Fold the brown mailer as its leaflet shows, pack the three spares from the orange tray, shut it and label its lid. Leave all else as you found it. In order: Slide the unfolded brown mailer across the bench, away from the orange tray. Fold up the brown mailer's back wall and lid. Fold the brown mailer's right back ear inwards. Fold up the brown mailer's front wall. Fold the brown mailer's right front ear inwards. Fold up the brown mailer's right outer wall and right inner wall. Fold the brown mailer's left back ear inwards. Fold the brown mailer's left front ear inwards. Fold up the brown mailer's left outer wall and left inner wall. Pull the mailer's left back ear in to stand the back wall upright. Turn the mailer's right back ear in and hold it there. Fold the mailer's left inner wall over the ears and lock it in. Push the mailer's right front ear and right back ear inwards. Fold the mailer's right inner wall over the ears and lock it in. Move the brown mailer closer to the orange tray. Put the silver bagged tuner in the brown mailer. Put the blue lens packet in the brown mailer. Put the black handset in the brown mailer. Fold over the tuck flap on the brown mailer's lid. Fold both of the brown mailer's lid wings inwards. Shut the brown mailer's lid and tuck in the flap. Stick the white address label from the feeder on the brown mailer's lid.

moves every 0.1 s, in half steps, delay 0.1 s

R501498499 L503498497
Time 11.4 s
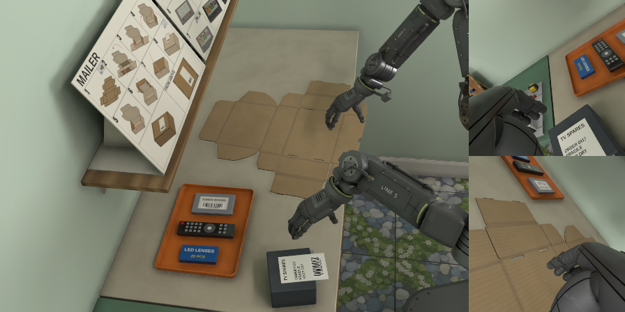C545 R554792571500600500401500483081t513490603i518589604m503590605r489590602l476588586e625692577 L518763454500600500599500517081t513510603i518411604m503410605r489410602l476412586e588710397

R501494499 L503496497
R501486499e497488500 L503486497e499488501
R501472499e499474501 L501472499e499474501
R503456497e499458501 L501456499e499458501
R504442499e499446496 L503442500e499448501
R504432499e499436490 L504432499e501444501
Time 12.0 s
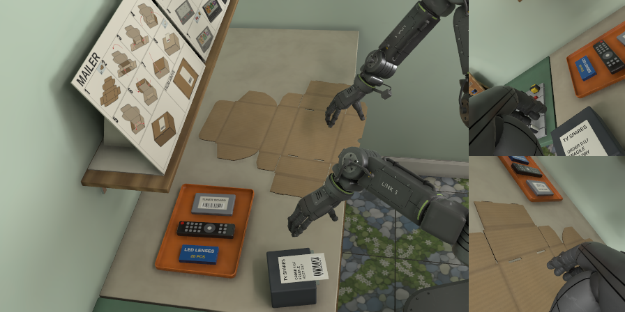C545 R554787571500600500401500483081t513490603i518589604m503590605r489590602l476588586e626686577 L518758454500600500599500517081t513510603i518411604m503410605r489410602l476412586e588705397

R501434499e499438493 L503434497e500444500
R501438499e497442497 L503438497e499444501
R501442499e497444500 L501442499e499444501
R501442499e497444500 L501442499e499444501
R501442499e497444500 L501442499e499444501
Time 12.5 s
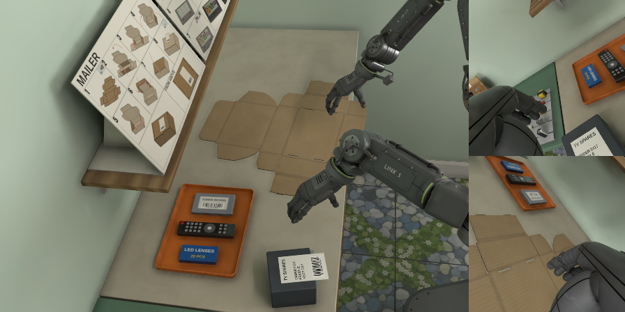C545 R554776571500600500401500483081t513490603i518589604m503590605r489590602l476588586e626677575 L518747454500600500599500517081t513510603i518411604m503410605r489410602l476412586e588696397

R503440497e497444500 L503442497e499446501
R503442497e497444500 L503442497e499446501
R503442497e497446500 L503444497e499446501
R503446500e497448503 L504446499e499446501
R503446500e497448503 L503446500e499446501
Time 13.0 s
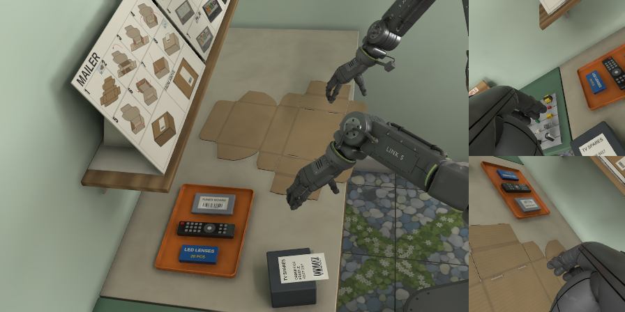C545 R554763570500600500401500483081t513490603i518589604m503590605r489590602l476588586e626663575 L518734454500600500599500517081t513510603i518411604m503410605r489410602l476412586e588682397

R503444500e497446500 L503444500e499446501
R503444497e497446500 L503444497e499448501
R503448497e496450504 L503450497e497450500
R503458497e495458513 L503460497e497452500
R503472497e495472513 L503474497
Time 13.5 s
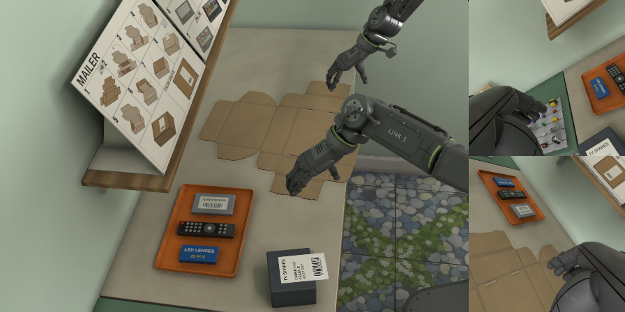C545 R554753571500600500401500483081t513490603i518589604m503590605r489590602l476588586e626653576 L518724454500600500599500517081t513510603i518411604m503410605r489410602l476412586e588672397

R501486499e496486507
hold
hold
hold
hold
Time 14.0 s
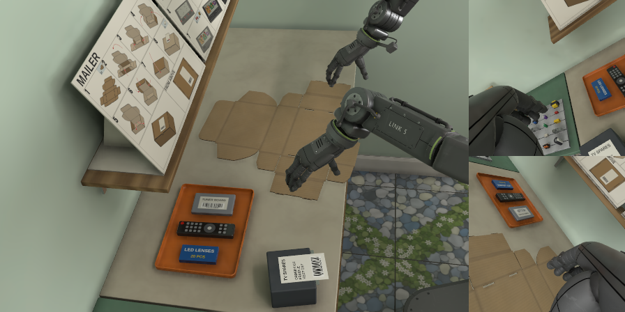C545 R554751571500600500401500483081t513490603i518589604m503590605r489590602l476588586e625651577 L518722454500600500599500517081t513510603i518411604m503410605r489410602l476412586e588669397

hold
hold
R500500497
R496506496500498503500
R488516490500494506500
R479526484498490507500
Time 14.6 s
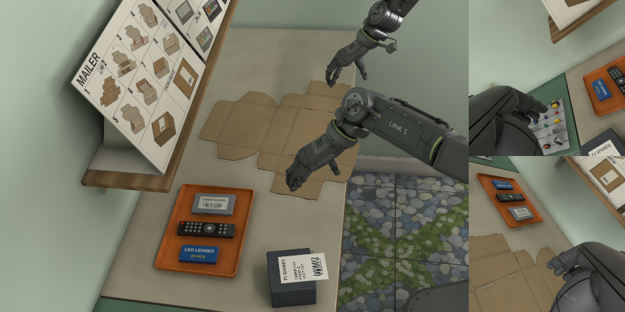C545 R553751570500600500402500483081t513490603i518589604m503590605r489590602l476588586e625652577 L518722454500600500599500517081t513510603i518411604m503410605r489410602l476412586e588669397

R471534478497488511500
R461544470497486514500
R452550460496484520500
R442554450496484523500
R436556440493486525500
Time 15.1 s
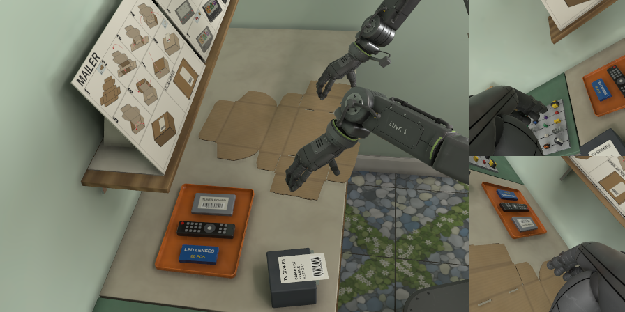C545 R544761564490599497404489473081t513490603i518589604m503590605r489590602l476588586e621668590 L518722454500600500599500517081t513510603i518411604m503410605r489410602l476412586e588669397

R429556430492488529500e471662563
R424554418492490532500e470682553
R420550408492494535500
R419544398492498535500
R417538391490502534500
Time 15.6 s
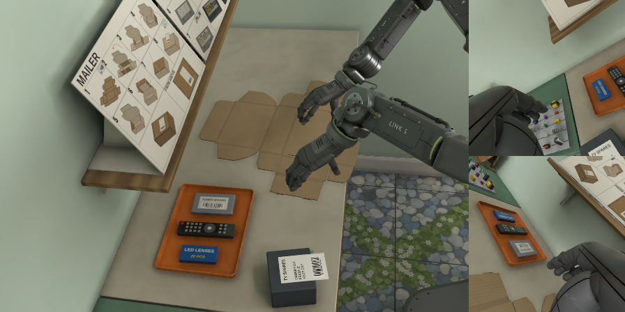C545 R530771550472596491410471468081t513490603i518589604m503590605r489590602l476588586e617694599 L518722454500600500599500517081t513510603i518411604m503410605r489410602l476412586e588669397

R419530387489508532500
R425524384489512529500e458706441
R430518384488516525500e462698418
R439514385487520521500e465686398
R447510388487522515500e469668381
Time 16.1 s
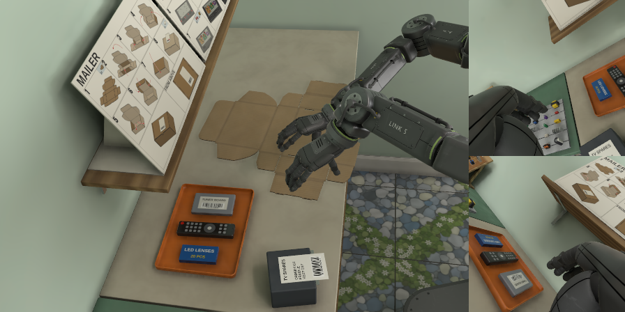C545 R512777526452587486416450477081t513490603i518589604m503590605r489590602l476588586e607742589 L518722454500600500599500517081t513510603i518411604m503410605r489410602l476412586e588669397

R457506392487522509500e472648373
R467502397487522504500e476626366
R477502402489520500500e482606366
R483500409489518497500e485586372
R489498418490514495500e487568381
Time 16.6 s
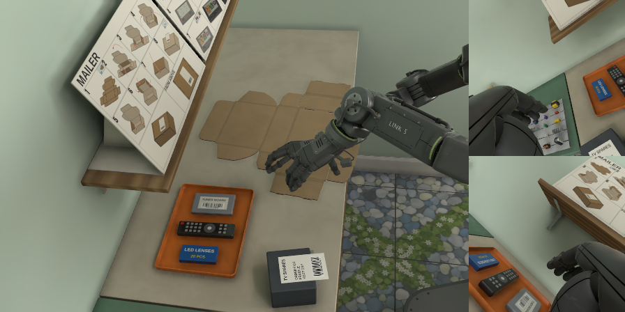C545 R505778506448584486415447494081t513490603i518589604m503590605r489590602l476588586e603767564 L518722454500600500599500517081t513510603i518411604m503410605r489410602l476412586e588669397

R494498429492512494500e492550395
R498498442493510493500e495536412
R502498455495508494500e497526432
R503498468e497516453
Re498510472
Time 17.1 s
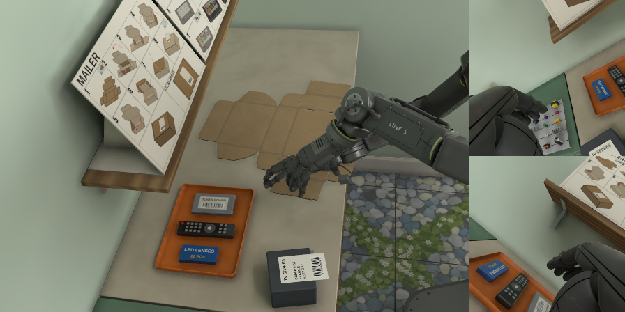C545 R504778496451586486413450502081t513490603i518589604m503590605r489590602l476588586e601774549 L518722454500600500599500517081t513510603i518411604m503410605r489410602l476412586e588669397

hold
hold
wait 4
R504496499
hold
hold
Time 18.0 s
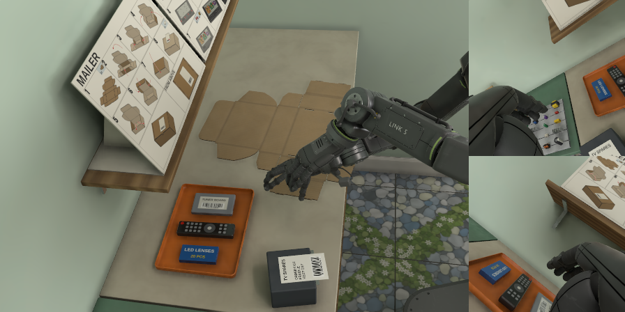C545 R504778494451586486413450503081t513490603i518589604m503590605r489590602l476588586e602775546 L518722454500600500599500517081t513510603i518411604m503410605r489410602l476412586e588669397

hold
L499516482501500504500
L496538460502502511500
L493566428504502519500
L491590405503504524500
L490608386505504528500
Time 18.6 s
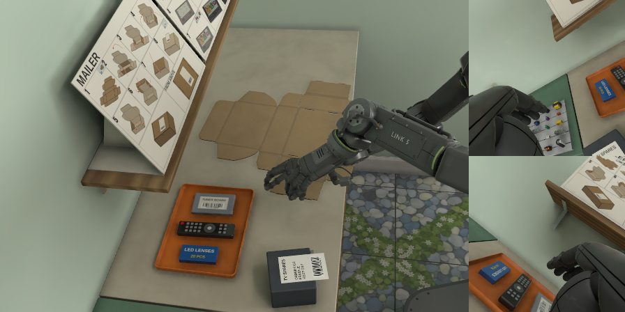C545 R504778494451586486413451503081t513490603i518589604m503590605r489590602l476588586e602775546 L517728447494600501599506516081t513510603i518411604m503410605r489410602l476412586e590673389

L489616379505506531500e528576400
L487622375506506533500e532586405
L487622375504506534500
L487624375504506534500
L487622375504506534500
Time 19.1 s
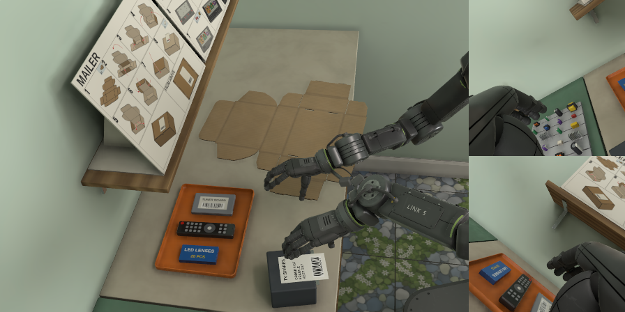C545 R504778494451586486413450503081t513490603i518589604m503590605r489590602l476588586e602775546 L513751423472596505595527513081t513510603i518411604m503410605r489410602l476412586e596691369

L487620378504506534500
Re499500499 L489614382505504531500e548618449
L491598399503504527500e542600466
L494576421502502520500
L497548450500502514500
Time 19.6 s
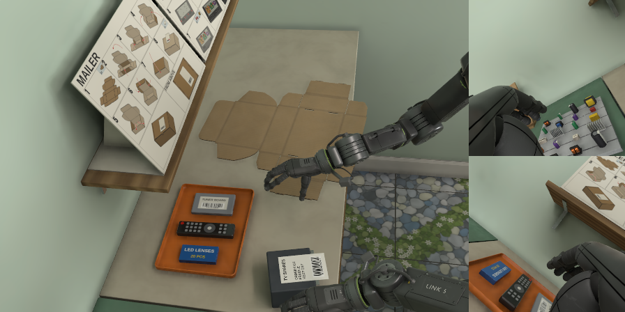C545 R504778494451586486413450503081t513490603i518589604m503590605r489590602l476588586e602775546 L509773400453588510588546511081t513510603i518411604m503410605r489410602l476412586e605713359

hold
hold
hold
hold
hold
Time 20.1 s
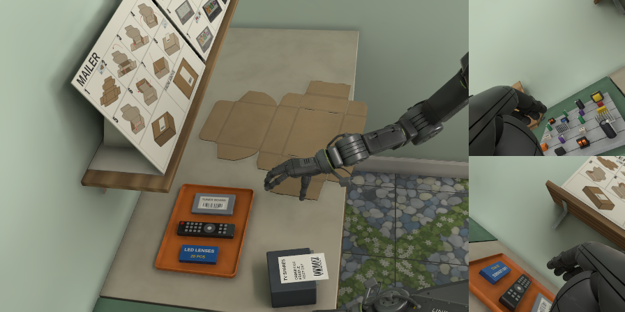C545 R504778494451586486413450503081t513490603i518589604m503590605r489590602l476588586e602775546 L508778396449586510586550511081t513510603i518411604m503410605r489410602l476412586e607716358

hold
hold
L503496503
hold
L503496503
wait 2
B500498499
B499491495
B499480489
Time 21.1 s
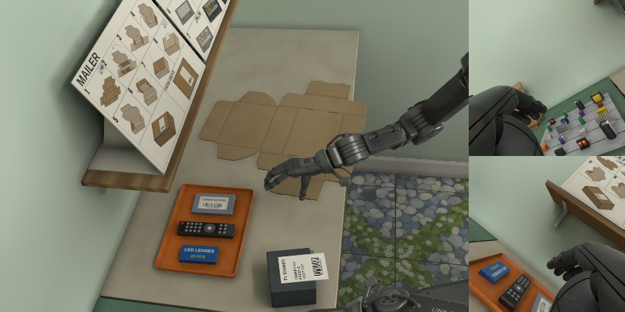C545 R504778495451586487413450503081t513490603i518589604m503590605r489590602l476588586e602775548 L508778397449586510586550510081t513510603i518411604m503410605r489410602l476412586e606716360

B498469482
B497459477
B496451473
B496445469
B495440466
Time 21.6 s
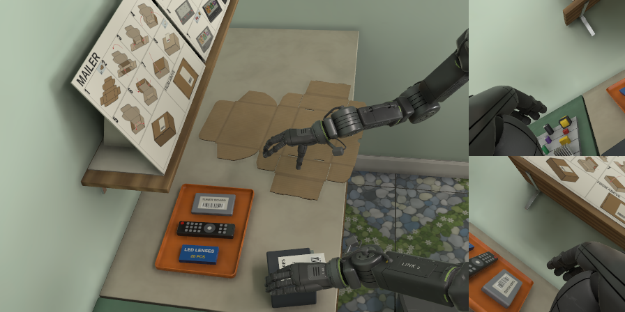C545 R504778533450586491414450511081t513490603i518589604m503590605r489590602l476588586e607775575 L500778435451586514587550502081t513510603i518411604m503410605r489410602l476412586e594716388

B494436464
B494433462
B494432461
R503500502 B494433462
B494437465
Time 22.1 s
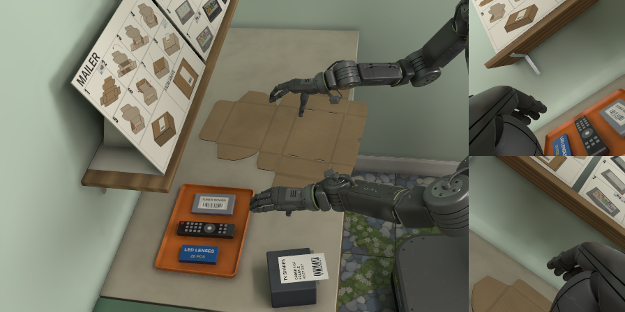C545 R512778590449586498416451523081t513490603i518589604m503590605r489590602l476588586e620775617 L494778494453586521586550490081t513510603i518411604m503410605r489410602l476412586e581716434

B495442467
R503498495500500500500 B496448470
B497455474
R500498496 B497464480
B498473485
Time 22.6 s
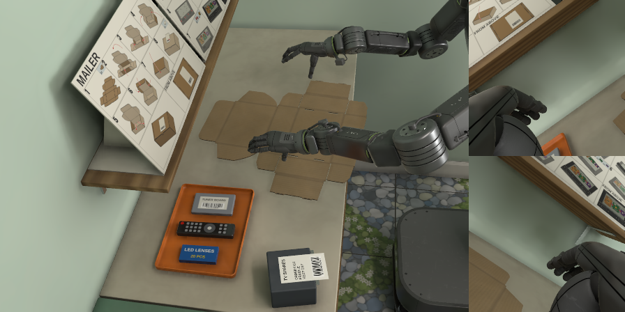C545 R524778632449586503419451532081t513490603i518589604m503590605r489590602l476588586e633775647 L495778538456586526585550481081t513510603i518411604m503410605r489410602l476412586e575716469

B499484491
B500494496
hold
hold
hold
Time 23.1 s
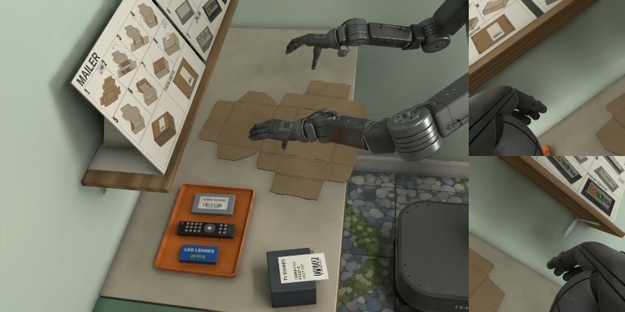C545 R526778637449586504420451533081t513490603i518589604m503590605r489590602l476588586e635775652 L496778544456586527585550480081t513510603i518411604m503410605r489410602l476412586e575716474

L504496504500500500500
hold
hold
hold
hold
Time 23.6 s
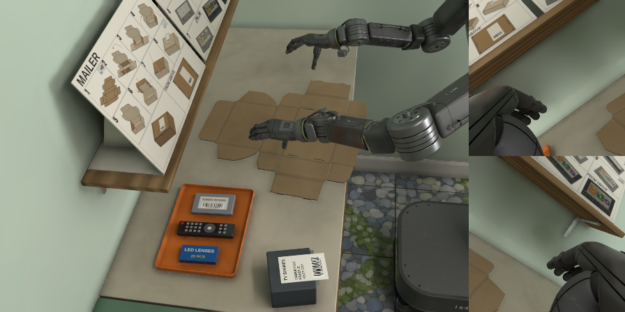C545 R526778637449586504420451533081t513490603i518589604m503590605r489590602l476588586e635775652 L496778544456586527585550480081t513510603i518411604m503410605r489410602l476412586e575716474

E509500
E533500
E567500
E600500
E624500
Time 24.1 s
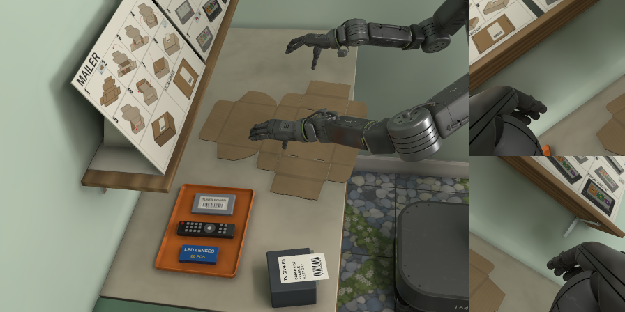C545 R526778637449586504420451533081t513490603i518589604m503590605r489590602l476588586e635775652 L496778544456586527585550480081t513510603i518411604m503410605r489410602l476412586e575716474

E634501
E629501
E608500
E575500
hold
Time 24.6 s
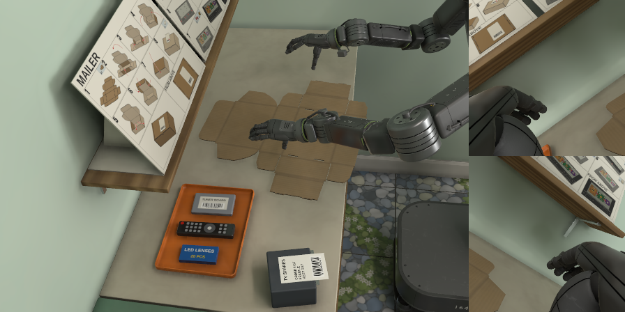C545 R526778637449586504420451533081t513490603i518589604m503590605r489590602l476588586e635775652 L496778544456586527585549480081t513510603i518411604m503410605r489410602l476412586e575716474

hold
hold
hold
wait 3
Le504510497
L502498502e509532494
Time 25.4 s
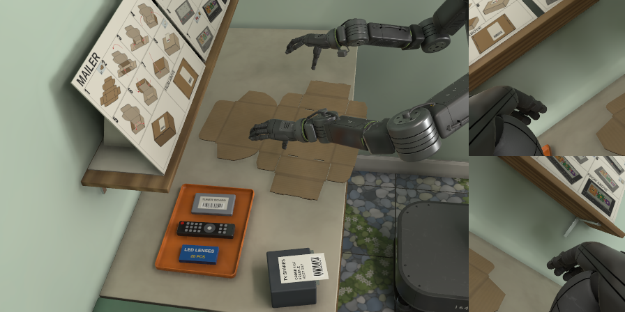C545 R526778637449586504420451533081t513490603i518589604m503590605r489590602l476588586e635775652 L496778544456586527585550480081t513510603i518411604m503410605r489410602l476412586e575716474

Le518552488
Le524564487
Le526566489
Le527568493
Le528570497
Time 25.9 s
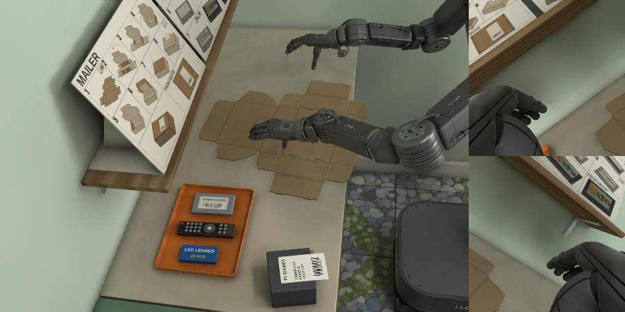C545 R526778637449586504420451533081t513490603i518589604m503590605r489590602l476588586e635775652 L496778545456586527585549480081t513510603i518411604m503410605r489410602l476412586e579727472

Le529570501
Le529570505
Le528564509
hold
L502498498
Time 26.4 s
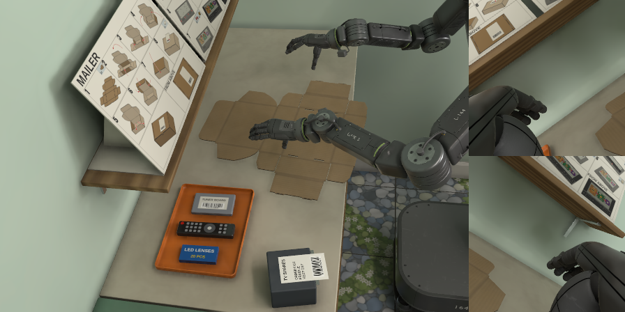C545 R526778637449586504420451533081t513490603i518589604m503590605r489590602l476588586e635775652 L496778545457586527585549480081t513510603i518411604m503410605r489410602l476412586e585740472

hold
hold
hold
R500502502 L500502502
R490522512499500496500 L487522505498500498500
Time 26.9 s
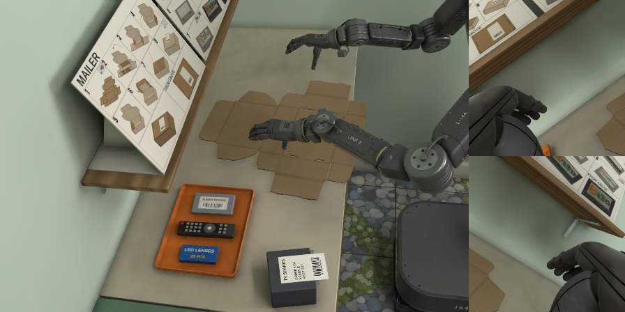C545 R526778637449586504420451533081t513490603i518589604m503590605r489590602l476588586e635775652 L496778544456586527585549480081t513510603i518411604m503410605r489410602l476412586e585741472

R476546525501500494500 L469546508495502495500
R459576542500500488500 L446578515492502491500
R449598553499500486500 L432600519491502487500
R453606550499500486500 L436606518492502489500
R462602538500500488500 L452602515492502491500
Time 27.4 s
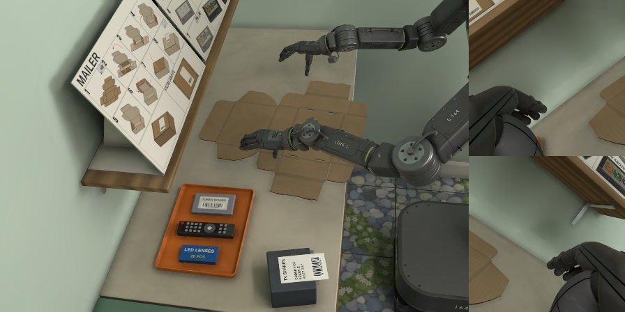C545 R518793645456589504416457533081t513490603i518589604m503590605r489590602l476588586e631773652 L486793547462589524587543477081t513510603i518411604m503410605r489410602l476412586e579744484

R479588520 L476586511
R493574505 L495572507
R502558498 L505556505
R505542495 L507542503
R506526497 L504526501
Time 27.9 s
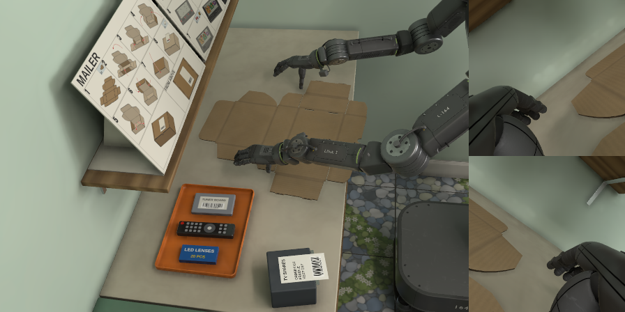C545 R515807647458591503415460533081t513490603i518589604m503590605r489590602l476588586e629774649 L483807548464591522588541475081t513510603i518411604m503410605r489410602l476412586e578749493

hold
L504504501
hold
hold
hold
R508502488t501498499 L516502507
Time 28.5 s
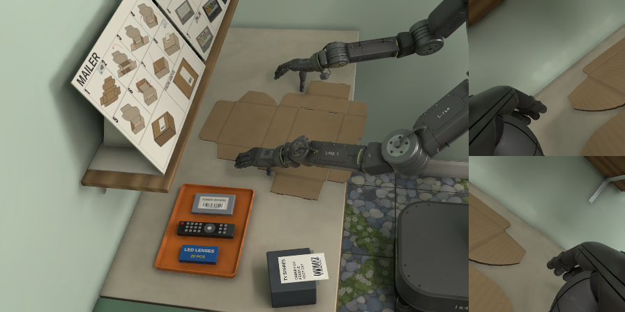C545 R516809646459591503415460533081t512491604i518589604m503590605r489590602l476588586e629774648 L483809548464591522588541475081t512509604i518411604m503410605r489410602l476412586e578751495

R516502477 L529502511500500500500t501502499
R522502477500498502500 L539502513500498500500t502503499
R524502487500496502500t503495499 L544502508500496500500t503504499
R529502501500494502500e525502524 L552502504500494500500t503505499e531524472
R534502508500492500500t502494499 L564502502500490502500t503506499e538526466
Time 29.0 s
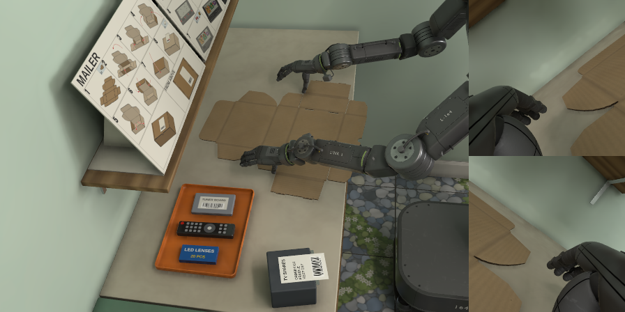C545 R519809644459591503414460532081t512492604i518589604m503590605r489590602l476588586e632775648 L489809550465591521589540476081t511508604i518411604m503410605r489410602l476412586e582754491

R539502511500490500500 L572502502500490502500t504506498e544528465
R541502510500488500500 L578502503500488502500
R541502510500488500500t502496498 L578502503502488502500t505506498
R541502510500488500500t502497499 L576502504502488502500
R534502508 L566502504t506505498
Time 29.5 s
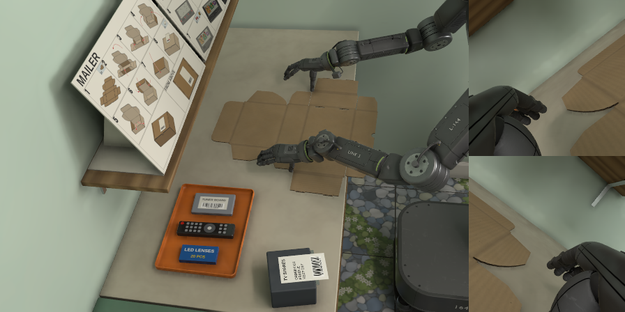C545 R525809645459591501412460526081t512489603i518589604m503590605r489590602l476588586e638775654 L501809550463591519590540482081t511510603i518411604m503410605r489410602l476412586e589758485

R525500505500494502500 L549502503500492500500t506505499
R517502503 L531502502t507504499
Rt502498499 Lt506504499
R506502501500498500500 Lt507502499
R504502499
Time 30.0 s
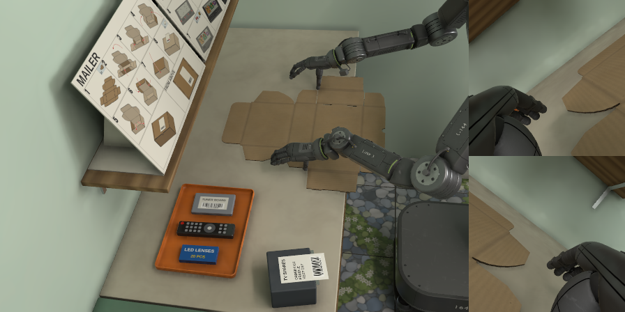C545 R529809647458591499411460522081t512489603i518589604m503590605r489590602l476588586e642774658 L510809550462591517591540486081t512512603i518411604m503410605r489410602l476412586e594761482

Rt504498499 Lt507502499
Rt503498500 Lt508501499
Lt506500500
R502500500 L502500502t508500500
R498492509t503498499 L497492496t504499500
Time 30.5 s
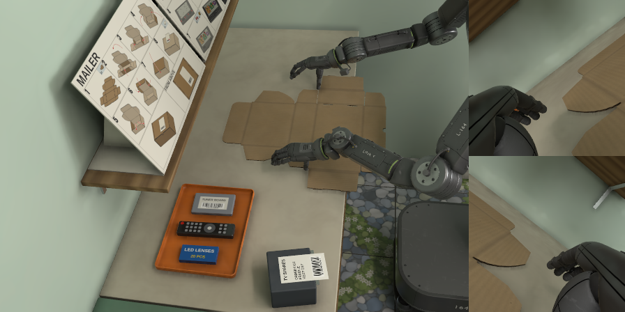C545 R530809647459591499411460522081t513489603i518589604m503590605r489590602l476588586e642773659 L510809550463591517591540486081t514512602i518411604m503410605r489410602l476412586e595761482

R493480518496502501500 L497480493t504499500
R486456525488504500500 L507456505500502500500t500498500
R481436528473506497500t499502501 L527436523500504498500t498499501e487476484
R477438531454510495500t497502501 L557444554497508494500t497500501e487486496
R474452536438514494500 L582468578494512491500e492502512
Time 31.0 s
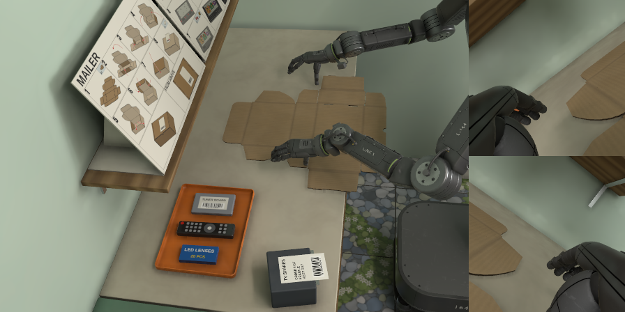C545 R527802650459591492411463527081t515488603i518589604m503590605r489590602l476588586e639769664 L512802552463591517591539485081t516510603i518411604m503410605r489410602l476412586e593758480

R475470537427516492500 L599490593492516489500e495516527
R475480537423518490500 L607500600492518489500t498500500e497524537
R474486536423518490500 L609504601492518489500t498500500e497528547
R473490532421520491500 L611504601491518487500e498530555
R473494528421520491500 L611506601491518487500e498532564
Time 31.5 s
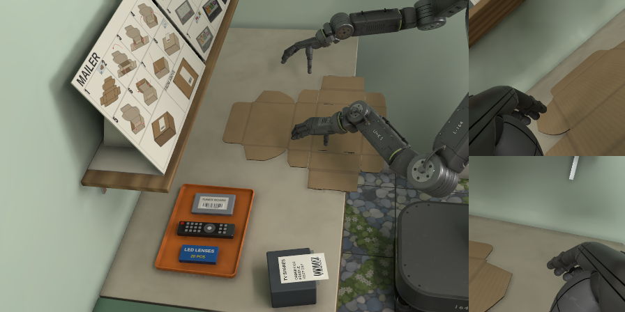C545 R522797656462580453414488550081t513489603i518589604m503590605r489590602l476588586e634764669 L531801570471594516591532473081t513511603i518411604m503410605r489410602l476412586e593762487

R472496522421520491500 L611506603491518487500e499532569
R468500514421518491500 L609504603491518487500e501532577
R465504507421518491500 L609506601491518487500e502530583
R459510490421518491500 L605510600491516485500
R455514478423518490500 L597518600490516481500
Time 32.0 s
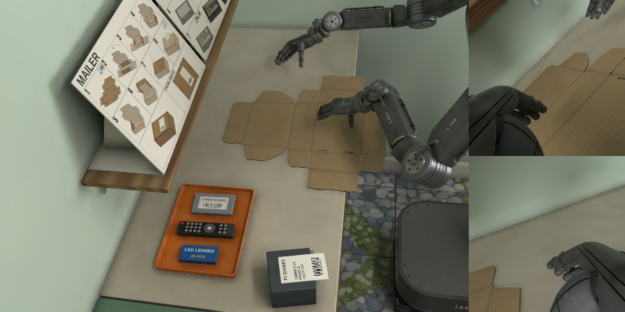C545 R516796659459551425421521557081t513489603i518589604m503590605r489590602l476588586e627762667 L551802589480597513590523462081t513511603i518411604m503410605r489410602l476412586e593768499

R455516468431516493500 L573534596491512473500
R459516467444514493500 L549550586492508467500
R473512475462510495500 L528554560495504473500
L514548532
L510534510503500504500
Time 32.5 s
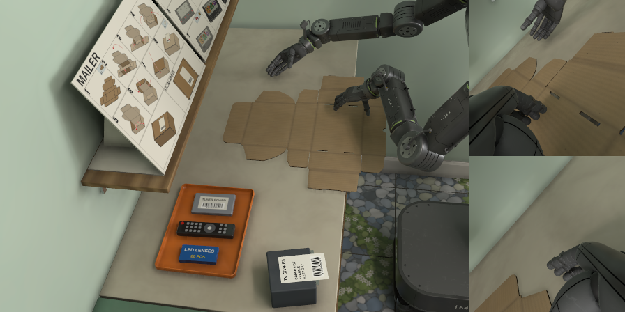C545 R507799654452515414429550549081t513489603i518589604m503590605r489590602l476588586e613761656 L566810608499600507589504454081t513511603i518411604m503410605r489410602l476412586e595772518

L508520500504500520500e511508496
L510512498506500531500e516510489
R502498498500500500500 L509510496508500539500e520512488
L509510496508500543500e526514487
L509512496509500545500e528516486
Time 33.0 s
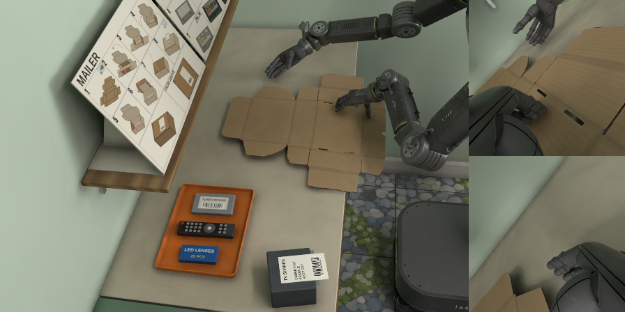C545 R507799653451514414429551548081t513489603i518589604m503590605r489590602l476588586e613761655 L566813608487599510588516455081t512511603i518411604m503410605r489410602l476412586e597774517

R502498498 L509512496511500545500
R501498494 L507512497510500541500
R496498478 L506510497506502529500m501501501
R488500458 Lt501499500
R481502434 Lm501502501
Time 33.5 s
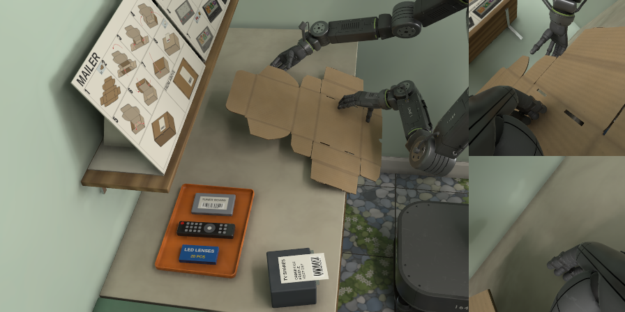C545 R506799652451514414429551548081t513489603i518589604m503590605r489590602l476588586e613761655 L567814608458590515579544457081t512511603i518411604m503409605r489410602l476412586e603777515

R476502417 Lt502499500
R474502407
R471502404t500501500
R475502411 Lm502503501
R479500425 Lt497498501
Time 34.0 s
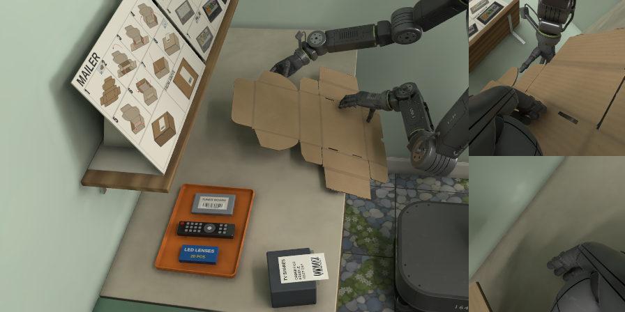C545 R502799638452514414429551548081t512488603i518589604m503590605r489590602l476588586e611763649 L568814609457589516578545456081t516511603i518411604m503410605r489410602l476412586e603777515

R486500450 Lt495498501
Lt493497501
Rt501502501 Lt493496500
Rt502502501 Lt492496500
Lt492496500
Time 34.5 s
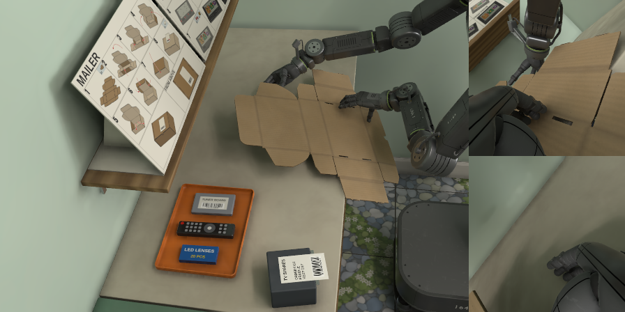C545 R499800628452514414429551548081t512489603i518589604m503590605r489590602l476588586e609764644 L568814609457589516578545457081t516512603i518411604m504410605r489410602l476412586e603777515

Rt502502501 Lt492495501
Lt493495501
Lt494494501
Lt494493501
R493496518502500500500t501502500
R486492543506498501500 Lt495492501m500502500
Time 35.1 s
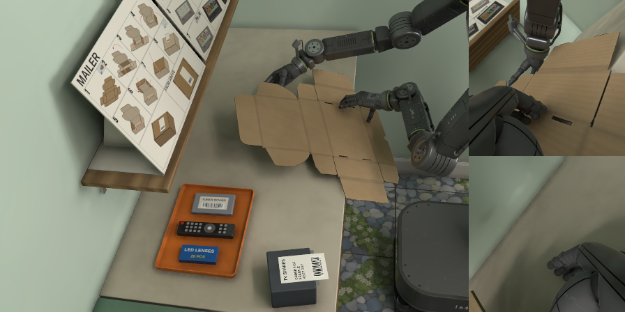C545 R499800628452514414429551548081t513490603i518589604m503590605r489590602l476588586e609764644 L568814609457589516578545457081t512511603i518411604m504410605r489410602l476412586e603777515

R484482566522492506500t499500500 Lt495494501
R488470576543484512500t499498500 Lt496495500
R496462574560478517500 Lt497497500
R501458567569474519500
R507458556573472521500 L493504497499500494500m500503501
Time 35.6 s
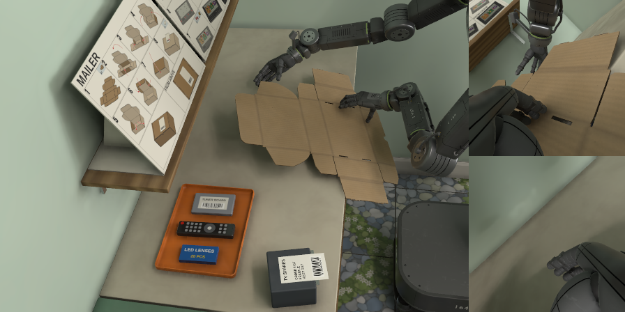C545 R497795641458531415422535552081t513490603i518589604m503590605r489590602l476588586e605757651 L568814608457589516578545457081t511509603i518411604m504410605r489410602l476412586e603777515

R509460547574470522500 L491502498497500482500
R515466536576470522500 L489500498495500473500t498496500
R521474524576470522500 L489500498494500467500t498497500
R530484508575470520500e542506547 L487500498493500465500t499497500
R538492495573470521500e549510545 L489500498493500463500
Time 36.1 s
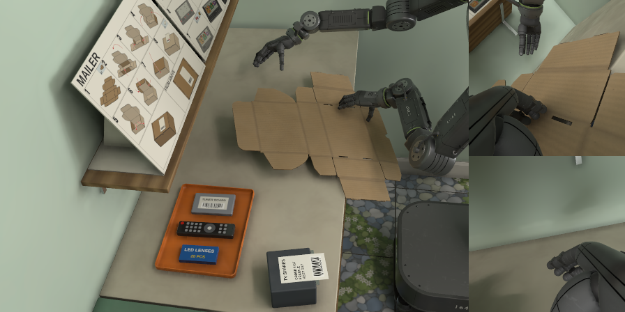C545 R500790650466566433410497542081t513490603i518589604m503590605r489590602l476588586e610756659 L568814609470595513584532456081t511509602i518411604m504410605r489410602l476412586e601776516

R545500479573470521500 L489500498491500463500t500497501
R551506468574470522500 L489502498491500463500m499503502e472482512
R554512461574470522500 L489502498491500463500t501496501
R557520456573470521500 L491502498493500465500t501496501
R551538456561474519500 L493502497495500473500
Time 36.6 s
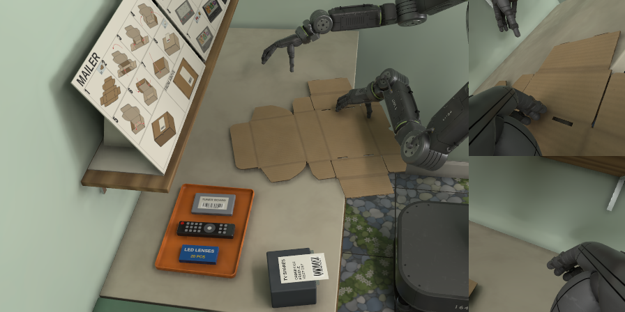C545 R508791648465586463406470517081t513490603i518589604m503590605r489590602l476588586e619758665 L567813609493599508589510455081t511510602i518411604m504411606r489410602l476412586e597773518

R541560458545480514500 Lt502497501
R530570468528488509500 L499506494498500490500t501502501m499501501
R521568480 L499508494t501503500
R517560491 Lt501503500m499501500
R516552497
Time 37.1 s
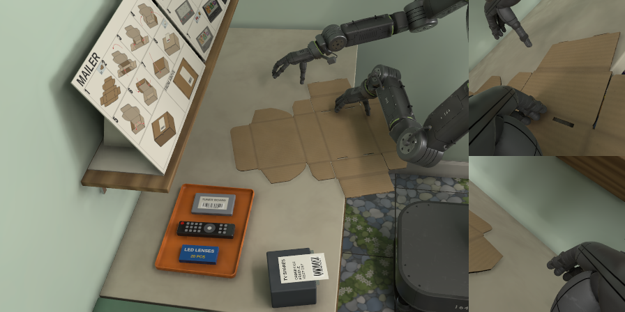C545 R516803642460591486409459494081t513490603i518589604m503590605r489590602l476588586e627765663 L566812609504600506589500454081t512509603i518411604m504411606r489410602l476412586e595772519

R512538498 Lt500501500m499500500
R508522498
hold
hold
Rt500499500 L499508496
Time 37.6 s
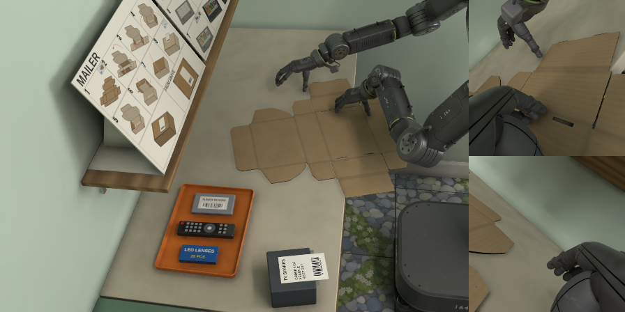C545 R518809641460591486409459494081t513490604i518589604m503590605r489590602l476588586e628766663 L566812609504600506589500454081t513510603i518411604m504411605r489410602l476412586e595772519

Lm498500502
hold
R508502500
R521502502t500497499
R527502505500504500500
R527502511500508500500
R525502515500514500500t500496499
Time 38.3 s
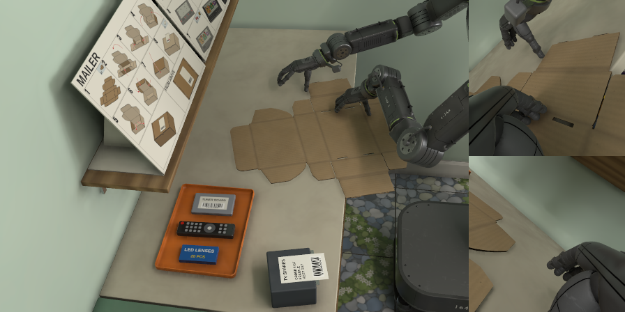C545 R520809642461591486409460494081t513491604i518589604m503590605r489590602l476588586e630767663 L566812609503600506589500454081t513510603i518411604m503411606r489410602l476412586e595772519

R527502521500520500500t499494498 Lm499499501
R529502525500524500500t499492497
R534502526500526500500t499491497 Lm499499500
R534502526500528500500t499491497
R535502524500528500500t500491497
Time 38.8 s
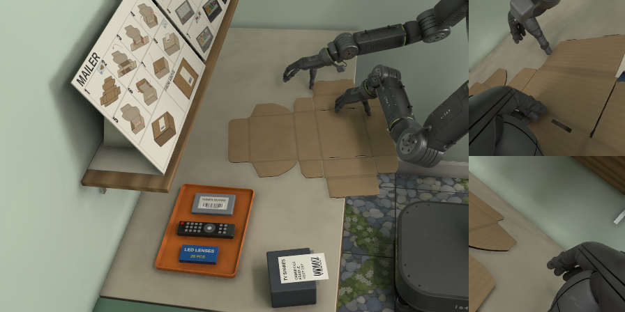C545 R525809646459591491409459506081t512492604i518589604m503590605r489590602l476588586e638772659 L566812609503600506589500454081t513510603i518411604m503410606r489410602l476412586e595772519

R533502522500526500500
R530502519500522500500t500491497
R523502514500516500500
Rt500492497
hold
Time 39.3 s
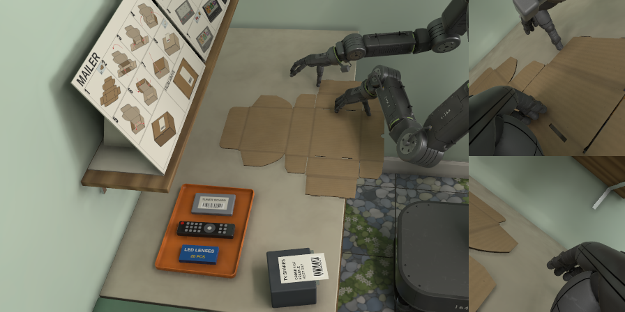C545 R531809650458591498411459521081t513489603i518589604m503590605r489590602l476588586e645777652 L566812609504600506589500454081t513510603i518411604m503410605r489410602l476412586e595772519

hold
R502502500 Lm500501502
hold
hold
R497490505
R488474511
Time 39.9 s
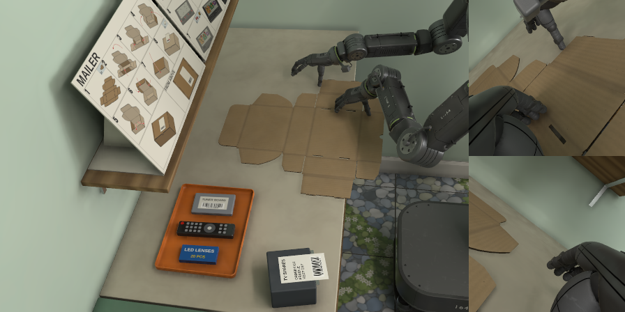C545 R531809651458591498411460522081t512488603i518589604m503590605r489590602l476588586e645777652 L566812609503600506589500454081t513510603i518411604m503410606r489410602l476412586e595772519

R477452519487504498500 Lm500501501
R470438524471508495500t500499500
R466442525452512495500t500505502
R468454524438516494500t500506502
R472470524429518491500t500505502
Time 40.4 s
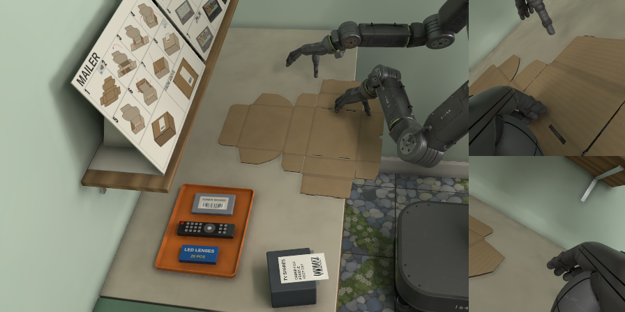C545 R526800654460590485412466532081t512486602i518589604m503590605r489590602l476588586e640775656 L566812609503600506589500454081t513510603i518411604m503410605r489410602l476412586e595772519

R474480521425518492500 Lm501502501
R473486519423518492500 L501510496501500504500
R473490517423520492500 L503512495503500518500
R472494514421520493500 L507514495508500529500
R471496510421520491500 L509512494509500535500m500501500
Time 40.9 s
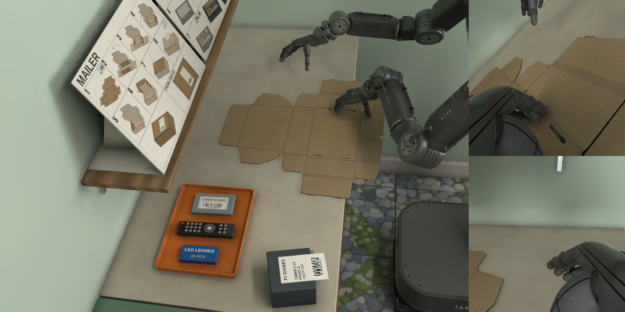C545 R521796657460574446416494554081t513489603i518589604m503590605r489590602l476588586e633771658 L566813609497600507589506454081t513511603i518411604m504411606r489410602l476412586e595772519

R468500502423518492500 L511510494508500539500e523514483
R464504493425518492500 L511510494508500541500e524514487
R455512480425518492500 L509510494508500543500e524512489
R449518467425520492500 L509512494509500545500e527514491
R447520459431518493500 L509512494508500543500m499501500
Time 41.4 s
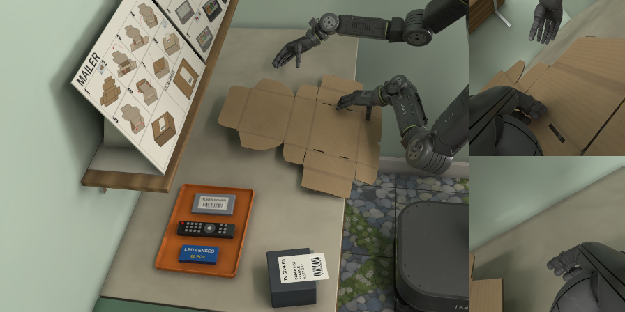C545 R513796656455540420424530558081t513489603i518589604m503590605r489590602l476588586e623769654 L567814608471595513584532456081t512511603i518411604m504410605r489410602l476412586e600775516

R451520458442516493500 L507512497508500541500
R461514455458510494500 L506510497506500531500t501500500
R469510447477506496500
R473506434 L501506496502502510500
R474504419 Lm500503501
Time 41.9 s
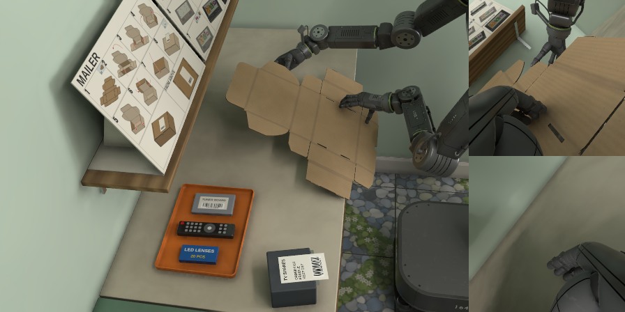C545 R504799645449514415430551550081t513489603i518589604m503590605r489590602l476588586e612765645 L568814608450585517574552457081t512510603i518411604m503409605r489410602l476412586e605777515

R470502410 L499504496502500502500
R470502406 Lm500503501
R473502412
R477502423 L498504498500500500500
R484500446
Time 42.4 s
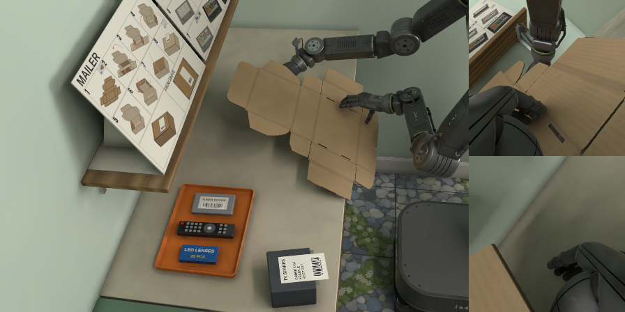C545 R498799628449514415430551550081t513489603i518589604m503590605r489590602l476588586e608765637 L568814608450585518574553458081t513511603i518411604m503410605r489410602l476412586e605778515

R492500467
hold
Lm500502501
hold
hold
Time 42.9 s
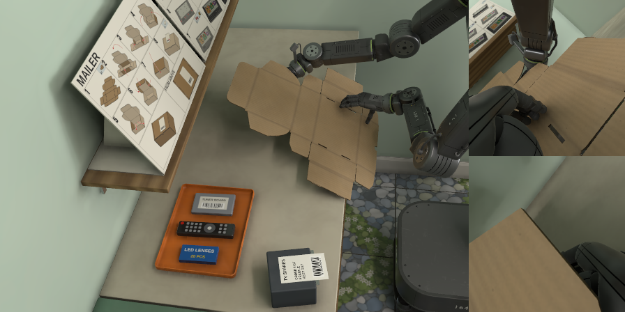C545 R497800624449514415430551550081t513489603i518589604m503590605r489590602l476588586e607765635 L568814608450585517574553457081t513511603i518411604m503411605r489410602l476412586e605777515

hold
Lt501499500
R500498502 Lt501498500
R500500502
Lt501497501
hold
Lt501496501
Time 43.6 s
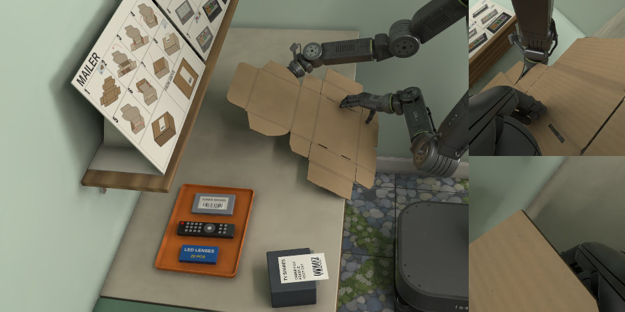C545 R497800625449514415430551550081t513489603i518589604m503590605r489590602l476588586e607765635 L568814608450585517574553457081t513511603i518411604m503410606r489410602l476412586e605777515

Lt501495501
Lm501502500
Lt501495501
Lt501495501
Lt501497500
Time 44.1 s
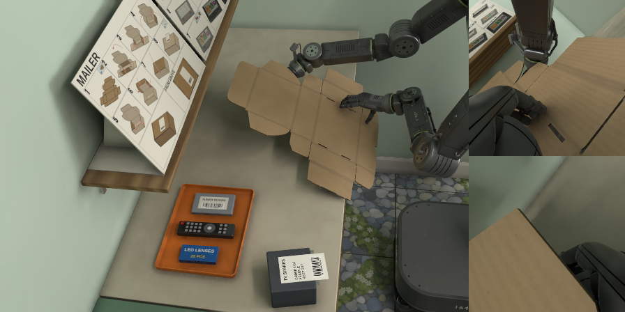C545 R497800624449514415430551550081t513489603i518589604m503590605r489590602l476588586e607765635 L568814608450585517574552457081t513509603i518411604m503410605r489410602l476412586e605778515

hold
Lt500498500
Lt500497501
Lm500503501
hold
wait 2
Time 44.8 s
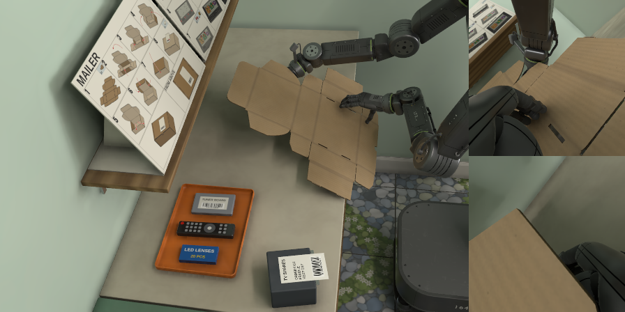C545 R497800625449514415430551550081t513489603i518589604m503590605r489590602l476588586e607765635 L568814608450585517574553457081t513510603i518411604m503410605r489410602l476412586e605778515

Lt500497500m501503501
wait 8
Lm501504501
hold
hold
hold
L494502499498500488500
L492500500495500474500
L490500500493500465500
L488500500492500459500
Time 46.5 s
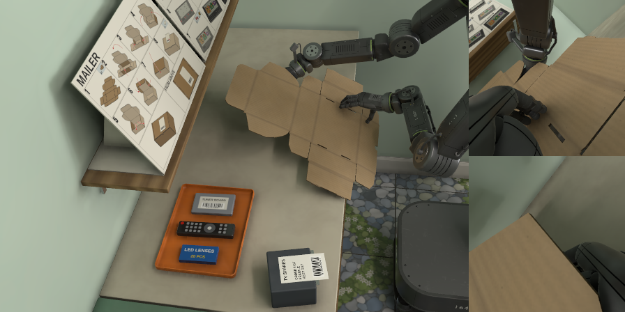C545 R497800624449514415430551550081t513489603i518589604m503590605r489590602l476588586e607765635 L568814608454587516576548457081t513510603i518411604m504410605r489410602l476412586e604777515

L488502500492500457500e471484506
R500498500 L488502500490500457500
L488504500489500455500m500504501
Rt501499500 L490508500489502455500
L489510498489502453500
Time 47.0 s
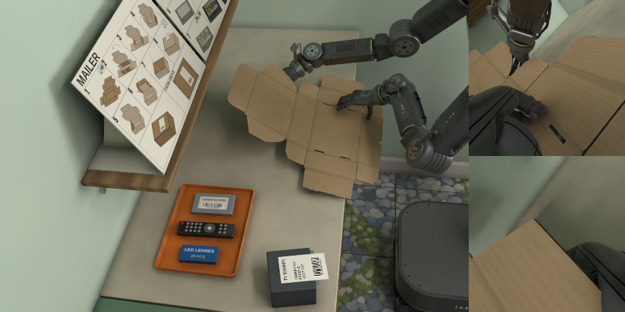C545 R497800624449514415430551550081t512490603i518589604m503590605r489590602l476588586e607764635 L567813609482598511587521455081t513508603i518411604m504411604r489410602l476412586e599774517

R504498499500498500500t502499500 L491512498489500455500
R517494493499490504500 L493512497492500467500
R533490483498478509500t502498500 Lm499502503
R556482473501462516500
R572474464503450526500 Lt499502501
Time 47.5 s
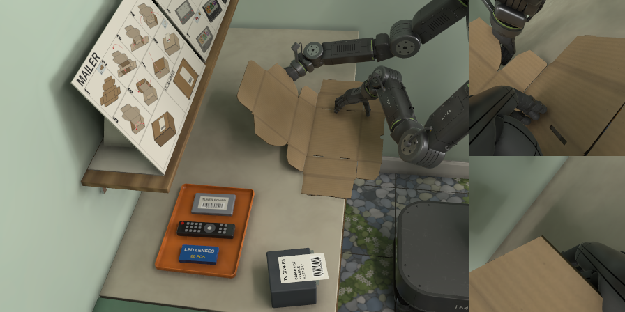C545 R499799624452512413427550547081t514491604i518589604m503590605r489590602l476588586e608765635 L566813609502600506589502454081t513507603i518411604m504412604r489410602l476412586e596772519

R580468460509444535500t499495498 L501516496t500503500
R580468460514442542500 Lt500503500m499500503
R580476462521446547500t498494498
R582488462528450550500t497493498e540522519
R583510466535458544500e553524531 Lm499499502
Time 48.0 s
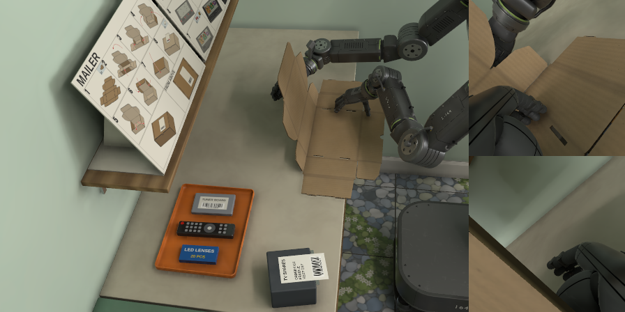C545 R516793615486514402405525517081t515492604i518589604m503590605r489590602l476588586e617771638 L566812609501600507589502454081t513510603i518411604m503412606r489410602l476412586e595772519

R581534468539466535500t496493497e561524541
R570548474539478523500t496494497e558520536 Lm499499501
R553550482535486512500t495495498 Lm499498501
R533538490523494506500 L499518496
R512522498
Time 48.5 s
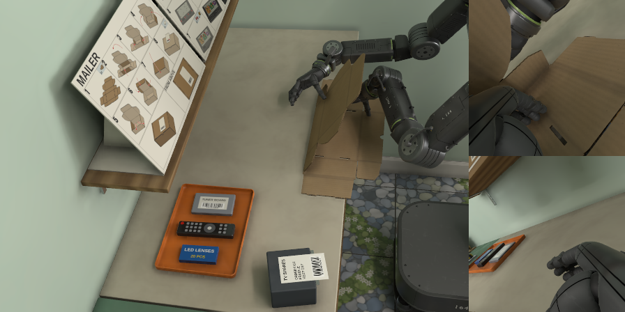C545 R529799610499535406400504503081t515487602i518589604m503590605r489590602l476588586e626775643 L566812609501600507589502454081t513510603i518411604m503412606r489410602l476412586e595772519

R491508506495502497500t495498499 Lm500498501
R469500516485506495500t494500499 Lm500498501
R447498531478516494500 Lm500498501
R433502543482524493500t492503500
R427510553495534495500t490504501 Lm499498501
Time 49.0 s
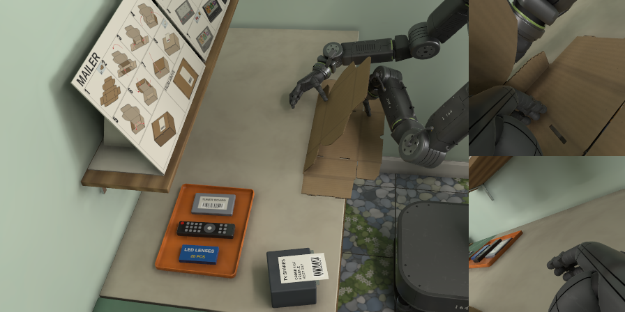C545 R528801611498534406400506504081t519484601i518589604m503590605r489590602l476588586e624774643 L566813609501600507589502454081t513510603i518411604m504411605r489410602l476412586e596772519

R429520556511540494500t484506501
R440526550520538496500t480506501
R452520538522532496500t491504500
R470514524t499502501
R484506513510512498500t503500501 Lm500496500
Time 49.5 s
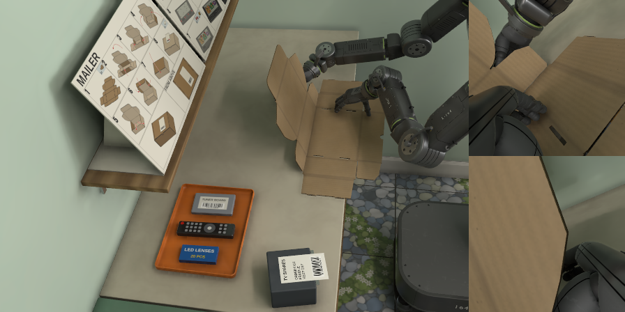C545 R514805621477539411405509529081t505491602i518589604m503590605r489590602l476588586e618771642 L566813609501600507589502454081t513510603i518411604m503411605r489410602l476412586e596772519

Rt507499501
Rt506499500
Lm500496501
Rt503499500
hold
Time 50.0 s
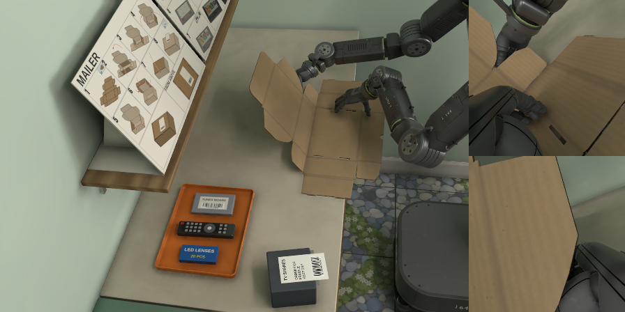C545 R513805622474542413406509532081t511491603i518589604m503590605r489590602l476588586e618771642 L566813609502600506589501454081t513510603i518411604m503411605r489410602l476412586e596772519

Rt502499500
R498502500t501500500
R498504498
Rt499500500 Lm500495502
Rt499500500
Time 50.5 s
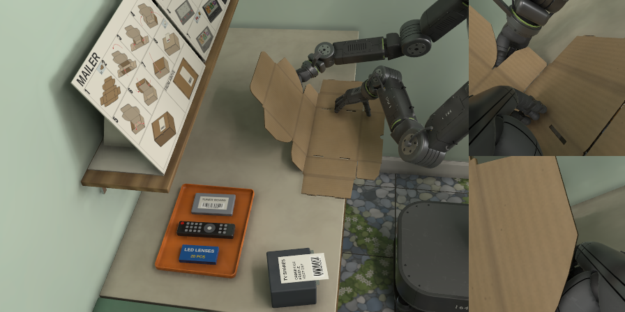C545 R513805622474542413406509533081t513489603i518589604m503590605r489590602l476588586e618770642 L566813609502600506589502454081t513510603i518411604m503411605r489410602l476412586e596772519

hold
hold
R501502516506496501500 L494498491497506493500t500494501i500502501m499500500r500503500l500502501
R506504533513492502500 L489480484495516495500i500505501m500504499r500505500l500503502
R511506555523488504500 L478474470492536502500r500505500e459470457
R517506566529484505500 L471474455492556510500i500504500r500504500e449456435
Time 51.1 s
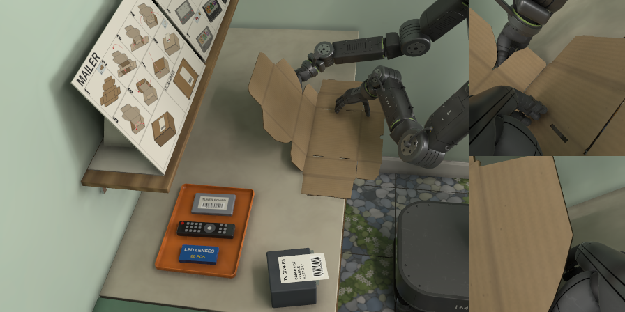C545 R513806625476545414405507531081t513489603i518589604m503590605r489590602l476588586e617770645 L565812607503600505587500450079t513505604i518415605m503413606r490414602l476414587e593771517

R520504563529486505500 L467482443491570516500t500498501i500501500m500499500l500502501e446446419
R518504553525488503500 L462492438491576518500t499500500m500502500e447440415
R511502535516492501500 L459498435491578518500
L457500435491580518500t500501500
L457502433491580518500
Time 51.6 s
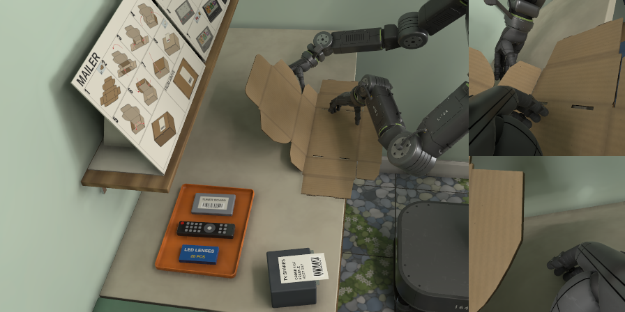C545 R516808636481558421403500523081t513489603i518589604m503590605r489590602l476588586e617767650 L558809597493600499553503415075t512504604i518416605m503416605r490416602l476417588e583759501

L457502435493578518500
L462510438493572518500
R508498498 L465518448495562515500
R532488498494506503500 L474528462496544511500
R558476493489512504500 L486534478
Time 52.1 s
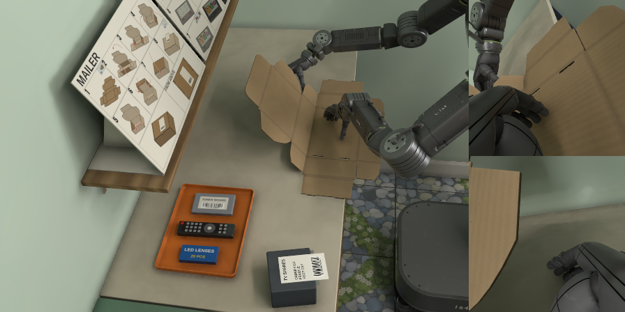C545 R516808637482559421403500523081t513489603i518589604m503590605r489590602l476588586e619768651 L550811585481598500505502400076t513505605i518416605m503417605r490417602l476417588e576747492

R577466479481520508500 L496528491
R578460461473526509500 Lt499499500
R561468437468534512500 L499522494i501501500
R538476423464542515500t502498499 Lt499498500
R515490422465550519500e570544409
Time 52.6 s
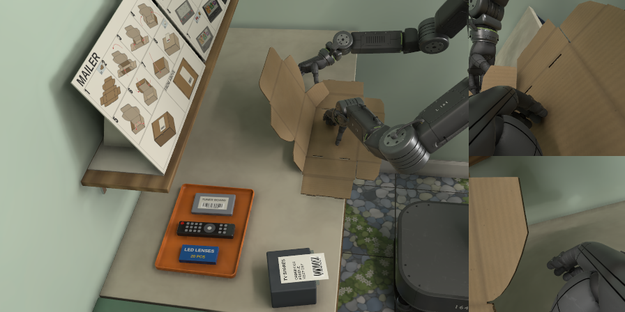C545 R529801630465546418408499538081t511490603i518589604m503590605r489590602l476588586e640778647 L549813584479598501499501400077t513506604i516416605m503417605r490417602l476417588e575746493

R501502429467554521500t503498500e551534405
R494506450474542515500e531522429 Li502502501
R495504474487522509500e514510469 Lt499497500
R503496504502494498500e501494535 Li503503501
R507492527514472489500e488476586 Lt499497501
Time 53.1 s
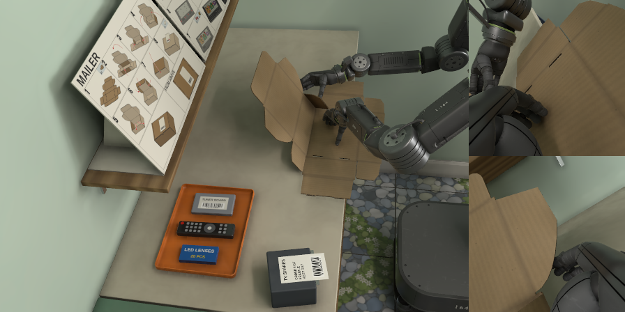C545 R529800620441528424421499562081t513489603i518589604m503590605r489590602l476588586e646782637 L548813584479598501499501400077t513505604i517416605m503417605r490417602l476417588e575746493

R505494548522458486500e473462611
R499498559526456485500 Lt498497501
R491502561524462487500t499501500 Li503504501
R488504553520472490500 Lt498496501
R490504534 Lt497496501
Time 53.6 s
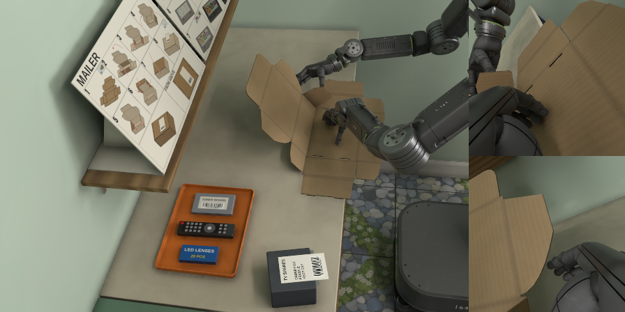C545 R530800628462542418409499542081t514488603i518589604m503590605r489590602l476588586e641777653 L548813584479598501499501400077t514506604i517416605m503417605r490417602l476417588e575746493

R493502518507492497500
R497502507 Lt497495500i502504501
hold
Lt496495500i502505501
hold
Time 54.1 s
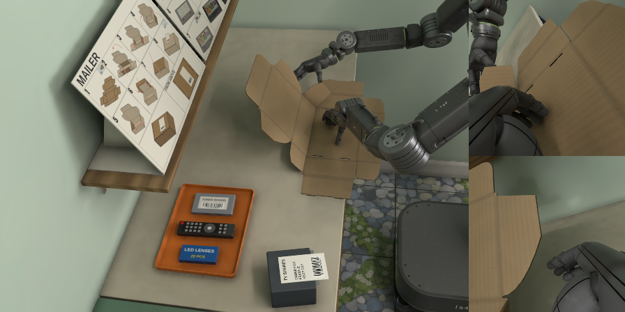C545 R529801633469548418406500535081t513489603i518589604m503590605r489590602l476588586e638774656 L548813584479598501499501400077t514506604i518416605m503417605r490417602l476417588e575746493

hold
Lt496494501
R498500498 Li502506501
R497500496
Lt496493501
hold
Li502507502
Lt495492501
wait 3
Li503508502
Lt495491502
hold
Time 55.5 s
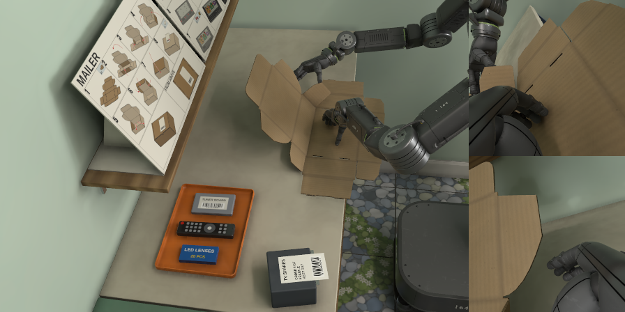C545 R529801632469548418406499535081t513489603i518589604m503590605r489590602l476588586e638774656 L548813584479598501499501400077t513506604i518416605m503417605r490417602l476417588e575746493

R505498505t500506502i500496501m500496500r500496500l500497502
R524488520i500495501m500495500r500495500 Lt497494501i502507501l500498499
R551478531i500495501m500495500r500495500l500497502 Lt500494501i500504501m500502500l501500500
R587472530500498500500t500507501m500499500r500497500l500498501 Lt501488501i500507501m500504500
R619472516t499500500i500501500m500499500r500499500l500499500 Lt501481502i500510502m500505500l500501501
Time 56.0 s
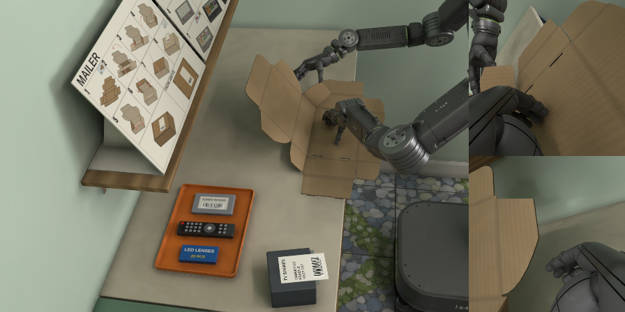C545 R533799636469548418406499535077t513495605i518584605m503585605r490585602l476585588e645773660 L548813584479598502499502400075t511505605i517416605m503418605r490417602l477416588e575746493

R638476500498496500500t500503500i500498500m500499500r500499500l500499500 Lt501483502i500509502
R648478486498494500500t500509501i500493501m500496500 Lt501486501i500508501m500501500
R651480479498492498500t500517501i500490501m500495500 Lt501490501i500507501m500498500
R652484473494492501500t500497499i500502499m500499500 Lt501493501i501505501
R650492463486490503500i500505499 Lt501495501m500497500
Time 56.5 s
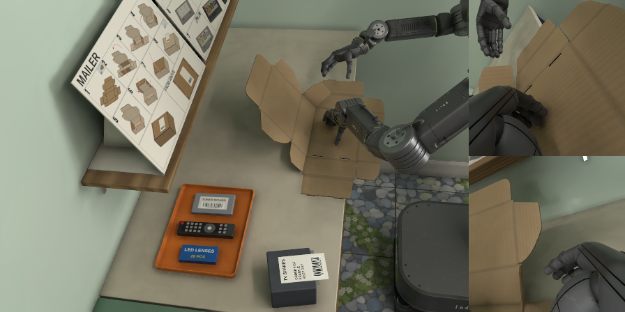C545 R561794635471548417406499533059t513507606i518577606m503581605r490584602l476583588e673769666 L548813584479598501499501400074t511504604i517415605m503420605r490417602l477418589e575746493

R645504450476490505500m500502500 Lt501496501i501504501
R639514439465488507500t500494499 Lt501497501i501503501
R633522430457488510500m500501500 Lm500499500
R630526426452488513500 Lt501497500
R628530424452488513500 Lt501496500
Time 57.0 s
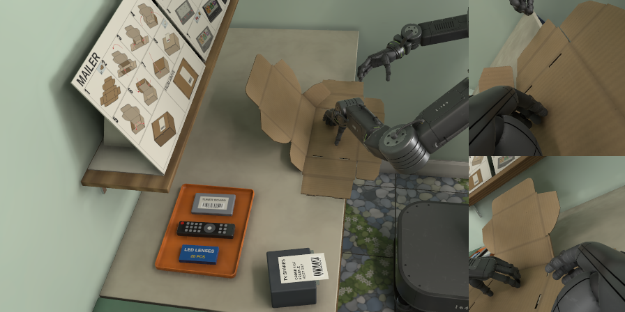C545 R590795624475530408404501526074t513496604i518583605m503583605r490584602l476583588e696767652 L548813584479598502498501400075t511505605i517416605m503418605r490417602l477418589e575746493

R618538426454488513500 Lt502493501i501505501m500501500
R599554430460490512500 Lt502494501i501504501
R562576441471494508500 Lt502496501m500500501
R529596450483496505500 Li501503501m500499500
R504608458e449540467 Lt502497501
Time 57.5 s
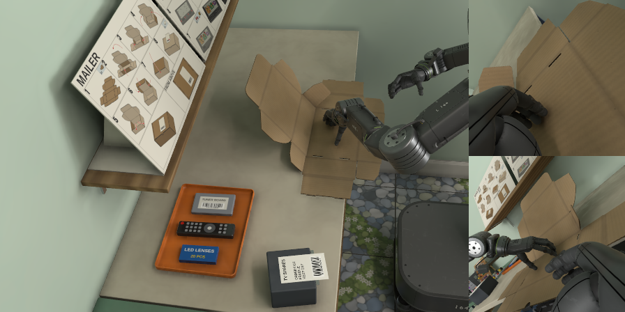C545 R610805611480502402402500520075t513496604i518583605m503583605r490584602l476583588e702769633 L548813584479598501498501400075t511504604i516415605m503418606r490417602l477418589e575746493

R490610461e439540489 Lt502498501
R480606461e433538503
R472592459e434534507
R455560456 Lt502496501i501503500
R440528451 Lt502493501i501505501m500501500
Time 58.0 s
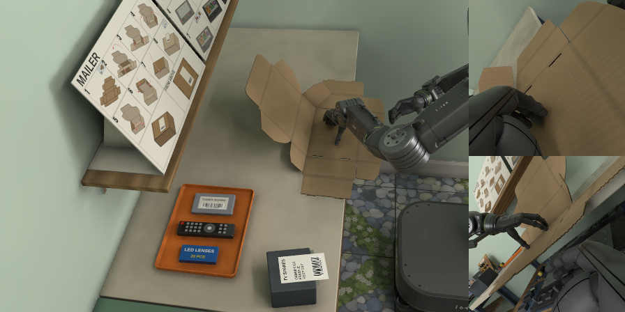C545 R608825603481499402402499519075t513496604i518583605m503583605r490584602l476583588e689777631 L548813584479598501498501400076t511505605i516416605m503417605r490417602l477418589e575746493

R429506449 Lt502492501m500502500
R431486448 Lt502493501m500501500
R448458453506498499500 Lt502494501i501505501
R468432459510496498500 Lt502496501i501504501m500499500
R479416467514494497500 Lt501497501
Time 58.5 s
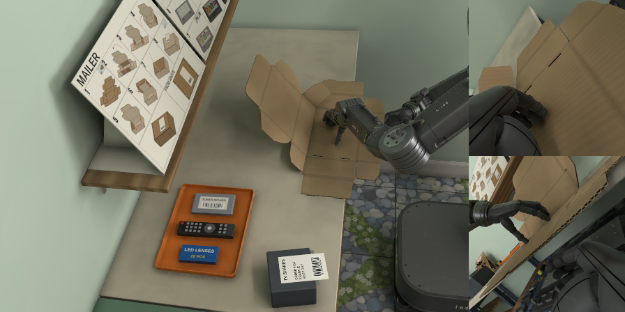C545 R597825594481500402402500519075t513496604i518583605m503583605r490584602l476583588e683780629 L548813584479598501498501400075t511504604i517415605m503419605r490417602l477418589e575746493

R478408472519494494500 Li501503501
R463408479527496491500 Lt501498501
R450414483532496486500e484480607
R442426493533500479500e451478628 Lt502496501i501503501
R437436500530502474500i502502500e439484607 Lt502493501i501505501m500501500
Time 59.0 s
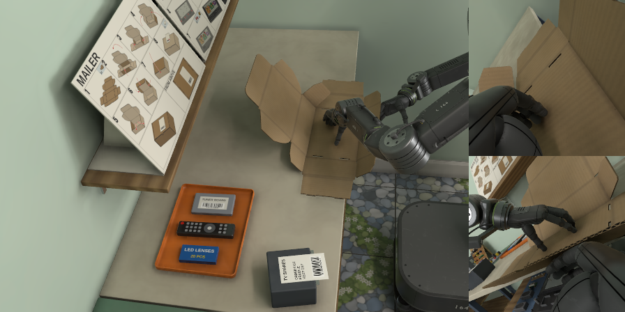C545 R591809588486516402401503515074t513496604i516582605m503583605r490584602l476583588e688776640 L548813584479598502498501400075t511505605i516416605m503418605r490417602l477418589e575746493

R430444505528504466500 Lt503488501i502507501m500502500
R422456509527508452500
R415474514527512438500i500499500m503503499 Lt503489501
R416488518527514428500m503504499 Lt503491501i503506501m500501500
R430496518522512437500 Lt503494501i503505501m500500501
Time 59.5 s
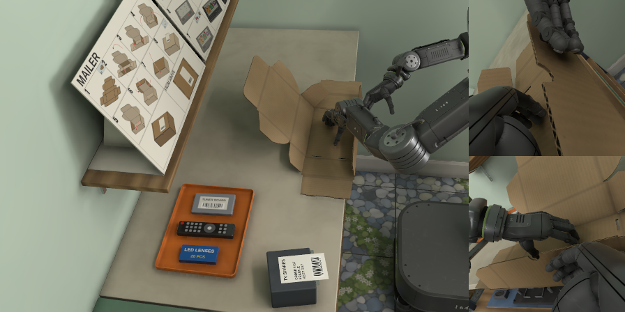C545 R577799588493538408407531520074t513496604i518583605m503580606r490584602l476583588e671780645 L548813583478598501499501400075t509504604i515415605m503419605r490417602l477418589e575746493

R454500515514508457500m502505499 Lt503496501i503504501m500499500
R489504508504504491500m501506499 Lt503497501
R525506503495496529500m500508498 Li502503501
R558512497490492553500m500509498 Lt503498501
R586520492487490561500 Li502502501
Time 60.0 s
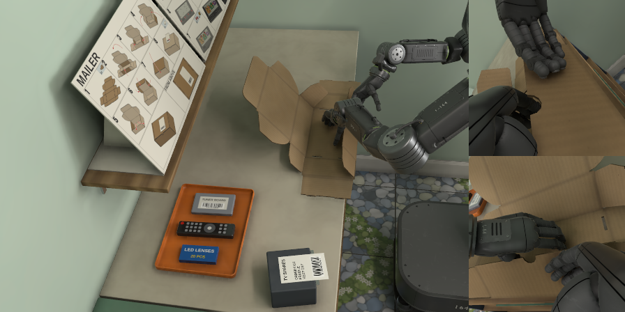C545 R573798590495544410412541525075t513495604i518583605m505583605r490583602l476583588e670780645 L548813583479598501499501400075t510505604i515416605m503418605r490417602l477418589e575745493

R597532487488492553500m499505499 Lt503498501
R593542488489494537500
R571540490m498500500
R544530496495500507500m499497501 Lm500499500
R520516498498500502500m500496501 Lt504499500
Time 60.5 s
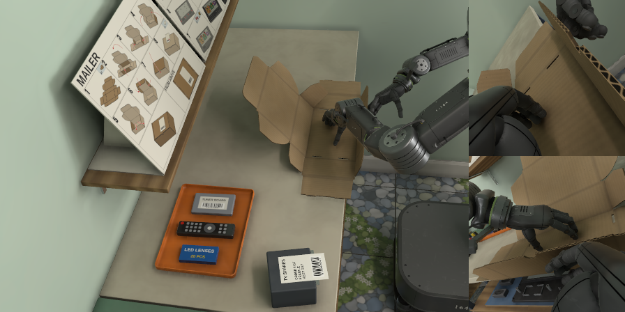C545 R588803587488535407403515518077t513495604i518583605m504588604r490583602l476583588e684773653 L548813584479598502499501400075t509505604i514416605m503418605r490417602l477418589e575746493

Rm500496501
hold
hold
hold
hold
R501502518511500502500
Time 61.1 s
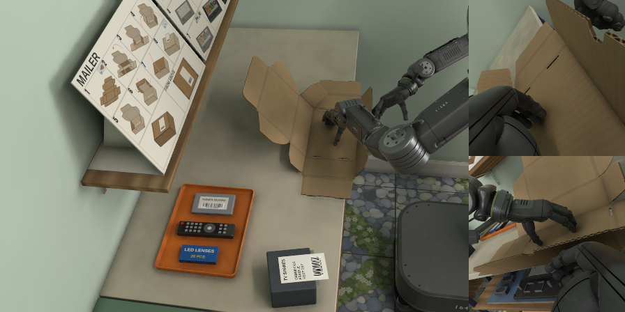C545 R591805587488534407403514518075t513495604i518583605m503583605r490583602l476583588e685772655 L548813584479598502499502400076t509505604i514416605m503417605r490417602l477418589e575746493

R505504536523500504500
R512508561540502507500
R515512579553502508500
R518514592561504511500
R519516600565504512500
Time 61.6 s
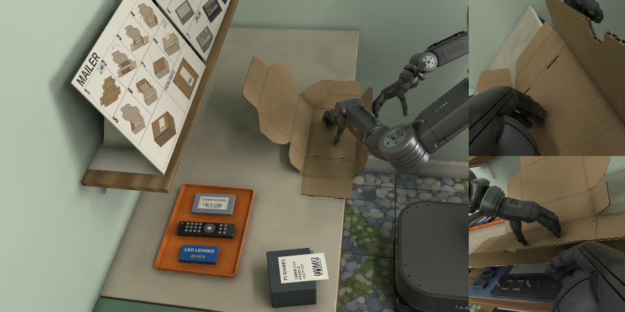C545 R593807599485556419402504521075t513495604i518583605m503583605r490583602l476583588e691768655 L548813584479598502499501400076t509505604i514416605m503417605r490417602l477418589e575746493

R520516604570504513500
R515512601567502511500
R489496582550498507500
R456478559529492503500
R429462532514486499500
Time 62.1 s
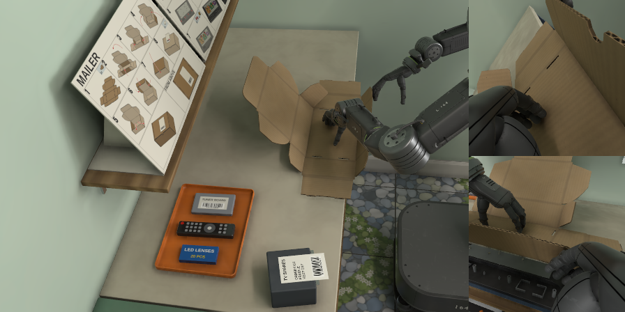C545 R594808617480581445403490520075t513495604i518583605m503583605r490583602l476583588e696764656 L548813584478598502499501400076t509505604i514416605m503417605r490417602l477418589e575746493

R416456510505480495500
R417458479505476493500
R426464453507474493500
R446476429513470491500i501502500
R468488417519470490500
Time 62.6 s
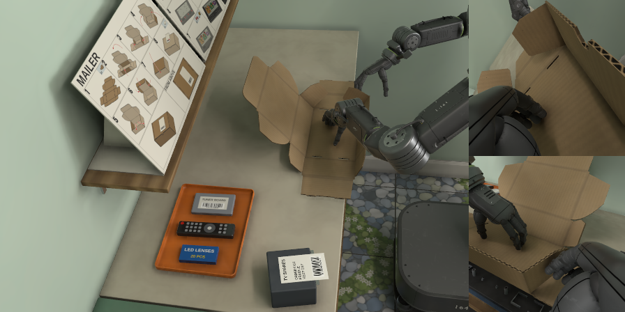C545 R580802615491584447400493506074t513495604i517581606m503583605r490583602l476583588e680769663 L548813584479598502498502400076t509505603i514416605m503417605r490417602l477418589e575746493

R483496434517476493500i501503499
R493498465509488496500
R501498514496504501500i501501499
R509500555485518507500i501501500
R525508577483526509500
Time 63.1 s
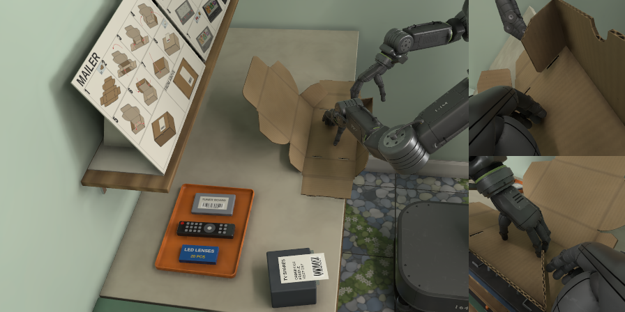C545 R578801609497587450400495498076t513495604i518584605m503583605r490583602l476583588e670772662 L548813584479598502498502400076t509505604i514416605m503417605r490417602l477418589e575746493

R540516580481528510500
R547520562469526510500i500499501
R545520542453522509500i500499500
R534516526451516509500
R524512518458512506500i500499500
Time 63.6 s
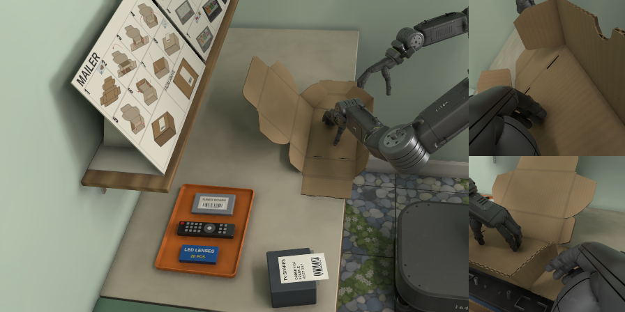C545 R585803619484575436401491514075t513495604i518584605m503583605r490583602l476583588e684764667 L548813584479598502498502400076t509505604i514416605m503417605r490417602l477418589e575746493

R514508510467510506500
R511506504470508504500
R511508502472508503500
R517514515466512504500
R526520530452516505500
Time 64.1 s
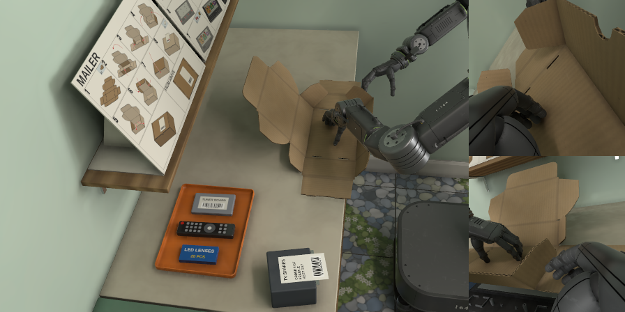C545 R588804619477556421403491522075t513495604i518583605m503583605r490583602l476583588e681753679 L548813584478598502499502400076t509505604i514416605m503417605r490417602l477418589e575746493

R537524534439516510500
R543528524429512512500
R542542518431510511500
R534560518437510510500
R522578518454508507500
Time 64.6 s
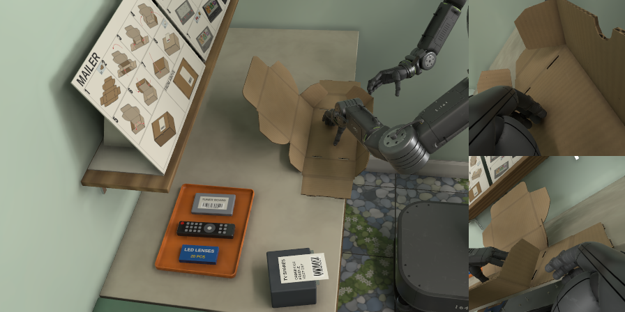C545 R594810626464515408407497536075t513495604i518583605m503583605r490583602l476583588e667749685 L548813584479598502498502400076t509505604i514416605m503417605r490417602l477418589e575746493

R510592519472504503500
R489586516
R470570512
R450544506
R437518500
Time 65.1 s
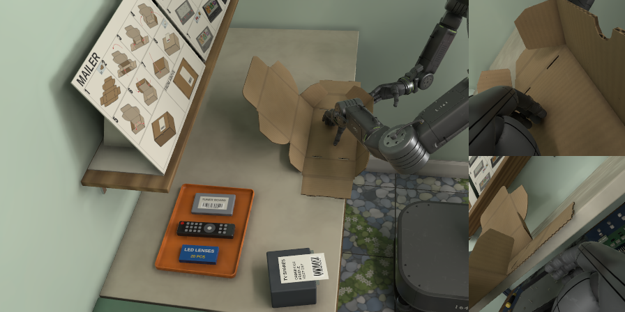C545 R592825629462503407407500538075t513495604i518583605m503583605r490583602l476583588e661762676 L548813584479598502498502400076t509505604i514416605m503417605r490417602l477418589e575746493

R443484499506500497500
R462448503511502496500
R480420504519500492500
R490404500528498488500
R490402490539490489500
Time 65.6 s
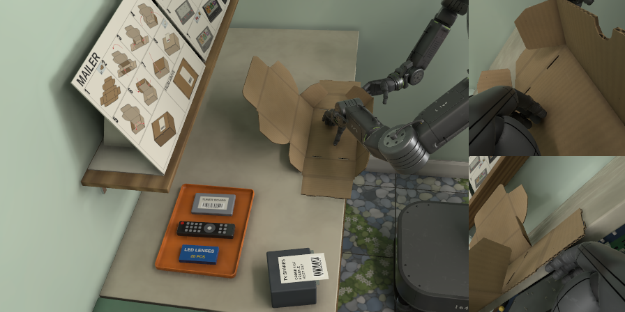C545 R584818629462510408408500538075t513495604i518583605m503583605r490583602l476583588e660759679 L548813584479598502498502400076t509505604i514416605m503417605r490417602l477418589e575746493

R486404480551480490500
R473414475557468497500
R458426473560460507500
R442440473560454515500
R430450473559454519500
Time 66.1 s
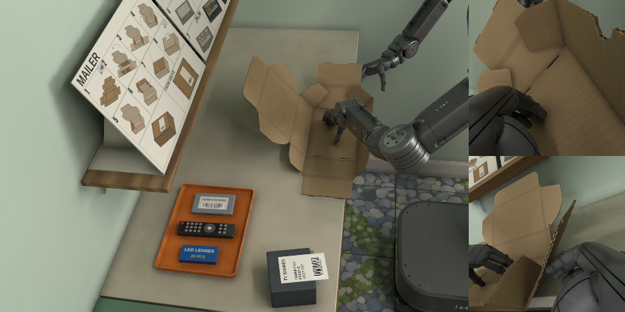C545 R579801625480547414402490517074t513495604i517582606m503583605r490583602l476583588e660741691 L548813584479598502498502400076t509505603i514416605m503417605r490417602l477418589e575746493

R424460466557454522500
R423468458557454524500i501503499
R432478442556454524500i502503499
R444488429554456524500
R461496434543466520500
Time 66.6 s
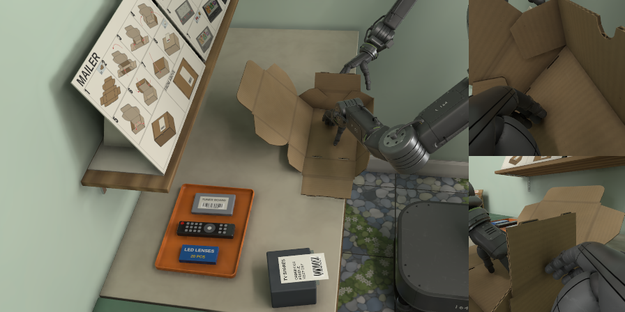C545 R567796618494572431404477483075t513495604i517582605m503583605r490583602l476583588e643734692 L548813584479598502498502400076t509505603i514417605m503417605r490417602l477418589e575746493

hold
R493486487507494503500i501504499
R505462517491506496500i502505499
R511440537484512491500
R513424546484516489500i501503500
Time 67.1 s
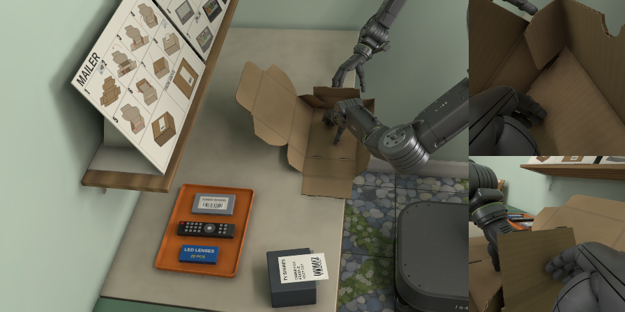C545 R564793614496579439408474472076t513495604i518584605m503583605r490583602l476583588e632730691 L548813584479598502498502400076t509505603i514416605m503417605r490417602l477418589e575746493

R508414533492510491500
R500406510507498497500
R494412491518490499500i500499500
R490428481525486501500
R493450485520488500500i499498500
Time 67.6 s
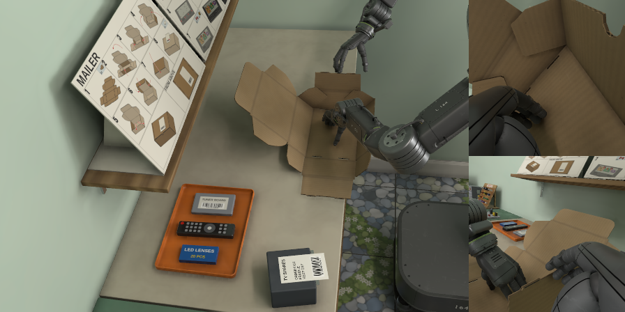C545 R565775617498581441407478472076t513495604i519585605m503583605r490583602l476583588e633709695 L548813584479598502498502400076t509505603i514416605m503417605r490417602l477418589e575746493

Ri499498500
hold
hold
hold
R500500498
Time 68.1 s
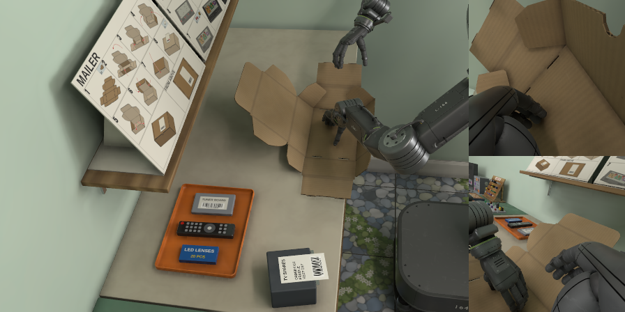C545 R564772617500584446407479468075t513495604i518583605m503583605r490583602l476583588e630702693 L548813584479598502498502400076t509505604i514416605m503417605r490417602l477418589e575746493

hold
R498502492509494502500
R495504485522484506500
R493508477538472509500
R490510471549462511500
R490512467557458511500e408412426
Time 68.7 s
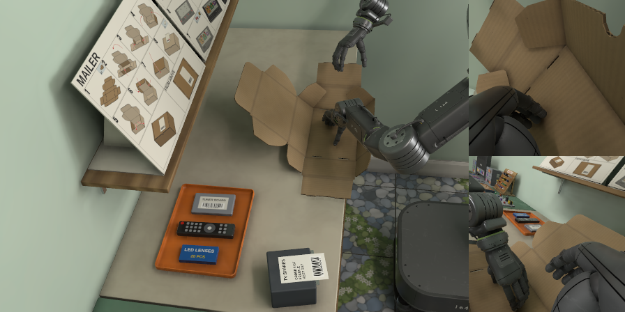C545 R564773614502590456412481457075t513495604i518583605m503583605r490583602l476583588e625698691 L548813584479598502498502400076t509505603i514416605m503417605r490417602l477418589e575746493

R490512467561456513500e410420415
R492514467561454513500e418430412
R493514465561452513500e423438405
R494516467559456511500e429450404
R494514469553460510500e439456408
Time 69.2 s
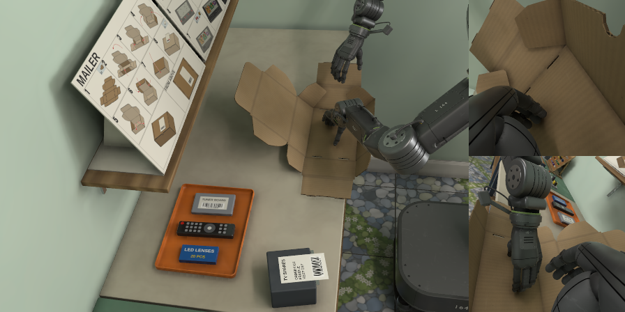C545 R562776609500600501433501426075t513495604i518583605m503583605r490583602l476583588e605681671 L548813584479598502498502400076t509505604i514416605m503417605r490417602l477418589e575746493

R496510478538470507500e457468427
R498506488523482504500
R499502494511492502500
hold
hold
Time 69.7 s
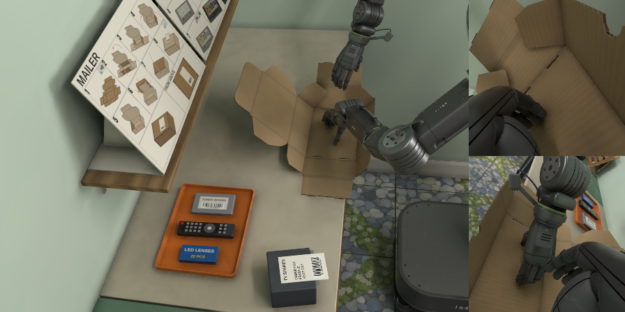C545 R561777606496598518443512419075t513495604i518583605m503583605r490583602l476583588e600677662 L548813584479598502498501400076t509505604i515416605m503417605r490417602l477418589e575746493

R500500500
hold
hold
hold
R500500502
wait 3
Re502508508
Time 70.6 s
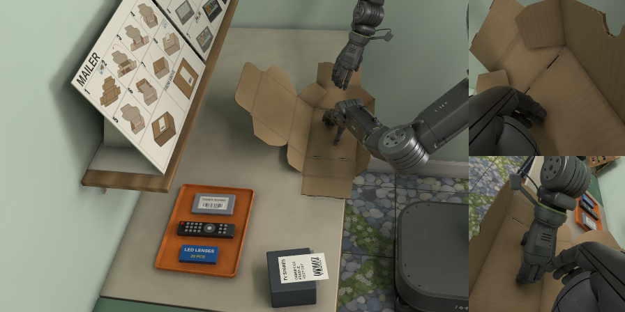C545 R561777607495598518443512419075t513495604i518583605m503583605r490583602l476583588e600676662 L548813584479598502498501400076t509505604i515416605m503417605r490417602l477418589e575746493

R500500498e506530529
Re512560553
Re522586573
Re530608580
Re532620571
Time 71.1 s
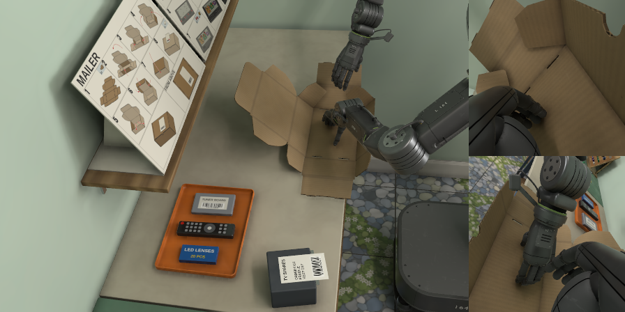C545 R561777606495598518443512419075t513495604i518583605m503583605r490583602l476583588e601684669 L548813584479598502498501400076t509505604i515416605m503417605r490417602l477418589e575746493

Re537626564
Re536628550 Le503506504
Re538628538
Re537628523
Re537624513
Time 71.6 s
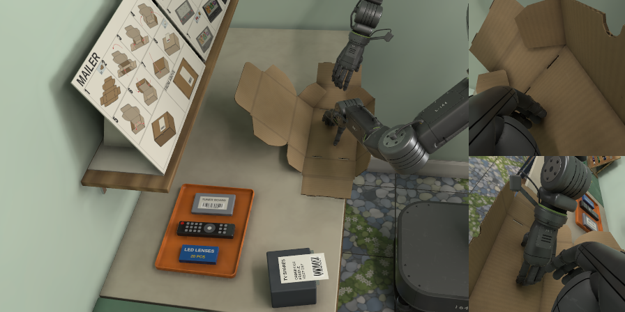C545 R561777606496598518443513418075t513495604i518583605m503583605r490583602l476583588e609713681 L548813584479598502498501400076t509505604i515416605m503417605r490417602l477418589e575746493

Re537622503
Re537622491
Re537624479
R500500500e536624467
Re530600468
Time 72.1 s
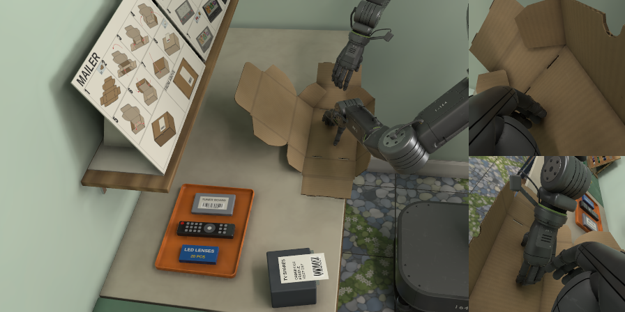C545 R561777606496598518444512418075t513495604i518583605m503583605r490583602l476583588e616737679 L548813584479598502498502400076t509505604i515416605m503417605r490417602l477418589e575746493

hold
hold
hold
hold
hold
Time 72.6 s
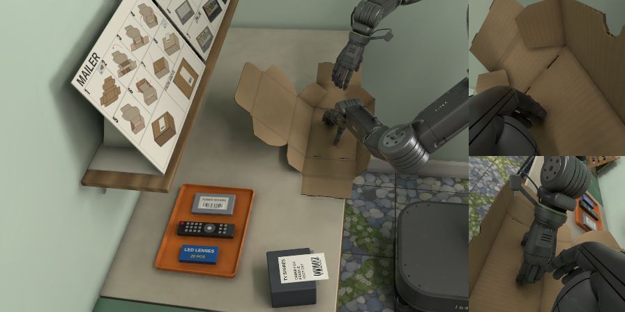C545 R561777607495598518443512419075t513495604i518583605m503583605r490583602l476583588e618745677 L548813584479598502498502400076t509505604i515416605m503417605r490417602l477418589e575746493

L505494495t503494502i503504501m500504500r500508500l500505502
L506468487501496496500t503482502i503510501m500507500
R500500500 L503438463508486486500t504469500i502518502m500510500
R502500498498498502500 L500412435516474477500t504461495i500521501m500511500
R495508485496488509500 L494406407522462467500t503468491i500519498m500512499r500504500l500502500
R484520470491476516500e499506494 L490410394527456462500t500514500i501495499m500502500r500505500l500503500
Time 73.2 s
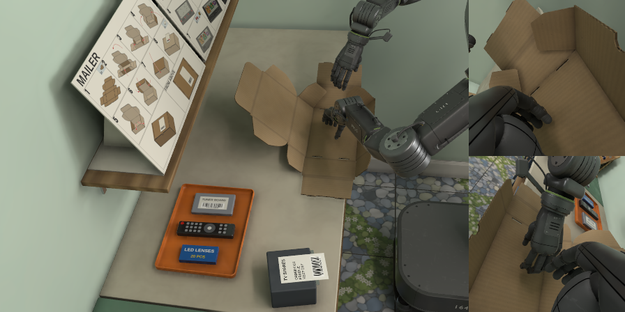C545 R561777607495598517444512418075t513495604i518583605m503583605r490583602l476583588e619745677 L548804577486599505507506400027t514472603i517435607m503429605r490424602l477425592e578740482

R482522471492478514500 L490436416521464470500t498521503i501494499m500502500r500507500l500504500
R488516482 Lt498523504i501494500m500501501r500506500l499504500
Lt499513500i500497499m500498500r499500500l499497499
Lt500507500i500497500r500498500
Ll499495499
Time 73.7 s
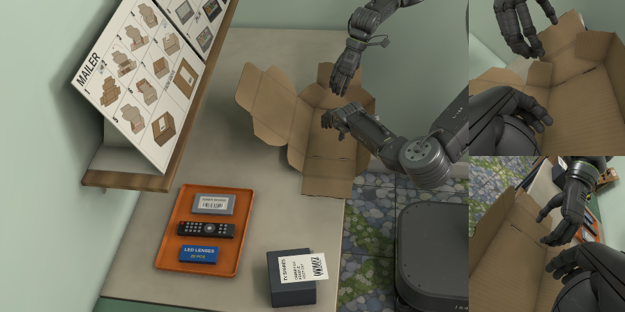C545 R558780602487598513452505412075t513495604i518583605m503583605r490583602l476583588e618746676 L547794565500599514527513405045t512489604i518432605m503431605r489431602l478432594e583735472

L502498500l499496499
R492518479497494505500 L499482474506490491500
R477546454494484509500 L491462441516474477500
R467580433492482512500 L478458417524460465500l500497499
R462604428 L461470412529452458500l500498499
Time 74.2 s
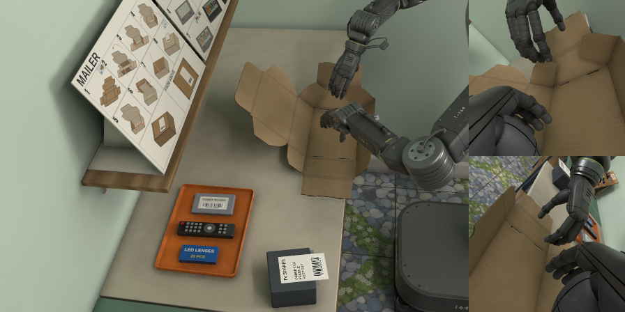C545 R556783600485598511455503411075t513495604i518583605m503583605r490583602l476583588e618748674 L546792562504599517532515406051t512492605i518429605m503429605r490429602l477430593e585734469

R467618443 L444492419532448455500l500497499
R474618468 L430510430532446455500l499498499
R486604489 L423522437532444455500l499497499
R491584498 L420528442532444453500
R496566501 L420532444532444453500
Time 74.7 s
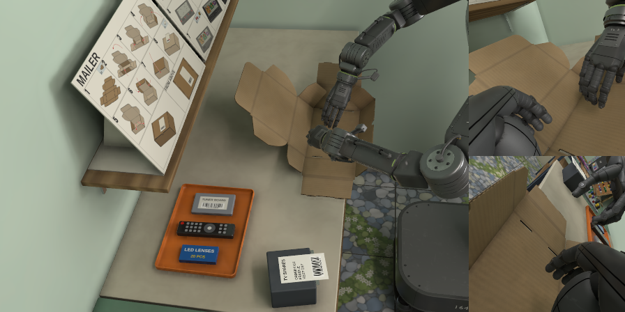C545 R549804590481598508460500409075t513495604i518583605m503583605r490583602l476583588e615757663 L536790547522588541567517427051t512492605i518429605m503429605r490429602l478430593e591734462

R496556503 L420536444532444453500
R498540502 L421550458529450458500
L421568479524456465500
R501522504i501500501 L432578515517468474500
Rt501501501 L446578549
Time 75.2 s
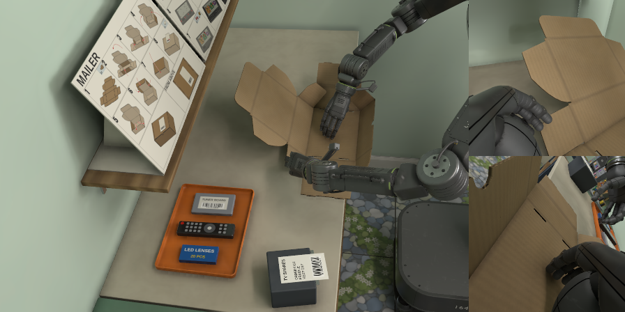C545 R549813590480598507460498409076t511494604i516583605m503583605r490583602l476583588e616760661 L518799538527567569592503461051t512492605i518429605m503429605r490429602l478430593e589745472

Rt502502501 L469558571e467536574
Ri502501500 L488536578
Ri502502500 L500516563
Ri503502500 L501506538
Rt502502501
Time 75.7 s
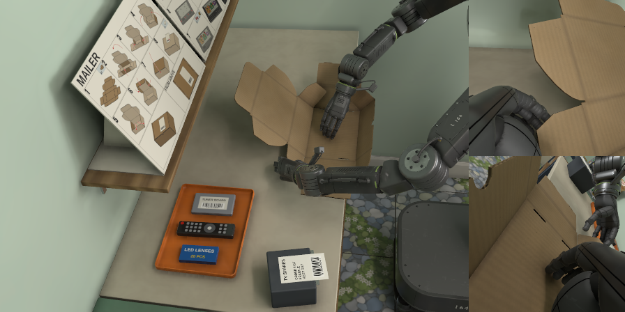C545 R549813590480598507460498409075t512495604i517582606m503583605r490583602l476583588e616760661 L513808549526564572594500466051t512492605i518429605m503429605r490429602l478430593e585750482

Ri503502499 L499500506
Rt502502500
Rt501503501i502502500m500499500
Rt501509501i501497501m500497500
Rt501516502i500494501m500496500
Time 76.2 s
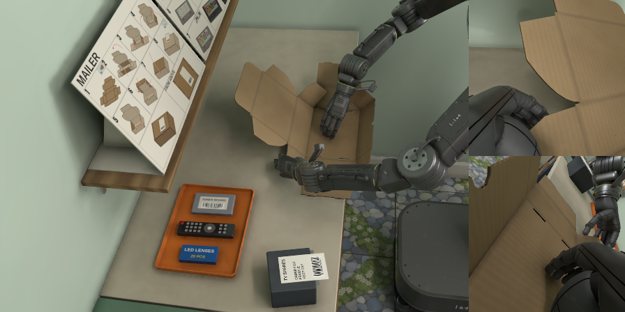C545 R549813590480598507459498409075t512495605i517582606m503583605r490583602l476583588e616760661 L514808551526564572594500466051t512492605i518429605m503429605r490429602l478430593e584750482

Ri500493501
Rt501515502i501494501 L496504501
Rt501511501i501495501m500501500
Rt501508501i501496500
Rt501506501i501497500m500502500
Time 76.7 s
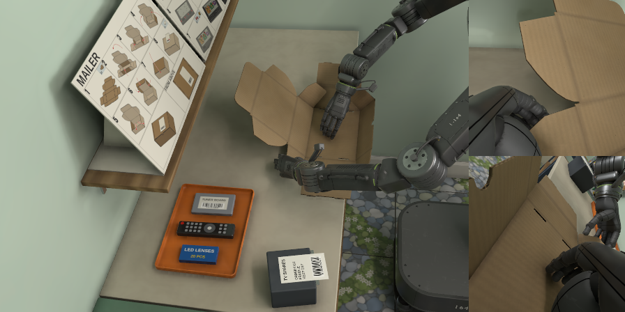C545 R549813590480598507459498409073t512496605i516583606m503580605r490583602l476583588e616760661 L513808551526564572594500466051t512492605i518429605m503429605r490429602l478430593e584750483

Rt501505501i501498500m500502500
Rt501504501
Rt501504501i501499501
Rt501503501m500501500
Le509514504
Ri501500500 Le518530511
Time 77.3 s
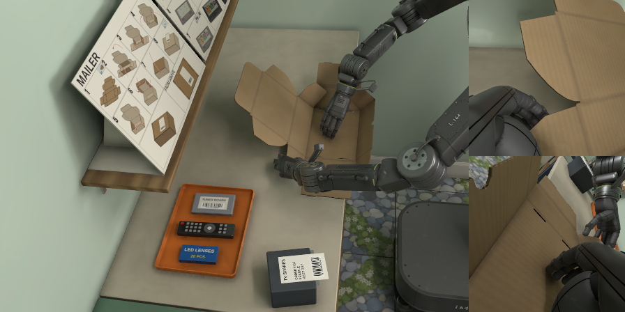C545 R549813590480598507460498409075t512495605i516582606m503582605r490583602l476583588e616760661 L513808551526564572594500466051t512492605i518429605m503429605r490429602l478430593e584751483

Rt501505501i501499500 Le526542517
Rt501508501i501497500m500499500 L498500500e529548523
Le530550529
Rt501507501i501497501 Le529550535
Rt501506501i501498501 Le528550541
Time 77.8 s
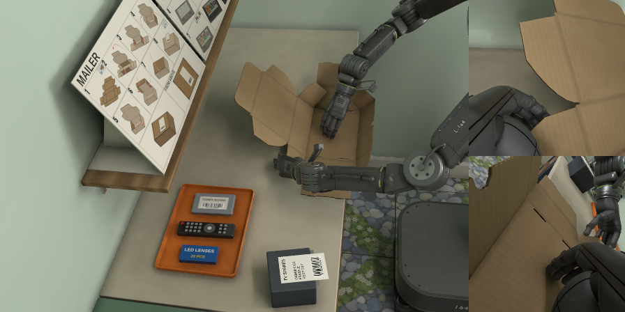C545 R549813590480598507459498409075t512495604i516583605m503582605r490583602l476583588e616760661 L513808551526564572594500466051t512492605i518429605m503429605r490429602l478430593e589758486

Rt501505501m500501500 Le528548550
Rt501504501i501499500 Le524544552
Rt501503501
hold
hold
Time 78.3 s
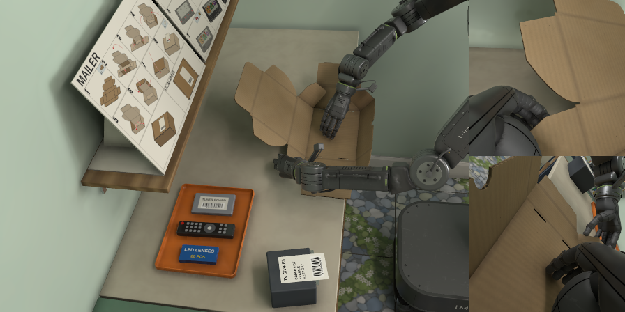C545 R549813590480598507460498409075t511495604i516583605m503582605r490583602l476583588e616760661 L513808551526564572594500466051t512492605i518429605m503429605r490429602l478430593e594767496

Rt501502500
hold
Ri501500500
hold
L513498495498498500500
L542490484496490501500
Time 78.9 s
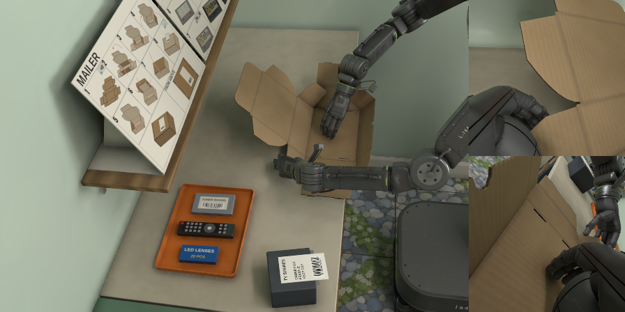C545 R549813590480598507460498409076t511494604i516583605m503582605r490583602l476583588e616760661 L513808551526564572594500466051t512492605i518429605m503429605r490429602l478430593e594767496

Ri501500501 L568476485492484502500e585524435
L582460503490476502500
L582452535488472502500i500501500
L572454568486470503500
L556466591484470503500i500502500
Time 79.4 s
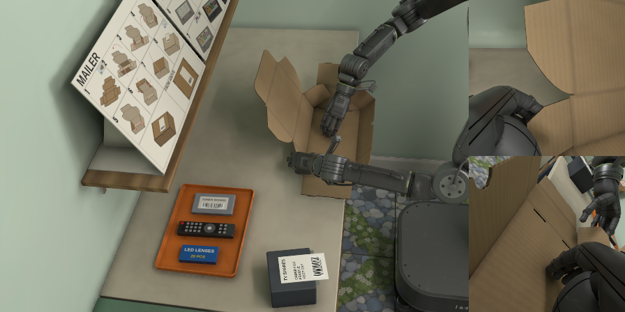C545 R549813590480598507460498409076t511494604i516582606m503582605r490583602l476583588e616760661 L524803550517569571597499478051t512492605i517428605m503429605r490429602l478430593e608771486

L537484605480470504500
L519496596482474503500i501502500
L507502566486482503500
L500500520496494501500i501501500
L496494470508508498500
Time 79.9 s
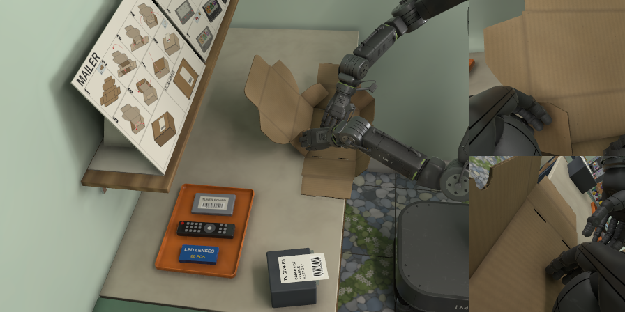C545 R549813590480598507460498409075t511495604i516583606m503582605r490583602l476583588e616760661 L532800567503577564600500496050t513492605i517430605m503429605r490429602l478430593e615778496

L491496434516520497500i501500500
L479502414520524498500
L469510412518524499500
L463516426516522497500i500499500
L467514445510516498500
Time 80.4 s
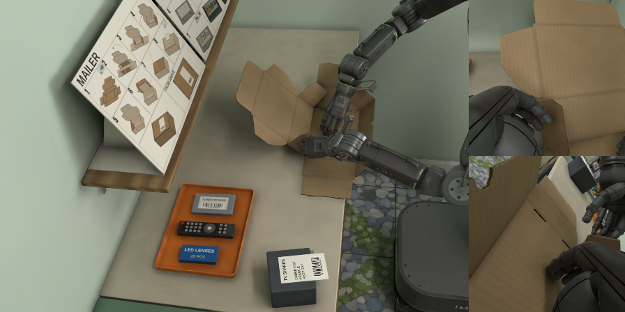C545 R549813590480598507460498409075t511495604i516583606m503582605r490583602l476583588e616760661 L530800557510572569599500485050t513492605i518430605m503429605r490429602l478430593e612772485

L476508470i499499500
L487504486
hold
hold
hold
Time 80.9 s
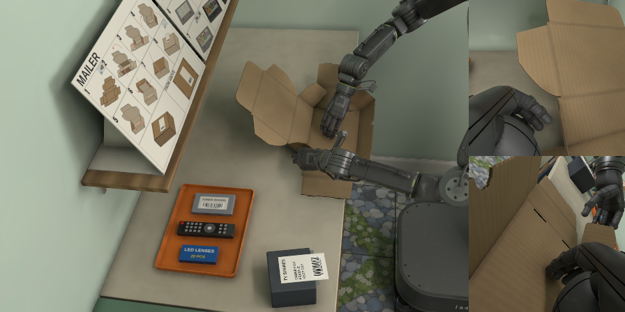C545 R549813590480598507460498409075t511494604i516583606m503582605r490583602l476583588e616760661 L526801550516568571598500478050t513492605i517430605m503429605r490429602l477430593e609769481

L502492477t500502500i500497500m500498500r500497500l500496499
L509484453t500508500i500492500m500492500r500492500l500492497
L538488434496500503500t500512500i500488500m500488500r500488500l499488496
L570500428493500507500
L599516432488500511500l499492497e600478428
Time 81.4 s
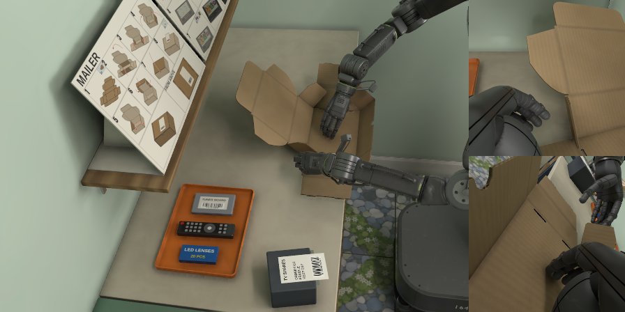C545 R549813590480598507460498409075t511494604i516582606m503582605r490583602l476583588e616760661 L531800541514570570598501479072t512503605i517418605m503419605r490418602l477420590e614766474

L617526441486500511500e615474431
L627534449486500511500
L629536453486500513500
L631538452484500513500
L632538456484500513500
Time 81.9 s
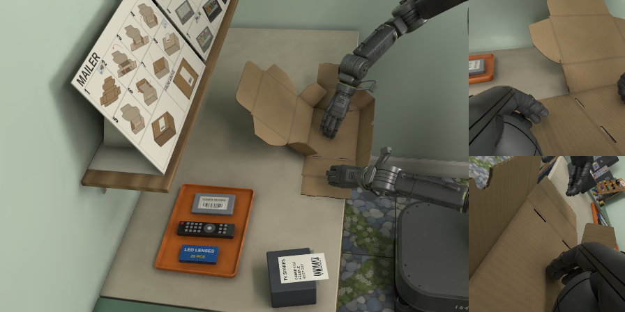C545 R549813590480598507460498409075t511494604i516582606m503582605r490583602l476583588e616760661 L555806529507577563598508480075t512505605i517417605m503417605r490417602l477417588e638760462

L631536473486500511500
L628532498489500508500
L604524545
L568512580
L512490575498504498500
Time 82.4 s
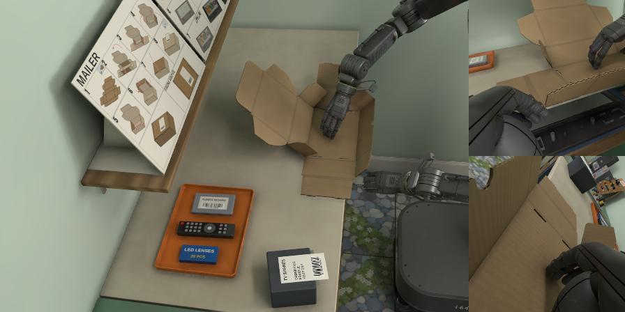C545 R549813590480598507460498409075t511494604i516583606m503582605r490583602l476583588e616760661 L578812531502582558597512479075t512505605i517417605m503417605r490417602l477417588e659757464

L463468550497508496500
L435452533497514496500
L425446535495520495500
L435450555493524495500
L453458574491528496500m501499500
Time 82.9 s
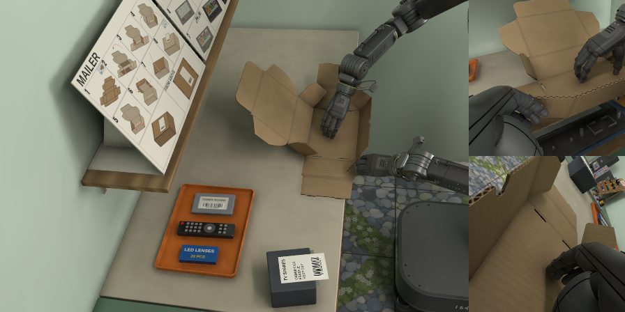C545 R549813590480598507460498409075t511494604i516583606m503582605r490583602l476583588e616760661 L569804541510583555595509470074t512505605i517418606m503417605r490417602l477417588e648765468

L480472587485530497500e416540541
L503486591479532498500i502498500
L511496567482524499500
L507500535490512500500i502498500
L491500487506494499500
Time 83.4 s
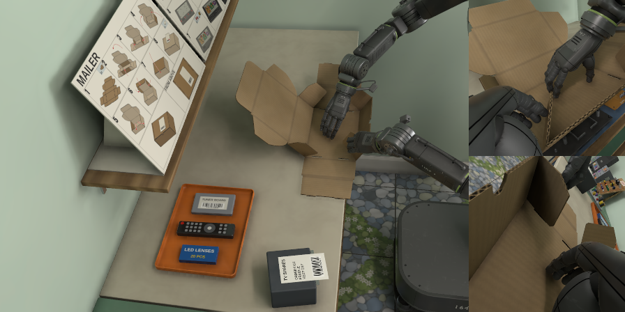C545 R549813590480598507460498409075t511495604i516583606m503582605r490583602l476583588e616760661 L568801555519588543588503453076t512505605i518416605m504417605r490417602l477417588e635771475

L482500447516482501500
L486508419519474502500
L501518412521472502500
L514522426532474496500i500501500
L520522445549478489500e553452457
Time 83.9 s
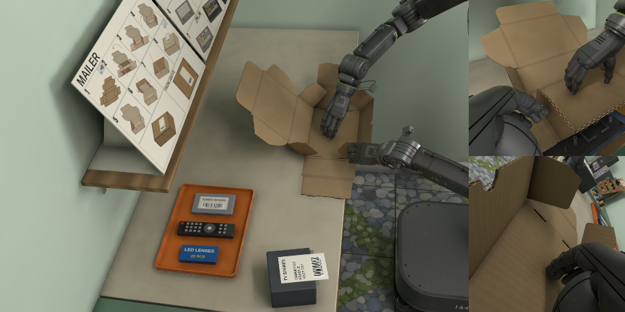C545 R549813590480598507460498409075t511495604i516583606m503582605r490583602l476583588e616760661 L568802542512582557594509467076t512505605i518416606m504416605r490417602l477417588e645765467

L520522457562478484500i499501500e544464473
L519522462568478481500e554494508
L517522462570476480500e569528550
L518522466572478480500e575548581
L520524468572478482500
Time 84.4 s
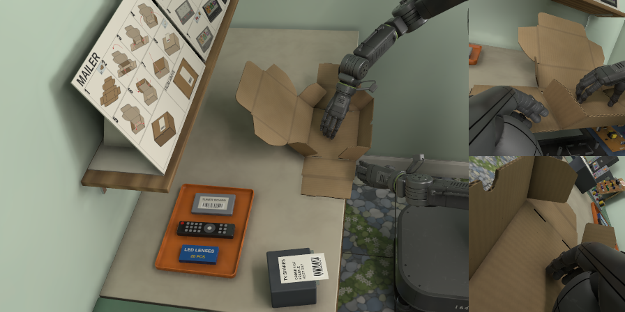C545 R549813590480598507460498409075t511494604i516583606m503582605r490583602l476583588e616760661 L572805536511552585598508483075t512505605i517417605m504416605r490417602l477417588e653762466

L520532468572480484500
L514550469564482486500
L509568472555486487500
L497584476537490491500
L488592482
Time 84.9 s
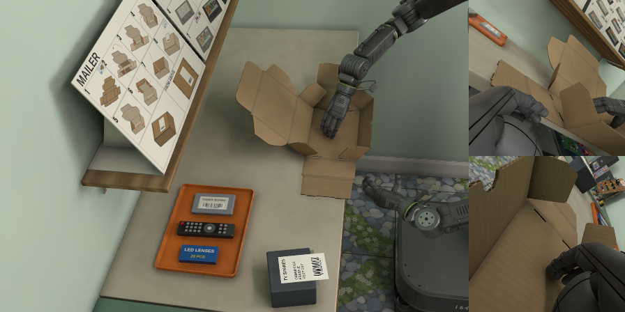C545 R549813590480598507460498409075t511495604i516583606m503582605r490583602l476583588e616760661 L575814529502507600600501498075t512505605i517417605m504416605r490417602l477417588e659774487

L472582493
L458562506
L445534519
L442508525
L453470519492500500500e489496486
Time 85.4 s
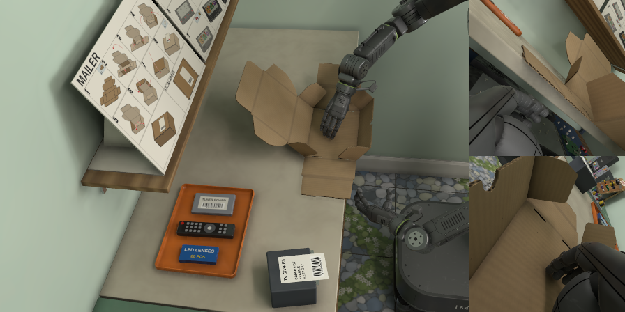C545 R549813590480598507460498409075t511495604i516583606m503582605r490583602l476583588e616760661 L567825530501503600600501499075t512505605i517417605m504416605r490417602l477417588e646780493

L469438510485500499500
L485414505473502499500
L492402510464504501500
L492402520454514507500
L487408529448526516500i501500500
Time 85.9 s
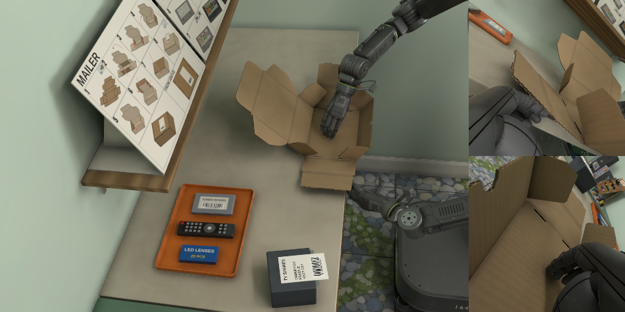C545 R549813590480598507460498409075t511495604i516583606m503582605r490583602l476583588e616760661 L564811532503522597600500496075t512505605i516418606m504417605r490417602l477417588e652773481

L475420539448536526500
L462434544452542534500e408456426
L449448551455546539500i502498499
L444458556457548541500
L443466564457550543500i502497499
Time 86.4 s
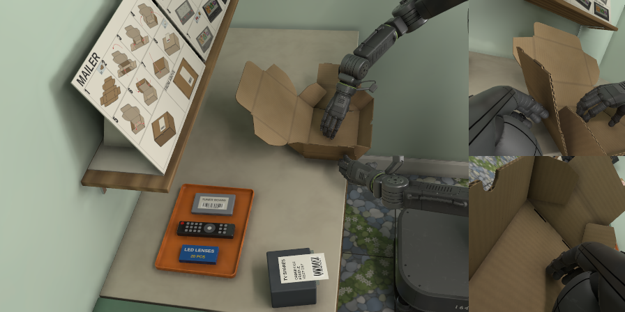C545 R549813590480598507460498409075t511494604i516583606m503582605r490583602l476583588e616760661 L558799539519553583594514470074t512505605i517419606m504417605r490417602l477417588e640766468

L451474573457548543500i502496499
L467486584461546542500
L484494587465542539500
L495500568477530529500i501497500
L499496539
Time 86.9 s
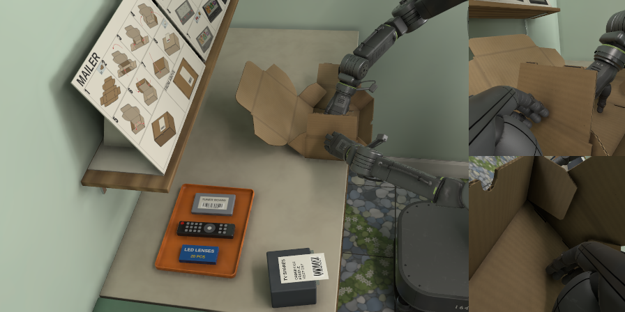C545 R549813590480598507460498409076t511494604i516582606m503582605r490583602l476583588e616760661 L551796554522579557572526436075t512505605i518418605m504416605r490417602l477417588e617765471

L498478500500500500500
L494456471508490488500
L493436454511484484500
L491422453509486484500
L493412475499494494500
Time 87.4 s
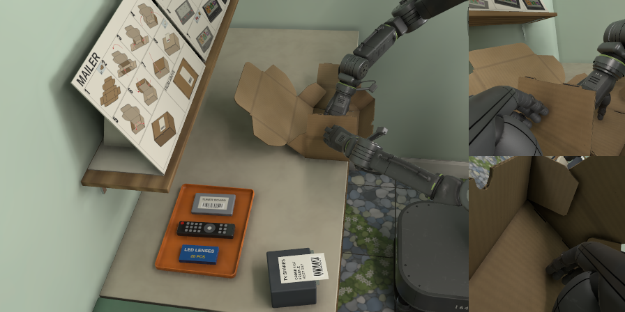C545 R549813590480598507460498409076t511494604i516583606m503582605r490583602l476583588e616760661 L551789551522577559575525439076t512505605i518415605m504416605r490417602l477417588e617763468

L495408497488504502500
L497418515481512510500i500501500
L498436521480514510500
L499462518485510507500i499502500
hold
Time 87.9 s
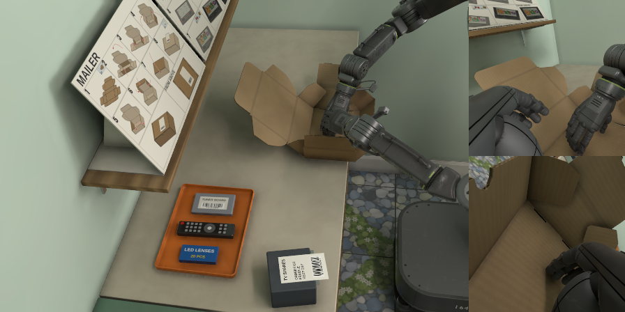C545 R549813590480598507460498409075t511494604i516583606m503582605r490583602l476583588e616760661 L550773551522583551572521434076t512505605i518416605m504417605r490417602l477417588e610754464

L499494504
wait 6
L496502503
hold
hold
hold
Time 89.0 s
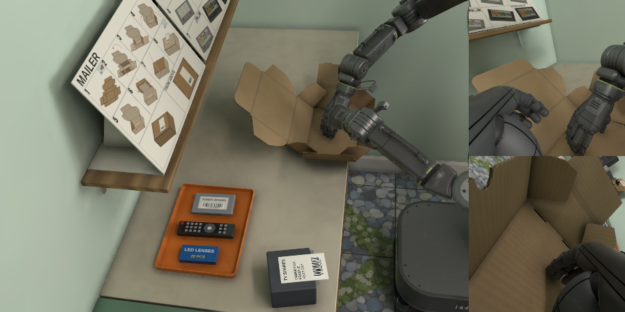C545 R549813590480598507460498409075t511494604i516583606m503582605r490583602l476583588e616760661 L550772552522584550571521433075t512505605i518417605m504417605r490417602l477417588e609754464

L487506505491512508500t500497500i500504500m500503500r500503500l500502501
L473512507481522516500t500492500i500509500m500509500r500508500l500507503
L458520512470536524500t500488500i500513500m500512500r500512500l500510503
L446524515463544532500t500489500i500513500m500512500r500512500l500510503
L440526518460548534500t500489500i500506500m500511500r500511500l500508501
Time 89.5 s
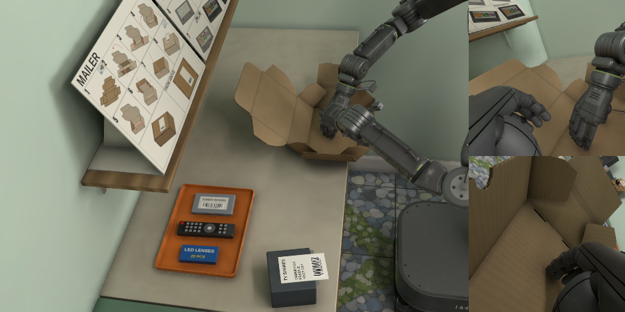C545 R549813590480598507460498409075t511494604i516583606m503582605r490583602l476583588e616760661 L545775552519592535557518420053t513494605i518430605m504428605r490428602l477426592e601754469

L438526518456550537500t500496500i500505500m500505500r500505500l500506500
L440528518456552537500t500497500i500503500m500505500r500504500e423476554
L440528516456552537500t500497500l500503500e423456543
L442532515456552537500t500492499i500504500e426450539
L443536513456552537500t500499500i500501500e434450539
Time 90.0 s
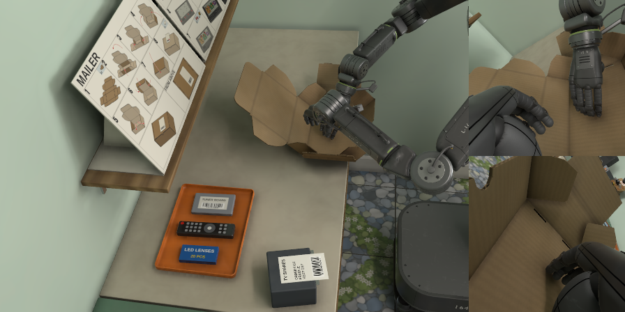C545 R549813590480598507460498409076t511494604i516583606m503582605r490583602l476583588e616760661 L533781555501600502522502402039t513487605i518435605m504435605r490435602l477433592e586749479

L449546512458550537500t500494499i500504500m500502500e444460539
L459558510462546534500t500502500i500499500m499500500e461476538
L473568507467538529500
L485574505474530523500m500499500
L494574503479524516500
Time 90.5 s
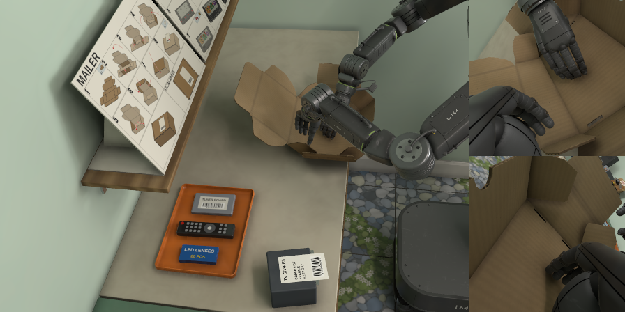C545 R549813590480598507460498409076t511494604i516583606m503582605r490583602l476583588e616760661 L525791556479596481496480402037t513485604i518436605m503436605r490435602l477433592e578744485

L498568502484518513500
L500548502489512508500
L500528500495506505500
hold
hold
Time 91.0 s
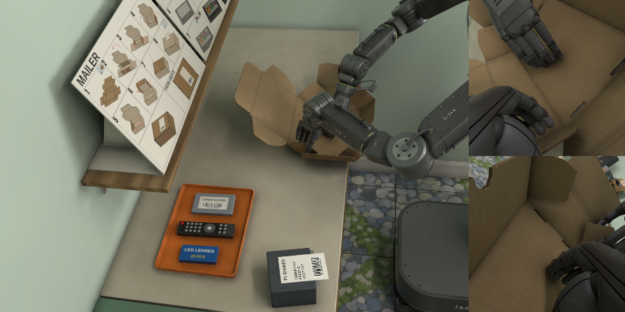C545 R549813590480598507460498409075t511494604i516583606m503582605r490583602l476583588e616760661 L524801556470592476487471405038t513486604i518435605m504436605r490435602l477433592e578747489

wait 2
L501500504t500495500i500505500m500505500r500505500l500504500
L502498508500502500500
L502498512t500495500i500505500r500505500l500504500
L503498514500504500500t500496500i500505500m500505500r500505500l500505500
L505498513t500496500i500505500m500505500r500505500l500505500
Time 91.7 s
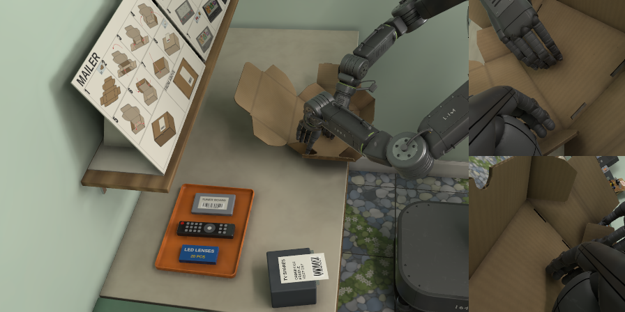C545 R549813590480598507460498409075t511494604i516583606m503582605r490583602l476583588e616760661 L524801557469592476487471405029t513482604i518440605m504440605r490439602l477437592e578747489

L504498511500504500500i500505500r500505500l500505500
L504498511t500496500i500505500m500505500r500505500l500505500
L504500511500504500500t500496500i500505500m500505500r500505500l500505500
L502500512t500496500i500505500m500505500r500505500l500506500
L502500512t500496500i500505500m500505500r500505500l500506500
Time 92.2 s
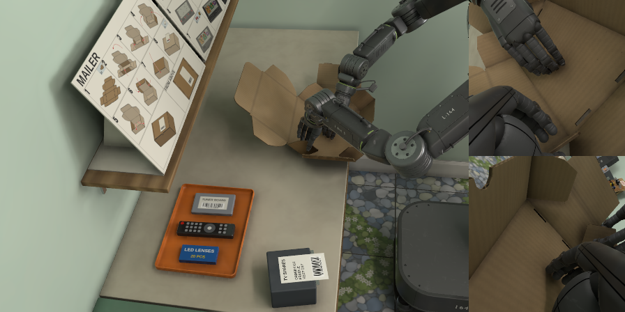C545 R549813590480598507460498409075t511494604i516583606m503582605r490583602l476583588e616760661 L525800559468592477484471406016t513477604i518448605m504448605r490448602l476445592e578748490

L503498514500502500500t500495500i500505500m500505500r500505500l500506500
L505498513500504500500t500495500i500505500m500505500r500505500l501506500
Lt500495500i500505500m500505500r500506500l501506500
L503502506502502498500t500495500i500505500m500505500r500505500
L513506502513502495500t500495500
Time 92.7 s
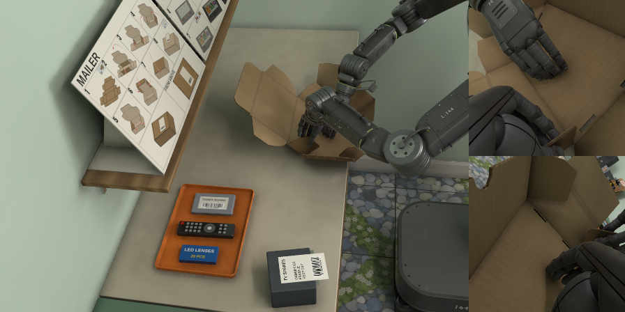C545 R549813590480598507460498409075t511494604i516583606m503582605r490583602l476583588e616760661 L526800562468592477483471406003t513471605i518455606m504455605r490455603l477455592e577748492

L523512502527500493500t500495498i500503498m500500499r500505500l500504500
L533516500539500490500t501488495i499506497m500501498
L537522501546498487500t502481492i499509496m500503498
L535526503548494485500t502481492i499510496m500504498r501504498
L531530504548488483500i499511495r501505498
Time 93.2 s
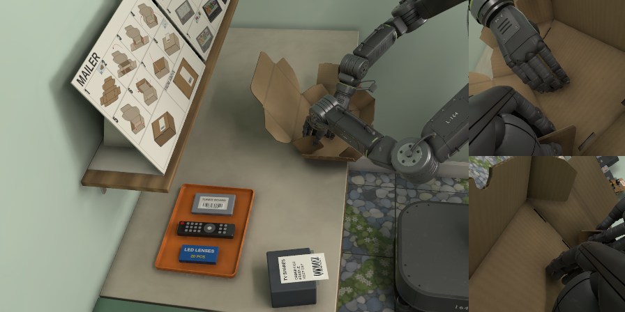C545 R549813590480598507460498409075t511494604i516583606m503582605r490583602l476583588e616760661 L532802563473596497481492402000t513468604i518456606m504457604r489459603l477459592e584752485

L525534505539488482500t502483493l500501500
L517536505527490483500i499512495r500503498
L511538504517494482500r501503498
L507538505509496484500
L505540505503496485500
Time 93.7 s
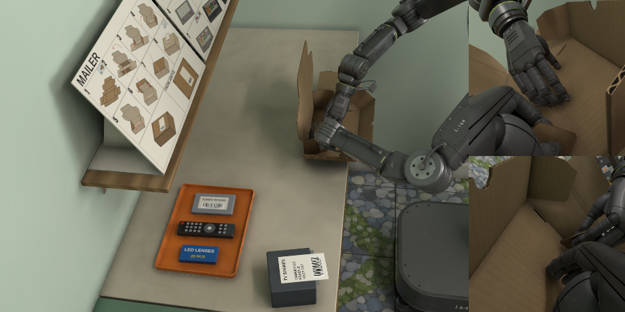C545 R549813590480598507460498409075t511494604i516583606m503582605r490583602l476583588e616760661 L536808564484597517488515402000t513467603i518455606m503458604r490461602l477460592e589757484

L503542504501498484500t502485494i499514494r500501499
L501544504499500482500
L498540502498500478500
L498534502497500476500t501483493i496511495
L498530502497500476500
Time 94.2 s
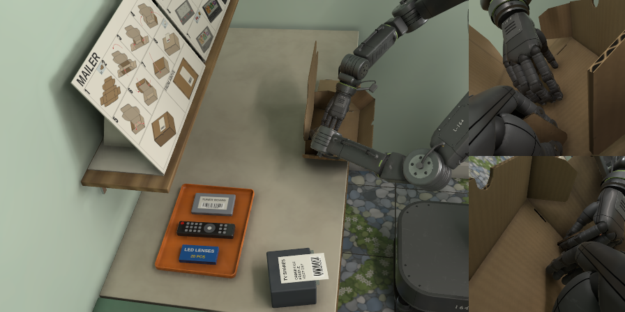C545 R549813590480598507460498409075t511495604i516583606m503582605r490583602l476583588e616760661 L536812565494598518492518402000t514467603i521456606m504458604r490461601l477460592e588758488

L498530502497500476500
L497528505497502476500
L497528505497502474500
L497528505495500476500
L496528503496500478500
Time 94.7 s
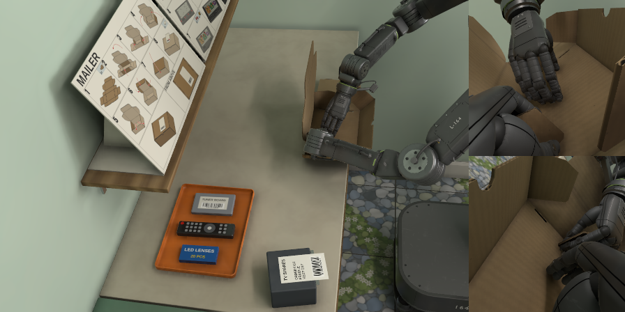C545 R549813590479598507459498409075t510495604i515583605m503582605r490583602l476583588e616760660 L536813565508598518494519402000t513465602i517454606m503457604r489460602l477460592e585758492

hold
hold
L498528502
hold
hold
R505492503
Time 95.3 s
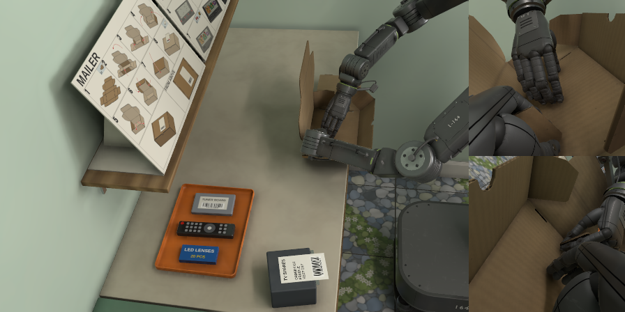C545 R549813590479598507459498409075t510495604i515583605m503582605r490583602l476583588e616760660 L536813565512598518495519402000t513465602i517454606m503457604r489460602l477460592e585758493

R513460504499502496500
R521416504495508493500
R526378509490516490500t501499500i501500500m500501500
R532362516485526487500
R534360530482532481500
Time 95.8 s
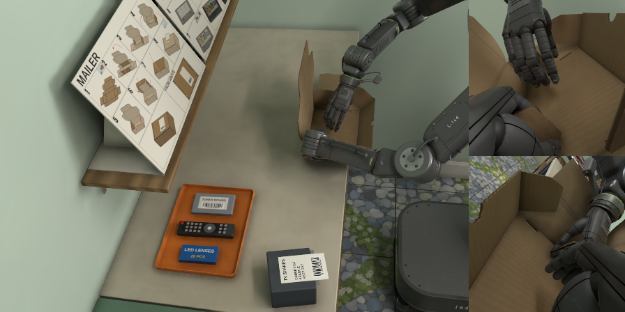C545 R553800590483598505455497411074t512496604i517583606m503583605r490583602l476583588e618756666 L536813565512598518495519402000t514465602i517454606m503457604r489460602l477460592e585758493

R536382562479542474500
R539410598475552466500
R541440627474560460500
R539458637473560456500
R532472622476554462500
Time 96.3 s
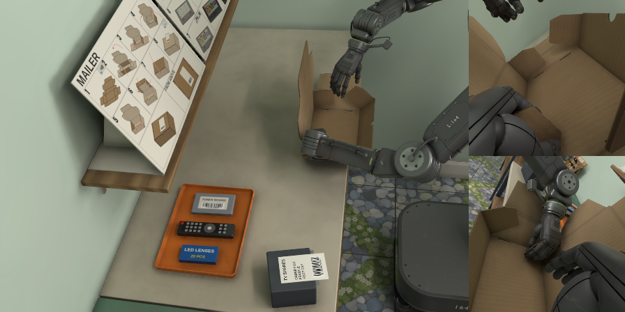C545 R561781603500600494431495428076t512495604i518583606m503583605r490583602l476583588e625750677 L536813565512598518495519402000t514465602i517454606m503457604r489461602l477460592e585758493

R525480599480542469500
R514490562488528480500
R504496534
hold
R497502505
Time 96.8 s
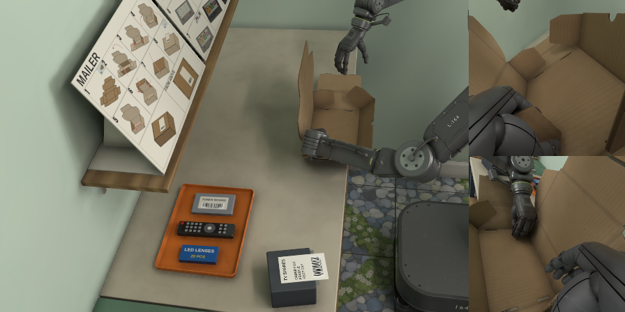C545 R567776620515597479414503450076t512495604i518583606m503583605r490583602l476583588e638743687 L536813565512598518495519402000t514465602i517454606m503457604r489461602l477460592e585758493

hold
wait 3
R492504502
R490506502
hold
hold
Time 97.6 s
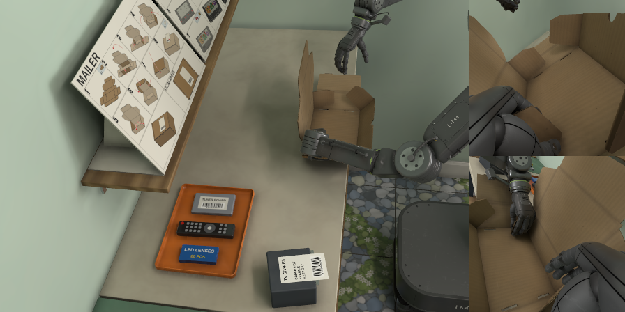C545 R567776621515597480413503450076t512495604i518583606m503583605r490583602l476583588e638742687 L536813565512598518495519402000t514465602i517454606m503457604r489461602l477460592e585758493

hold
R487514515509496496500
R475528531519494492500 L500528500495502487500
R463548550531492490500
R453564562539490489500 L498528500495502485500
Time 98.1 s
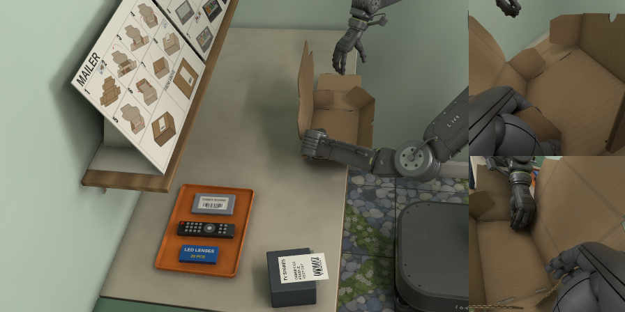C545 R564780625518598488415510448076t512495604i518583606m503583605r490583602l476583588e635743686 L536813565513597518495519402000t514465602i517454606m503457604r489461601l477460592e584758494

R456578557537490489500 L498528500495500485500
R466584543529492490500 L498528500495500483500
R476586525519496494500 L500528500495500483500
R483584509e491520483
R486568489 L500528500495502485500
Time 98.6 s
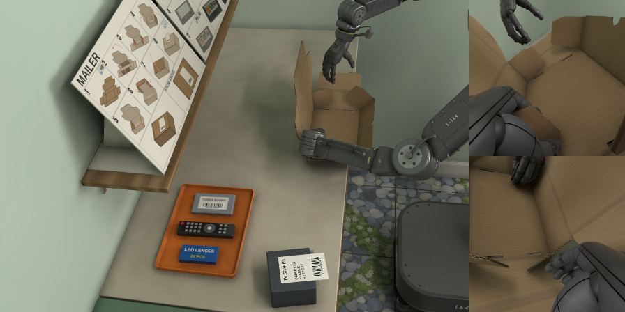C545 R559794633524597506418523447076t512495604i518583606m503583605r490583602l476583588e630745683 L536813565516597518496519402000t514465602i517454606m503457604r489461601l477460592e584757495

R484548470
R483528456
R482514448
R481506445
R482504447
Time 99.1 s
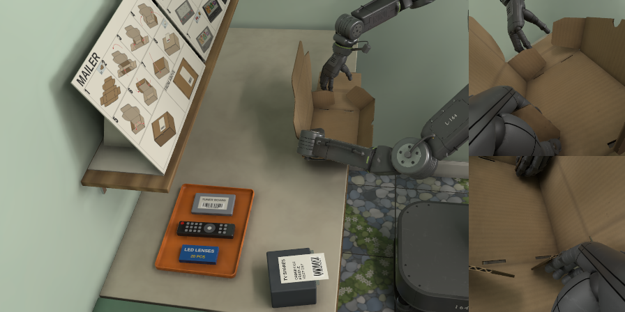C545 R556801627524597507418524448076t512495604i518583606m503583605r490583602l476583588e626749678 L536812565518597518496519402000t514465602i517454606m503457604r489461601l477460592e583757496

R485502462
R490498480
R495476493
R500452502e496472519
R508428509494502501500e501454535
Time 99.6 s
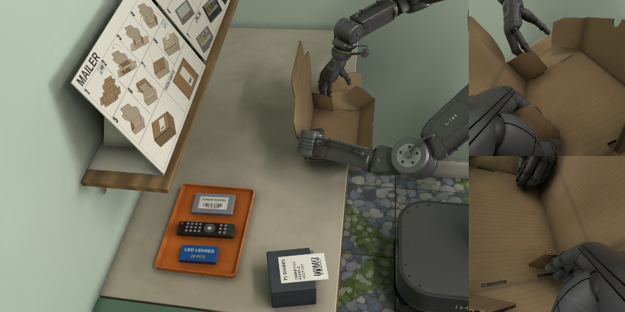C545 R555798621524597507418524448075t512495604i518583606m503583605r490583602l476583588e622750675 L536812565518597518496519402000t514465602i517454606m503457604r490461601l477460592e583757496

R517416513486504501500e517450546
R537410521472512503500
R554410528460518506500
R558420527456520504500
R552436525460518504500
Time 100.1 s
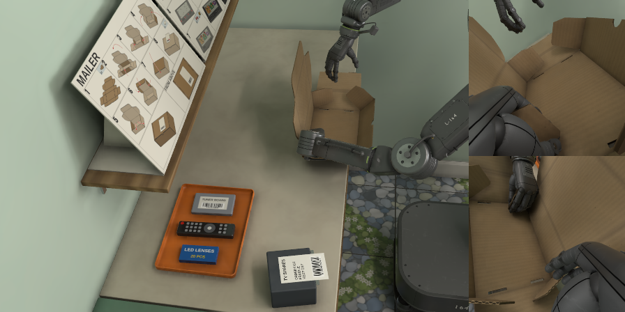C545 R563781624520597488413512451075t512495604i518583606m503583605r490583602l476583588e632741686 L536812565518597518496519402000t514465602i517454606m503457604r490461601l477460592e583757496

R532460516472512501500
hold
hold
hold
hold
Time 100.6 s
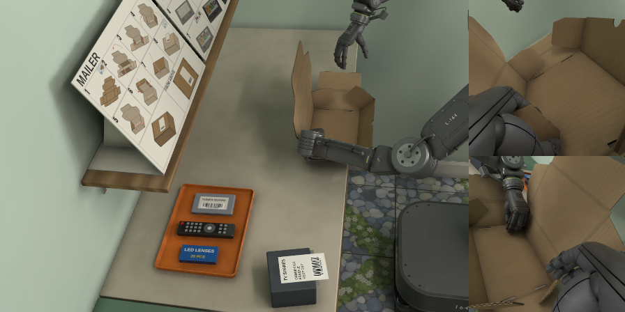C545 R567775626518595475411505455075t512495604i518583606m503583605r490583602l476583588e640737690 L536812565518597518496519402000t514465602i517454606m503457604r490461601l477460592e583757496

hold
R511512506485510499500t500495499i500505499m500505500r500506500l500504498
R531522510471520497500t500494499i500506499m500506500l500505498
R554534516453530497500r500506500
R567540520442536497500r500502500
R571544521436540496500m500501500
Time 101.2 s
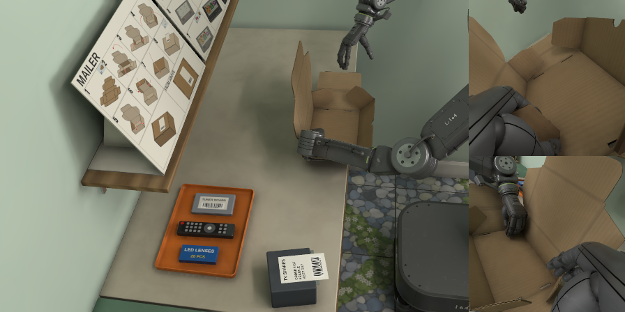C545 R573778627515589458407499464081t512489603i518588604m503589605r489590602l476588585e652733694 L536812565518597518496519402000t514465602i517454606m503457604r490461601l477460592e583757496

R569546521436542494500
R563550522438542494500
R555558522440544495500
R549568521440544493500
R549578521438546494500e628622416
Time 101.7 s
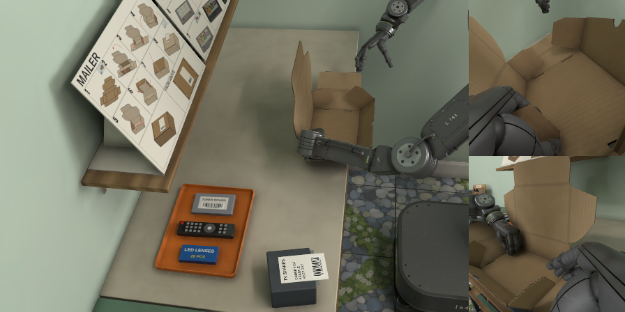C545 R586785629503565424401492489081t512489603i518588605m503589605r489590602l476588586e666729695 L536812565518597518496519402000t514465602i517454606m503457604r490461601l477460592e583757496

R551588521436548494500e641646375
R553594520434548494500e635650342
R544602518444540494500e597636335 L502530498
R525606512458528496500e547616351 L502530498496500489500
R501602504475516497500e498594386
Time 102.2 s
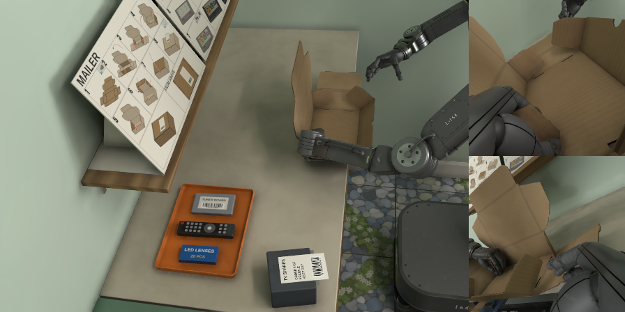C545 R595801632478528406403497522081t512489603i518588605m503589605r489590602l476588586e690755672 L536812565518597518496519402000t514465602i517454606m503457604r489461601l477460592e583757496

R476588501e464572428 L500530498495500487500
R455564497e448552463
R438536496e443534489 L500532498495500485500
R438508496502500498500e457516508
R455486497507498495500e478496525
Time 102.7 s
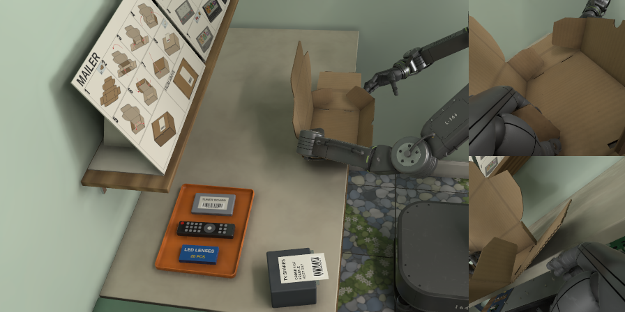C545 R590816633471517406404501529081t512489603i518588605m503589605r489590602l476588586e684770657 L536812565519597517496518402000t514465602i517454606m503457604r490461601l476460592e583757497

R473472499511496494500e497480537
R487466498513492493500 L502532498
R491466498513490493500
R491468498515488491500
R491470498517488491500
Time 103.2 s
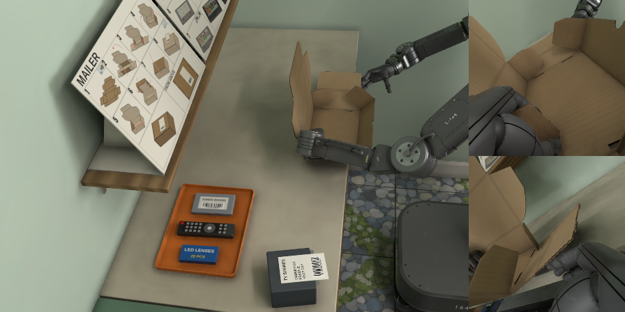C545 R586811632476525406403503525081t512489603i517588605m503589605r489590602l476588586e683765666 L536812565520596517496518402000t515464602i517454606m503457604r490461601l476460592e582757497

R493470495517486491500
R493470493517484491500
R493470493519484490500i502502499 Lr500499501
R493474493515486493500i503502499
hold
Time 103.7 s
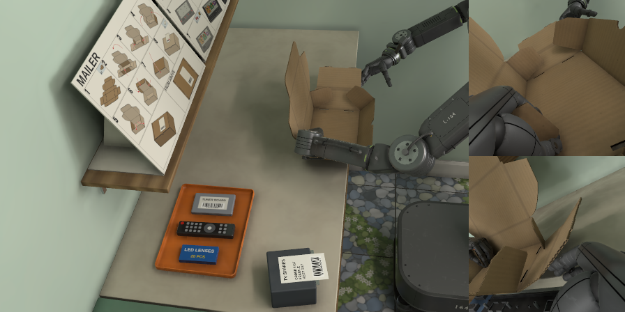C545 R586805632487537408402507517081t512489603i515587605m503589605r489590602l476588586e680756677 L536812566522596517497518402000t516465603i517455606m504458603r490462600l476460592e582757497

Ri504504499
R495498497502498500500
Ri505504499
Ri504503499
Ri504503499
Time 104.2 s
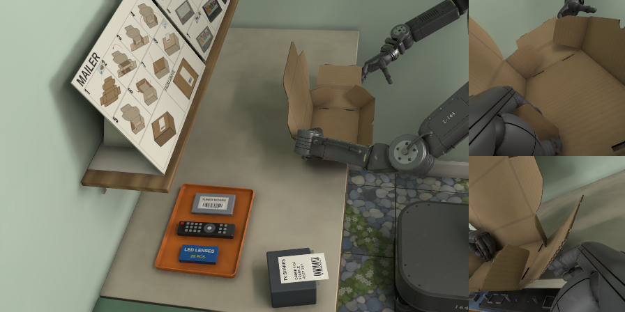C545 R586804632490540409401508514081t512489603i517589604m503589605r489590602l476588586e679754679 L535812566522596517497518402000t516465603i517456605m504459603r490463600l476460592e582757498

R493508497494502503500t500505502i501496501m500494500r500494500l500496502 Lt499488495i500509496m500501500r500497502
R494524501485510507500t500511501i500489501m500489500r500489500l501492504 Lt499490496i500508497
R496542503476516513500t500511501i500488501m500488500r500489500l500492504 Lt498491497m500500501
R503556504470522516500t500512500m500488500r500489500 Lt498491497i500506498r499496502
R523550502470522516500t500511500i501491499m500488500r500489500l500493503 Lt498492497
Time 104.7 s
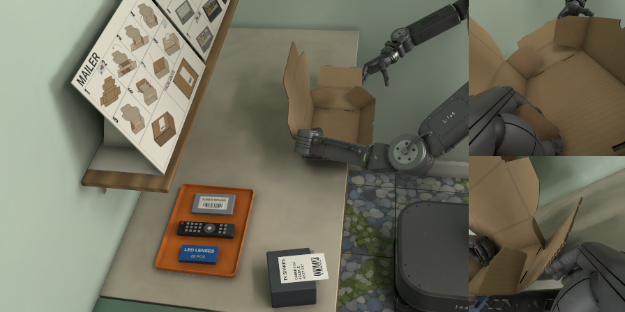C545 R585807633484532407402505519066t513500605i517578606m503578605r490579602l477581589e681763670 L536813566522596516496517401000t516465603i517457605m504459603r491463599l477460592e582757498

R550532496478518510500t500512500i500490500m500488500r500489500l500489502
R561492490485510507500t500506500i500489500m500495500r500494500e562494464
R552444482t500505500i500495500m500495500r500495500 L505530493501500494500t498493497
R526408477503496506500t500499500i500500499m500499500r500497500l500496500
R495392473516484511500t500505500i500499500m500497500 L505528493501500496500
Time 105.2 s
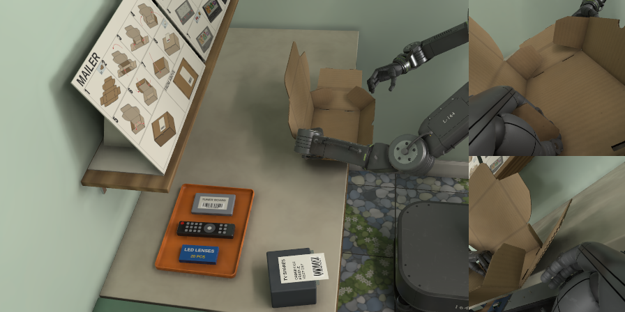C545 R594809632474519405404502527043t513511605i517566606m503567605r490568602l477569592e690765661 L536813566521596516496517401000t516465603i518456605m504459603r490462599l477460592e582757498

R470398473530472521500t500501500m500499500 L505528493499500496500t498493498i499506498
R453418477542462527500t500502500 L505526493500500498500
R445440480547456532500t500506499i500496499m500498499e421470576
R442454485551454533500t500501500i500499500m501500500e410474570
R442460485553452535500m500501500
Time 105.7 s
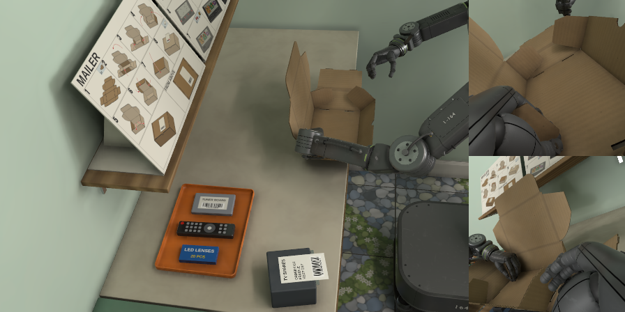C545 R589790627489538408402483504036t513515604i517564605m503564605r490566602l477566592e683755676 L536813566520597516496517402000t516465603i518456606m504459603r490462600l477460592e582757497

R440464487553452535500m500501500
R440464485553454535500
R442466485553454533500
R442466485553454535500
R444470484555454534500
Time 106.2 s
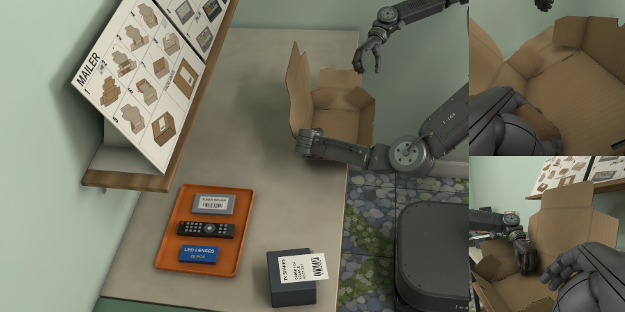C545 R578784625504568427413466463038t512514605i517564605m503565605r490566602l477566592e664752684 L536813566520597516496517402000t516465603i518456606m504459603r490462600l477460592e582757497

R442474485555454534500
R442482483555454534500
R440492483553452535500
R438504485553452535500
R438514485553452533500
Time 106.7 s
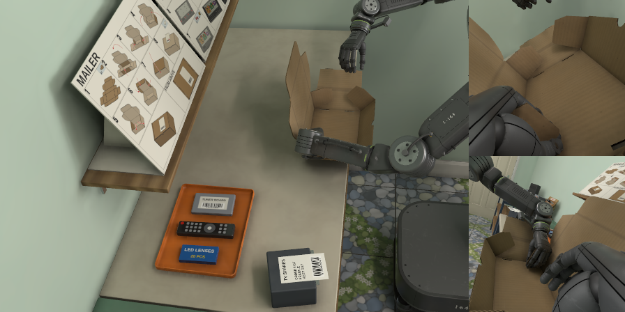C545 R567781623504591459440469426038t512514605i517564605m503565605r490566602l477566592e644752683 L536813566520597516496517402000t516465603i518456606m504459603r490462600l477460592e582757497

R436522486553454535500
R436526486553454535500
R438530485553454535500
R440540485553454533500
R444552486549458531500
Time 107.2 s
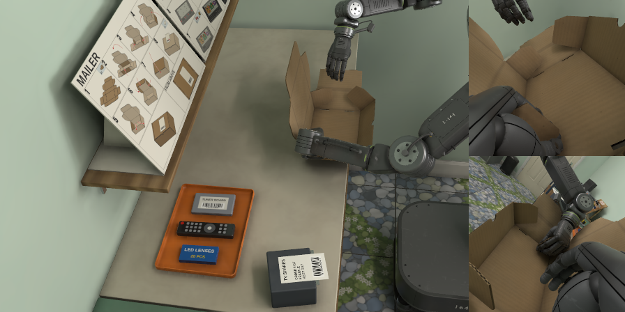C545 R556786622491599490470488405038t512514605i517564605m503565605r490566602l477566592e631753678 L536813566520597516496517402000t516465603i518456606m504459603r490462600l477460592e582757497

R455564490539466525500
R470574494526478517500
R485578495514488510500
R493576497
R497562496
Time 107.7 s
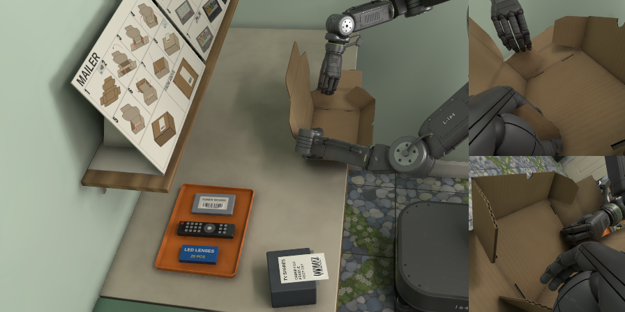C545 R547800621475596511492509401038t512514605i517564605m503565605r490566602l477566592e623756671 L536813566520597516496517402000t516465603i518456606m504459603r490462600l477460592e582757497

R500540498
hold
hold
hold
hold
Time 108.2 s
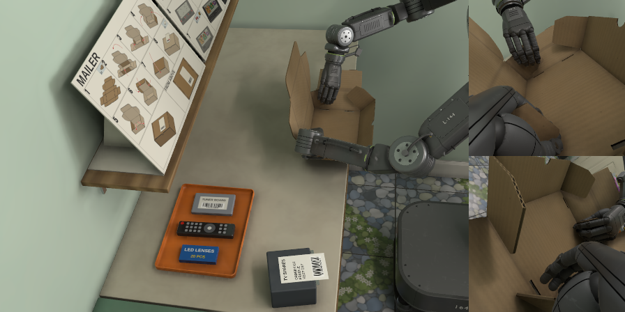C545 R547806621475596512492510401038t512514605i517564605m503565605r490566602l477566592e623757670 L536813566520597516496517402000t516465603i518456606m504459603r490462600l477460592e582757497

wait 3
R501498496
hold
R501498496
hold
hold
R499500494500502500500t500504500i500496500m500497500r500496500l500497500
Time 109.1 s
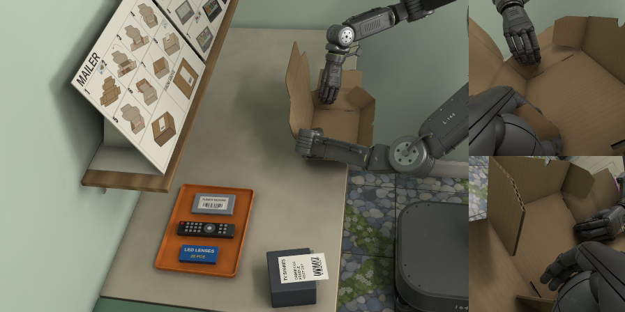C545 R547806621475596512492510401038t512514605i517564605m503565605r490566602l477566592e624757670 L536813566520597516496517402000t516465603i518456606m504459603r490462600l477460592e582757497

R498500490498504500500t500505500i500495500m500496500r500495500l500496500
R497500486t500505500i500495500m500496500r500495500l500496500
R497500486496504501500t500505500i500494500m500496501r500494500l500496500
R499500486496504499500t500504500i500494500m500496501r500494500l500495500
R499500486496506499500t500504500i500494500m500495500r500494500
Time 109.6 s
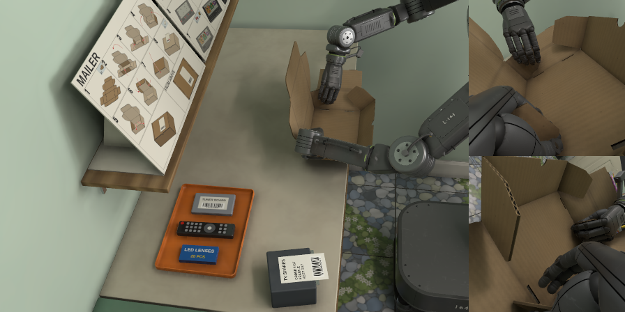C545 R547806619475596511489508401025t513520605i517556606m503559606r490558602l476561592e624758669 L536813566520597516496517402000t516465603i518456606m504459603r490462600l477460592e582757497

R499500484496506501500t500505500i500494500m500494500r500494500l500495500
R497500484496506501500t500505500i500494500m500494500r500494500l500495500
R497500486496506501500t500505500i500494500m500495500r500494500l500494500
R497500486496504501500t500505500i500494500m500494500r500494500l501494500
R499500486496504501500t500506500i500494500m500494500r500494500l501494500
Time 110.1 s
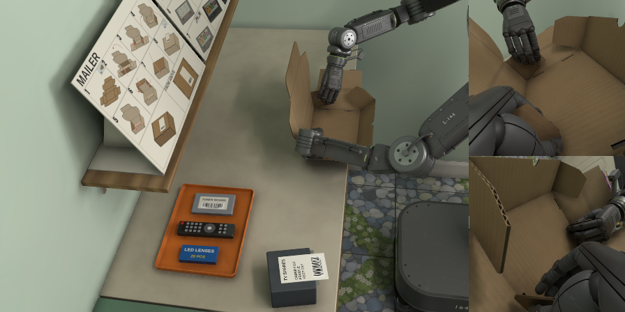C545 R547805616475596509486505401011t513526605i517548606m503551606r490549603l476553592e624759669 L536813566520597516496517402000t516465603i518456606m504459603r490462600l477460592e582757497

R499500486496504501500t500506500i500494500m500494500r500494500l500494500
Rt500506499m500494499r500495499l500494500
R498500492496504499500t500502499i500498499m500498499r500496499l500494500
R494502489485512499500t501508497i500495498m500499499r500495500l500494500
R490504481473520497500t502515494i499491496m500498498
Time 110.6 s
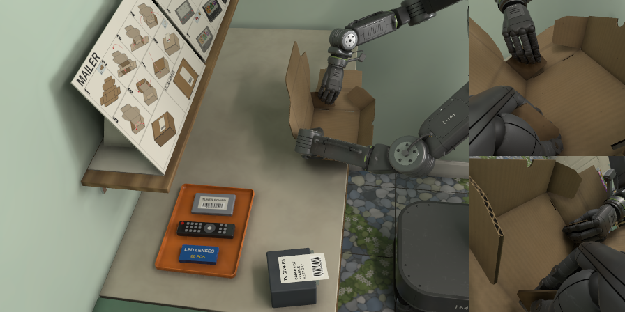C545 R547805614475597506482501402001t513530605i518543605m503544605r489542602l477544592e625760668 L536813566520597516496517402000t516465603i518456606m504459603r490462600l477460592e582757497

R490512480467522496500t502520492i499489496m500497498r501497499
R490520481468520494500i499489495r501495498
R493530487476514490500i499488495
R498538490484508489500t501517493r501496498
R499546494489504488500i499487494r501496498
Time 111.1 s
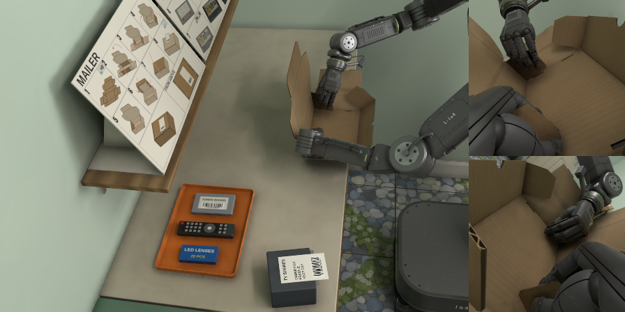C545 R546807611478597491471484406000t513534603i517544606m503543604r489540603l476541592e627763666 L536813566519597516496517402000t516465603i518455606m504459603r490462600l477460592e582757497

R499552496493502485500t502516493i500487495
R500548498493502483500
R498542498494500479500
R498534498493500477500
R496532501493500475500
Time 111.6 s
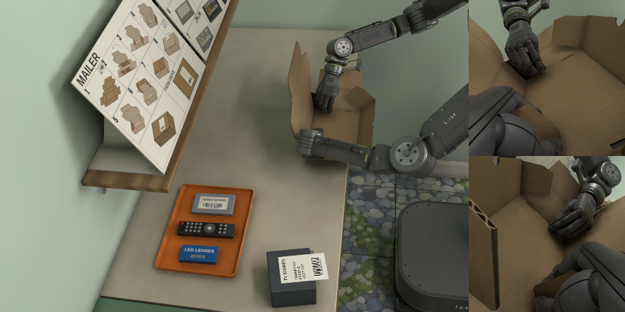C545 R546812610489598485467482407000t513535603i516545606m503544604r490540602l476541592e624764662 L536813566519597516495517402000t516465603i518455606m504458603r490461600l477460592e582757497

R496528501491500473500
R496524501491500473500
R496524499491500473500
R496524499491500475500
R498524498492500481500
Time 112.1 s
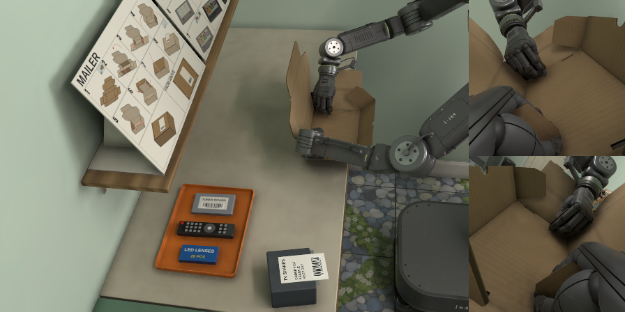C545 R546813610505598480464483408000t514535603i516544606m503543603r490539602l476541592e619763659 L536813566520597516496517402000t516465603i518455606m504459603r490461600l477460592e582757497

Rt501515494r500499500
hold
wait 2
L504520491499500506500t499497499i500504499r500499501
L506516489499502518500t500499500i500501500m500501500r500501500
L505510485500504531500t500501500i500499500m500499500r500499500l500499500e523502453
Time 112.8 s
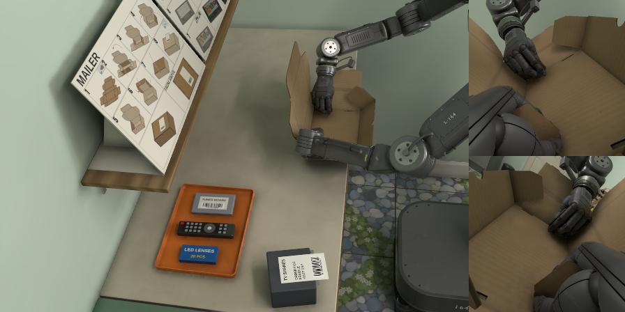C545 R545813610507597478464482409000t513535603i516544606m503543603r490538601l476541592e618763658 L536813566519597516496517402000t516465603i518455606m504458603r490461600l477460592e582757497

L505502483501504536500t500502500i500499499m500499499r500498499l500498500e526498446
L505494483502504540500t499504501i500497500m500498500r500497500l500497500
L503484485502504542500t499504501i500497500m500497500r500497500l500496500
L502468487502504542500t498512501i500487499m500490501r499487501l500486501
L502454489502504540500t497519500i500482498m500484502r500480501l500482500
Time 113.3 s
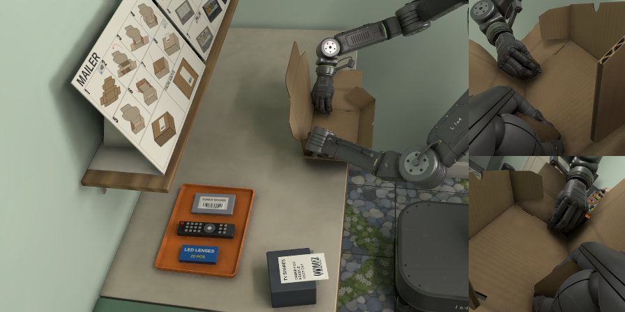C545 R545813610508597479464483409000t514534603i516543606m503542603r490538601l476541592e618763659 L536811562493598516489515402002t516469604i518454607m504455603r490457600l477457592e588756485

L503440493502504530500t496524500i500479499m500481502r500476501l500478500
L505430495501504518500t498521500i500481499m500480501r500478501l500481500
L504424499t499518500i500482500m500481500r500485501l500482498
L506420497500498502500t500513500i500487499m500484500r500486500l501487497
L514424487498482488500t500507500l501490497
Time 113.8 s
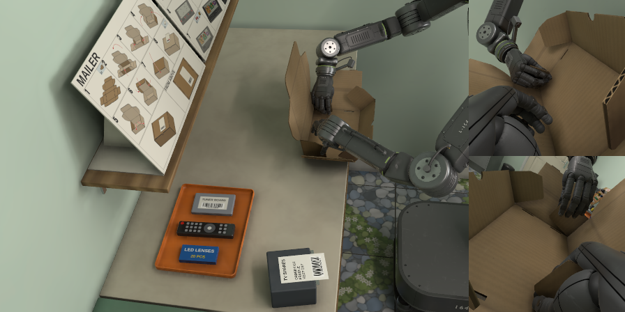C545 R545813610508597478463483409000t514534603i516543606m503542603r490538601l476541592e618763659 L536798561477596517484513402060t513498604i518425606m503427605r489427602l476427592e590752477

L521430473495464474500t500502500m500495500l500495498
L528436464495452462500i500499500
L531438461494444458500r500499500l500499500
L533440459494442456500l500498500
L533442459494444456500
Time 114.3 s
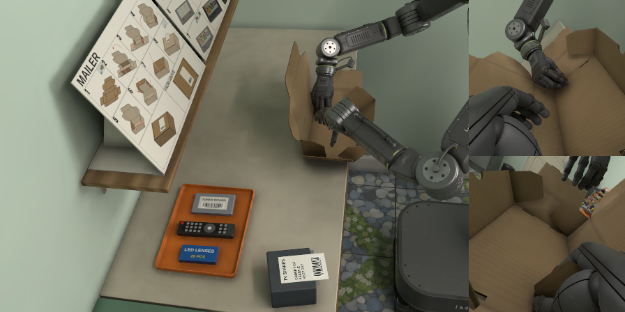C545 R545813610508597478463483409000t514534603i516543606m503542603r490538601l476541592e618763659 L542784555491599510513511401070t513502604i518420605m503420605r489419602l477419589e592745469

L528450464492450461500
L523458471494460469500
L513474481496472478500
hold
L500496498
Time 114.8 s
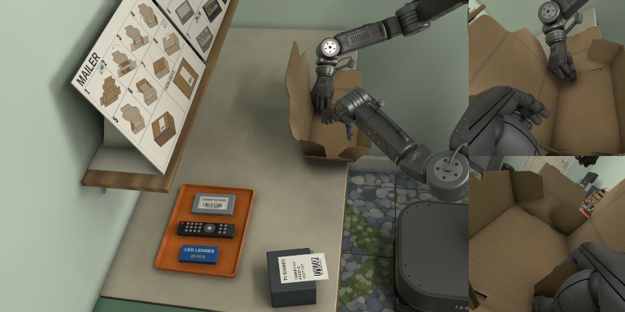C545 R545813610508597478463483409000t514534603i516543606m503542603r490538601l476541592e618763658 L548775548511599506542501409070t513502604i518420605m503420605r489419602l477420590e593739464

hold
hold
hold
L488512511498516509500t500494500i500506500m500505500r500505500l500505502
L477524519493532518500
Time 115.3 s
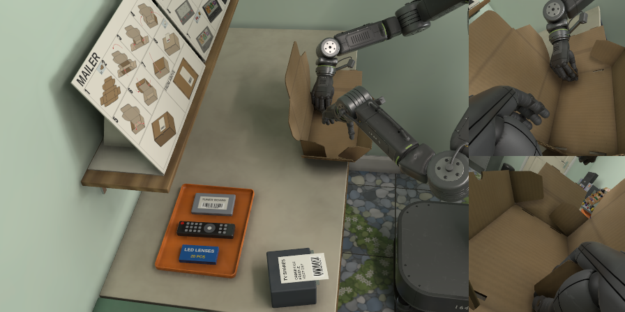C545 R545813610508597479463483409000t514534603i516543606m503542603r490538601l476541592e618763659 L548775548511599506542500409068t513502604i518421605m503420605r489420602l477421590e593740464

L466536527491550526500i500506500m500505500r500505500l500505502
L459544532488560533500t500495500i500506500m500505500r500505500l500505500
L456548535487566537500t500495500i500506500m500505500r500505500
L454552535485568540500t500495500i500506500m500505500r500505500l500503500
L455560533487566539500t500495500i500506500m500505500r500505500l500504500
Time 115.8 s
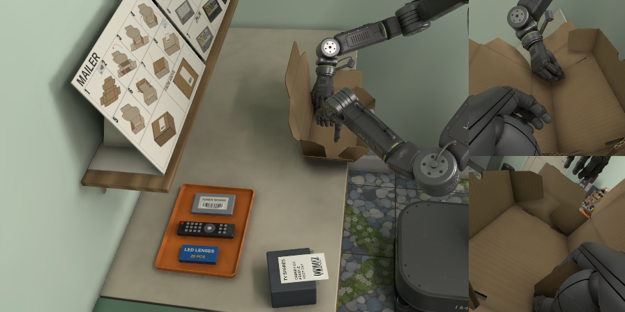C545 R545813610508597479463483409000t514534603i516543606m503542603r490538601l476541592e618763659 L540783553490600498504498400051t513493604i518431605m503429605r490428602l477429592e587744473

L459568530486562535500t500495500i500505500m500505500r500505500l500505500
L470574522491546526500t500495500i500505500m500505500r500505500
L478576514493530518500t500496500i500505500m500505500r500505500l500504500
L489574506t500496500i500505500m500505500r500505500l500505500
L494568503t500496500i500505500m500505500r500505500l500505500e505516513
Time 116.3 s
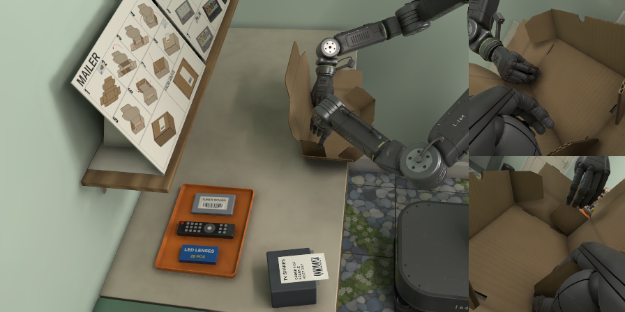C545 R545813610508597478463483409000t514534603i516543606m503542603r490538601l476541592e618763659 L533797557473596497475490404037t513487604i518439605m504436605r490436602l477436592e584749481

L499548504t500496500i500504500m500505500r500505500l500505500
L499528506502500500500t500496500i500504500m500505500r500505500l500505500
L500512508t500496500i500504500m500505500r500505500l500505500
L500504508504498499500t500496500i500504500m500505500r500505500l500505500
L500502508504498499500t500496500i500504500m500505500r500505500l500505500
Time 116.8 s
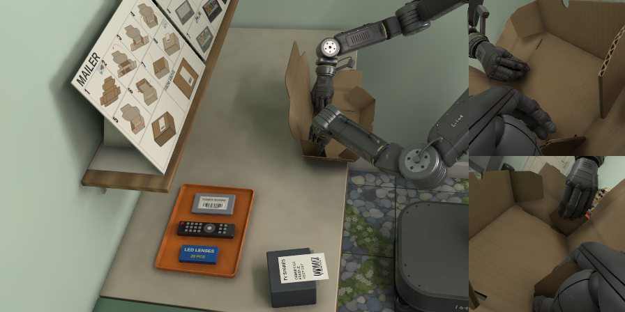C545 R545813610508597478463483409000t514534603i516543606m503542603r490538601l476541592e618762658 L534803558472596498475491404024t513481604i518445605m504444605r490443602l477444592e585750482

L500500508504498499500t500495500i500504500m500505500r500505500l500505500
L500500510504498497500t500495500i500504500m500505500r500505500l500505500
L500500510504498497500t500495500i500505500m500505500r500505500l500505500
L500502510t499495500i500505500m500505500r500505500l500505500
L500502508504498499500t499495500i500505500m500505500r500505500l500505500
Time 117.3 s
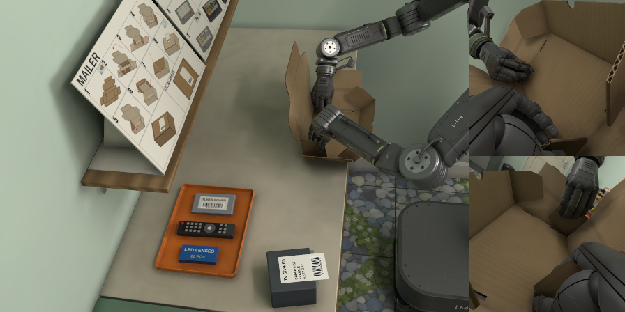C545 R545813610508597478463483409000t514534603i516543606m503542603r490538601l476541592e618762658 L534803560473596500476494403011t513475605i518451605m504451605r490451602l477451592e585751483

L499502506t499495500i500505500m500505500r500505500l500505500
Lt500494500i500505500m500505500r500505500
Lt500494500i500505500m500504500r500504500
Lt500494500r500503500
Lt500494498i499503499m500501499r500506500l500504500
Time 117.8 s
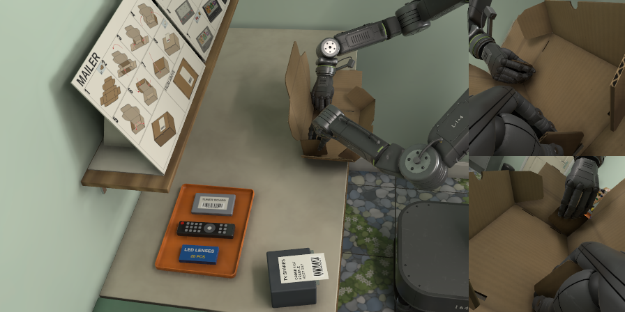C545 R545813610508597478463483409000t514534603i516543606m503542603r490538601l476541592e618762658 L534803561473596502477495403000t513470605i518456606m504457606r489457602l477456592e585751483

Lt501487495i499506497m500503498
Lt502481491i499510495m500505497
Lt502480491i499510495r501504498
Li499511495m500506497r501505497
hold
hold
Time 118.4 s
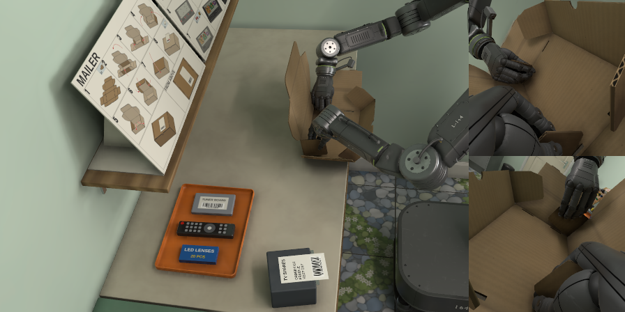C545 R545813610508597478463483409000t514534603i516543606m503542603r490538601l476541592e618762658 L534803561473596502476495403000t513468604i517457605m502458605r488460603l476460592e585751483

R498502500500500500500
hold
hold
hold
hold
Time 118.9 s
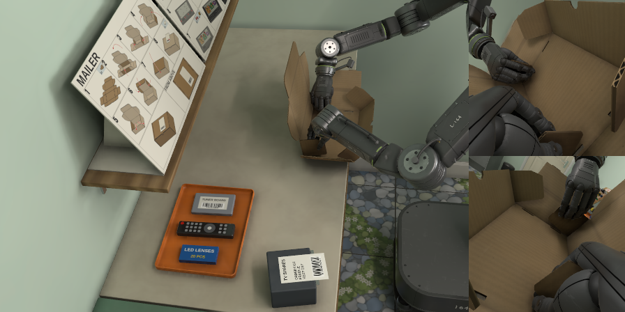C545 R545812610507598479464483408000t514534603i516543606m503542603r490539602l476541592e618762659 L533803561474596502476495403000t513468604i517457605m502458605r488460602l476460592e585751483

Rr500498499
R502498500500500500500
hold
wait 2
R504514501t501514495i501490496
R509524502t500506498i500496499r500499500 Lt501481492i499511496m502504498r502505498
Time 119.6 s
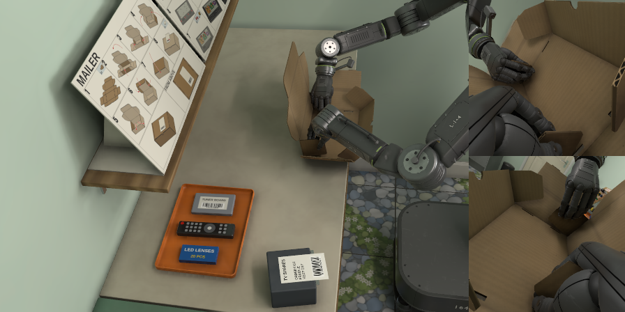C545 R545812610507598479464483408000t514534603i516543606m503543603r489539602l476541592e619762659 L534803561474596502476495403000t513468604i517457605m502458605r488460602l476460592e585751482

R509526502t500499500i499500500m500501500r500501500
R509526502502498502500t500498500i499501500l500501500
R508526500503498504500t500497500i499500499m500502500r500502500l500503500 L502502502500500502500
R508524500503500506500i500503500m500502500r500503500 L504504501501500506500
R508524500501500504500t500496501 L506506501502500508500
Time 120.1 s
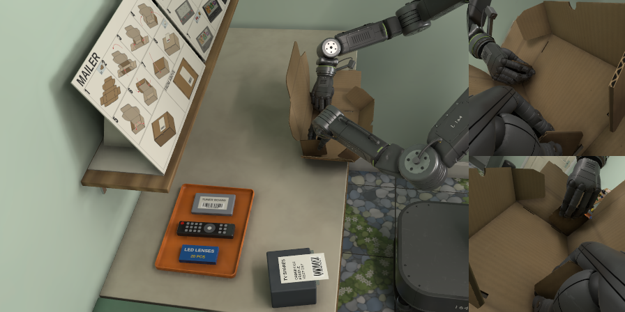C545 R545813610503598481465483408000t514534602i516546606m503544603r489540601l477543592e619763659 L534803561472596502476495403000t512468604i516457606m504458605r489460603l476460592e585751482

Ri500503500m500502501 L508506498502500510500
Rt499495502i500503499 L508508498502500510500
Rt499494503m500502501 L508508498502500510500
Rt499493503i500503498m500502501 L508508498
Ri500501498m500502500
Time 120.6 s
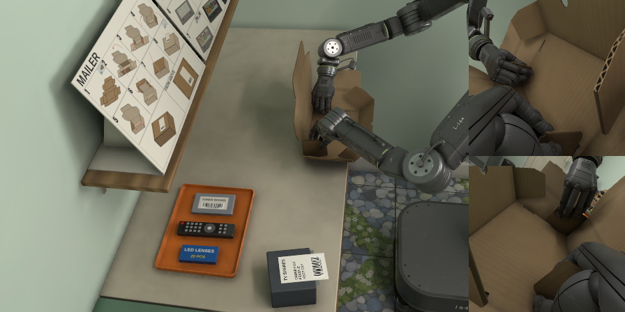C545 R545813610502598480465482408000t514535602i516550606m503546604r489542601l476544592e620763659 L535804561467594503477495403000t512468604i516457606m504458605r489460603l476460592e587752481

Rt499491503i500498498
R506522499t499495502i502497499m500502501r501502501l500503500
Rt500503500i502493499m500500501r501501501l500501500
Rt500509497i501490497m500498500
Rt500510496i500490497
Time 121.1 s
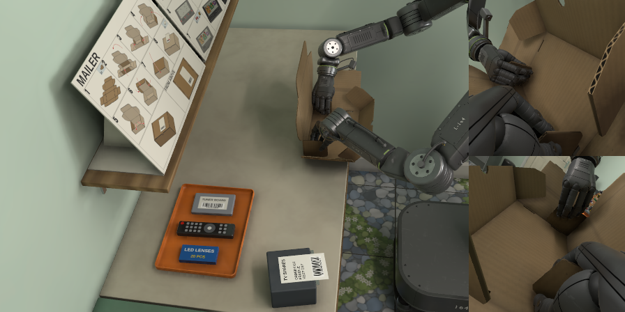C545 R545813610502598480465482408000t514536602i517548605m503547603r490543602l477545592e620763660 L535805561466594503477495403000t512468604i516457606m504458605r489460603l476460592e588752480

hold
L500500500r502506497
Rm500497500 L500498500
R506522499501500496500 L498498500
hold
R506522499501500494500 L498498500
Lr500505497
R506524499
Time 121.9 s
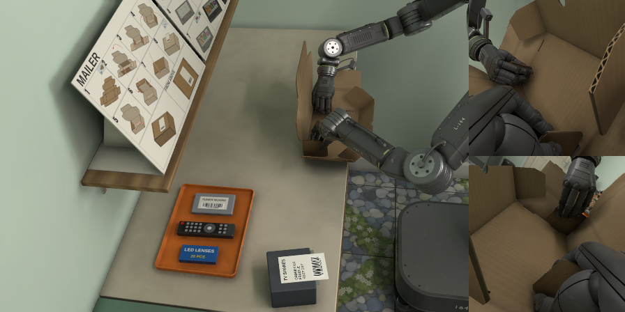C545 R545813610502598480465482408000t514537601i517548605m503546603r490542601l477545592e620763659 L535804561466594503476495403000t512468604i516457606m504458605r490460603l476460592e588752480

Rt500510496i500490496r500499500 Lm499503499r501505497
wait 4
L502498500
hold
hold
hold
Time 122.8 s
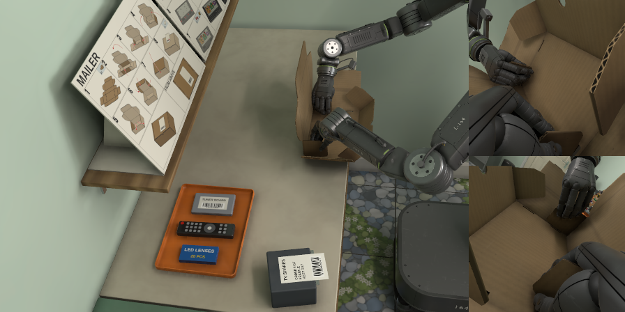C545 R545813610502598480465482408000t514537601i518548605m503546603r490542601l477545592e620763659 L535804560466594503477495403000t512468604i516457606m503458605r490460602l476460592e588752480

L499496496t500491497i500506498m500502499r500503499
L498494492t501500500i500501500m500501500r500501500
Lt500501500i500499500m500499500r500499500l500499500
Lt500501500i500498500m500498500r501498500l500498500
Lt500501500i500494501m500497500r500498499l500497500
L500494500t500501499i500494500m500496500r500497499l500497500
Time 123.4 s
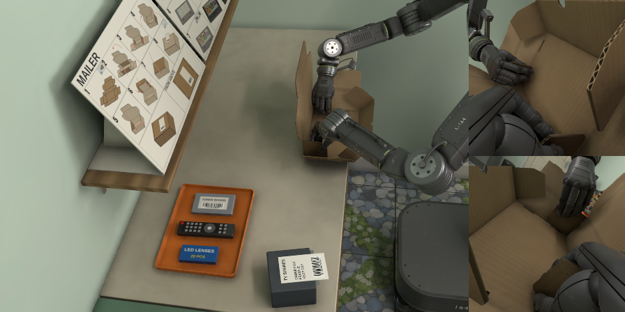C545 R545813610502598480465482408000t514537601i518548605m503546603r490542601l477545592e620763659 L535804559466594503477495403002t512472605i516458605m503456606r490458603l476458592e588752479

L502474498t500507499i500486499m500489500r500491500l500487500
L505452495500496498500t500512499i500484499m500489499r500481501l499482500
L511432486502484489500t500516500i501481500m501487500r500480500l500481500
L518422478504470479500t500518500i501482500m501486500r500480499l499482500
L525424471506456468500t500519500i501483500m501483501r500481499l500483500
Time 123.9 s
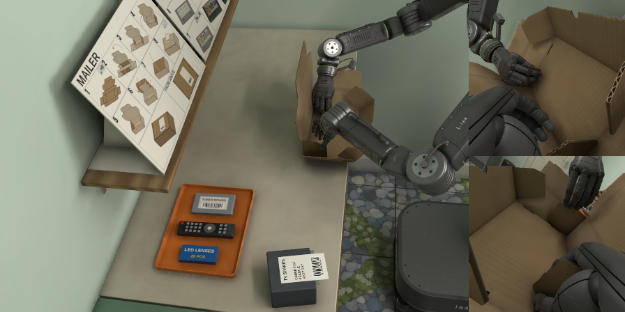C545 R545813610502598480465482408000t514537601i518548605m503546603r490542601l477545592e620763659 L537794557470595502483497401037t512487604i517435606m503440605r489436603l476437592e588748476

L526432466509444462500t500517500i501484500m500480500r500483500l500485498
L530440464510438455500t500510500m500484500l502490498
L530446464509436453500t500504500l502494498
L532448463509436453500l501496499
L530450464509436453500l500498499
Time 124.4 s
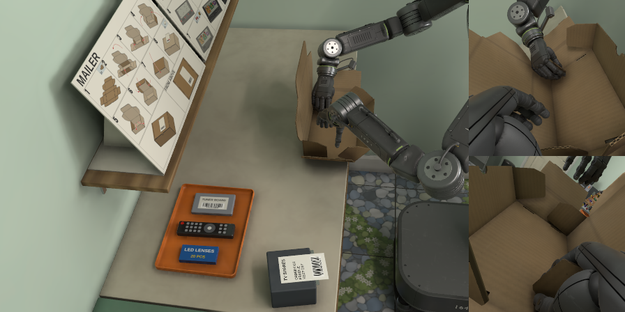C545 R545813610502598480465482408000t514537601i518548605m503546603r490542601l477545592e620763659 L543783551495600501519502402070t512503604i518420606m503420606r489420603l477420590e591744469

L528454466508440458500
L523462471507450464500
L517474481503466475500
hold
hold
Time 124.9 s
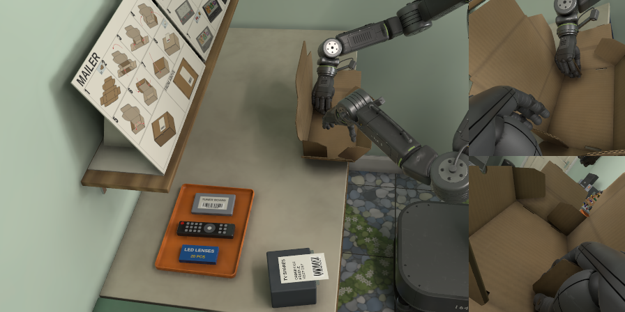C545 R545813610502598480465482408000t514537601i518548605m503546603r490542601l477545592e620763659 L548775545518598508553497415070t512503604i518420606m503419606r489419603l477421590e595739462

hold
hold
hold
L500504488506488491500t500505500i500495500m500494500r500493500l499494497
L501508471511476482500t500508499i500494500m500491500r500490500l499492496
L499514443518466468500i500493499l499492496
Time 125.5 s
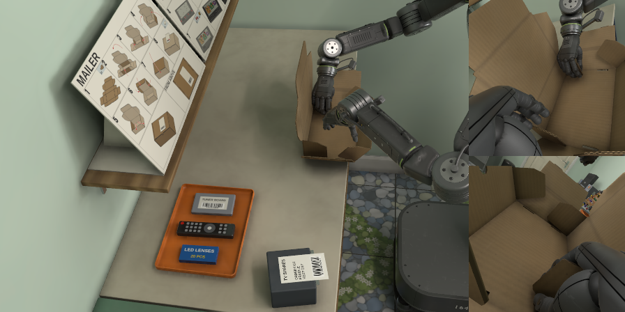C545 R545813610502598480465482408000t514537601i518548605m503546603r490542601l477545592e620763659 L549775543523597511557496418080t512507604i518415606m503415606r489414603l477418589e597738460

L494518418523460461500i500496499
L490522396528456456500
L488526386530452455500
L488536386532452455500
L490550394532452457500
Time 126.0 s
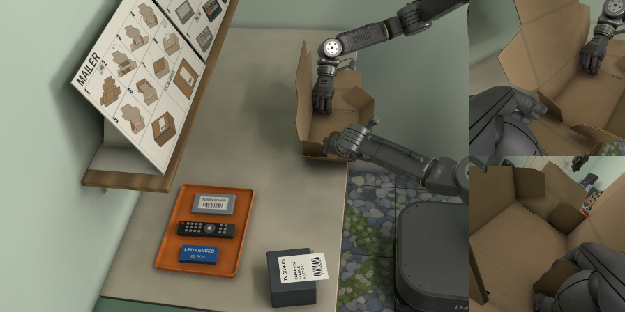C545 R545813610502598480464482408000t514537601i518548605m503546603r490542601l477545592e620763659 L548779525542582538577490437081t512510603i518412604m503411606r489409603l476413586e607731451

L495572420530458466500
L500590445529462472500
L504604469526468479500e518546511
L510606486523472483500
L528582507517480491500
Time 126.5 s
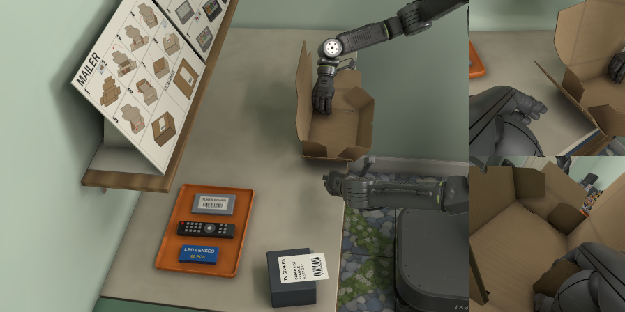C545 R545813610502598480464482408000t514537601i518548605m503546603r490542601l477545592e620763659 L548794514544564563588485454081t512510603i518412605m503411606r489409603l476413586e612734451

L548550525507490495500
L562520539500498498500
R506524501499500496500 L564498547496504501500
L553474551490512502500
L538454552487518505500
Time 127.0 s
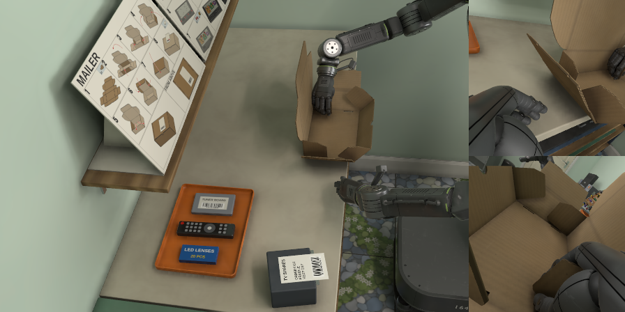C545 R545813610502598480464482408000t514537601i518548605m503546603r490542601l477545592e620763659 L559801521543561567589484458081t512510603i518412605m503411606r489409603l476413586e617736450

L523440555483524507500
L515436558481526510500
L512438563479528516500
L511444569477526521500
L515456577481522526500
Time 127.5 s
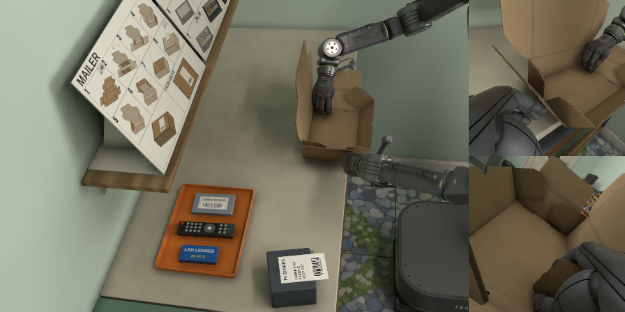C545 R545813610503598480465482408000t514536601i518548605m503546603r490542601l477545592e620763659 L563789532547573550582484445081t512510603i518412604m503411606r489409603l476413586e612731449

L516468582484518534500
L518484582494514542500
L519498576503508548500
L517512568515500554500i500498499
L518524562521492557500
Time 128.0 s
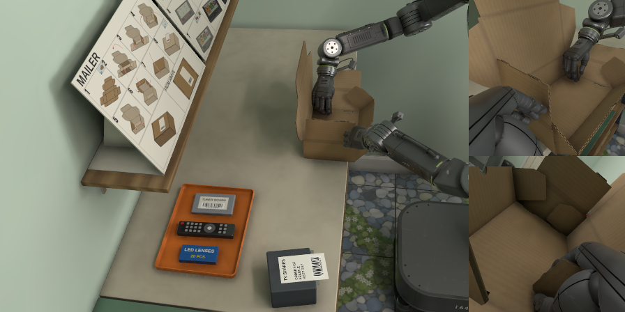C545 R545813610503598480465482408000t514536601i518548605m503546603r490542601l477545592e620763659 L565787546528586543579504439081t512510603i517413605m503410606r489409603l476413586e610736452

L519530555525482556500
L518532550525474556500i502495499
L514534542525466556500i503494498
L510536533522462553500
L507538523519462547500i502497499
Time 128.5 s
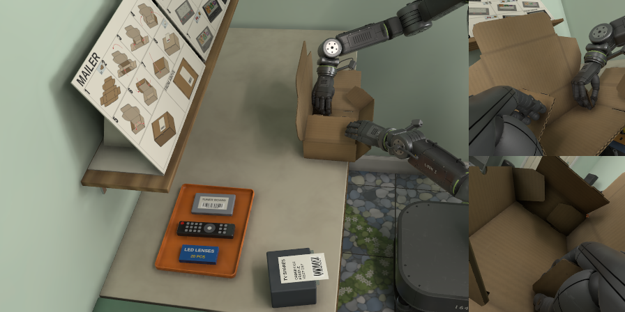C545 R545813610503598480465482408000t514536601i518548605m503546603r490542601l477545592e620763659 L567792557487580559578545457081t512510603i518409603m503410605r489409603l476413586e632758460

L505536517513466538500i500501500m501500500
L504528511507476525500i499502501
L501520506503486514500i499503501
Li499504502
Li499505502m500502500
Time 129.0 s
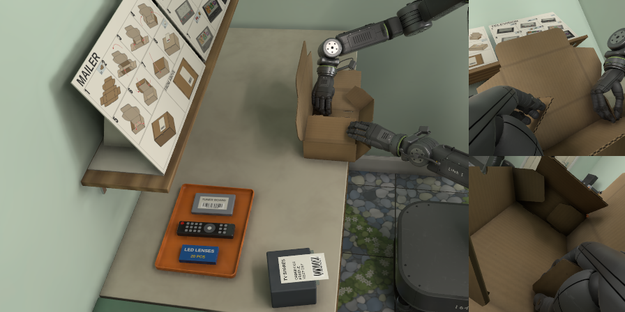C545 R545813610502598479465482408000t514537601i518548605m503546603r490542601l477545592e619763659 L567795559464571561574561473081t512510603i518407603m504409605r489409603l476413586e651769474

Li499506502
Li499506502m500503500
Li499506502
Lt500498501i499510503m500504501r500503500l500502501
L494506501498502498500t500492501i500514502m500509500r500509500l500506503
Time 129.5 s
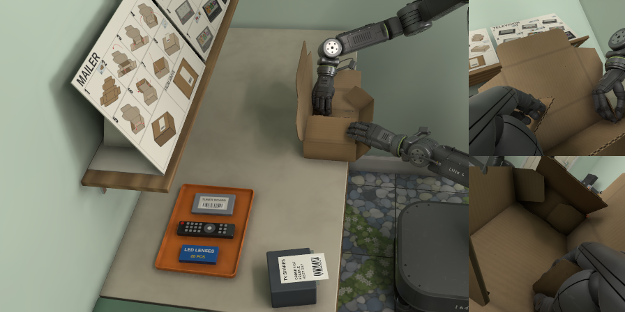C545 R545813610502598479465482408000t514537601i518548605m503546603r490542601l477545592e620763659 L567796559463570561574562473081t512510603i518409604m504411605r489410603l476413586e652770476

L488506502498504498500t500489501i500517502m500513500r500512500l501510505
L486506501498506500500t500488501i500515501m500512500r500510499l500511504
L486506501498508500500i500513500m500513500r500510499l500510502
L486506501498508500500t500499501i500507501m500508501r500507500l500503501
L486506501500508500500t500480497i500516500m500514500r500511500l500507500
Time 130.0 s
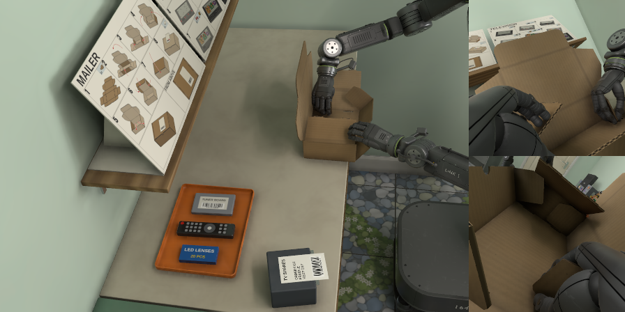C545 R545813610502598479465482408000t514537601i518548605m503546603r490542601l477545592e620763659 L565795560464570562572563470060t513498606i518426605m504425605r489426602l477428592e648769473

L486506501500510502500t499502500i500503500m500501500r500503500l500500499
L484506499500510502500t499501501i500502500r500502500
L484504499501512504500i500497500l500497500
L484504501501512504500t500497499i500503500m500502500r500503500l500502500
L484502501499512504500r500504500l500504500
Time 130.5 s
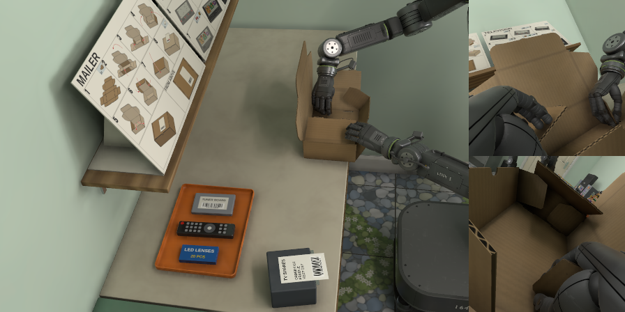C545 R545813610502598480465482408000t514537601i518548605m503546603r490542601l477545592e620763659 L562796560467569565568565466057t512498606i518430606m504427605r489430602l477428591e642768470

L486502503499510504500l500504500
hold
L494502501500504502500t499497500i499503500m500502500r500502500l500502500
L496502501500502500500t499497500r500502500l500502500
Lt498496500m500503500r500503500l500502500
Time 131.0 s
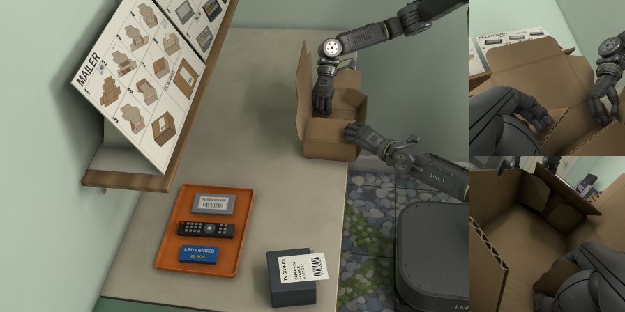C545 R545813610502598479464482408000t514537601i518548605m503546603r490542601l477545592e620763659 L561795560469568567565567463050t513495606i518434605m504430605r490435602l477434591e636766468

Li500503500l500502500
R498502500500500500500 L498500500500500500500
hold
Lt499497499m500503499l500501500
hold
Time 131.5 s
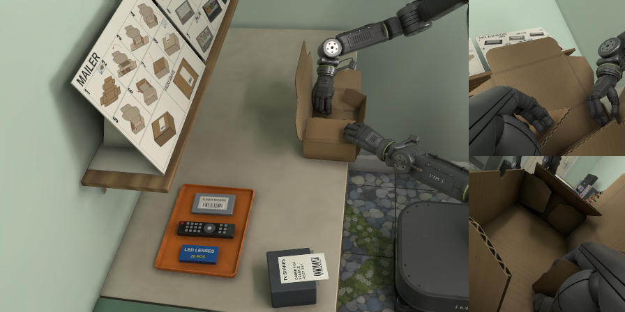C545 R545813610502598479465481408000t515536602i518548605m503545603r490542601l477545592e620763659 L560795560469567567564567463047t513493605i518435605m504432605r490436602l477436591e636766468

Lt499496499i500503499l500501500
Lt499494499i500505499m500504500r500501500l500503500
R504512501500500498500 L498502502500504502500i500506499m500505500l500504500
R507524503501500496500 L494502503501510504500t499494500i500506500m500506500l500504500
R509528502501500494500 L490502502499516504500t499494500i500506500m500506500r500501500l500504500
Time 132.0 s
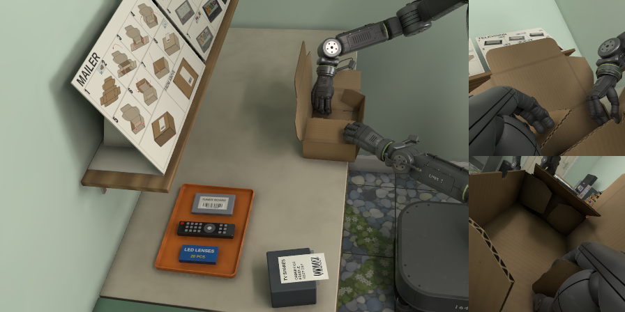C545 R544813610502598479465481408000t515536602i518548605m503545603r490542601l477545592e620763659 L560795560469567567564567462042t512490604i518438605m504434605r490437602l477439591e636765468

R509528502 L488504502499518504500m500506500l500503500
L487506505479506496500t499497500l500503500
L485510509455490486500t500499500m500503500
L488512511433482482500i499500500
L490516510424482484500t499501500m499501500
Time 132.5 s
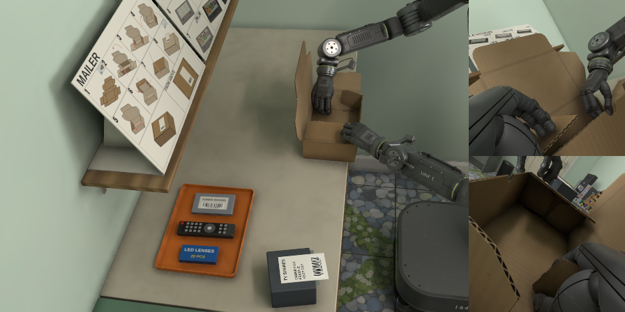C545 R545813610502598479464482408000t515537601i518548605m503546603r490542601l477545592e619763659 L558797561473579555565557450035t514488605i518443605m504439605r490438602l477443592e626762465

L493516507426484488500t499501500i500499500m499500500
L495516507433484492500
L496512503452486495500t499501500i500499500
L496510501471490495500r499500500
Lt499496500i500493501m500496501r499498500l500489500
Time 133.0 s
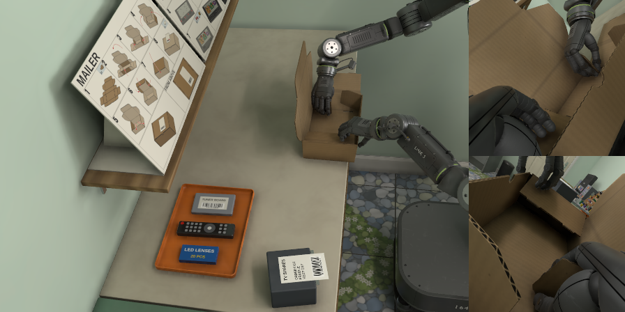C545 R545813610502598479465481408000t515537601i518548605m503546603r490543601l477545592e619763659 L558799561474595519572532439036t513489605i518442605m503439605r490437602l477443591e619764470

L496506499t499500500i500490500m500492500r499494500l500487500
Lm500491500r499494501l500488500
Lm500492500r498494501l500495500
Ll500498500
R498502502500500500500 L498500502500500500500m500501500
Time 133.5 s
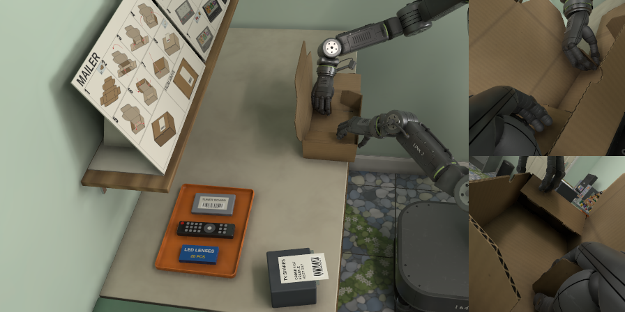C545 R545813610502598479465481408000t515537601i518548605m503546603r490543601l477545592e619763659 L557799561474595515573530439046t512489605i518432605m503429605r490429602l477430592e617765472

hold
Lm500503500r499501500
Lm500503500
Lm500503500r500502500
L502502500m500503500
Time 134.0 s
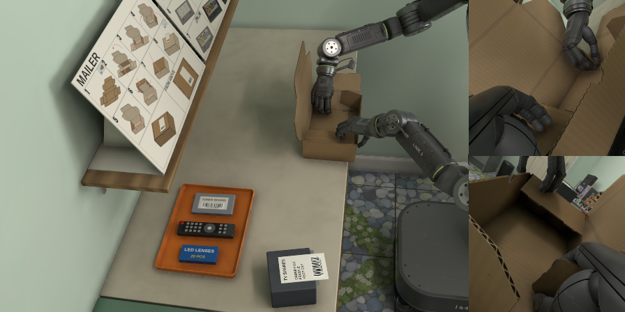C545 R544813610502598479465481408000t515536602i518548605m503546604r490542602l477545592e620763659 L557799561474595515573530439047t512490605i518432605m503430605r488429602l477430592e617766472

R506514501501500496500 L502504498m500504500r501502500
R510526500501500494500 L502506498500500498500t500499499r501503500
R512528500 L501506496m500505500
hold
R511528502 Lr500504500
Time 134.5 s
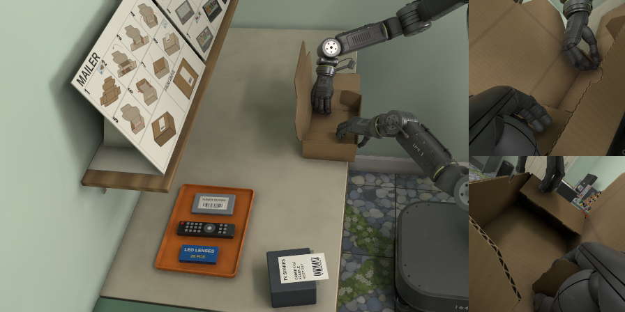C545 R544813610503598479464481408000t515537602i518548605m503546603r490542601l477545592e619763659 L557799561474595515573530439045t513489604i518432605m504431606r489430602l477430592e618765471

Lm500505499r500504500
hold
Lr500505500
Lt500500501
Lt500502501i500498501m499502500r500503500l500498500
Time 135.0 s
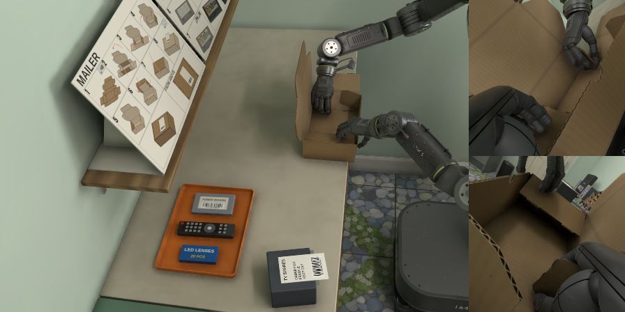C545 R544813610502598479465481408000t515537601i518548605m503546603r490542601l477545592e619763659 L557799560474595515573530438045t513489604i518432605m504432605r490430602l477430592e617765471

L511504496t500504501i500497501m499499500r500501500l500496500
L525504491498500498500i500497500m499498500l500497500
L524502485487514498500t500502500m500498500r500501500
L517502481475530497500
L504500481465544497500
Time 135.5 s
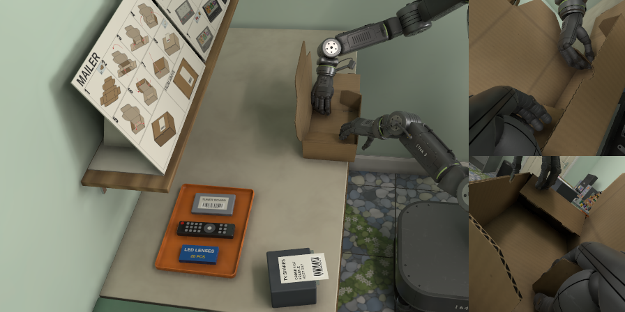C545 R544813610502598479465481408000t515537601i518548605m503546603r490543601l477545592e619763659 L560800559475596513571528435052t512493605i518429605m503428605r490427602l477426592e619764470

L497500482458550496500
L491500485458550496500
L490498490459552498500
L484500493469562506500m500505500
L479504496478574514500
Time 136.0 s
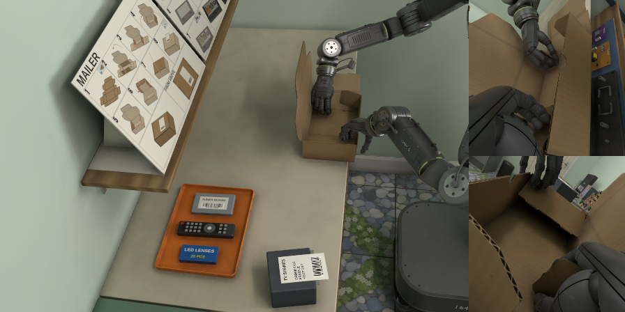C545 R544813610502598479465481408000t515537601i518548605m503546603r490542601l477545592e619763659 L559799556476597495540505409053t512493605i518428605m503427605r490430602l477426592e603753467

L468508502488580521500m500505500r500499500
L459510508493578526500r500498500
R510528500501500494500 L450508514495566529500
L445508519496552531500m500501500
L445510523495534529500
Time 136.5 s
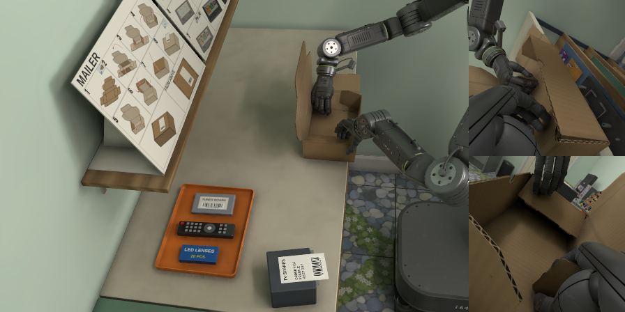C545 R544813610502598479464482408000t515537601i518548605m503546603r490542601l477545592e619763659 L552800557461592504495502400051t512493605i518427605m503431605r490428602l477426592e596746466

L450512526495518525500m500498500
L466510523495506517500i500502501
L481510516i500503501
L492508512m500498501
L498510509m500499500
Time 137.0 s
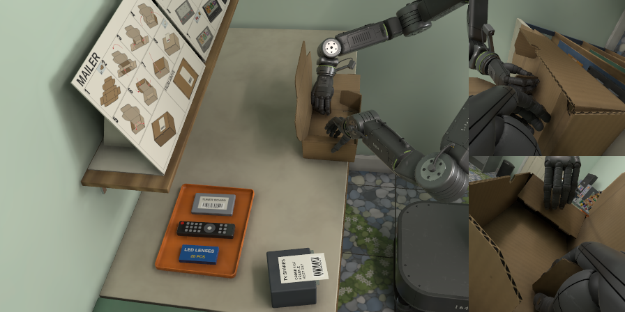C545 R544813610503598479464482408000t515537601i518548605m503546603r490542601l477545592e619763659 L544802561449586506484498401052t512493605i517427606m503429605r490428602l477426592e592748471

L500510508i500503500
L502512508
hold
L501506504
Li501500499
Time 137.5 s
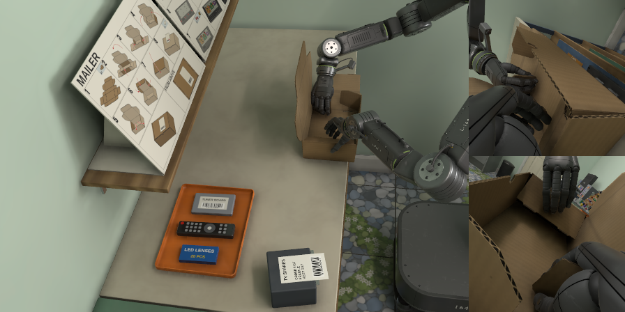C545 R544813610503598479464482408000t515537601i518548605m503546603r490542601l477545592e619763659 L544803562449586506484497401052t512494605i517430606m503429605r490428602l477426592e592749472

hold
hold
L498506500500500502500t500501500m500505500r500505500l500505500
L495510497i500500501
L493514495501502504500m500505500r500505500
L491516494501502506500m500505500r500505500l500504500
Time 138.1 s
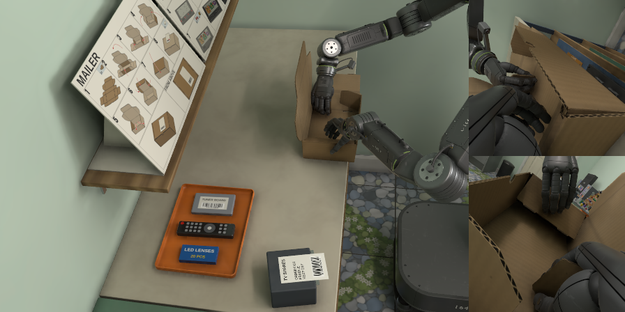C545 R544813610503598479464482408000t515537601i518548605m503546603r490542601l477545592e619763659 L544804562448585506484498401051t512494605i517428605m503433605r490433602l477431592e592749472

L490518492m500505500r500505500l500505500
L488518492503500506500i501500500m501500500r500502500l500503500
L488516492t501492500i500504500m500501500
L490516492503502506500
L490516492t501492500i500504500m500502500r500501500
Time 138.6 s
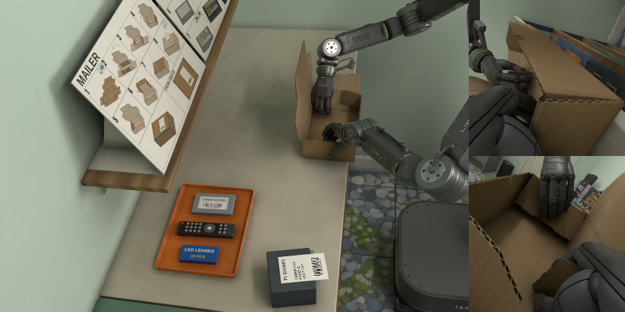C545 R544813610503598479464482408000t515537601i518548605m503546603r490542601l477545592e619763659 L542807561446584508483499401047t513492605i518429605m503434605r490436602l477435592e593750472

L490516492501502506500t500495499i500506499m500506499r500503500l500503500
L489512494501500506500t500496499i500507499m500507499r500505500l500504500
L489506494503500506500t499496499i500507499m500507499r500505500l500505500
L489500494t499496500i500506500m500506500r500504500l500504500
L489498494t500494500i500505500r500503500l500504500
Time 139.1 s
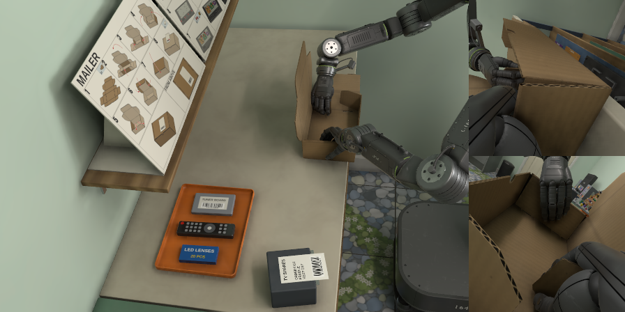C545 R544813610503598479464482408000t515537601i518548605m503546603r490542601l477545592e619763659 L540809559443581510482500402032t512483604i518436605m503440605r490442602l477440592e593749471

L489496494t501493499i500505500m500505500r500503500
L491496494t501492498i500506499m500506499r500504500l500504500
L491494496t501492498i500508499m500507499r500504500
L493496495t500493499i499508499m500508499r500503499l500503500
Lt500493499i499509499m500508498r500504499l500502500
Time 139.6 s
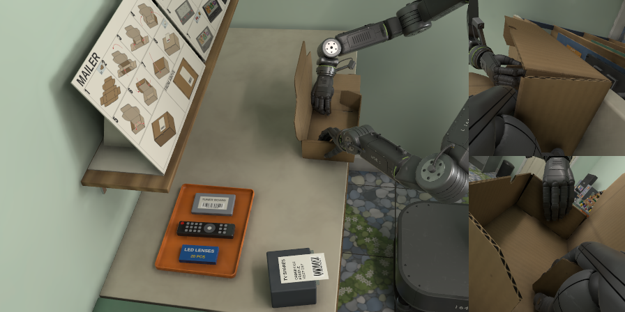C545 R544813610502598479464481408000t515537601i518548605m503546603r490542601l477545592e619763659 L538808559443581511482500402022t513475602i518439605m503441606r490444603l477444592e593749471

Lt500492498i499510498m500509497l500502500
R500500500500500500500 L500500500500500500500t501490497i500511498m500511497l500503500
Lt501489497i500512498
Lt501488496i500512497r500504499
Lt502485495
Lt502483494
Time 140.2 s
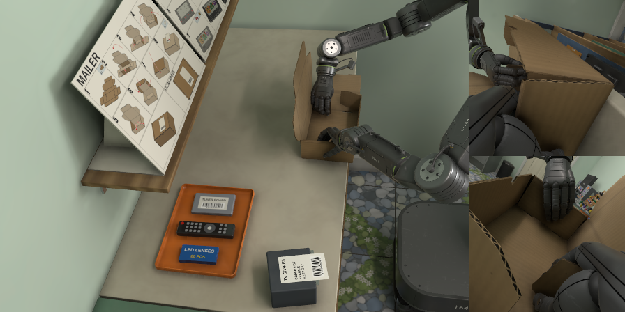C545 R544813610502598479465481408000t515536602i519548605m503546604r490542602l477545592e620763659 L538808559443581511482500402020t513475603i518442605m503444606r489446602l477448592e593748471

Lt502480493i499512497m501511497l500501500
Rt500512495m500497499l500499500 Lt502479492i499513496r501503499l500502500
R507512503502500498500t502522488i498484493m500494497r500497499 L502498500t503478491m501511496
R511524504501500496500t502525485i498482492m501493497r500496498 L500498498t503477491i500514497m500512496
R513528504503500493500t502525485m501493497 L500496498t503476490i500514496m500512495
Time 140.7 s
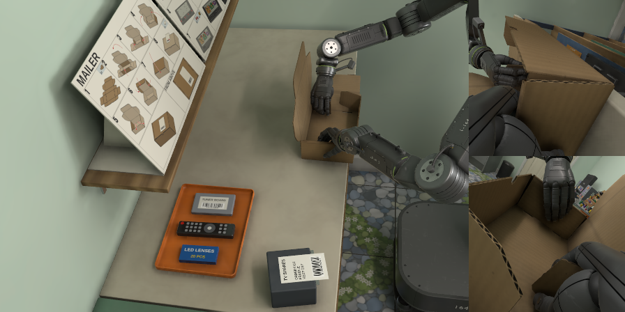C545 R544813610502598479465481408000t515538601i517548605m503545603r489542601l477544592e620763659 L538808558443581511482500402019t513475603i518443605m503444607r490447602l477450592e593748470

Ri499481491m501493497 Lt503475490i499515496
Rr501497499 L500494500498498502500t503475489i499516495m501513495
L500494500t503473488i499518494m501515494r500503499l500502500
L500492502t503472487i499517494r500503499
Lt503472487m500514495r500503499
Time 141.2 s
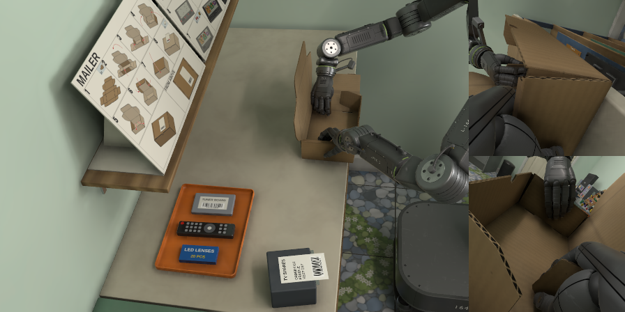C545 R544813610503598480465482408000t515538602i519548605m504545603r489543601l477544592e619763659 L538808558442581510482500402010t514471603i518449604m504449605r490448602l477451592e593748470

Lt503472486i499514495l501503499
L501494506t503472485m500511496r500503499l501504499
Lt503471483i500511496
hold
L499496506502500500500t503470483
hold
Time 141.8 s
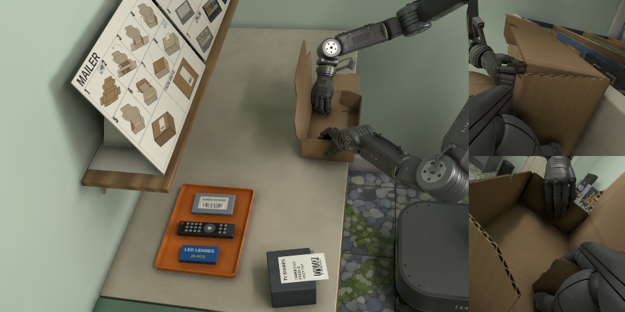C545 R544813610503598479464482408000t515537602i519548605m504545603r490543601l477544592e619763659 L538807557442581510482499402004t514469603i517453604m502452605r490451601l477452592e593748470

hold
hold
L501504506
L501512506t502475488i500507498m502509496r500501500
L501520506t501478490i500505498m502508496l500503499
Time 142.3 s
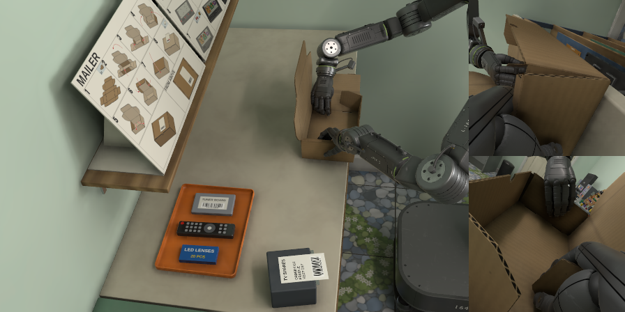C545 R544813610503598480464482408000t515538602i519548605m504545603r490543601l477544592e619763659 L538808557442581510482500402004t514469603i517453604m502452605r490451601l477452592e593748470

L501522506t500480492i501504499m501507497
L501528506t501482492i501503499
L499532506t501483493i501502500m500506498
L499530504t503484494i500501500r500500501l502503499
L499526504t504485495i499506498l502501500
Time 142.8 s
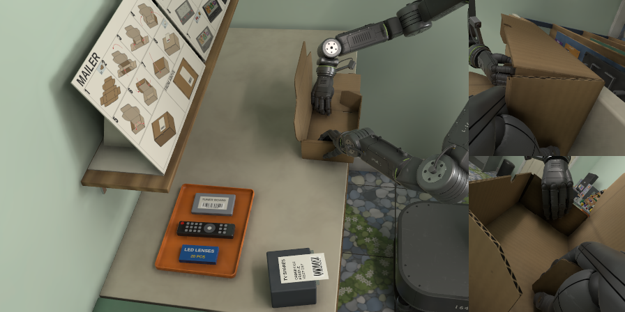C545 R545813610503598480464482408000t515538602i519548605m504545603r490543601l477544592e619763659 L538810558441580511482500402005t510470603i518453604m503453605r490451601l475452592e593749471

Li499505498r500501500
Lt505485495r500502499
hold
hold
Lt505485495
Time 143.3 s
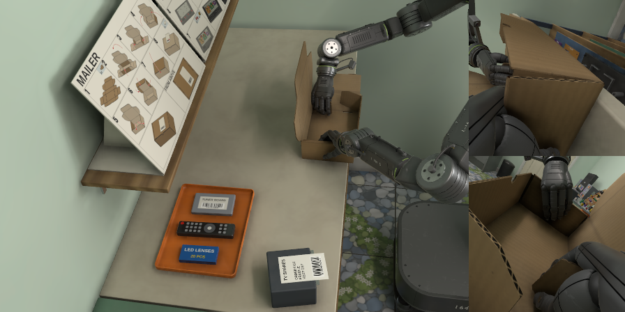C545 R545813610503598480464482408000t515538602i519548605m504545603r490543601l477544592e619763659 L538811558443581510483500401005t509471603i517454604m503454605r490452601l476452592e593749471

hold
L498502502500500500500
hold
hold
hold
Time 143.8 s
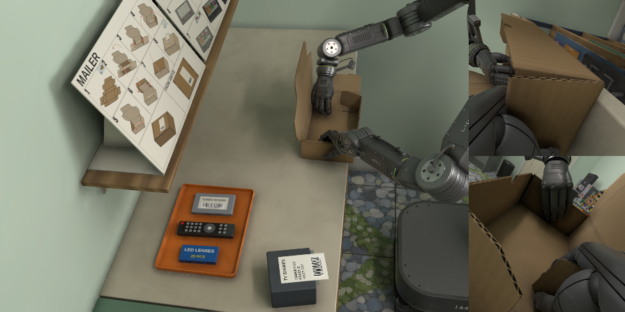C545 R545813610503598480464482408000t515538602i519548605m504545603r490543601l477544592e619763659 L538810558443582510483500401005t509471603i517454604m503453605r490452601l477452592e593749471

hold
L500500502500500500500
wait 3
R511520504505500503500t502522488i497484493m500494498r500498499 Lt503488496i500504498
R514514508509498513500t501510496i499493498m500498500r500499500 Lt501495499i500502499m500502499r500501500
R514508510512498522500t500499500i501500500m501500500r500501500 Lt500501500i500499500m500499500r500499500l500499500
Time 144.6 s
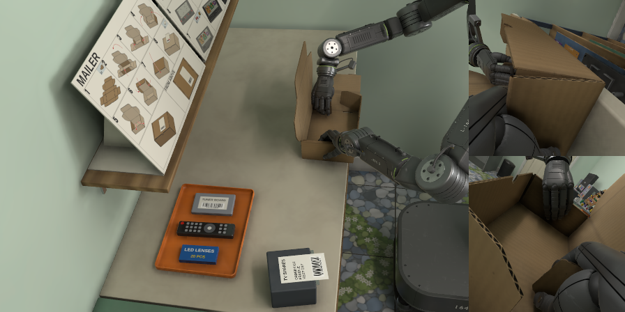C545 R545813610500598481465482408000t514538601i515548605m504546603r489543601l477544592e621764660 L538810558443582510483500402005t510471603i517454604m503453606r489452601l477452592e593749471

R512500510515498528500t501498500i504501500m500500499l500501500 Lt500501500
R512490510516498530500t500497500i502501500m500501499r500501499l500503500 Lt500502500i500498500m500498500r500498500l500498500
R510480508516496531500t500497500i501501499m500501499r500501499l500504500 Lt500502500i500497500m500498500r500497500l500497500
R507462507514496532500t499495501i501503500m500504500r500504500l500505500 Lt501504500i500495500m500495500r500495500l500495500
R507448505514496528500t498486502i500509500m500511501r500516501l500513500 Lt502510500i500489501m500488499r500491500l500489500
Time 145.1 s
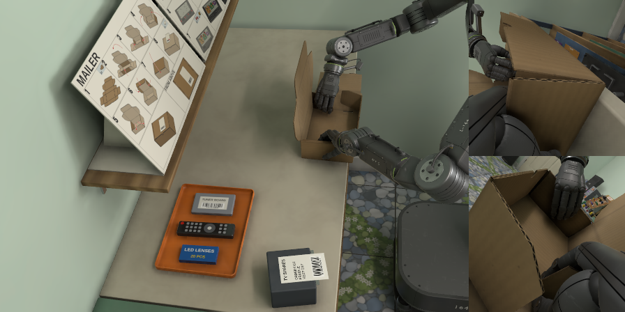C545 R546810613481598491470485406004t515533602i519551605m504549603r489547601l477548592e628764665 L538810558443582510483500401012t509475603i517450604m503450606r489448601l477449592e593749471

R509434502510498520500t498477502i499514501m500517502r501518500l500518500 Lt502515501i500483501m500483499r500486501l500484500
R509426502t498476501i499518500m500520502r501519500l501519500 L502498500t502519501i500480501m500480500r500482501l498480500
R506418501t499479501i499519500m500517502r500517500l500519499 L500484500500500502500t501520501i500480501m501483501r500484501l499483499
R511420502498502500500t499482500i499519499m499519500r500517501l500516497 L500466500t501519500i500481500m501481500r500482500l501485497
R531436514482512489500t500484500i499515500m499520500r500518500l500514496 L502434500t501517499i500483499m501482500r500480500l501486494
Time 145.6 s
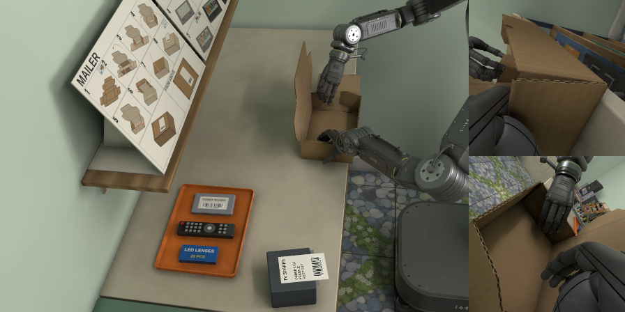C545 R547796613472596495472487405059t513503605i518576606m504574606r490573602l476576592e629760670 L538808558443581510483500401064t512500605i517423606m503424606r489426603l476424591e593748470

R557456530466524480500t500486498i499510499r500516500l501510496 L505410503500502498500m500486499l500488494
R577472542452534471500i500507499 L515400526504502487500i500494499r500491499
R586480547447540465500t500496499i500504499l499506497 L525402554507504472500
R589482550442542464500r500502500l499504498 L537420587510504455500l501500500
R589484550442542464500 L544438610512506445500l501501501
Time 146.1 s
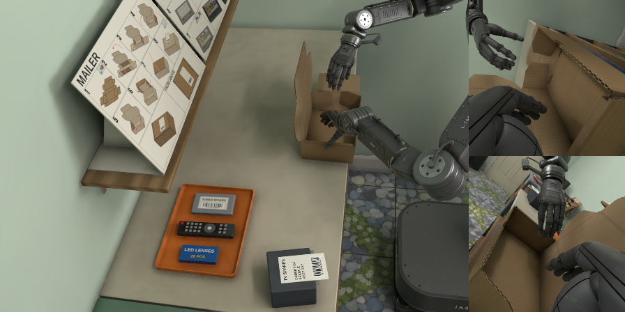C545 R561789620486595471449468420081t513489603i518588605m503589606r489590602l476587586e646758679 L541791564453587513482505402081t513510603i517412605m503410605r489410602l476412585e588743471

R589486550442542464500 L545460626511506443500
R589488548442540464500 L542474634512506447500l499500500
R584496543442540464500 L537492640510504455500
R579504538444540464500 L534504642509504462500
R571518529444542464500 L530512643508504468500l500498499
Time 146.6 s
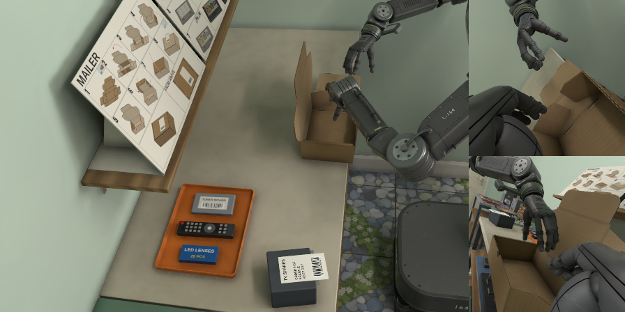C545 R576786627494581442424458450081t513490603i518588605m503589606r489590602l476588586e664753683 L549786588484597520483517403081t513510603i517412605m503410605r489410602l476414587e579746486

R561528521444542464500 L529514639508502470500
R556540514442542464500 L525512621508502476500
R551546509442542464500 L520510596506502480500
R549550503444542464500 L514506561
R547552501444542464500
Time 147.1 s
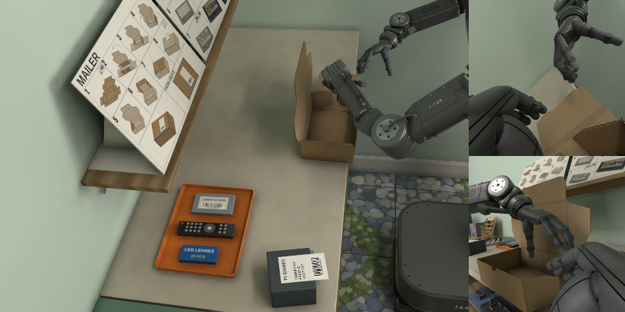C545 R587792630490554417406468490081t513490603i518588605m503589606r489590602l476588586e682755677 L554789613503597525484525404081t513510603i517412605m503410605r489410602l477412586e575752510

R547552499444542464500
R547552499445540466500e555522436
R542548498451536469500
R536540499458530473500
R524526499472522481500
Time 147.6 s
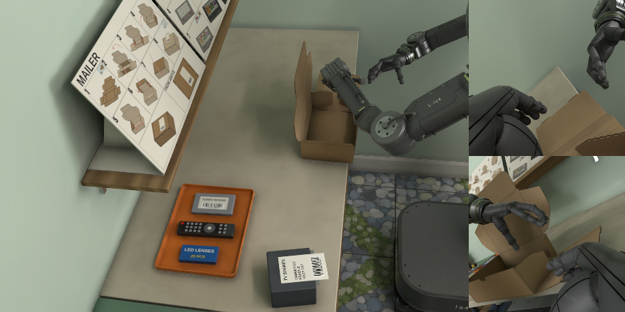C545 R596802630473523406404496526081t513490603i518588605m503589606r489590602l476588586e696760662 L555789616504597525485526405081t513510603i517412605m503410605r489410602l477412586e575753514

hold
hold
hold
R502500498
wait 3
R502498498
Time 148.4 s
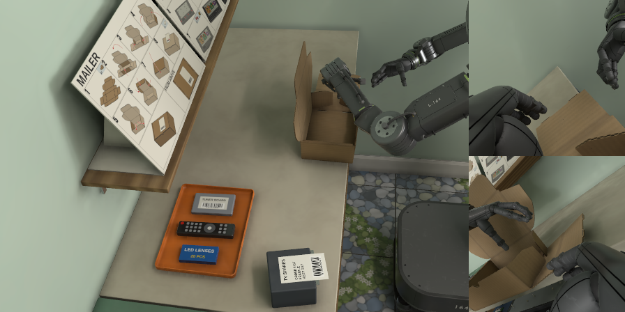C545 R598803630469518406405503532081t513490603i518588605m503589606r489590602l476588586e698761660 L555789616504597525485526405081t513510603i517412605m503410605r489410602l477412586e575753514

R504498497 L503500495
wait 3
R502498498
hold
hold
R496520499 L504520497
R492542502 L504542497
R486564503 L506566497e516520507
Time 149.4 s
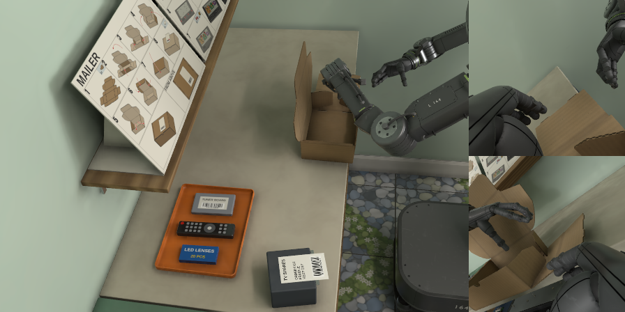C545 R598804630469518407405503532081t513490603i518588605m503589606r489590602l476588586e698761659 L555790615504597525485526405081t513510603i517412605m503410605r489410602l477412586e575753514

R481574506 L506576497
R468562502 L506574497500500500500
R455544500 L506566497
R449522498 L506552497
R449508498e457518508 L504542497
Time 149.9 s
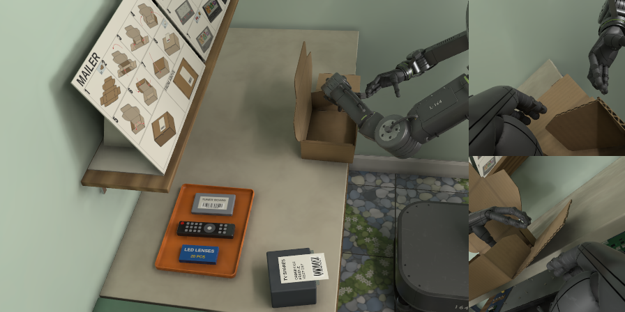C545 R592817631469517406405502531081t513490603i518588605m503589606r489590602l476588586e687770655 L556805615504597525485526405081t513510603i517412605m503410605r489410602l477412586e580758516

R463500497e469510510 L502532498
Re483504507 L502528498
hold
R500498498
hold
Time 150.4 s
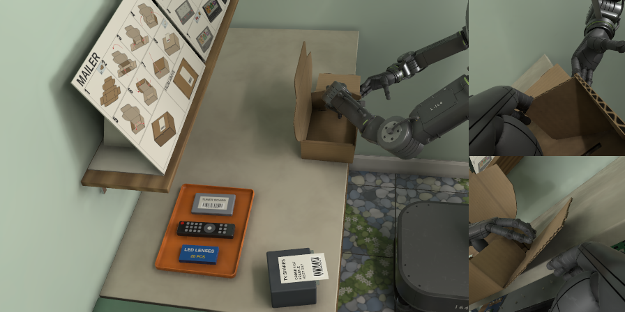C545 R586817631469518406405502531081t513490603i518588605m503589606r489590602l476588586e683771656 L556810615504597525485526405081t513511603i517412605m503410605r489410602l477412586e581760517

hold
L501508496
hold
Li501499500m500512501r500508501l500509505
Li501509502m500516501r500516503l498511505
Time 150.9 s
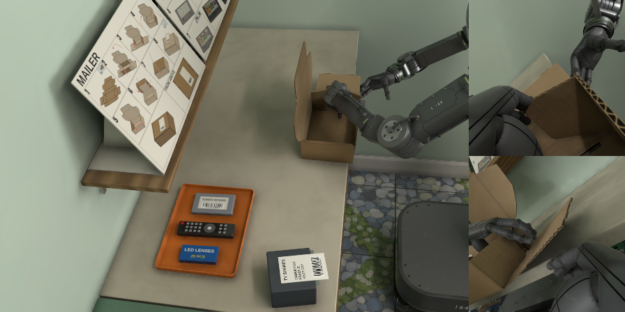C545 R586817631469518407405503532081t513490603i518588605m503589606r489590602l476588586e683771656 L556810615504597524485524404081t513511603i517412605m503410605r489410602l477412586e581759518

Li502516503m499514501r498516502l496514506
Li502516503m499515499r497516501l497514504
Li501516501m500515498r498516499l498514503
Li500516500m500515497r500515498l499514502
Li499516499m501514496r502515497l500514501
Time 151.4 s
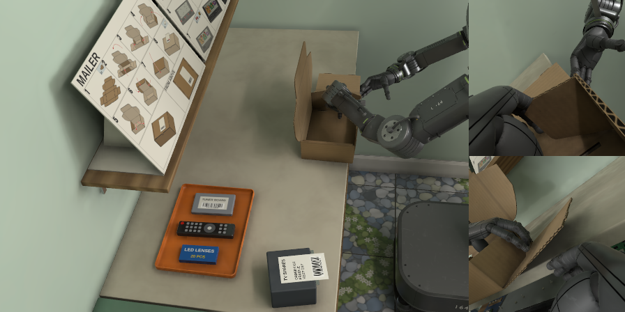C545 R586817631469518407405503532081t513490603i518588605m503589606r489590602l476588586e683771656 L556810615504597524485524404062t513510603i520434608m503437604r487437603l473435594e580759518

Li499515498m501514495r502514496l501514500
Li499515497m501513494r502514495l502514499
Li499515495m500512493r502513494l504513498
Li498514495m500512493r502512493l506511497
Li498513494m501511492r502512493l506508497
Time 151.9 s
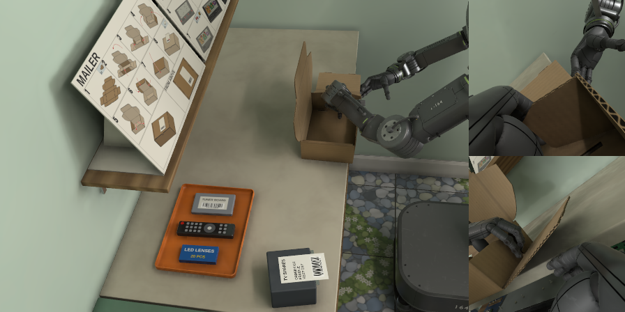C545 R586817631469518406405503532081t513490603i518588605m503589606r489590602l476588586e683771656 L556810616504597524485524404043t514511603i518456603m503455597r490458596l477456592e580759518

Li499513493m501511492r501511492l504504498
Li499513492m500510491r501510491l502502498
Li500505495m500509491r500510491
Li500500498m501507495r502509490l500501498
Li501495500m501503500r503507491l501501498
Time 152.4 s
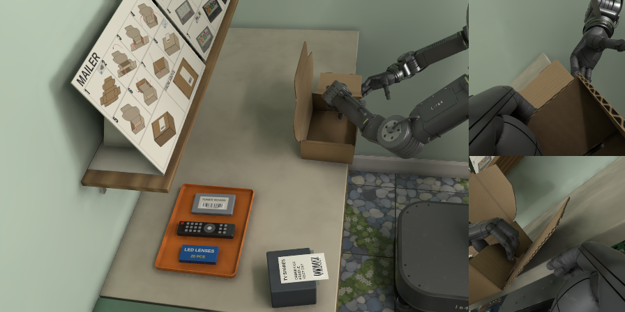C545 R586817631469518406405502532081t513490603i518588605m503589606r489590602l476588586e683771656 L556810615504597524485524404030t514512603i516470595m504469585r492473584l481460589e581760518

Li500498499m500500503r502502494l501502498
Li500501497r501496500l501502497
Li499503496r498493506l501503497
Lm500499501r498494507
Lr498495507l502503497
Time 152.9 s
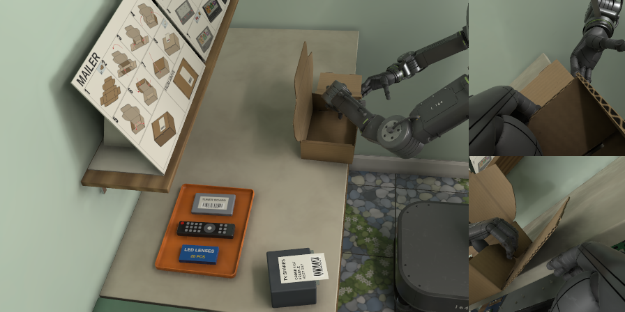C545 R586817631469518407405502532081t513490603i518588605m503589606r489590602l476588586e683771656 L556810615504597524485524404030t514512603i516470591m504469588r492471583l481464585e581760518

R500490498502500500500t500504501i500496501m500496500r500495500l500497502 Li500501499r499497505l502502497
R500472498507496497500t500510502i500495501m500490500r500490500l501493504 Lr500500502l502502497
R500458498513490495500t500508501m500490499r500489500l501492504 Lr500501499l501502497
R500464498t500506500i500500499m500496499r500496500l500496502 Lr500502498l501501497
Rt500503500m500497500r500497500l500498501 Li501501499l501501497
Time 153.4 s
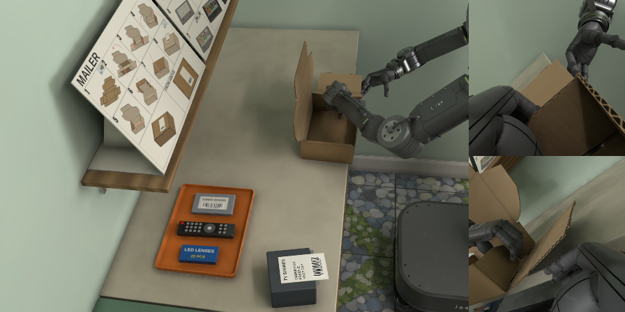C545 R586813631473523407404503528069t513498605i517580607m503580605r490580603l477581590e684768661 L556810615504597524485524404030t514512603i516470591m504468588r492469586l482467581e581760518

Rt500502500 Ll501501497
Ri500503498
Ri500503498 Ll501500499
Rt500502500i500506498 L502498498500500500500i499500500l501500500
Rt500504501i500505499m500499500 Ll501500501
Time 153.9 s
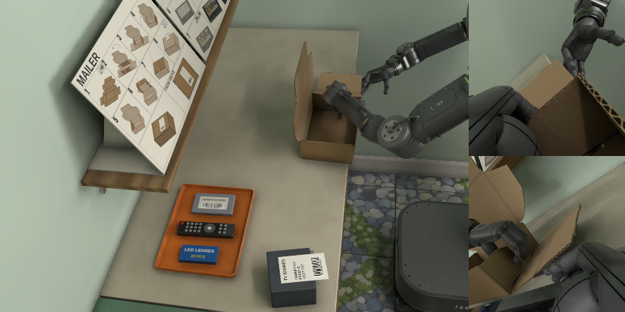C545 R586811631474524407404503528066t513500605i517579607m503578605r490579602l477580590e684767662 L556810615504597524485524404030t514512603i517471590m504468588r491470586l483468578e581760518

Rt500504500
Rm500499500 L502498498
hold
R502496498502498500500t500506500i500497501m500498500 L502500498
R498478498511484496500t500496500i500501500m500501500 L502504498504500499500
R493456497523468493500i500499500 L502506498506502499500
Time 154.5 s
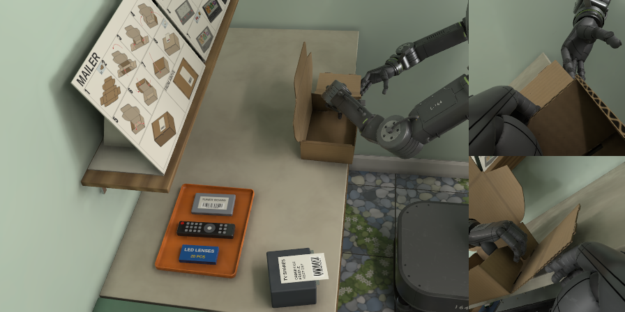C545 R586811631474524406404503527061t513506605i517583606m503577605r490579602l477580590e684766664 L556810615504597524485524404029t513511603i516470590m504468588r491470586l483468579e581760518

R491440494535454493500i500500499
R488432488544448498500i500500499
R485432476550448505500i501502499 L500508498
R486436468549454511500
R491454473536468509500t500503500i501506499m500499500
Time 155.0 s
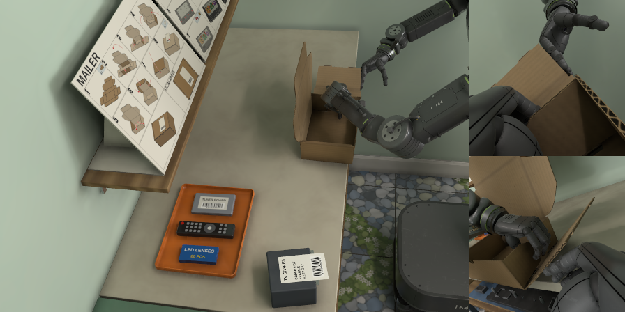C545 R584802629501546411400502500065t513501605i517579607m503578605r490579602l477580590e674754681 L556810615504597525484525405031t513513602i516470590m504468588r491470586l483468579e581760518

R495474487t500517500i500499500m500495500
R492496510509500504500t501531497i500491501m500491499 Li501500500
R483512530501512504500t502535493i500486501m500490499
R471516542498516500500t500486499i501505497m500504500
R464514546496514499500
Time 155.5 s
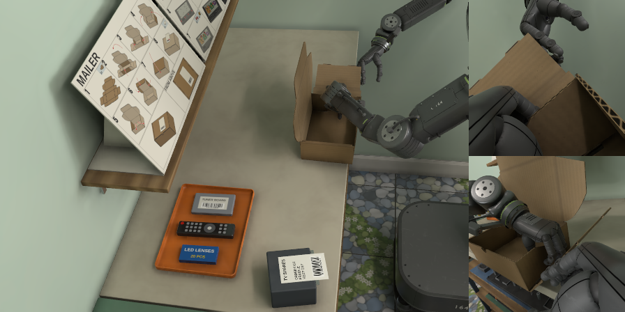C545 R583797628508559420401498489030t513527603i517568609m503570605r490579602l477580590e669748686 L556810615504597525484525404031t513513603i517470590m504468588r491470586l483468579e581760518

R457508543493510497500i500511497
R458504537493508497500i500505498
R468502524t500496500
hold
hold
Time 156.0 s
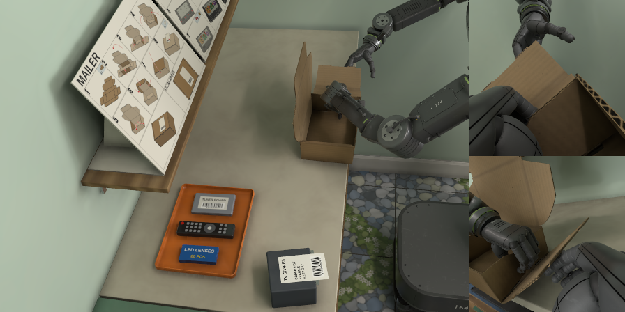C545 R574799637502556417400500497064t513501604i518578605m503578605r490579602l477580590e666752684 L556810615504597524484525404031t514513603i517470590m504468588r491470586l483468579e581760518

R498498500
hold
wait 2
R493492493502498502500t500503500i500496500m500497500r500498500l500498501 L501490496t499487503i501484510m499486510r499486510l497489509
R485486487507498503500t500506500m500499500r500496500l500497501 L501470496t499484502i501451515m499456516r498455517l493458513
R480480481509496504500t500518500i500490501m500495500l500497501e478490510 L502440498t499489503i500454515m499452516r497452515l493452509
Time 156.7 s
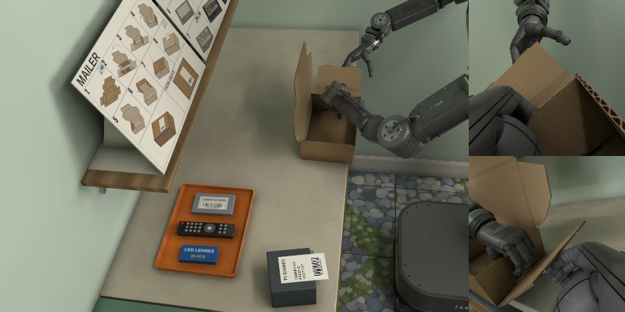C545 R574799637502556417400499497064t513501604i518578605m503577605r490578602l477580590e665752684 L556810615504597524484525404032t513512603i517468592m504466590r491468588l483467581e581760518

R482478481509496506500t501530496i500484499m500491499e477490508 L501412496t500501500i500462505r499463507l496462500
R487482486t500497500i500501500m500499500e483492505 L501398485500500502500t500508499i500478498m500479500r500484500l500484496
Ri500507500 L494396467496500503500i500488497r501489499l501491496
R499496494i500513500 L483416434491500506500i500494498
Ri501508500 L471442404485500509500i500499500m500498500r500495499
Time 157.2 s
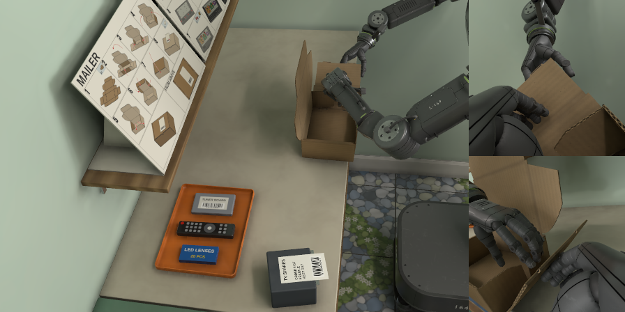C545 R570796635502560420400497495047t513512605i517571605m503573605r490575602l477577591e662750685 L555795614504597525484525405079t513506604i518414605m503415605r489418603l476418589e577754512

L464464379483502509500
L460474367481502510500
R502498498 L459480363480502512500
Ri500499499 L459484363478502512500e506454413
Ri500498499 L457490364476500513500
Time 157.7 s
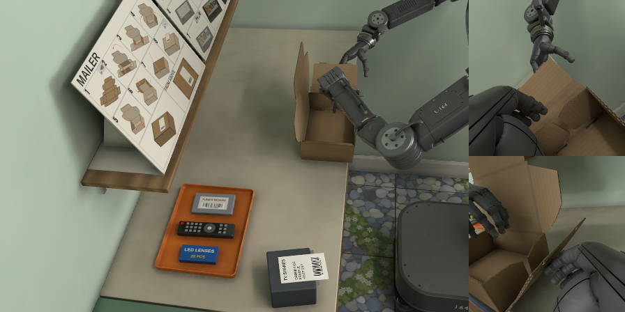C545 R570796634502560420400497495060t513504605i518578605m503574605r490575602l477577591e662750685 L547786589496599513482512402081t513508604i518413605m503413605r490413602l476414587e575745492

L457498364474500513500
Ri500498500 L461516369474500515500
L463534381474502515500
L473562412480502512500
L483586444
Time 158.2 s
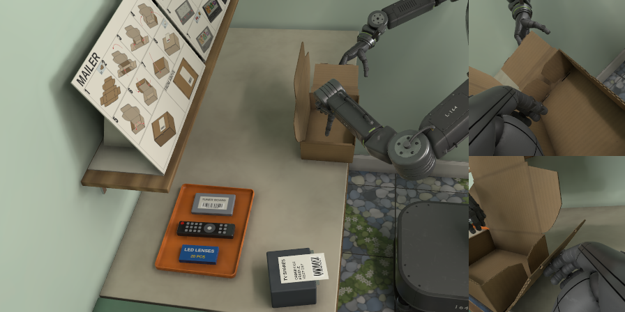C545 R570796634502560420400497495058t513504605i518575605m503574605r490575602l477577591e662750685 L539788563486599497481495402081t513508604i518414605m503413605r490413602l476414587e579739480

Ri500499501 L492600471493500503500
L500600488
L501586496
L504572499
L502556500
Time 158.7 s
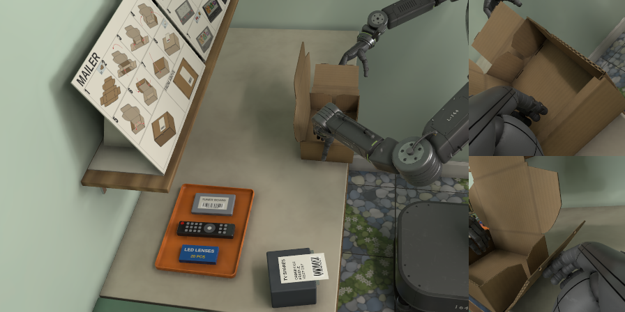C545 R570796634502560420400497495058t513504605i518574606m503574605r490575602l477577591e662750685 L537807558484599493481490402081t513508604i518414605m503413605r490413602l476414587e582746482

L502546500
Ri500501500 L502528500
hold
Ri500501499 L502518498
hold
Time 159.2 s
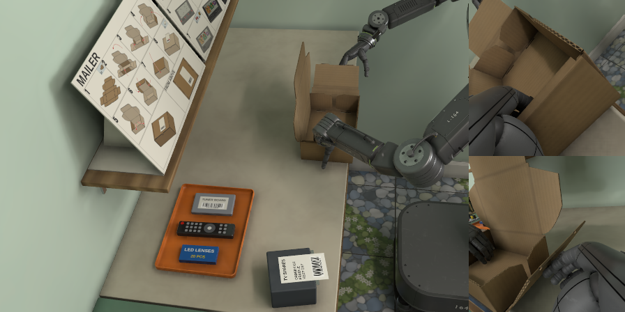C545 R570796634502560420400496495058t513504605i518575606m503574605r490575602l477577591e662750685 L537812558484599495481492402081t513508604i517414605m503414605r490413602l476414587e582748483

Lm501499501
hold
Li501499500
hold
R498500502
Li501499500m501498501
hold
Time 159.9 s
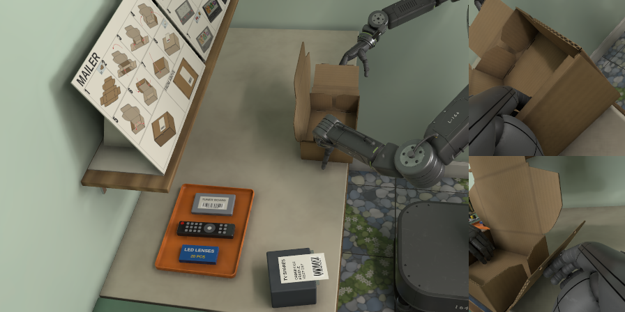C545 R570796634502560420400496495058t513504605i518575605m503574605r490575602l477577591e662751685 L537812558484599496481493402081t513508604i517414605m503414605r490413602l476414587e583748483

R498500500
Li501499500
Lm501498502
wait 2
R484488489505492507500t500504500i500493501m500495500r500496500l500494501
R469476475513486514500 Li501498499m501497501
R461464457520478521500t500504500m500495500r500496500 Lm501496501
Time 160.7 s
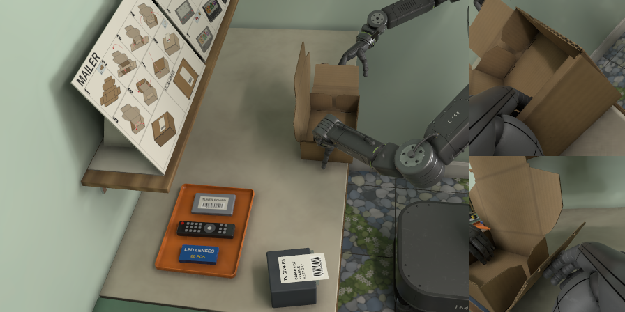C545 R568795633503562422401494492052t513506605i517570606m503571605r490572602l477572592e660751685 L537812558484599496481493402080t513508604i518414605m503415605r490413602l476414587e583748483

R462460442524476528500t500504500m500497500r500496500l500498500
R466462429526472532500t500509499i500496499m500497499
R471468424529470535500t501520497i500491498m500494499 Li501496498m500495501
R476476427535464534500t499500500i500502500m500499500
R480486439543458532500t500495501m500501501 Li500496498
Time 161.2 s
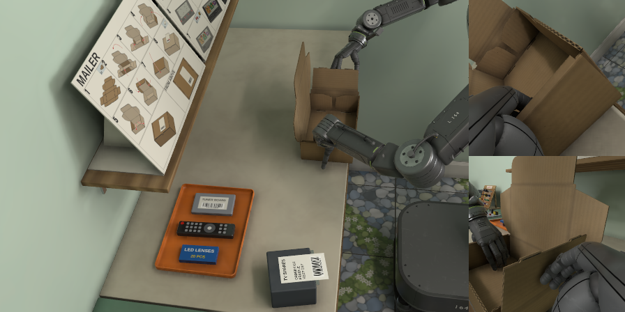C545 R562789621502576435407477470030t513521603i517561604m503565605r490568603l477570592e650753683 L537812558484599496481493402080t513508604i518415606m504414605r490413602l476414587e583748483

R480494449547452532500t499490501i501509501 Li500496498m500495501
R480500457551450531500i501507500 Li500495497
R480506461551448531500i501506500 Li501494497m500494501
R481510463551446531500i501506500 Li501494497
R483518467549446533500i501507500 Li501493496
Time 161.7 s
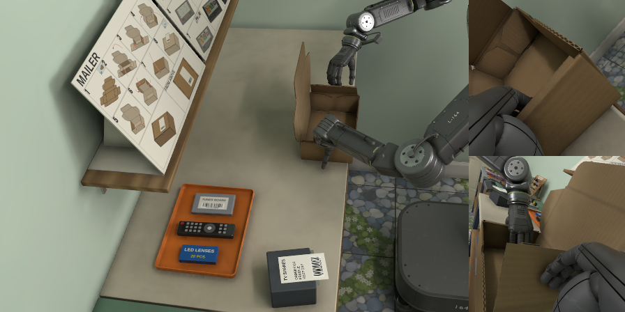C545 R558789613501594465430476433043t512511604i517566605m503568606r490568603l477570592e637754680 L537812558484599496481493402081t513508604i518414605m503414605r490413602l476414587e583748483

R484526470548446536500i501507500 Li500493496
R487536474544450540500i501507500 Li500493496
R486544480540452547500 Li500494497m501493502
R485550487535458554500 Li500495497m501493501
R481552496530464559500 Li500502500
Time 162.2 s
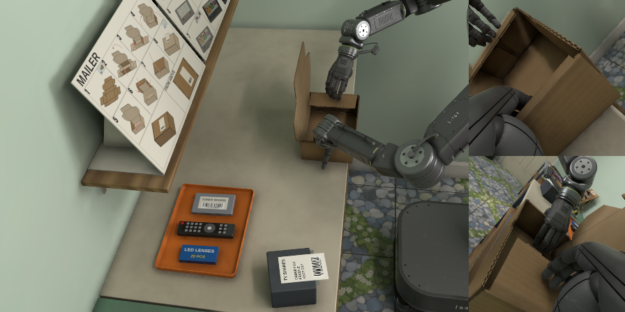C545 R554796609479597492463484408046t512511604i519573605m503567605r490568603l477570592e631755676 L537812558484599496481493402081t513508604i518409603m503414606r490413602l476414587e583748483

R480554500526472560500i499497500 Li500504502
R478552504523480557500i499495500m500502500
R484550503523490546500
R490546500521498535500i500495500 Li500501500
R496532499514502522500
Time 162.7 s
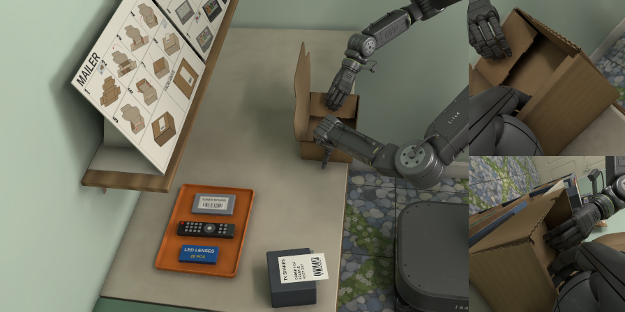C545 R549805609447585502481491402046t512511604i517570605m503569605r490568603l477570592e635760673 L537812558484599496481493402081t513508604i518413605m503413605r490413602l476414587e583748482

Ri500496500m500499500
R500508500i500496501
hold
Li500501501
hold
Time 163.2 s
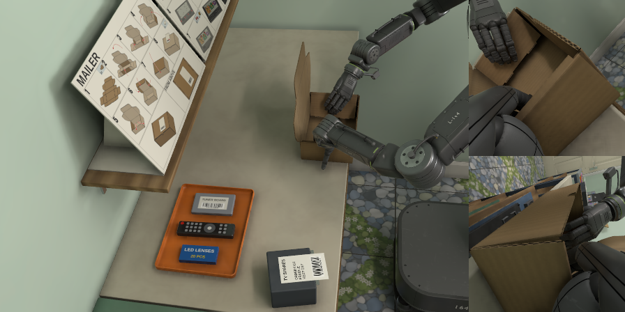C545 R549807609442582505480493402044t512511604i517567606m503568605r490568603l477570592e636761672 L537812558484599496481493402081t513508604i518413605m503413605r490413602l476414587e583748483

R498502502500502500500t500503500m500497500r500497500l500498500
R499504504502502500500t500505500i500499499m500495500r500495500l500496500
R498506509504504499500r500495500l500496500
R496508511506504501500t500499500m500495500r500494500l500496500
R496508511508504500500i501500500m500495500r500494500l500496500
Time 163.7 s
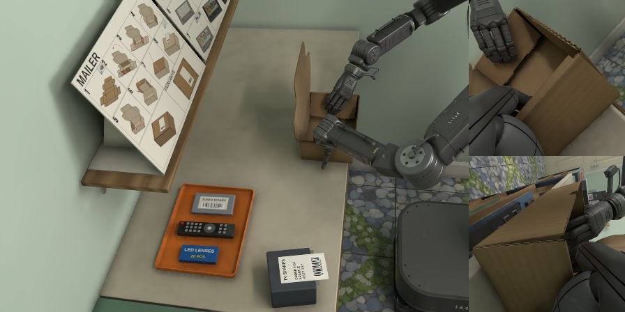C545 R549808609443582507479494402039t512514604i517568605m503564605r490564603l477566592e636762672 L537812558484599496481493402081t513508604i518414605m503413605r490413602l476414587e583748483

R496508511508506500500t501512498i500493500m500497499r500497500l500496500
R496506511t502527493i500486498m500494498
R496504513506506501500t504537487i499480496m500491497l500499500 Lm500494500
R498500511506504499500t503528488
R498496509t503528488i500482495m500490498r500497500l500497500 Lm500493500
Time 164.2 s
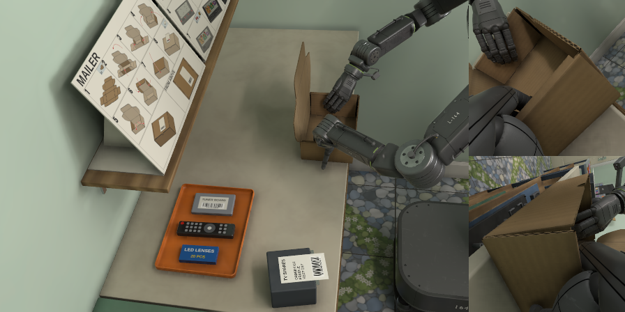C545 R549809612443581513476499403020t514527602i517560604m503559604r490560603l477562592e637763671 L537812558484599496481493402081t513508604i518414605m503414605r490413602l476414587e583748483

R497496507i500481495m501489498r500495500l500494500
R496494511t502523491i500482496r500495500
R496494511t502526487i499481494m501488496l500496500
R498494511m500488496r500494498
Rt502528486i499480493m500487495r500494498l500496500 Lm501495501
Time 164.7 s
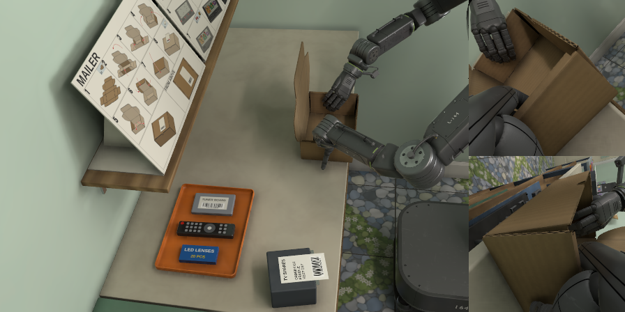C545 R548808614443581514476500403013t514530602i518556604m504556604r490555603l477556592e637762672 L537812558484599496481493402081t513508604i517412605m503412605r490413602l476414587e583748483

R500492502t502526487i499482494m500488496r500494498
R500492500 Lm501495501
R502490498t502524488i499489497m500491498l500497500 Li500502501m501495501
Rt502525487m500491497
Ri499488496m500490497l500497500 Li501503501
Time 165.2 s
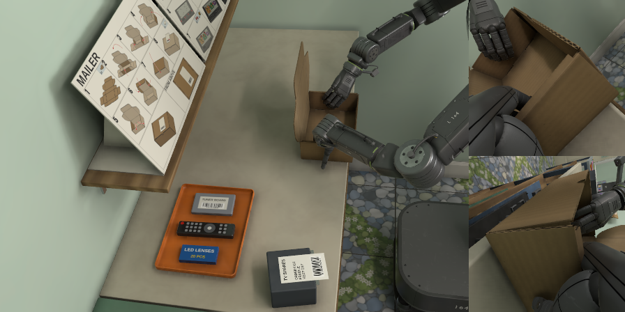C545 R548807614444581515475500403004t514533602i518550604m504550604r489552601l477552592e637761673 L537812558484599496481493402081t513508604i517413605m503412605r490413602l476414587e583748482

Rt502527486i499487495m500489496r501497499l501497499 Lm502496501
hold
R500496500
R500496500500502502500t502528484i499487495m501488495r500497499
hold
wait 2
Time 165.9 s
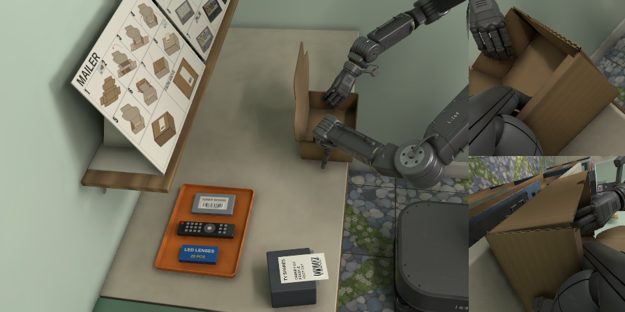C545 R548807614443581515475501403004t514533603i517549604m503550605r490552601l477551592e637762672 L537812558484599496482493402081t513508604i518414605m503413605r490413602l476414587e583748482

R500506500t501525486i500488495m501489494l501498500 Lm502496502
R500514500t500522489i500491496m501490495r500498499
R500520500t499519491i500492497r500498500 Lm502497502
R500522500t499517493i500494498m500492496r500499500 Li500501500
R502526500t499516494i500495499 Lm502497501
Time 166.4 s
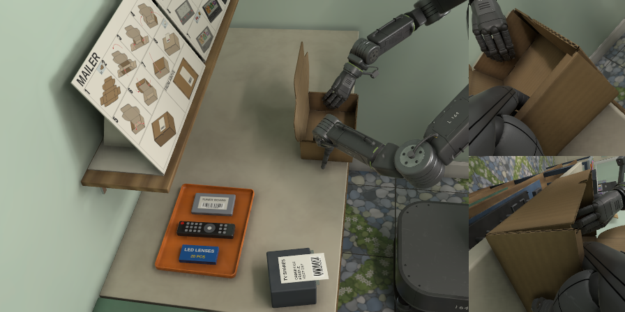C545 R548809614443581515475500403004t513532603i517549604m504549604r490551601l477551592e637762672 L537812558484599496482493402081t513508604i518415606m503413606r490413602l476414587e583748482

R500532500t500515494i500496499m500493497l500499500
R500530500t501515494 Li500498499
Rt504516494i500495498m500495499r500499500 Lm503497500
Rl500498499 Li500497498
Rt504515494m500496499 Li500496498
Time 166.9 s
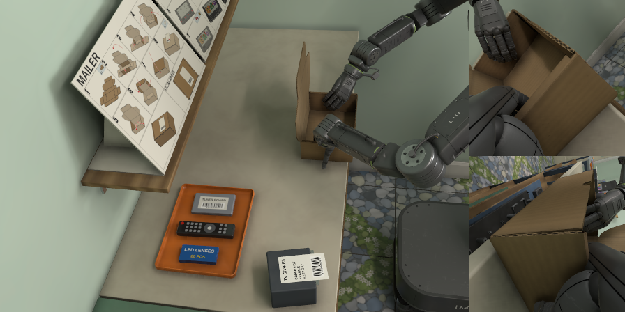C545 R548810614443581515474500403005t510531603i517548604m504549604r490551602l477550592e637762671 L537812558483598496482493402081t513508604i517417606m502412605r490413602l476414587e583748483

Rr500499500 Li501496498m504498501
Li501495498
Rl501499500 Li501494497
Rt505515495r500499500 Li501493497m504499501
R498522502 Lt500496500i500497498m503502500r500503500l500502501
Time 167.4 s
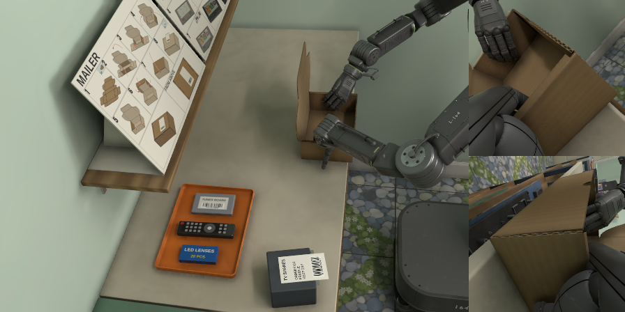C545 R548810614443581515475500403005t510531603i517548604m504549605r490550602l477550592e637762671 L537812558483599496482493402081t513508604i518415605m502412605r490413602l476414587e583748483

R497512505t504514496i500497499 L502510500491500498500t500494500i500502499m501505500r500505500l500504502
R496504509500496500500 L502502502491498498500i500503500m501506500r500505500e492490502
R496502509t504513496r500499500 L503494504494496499500t500495500m501507501r500505500
R497504507500498502500l500499500 L501490504t500494500i501508501m500506501r500505500l500501501
R499504504r500498499 L502488502497496507500t500494500m500506500r500505500l500501501
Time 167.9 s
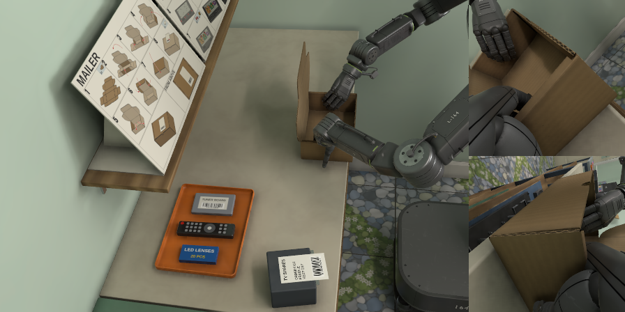C545 R548810614444581514476500403005t511531604i518549604m504549605r489551602l477550592e636762672 L537812558484599494483491402072t513501604i517414604m503417605r490419602l476418589e582748483

L504490499500498512500t500494500i500507501m500505500r500505500l500502501
L504492499505500515500t500494500i500505500m500505500r500505500l500504502
L502496500507502517500t500494500i500504500m500505500r500505500
L502498498508502519500t500495500i500504500m500505500r500505500l501504502
Rt502511496 L502498500508502519500t500495500i500504500m500505500r500505500l501504501
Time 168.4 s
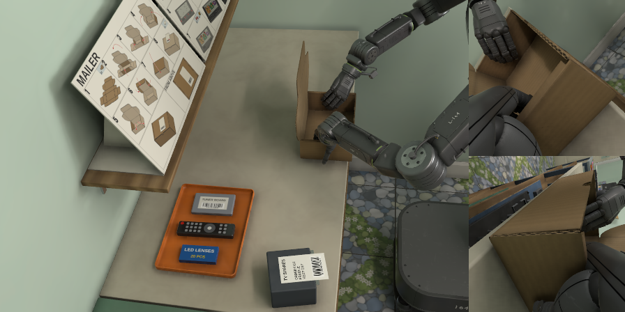C545 R547810615443581514476500403005t511531604i518549604m504549605r489550602l477550592e637762672 L537810558475597496484492402053t513491604i517425605m503426605r490428602l476422591e584747479

L502498498508502519500t500496500i500504500m500505500r500505500l500504501
L502498498508502519500t500496500i500504500m500505500r500505500l500506500
L502500498508502519500t500497500i500504500m500505500r500505500l500506500
L502500498508502519500t500497500i500504500m500505500r500505500l500505500
L500500498508502519500t500497500i500505500m500505500r500505500l500505500
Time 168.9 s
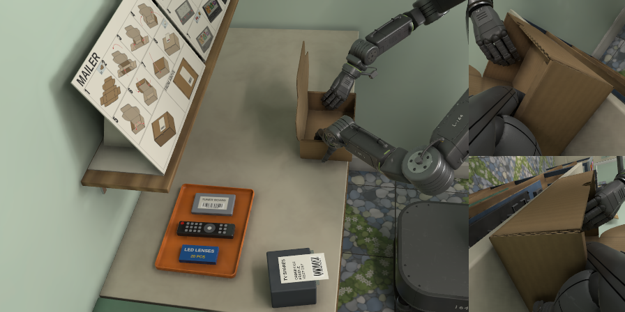C545 R547810615443581514476500403005t511531604i518549604m504549605r489550602l477550592e637762672 L537810558463593501484495401041t513486604i517431605m503434605r490435602l477431592e587747476

L502500500508502519500t500497500i500505500m500505500r500505500l500506500
L502498500508500519500t500497500i500505500m500505500r500505500
L502498498508500519500t500497500i500505500m500505500r500505500l500505500
L502500498508502519500t500496500i500505500m500505500r500505500l500505500
L502500498508502519500t500496500i500506500m500505500r500505500l500505500
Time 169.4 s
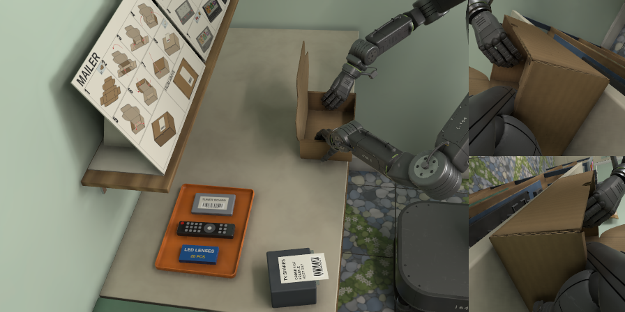C545 R547810615443581514476500403005t511531604i518549604m504549605r489550602l477550592e637762672 L536810558451587507484498401029t513482604i517438605m503441605r490443602l477439592e591748473

L502500500508502519500t500496500i500506500m500505500r500505500l500505500
L502498500507502517500t500496500i500506500m500505500r500505500l500505500
L502500500505502513500t500496500i500506500m500505500r500505500l500505500
Lt500496500i500506500m500505500r500505500l500505500
L502500500501500504500t500496500i500506500m500505500r500501500l500505500
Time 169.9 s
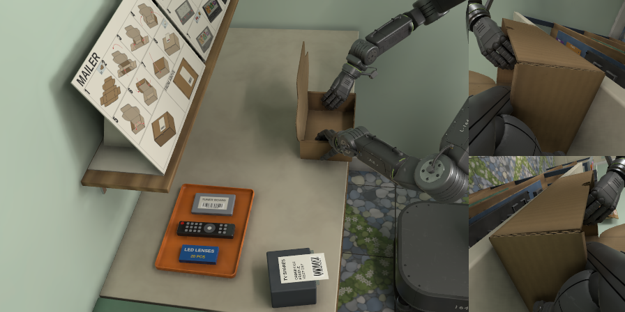C545 R547810615443581514476500403005t511531604i518549604m504549605r489550602l477550592e637762672 L536809558443581511483501402016t513476604i517447606m503448605r490449603l477446592e593750471

Lt500495500i500506500m500501500l500505500
Lt500495500r500499499l500505500
R504502501 L502498498t500495500i500501499l500505500
R505486503 L500482500t500495500l501500500
R503466506 L500460500t500495500
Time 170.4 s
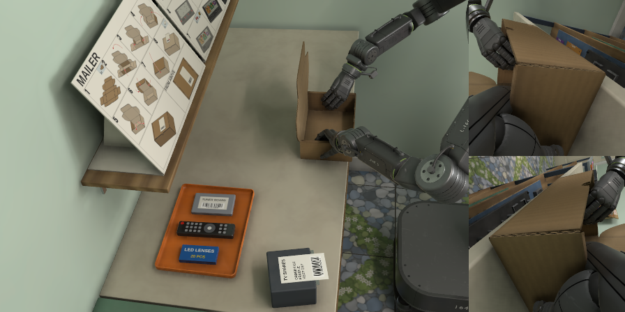C545 R547810615443581514476500403005t511531604i518549604m504549605r489550602l477550592e637761672 L536809558442581511483501402008t513470605i517450606m503449606r490448602l476451592e593750471

R504436509t501512496i500495498m500494498l500498499 L501432506t500497499i500504499m500502499l500502499
R505414515 L503412514t500493497i500508498m500504498l500503499
R504398520 L503398518t501488495i500511497m500505498r500501500
R502392522 L502394520t501486494
R503390524 L502392520l500502500
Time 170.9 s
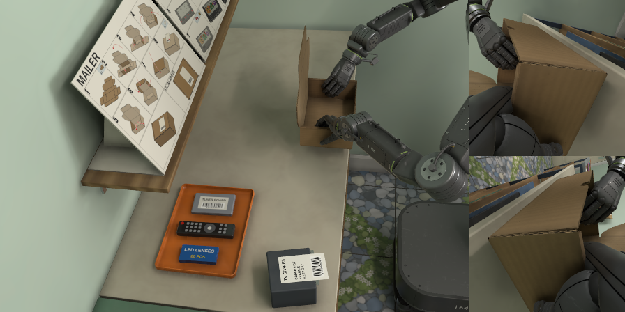C545 R548793617443581514476500403005t510531604i518549604m504549605r489550602l477550592e636756678 L536793560442581511483501402005t513468604i518451606m503450605r490449602l477450592e591745469

R503390524 L501392518t501487495r500501500
R504400522 L501402516i499510496
R503416518 L503416514l500503499
R505444513 L502444508
L503468504
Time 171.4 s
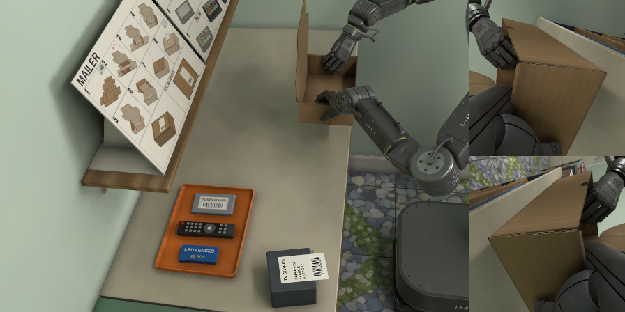C545 R548775621443581514476500403005t510532604i518549604m504550605r489551602l477550592e634748683 L536775564442581511483501402005t513468604i518451606m503450605r490449602l476451592e587740470

hold
hold
hold
hold
R502500502
B503507500
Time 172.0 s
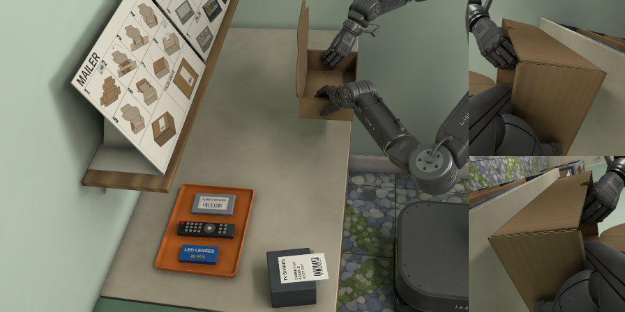C545 R548774621443581514476500403005t510532604i518549604m504550605r489551602l477550592e634747683 L536773564442581511482501402005t513468604i518451605m503450605r490449602l476451592e587740470

Lm500504498r500502499 B507518500
B512531500
Rm500493497r501499500l501499500 B516542500
B520551500
B522556499
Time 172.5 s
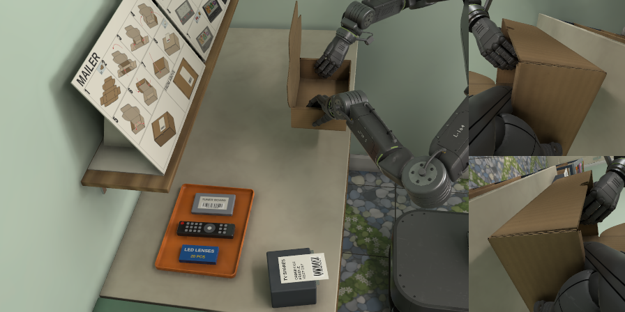C545 R537774605443581514476500403005t510532604i518549604m503550605r490551602l478551592e623747667 L526773548442581511482501402005t513468604i518451605m503450605r489450602l476451592e577739453

B523558499
B522556499
B520552500
B517545500
Lm501504499r500501500l499502500 B514536500
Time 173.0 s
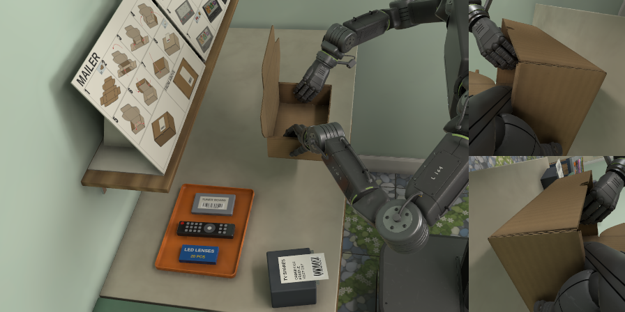C545 R522774580443581514476500403005t510532604i518549604m503550605r490551602l478551592e610747645 L510773523442581511482501402005t513468604i518451605m503450605r489450602l476451592e563740432

B509524500
B504511500
Rt501511496m500492496r500498499l499499500
Ll500503499
hold
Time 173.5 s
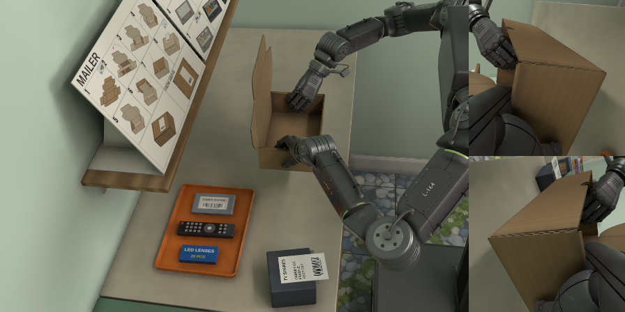C545 R518773573443581514476500403005t510532604i518549604m503549605r490551602l477551592e604747635 L506773516442581511482501402005t513468604i518451605m504450605r489449602l476451592e556740422

hold
hold
Rl500498499
hold
hold
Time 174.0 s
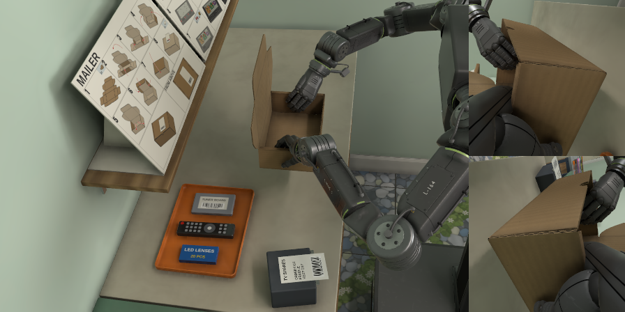C545 R517774573443581514476500403005t510532604i518549604m503549605r490551602l477551592e604747635 L505773516442581511482501402005t513468604i518451605m504450605r489450602l476451592e556740422

R502500502 L502500502500500500500
R502510500e498512498 L502510500e498510502
R502524500e498526498 L502524498e498526502
R502542500e500542500 L502540498e500542500
R502556500e500554500 L502556500e500554502
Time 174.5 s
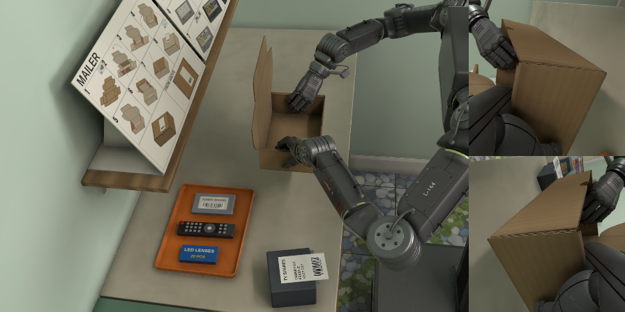C545 R517777573443581514476500403005t510531604i518549604m503549605r490551602l477550592e604750635 L506776516442581511482500402005t513468604i518451605m504450605r489450602l476451592e556743422

R502566500e502560498 L502566500e500560502
R502568500e502562498 L502568500e502562502
R502560500e502558500 L502560500e500558502
R502554500e500556500 L502554500e500556502
R502552502e500554500 L502552500e500554500
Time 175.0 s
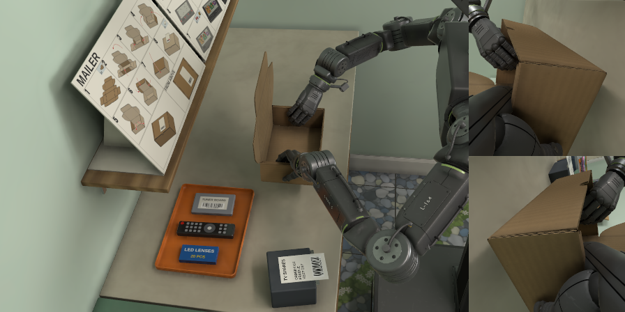C545 R517789573443581514476500403005t510531604i518549604m503549605r490551602l477550591e604762635 L506789516442581511482500402005t513468604i518451605m504451605r489450602l476451592e557754422

R502552502e500554500 L502552500e500554500
R502552500e500554500 L502552500e500554500
R502550500e500554500 L502550498m500503499r501502499e498554500
R502552500m501492496r500499500l500499500e500556500 L502552498e500556500
R502552500e500556500 L502552498e500556500
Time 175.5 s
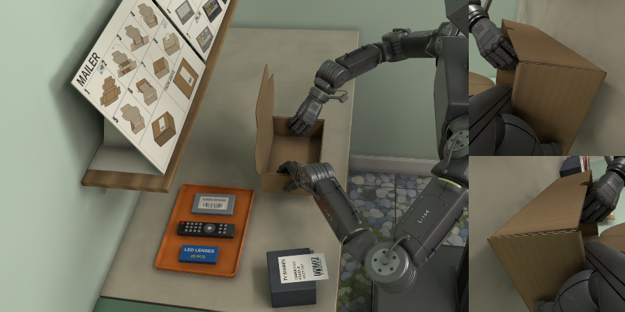C545 R517799573443581514476500403005t510531604i518549604m503549605r490551602l477550591e604770635 L506799516442581511482500402005t513468604i518451605m504451605r490450602l476451592e557763422

R502550500e500554500 L502550500e498554500
R502540502e498550502 L502540500e496550501
R502524502e498536502 L502524500
Lt502487495r500501500l501502500
hold
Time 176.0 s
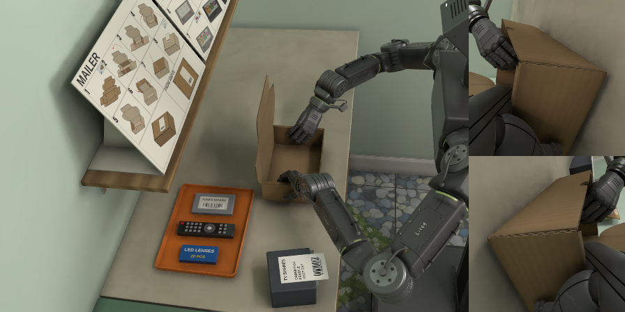C545 R517807573443581514476500403005t510531604i518549604m503549605r490551602l477551592e604781635 L506807516442581511482500402005t513468604i518451605m504450605r490450601l476451592e556774422

hold
hold
R502508500 L502512498t501492497i500506498m500502499
R502512500 L502520498t500499500i500501500m500501500r500501500l500501500
R502518500 Lt500501500i500499500m500499500r500499500l500499500
R502518500 L502512500t500501500i500498500m500498500r500498500l500498500
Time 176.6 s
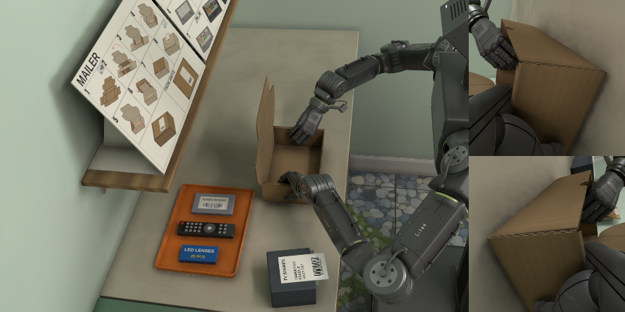C545 R517808573443581514476500403005t510531604i518549604m503549605r490551602l477551592e604782635 L506808516442581511482501402006t514469604i518451606m504450605r490450602l477451592e557774422

Lt500502500i500498500m500497500r500497500l500498500
Lt500503500i500498500m500497500r500497500l500498500
Lt500508500i500493500m500493500r500492500l500492500
L502498498t500513500i500488500m500489500r500488500l500486499
L502478498t499517500i500484500m500484500r500483500l500485500
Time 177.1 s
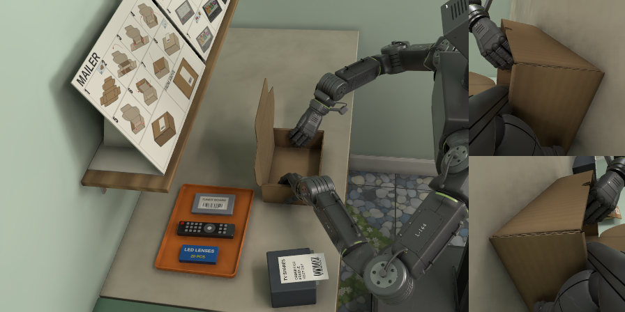C545 R517810573443581514476500403005t510531604i518549604m503549605r490551602l477550592e604782635 L506809516442581511482501402017t513475604i518445606m504444605r490444602l477445592e557775422

L501450496t499519500i500482500m500482500r500486501l500483500
L502420491t500519500i500482500m500483500r500481500l500485498
L502402481500500500500t500519500i500482500m500482500r500481500l500486496
L499406445499500496500t500517498i500485498m500484499r500486499l500486494
Rt502512496i499495499l501499500 L493422403499498494500t500511498r500492499
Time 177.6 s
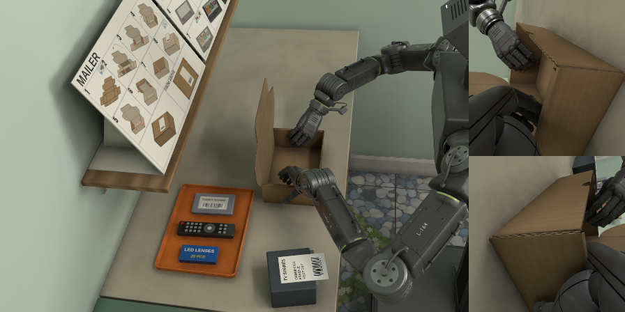C545 R517810573443581514476500403005t510531604i518548604m503549605r490551602l477550592e604782635 L506799515442581511482501402066t513500605i518420606m504421606r490420603l477424591e556770421

L482446367498498490500r500496500
L468464356498496488500i500498500
L427482386497496486500
L382498429498496488500
L348508473498496488500
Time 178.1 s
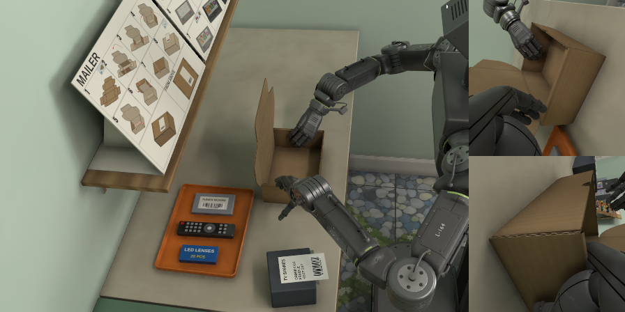C545 R517810573443581514476500403005t510531604i517548604m503549605r490551602l477550592e604782635 L499789491448585509484500401081t513510603i518411604m504410605r490410602l477413586e562759410

L337516501498498490500
L350522544498498492500e397518620
L371526582497498494500
L401528617
L424528635
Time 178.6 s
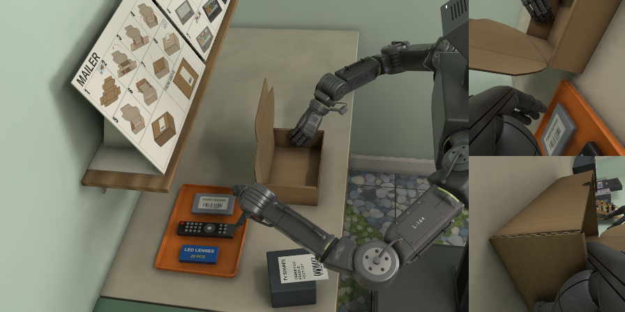C545 R517810573443581514476500403005t510531604i517548604m503549605r490551602l477550592e604782635 L469793496454588508485501401081t513510603i518411604m504410605r490410602l477413586e543763433

L447526624
Rt503513495m501493497 L463520601
L480514565
hold
L499502515
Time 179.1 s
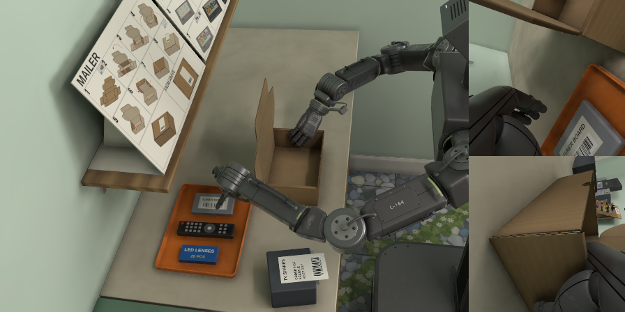C545 R517810573443581514476500403005t510531604i517548604m504549605r490551602l477550592e604782635 L460797516454589507486500401081t513510603i518411604m504410605r490410602l477413586e536764451

hold
hold
hold
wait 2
L500500502
hold
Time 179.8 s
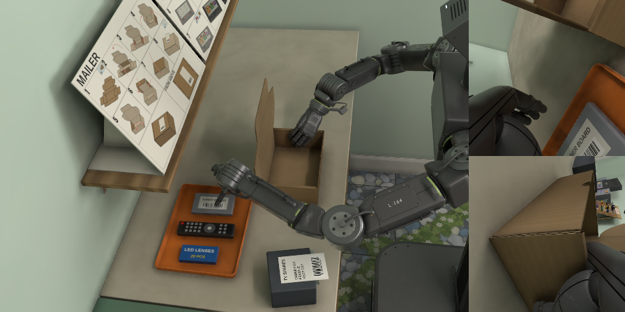C545 R517810573443581514476500403005t510531603i517548604m505549605r490551602l477550592e604782635 L459797517454588507486500401081t513510603i518411604m504410605r490410602l477413586e536764451

hold
hold
hold
hold
hold
Rt503512496i500495498m499494497r499499500l499500500
hold
hold
hold
Rl501499500
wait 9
Rt502512496r501498500l499499500
hold
hold
hold
hold
hold
hold
hold
Rr500498499l500498500
hold
hold
hold
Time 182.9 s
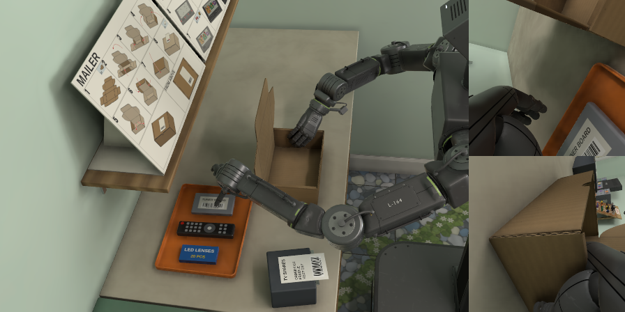C545 R517810573443581514476500403005t510531604i517548604m503549605r490550602l477549592e604782635 L459797517454588507486500401081t513510603i518411604m504410605r490410602l477413586e536764451

Rl501497499
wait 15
L493520497
L487542494
L483558495
L485562495
L489560498
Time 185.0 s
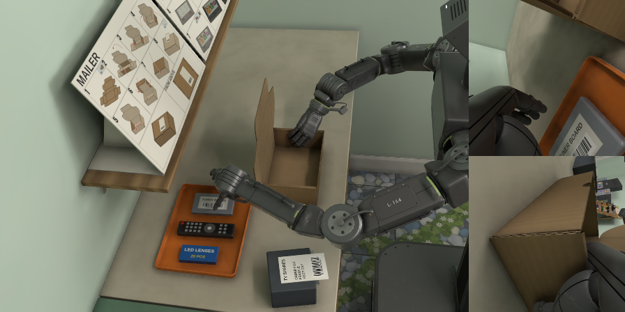C545 R517810573443581514476500403005t510531604i517548604m503549604r490550602l477549592e604782635 L457804516454588507486500401081t513510603i518411604m504410605r490410602l477413586e536766455

L496554499
L498538500
Rm501495498l501498500 L502520500
hold
hold
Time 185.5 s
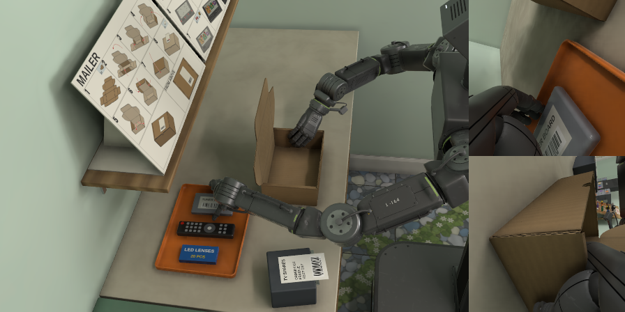C545 R517810573443581514476500403005t510531604i517548604m503549605r490550602l477549592e604782635 L456812516454588507486500401081t513510603i518411604m504410605r490410602l477413586e536769457

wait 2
Lt500497501i500504501m500502500r500501500l500501501
Lt500490501i500509501m500508500r500506500l500506503
Li500514501m500513501r500511500l500510505
Lt500492501m500513501r500511500
Lt500499500i500501500m500501500r500509500l500502501
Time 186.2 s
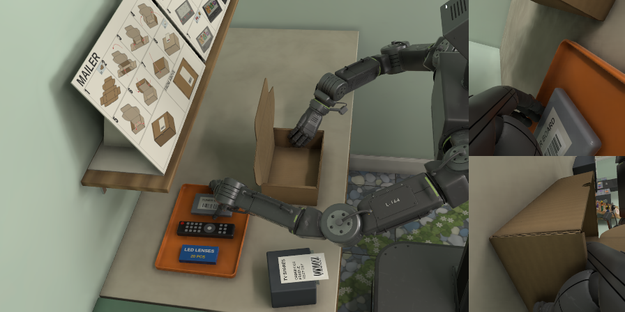C545 R517810573443581514476500403005t510531604i517548604m504549605r490550602l477549593e604782635 L456812516454588507486500401073t513503604i518418605m504417605r490416603l477418589e536769457

Lt500491501i500501501m500499500r500504500l500501500
Lt500483501i500504501m499500500
Lt500479501i500508501m500504500
Lt500483501i500510501m500506500
Li500511501m500507500
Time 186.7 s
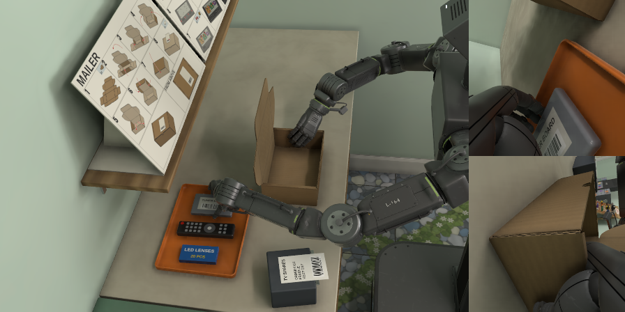C545 R517810573443581514476500403005t510531604i517548604m504549605r490550602l477549593e604782635 L456812516454588507486500401070t513500604i517418605m503417605r490424603l477423591e536769457

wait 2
Rm500496499l500497499 L508472498
L514446489
L528422454e509474429
L540416415e523474398
L557426377e544478369
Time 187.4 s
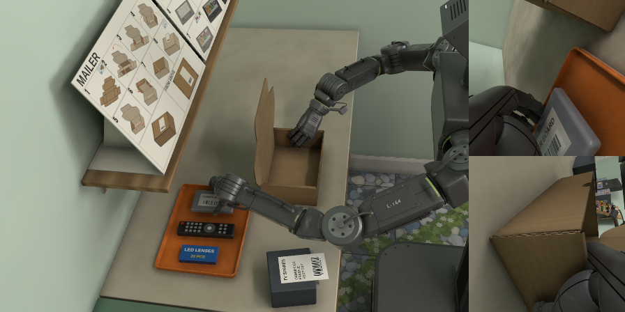C545 R517810573443581514476500403005t510531604i517548604m504549605r490550602l476549592e604782635 L458804513453588506486500401070t513501604i517418605m503418605r490424603l477423590e538766448

L575440363e560482360
L607456381500502500500e580486356
L640462412500504500500e595482359
L666468441500506498500e603474370
L676470462500508498500
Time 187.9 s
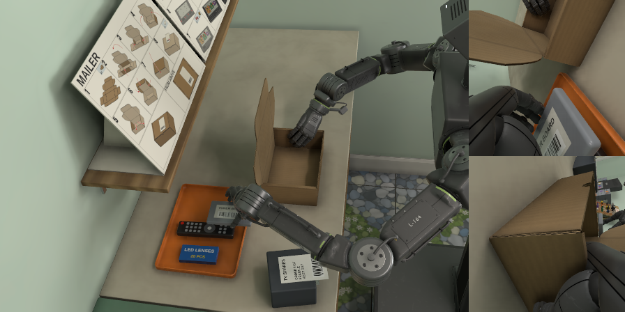C545 R517810573443581514476500403005t510530604i517548604m504549605r490550602l476549592e604782635 L477793490452588507485500401070t513501604i517418605m503418605r490424603l477423590e553763419

L670476493
L653478531
Ri500496498l502497499 L613484578501504496500
L576488616
L546492640
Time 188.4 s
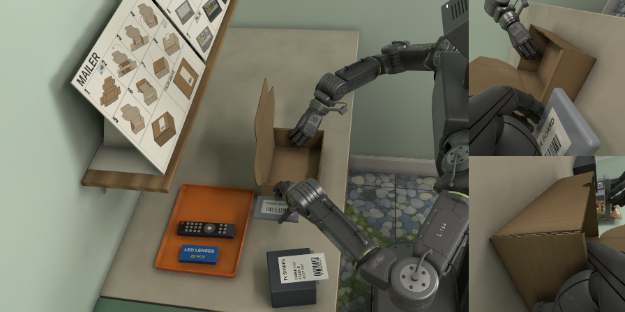C545 R517810573443581514476500403005t510530604i517548604m504549605r490550602l477549592e604782635 L504789491453588508483499402070t513501604i517418605m503418605r490424603l477423590e564758409

L533492650
Rl501498499 L530492653
L528492653e417530618
L526494652
L524502644
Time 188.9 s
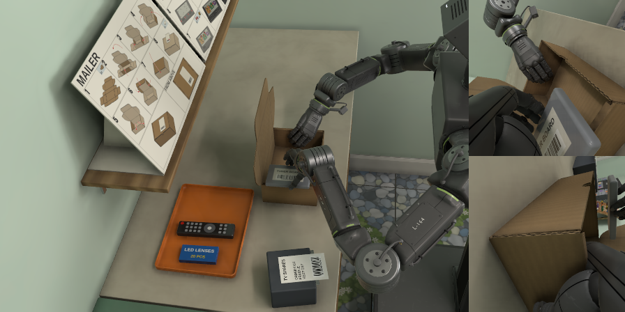C545 R517810573443581514476500403005t510530604i517548604m504549605r490550602l477549592e604782635 L512788523454589508482500402070t513501604i517418605m503418605r490424603l477423590e545767432

Ri500496499l500499500 L520534612
L513568575
L504592540
L499598516
L499590504
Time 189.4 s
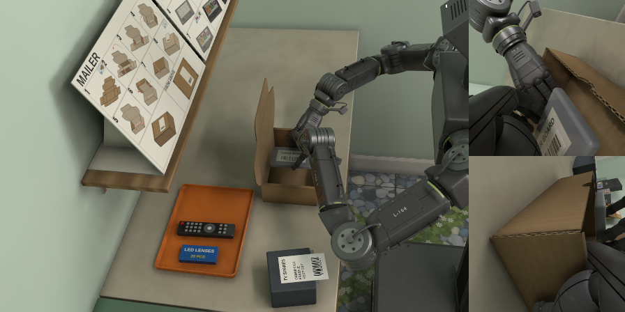C545 R517810573443581514476500403005t510531604i518548604m504549605r490550602l477549592e604782635 L514796541454589508482500402070t513501604i517418605m503418605r490424603l477423590e541773444

L500574500
L502560500
L500546498
L502532498
hold
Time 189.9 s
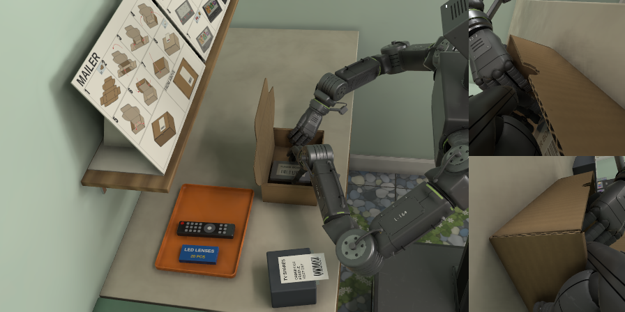C545 R517810573443581514476500403005t510531604i518548604m504549605r490550602l477549592e604782635 L514811542454588509482500402070t513501604i517418605m503418605r490424603l477423590e546780444

L502506500
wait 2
L500498500t500492501i500505501m500503500
L500494500t500499500i500499500m500500501
Rm500495498l501498499 L502488500t500501500m500499500r500499500l500499500
L502476500t500501500i500498500m500498500r500498500
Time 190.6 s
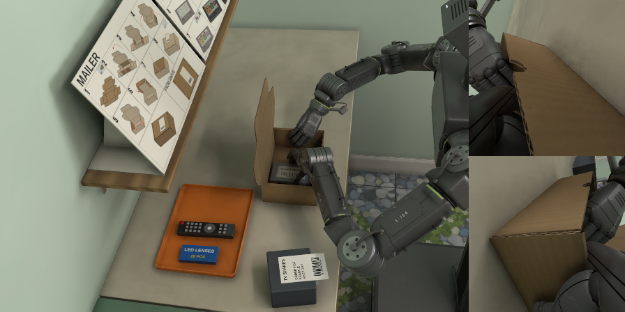C545 R517810573443581514476500403005t510531604i518548604m504549605r490550602l477549592e604782635 L514812542454588509482500402072t512502604i517417605m503417605r490424603l477422590e545780444

L504450499t500502500i500498500m500498499r500497500l500497499
L502420498t500502500i500497500m500497500r500496500l500497499
L502390491500500502500t500508499i500495499m500495500r500489500l500492496
L499378476l500493496
L491402432501500504500r500492499l500493496
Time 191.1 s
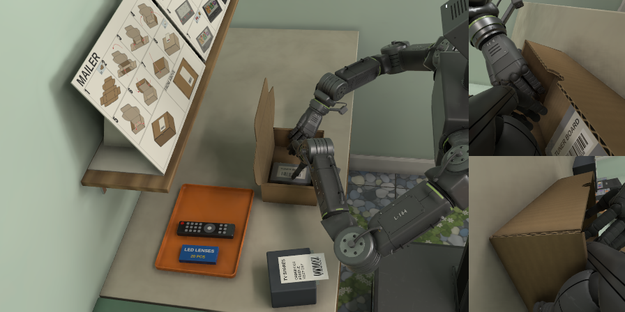C545 R517810573443581514476500403005t510531604i518548604m504549605r490550602l477549592e604782635 L514801542454588509482500402080t512506604i517413605m503413605r490419603l477418589e543776444

L481438383499500506500t501501500l500497498
L474472346502498510500r500498500
L471488328502498510500l499498499
L469498323502496510500
L465500321500496510500
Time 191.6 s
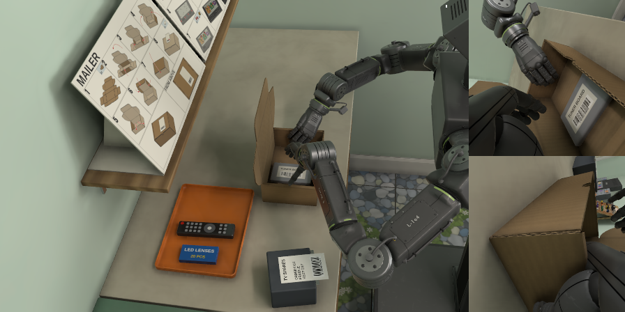C545 R517810573443581514476500403005t510530604i518548604m504548605r490550602l477549592e604782635 L510788520450586510482501402081t513511603i517411604m503411605r490410602l477414587e549767426

L450504328500496512500
L430508340500496512500
L397514371501496514500
Rm500495497l500499500 L367520404501496514500e489504508
L344526433501496514500e451526542
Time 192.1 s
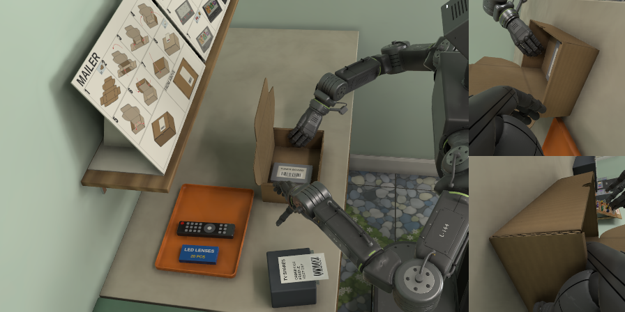C545 R517810573443581514476500403005t510530604i518548604m504548605r490550602l477549592e604782635 L496790486443581510484501401081t513510603i517411604m503411605r490410602l476412586e566758407

L332528451500496512500e431536564
L332530462500496512500e418538583
L339530466500496512500e416532594
L364526474500498510500
L395520482500498510500
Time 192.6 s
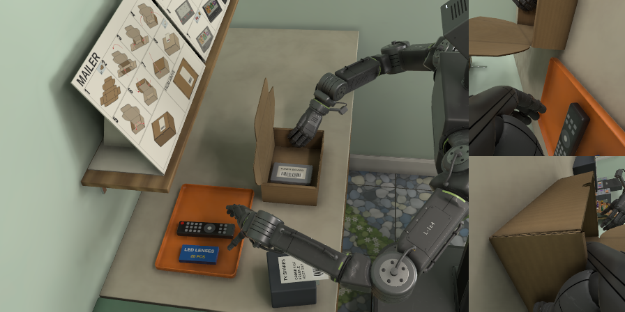C545 R517810573443581514476500403005t510530604i518548604m504548605r490550602l477549592e604782635 L466795477437577510486501401081t513510603i517411604m503411605r490410602l476412585e555764418

L435512492
hold
hold
L498500500
hold
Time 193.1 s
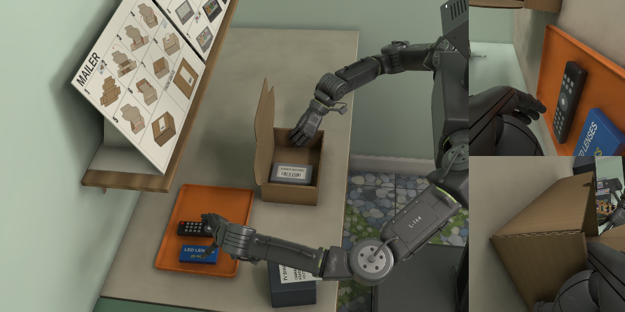C545 R517810573443581514476500403005t510530604i518548604m504548605r490550602l477549592e604782635 L452797474434574510486501401081t513510603i517411604m503411605r490410602l476412585e547766428

hold
L492514500t500498501i500507501m500503500r500503500l500502501
L483530497t500492501i500509501m500509500r500509500l500506503
L479544496500502500500t500490501i500509501m500510500r500511500l500508504
L479548496t500495501m500505500r500503499
L485546499m500503500r500503500
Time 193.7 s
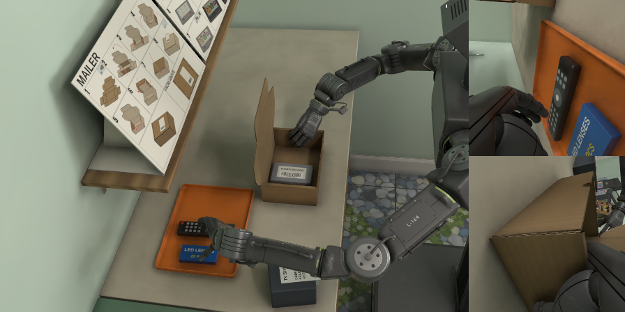C545 R517810573443581514476500403005t510530604i518548604m504548605r490550602l477549592e604782635 L450801474434574510486500401074t513505604i517419605m503418605r490418603l476417588e545767432

L490544500
L494544499
L496540501t499499499m500501500
L500528500t500497499
Lt500499500i500502500m500501500
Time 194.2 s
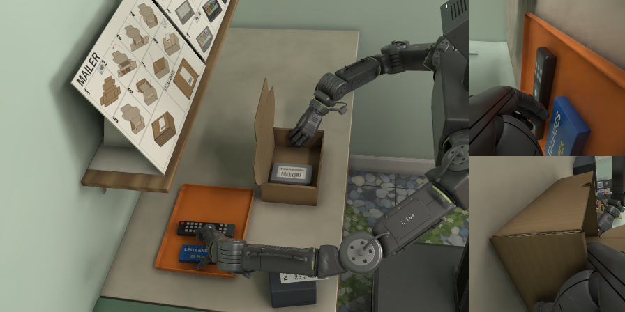C545 R517810573443581514476500403005t510530604i518548604m504548605r490550602l477549592e604782635 L447810473434574510485501401070t513503605i517421605m503421605r490420603l476420590e543770437

Lt500494501i500504501m500502500
Lt500499500i501500500m500501500l500501500
Lm500499500
Lm500499500l500499500
Lt500500499i501502500m500503500r499501500l500508502
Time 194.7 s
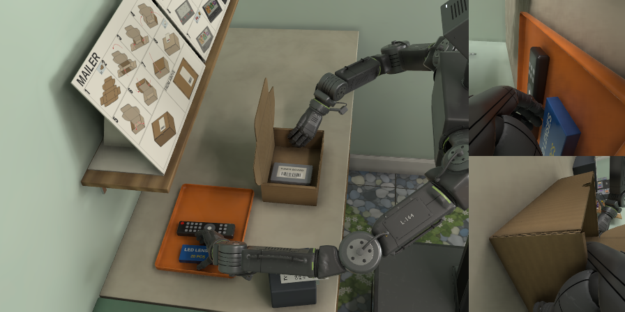C545 R517810573443581514476500403005t510530604i518548604m504548605r490550602l477549592e604782635 L447812473434574510486501401065t513499605i517421605m503422605r490420603l477421590e543770438

Lt500494500i501508500m500509500r499507500l500514502
Lt500488500i501513500m500512500r500511500l500516502
Lt500487500i501513500m500512500r500511500l500505500
Lt500489500i501513500m500511500r500511500l500504500
Lt500499500i501500500m500501500r500506500l500499500
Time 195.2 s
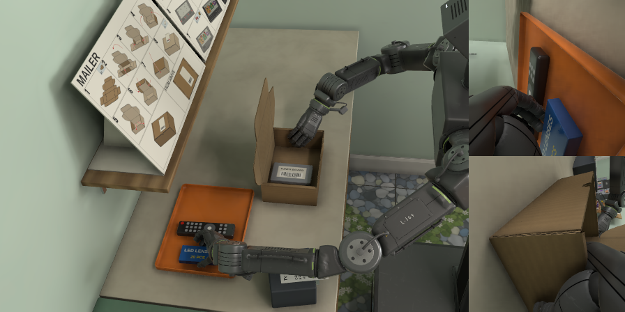C545 R517810573443581514476500403005t510531604i518548604m504549605r490550602l477549592e604782635 L447812473434574510486501401048t513491605i517430605m503431605r490430603l477435592e543770438

Lt500493499i501501500m500501499
Lt500487499i501503500m500502499
Lt500485498i500505500m500504499
Lt500484498i500509500m501507499
Lm501508499r500503500l500503500
Li501509499
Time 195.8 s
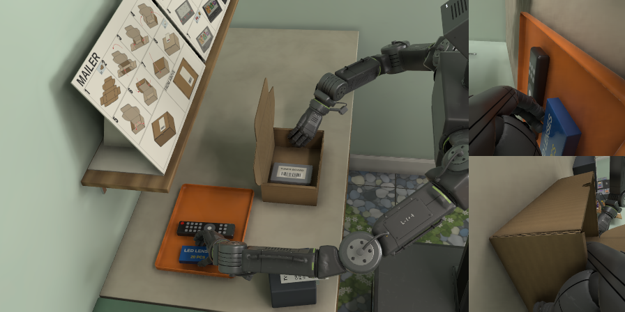C545 R517810573443581514476500403005t510531604i518548604m504548605r490550602l477549592e604782635 L447812473434574510486501401045t513489604i517431605m503432605r489436603l477434592e543770438

hold
hold
L508474500
L518444500
L551414512e534476426
L591404527e554470400
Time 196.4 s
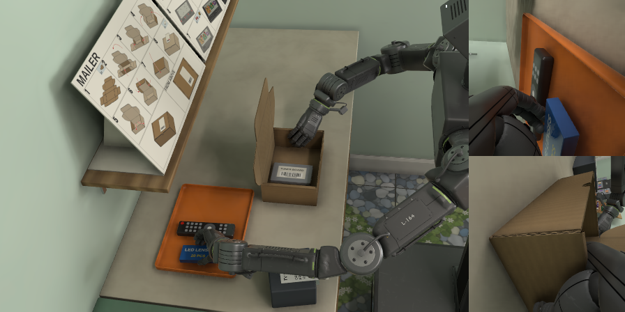C545 R517810573443581514476500403005t510530604i518548604m504548605r490550602l477549592e604782635 L448807473434574510486500401043t512489604i518432605m503434605r489439603l477437592e545769433

L634416537500502500500
L663436542500504500500
L679454540502506498500t502485498i499509499m500505499
L687466539502508498500
L683472542502508498500
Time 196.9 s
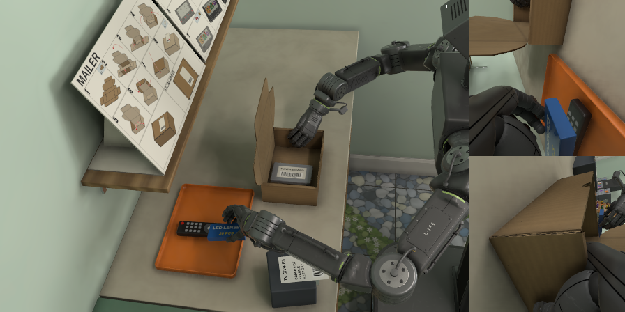C545 R517810573443581514476500403005t510530604i518548604m504548605r490550602l477549592e604782635 L475793480433574510485499401043t513489604i518432605m503434605r489439603l477437592e562762411

L674474554
L640478583502506498500
Rm500496499l501498499 L601484613
L566490638e437544553
L544492650
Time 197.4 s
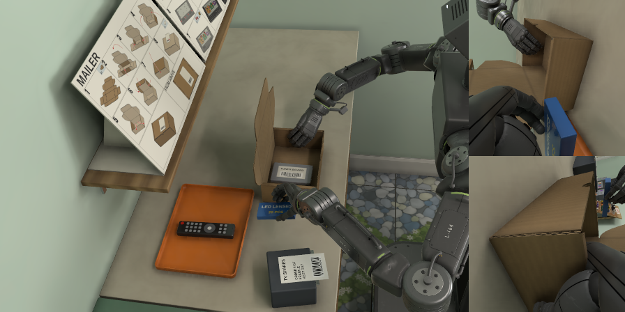C545 R517810573443581514476500403005t510530604i518548604m504549605r490550602l477549592e604782635 L504789494434574512482500402043t513489604i518432605m503434605r489439603l477437592e567760407

L532490655
Rl501500500 L528490655
L528490655
L528496652
L522516634
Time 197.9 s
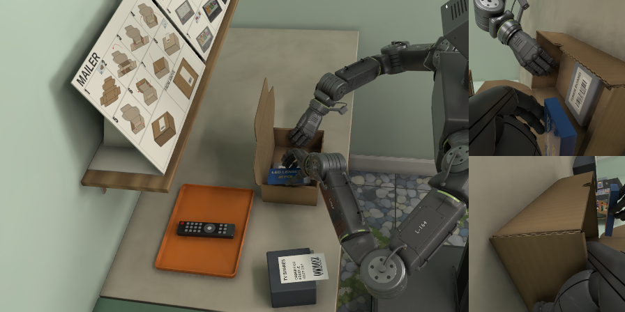C545 R517810573443581514476500403005t510531604i518548604m503549605r490550602l478550592e604782635 L509788522434575512481500402043t513489604i518432605m503434605r489439603l477437592e552770425

L517542609
Rm500495498l499500500 L509570569
L503586536
L500584512
L500574502
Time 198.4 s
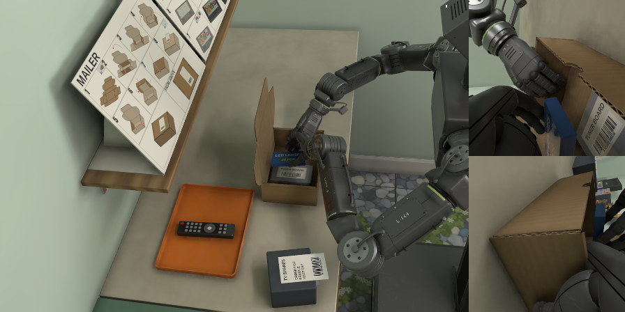C545 R517810573443581514475500403005t510531604i518548604m503549605r490550602l477550592e604782635 L512796542434574512482500402043t513489604i518432605m503434605r489439603l477437592e546780443

L500560500
L500550500
L500534500
hold
L502508498
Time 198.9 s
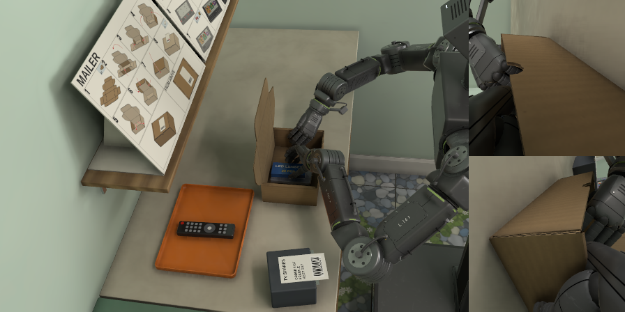C545 R517810573443581514475500403005t510531604i518548604m503549605r490550602l477550592e604782635 L511808543434574513481500402043t513489605i518432605m503434605r489439603l477437592e549785443

hold
hold
R502504500 L500502498t501492499i499505500m501502500
L500498498t500499500i500501500m500501500
L500492498t500501500i500499500m500499500r500499500l500499500
L502480500t500502500i500499500m500498500r500498500l500498500
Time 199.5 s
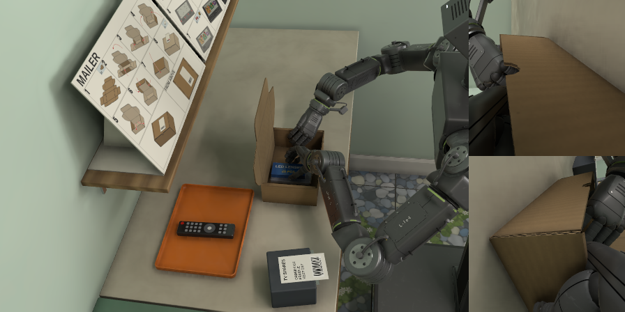C545 R517810573443581514475500403005t510531604i518548604m503549605r490550602l477550592e604782635 L511808542434574513481501402045t513490605i517430605m502434605r489439603l477437592e550785443

L502454500t500502500i500498500m500497500r500497500l500497500
L504424497t500503500i500497500m500497500r500496500l500496500
L500400482500500498500t500508500i500492500m500491500r500488500l500487499
L497392456499500496500i500493500m501491501r500487500l500487498
L489416412501500494500t499505500i500496500r500488499
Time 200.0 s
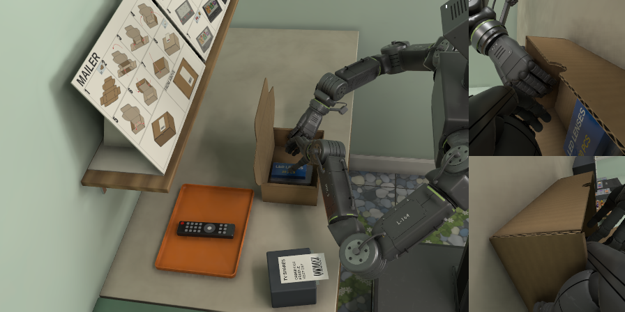C545 R517810573443581514476500403005t510531604i518548604m503549605r490550602l477550592e604782635 L511794540435575513482500402060t513497605i517423605m502426605r489428603l476424591e546778441

L481450371500500490500r500494499
L475480340501500485500
L472492326501500485500
L469496323501500485500
L464498326501500484500
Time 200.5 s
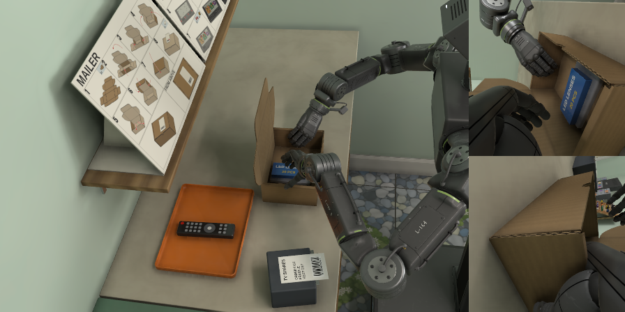C545 R517810573443581514475500403005t510531604i518548604m503549605r490550602l477550592e604782635 L507789511441580513481502402064t513499605i517423605m503423606r489422602l477424591e557766417

L439504343500498482500
L407512369500498480500
L372520419500498480500
L349526468500500480500
L338530505500500482500
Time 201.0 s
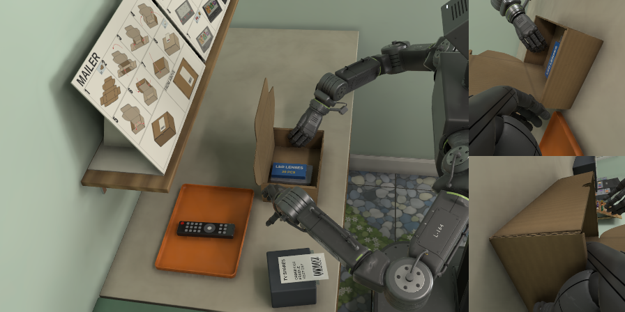C545 R517810573443581514475500403005t510531604i518548604m503549605r490550602l477550592e604782635 L491791489451586514482505402064t513499605i517423605m503423606r489422602l477424591e562761410

L341532523500500482500e388516636
L365528526501498485500e401500631
L396522522500498488500
L436514515
hold
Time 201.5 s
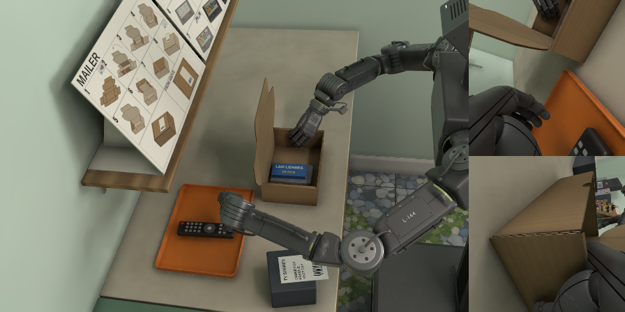C545 R517810573443581514475500403005t510531604i518548604m503549605r490550602l477550592e604782635 L463797492463592515482509402064t512499605i517423605m503423606r489422602l477424591e541764437

hold
hold
hold
hold
L488520502r500501500
L474540503500502500500
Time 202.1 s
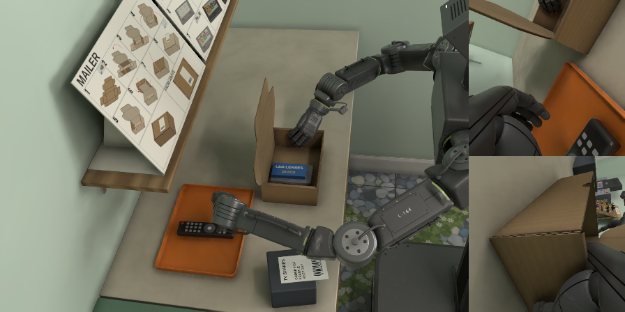C545 R517810573443581514475500403005t510531604i518548604m503549605r490550602l477550592e604782635 L461797492463592514483508402064t512499605i517423605m503423606r489422602l477424591e540763439

L468556502
L470562502
L480560502
L490554500
L498538500
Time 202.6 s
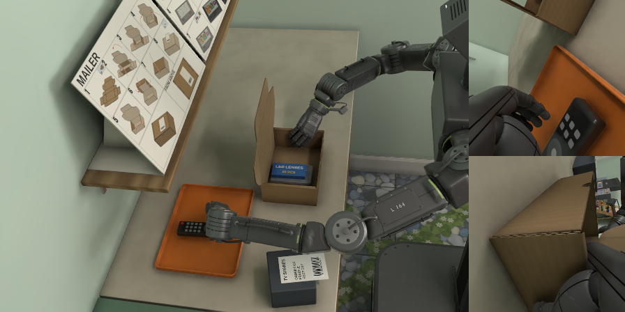C545 R517810573443581514475500403005t510531604i518548604m503549605r490550602l477550592e604782635 L455808493463592515482509402064t512499605i517423605m503423606r489422602l477424591e537765448

hold
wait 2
Rt503512496m501494497l500499500
Lt501499500
Lt501498500i500502500m501503500r500503500l499503500
L502502500t501492500i500508500m501508500r500509500l499508500
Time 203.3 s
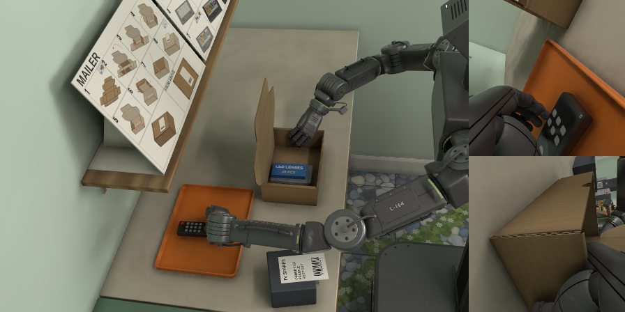C545 R517810573443581514475500403005t510531604i518548604m504548605r490550602l477550592e604782635 L455812493463592514482508402064t512499604i517423605m503423606r489423602l477424591e537766451

Lt501488500i500512500m500512500r500513500l499511500
Lt501488500i500511500m500512500r500512500
Lt502488500i500512500m500512500r500512500l500508499
Lt502489500i500505500m500506500r500505500l500505500
Lt502500500i500501500m500501499r500505500
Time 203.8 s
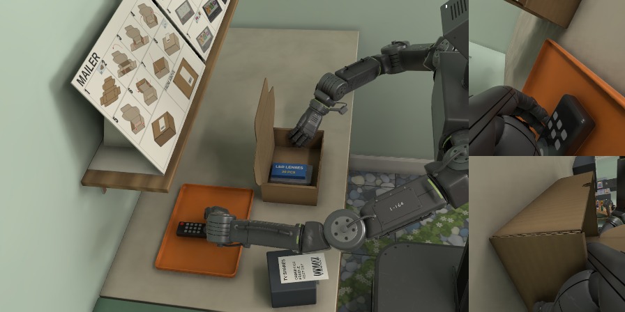C545 R517810573443581514476500403005t510530604i518548604m504548605r490550602l477550592e604782635 L455812493463592514482508402041t511490604i517437606m503437606r489439602l477438592e537766451

Lt502492499i500503499m500502498r500502500
Lt502484498i500508498m500505498
Lt503477496i500511498m500507498r500501500
Lt502478496
Lt502477496i500512498m500508499r500504500l500502500
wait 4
L510482498501500504500
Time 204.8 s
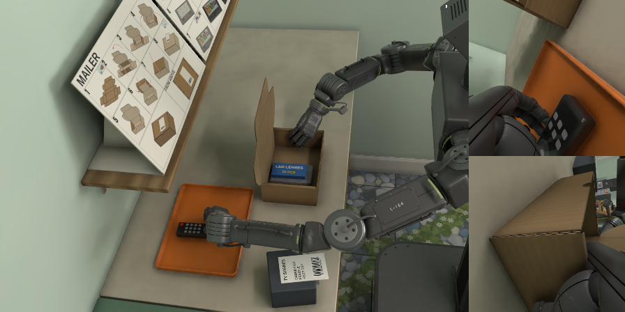C545 R517810573443581514476500403005t510531604i518548604m504548605r490550602l477550592e604782635 L455812493462591515482508402039t511489604i518438605m503437606r489441602l477442592e537766451

L520460496502500508500
L549442490502496512500
L582438484503492514500t500484497i499508498m500506498r501503499e566508369
L616452477503488514500t500482497i499509498
L638470475504486511500t500479496i499511498m501507498
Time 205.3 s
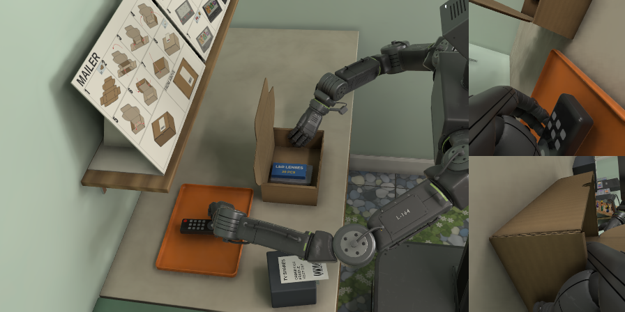C545 R517810573443581514476500403005t510530604i518548604m504548605r490550602l477550592e604782635 L460805491457589514483508402039t512489604i518437605m503437606r489441603l477442592e542768438

L646484478505484507500t500477495
Rl501499500 L644490478505484505500
L623492482505488503500
L597494487505492503500i500512498m500508498
L562496492
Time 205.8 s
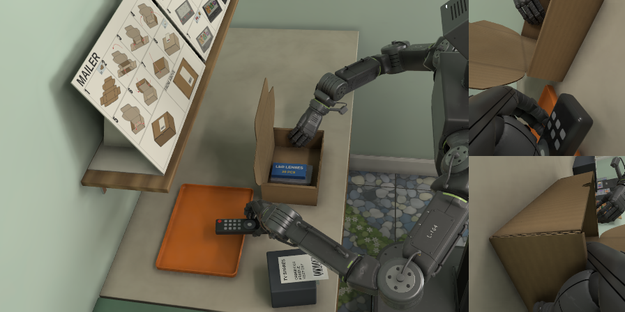C545 R517810573443581514476500403005t510530604i518548604m504548605r490550602l477550592e604782635 L486801486450586511494509401039t512489604i517437605m504437606r490441602l477442592e562765412

hold
L514498499
hold
hold
Lt499478496
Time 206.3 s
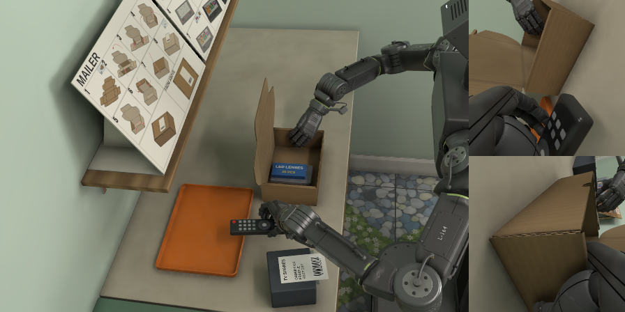C545 R517810573443581514476500403005t510530604i518548604m504548605r490550602l478549592e604782635 L493800485449585511496511401039t512489604i517437606m504437606r490441602l477442592e567763408

hold
R502506500 L502496500
Re504496497 L502490500e498486500
L502482500e500478498
Re507486495 L502474502e498472500
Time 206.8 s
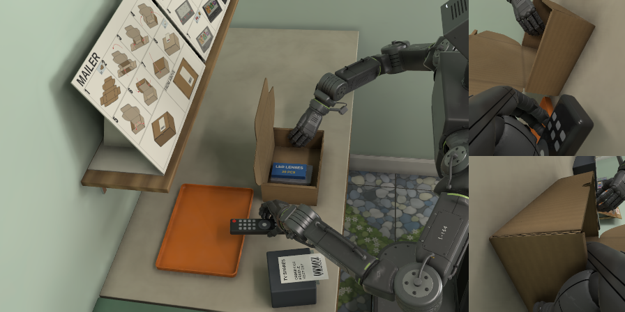C545 R517810573443581514476500403005t510530604i518548604m504548605r490550602l478549592e604782635 L494799485449585511496511401039t511489604i517438606m504437606r490441602l477442592e567762407

Re507482495 L502468502e498468500
Re509478492 L502462502e498464500
R502508500r500498499l499499500e509472492 L502456500e498458500
Re510470490 L502450500e498452502
Re510466488 L500446500e498448502
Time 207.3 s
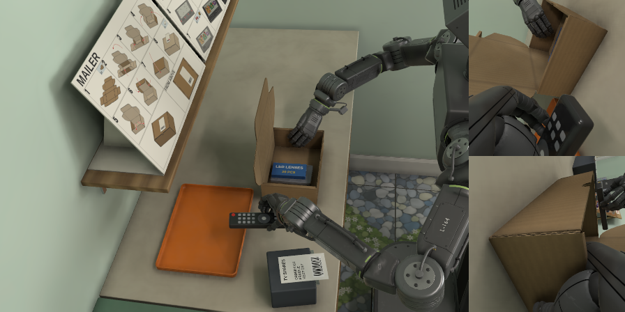C545 R517810573443581514476500403005t510530604i518548604m504548605r489549602l477549592e606776633 L494791485449585511496511401039t511489604i517438606m504437606r490441602l477442592e567753407

Re510464488 L500444502e498444502
Re509464486 L500442502e498444502
Rt503513496m500495498l500498499e509464486 L502442502e498442500
Re508464486 L502442500e500444500
R502506500e506464487 L502444500e500444500
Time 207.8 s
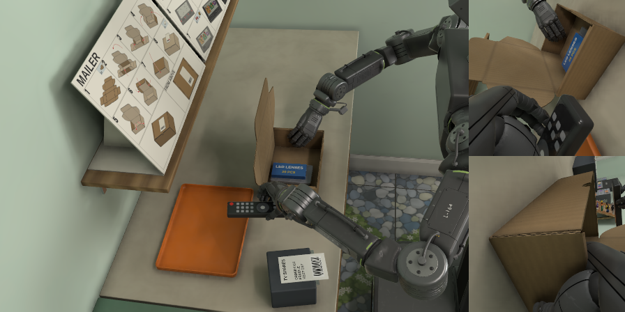C545 R517810573443581514476500403005t510530604i518548604m504548605r489549602l477549592e607770632 L494781485449585511496511401039t511489604i517438606m504437606r490441602l477442592e567744407

Re506466487 L502446500e500448500
Re506468487 L502450502e498452500
Re504472487 L502456502e498458502
Re504476489 L500462502e498464502
Re502480491 L500468500e498470500
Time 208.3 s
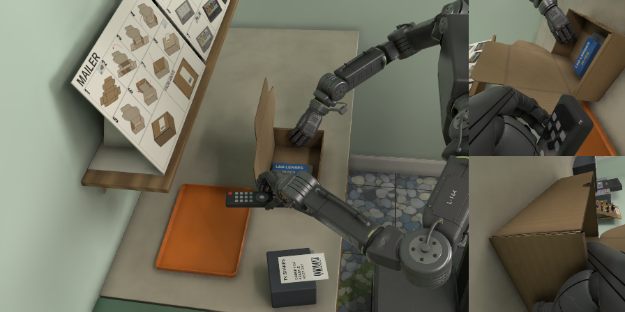C545 R517810573443581514476500403005t510530604i518548604m504548605r489549602l477549592e608762629 L494771485449585511496511401039t511489604i517438606m504437606r490441602l477442592e567732407

R502504500 L500476500e500478500
Rl501500500 L502482500
hold
hold
hold
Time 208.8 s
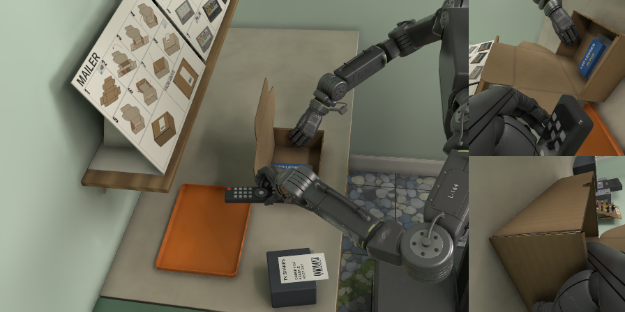C545 R517810573443581514476500403005t510530604i518548604m504548605r489549602l477549592e608760628 L494768485449585511496511401039t511489604i517438606m504437606r490441602l477442592e567730407

hold
L518510511501486504500
L539524523503472507500
L563536541508460511500
L580542554511452512500e537560503
L583544580515446513500e533616534
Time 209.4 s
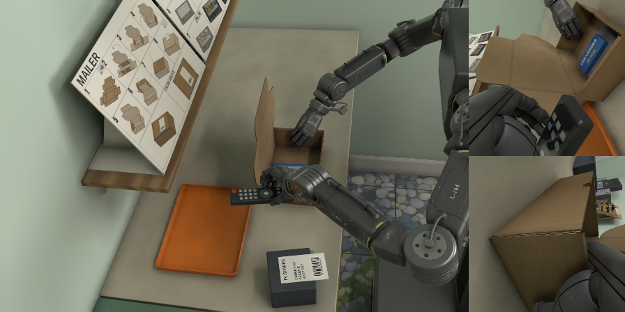C545 R517810573443581514476500403005t510530604i518548604m504548605r489549602l477549592e608760628 L498771487446584505507511401039t511489604i517438606m504437606r490441602l477442592e570730406

L573542602517438513500
L554536628519436513500
L536530652520436508500t501477496m500507498
L525526670520438506500
L519526680519440502500
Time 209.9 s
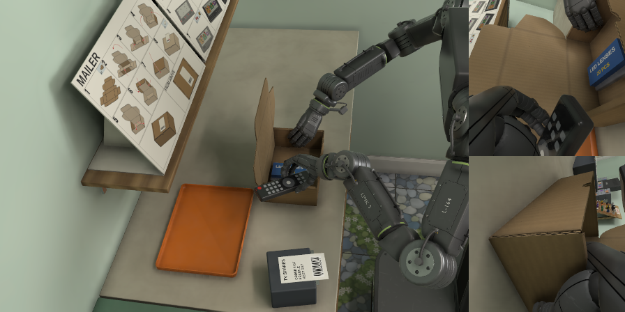C545 R517810573443581514476500403005t510530604i518548604m504548605r489549602l477549592e608760628 L511781511441580490546524415039t511489604i517438606m503437606r490441602l477442592e574767431

Rr500499500l499500500 L519530680514450499500e530604745
L515538670509460492500e532564726
L512556636502474481500
L506576595496486470500
L500582553493494467500
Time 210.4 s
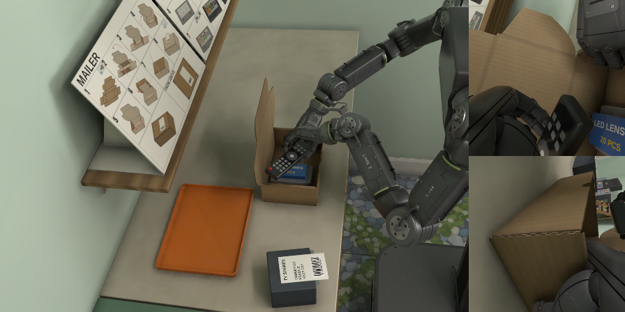C545 R517810573443581514476500403005t510531604i518548604m504548605r489550602l477550592e608760628 L514790542450584479571526435039t511489604i517438606m503437606r490441602l477442592e579781471

L499576525494500469500e484492534
L498562511495502474500e480492512
L498550502496502480500
L498534500
L500518498498500492500
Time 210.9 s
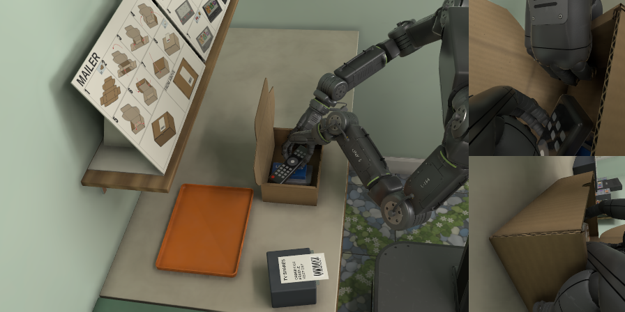C545 R517810573443581514476500403005t510531604i518548604m504548605r489550602l477550592e608760628 L514804547467591475575510435039t511489604i517438606m503437606r490441602l477442592e577780475

hold
hold
hold
L502496498t502480497i500509498m500506499r500503499
L502494500t501492499i500504499m500503499r500501500
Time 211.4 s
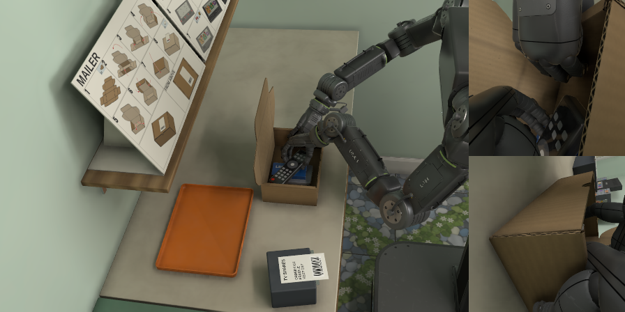C545 R517810573443581514476500403005t510531604i518548604m504548605r489550602l477550592e608760628 L514805547469592475575508435039t511489604i517438606m503437606r490440602l477442592e577780476

L502488500500500502500t500501500i500499500m500499500r500499500
L500482500501500506500i500499500m500499500l500499500
Rt502513495m500494497r500497499l501499500 L502464500503500516500t499502500i500498500m500498500r500497500l500497500
L502444498507500527500t500502500i500498500m500498500r500497500l500496500
L501414496516496538500t500504500i500495500m500495500r500494500l500494500
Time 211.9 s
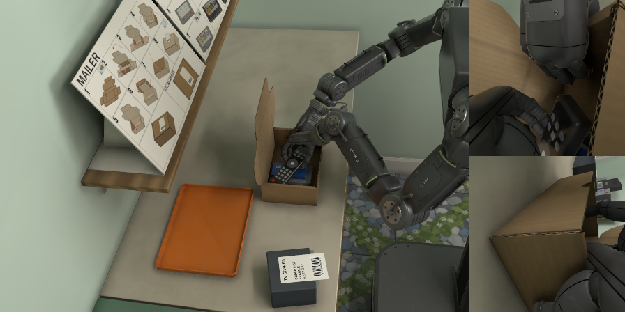C545 R517810573443581514476500403005t510531604i518548604m504548605r489550602l477550592e608760628 L514802547466591475575510435043t511491605i518436606m503436606r489439602l477441592e577780475

L498392492528492541500t501507500i500490500m500490500r500488500l500485500
L491380485543486532500t501504500m500492499r500488500l500488500
L486382480556482518500t501501500i500495500r500492500e508504480
L481384475566480505500t501499500l500497499
L479384476569482501500
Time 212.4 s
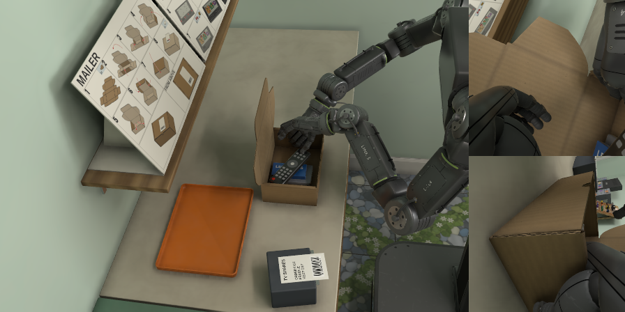C545 R517810573443581514476500403005t510531604i518548604m504548605r489549602l477550592e608760628 L512780546448585494574542448058t512496605i518426606m503426605r489426602l477426592e579781471

L473374477565486501500
L466360480556490505500
L460352483541496510500e450478524
L459354490525500515500e432468526
L464374493515504515500
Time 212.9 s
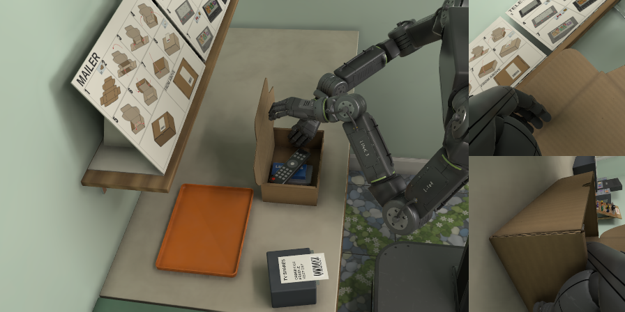C545 R517810573443581514476500403005t510530604i518548604m504548605r489549602l477550592e608760628 L505754543445581522576559473057t512496605i518426606m503426605r489426602l477424591e573778475

L473400495509504513500
L483436495
hold
hold
L502496500500500502500
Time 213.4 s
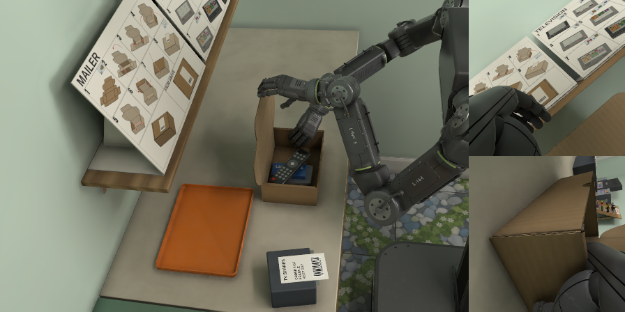C545 R517810573443581514476500403005t510530604i518548604m504548605r489549602l477550592e608760628 L501738542441576527572565475057t512496605i518426606m503426605r489426602l477424591e566774477

Rl499499500
hold
L498500498t500497500i500501500m500503500r500502500l500504501
L480502504498500492500t500492500i500506500m500508500r500508500l500510500
L463506507495498487500t500488500i500510500m500512500r500512500l500513500
R502504500 L455520509495498483500t500489500i500510500m500512500r500512500l500511500
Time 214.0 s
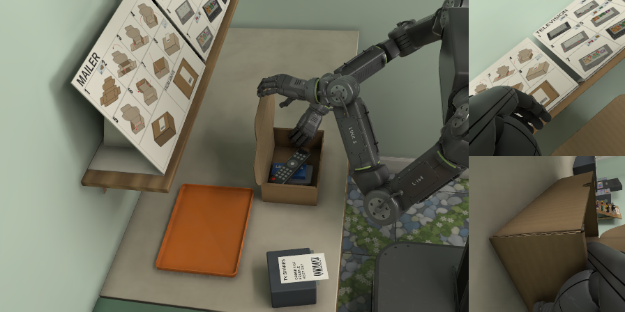C545 R517810573443581514476500403005t510530604i518548604m504548605r489549602l476549592e608760628 L499738543442577527572564475049t512492605i518429606m503430605r489430602l477431592e565773478

L461534508495498483500t500489500i500511500m500507500r500505500l500504500
L470542504495500485500t500497500i500506500m500505500r500506500l500504500
L482544501496500489500t500497500i500505500m500503500l500502500
L490532502i500503499m500501500
Lt501491498i500507498m500503499
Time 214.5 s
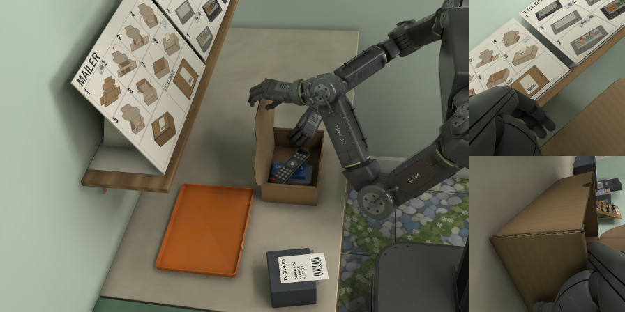C545 R517810573443581514476500403005t510530604i518548604m504548605r489549602l476549592e608760628 L492745544450583524579555473027t512481605i518441606m503441605r489441602l477440592e563772479

Lt500498500i500502500m500501500
Lt501492498i500504499m500502499
Lt500503501i500497501m500500501
hold
Rr501497499l501498500 Lt499501501i500501501m500501501r500503500l500503500
Lt500496500i500505500m500505500r500506500l500505500
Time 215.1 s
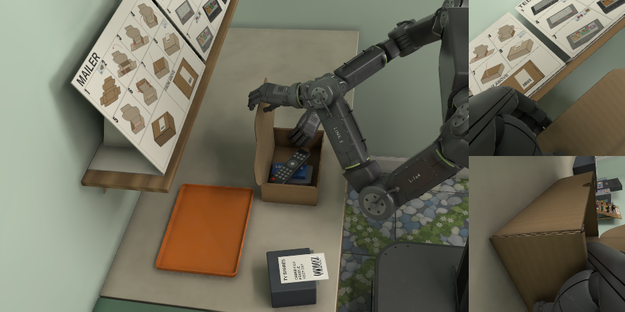C545 R517810573443581514476500403005t510530604i518548604m504548605r489549602l476549592e608760628 L492747544450584523579555473022t513478604i518443605m503443606r489442602l477440592e563772479

Lm500506500l500505500
Lt500495500i500506500m500506500r500506500l500505500
Lt500496500i500505500m500506500r500506500l500505500
Lt500496500i500505500m500506500r500506500l500505500
Lt500496500i500506500m500506500r500506500l500505500
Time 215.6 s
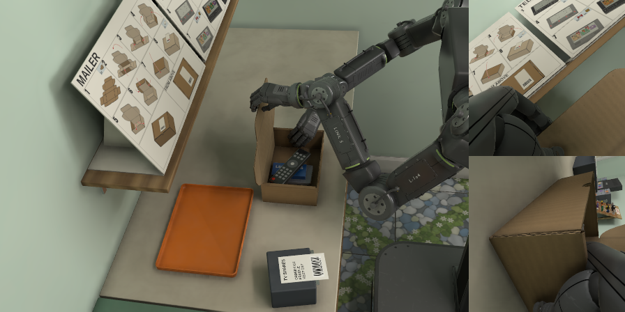C545 R517810573443581514476500403005t510530604i518548604m504548605r490549602l477549593e608760628 L492747544450584523579555473007t513471605i518452606m503452606r489452603l477448592e563772479

Lt500499500i500501500m500506500r500506500l500505500
Lt500494498i500505498m500502499r500505500l500507500
Lt502480492i499512495m500504497l500506500
Lt504468483i499518491m501506495
Lt504467481i499518491m501507496l501503499
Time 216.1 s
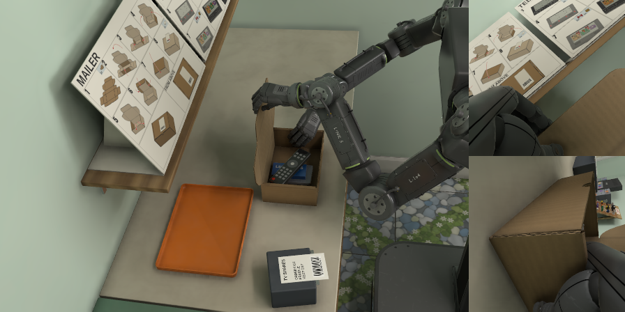C545 R517810573443581514476500403005t510530604i518548604m504548605r490549602l477549593e608760628 L492747544451584523579554473000t513468604i517455605m503457604r489458603l476456592e563772479

Lt504468481i499518491m501507496r500502499l502503499
Lt504469482
Lm500508496r501506497
Ll501503499
hold
hold
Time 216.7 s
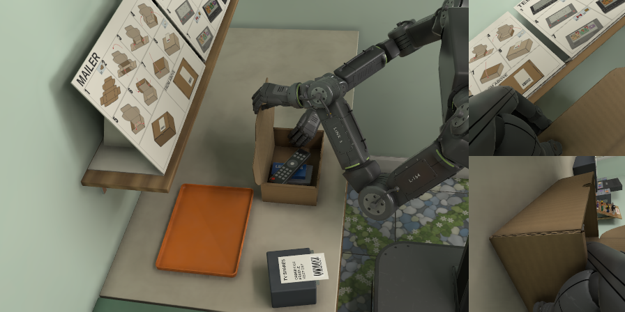C545 R517810573443581514476500403005t510530604i518548604m504548605r490549602l477549593e608760628 L492747544451584523580554473000t514467603i518456605m505458604r489460602l477457592e563772479

L502498498
hold
L501496496
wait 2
L511500494505498515500e508508470
L523506491510498531500i498516492l502503499e521518443
L535512489517500546500e536526415
L538522488521500557500e559536417
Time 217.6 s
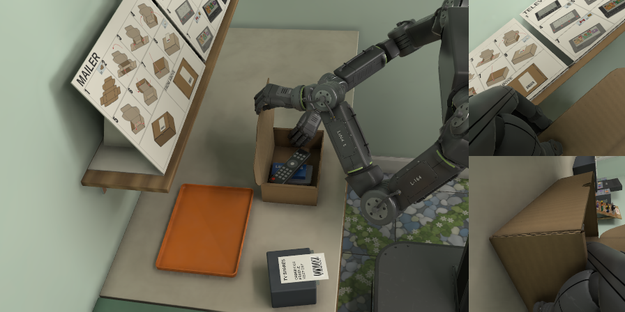C545 R517810573443581514476500403005t510531604i518548604m504548605r490549602l477549593e608760628 L494747544441576526572564476000t514467603i519456605m505458604r489460602l478456592e566774472

L537532489522502559500
L533544492519502557500
L521556494515502548500t502470483r502506497e589536474
L512564498511502537500e568526483
L500566500507502523500t501472484m499509494e547516491
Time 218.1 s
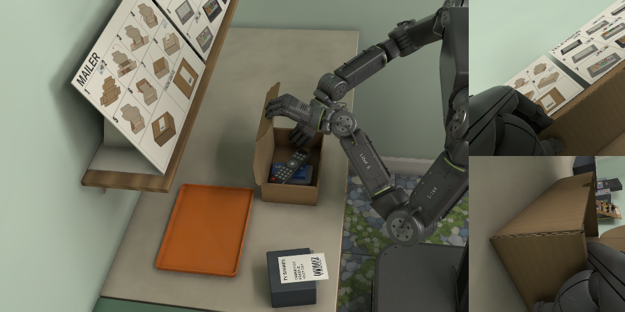C545 R517810573443581514476500403005t510531604i518548604m504548605r490549602l477549593e607760628 L499753542418547534544588485000t515465603i520456605m505457605r490458603l478457592e580781463

L494560501505500513500e527508495
L494544501503500507500e514504497
Li497514493m501507496r501507496l499500500
hold
hold
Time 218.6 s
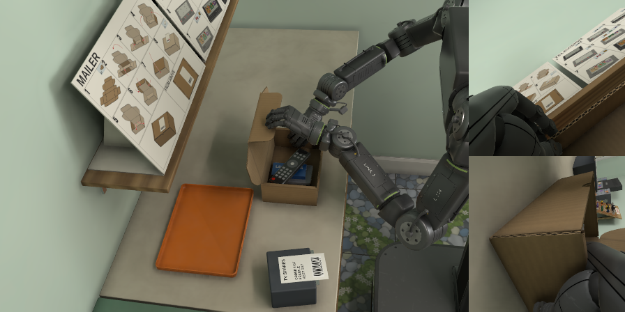C545 R517810573443581514476500403005t510531604i518548604m504548605r490549602l477549593e607760628 L498759543415539535537592486000t513467604i518457604m503456604r490457603l478459591e584782462

hold
Rl500497499 Lm500510495r501507496
Lt502477489i500511495m500508497r501506497
L498506498t500492497i500504499m500503499r500502499
L497504496t500501500i500499500m500499500r500500501
L497510496t500501500r500499500l500498500
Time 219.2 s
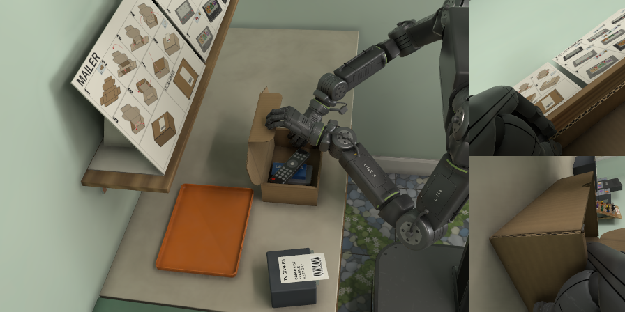C545 R517810573443581514476500403005t510530604i518548604m504548605r490549602l477549592e607760628 L498759543415539536537592487000t513468604i518456605m504455604r489456602l478459591e584782462

L497518496t500502500i500498500m500498500r500498500l500497500
L498528498t500502500i499498500m500497500r500497500l500497500
L500536498t500506500i499495500m500494500r500496499l500494500
L500542498499500496500t500509500i500489499m499489500r500485500l499487500
L500544498499500494500i501489499m499489500
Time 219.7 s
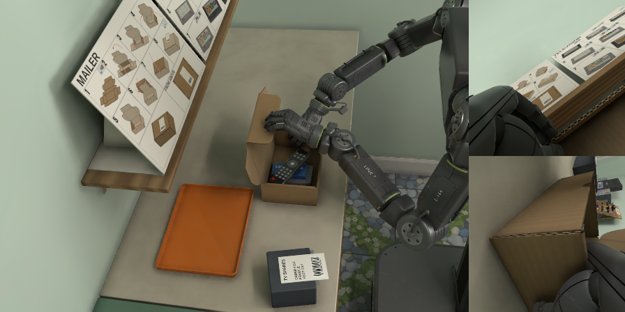C545 R517810573443581514476500403005t510530604i518548604m504548605r490549602l477549592e608760628 L498763543416540536538592487010t513472604i516450605m505449604r489450603l478454591e585783462

L498546498498500490500i501490499m499491500r501489499l500493500
L496544499495500487500t500502501m499496500r502495498l500494500
L496534499i501498500m499500500
L500520498i500502501m499504500r501501499
L513500495i500504501m499507500r500503500
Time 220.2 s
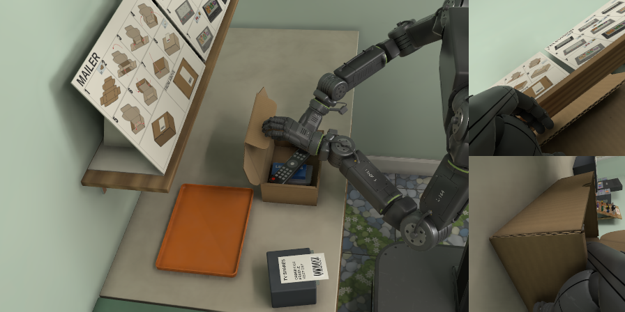C545 R517810573443581514476500403005t510530604i518548604m504548605r490549602l477549592e608760628 L498770542418545535542589485031t513479604i518438604m503433605r490437601l477442591e587783462

L531484490m499510500r499504501
L549474478i500503500m500511499r499504501
Rt503513496i499497499m500495498l502498499 L561470459501500496500m500511498e531500451
L560476429508500486500m500509498e534492422
L550484403513502475500m500507498e528480395
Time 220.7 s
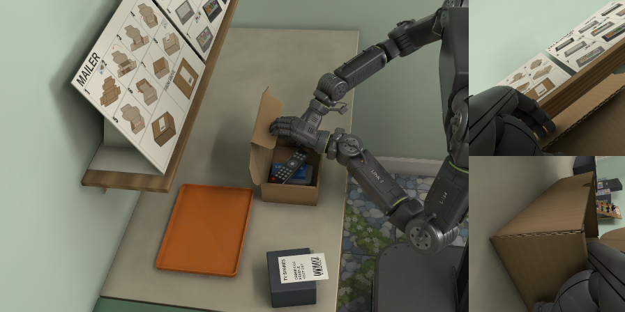C545 R517810573443581514476500403005t510530604i517548604m504548605r490549602l477549592e608760628 L505767539419547535544588485024t513479605i518442605m503442605r490441602l477441591e591783455

L528492384521506459500
Rl500499499 L507496380528508446500
L493498383531508439500m501501500
L484498389534508434500m501498501
Rl501500500 L471498402534508434500m500496501e454402381
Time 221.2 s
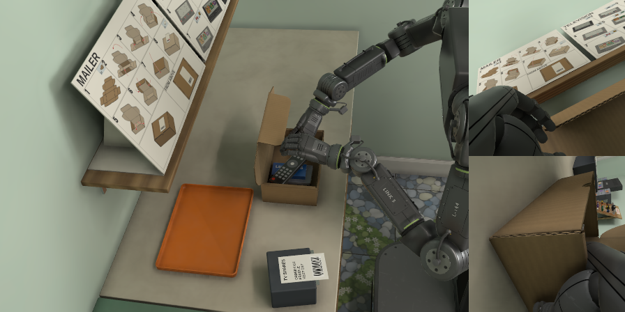C545 R517810573443581514476500403005t510530604i517548604m504548605r490549602l477549592e608760628 L509766519435561545566575494022t513479605i518442605m503447604r490442602l477441591e592776435

L453498415534508434500e441394395
L432498432534508432500e423392421
L412498446534508432500
Rl499500500 L400496456534508434500
L397494461534506436500
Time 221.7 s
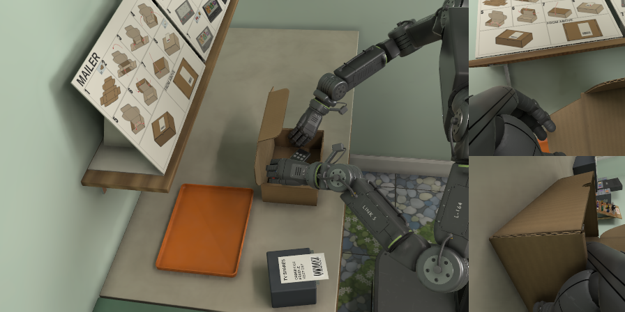C545 R517810573443581514476500403005t510530604i517548604m504548605r490549602l478550592e608760628 L500767503469570564592538503023t513478605i518442605m503443605r490442602l477441591e580757416

L408492467530506445500
L425492472524504457500
L454494483517502472500
hold
hold
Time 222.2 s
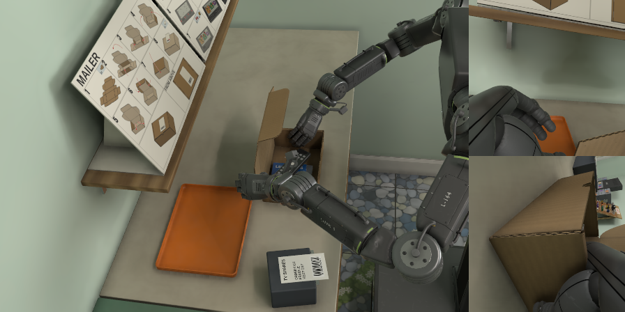C545 R517810573443581514476500403005t510530604i517548604m504548605r490549602l477550592e608760628 L483766497497562578600502502023t513478605i518442605m503443605r490442602l477441591e566743415

L500498500
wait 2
Rt502510497i500498499m500496498r500498499l500499500
R502502500t501503499i500499500m500499499r500499500
R502500500t500499500i500501500m500501500r500501500l500501500
R502498500t500499500i500501500m500501500r500502500l500502500
Rt500498500i500502500m500502500r500502500l500503500
R504494499t500498500i500503500m500503500r500503500l500503500
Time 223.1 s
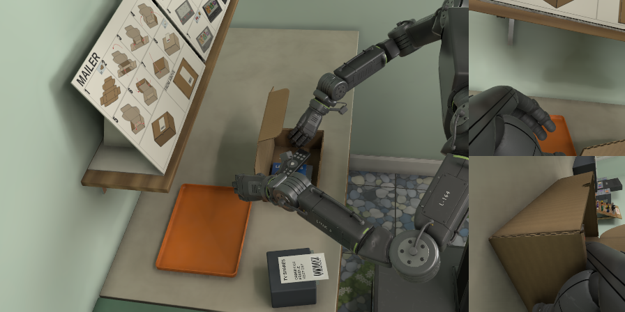C545 R517810573443581514476500403008t510529604i517549604m504550605r489551602l477551592e608760628 L483766497498562579600500502023t513478605i518442605m503443605r490442602l477441591e565743415

R504482499t501494500i500506500m500506500r500507500l500507500
R504466501t502494500i500507501m500506500l500507500
R507436503i501505501m500505500l500506500
R507410507496502499500
R509400517484514493500i501501500
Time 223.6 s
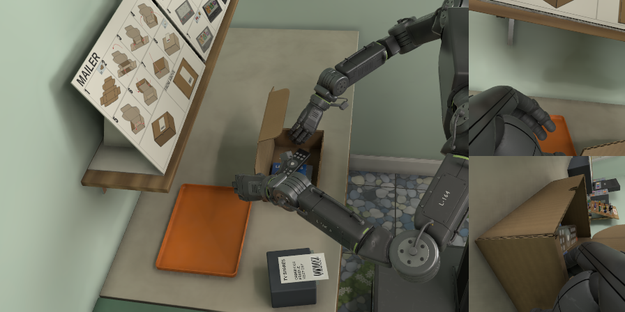C545 R518801573443581514475500403022t512522604i517557605m504557605r489558602l477559592e608757631 L483766497498562579600500502023t513478605i518442605m503443605r490442602l477441591e565743415

R512404528469526486500t501499500
R512422540457538478500
R511440547448544473500
R510454551444548472500
R508462551444550472500
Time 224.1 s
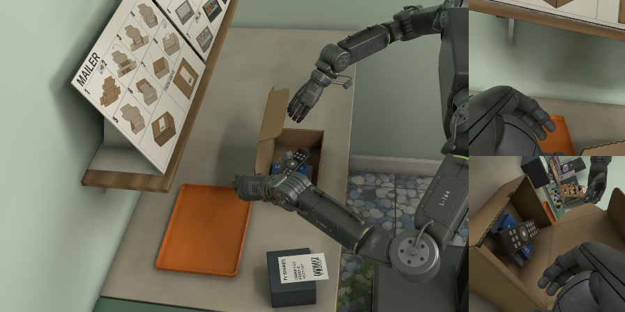C545 R520787580457590502452479415023t512521604i518557605m504557605r489558602l477560592e613751637 L483766497498562579600500502023t513478605i518442605m503443605r490442602l477441591e565743415

R508466551442552473500
R506468550441552471500
R501470549441550471500
R495470546444550472500
R486470542444550472500
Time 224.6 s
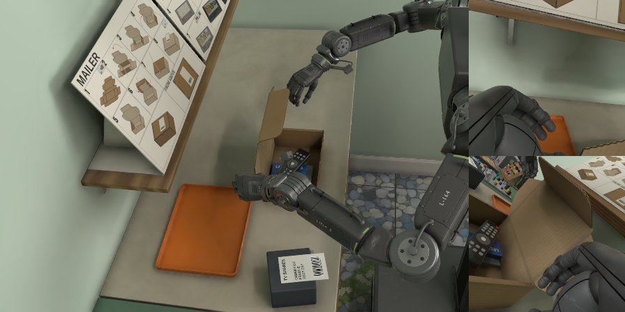C545 R521780589473593477421464450023t512521604i518557605m504557605r489558602l477560592e620747640 L483766497498562579600500502023t513478605i518442605m503443605r490442602l477441591e565743415

R477470537444550472500
R468468535444550472500
R461468530442550473500
R457470529442552473500
R454470527443552470500
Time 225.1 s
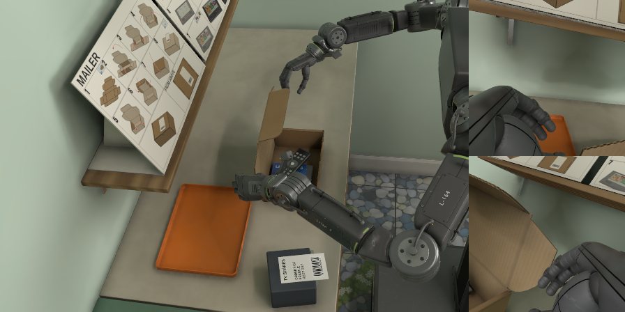C545 R515774596477583450405471494023t512521604i518557605m504557605r489558602l477560592e619749639 L483766497498562579600500502023t513478605i518442605m503443605r490442602l477441591e565743415

R454470525443552470500
R454468525444550472500
R458472523448546475500
R465476519455540480500
R478484512471526485500
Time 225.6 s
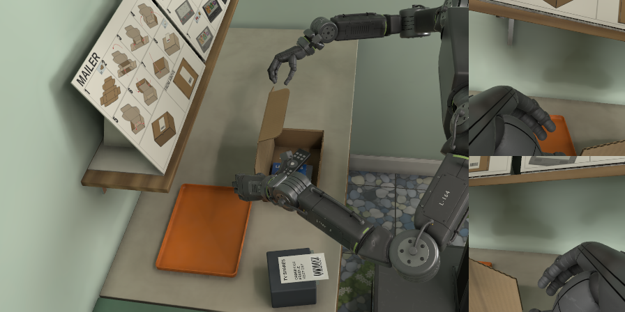C545 R506768600471565430406494533023t512521604i518557605m504557605r489558602l477560592e614752636 L483766497498562579600500502023t513478605i518442605m503443605r490442602l477441591e565743415

R489492506484514493500
R496494503493506497500
R500498502
hold
hold
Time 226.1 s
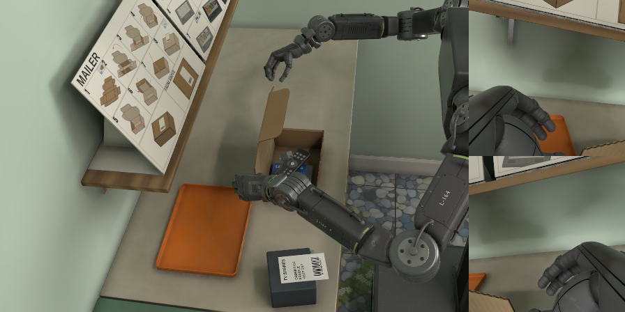C545 R504767601469561427408500539023t512521604i518557605m504557605r489558602l477560592e613753635 L483766497498562579600500502023t513478605i518442605m503443605r490442602l477441591e565743415

hold
hold
R504498499
R506498499
hold
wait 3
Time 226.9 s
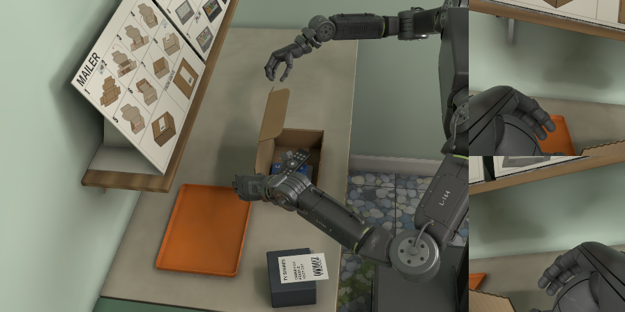C545 R504767601469561427408500539023t512521604i518557605m504557605r489558602l477560592e613753635 L483766497498562579600500502023t513478605i518442605m503443605r490442602l477441591e565743415

R504510477500502500500 L508512521
R503522455500504500500 L514524542
R501528443500504500500 L517530554
R497528444500504500500 L515528554
R494526450 L514526550
R493522454 L511524545
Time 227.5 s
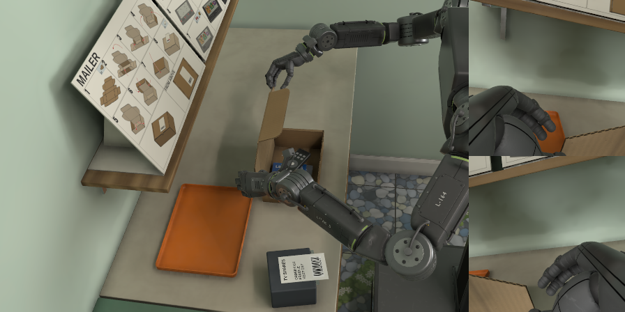C545 R504771593468561428409500541023t512521604i518557605m504557605r489558602l477560592e612757632 L485770504498562579600500502023t513478605i518442605m503443605r490442602l477441591e564748419

R494514469 L508516531
hold
R501502494
hold
hold
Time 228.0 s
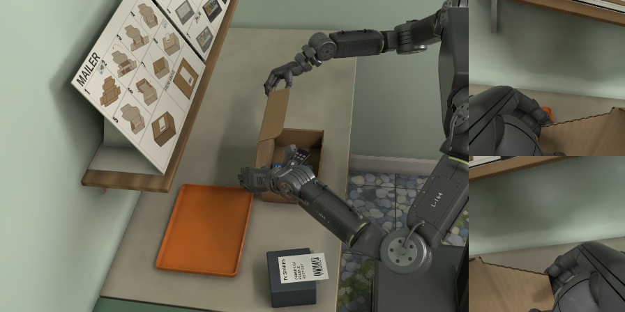C545 R503774587467561428409500542023t512521604i518557605m504557605r489558602l477560592e611761628 L486773510498562579600500502023t513478605i518442605m503443605r490442602l477441591e564752423

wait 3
L502498502
hold
L504500501
hold
hold
L502498500
hold
hold
Rt500504500i500496500m500495500r500494500l500495500 Lt500494499i500505500m500504500r500504500l500505500
hold
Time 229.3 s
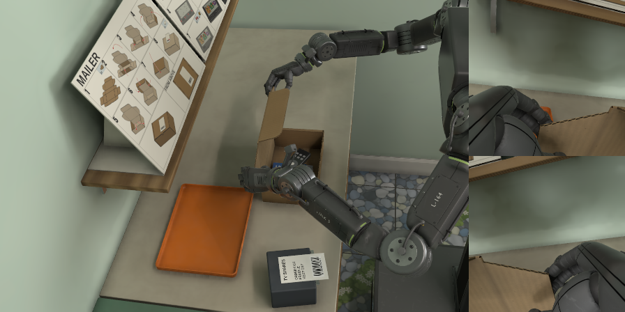C545 R503774588467561428409500541023t512521604i518557605m504557605r489558602l477560592e611761628 L486773510498562579600500502023t513478605i518442605m503443605r490442602l477441591e564752423

Ri500496500r500494500l500495500 Lt500495500m500504500r500504500
Rt500503500i500496500m500495500r500494500l500495500 Lt500497500i500505500m500504500r500504500l500504500
Rt500503500i500496500m500495500r500499500l500495500 Lt499497500i500505500m500504500r500504500l500504500
Ri500496500m500495500l500494500 Lt499496500i500505500m500504500r500504500l500504500
Rt500503500i500495500m500495500l500494500 Lt500496500i500505500m500504500r500504500l500504500
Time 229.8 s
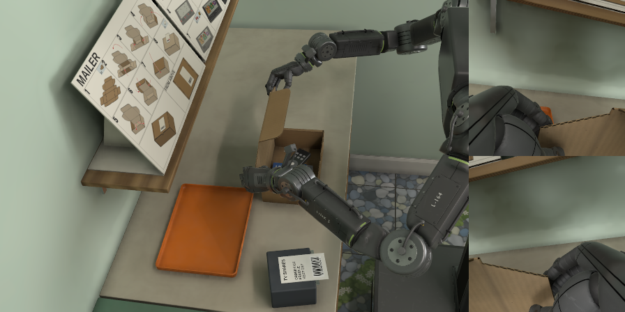C545 R503774588467561428409500542012t513526604i518551605m504550605r489550603l477552592e611761628 L486773510498562579600500502011t513472604i518449605m503449605r490448602l477447591e564752423

Rt500503500i500495500m499500500l500494500 Lt500496500i500505500m500504500r500504500l500504500
Rt500503500i500495500l500495500 Lt500495500i500505500m500505500r500504500l500504500
Rt500504500i500495500m500502500 Lt500501500i500505500m500505500r500505500l500504500
Ri500496500 Lt500501500m500505500r500499500l500504500
Rt500504501i500499500 Lt500494498i500502499m501500500r500501500l500506500
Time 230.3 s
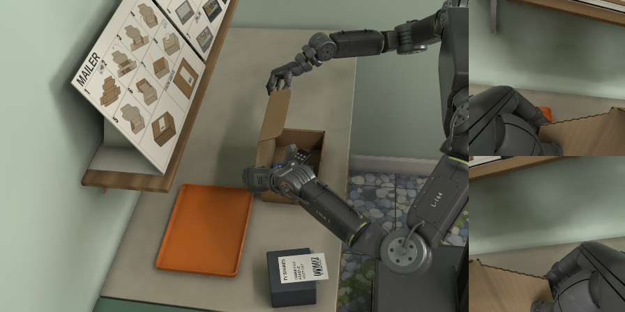C545 R503774588467561428409500541004t513531604i518545606m503549605r489552603l477544592e611761628 L486773510498562579600500502002t513470605i518456606m503455605r490453602l477454592e564752423

Rt500501500i500499499r500499500 Lt501487496i499503498m501499499r500501500
Rt500504498i499496498m500498499r500498499l500498500 Lt501484494i499504497m501500498r500502499l500503500
Rt501508497i499493498m500497499 Lt501485495i499504498m500502499r500502499
Rt501510496i499491497m500496499r500498499 Li500504497m500502499r500502499
Lt502487495
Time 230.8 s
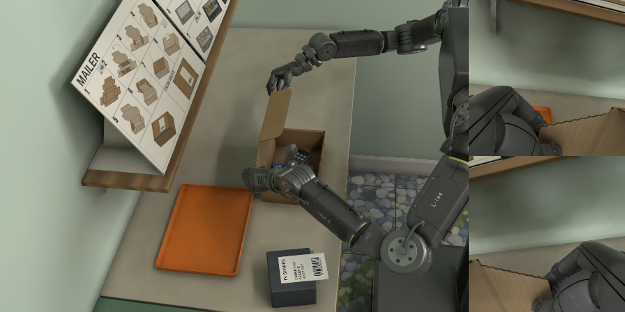C545 R503774587467561428409500541000t513533604i518544606m504547605r489550602l477542592e611761628 L486773510498562579600500502000t512469605i517458605m504455605r489453602l477459592e564752423

Rt501510497i499491497m500497499l500499500
Rt501510496
hold
hold
hold
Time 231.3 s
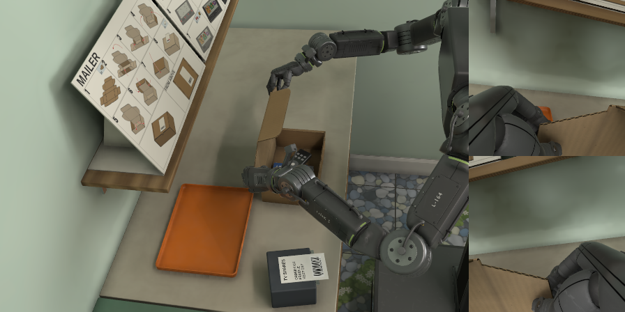C545 R503774588467561428409500541000t513533604i517543606m504546605r489549601l477541592e611761628 L486773511498562579600500502000t513467604i518457605m504455605r489453602l477459592e564752423

R517500491500516500500 L519500502500484498500
R531502480500534500500 L538500505500466498500
R546502465500554500500 L558502513500446500500
R552502453500568500500 L565502522500432502500t502490497i499506498m500504498
R550504441500576502500 L568502534502424502500e562608598
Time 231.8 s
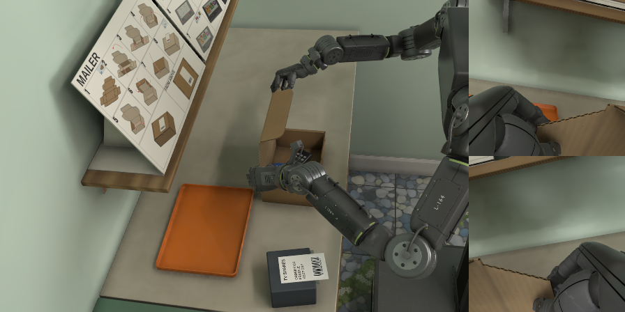C545 R507774585455562435418500557000t511534603i517544606m503547605r489549601l477541592e617769620 L491774511484563576598500520000t511466603i518456605m504454605r489452603l477459592e571762427

R545504436498580502500 L565504540502420502500e556604621
R540510433498576502500 L562508547505424503500e558596640
R536516434499570504500 L560516547505430505500e572588651
R540526443500554510500 L560528537506448509500e594572626
R544538455501536518500t500510497 L560540525507464515500t500491497m500503499e606552585
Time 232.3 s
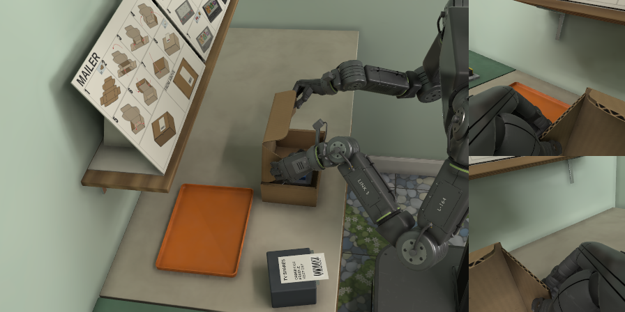C545 R515776574429561465456499590000t514533604i517546607m504545604r489549601l477541592e621784589 L502775517448561560576502565001t514466604i517451606m503454605r489455602l477459592e584780452

R545550469503516524500e577506467 L557552511506484521500e603530529
R545558481505502526500e584498502 L551558502505498526500e591512486
R539560490505492526500e580490523 L542562494503508526500t498492497e571500458
R532558496507486523500 L531560492502514522500
R522544498 L522544496503514516500
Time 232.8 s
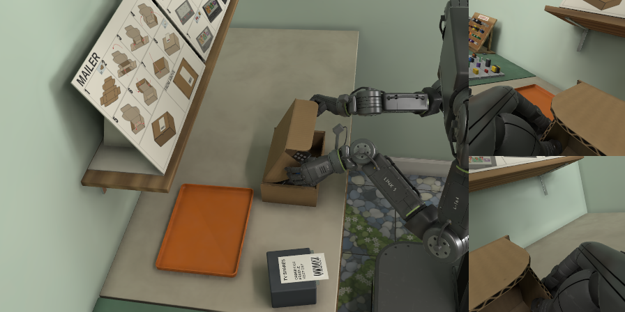C545 R523784571416549475466490594001t513532604i518547607m504544604r489549601l477541592e637784587 L511784517433549555568511573001t514466604i517450607m503454605r489455602l477459592e601783451

R512528498502490508500 L512528500
hold
hold
hold
Rt498511496 Lt498492498i500513496
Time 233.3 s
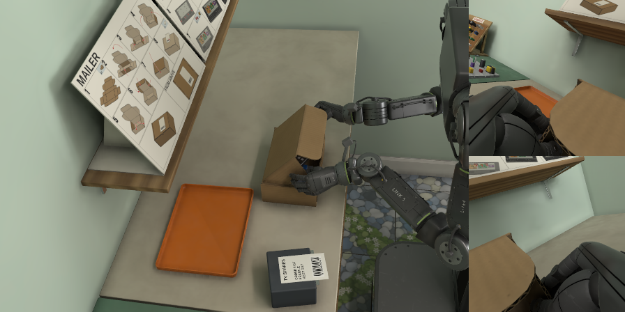C545 R525788570414544473464486592003t514531604i518548607m504545604r489549601l477541592e640784588 L513788517432544558570514570003t514467604i517450607m503453605r489455602l477459592e604783448

R500500502500500500500
hold
hold
hold
R500500502500500500500
hold
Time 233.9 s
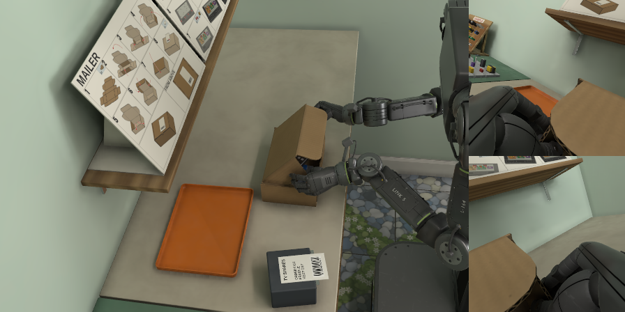C545 R525788571414544474465486593003t514531604i518548607m504544604r489549601l477541592e640784587 L513788517432545558570514570004t513468605i519449607m503454605r489455602l477459592e604783449

L503504506500504498500
hold
Rt498510497
Rt499505499i500494499
Rt500499500i500501500 L501504504
Rm500501500r500501500l500501500 Li498515495
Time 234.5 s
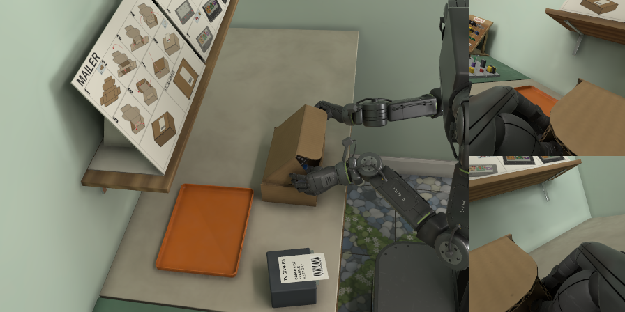C545 R525788571414544475466485593003t513530605i518548607m504544604r489549601l477541592e640784586 L513788517432545558570514570004t513467604i519449607m503454605r489455602l477459592e604783449

Rt500499499i499502500m500502500r500502500l500502500
Rt500499499i500505500m500503500r500503500l500503500
Rt500498499i500505500m500504500r500504500l500504500
Rt500491500i500514498m500510501r500509500l500515500
Rt499484500i500519497m500515501r500513501l499519500
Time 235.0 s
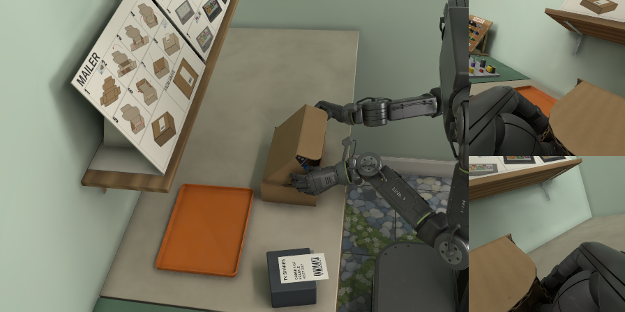C545 R525788571414544474465486593010t513526604i517549607m504548604r489553601l477545592e640784587 L513788517432545558570514570003t513467604i518450607m503454605r489455602l477459592e604783449

Rt499481500i500521496m500514501r500516501l499519500
Rt500480500i500518498m500515501r500519501l499521499
Rt500482500i500515500m500520500r500518500l500519498
Rt500486500i500512501m500519500r500517499l500516496
Rt500493500r500509499l501509497
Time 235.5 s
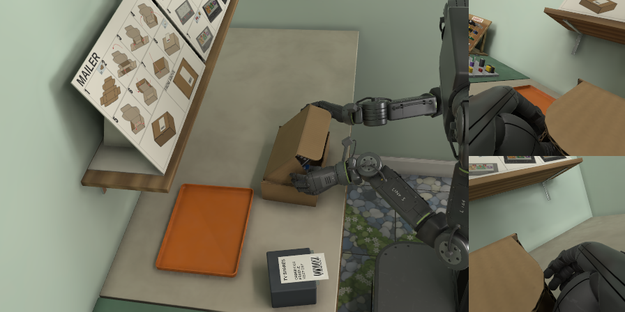C545 R525788571414544474465486593062t513500604i517577605m503573606r489578603l476576591e640784587 L513788517433545559570514570002t513467604i518451607m503455605r489455602l477459592e604783448

Rt500498500m500506500r500503500l500505498
Rr500499500l500502499
Rm500501500
hold
hold
hold
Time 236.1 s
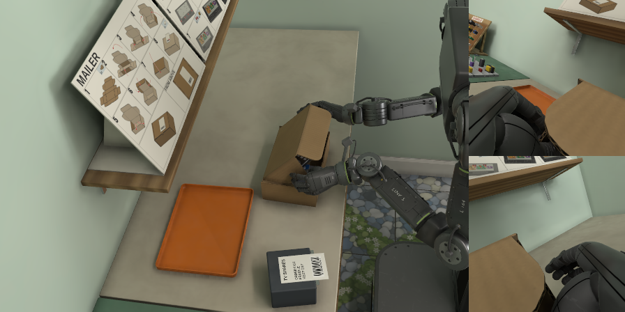C545 R525788571414544474465486593074t513496604i517583605m503583605r489583602l477582588e640784587 L513788517433545559570514570002t513467604i518451607m503455605r489455602l477459592e604783448

Rl500499500
hold
Rl500499501
R515502495500496498500
R539508490499494496500
R561506510502484491500l500501500
R570498545508474486500e561452612
R559478574513460481500e537420678
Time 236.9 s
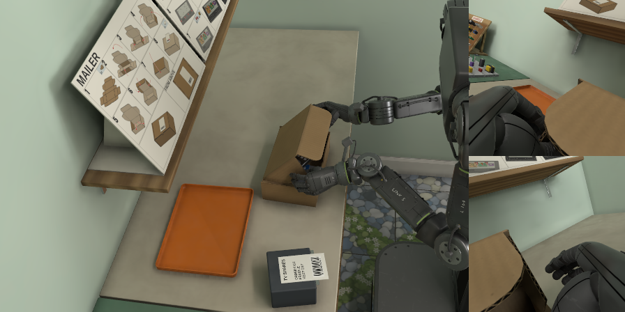C545 R531789571417546470460486591074t513496604i517583605m503583605r489583602l477582589e644782589 L513788517433545559570514570002t513467604i518451607m503455605r489455602l477459592e604783448

R535460587517446474500e497382723 Li499514494
R508442572522436469500e451352730
R486428545526432464500e412332709
R474420521526430464500 L502504500
R466418505527430462500
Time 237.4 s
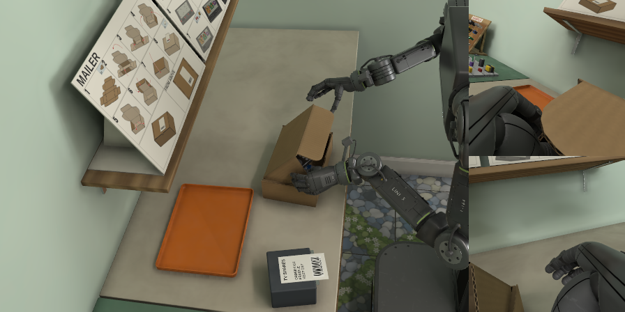C545 R535779584447567448423487562074t513496604i517582605m503583605r489583602l477582589e638754635 L513788517433545559570514570001t512467604i517452606m503456604r489455602l477459592e604783448

R461418489527432462500
R459420469526432464500
R456426431524432465500
R453434385524430465500
R454444350524428465500e297514430
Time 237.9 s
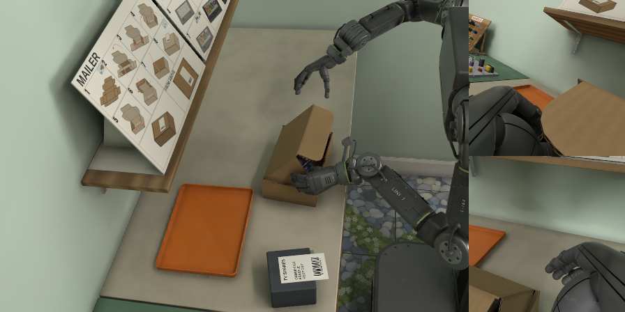C545 R528766576491584447402502521074t513496604i517582605m503583605r489583602l477582589e612741642 L513788517433545559570514570001t513467604i517452606m503456604r489455602l477459592e604783448

R457452331522430467500e291476419
R463470342520444476500e318446424
R470494367515462483500e360440432
R477518394e405462441
R482534418503490495500e439488451
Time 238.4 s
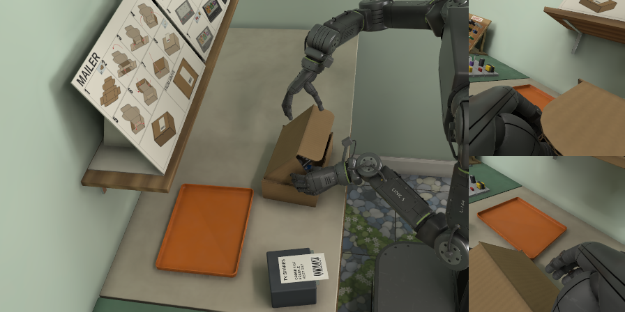C545 R521762547523589460403519487074t513496604i517582605m503583605r489583602l477582589e579735627 L513788517433545559570514570001t513467604i517452606m503456604r489455602l477459592e604783448

R487532441
R493522465
R499510484500500502500
hold
hold
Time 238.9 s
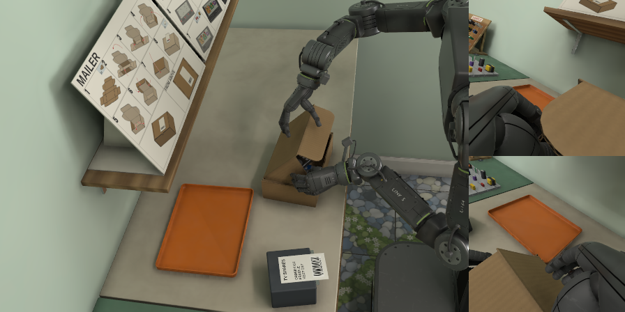C545 R519766540524589461403520485074t513496604i517582605m503583605r489583602l477582589e574736622 L513788517433545559570514570001t513467604i517452606m503456604r489455602l477459592e604783448

hold
L502500500500500500500
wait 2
L502500500
L502498500500500500500
hold
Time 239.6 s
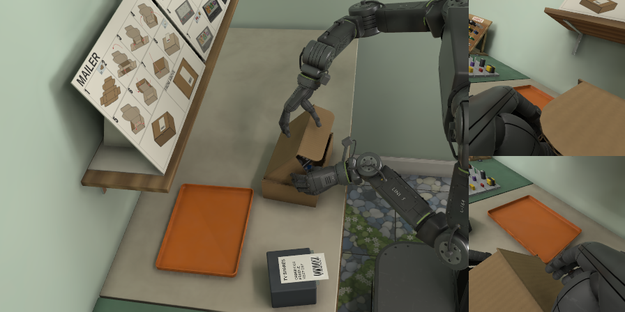C545 R519766540524589461403519485074t513496604i517582605m503583605r489583602l477582589e574736622 L513788517432545558570514570001t512467605i517453606m503456604r489455602l477459592e604783449

Lt499491497i499514495m500501500
L502500500
Lt499492497i500513495
R506506499500504500500 Lt500496499i500506498
R510516498500506502500 Lt501500500i501499500m500500499
R516524497500508502500 Lt500501500i500498500m500499500r500499500l500499500
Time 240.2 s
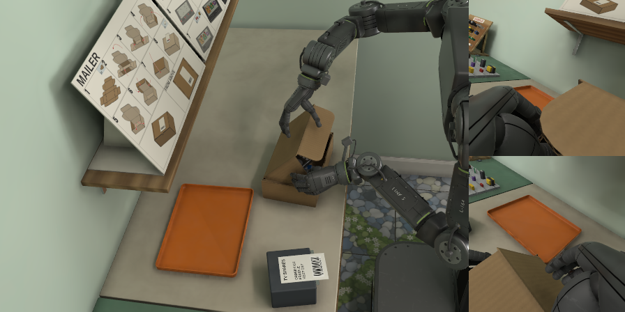C545 R520767540523589461403519486074t513496604i517582605m503583605r489583602l477582589e574736622 L513788517432545558570514570001t512468605i517453606m503456605r489455602l477459592e604783449

R518530499500510502500 Lt500502500i500498500m500498500r500498500l500498500
R518532499500510502500 Lt499502500i500498499m500497500r500496500l500497500
R520530498501510504500 Lt499504500i499496499m500495500r500495500l500495500
R516524497 Lt500509500i500491499m500490500r500492500l499486500
Ri501500500 Lt500511500i500489500m500487501r500491500l499485500
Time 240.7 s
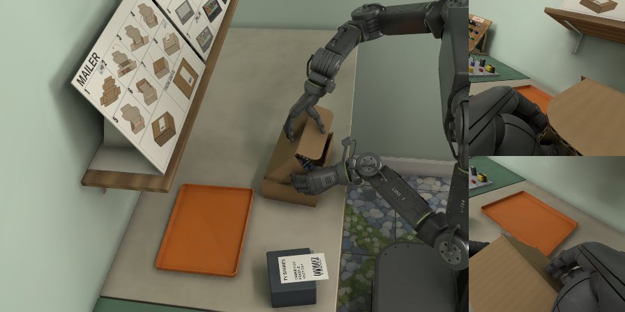C545 R522772540519590460402517492075t513495604i517583605m504584605r489583602l477582589e577739623 L513788517432545558570514570009t512471605i517448605m503452604r489451601l477455592e604783449

L515502495500502500500i501492500r500490501
R504504499m499498500 L537506489500504498500l500491500
Ri500499500 L557508481
L568508474498504498500r500498500
L551498447490512502500e529468421
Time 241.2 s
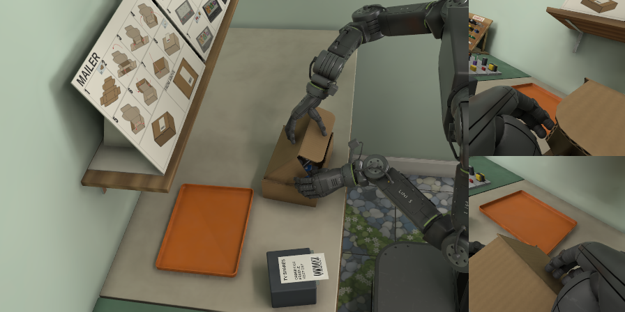C545 R523773540518590460402517493075t513495604i518583605m504584605r489583602l477582589e577740623 L520789515434546559571514569029t512481605i518439605m503440605r489440602l477438592e610782444

Rm499497501 L522486416480524502500e494440375
Ri499499501 L490472398468536504500e455408342
L470460398460546504500
Rm499497501 L459450414454552503500
L453444436450554504500
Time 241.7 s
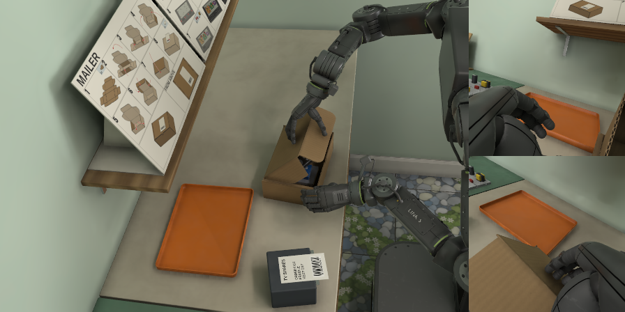C545 R523773539518590460402517494075t513495604i517582606m503583605r489583602l477582589e578740623 L519785497448557563585527545030t512482605i518439605m503440605r489439602l477437592e602764417

Rm500497500 L456442450448554506500
L458446453446552506500
L488464441445540511500
Ri500500499 L528490425446522517500
L570520411450504524500e517384454
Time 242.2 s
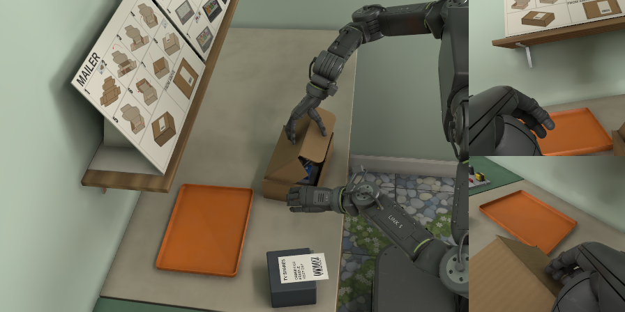C545 R523773539518590460402517493074t513495604i517582606m503582605r489583602l477582589e578740623 L514777487463575554591540507030t512482605i518439605m503440605r489439602l477437592e589741403

L600542405455492531500e522402465
Rm500498501 L617552402460484534500e516426479
L624556403463482538500
L624554404465480537500
L620554407466480535500
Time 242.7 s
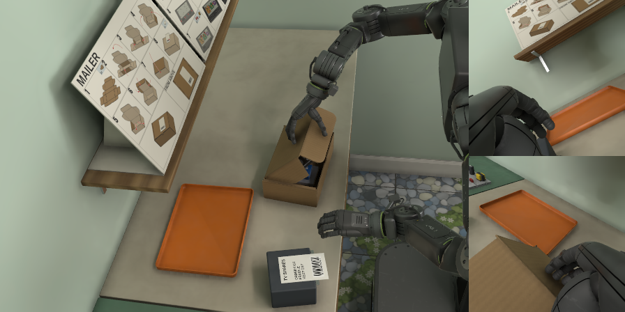C545 R523773539518590460402517493074t513495604i517582605m503582605r489583602l477582589e577741623 L534787465442578524580561497030t512482605i518439605m503440605r489439602l477437592e593722395

L606548418471482530500
Rm500499500 L587538434476484525500
L559526458485490517500
L534514477
hold
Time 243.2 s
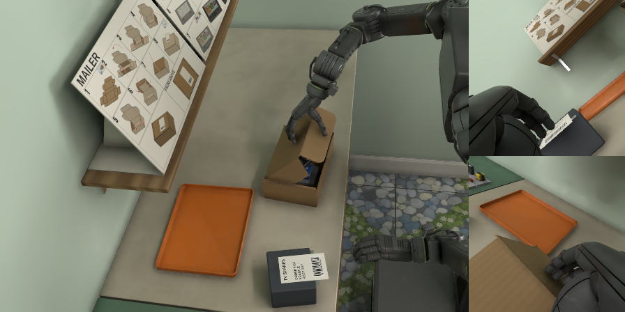C545 R523773539518590460402517494074t513495604i517582605m503582605r489583602l477582589e577741623 L549794452429570507569572494030t512482605i518439605m503440605r489439602l477437592e600726395

L507502497498498500500
hold
hold
R505506503502506508500t500502500i500497500r500499500l500499501 L502498502
R507512505501510518500t500508500i500492500r500493500l500494503
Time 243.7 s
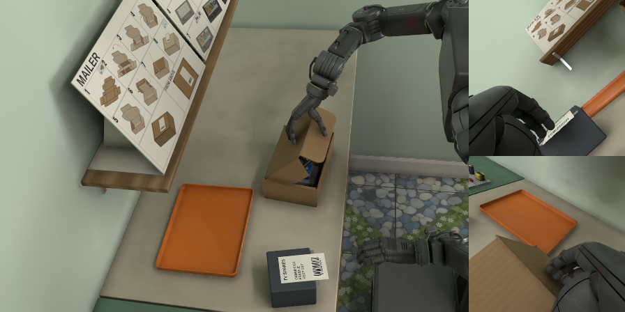C545 R523774539517590460401516494074t513495604i517581605m503582605r489583602l477582589e578741623 L550794451429570506569572494030t512482605i518439605m503440605r489439602l477437592e601726395

R507514507501512528500t500513500i500487500m500499500r500488500l500489503
R508514509500514533500t500506501i500497501m500498500r500494500l500496502
R506514511501516535500t499506501i500497501m500498500r500499500
R504512511501516535500t499508500i500495500m500494500r500499500l500502500
R502512510501514535500t499508500l500497500
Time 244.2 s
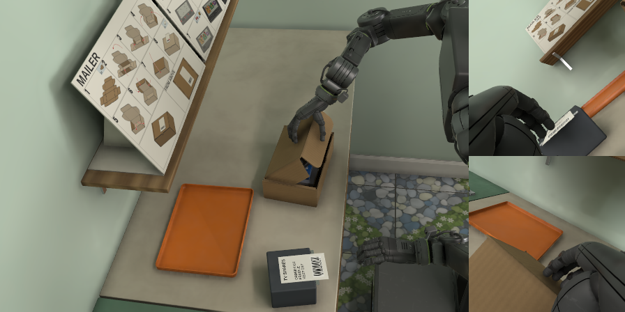C545 R523776541495592460400496504060t514504605i518574606m504579605r489576602l477576591e583746625 L550794451429570506569572494030t512482605i518439605m503440605r489439602l477437592e601726395

R500510510501514535500r500499500
R502508510501516536500t499506500i500496500m500496500r500499500l500495500e533532500
R502508510501516536500t499507500i500496500m500496500r500499500l500496500
R503506507501514535500i500496500m500496500l500496500
R503504506499512529500t499506500i500496500m500496500r500499500l500496500
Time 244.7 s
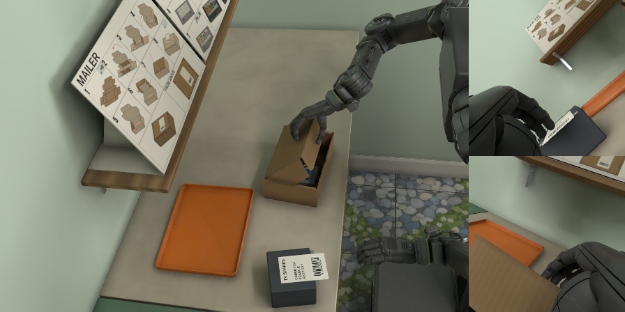C545 R522778542470588463405473513047t514511605i518569605m504572605r490574602l477569592e590753625 L550794451429570506569572494030t512482605i518439605m503440605r489439602l477437592e601726395

R503502506500508520500t499506499i500495500m500496500r500499500l500497500
R503502504501506514500i500495500l500497500
R510510500502506522500t498506499i500495500m500497500r500499500l500497500
R518518499505506536500i499495499m500497499l500497500
R528530497510508549500t498506499i499494499r500499500l500497500e554550483
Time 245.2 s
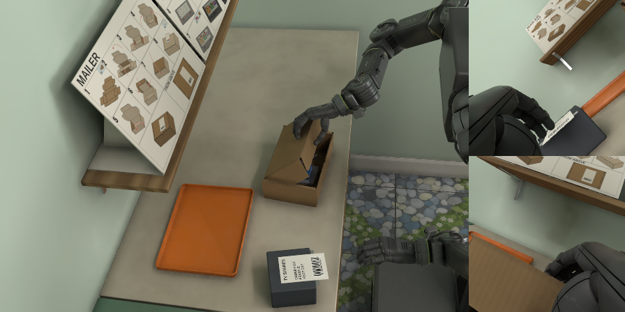C545 R523779543455582466411459518040t514514604i518566605m504568605r490573602l477564592e594758623 L550794451429570506569572494030t512482605i518439605m503440605r489439602l477437592e601726395

R534538495511508557500t499505500m500497500e559554478
R535544493513504555500t499503500i500496500m500498500l500499500
R533546492515500546500t498501500i500497500m500499500
R529548490515496536500t498499500i500498500
R523544491516496528500
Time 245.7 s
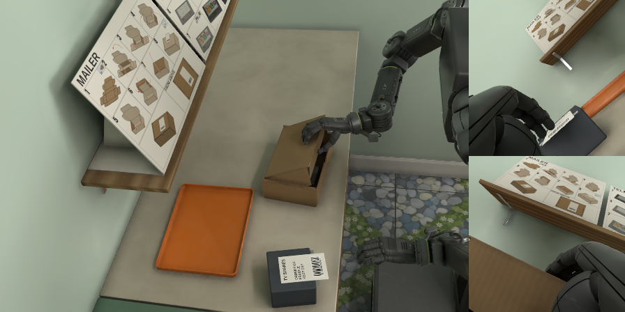C545 R527786542431567473428432516039t514515604i518565605m504567605r490572602l477564592e603765620 L550794451429570506569572494030t512482605i518439605m503440605r489439602l477437592e601726395

R517532495512496518500
Rt499500500i500498500m500500501
R506508499l500500501
Rt498501500l500501500
Rm500499500
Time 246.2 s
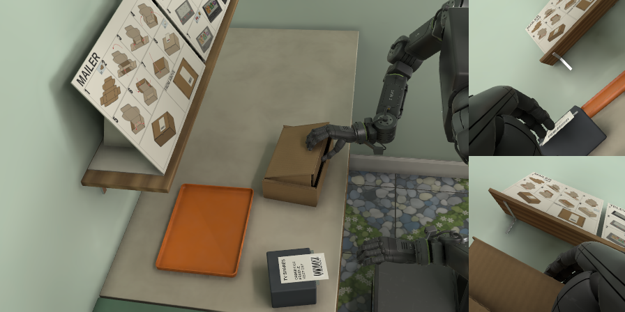C545 R530791541425562476435425510043t514512604i517566606m504568606r490572602l477565592e606768618 L550794451429570506569572494030t512482605i518439605m503440605r489439602l477437592e601726395

Rt498501500m500499499l500502499
Rl500501500
R500500502500500498500t499501500i500498500l500499500
R504496501500500482500i500499500m500500501l500499500
R508494500501498461500t500499500i500501500m500501501r500501500e482482514
R514490499501498443500t500499500i500501500m500501501r500502500l500502500e469472518
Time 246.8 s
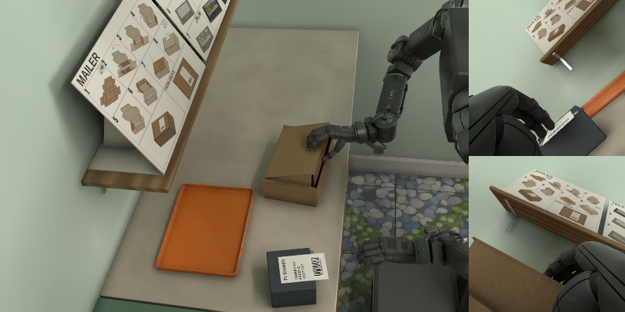C545 R530790541430567476429430510045t515511605i517567606m504569606r490572602l477565592e605767619 L550794451428570506569572494030t512482605i518439605m503440605r489439602l477437592e601726395

R520492498499496431500t499498500i500502500m500502500r500503500l500503500e458468516
R527500495496494429500t499498500i500502500m500502500r500503500l500503500e460470512
R533508492491494434500t499494500i500505500m500504499r500506500l500507500
R531516492490496447500t499491500i500510500m500507499r500509500l500510499
R525524493490498459500i500508500m500506499r500506500
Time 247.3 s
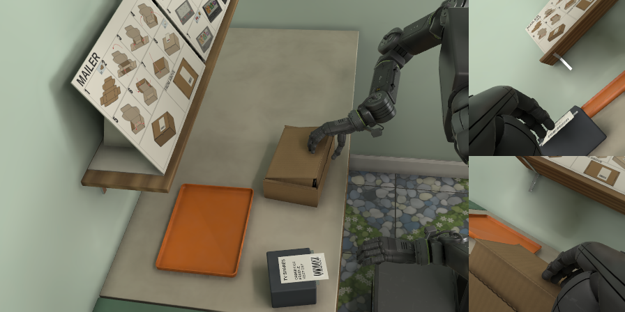C545 R535791540463589472407464509056t514507605i517572606m504577606r490578602l477571592e599763621 L550794451429570506569572494030t512482605i518439605m503440605r489439602l477437592e601726395

R518530497492500471500t499495500r500502500
R514532497493500477500m500499500l500502499
R510524498m500497500l500502499
R506508501m500497500r500496500l500502499
R504482501499498496500m500497500r500495501
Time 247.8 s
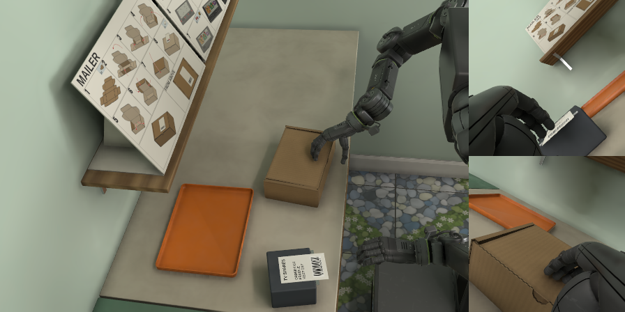C545 R538796539479592468402482510068t513500605i517579606m504582605r490585601l477579590e599762621 L550794451429570506569572494030t512482605i518439605m503440605r489439602l477437592e601726395

R499460506502494498500l500501500
R489448527510478500500m500498500e479450537
R477450551519460504500r500499500e481420561
R469464571527444505500r500499500e488398576
R463478583530434506500e496390574
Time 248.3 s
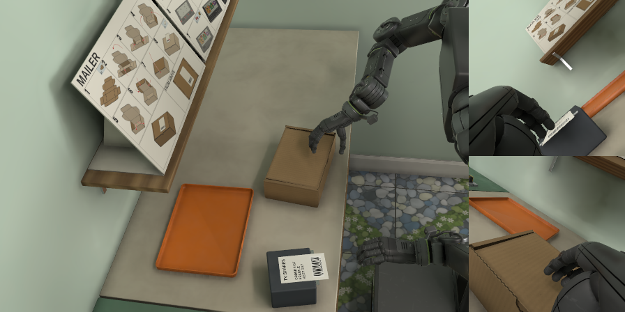C545 R535789545484595473402481491066t513500605i517579606m504579605r490579602l477580590e595752629 L550794451429570506569572494030t512482605i518439605m503440605r489439602l477437592e601726395

R462486587532430506500
R460488589532428506500
R460488589534428508500
R458488590534428508500
R458490590534428508500
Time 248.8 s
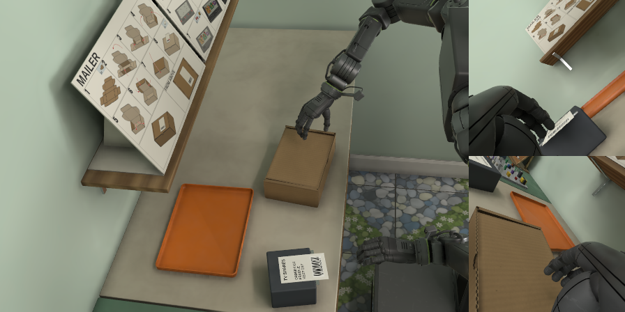C545 R529787561490599488417485446066t513500605i517579606m504579605r490579602l477580590e595735639 L550794451428570506569572494030t512482605i518439605m503440605r489439602l477437592e601726395

R460490589532430508500
R464490578528438507500
R471490563524448506500
R483494540515464503500
R494496520509480502500
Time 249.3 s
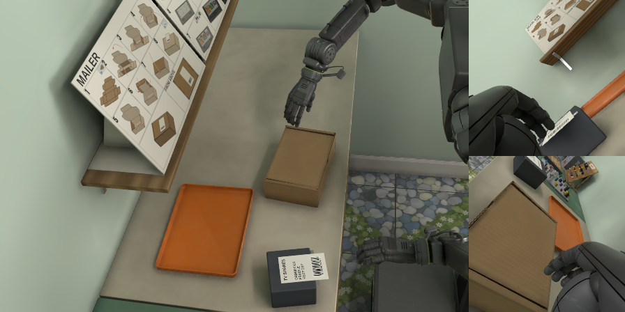C545 R521786577488599503448496415066t513500605i517579606m504579605r490579602l477580590e592720641 L550794451429570506569572494030t512482605i518439605m503440605r489439602l477437592e601726395

hold
hold
hold
hold
L476504501502500508500t500498500i500502500m500502500r500502500l500502500e519520504
L449510500501500516500t501494499i500503500e536540509
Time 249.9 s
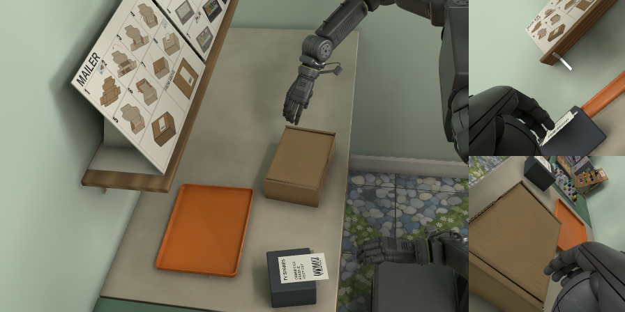C545 R520786579487599505453498412066t513500605i517579606m504579605r490579602l477580590e591720641 L550794451429570506569572494030t512482605i518439605m503440605r489439602l477437592e601726395

L420516497502500522500t500499500i500502500e546560516
L405516494501500524500
L407514494502500520500t500502500
L418508496
L430504495501500506500
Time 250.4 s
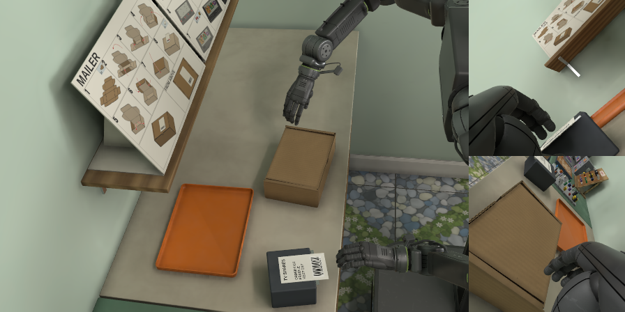C545 R520786579487599505453498412066t513500605i517579606m504579605r490579602l477580590e591720641 L535797451420560507559580494026t512480605i518441605m503442605r489441602l477439592e607737398

L440500497
L461498497
L480498500
hold
hold
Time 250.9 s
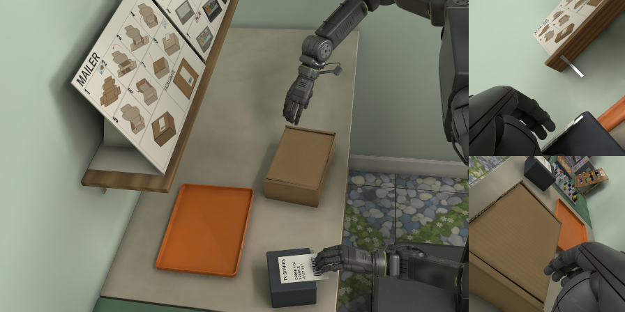C545 R520786579487599505453498412066t513500605i517579606m504579605r490579602l477580590e591720641 L524797450419558507557582495026t513480604i518441605m503442605r489441602l477439592e606741400

hold
Lt500498500i500503500m500503500r500503500l500503500
Lt500495500i500505500m500505500r500505500l500505500
Li500505500m500505500r500505500l500505500
Lt500496500i500505500m500506500r500505500l500505500
Lt500496500i500505500m500506500r500505500l500505500
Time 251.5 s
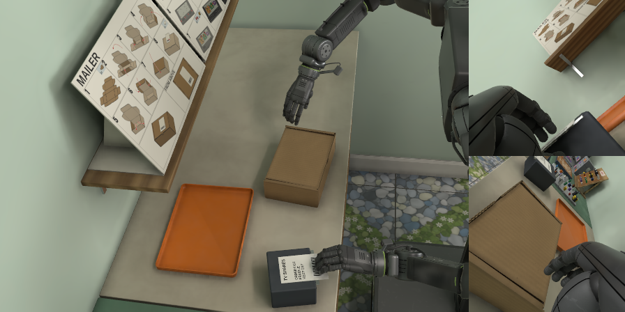C545 R520786579487599505453498412066t513500605i517579606m504579605r490579602l477580590e591720641 L524797450419558507557582495018t513477604i518445605m503446605r489445602l477443592e606741400

Li500505500m500506500r500505500l500505500
Lt500496500i500506500m500506500r500505500l500505500
Lt500496500i500506500m500501499r500505500l500505500
Lt500496500i500506500r500505500l500505500
Lt500496500i500501499r500506500l500505500
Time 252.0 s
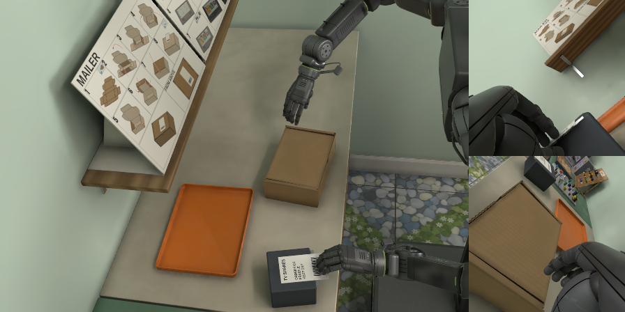C545 R520786579487599505453498412066t513500605i517579606m504579605r490579602l477580590e591720641 L524797450418558507557582495007t513471604i518452606m503451606r489453602l477451592e606741400

Lt500496500l500504500
Lt500496500r500501499
Lt500495500
Lt500497499i500501500r501503499
Lt500494498i500504499m500501500r501503499
Lt501492497i500506498
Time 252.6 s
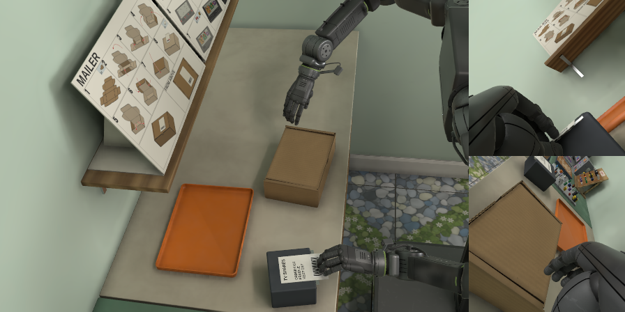C545 R521786579487599505453498412066t513500605i517579606m504579605r490579602l477580590e591720641 L524797450419558507557582495004t513468605i518452605m503451605r489454603l477456592e606741400

Lm500502499
hold
L500502500500500500500
Lt500492497i499506498m500502499
Lt500490496m501503499
Lr500503499
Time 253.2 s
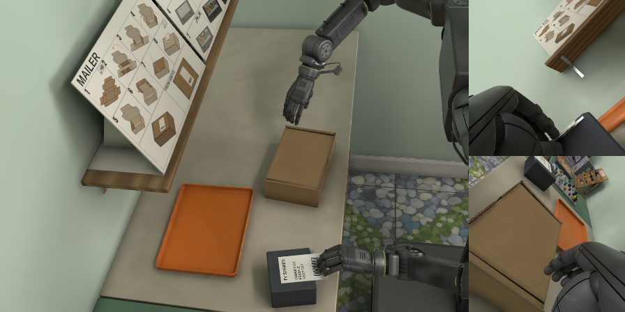C545 R521786579487599505453498412066t513500605i517579606m504579605r490579602l477580590e591720641 L524797450418557506557582495001t513466604i518453605m503452605r490454603l477456592e606741400

hold
Rt500502500i500499500m500497501r500498500l500498501 L502498500
Rt500507500i500493500m500491501r500493500l500493502 L506484499502500498500
Rt500511500i500490500m500488500r500489500l500489502 L512464500501500494500t501492498i500507498
Rt500511500i500490500m500490500r500489500l500492501 L525436501500500492500
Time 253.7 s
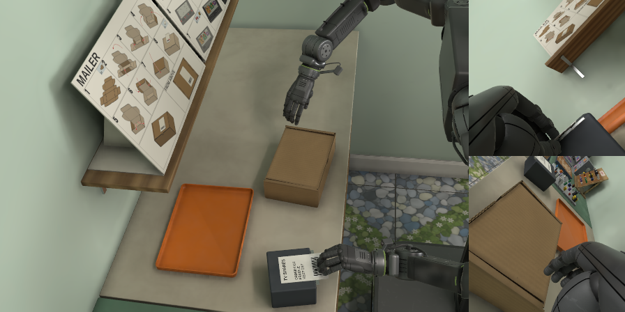C545 R520786579487599505453498412058t513504605i517575606m504574606r490575602l477575591e591720641 L524796450418557507557582495000t513464603i518453605m504453604r489455603l477456592e605739399

Rt500503500i500497500r500495500l500495500 L540412508498500490500
Rt500503500i500496500r500497500 L548398536498504490500r501503499
Rt500502500i500498500m500498500 L544400569498506490500r500502499
Rt500513498i500493499m500496499 L524426612501512494500
Rt500502500i500498500m500500499 L505454642502516498500i499507497m500502499l500501500
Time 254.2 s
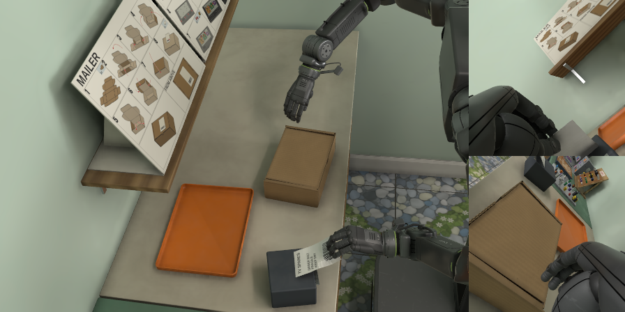C545 R520786579487599505453498412042t513512605i517567606m504565606r490567603l477568592e591720641 L531779456423563507563578493000t513464604i518455605m504453604r490457602l477456592e596723395

Rm500501500 L489474663503518504500e574680557
L481480675503522506500e545694587
L477482684503524507500e509686610
L473484687503524507500e482666626
L473486687503524507500e461644636
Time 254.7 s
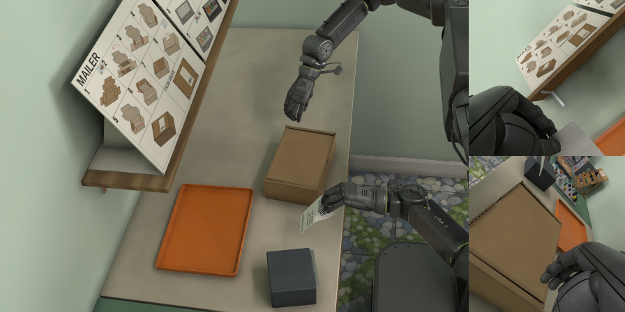C545 R521786579487599505453498412039t513514605i517565606m504566605r490566603l477568592e591720641 L529775488424562516561578487000t513464604i518455605m504454604r489458602l477457592e605759411

L475486686503524506500e446620643
L477486686501524506500e439598646
L477486684501524506500e433578648
L478486680501524506500e433560646
L478488671503522504500e435542639
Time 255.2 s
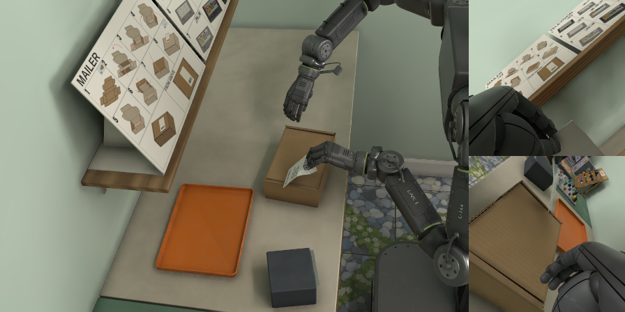C545 R520786579487599505453498412039t513514605i517565606m504566605r490566603l477568592e591720641 L523773521424560526556580480000t513464604i518455605m504454604r489458602l477457592e597776434

L484490646503518504500e446526619
L488490614503516504500
L493492571
L497496537
L501498514
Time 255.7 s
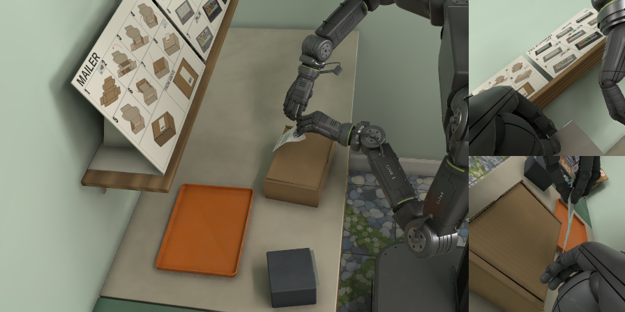C545 R520786579487599505453498412039t513514605i517565606m504566605r490566603l477568592e591720641 L520771549426557536551582475000t513464604i518455605m504454604r489458602l477457592e587782457

hold
hold
hold
L504520497
R499498494 L509540494
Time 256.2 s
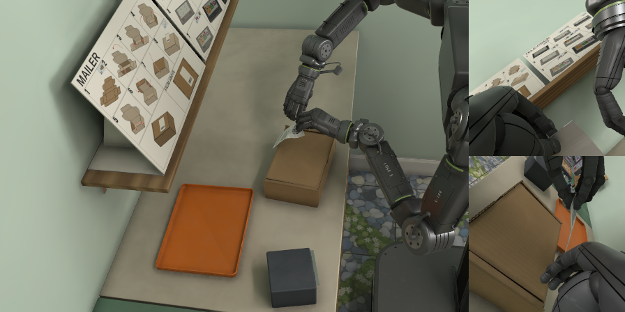C545 R520786579487599505453498412039t513514605i517565606m504566605r490566603l477568592e591720641 L520771550427557536551582474000t513464604i518455605m504454604r489458602l477457592e587782457

R490500471 L520552490
R481502445 L534556487
R470504418e435504458 L540556484
R464504401 L542558484
R464510401500502500500 L538558486
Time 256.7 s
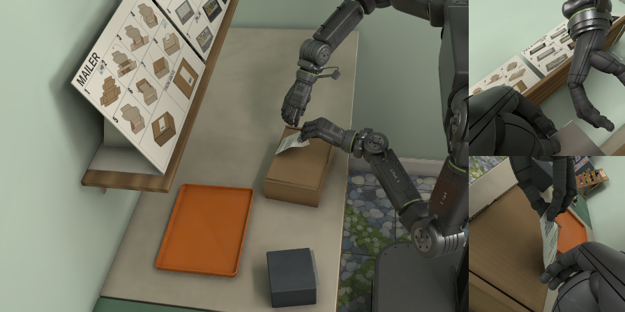C545 R517786571487599505453498412039t513514605i517565606m504566605r490566603l477568592e583720635 L525782548426557536551582474000t513464604i518455605m504454604r489458602l477457592e594783454

R467518406 L530556488
R475532425 L521540492
R482540440
R491544463 L506508499
R496540478
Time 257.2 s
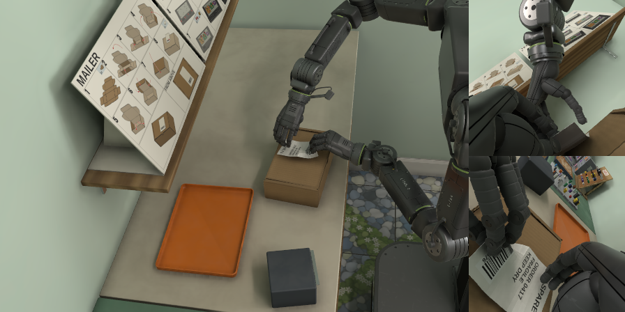C545 R511792555487599505452498412039t513514605i517565606m504566605r490566603l477568592e573725625 L529790547426557536551582474000t513464604i518455605m504453604r489457602l477457592e598783453

R498528492
Ri500501500 Lt500493497m499501500
hold
Ri501503500
Lm500501500
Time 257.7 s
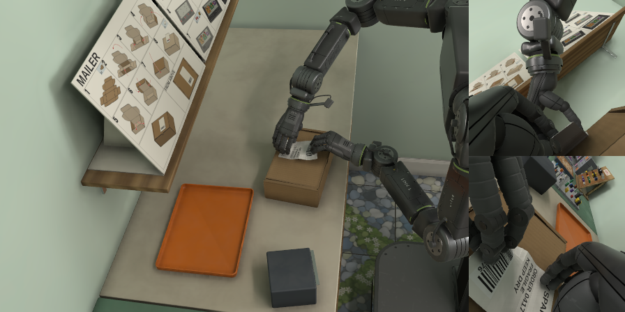C545 R511794553487599505452498412040t512512604i517563605m504566605r490566603l477568592e572726624 L529791547426557536551582475000t513465604i518455605m503454604r489458601l477457592e598783453

Rt501502500i501504500
Ri501505500
hold
R502514502t501502500i501505501 Lt500494498i499505498
R502504502 Lt500498500i500502500
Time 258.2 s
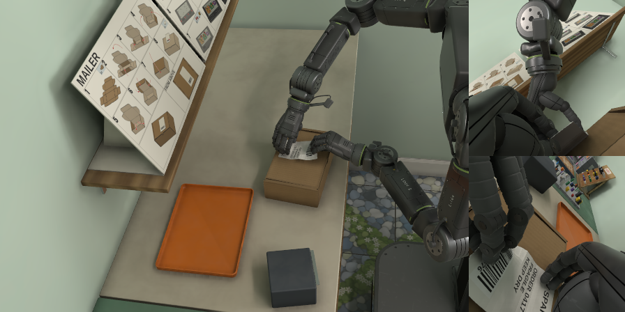C545 R511794553487599506452499412040t512512604i518564605m504566605r490566603l477568592e572726624 L529791547426557536551582475000t513465604i518455605m503455604r489458601l477457592e598784453

R504492501t501503500i501505501 Lt500501500i500499500m500499500r500499500l500499500
R513486495 Lt500501500m500498500r500498500l500498500
R525486491 Lt500502500i500498500m500497500r500497500l500497500
R530492488t500499500i499499500 L504498497t500503500i500497500m500497500r500497500l500497500
R529504490i499497500e503498504 Lt500508500i500494500m500494500r500493500l499493500
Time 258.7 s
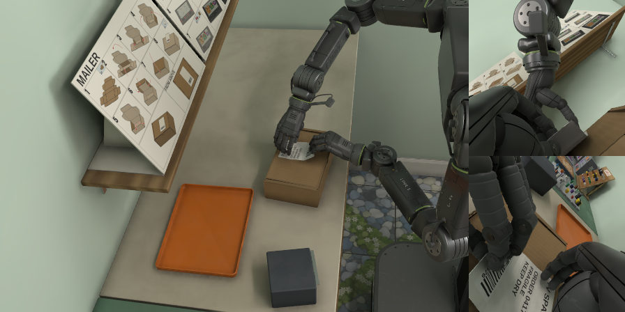C545 R513793552487599505452498412040t513515604i518569606m504566605r490566603l477568592e573726626 L529791547427557536551582474002t513467604i518453605m503452604r489455601l477454592e598784453

R519516492e500504498 Lt500513500i500491500m500492501r500490500l500489500e491498498
R509524496 Lt500514500r500489501l500492500
R504520497 Lt500511500l501493500
Lt500506499i500498500m500498500l500496500
L509500496m500499500
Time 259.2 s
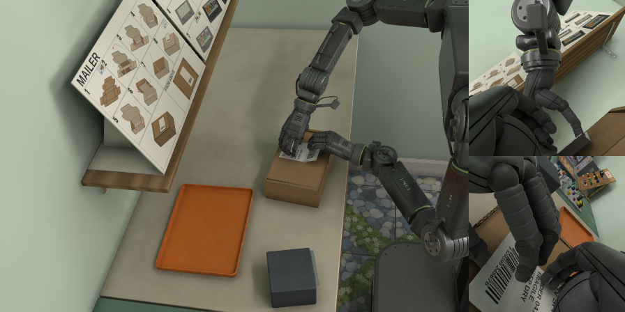C545 R515794551487599505452498412041t512512604i517566605m504566605r490566603l477568592e573726625 L529791547426557536551582475025t513482604i518444605m503444605r489443602l477444592e597783453

L517498493t500501499
Rt500501501i501500500 L523498491t500499499l500499500
L529496490t500498500
L533496490t500497500
L534496487t500496500
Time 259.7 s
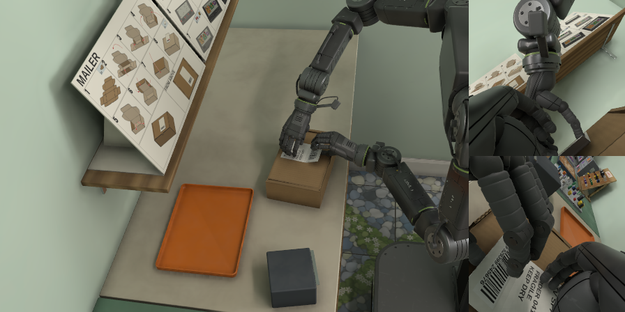C545 R515794551487599505452498412041t514512605i518565605m504566605r490566603l477568592e573726625 L533790545426557537551582475025t513482604i518444605m503444605r489443602l477441592e599783451

L536496487t500497500
Rt498502500 L538494488
Rt497502500 L529496490
L515498495
hold
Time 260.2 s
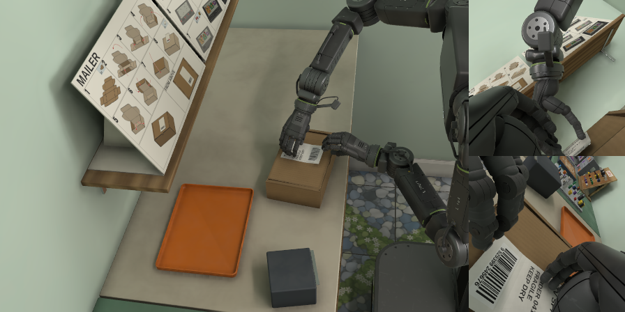C545 R516794551487599505452499412041t514512605i518566605m504566605r490566603l477568592e573726625 L539789543426557536551582474022t513479604i518444605m503444605r489443602l477441592e603783448

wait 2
Rt496502501i500500501
hold
Rt496503500 L498502500
R499518504i500501500 L496502501
Rt496502499
hold
Rt495503500
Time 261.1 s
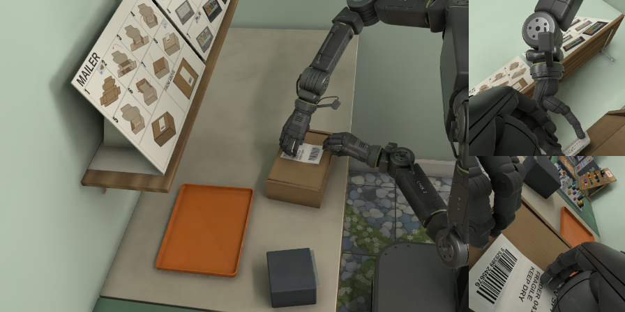C545 R516794551487599505452498412040t513513605i517566605m504566605r490566603l477568592e573726625 L539790543426557536551582475022t513479604i518444605m503444605r489443602l477441592e604783448

Rt495503500
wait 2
L488476490t500507500i500492500m500492500r500493500l500493500
Ri501500500 L477452474t500512500i500487500m500487500r500487500l500490500
L449442447t500512501i500487500m500487500r500487500l500488500
R498514502 L423448421e454470432
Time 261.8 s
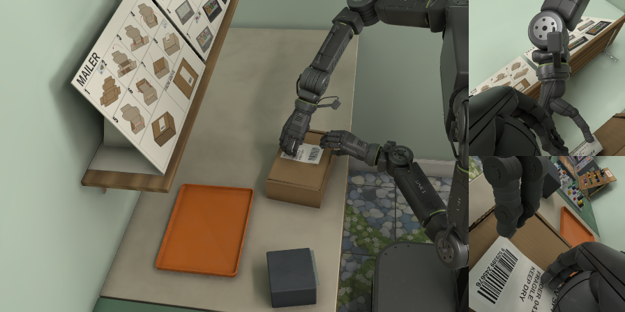C545 R516794551487599505452498412040t513513605i517566605m504566605r490566603l477568592e573726625 L537785541426557536551582475039t513486604i518435605m503435605r489434602l477434592e603782447

R498504502t495502499 L403460401e443458415
R500494502 L393468392500500500500l500498500e440448410
R518488497i501500500 L393474389499500496500e444438409
R537484489500502502500t502499500 L392476387500502492500e446428411
R548490483t504498501 L396478384503504485500e446418413
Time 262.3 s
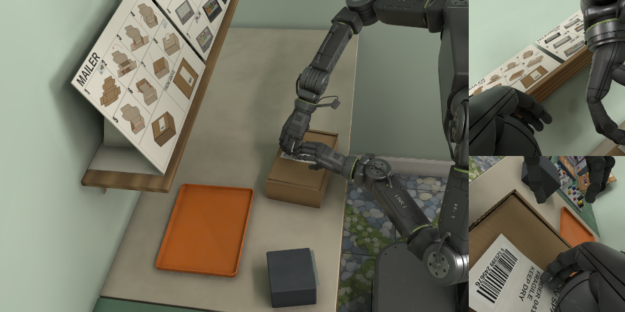C545 R516794551487599505452498412038t508515604i518566605m504566605r490566603l477568592e573726626 L518779522428558537552581474049t513492605i518430605m503430605r489429602l477427592e593774431

R546502483i499500500 L398482385504506481500e449412418
R530518488500500500500 L409486398506506478500e456418431
R515526495 L423488417504504481500
R506522499 L451492446
R504514501 L476494472
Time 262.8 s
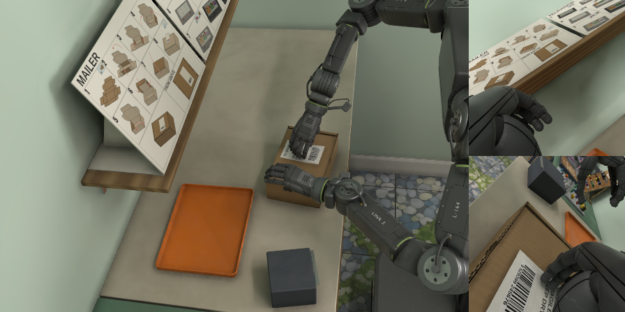C545 R523795548486599505451498413041t511512605i517566605m504566605r490566603l477568592e575728627 L499776501438566542562574474049t513492605i518430605m503430605r489429602l477427592e583757415

R502504502t502501500
R504492501
R520486496i501499500
R535484491t503500500i501499500 L502498500500500500500
R542492488t501500500
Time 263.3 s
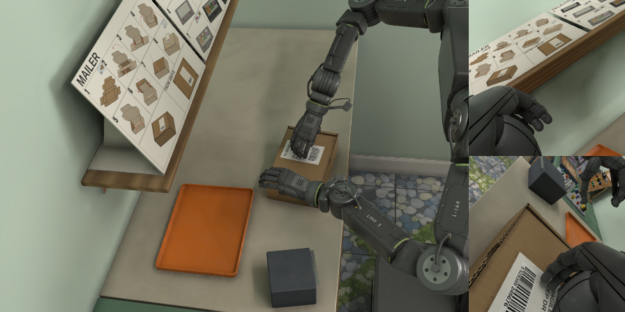C545 R525793547487599505451498413040t513513605i518566605m504566605r490566603l477568592e576728628 L497776499438567542562574474049t513492605i518430605m503430605r489429602l477427592e582756414

R538504488t499500500
R527518493t499500500
R513526495
R506522499 L500500502
R504512499
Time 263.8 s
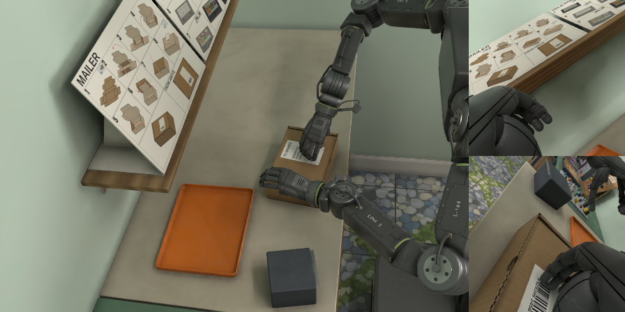C545 R529795546486599505451498413040t512512604i518565605m504566605r490566603l477568592e578731628 L497776499438567542562574474049t513492605i518430605m503430605r489429602l477427592e582755414

R502494502i500501500
R502472508t502501500
R504452532t503501500
R508440560t501500500
R511444589e554440557
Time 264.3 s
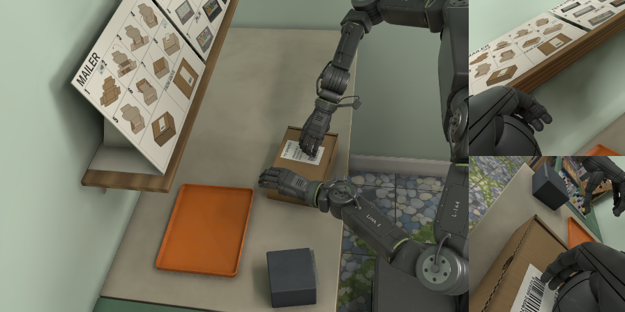C545 R529791548487599505451498413040t513513604i517566605m504566605r490566603l477568592e578729630 L497776499438567542562574474049t513492605i518430605m503430605r489429602l477427592e582756414

R514450611
R514456624
R513460628
R513462628
R512464624
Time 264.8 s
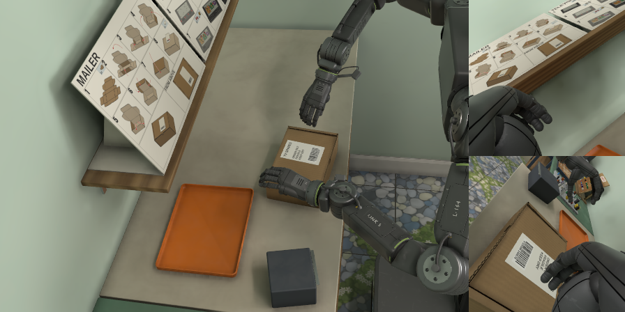C545 R532781573487599505451498413040t513513604i517566605m504566605r490566603l477568592e597717644 L497776500438567542562574474049t513492605i518430605m503430605r489429602l477427592e582756414

R511468608
R509474586
R507482556
hold
hold
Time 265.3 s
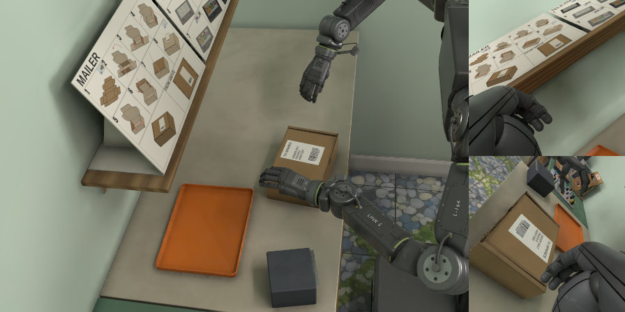C545 R533776589487599505452498413040t513513604i517566605m504566605r490566603l477568592e608714648 L497776500438567542562574474049t513492605i518430605m503430605r489429602l477427592e582756414

hold
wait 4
L506500499
hold
hold
hold
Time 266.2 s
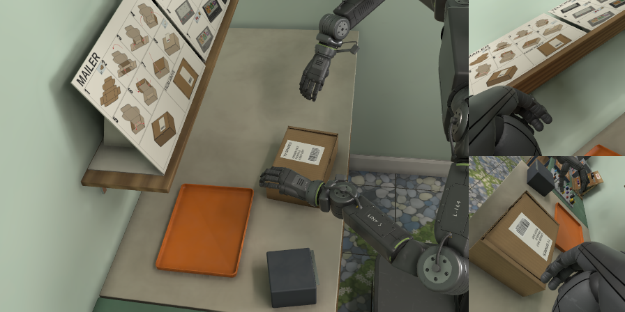C545 R533776590487599505451498413040t513513604i517566605m504566605r490566603l477568592e608714648 L498776500438567542562574474049t513492605i518430605m503430605r489429602l477427592e582756414

hold
L502498500
hold
hold
hold
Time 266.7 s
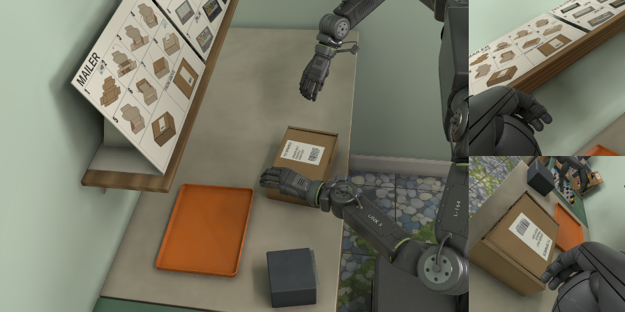C545 R533776590487599505451498413040t513513604i517566605m504566605r490566603l477568592e608714648 L498776500438567542562574474049t513492605i518430605m503430605r489429602l477427592e582756414

hold
hold
hold
hold
hold
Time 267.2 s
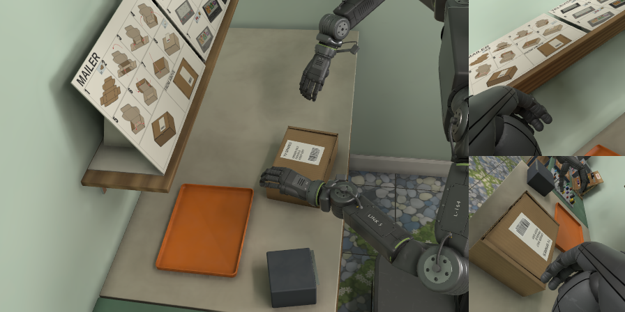C545 R533776590487599505451498413040t513513604i517566605m504566605r490566603l477568592e608714648 L498776500438567542562574474049t513492605i518430605m503430605r489429602l477427592e582756414

done
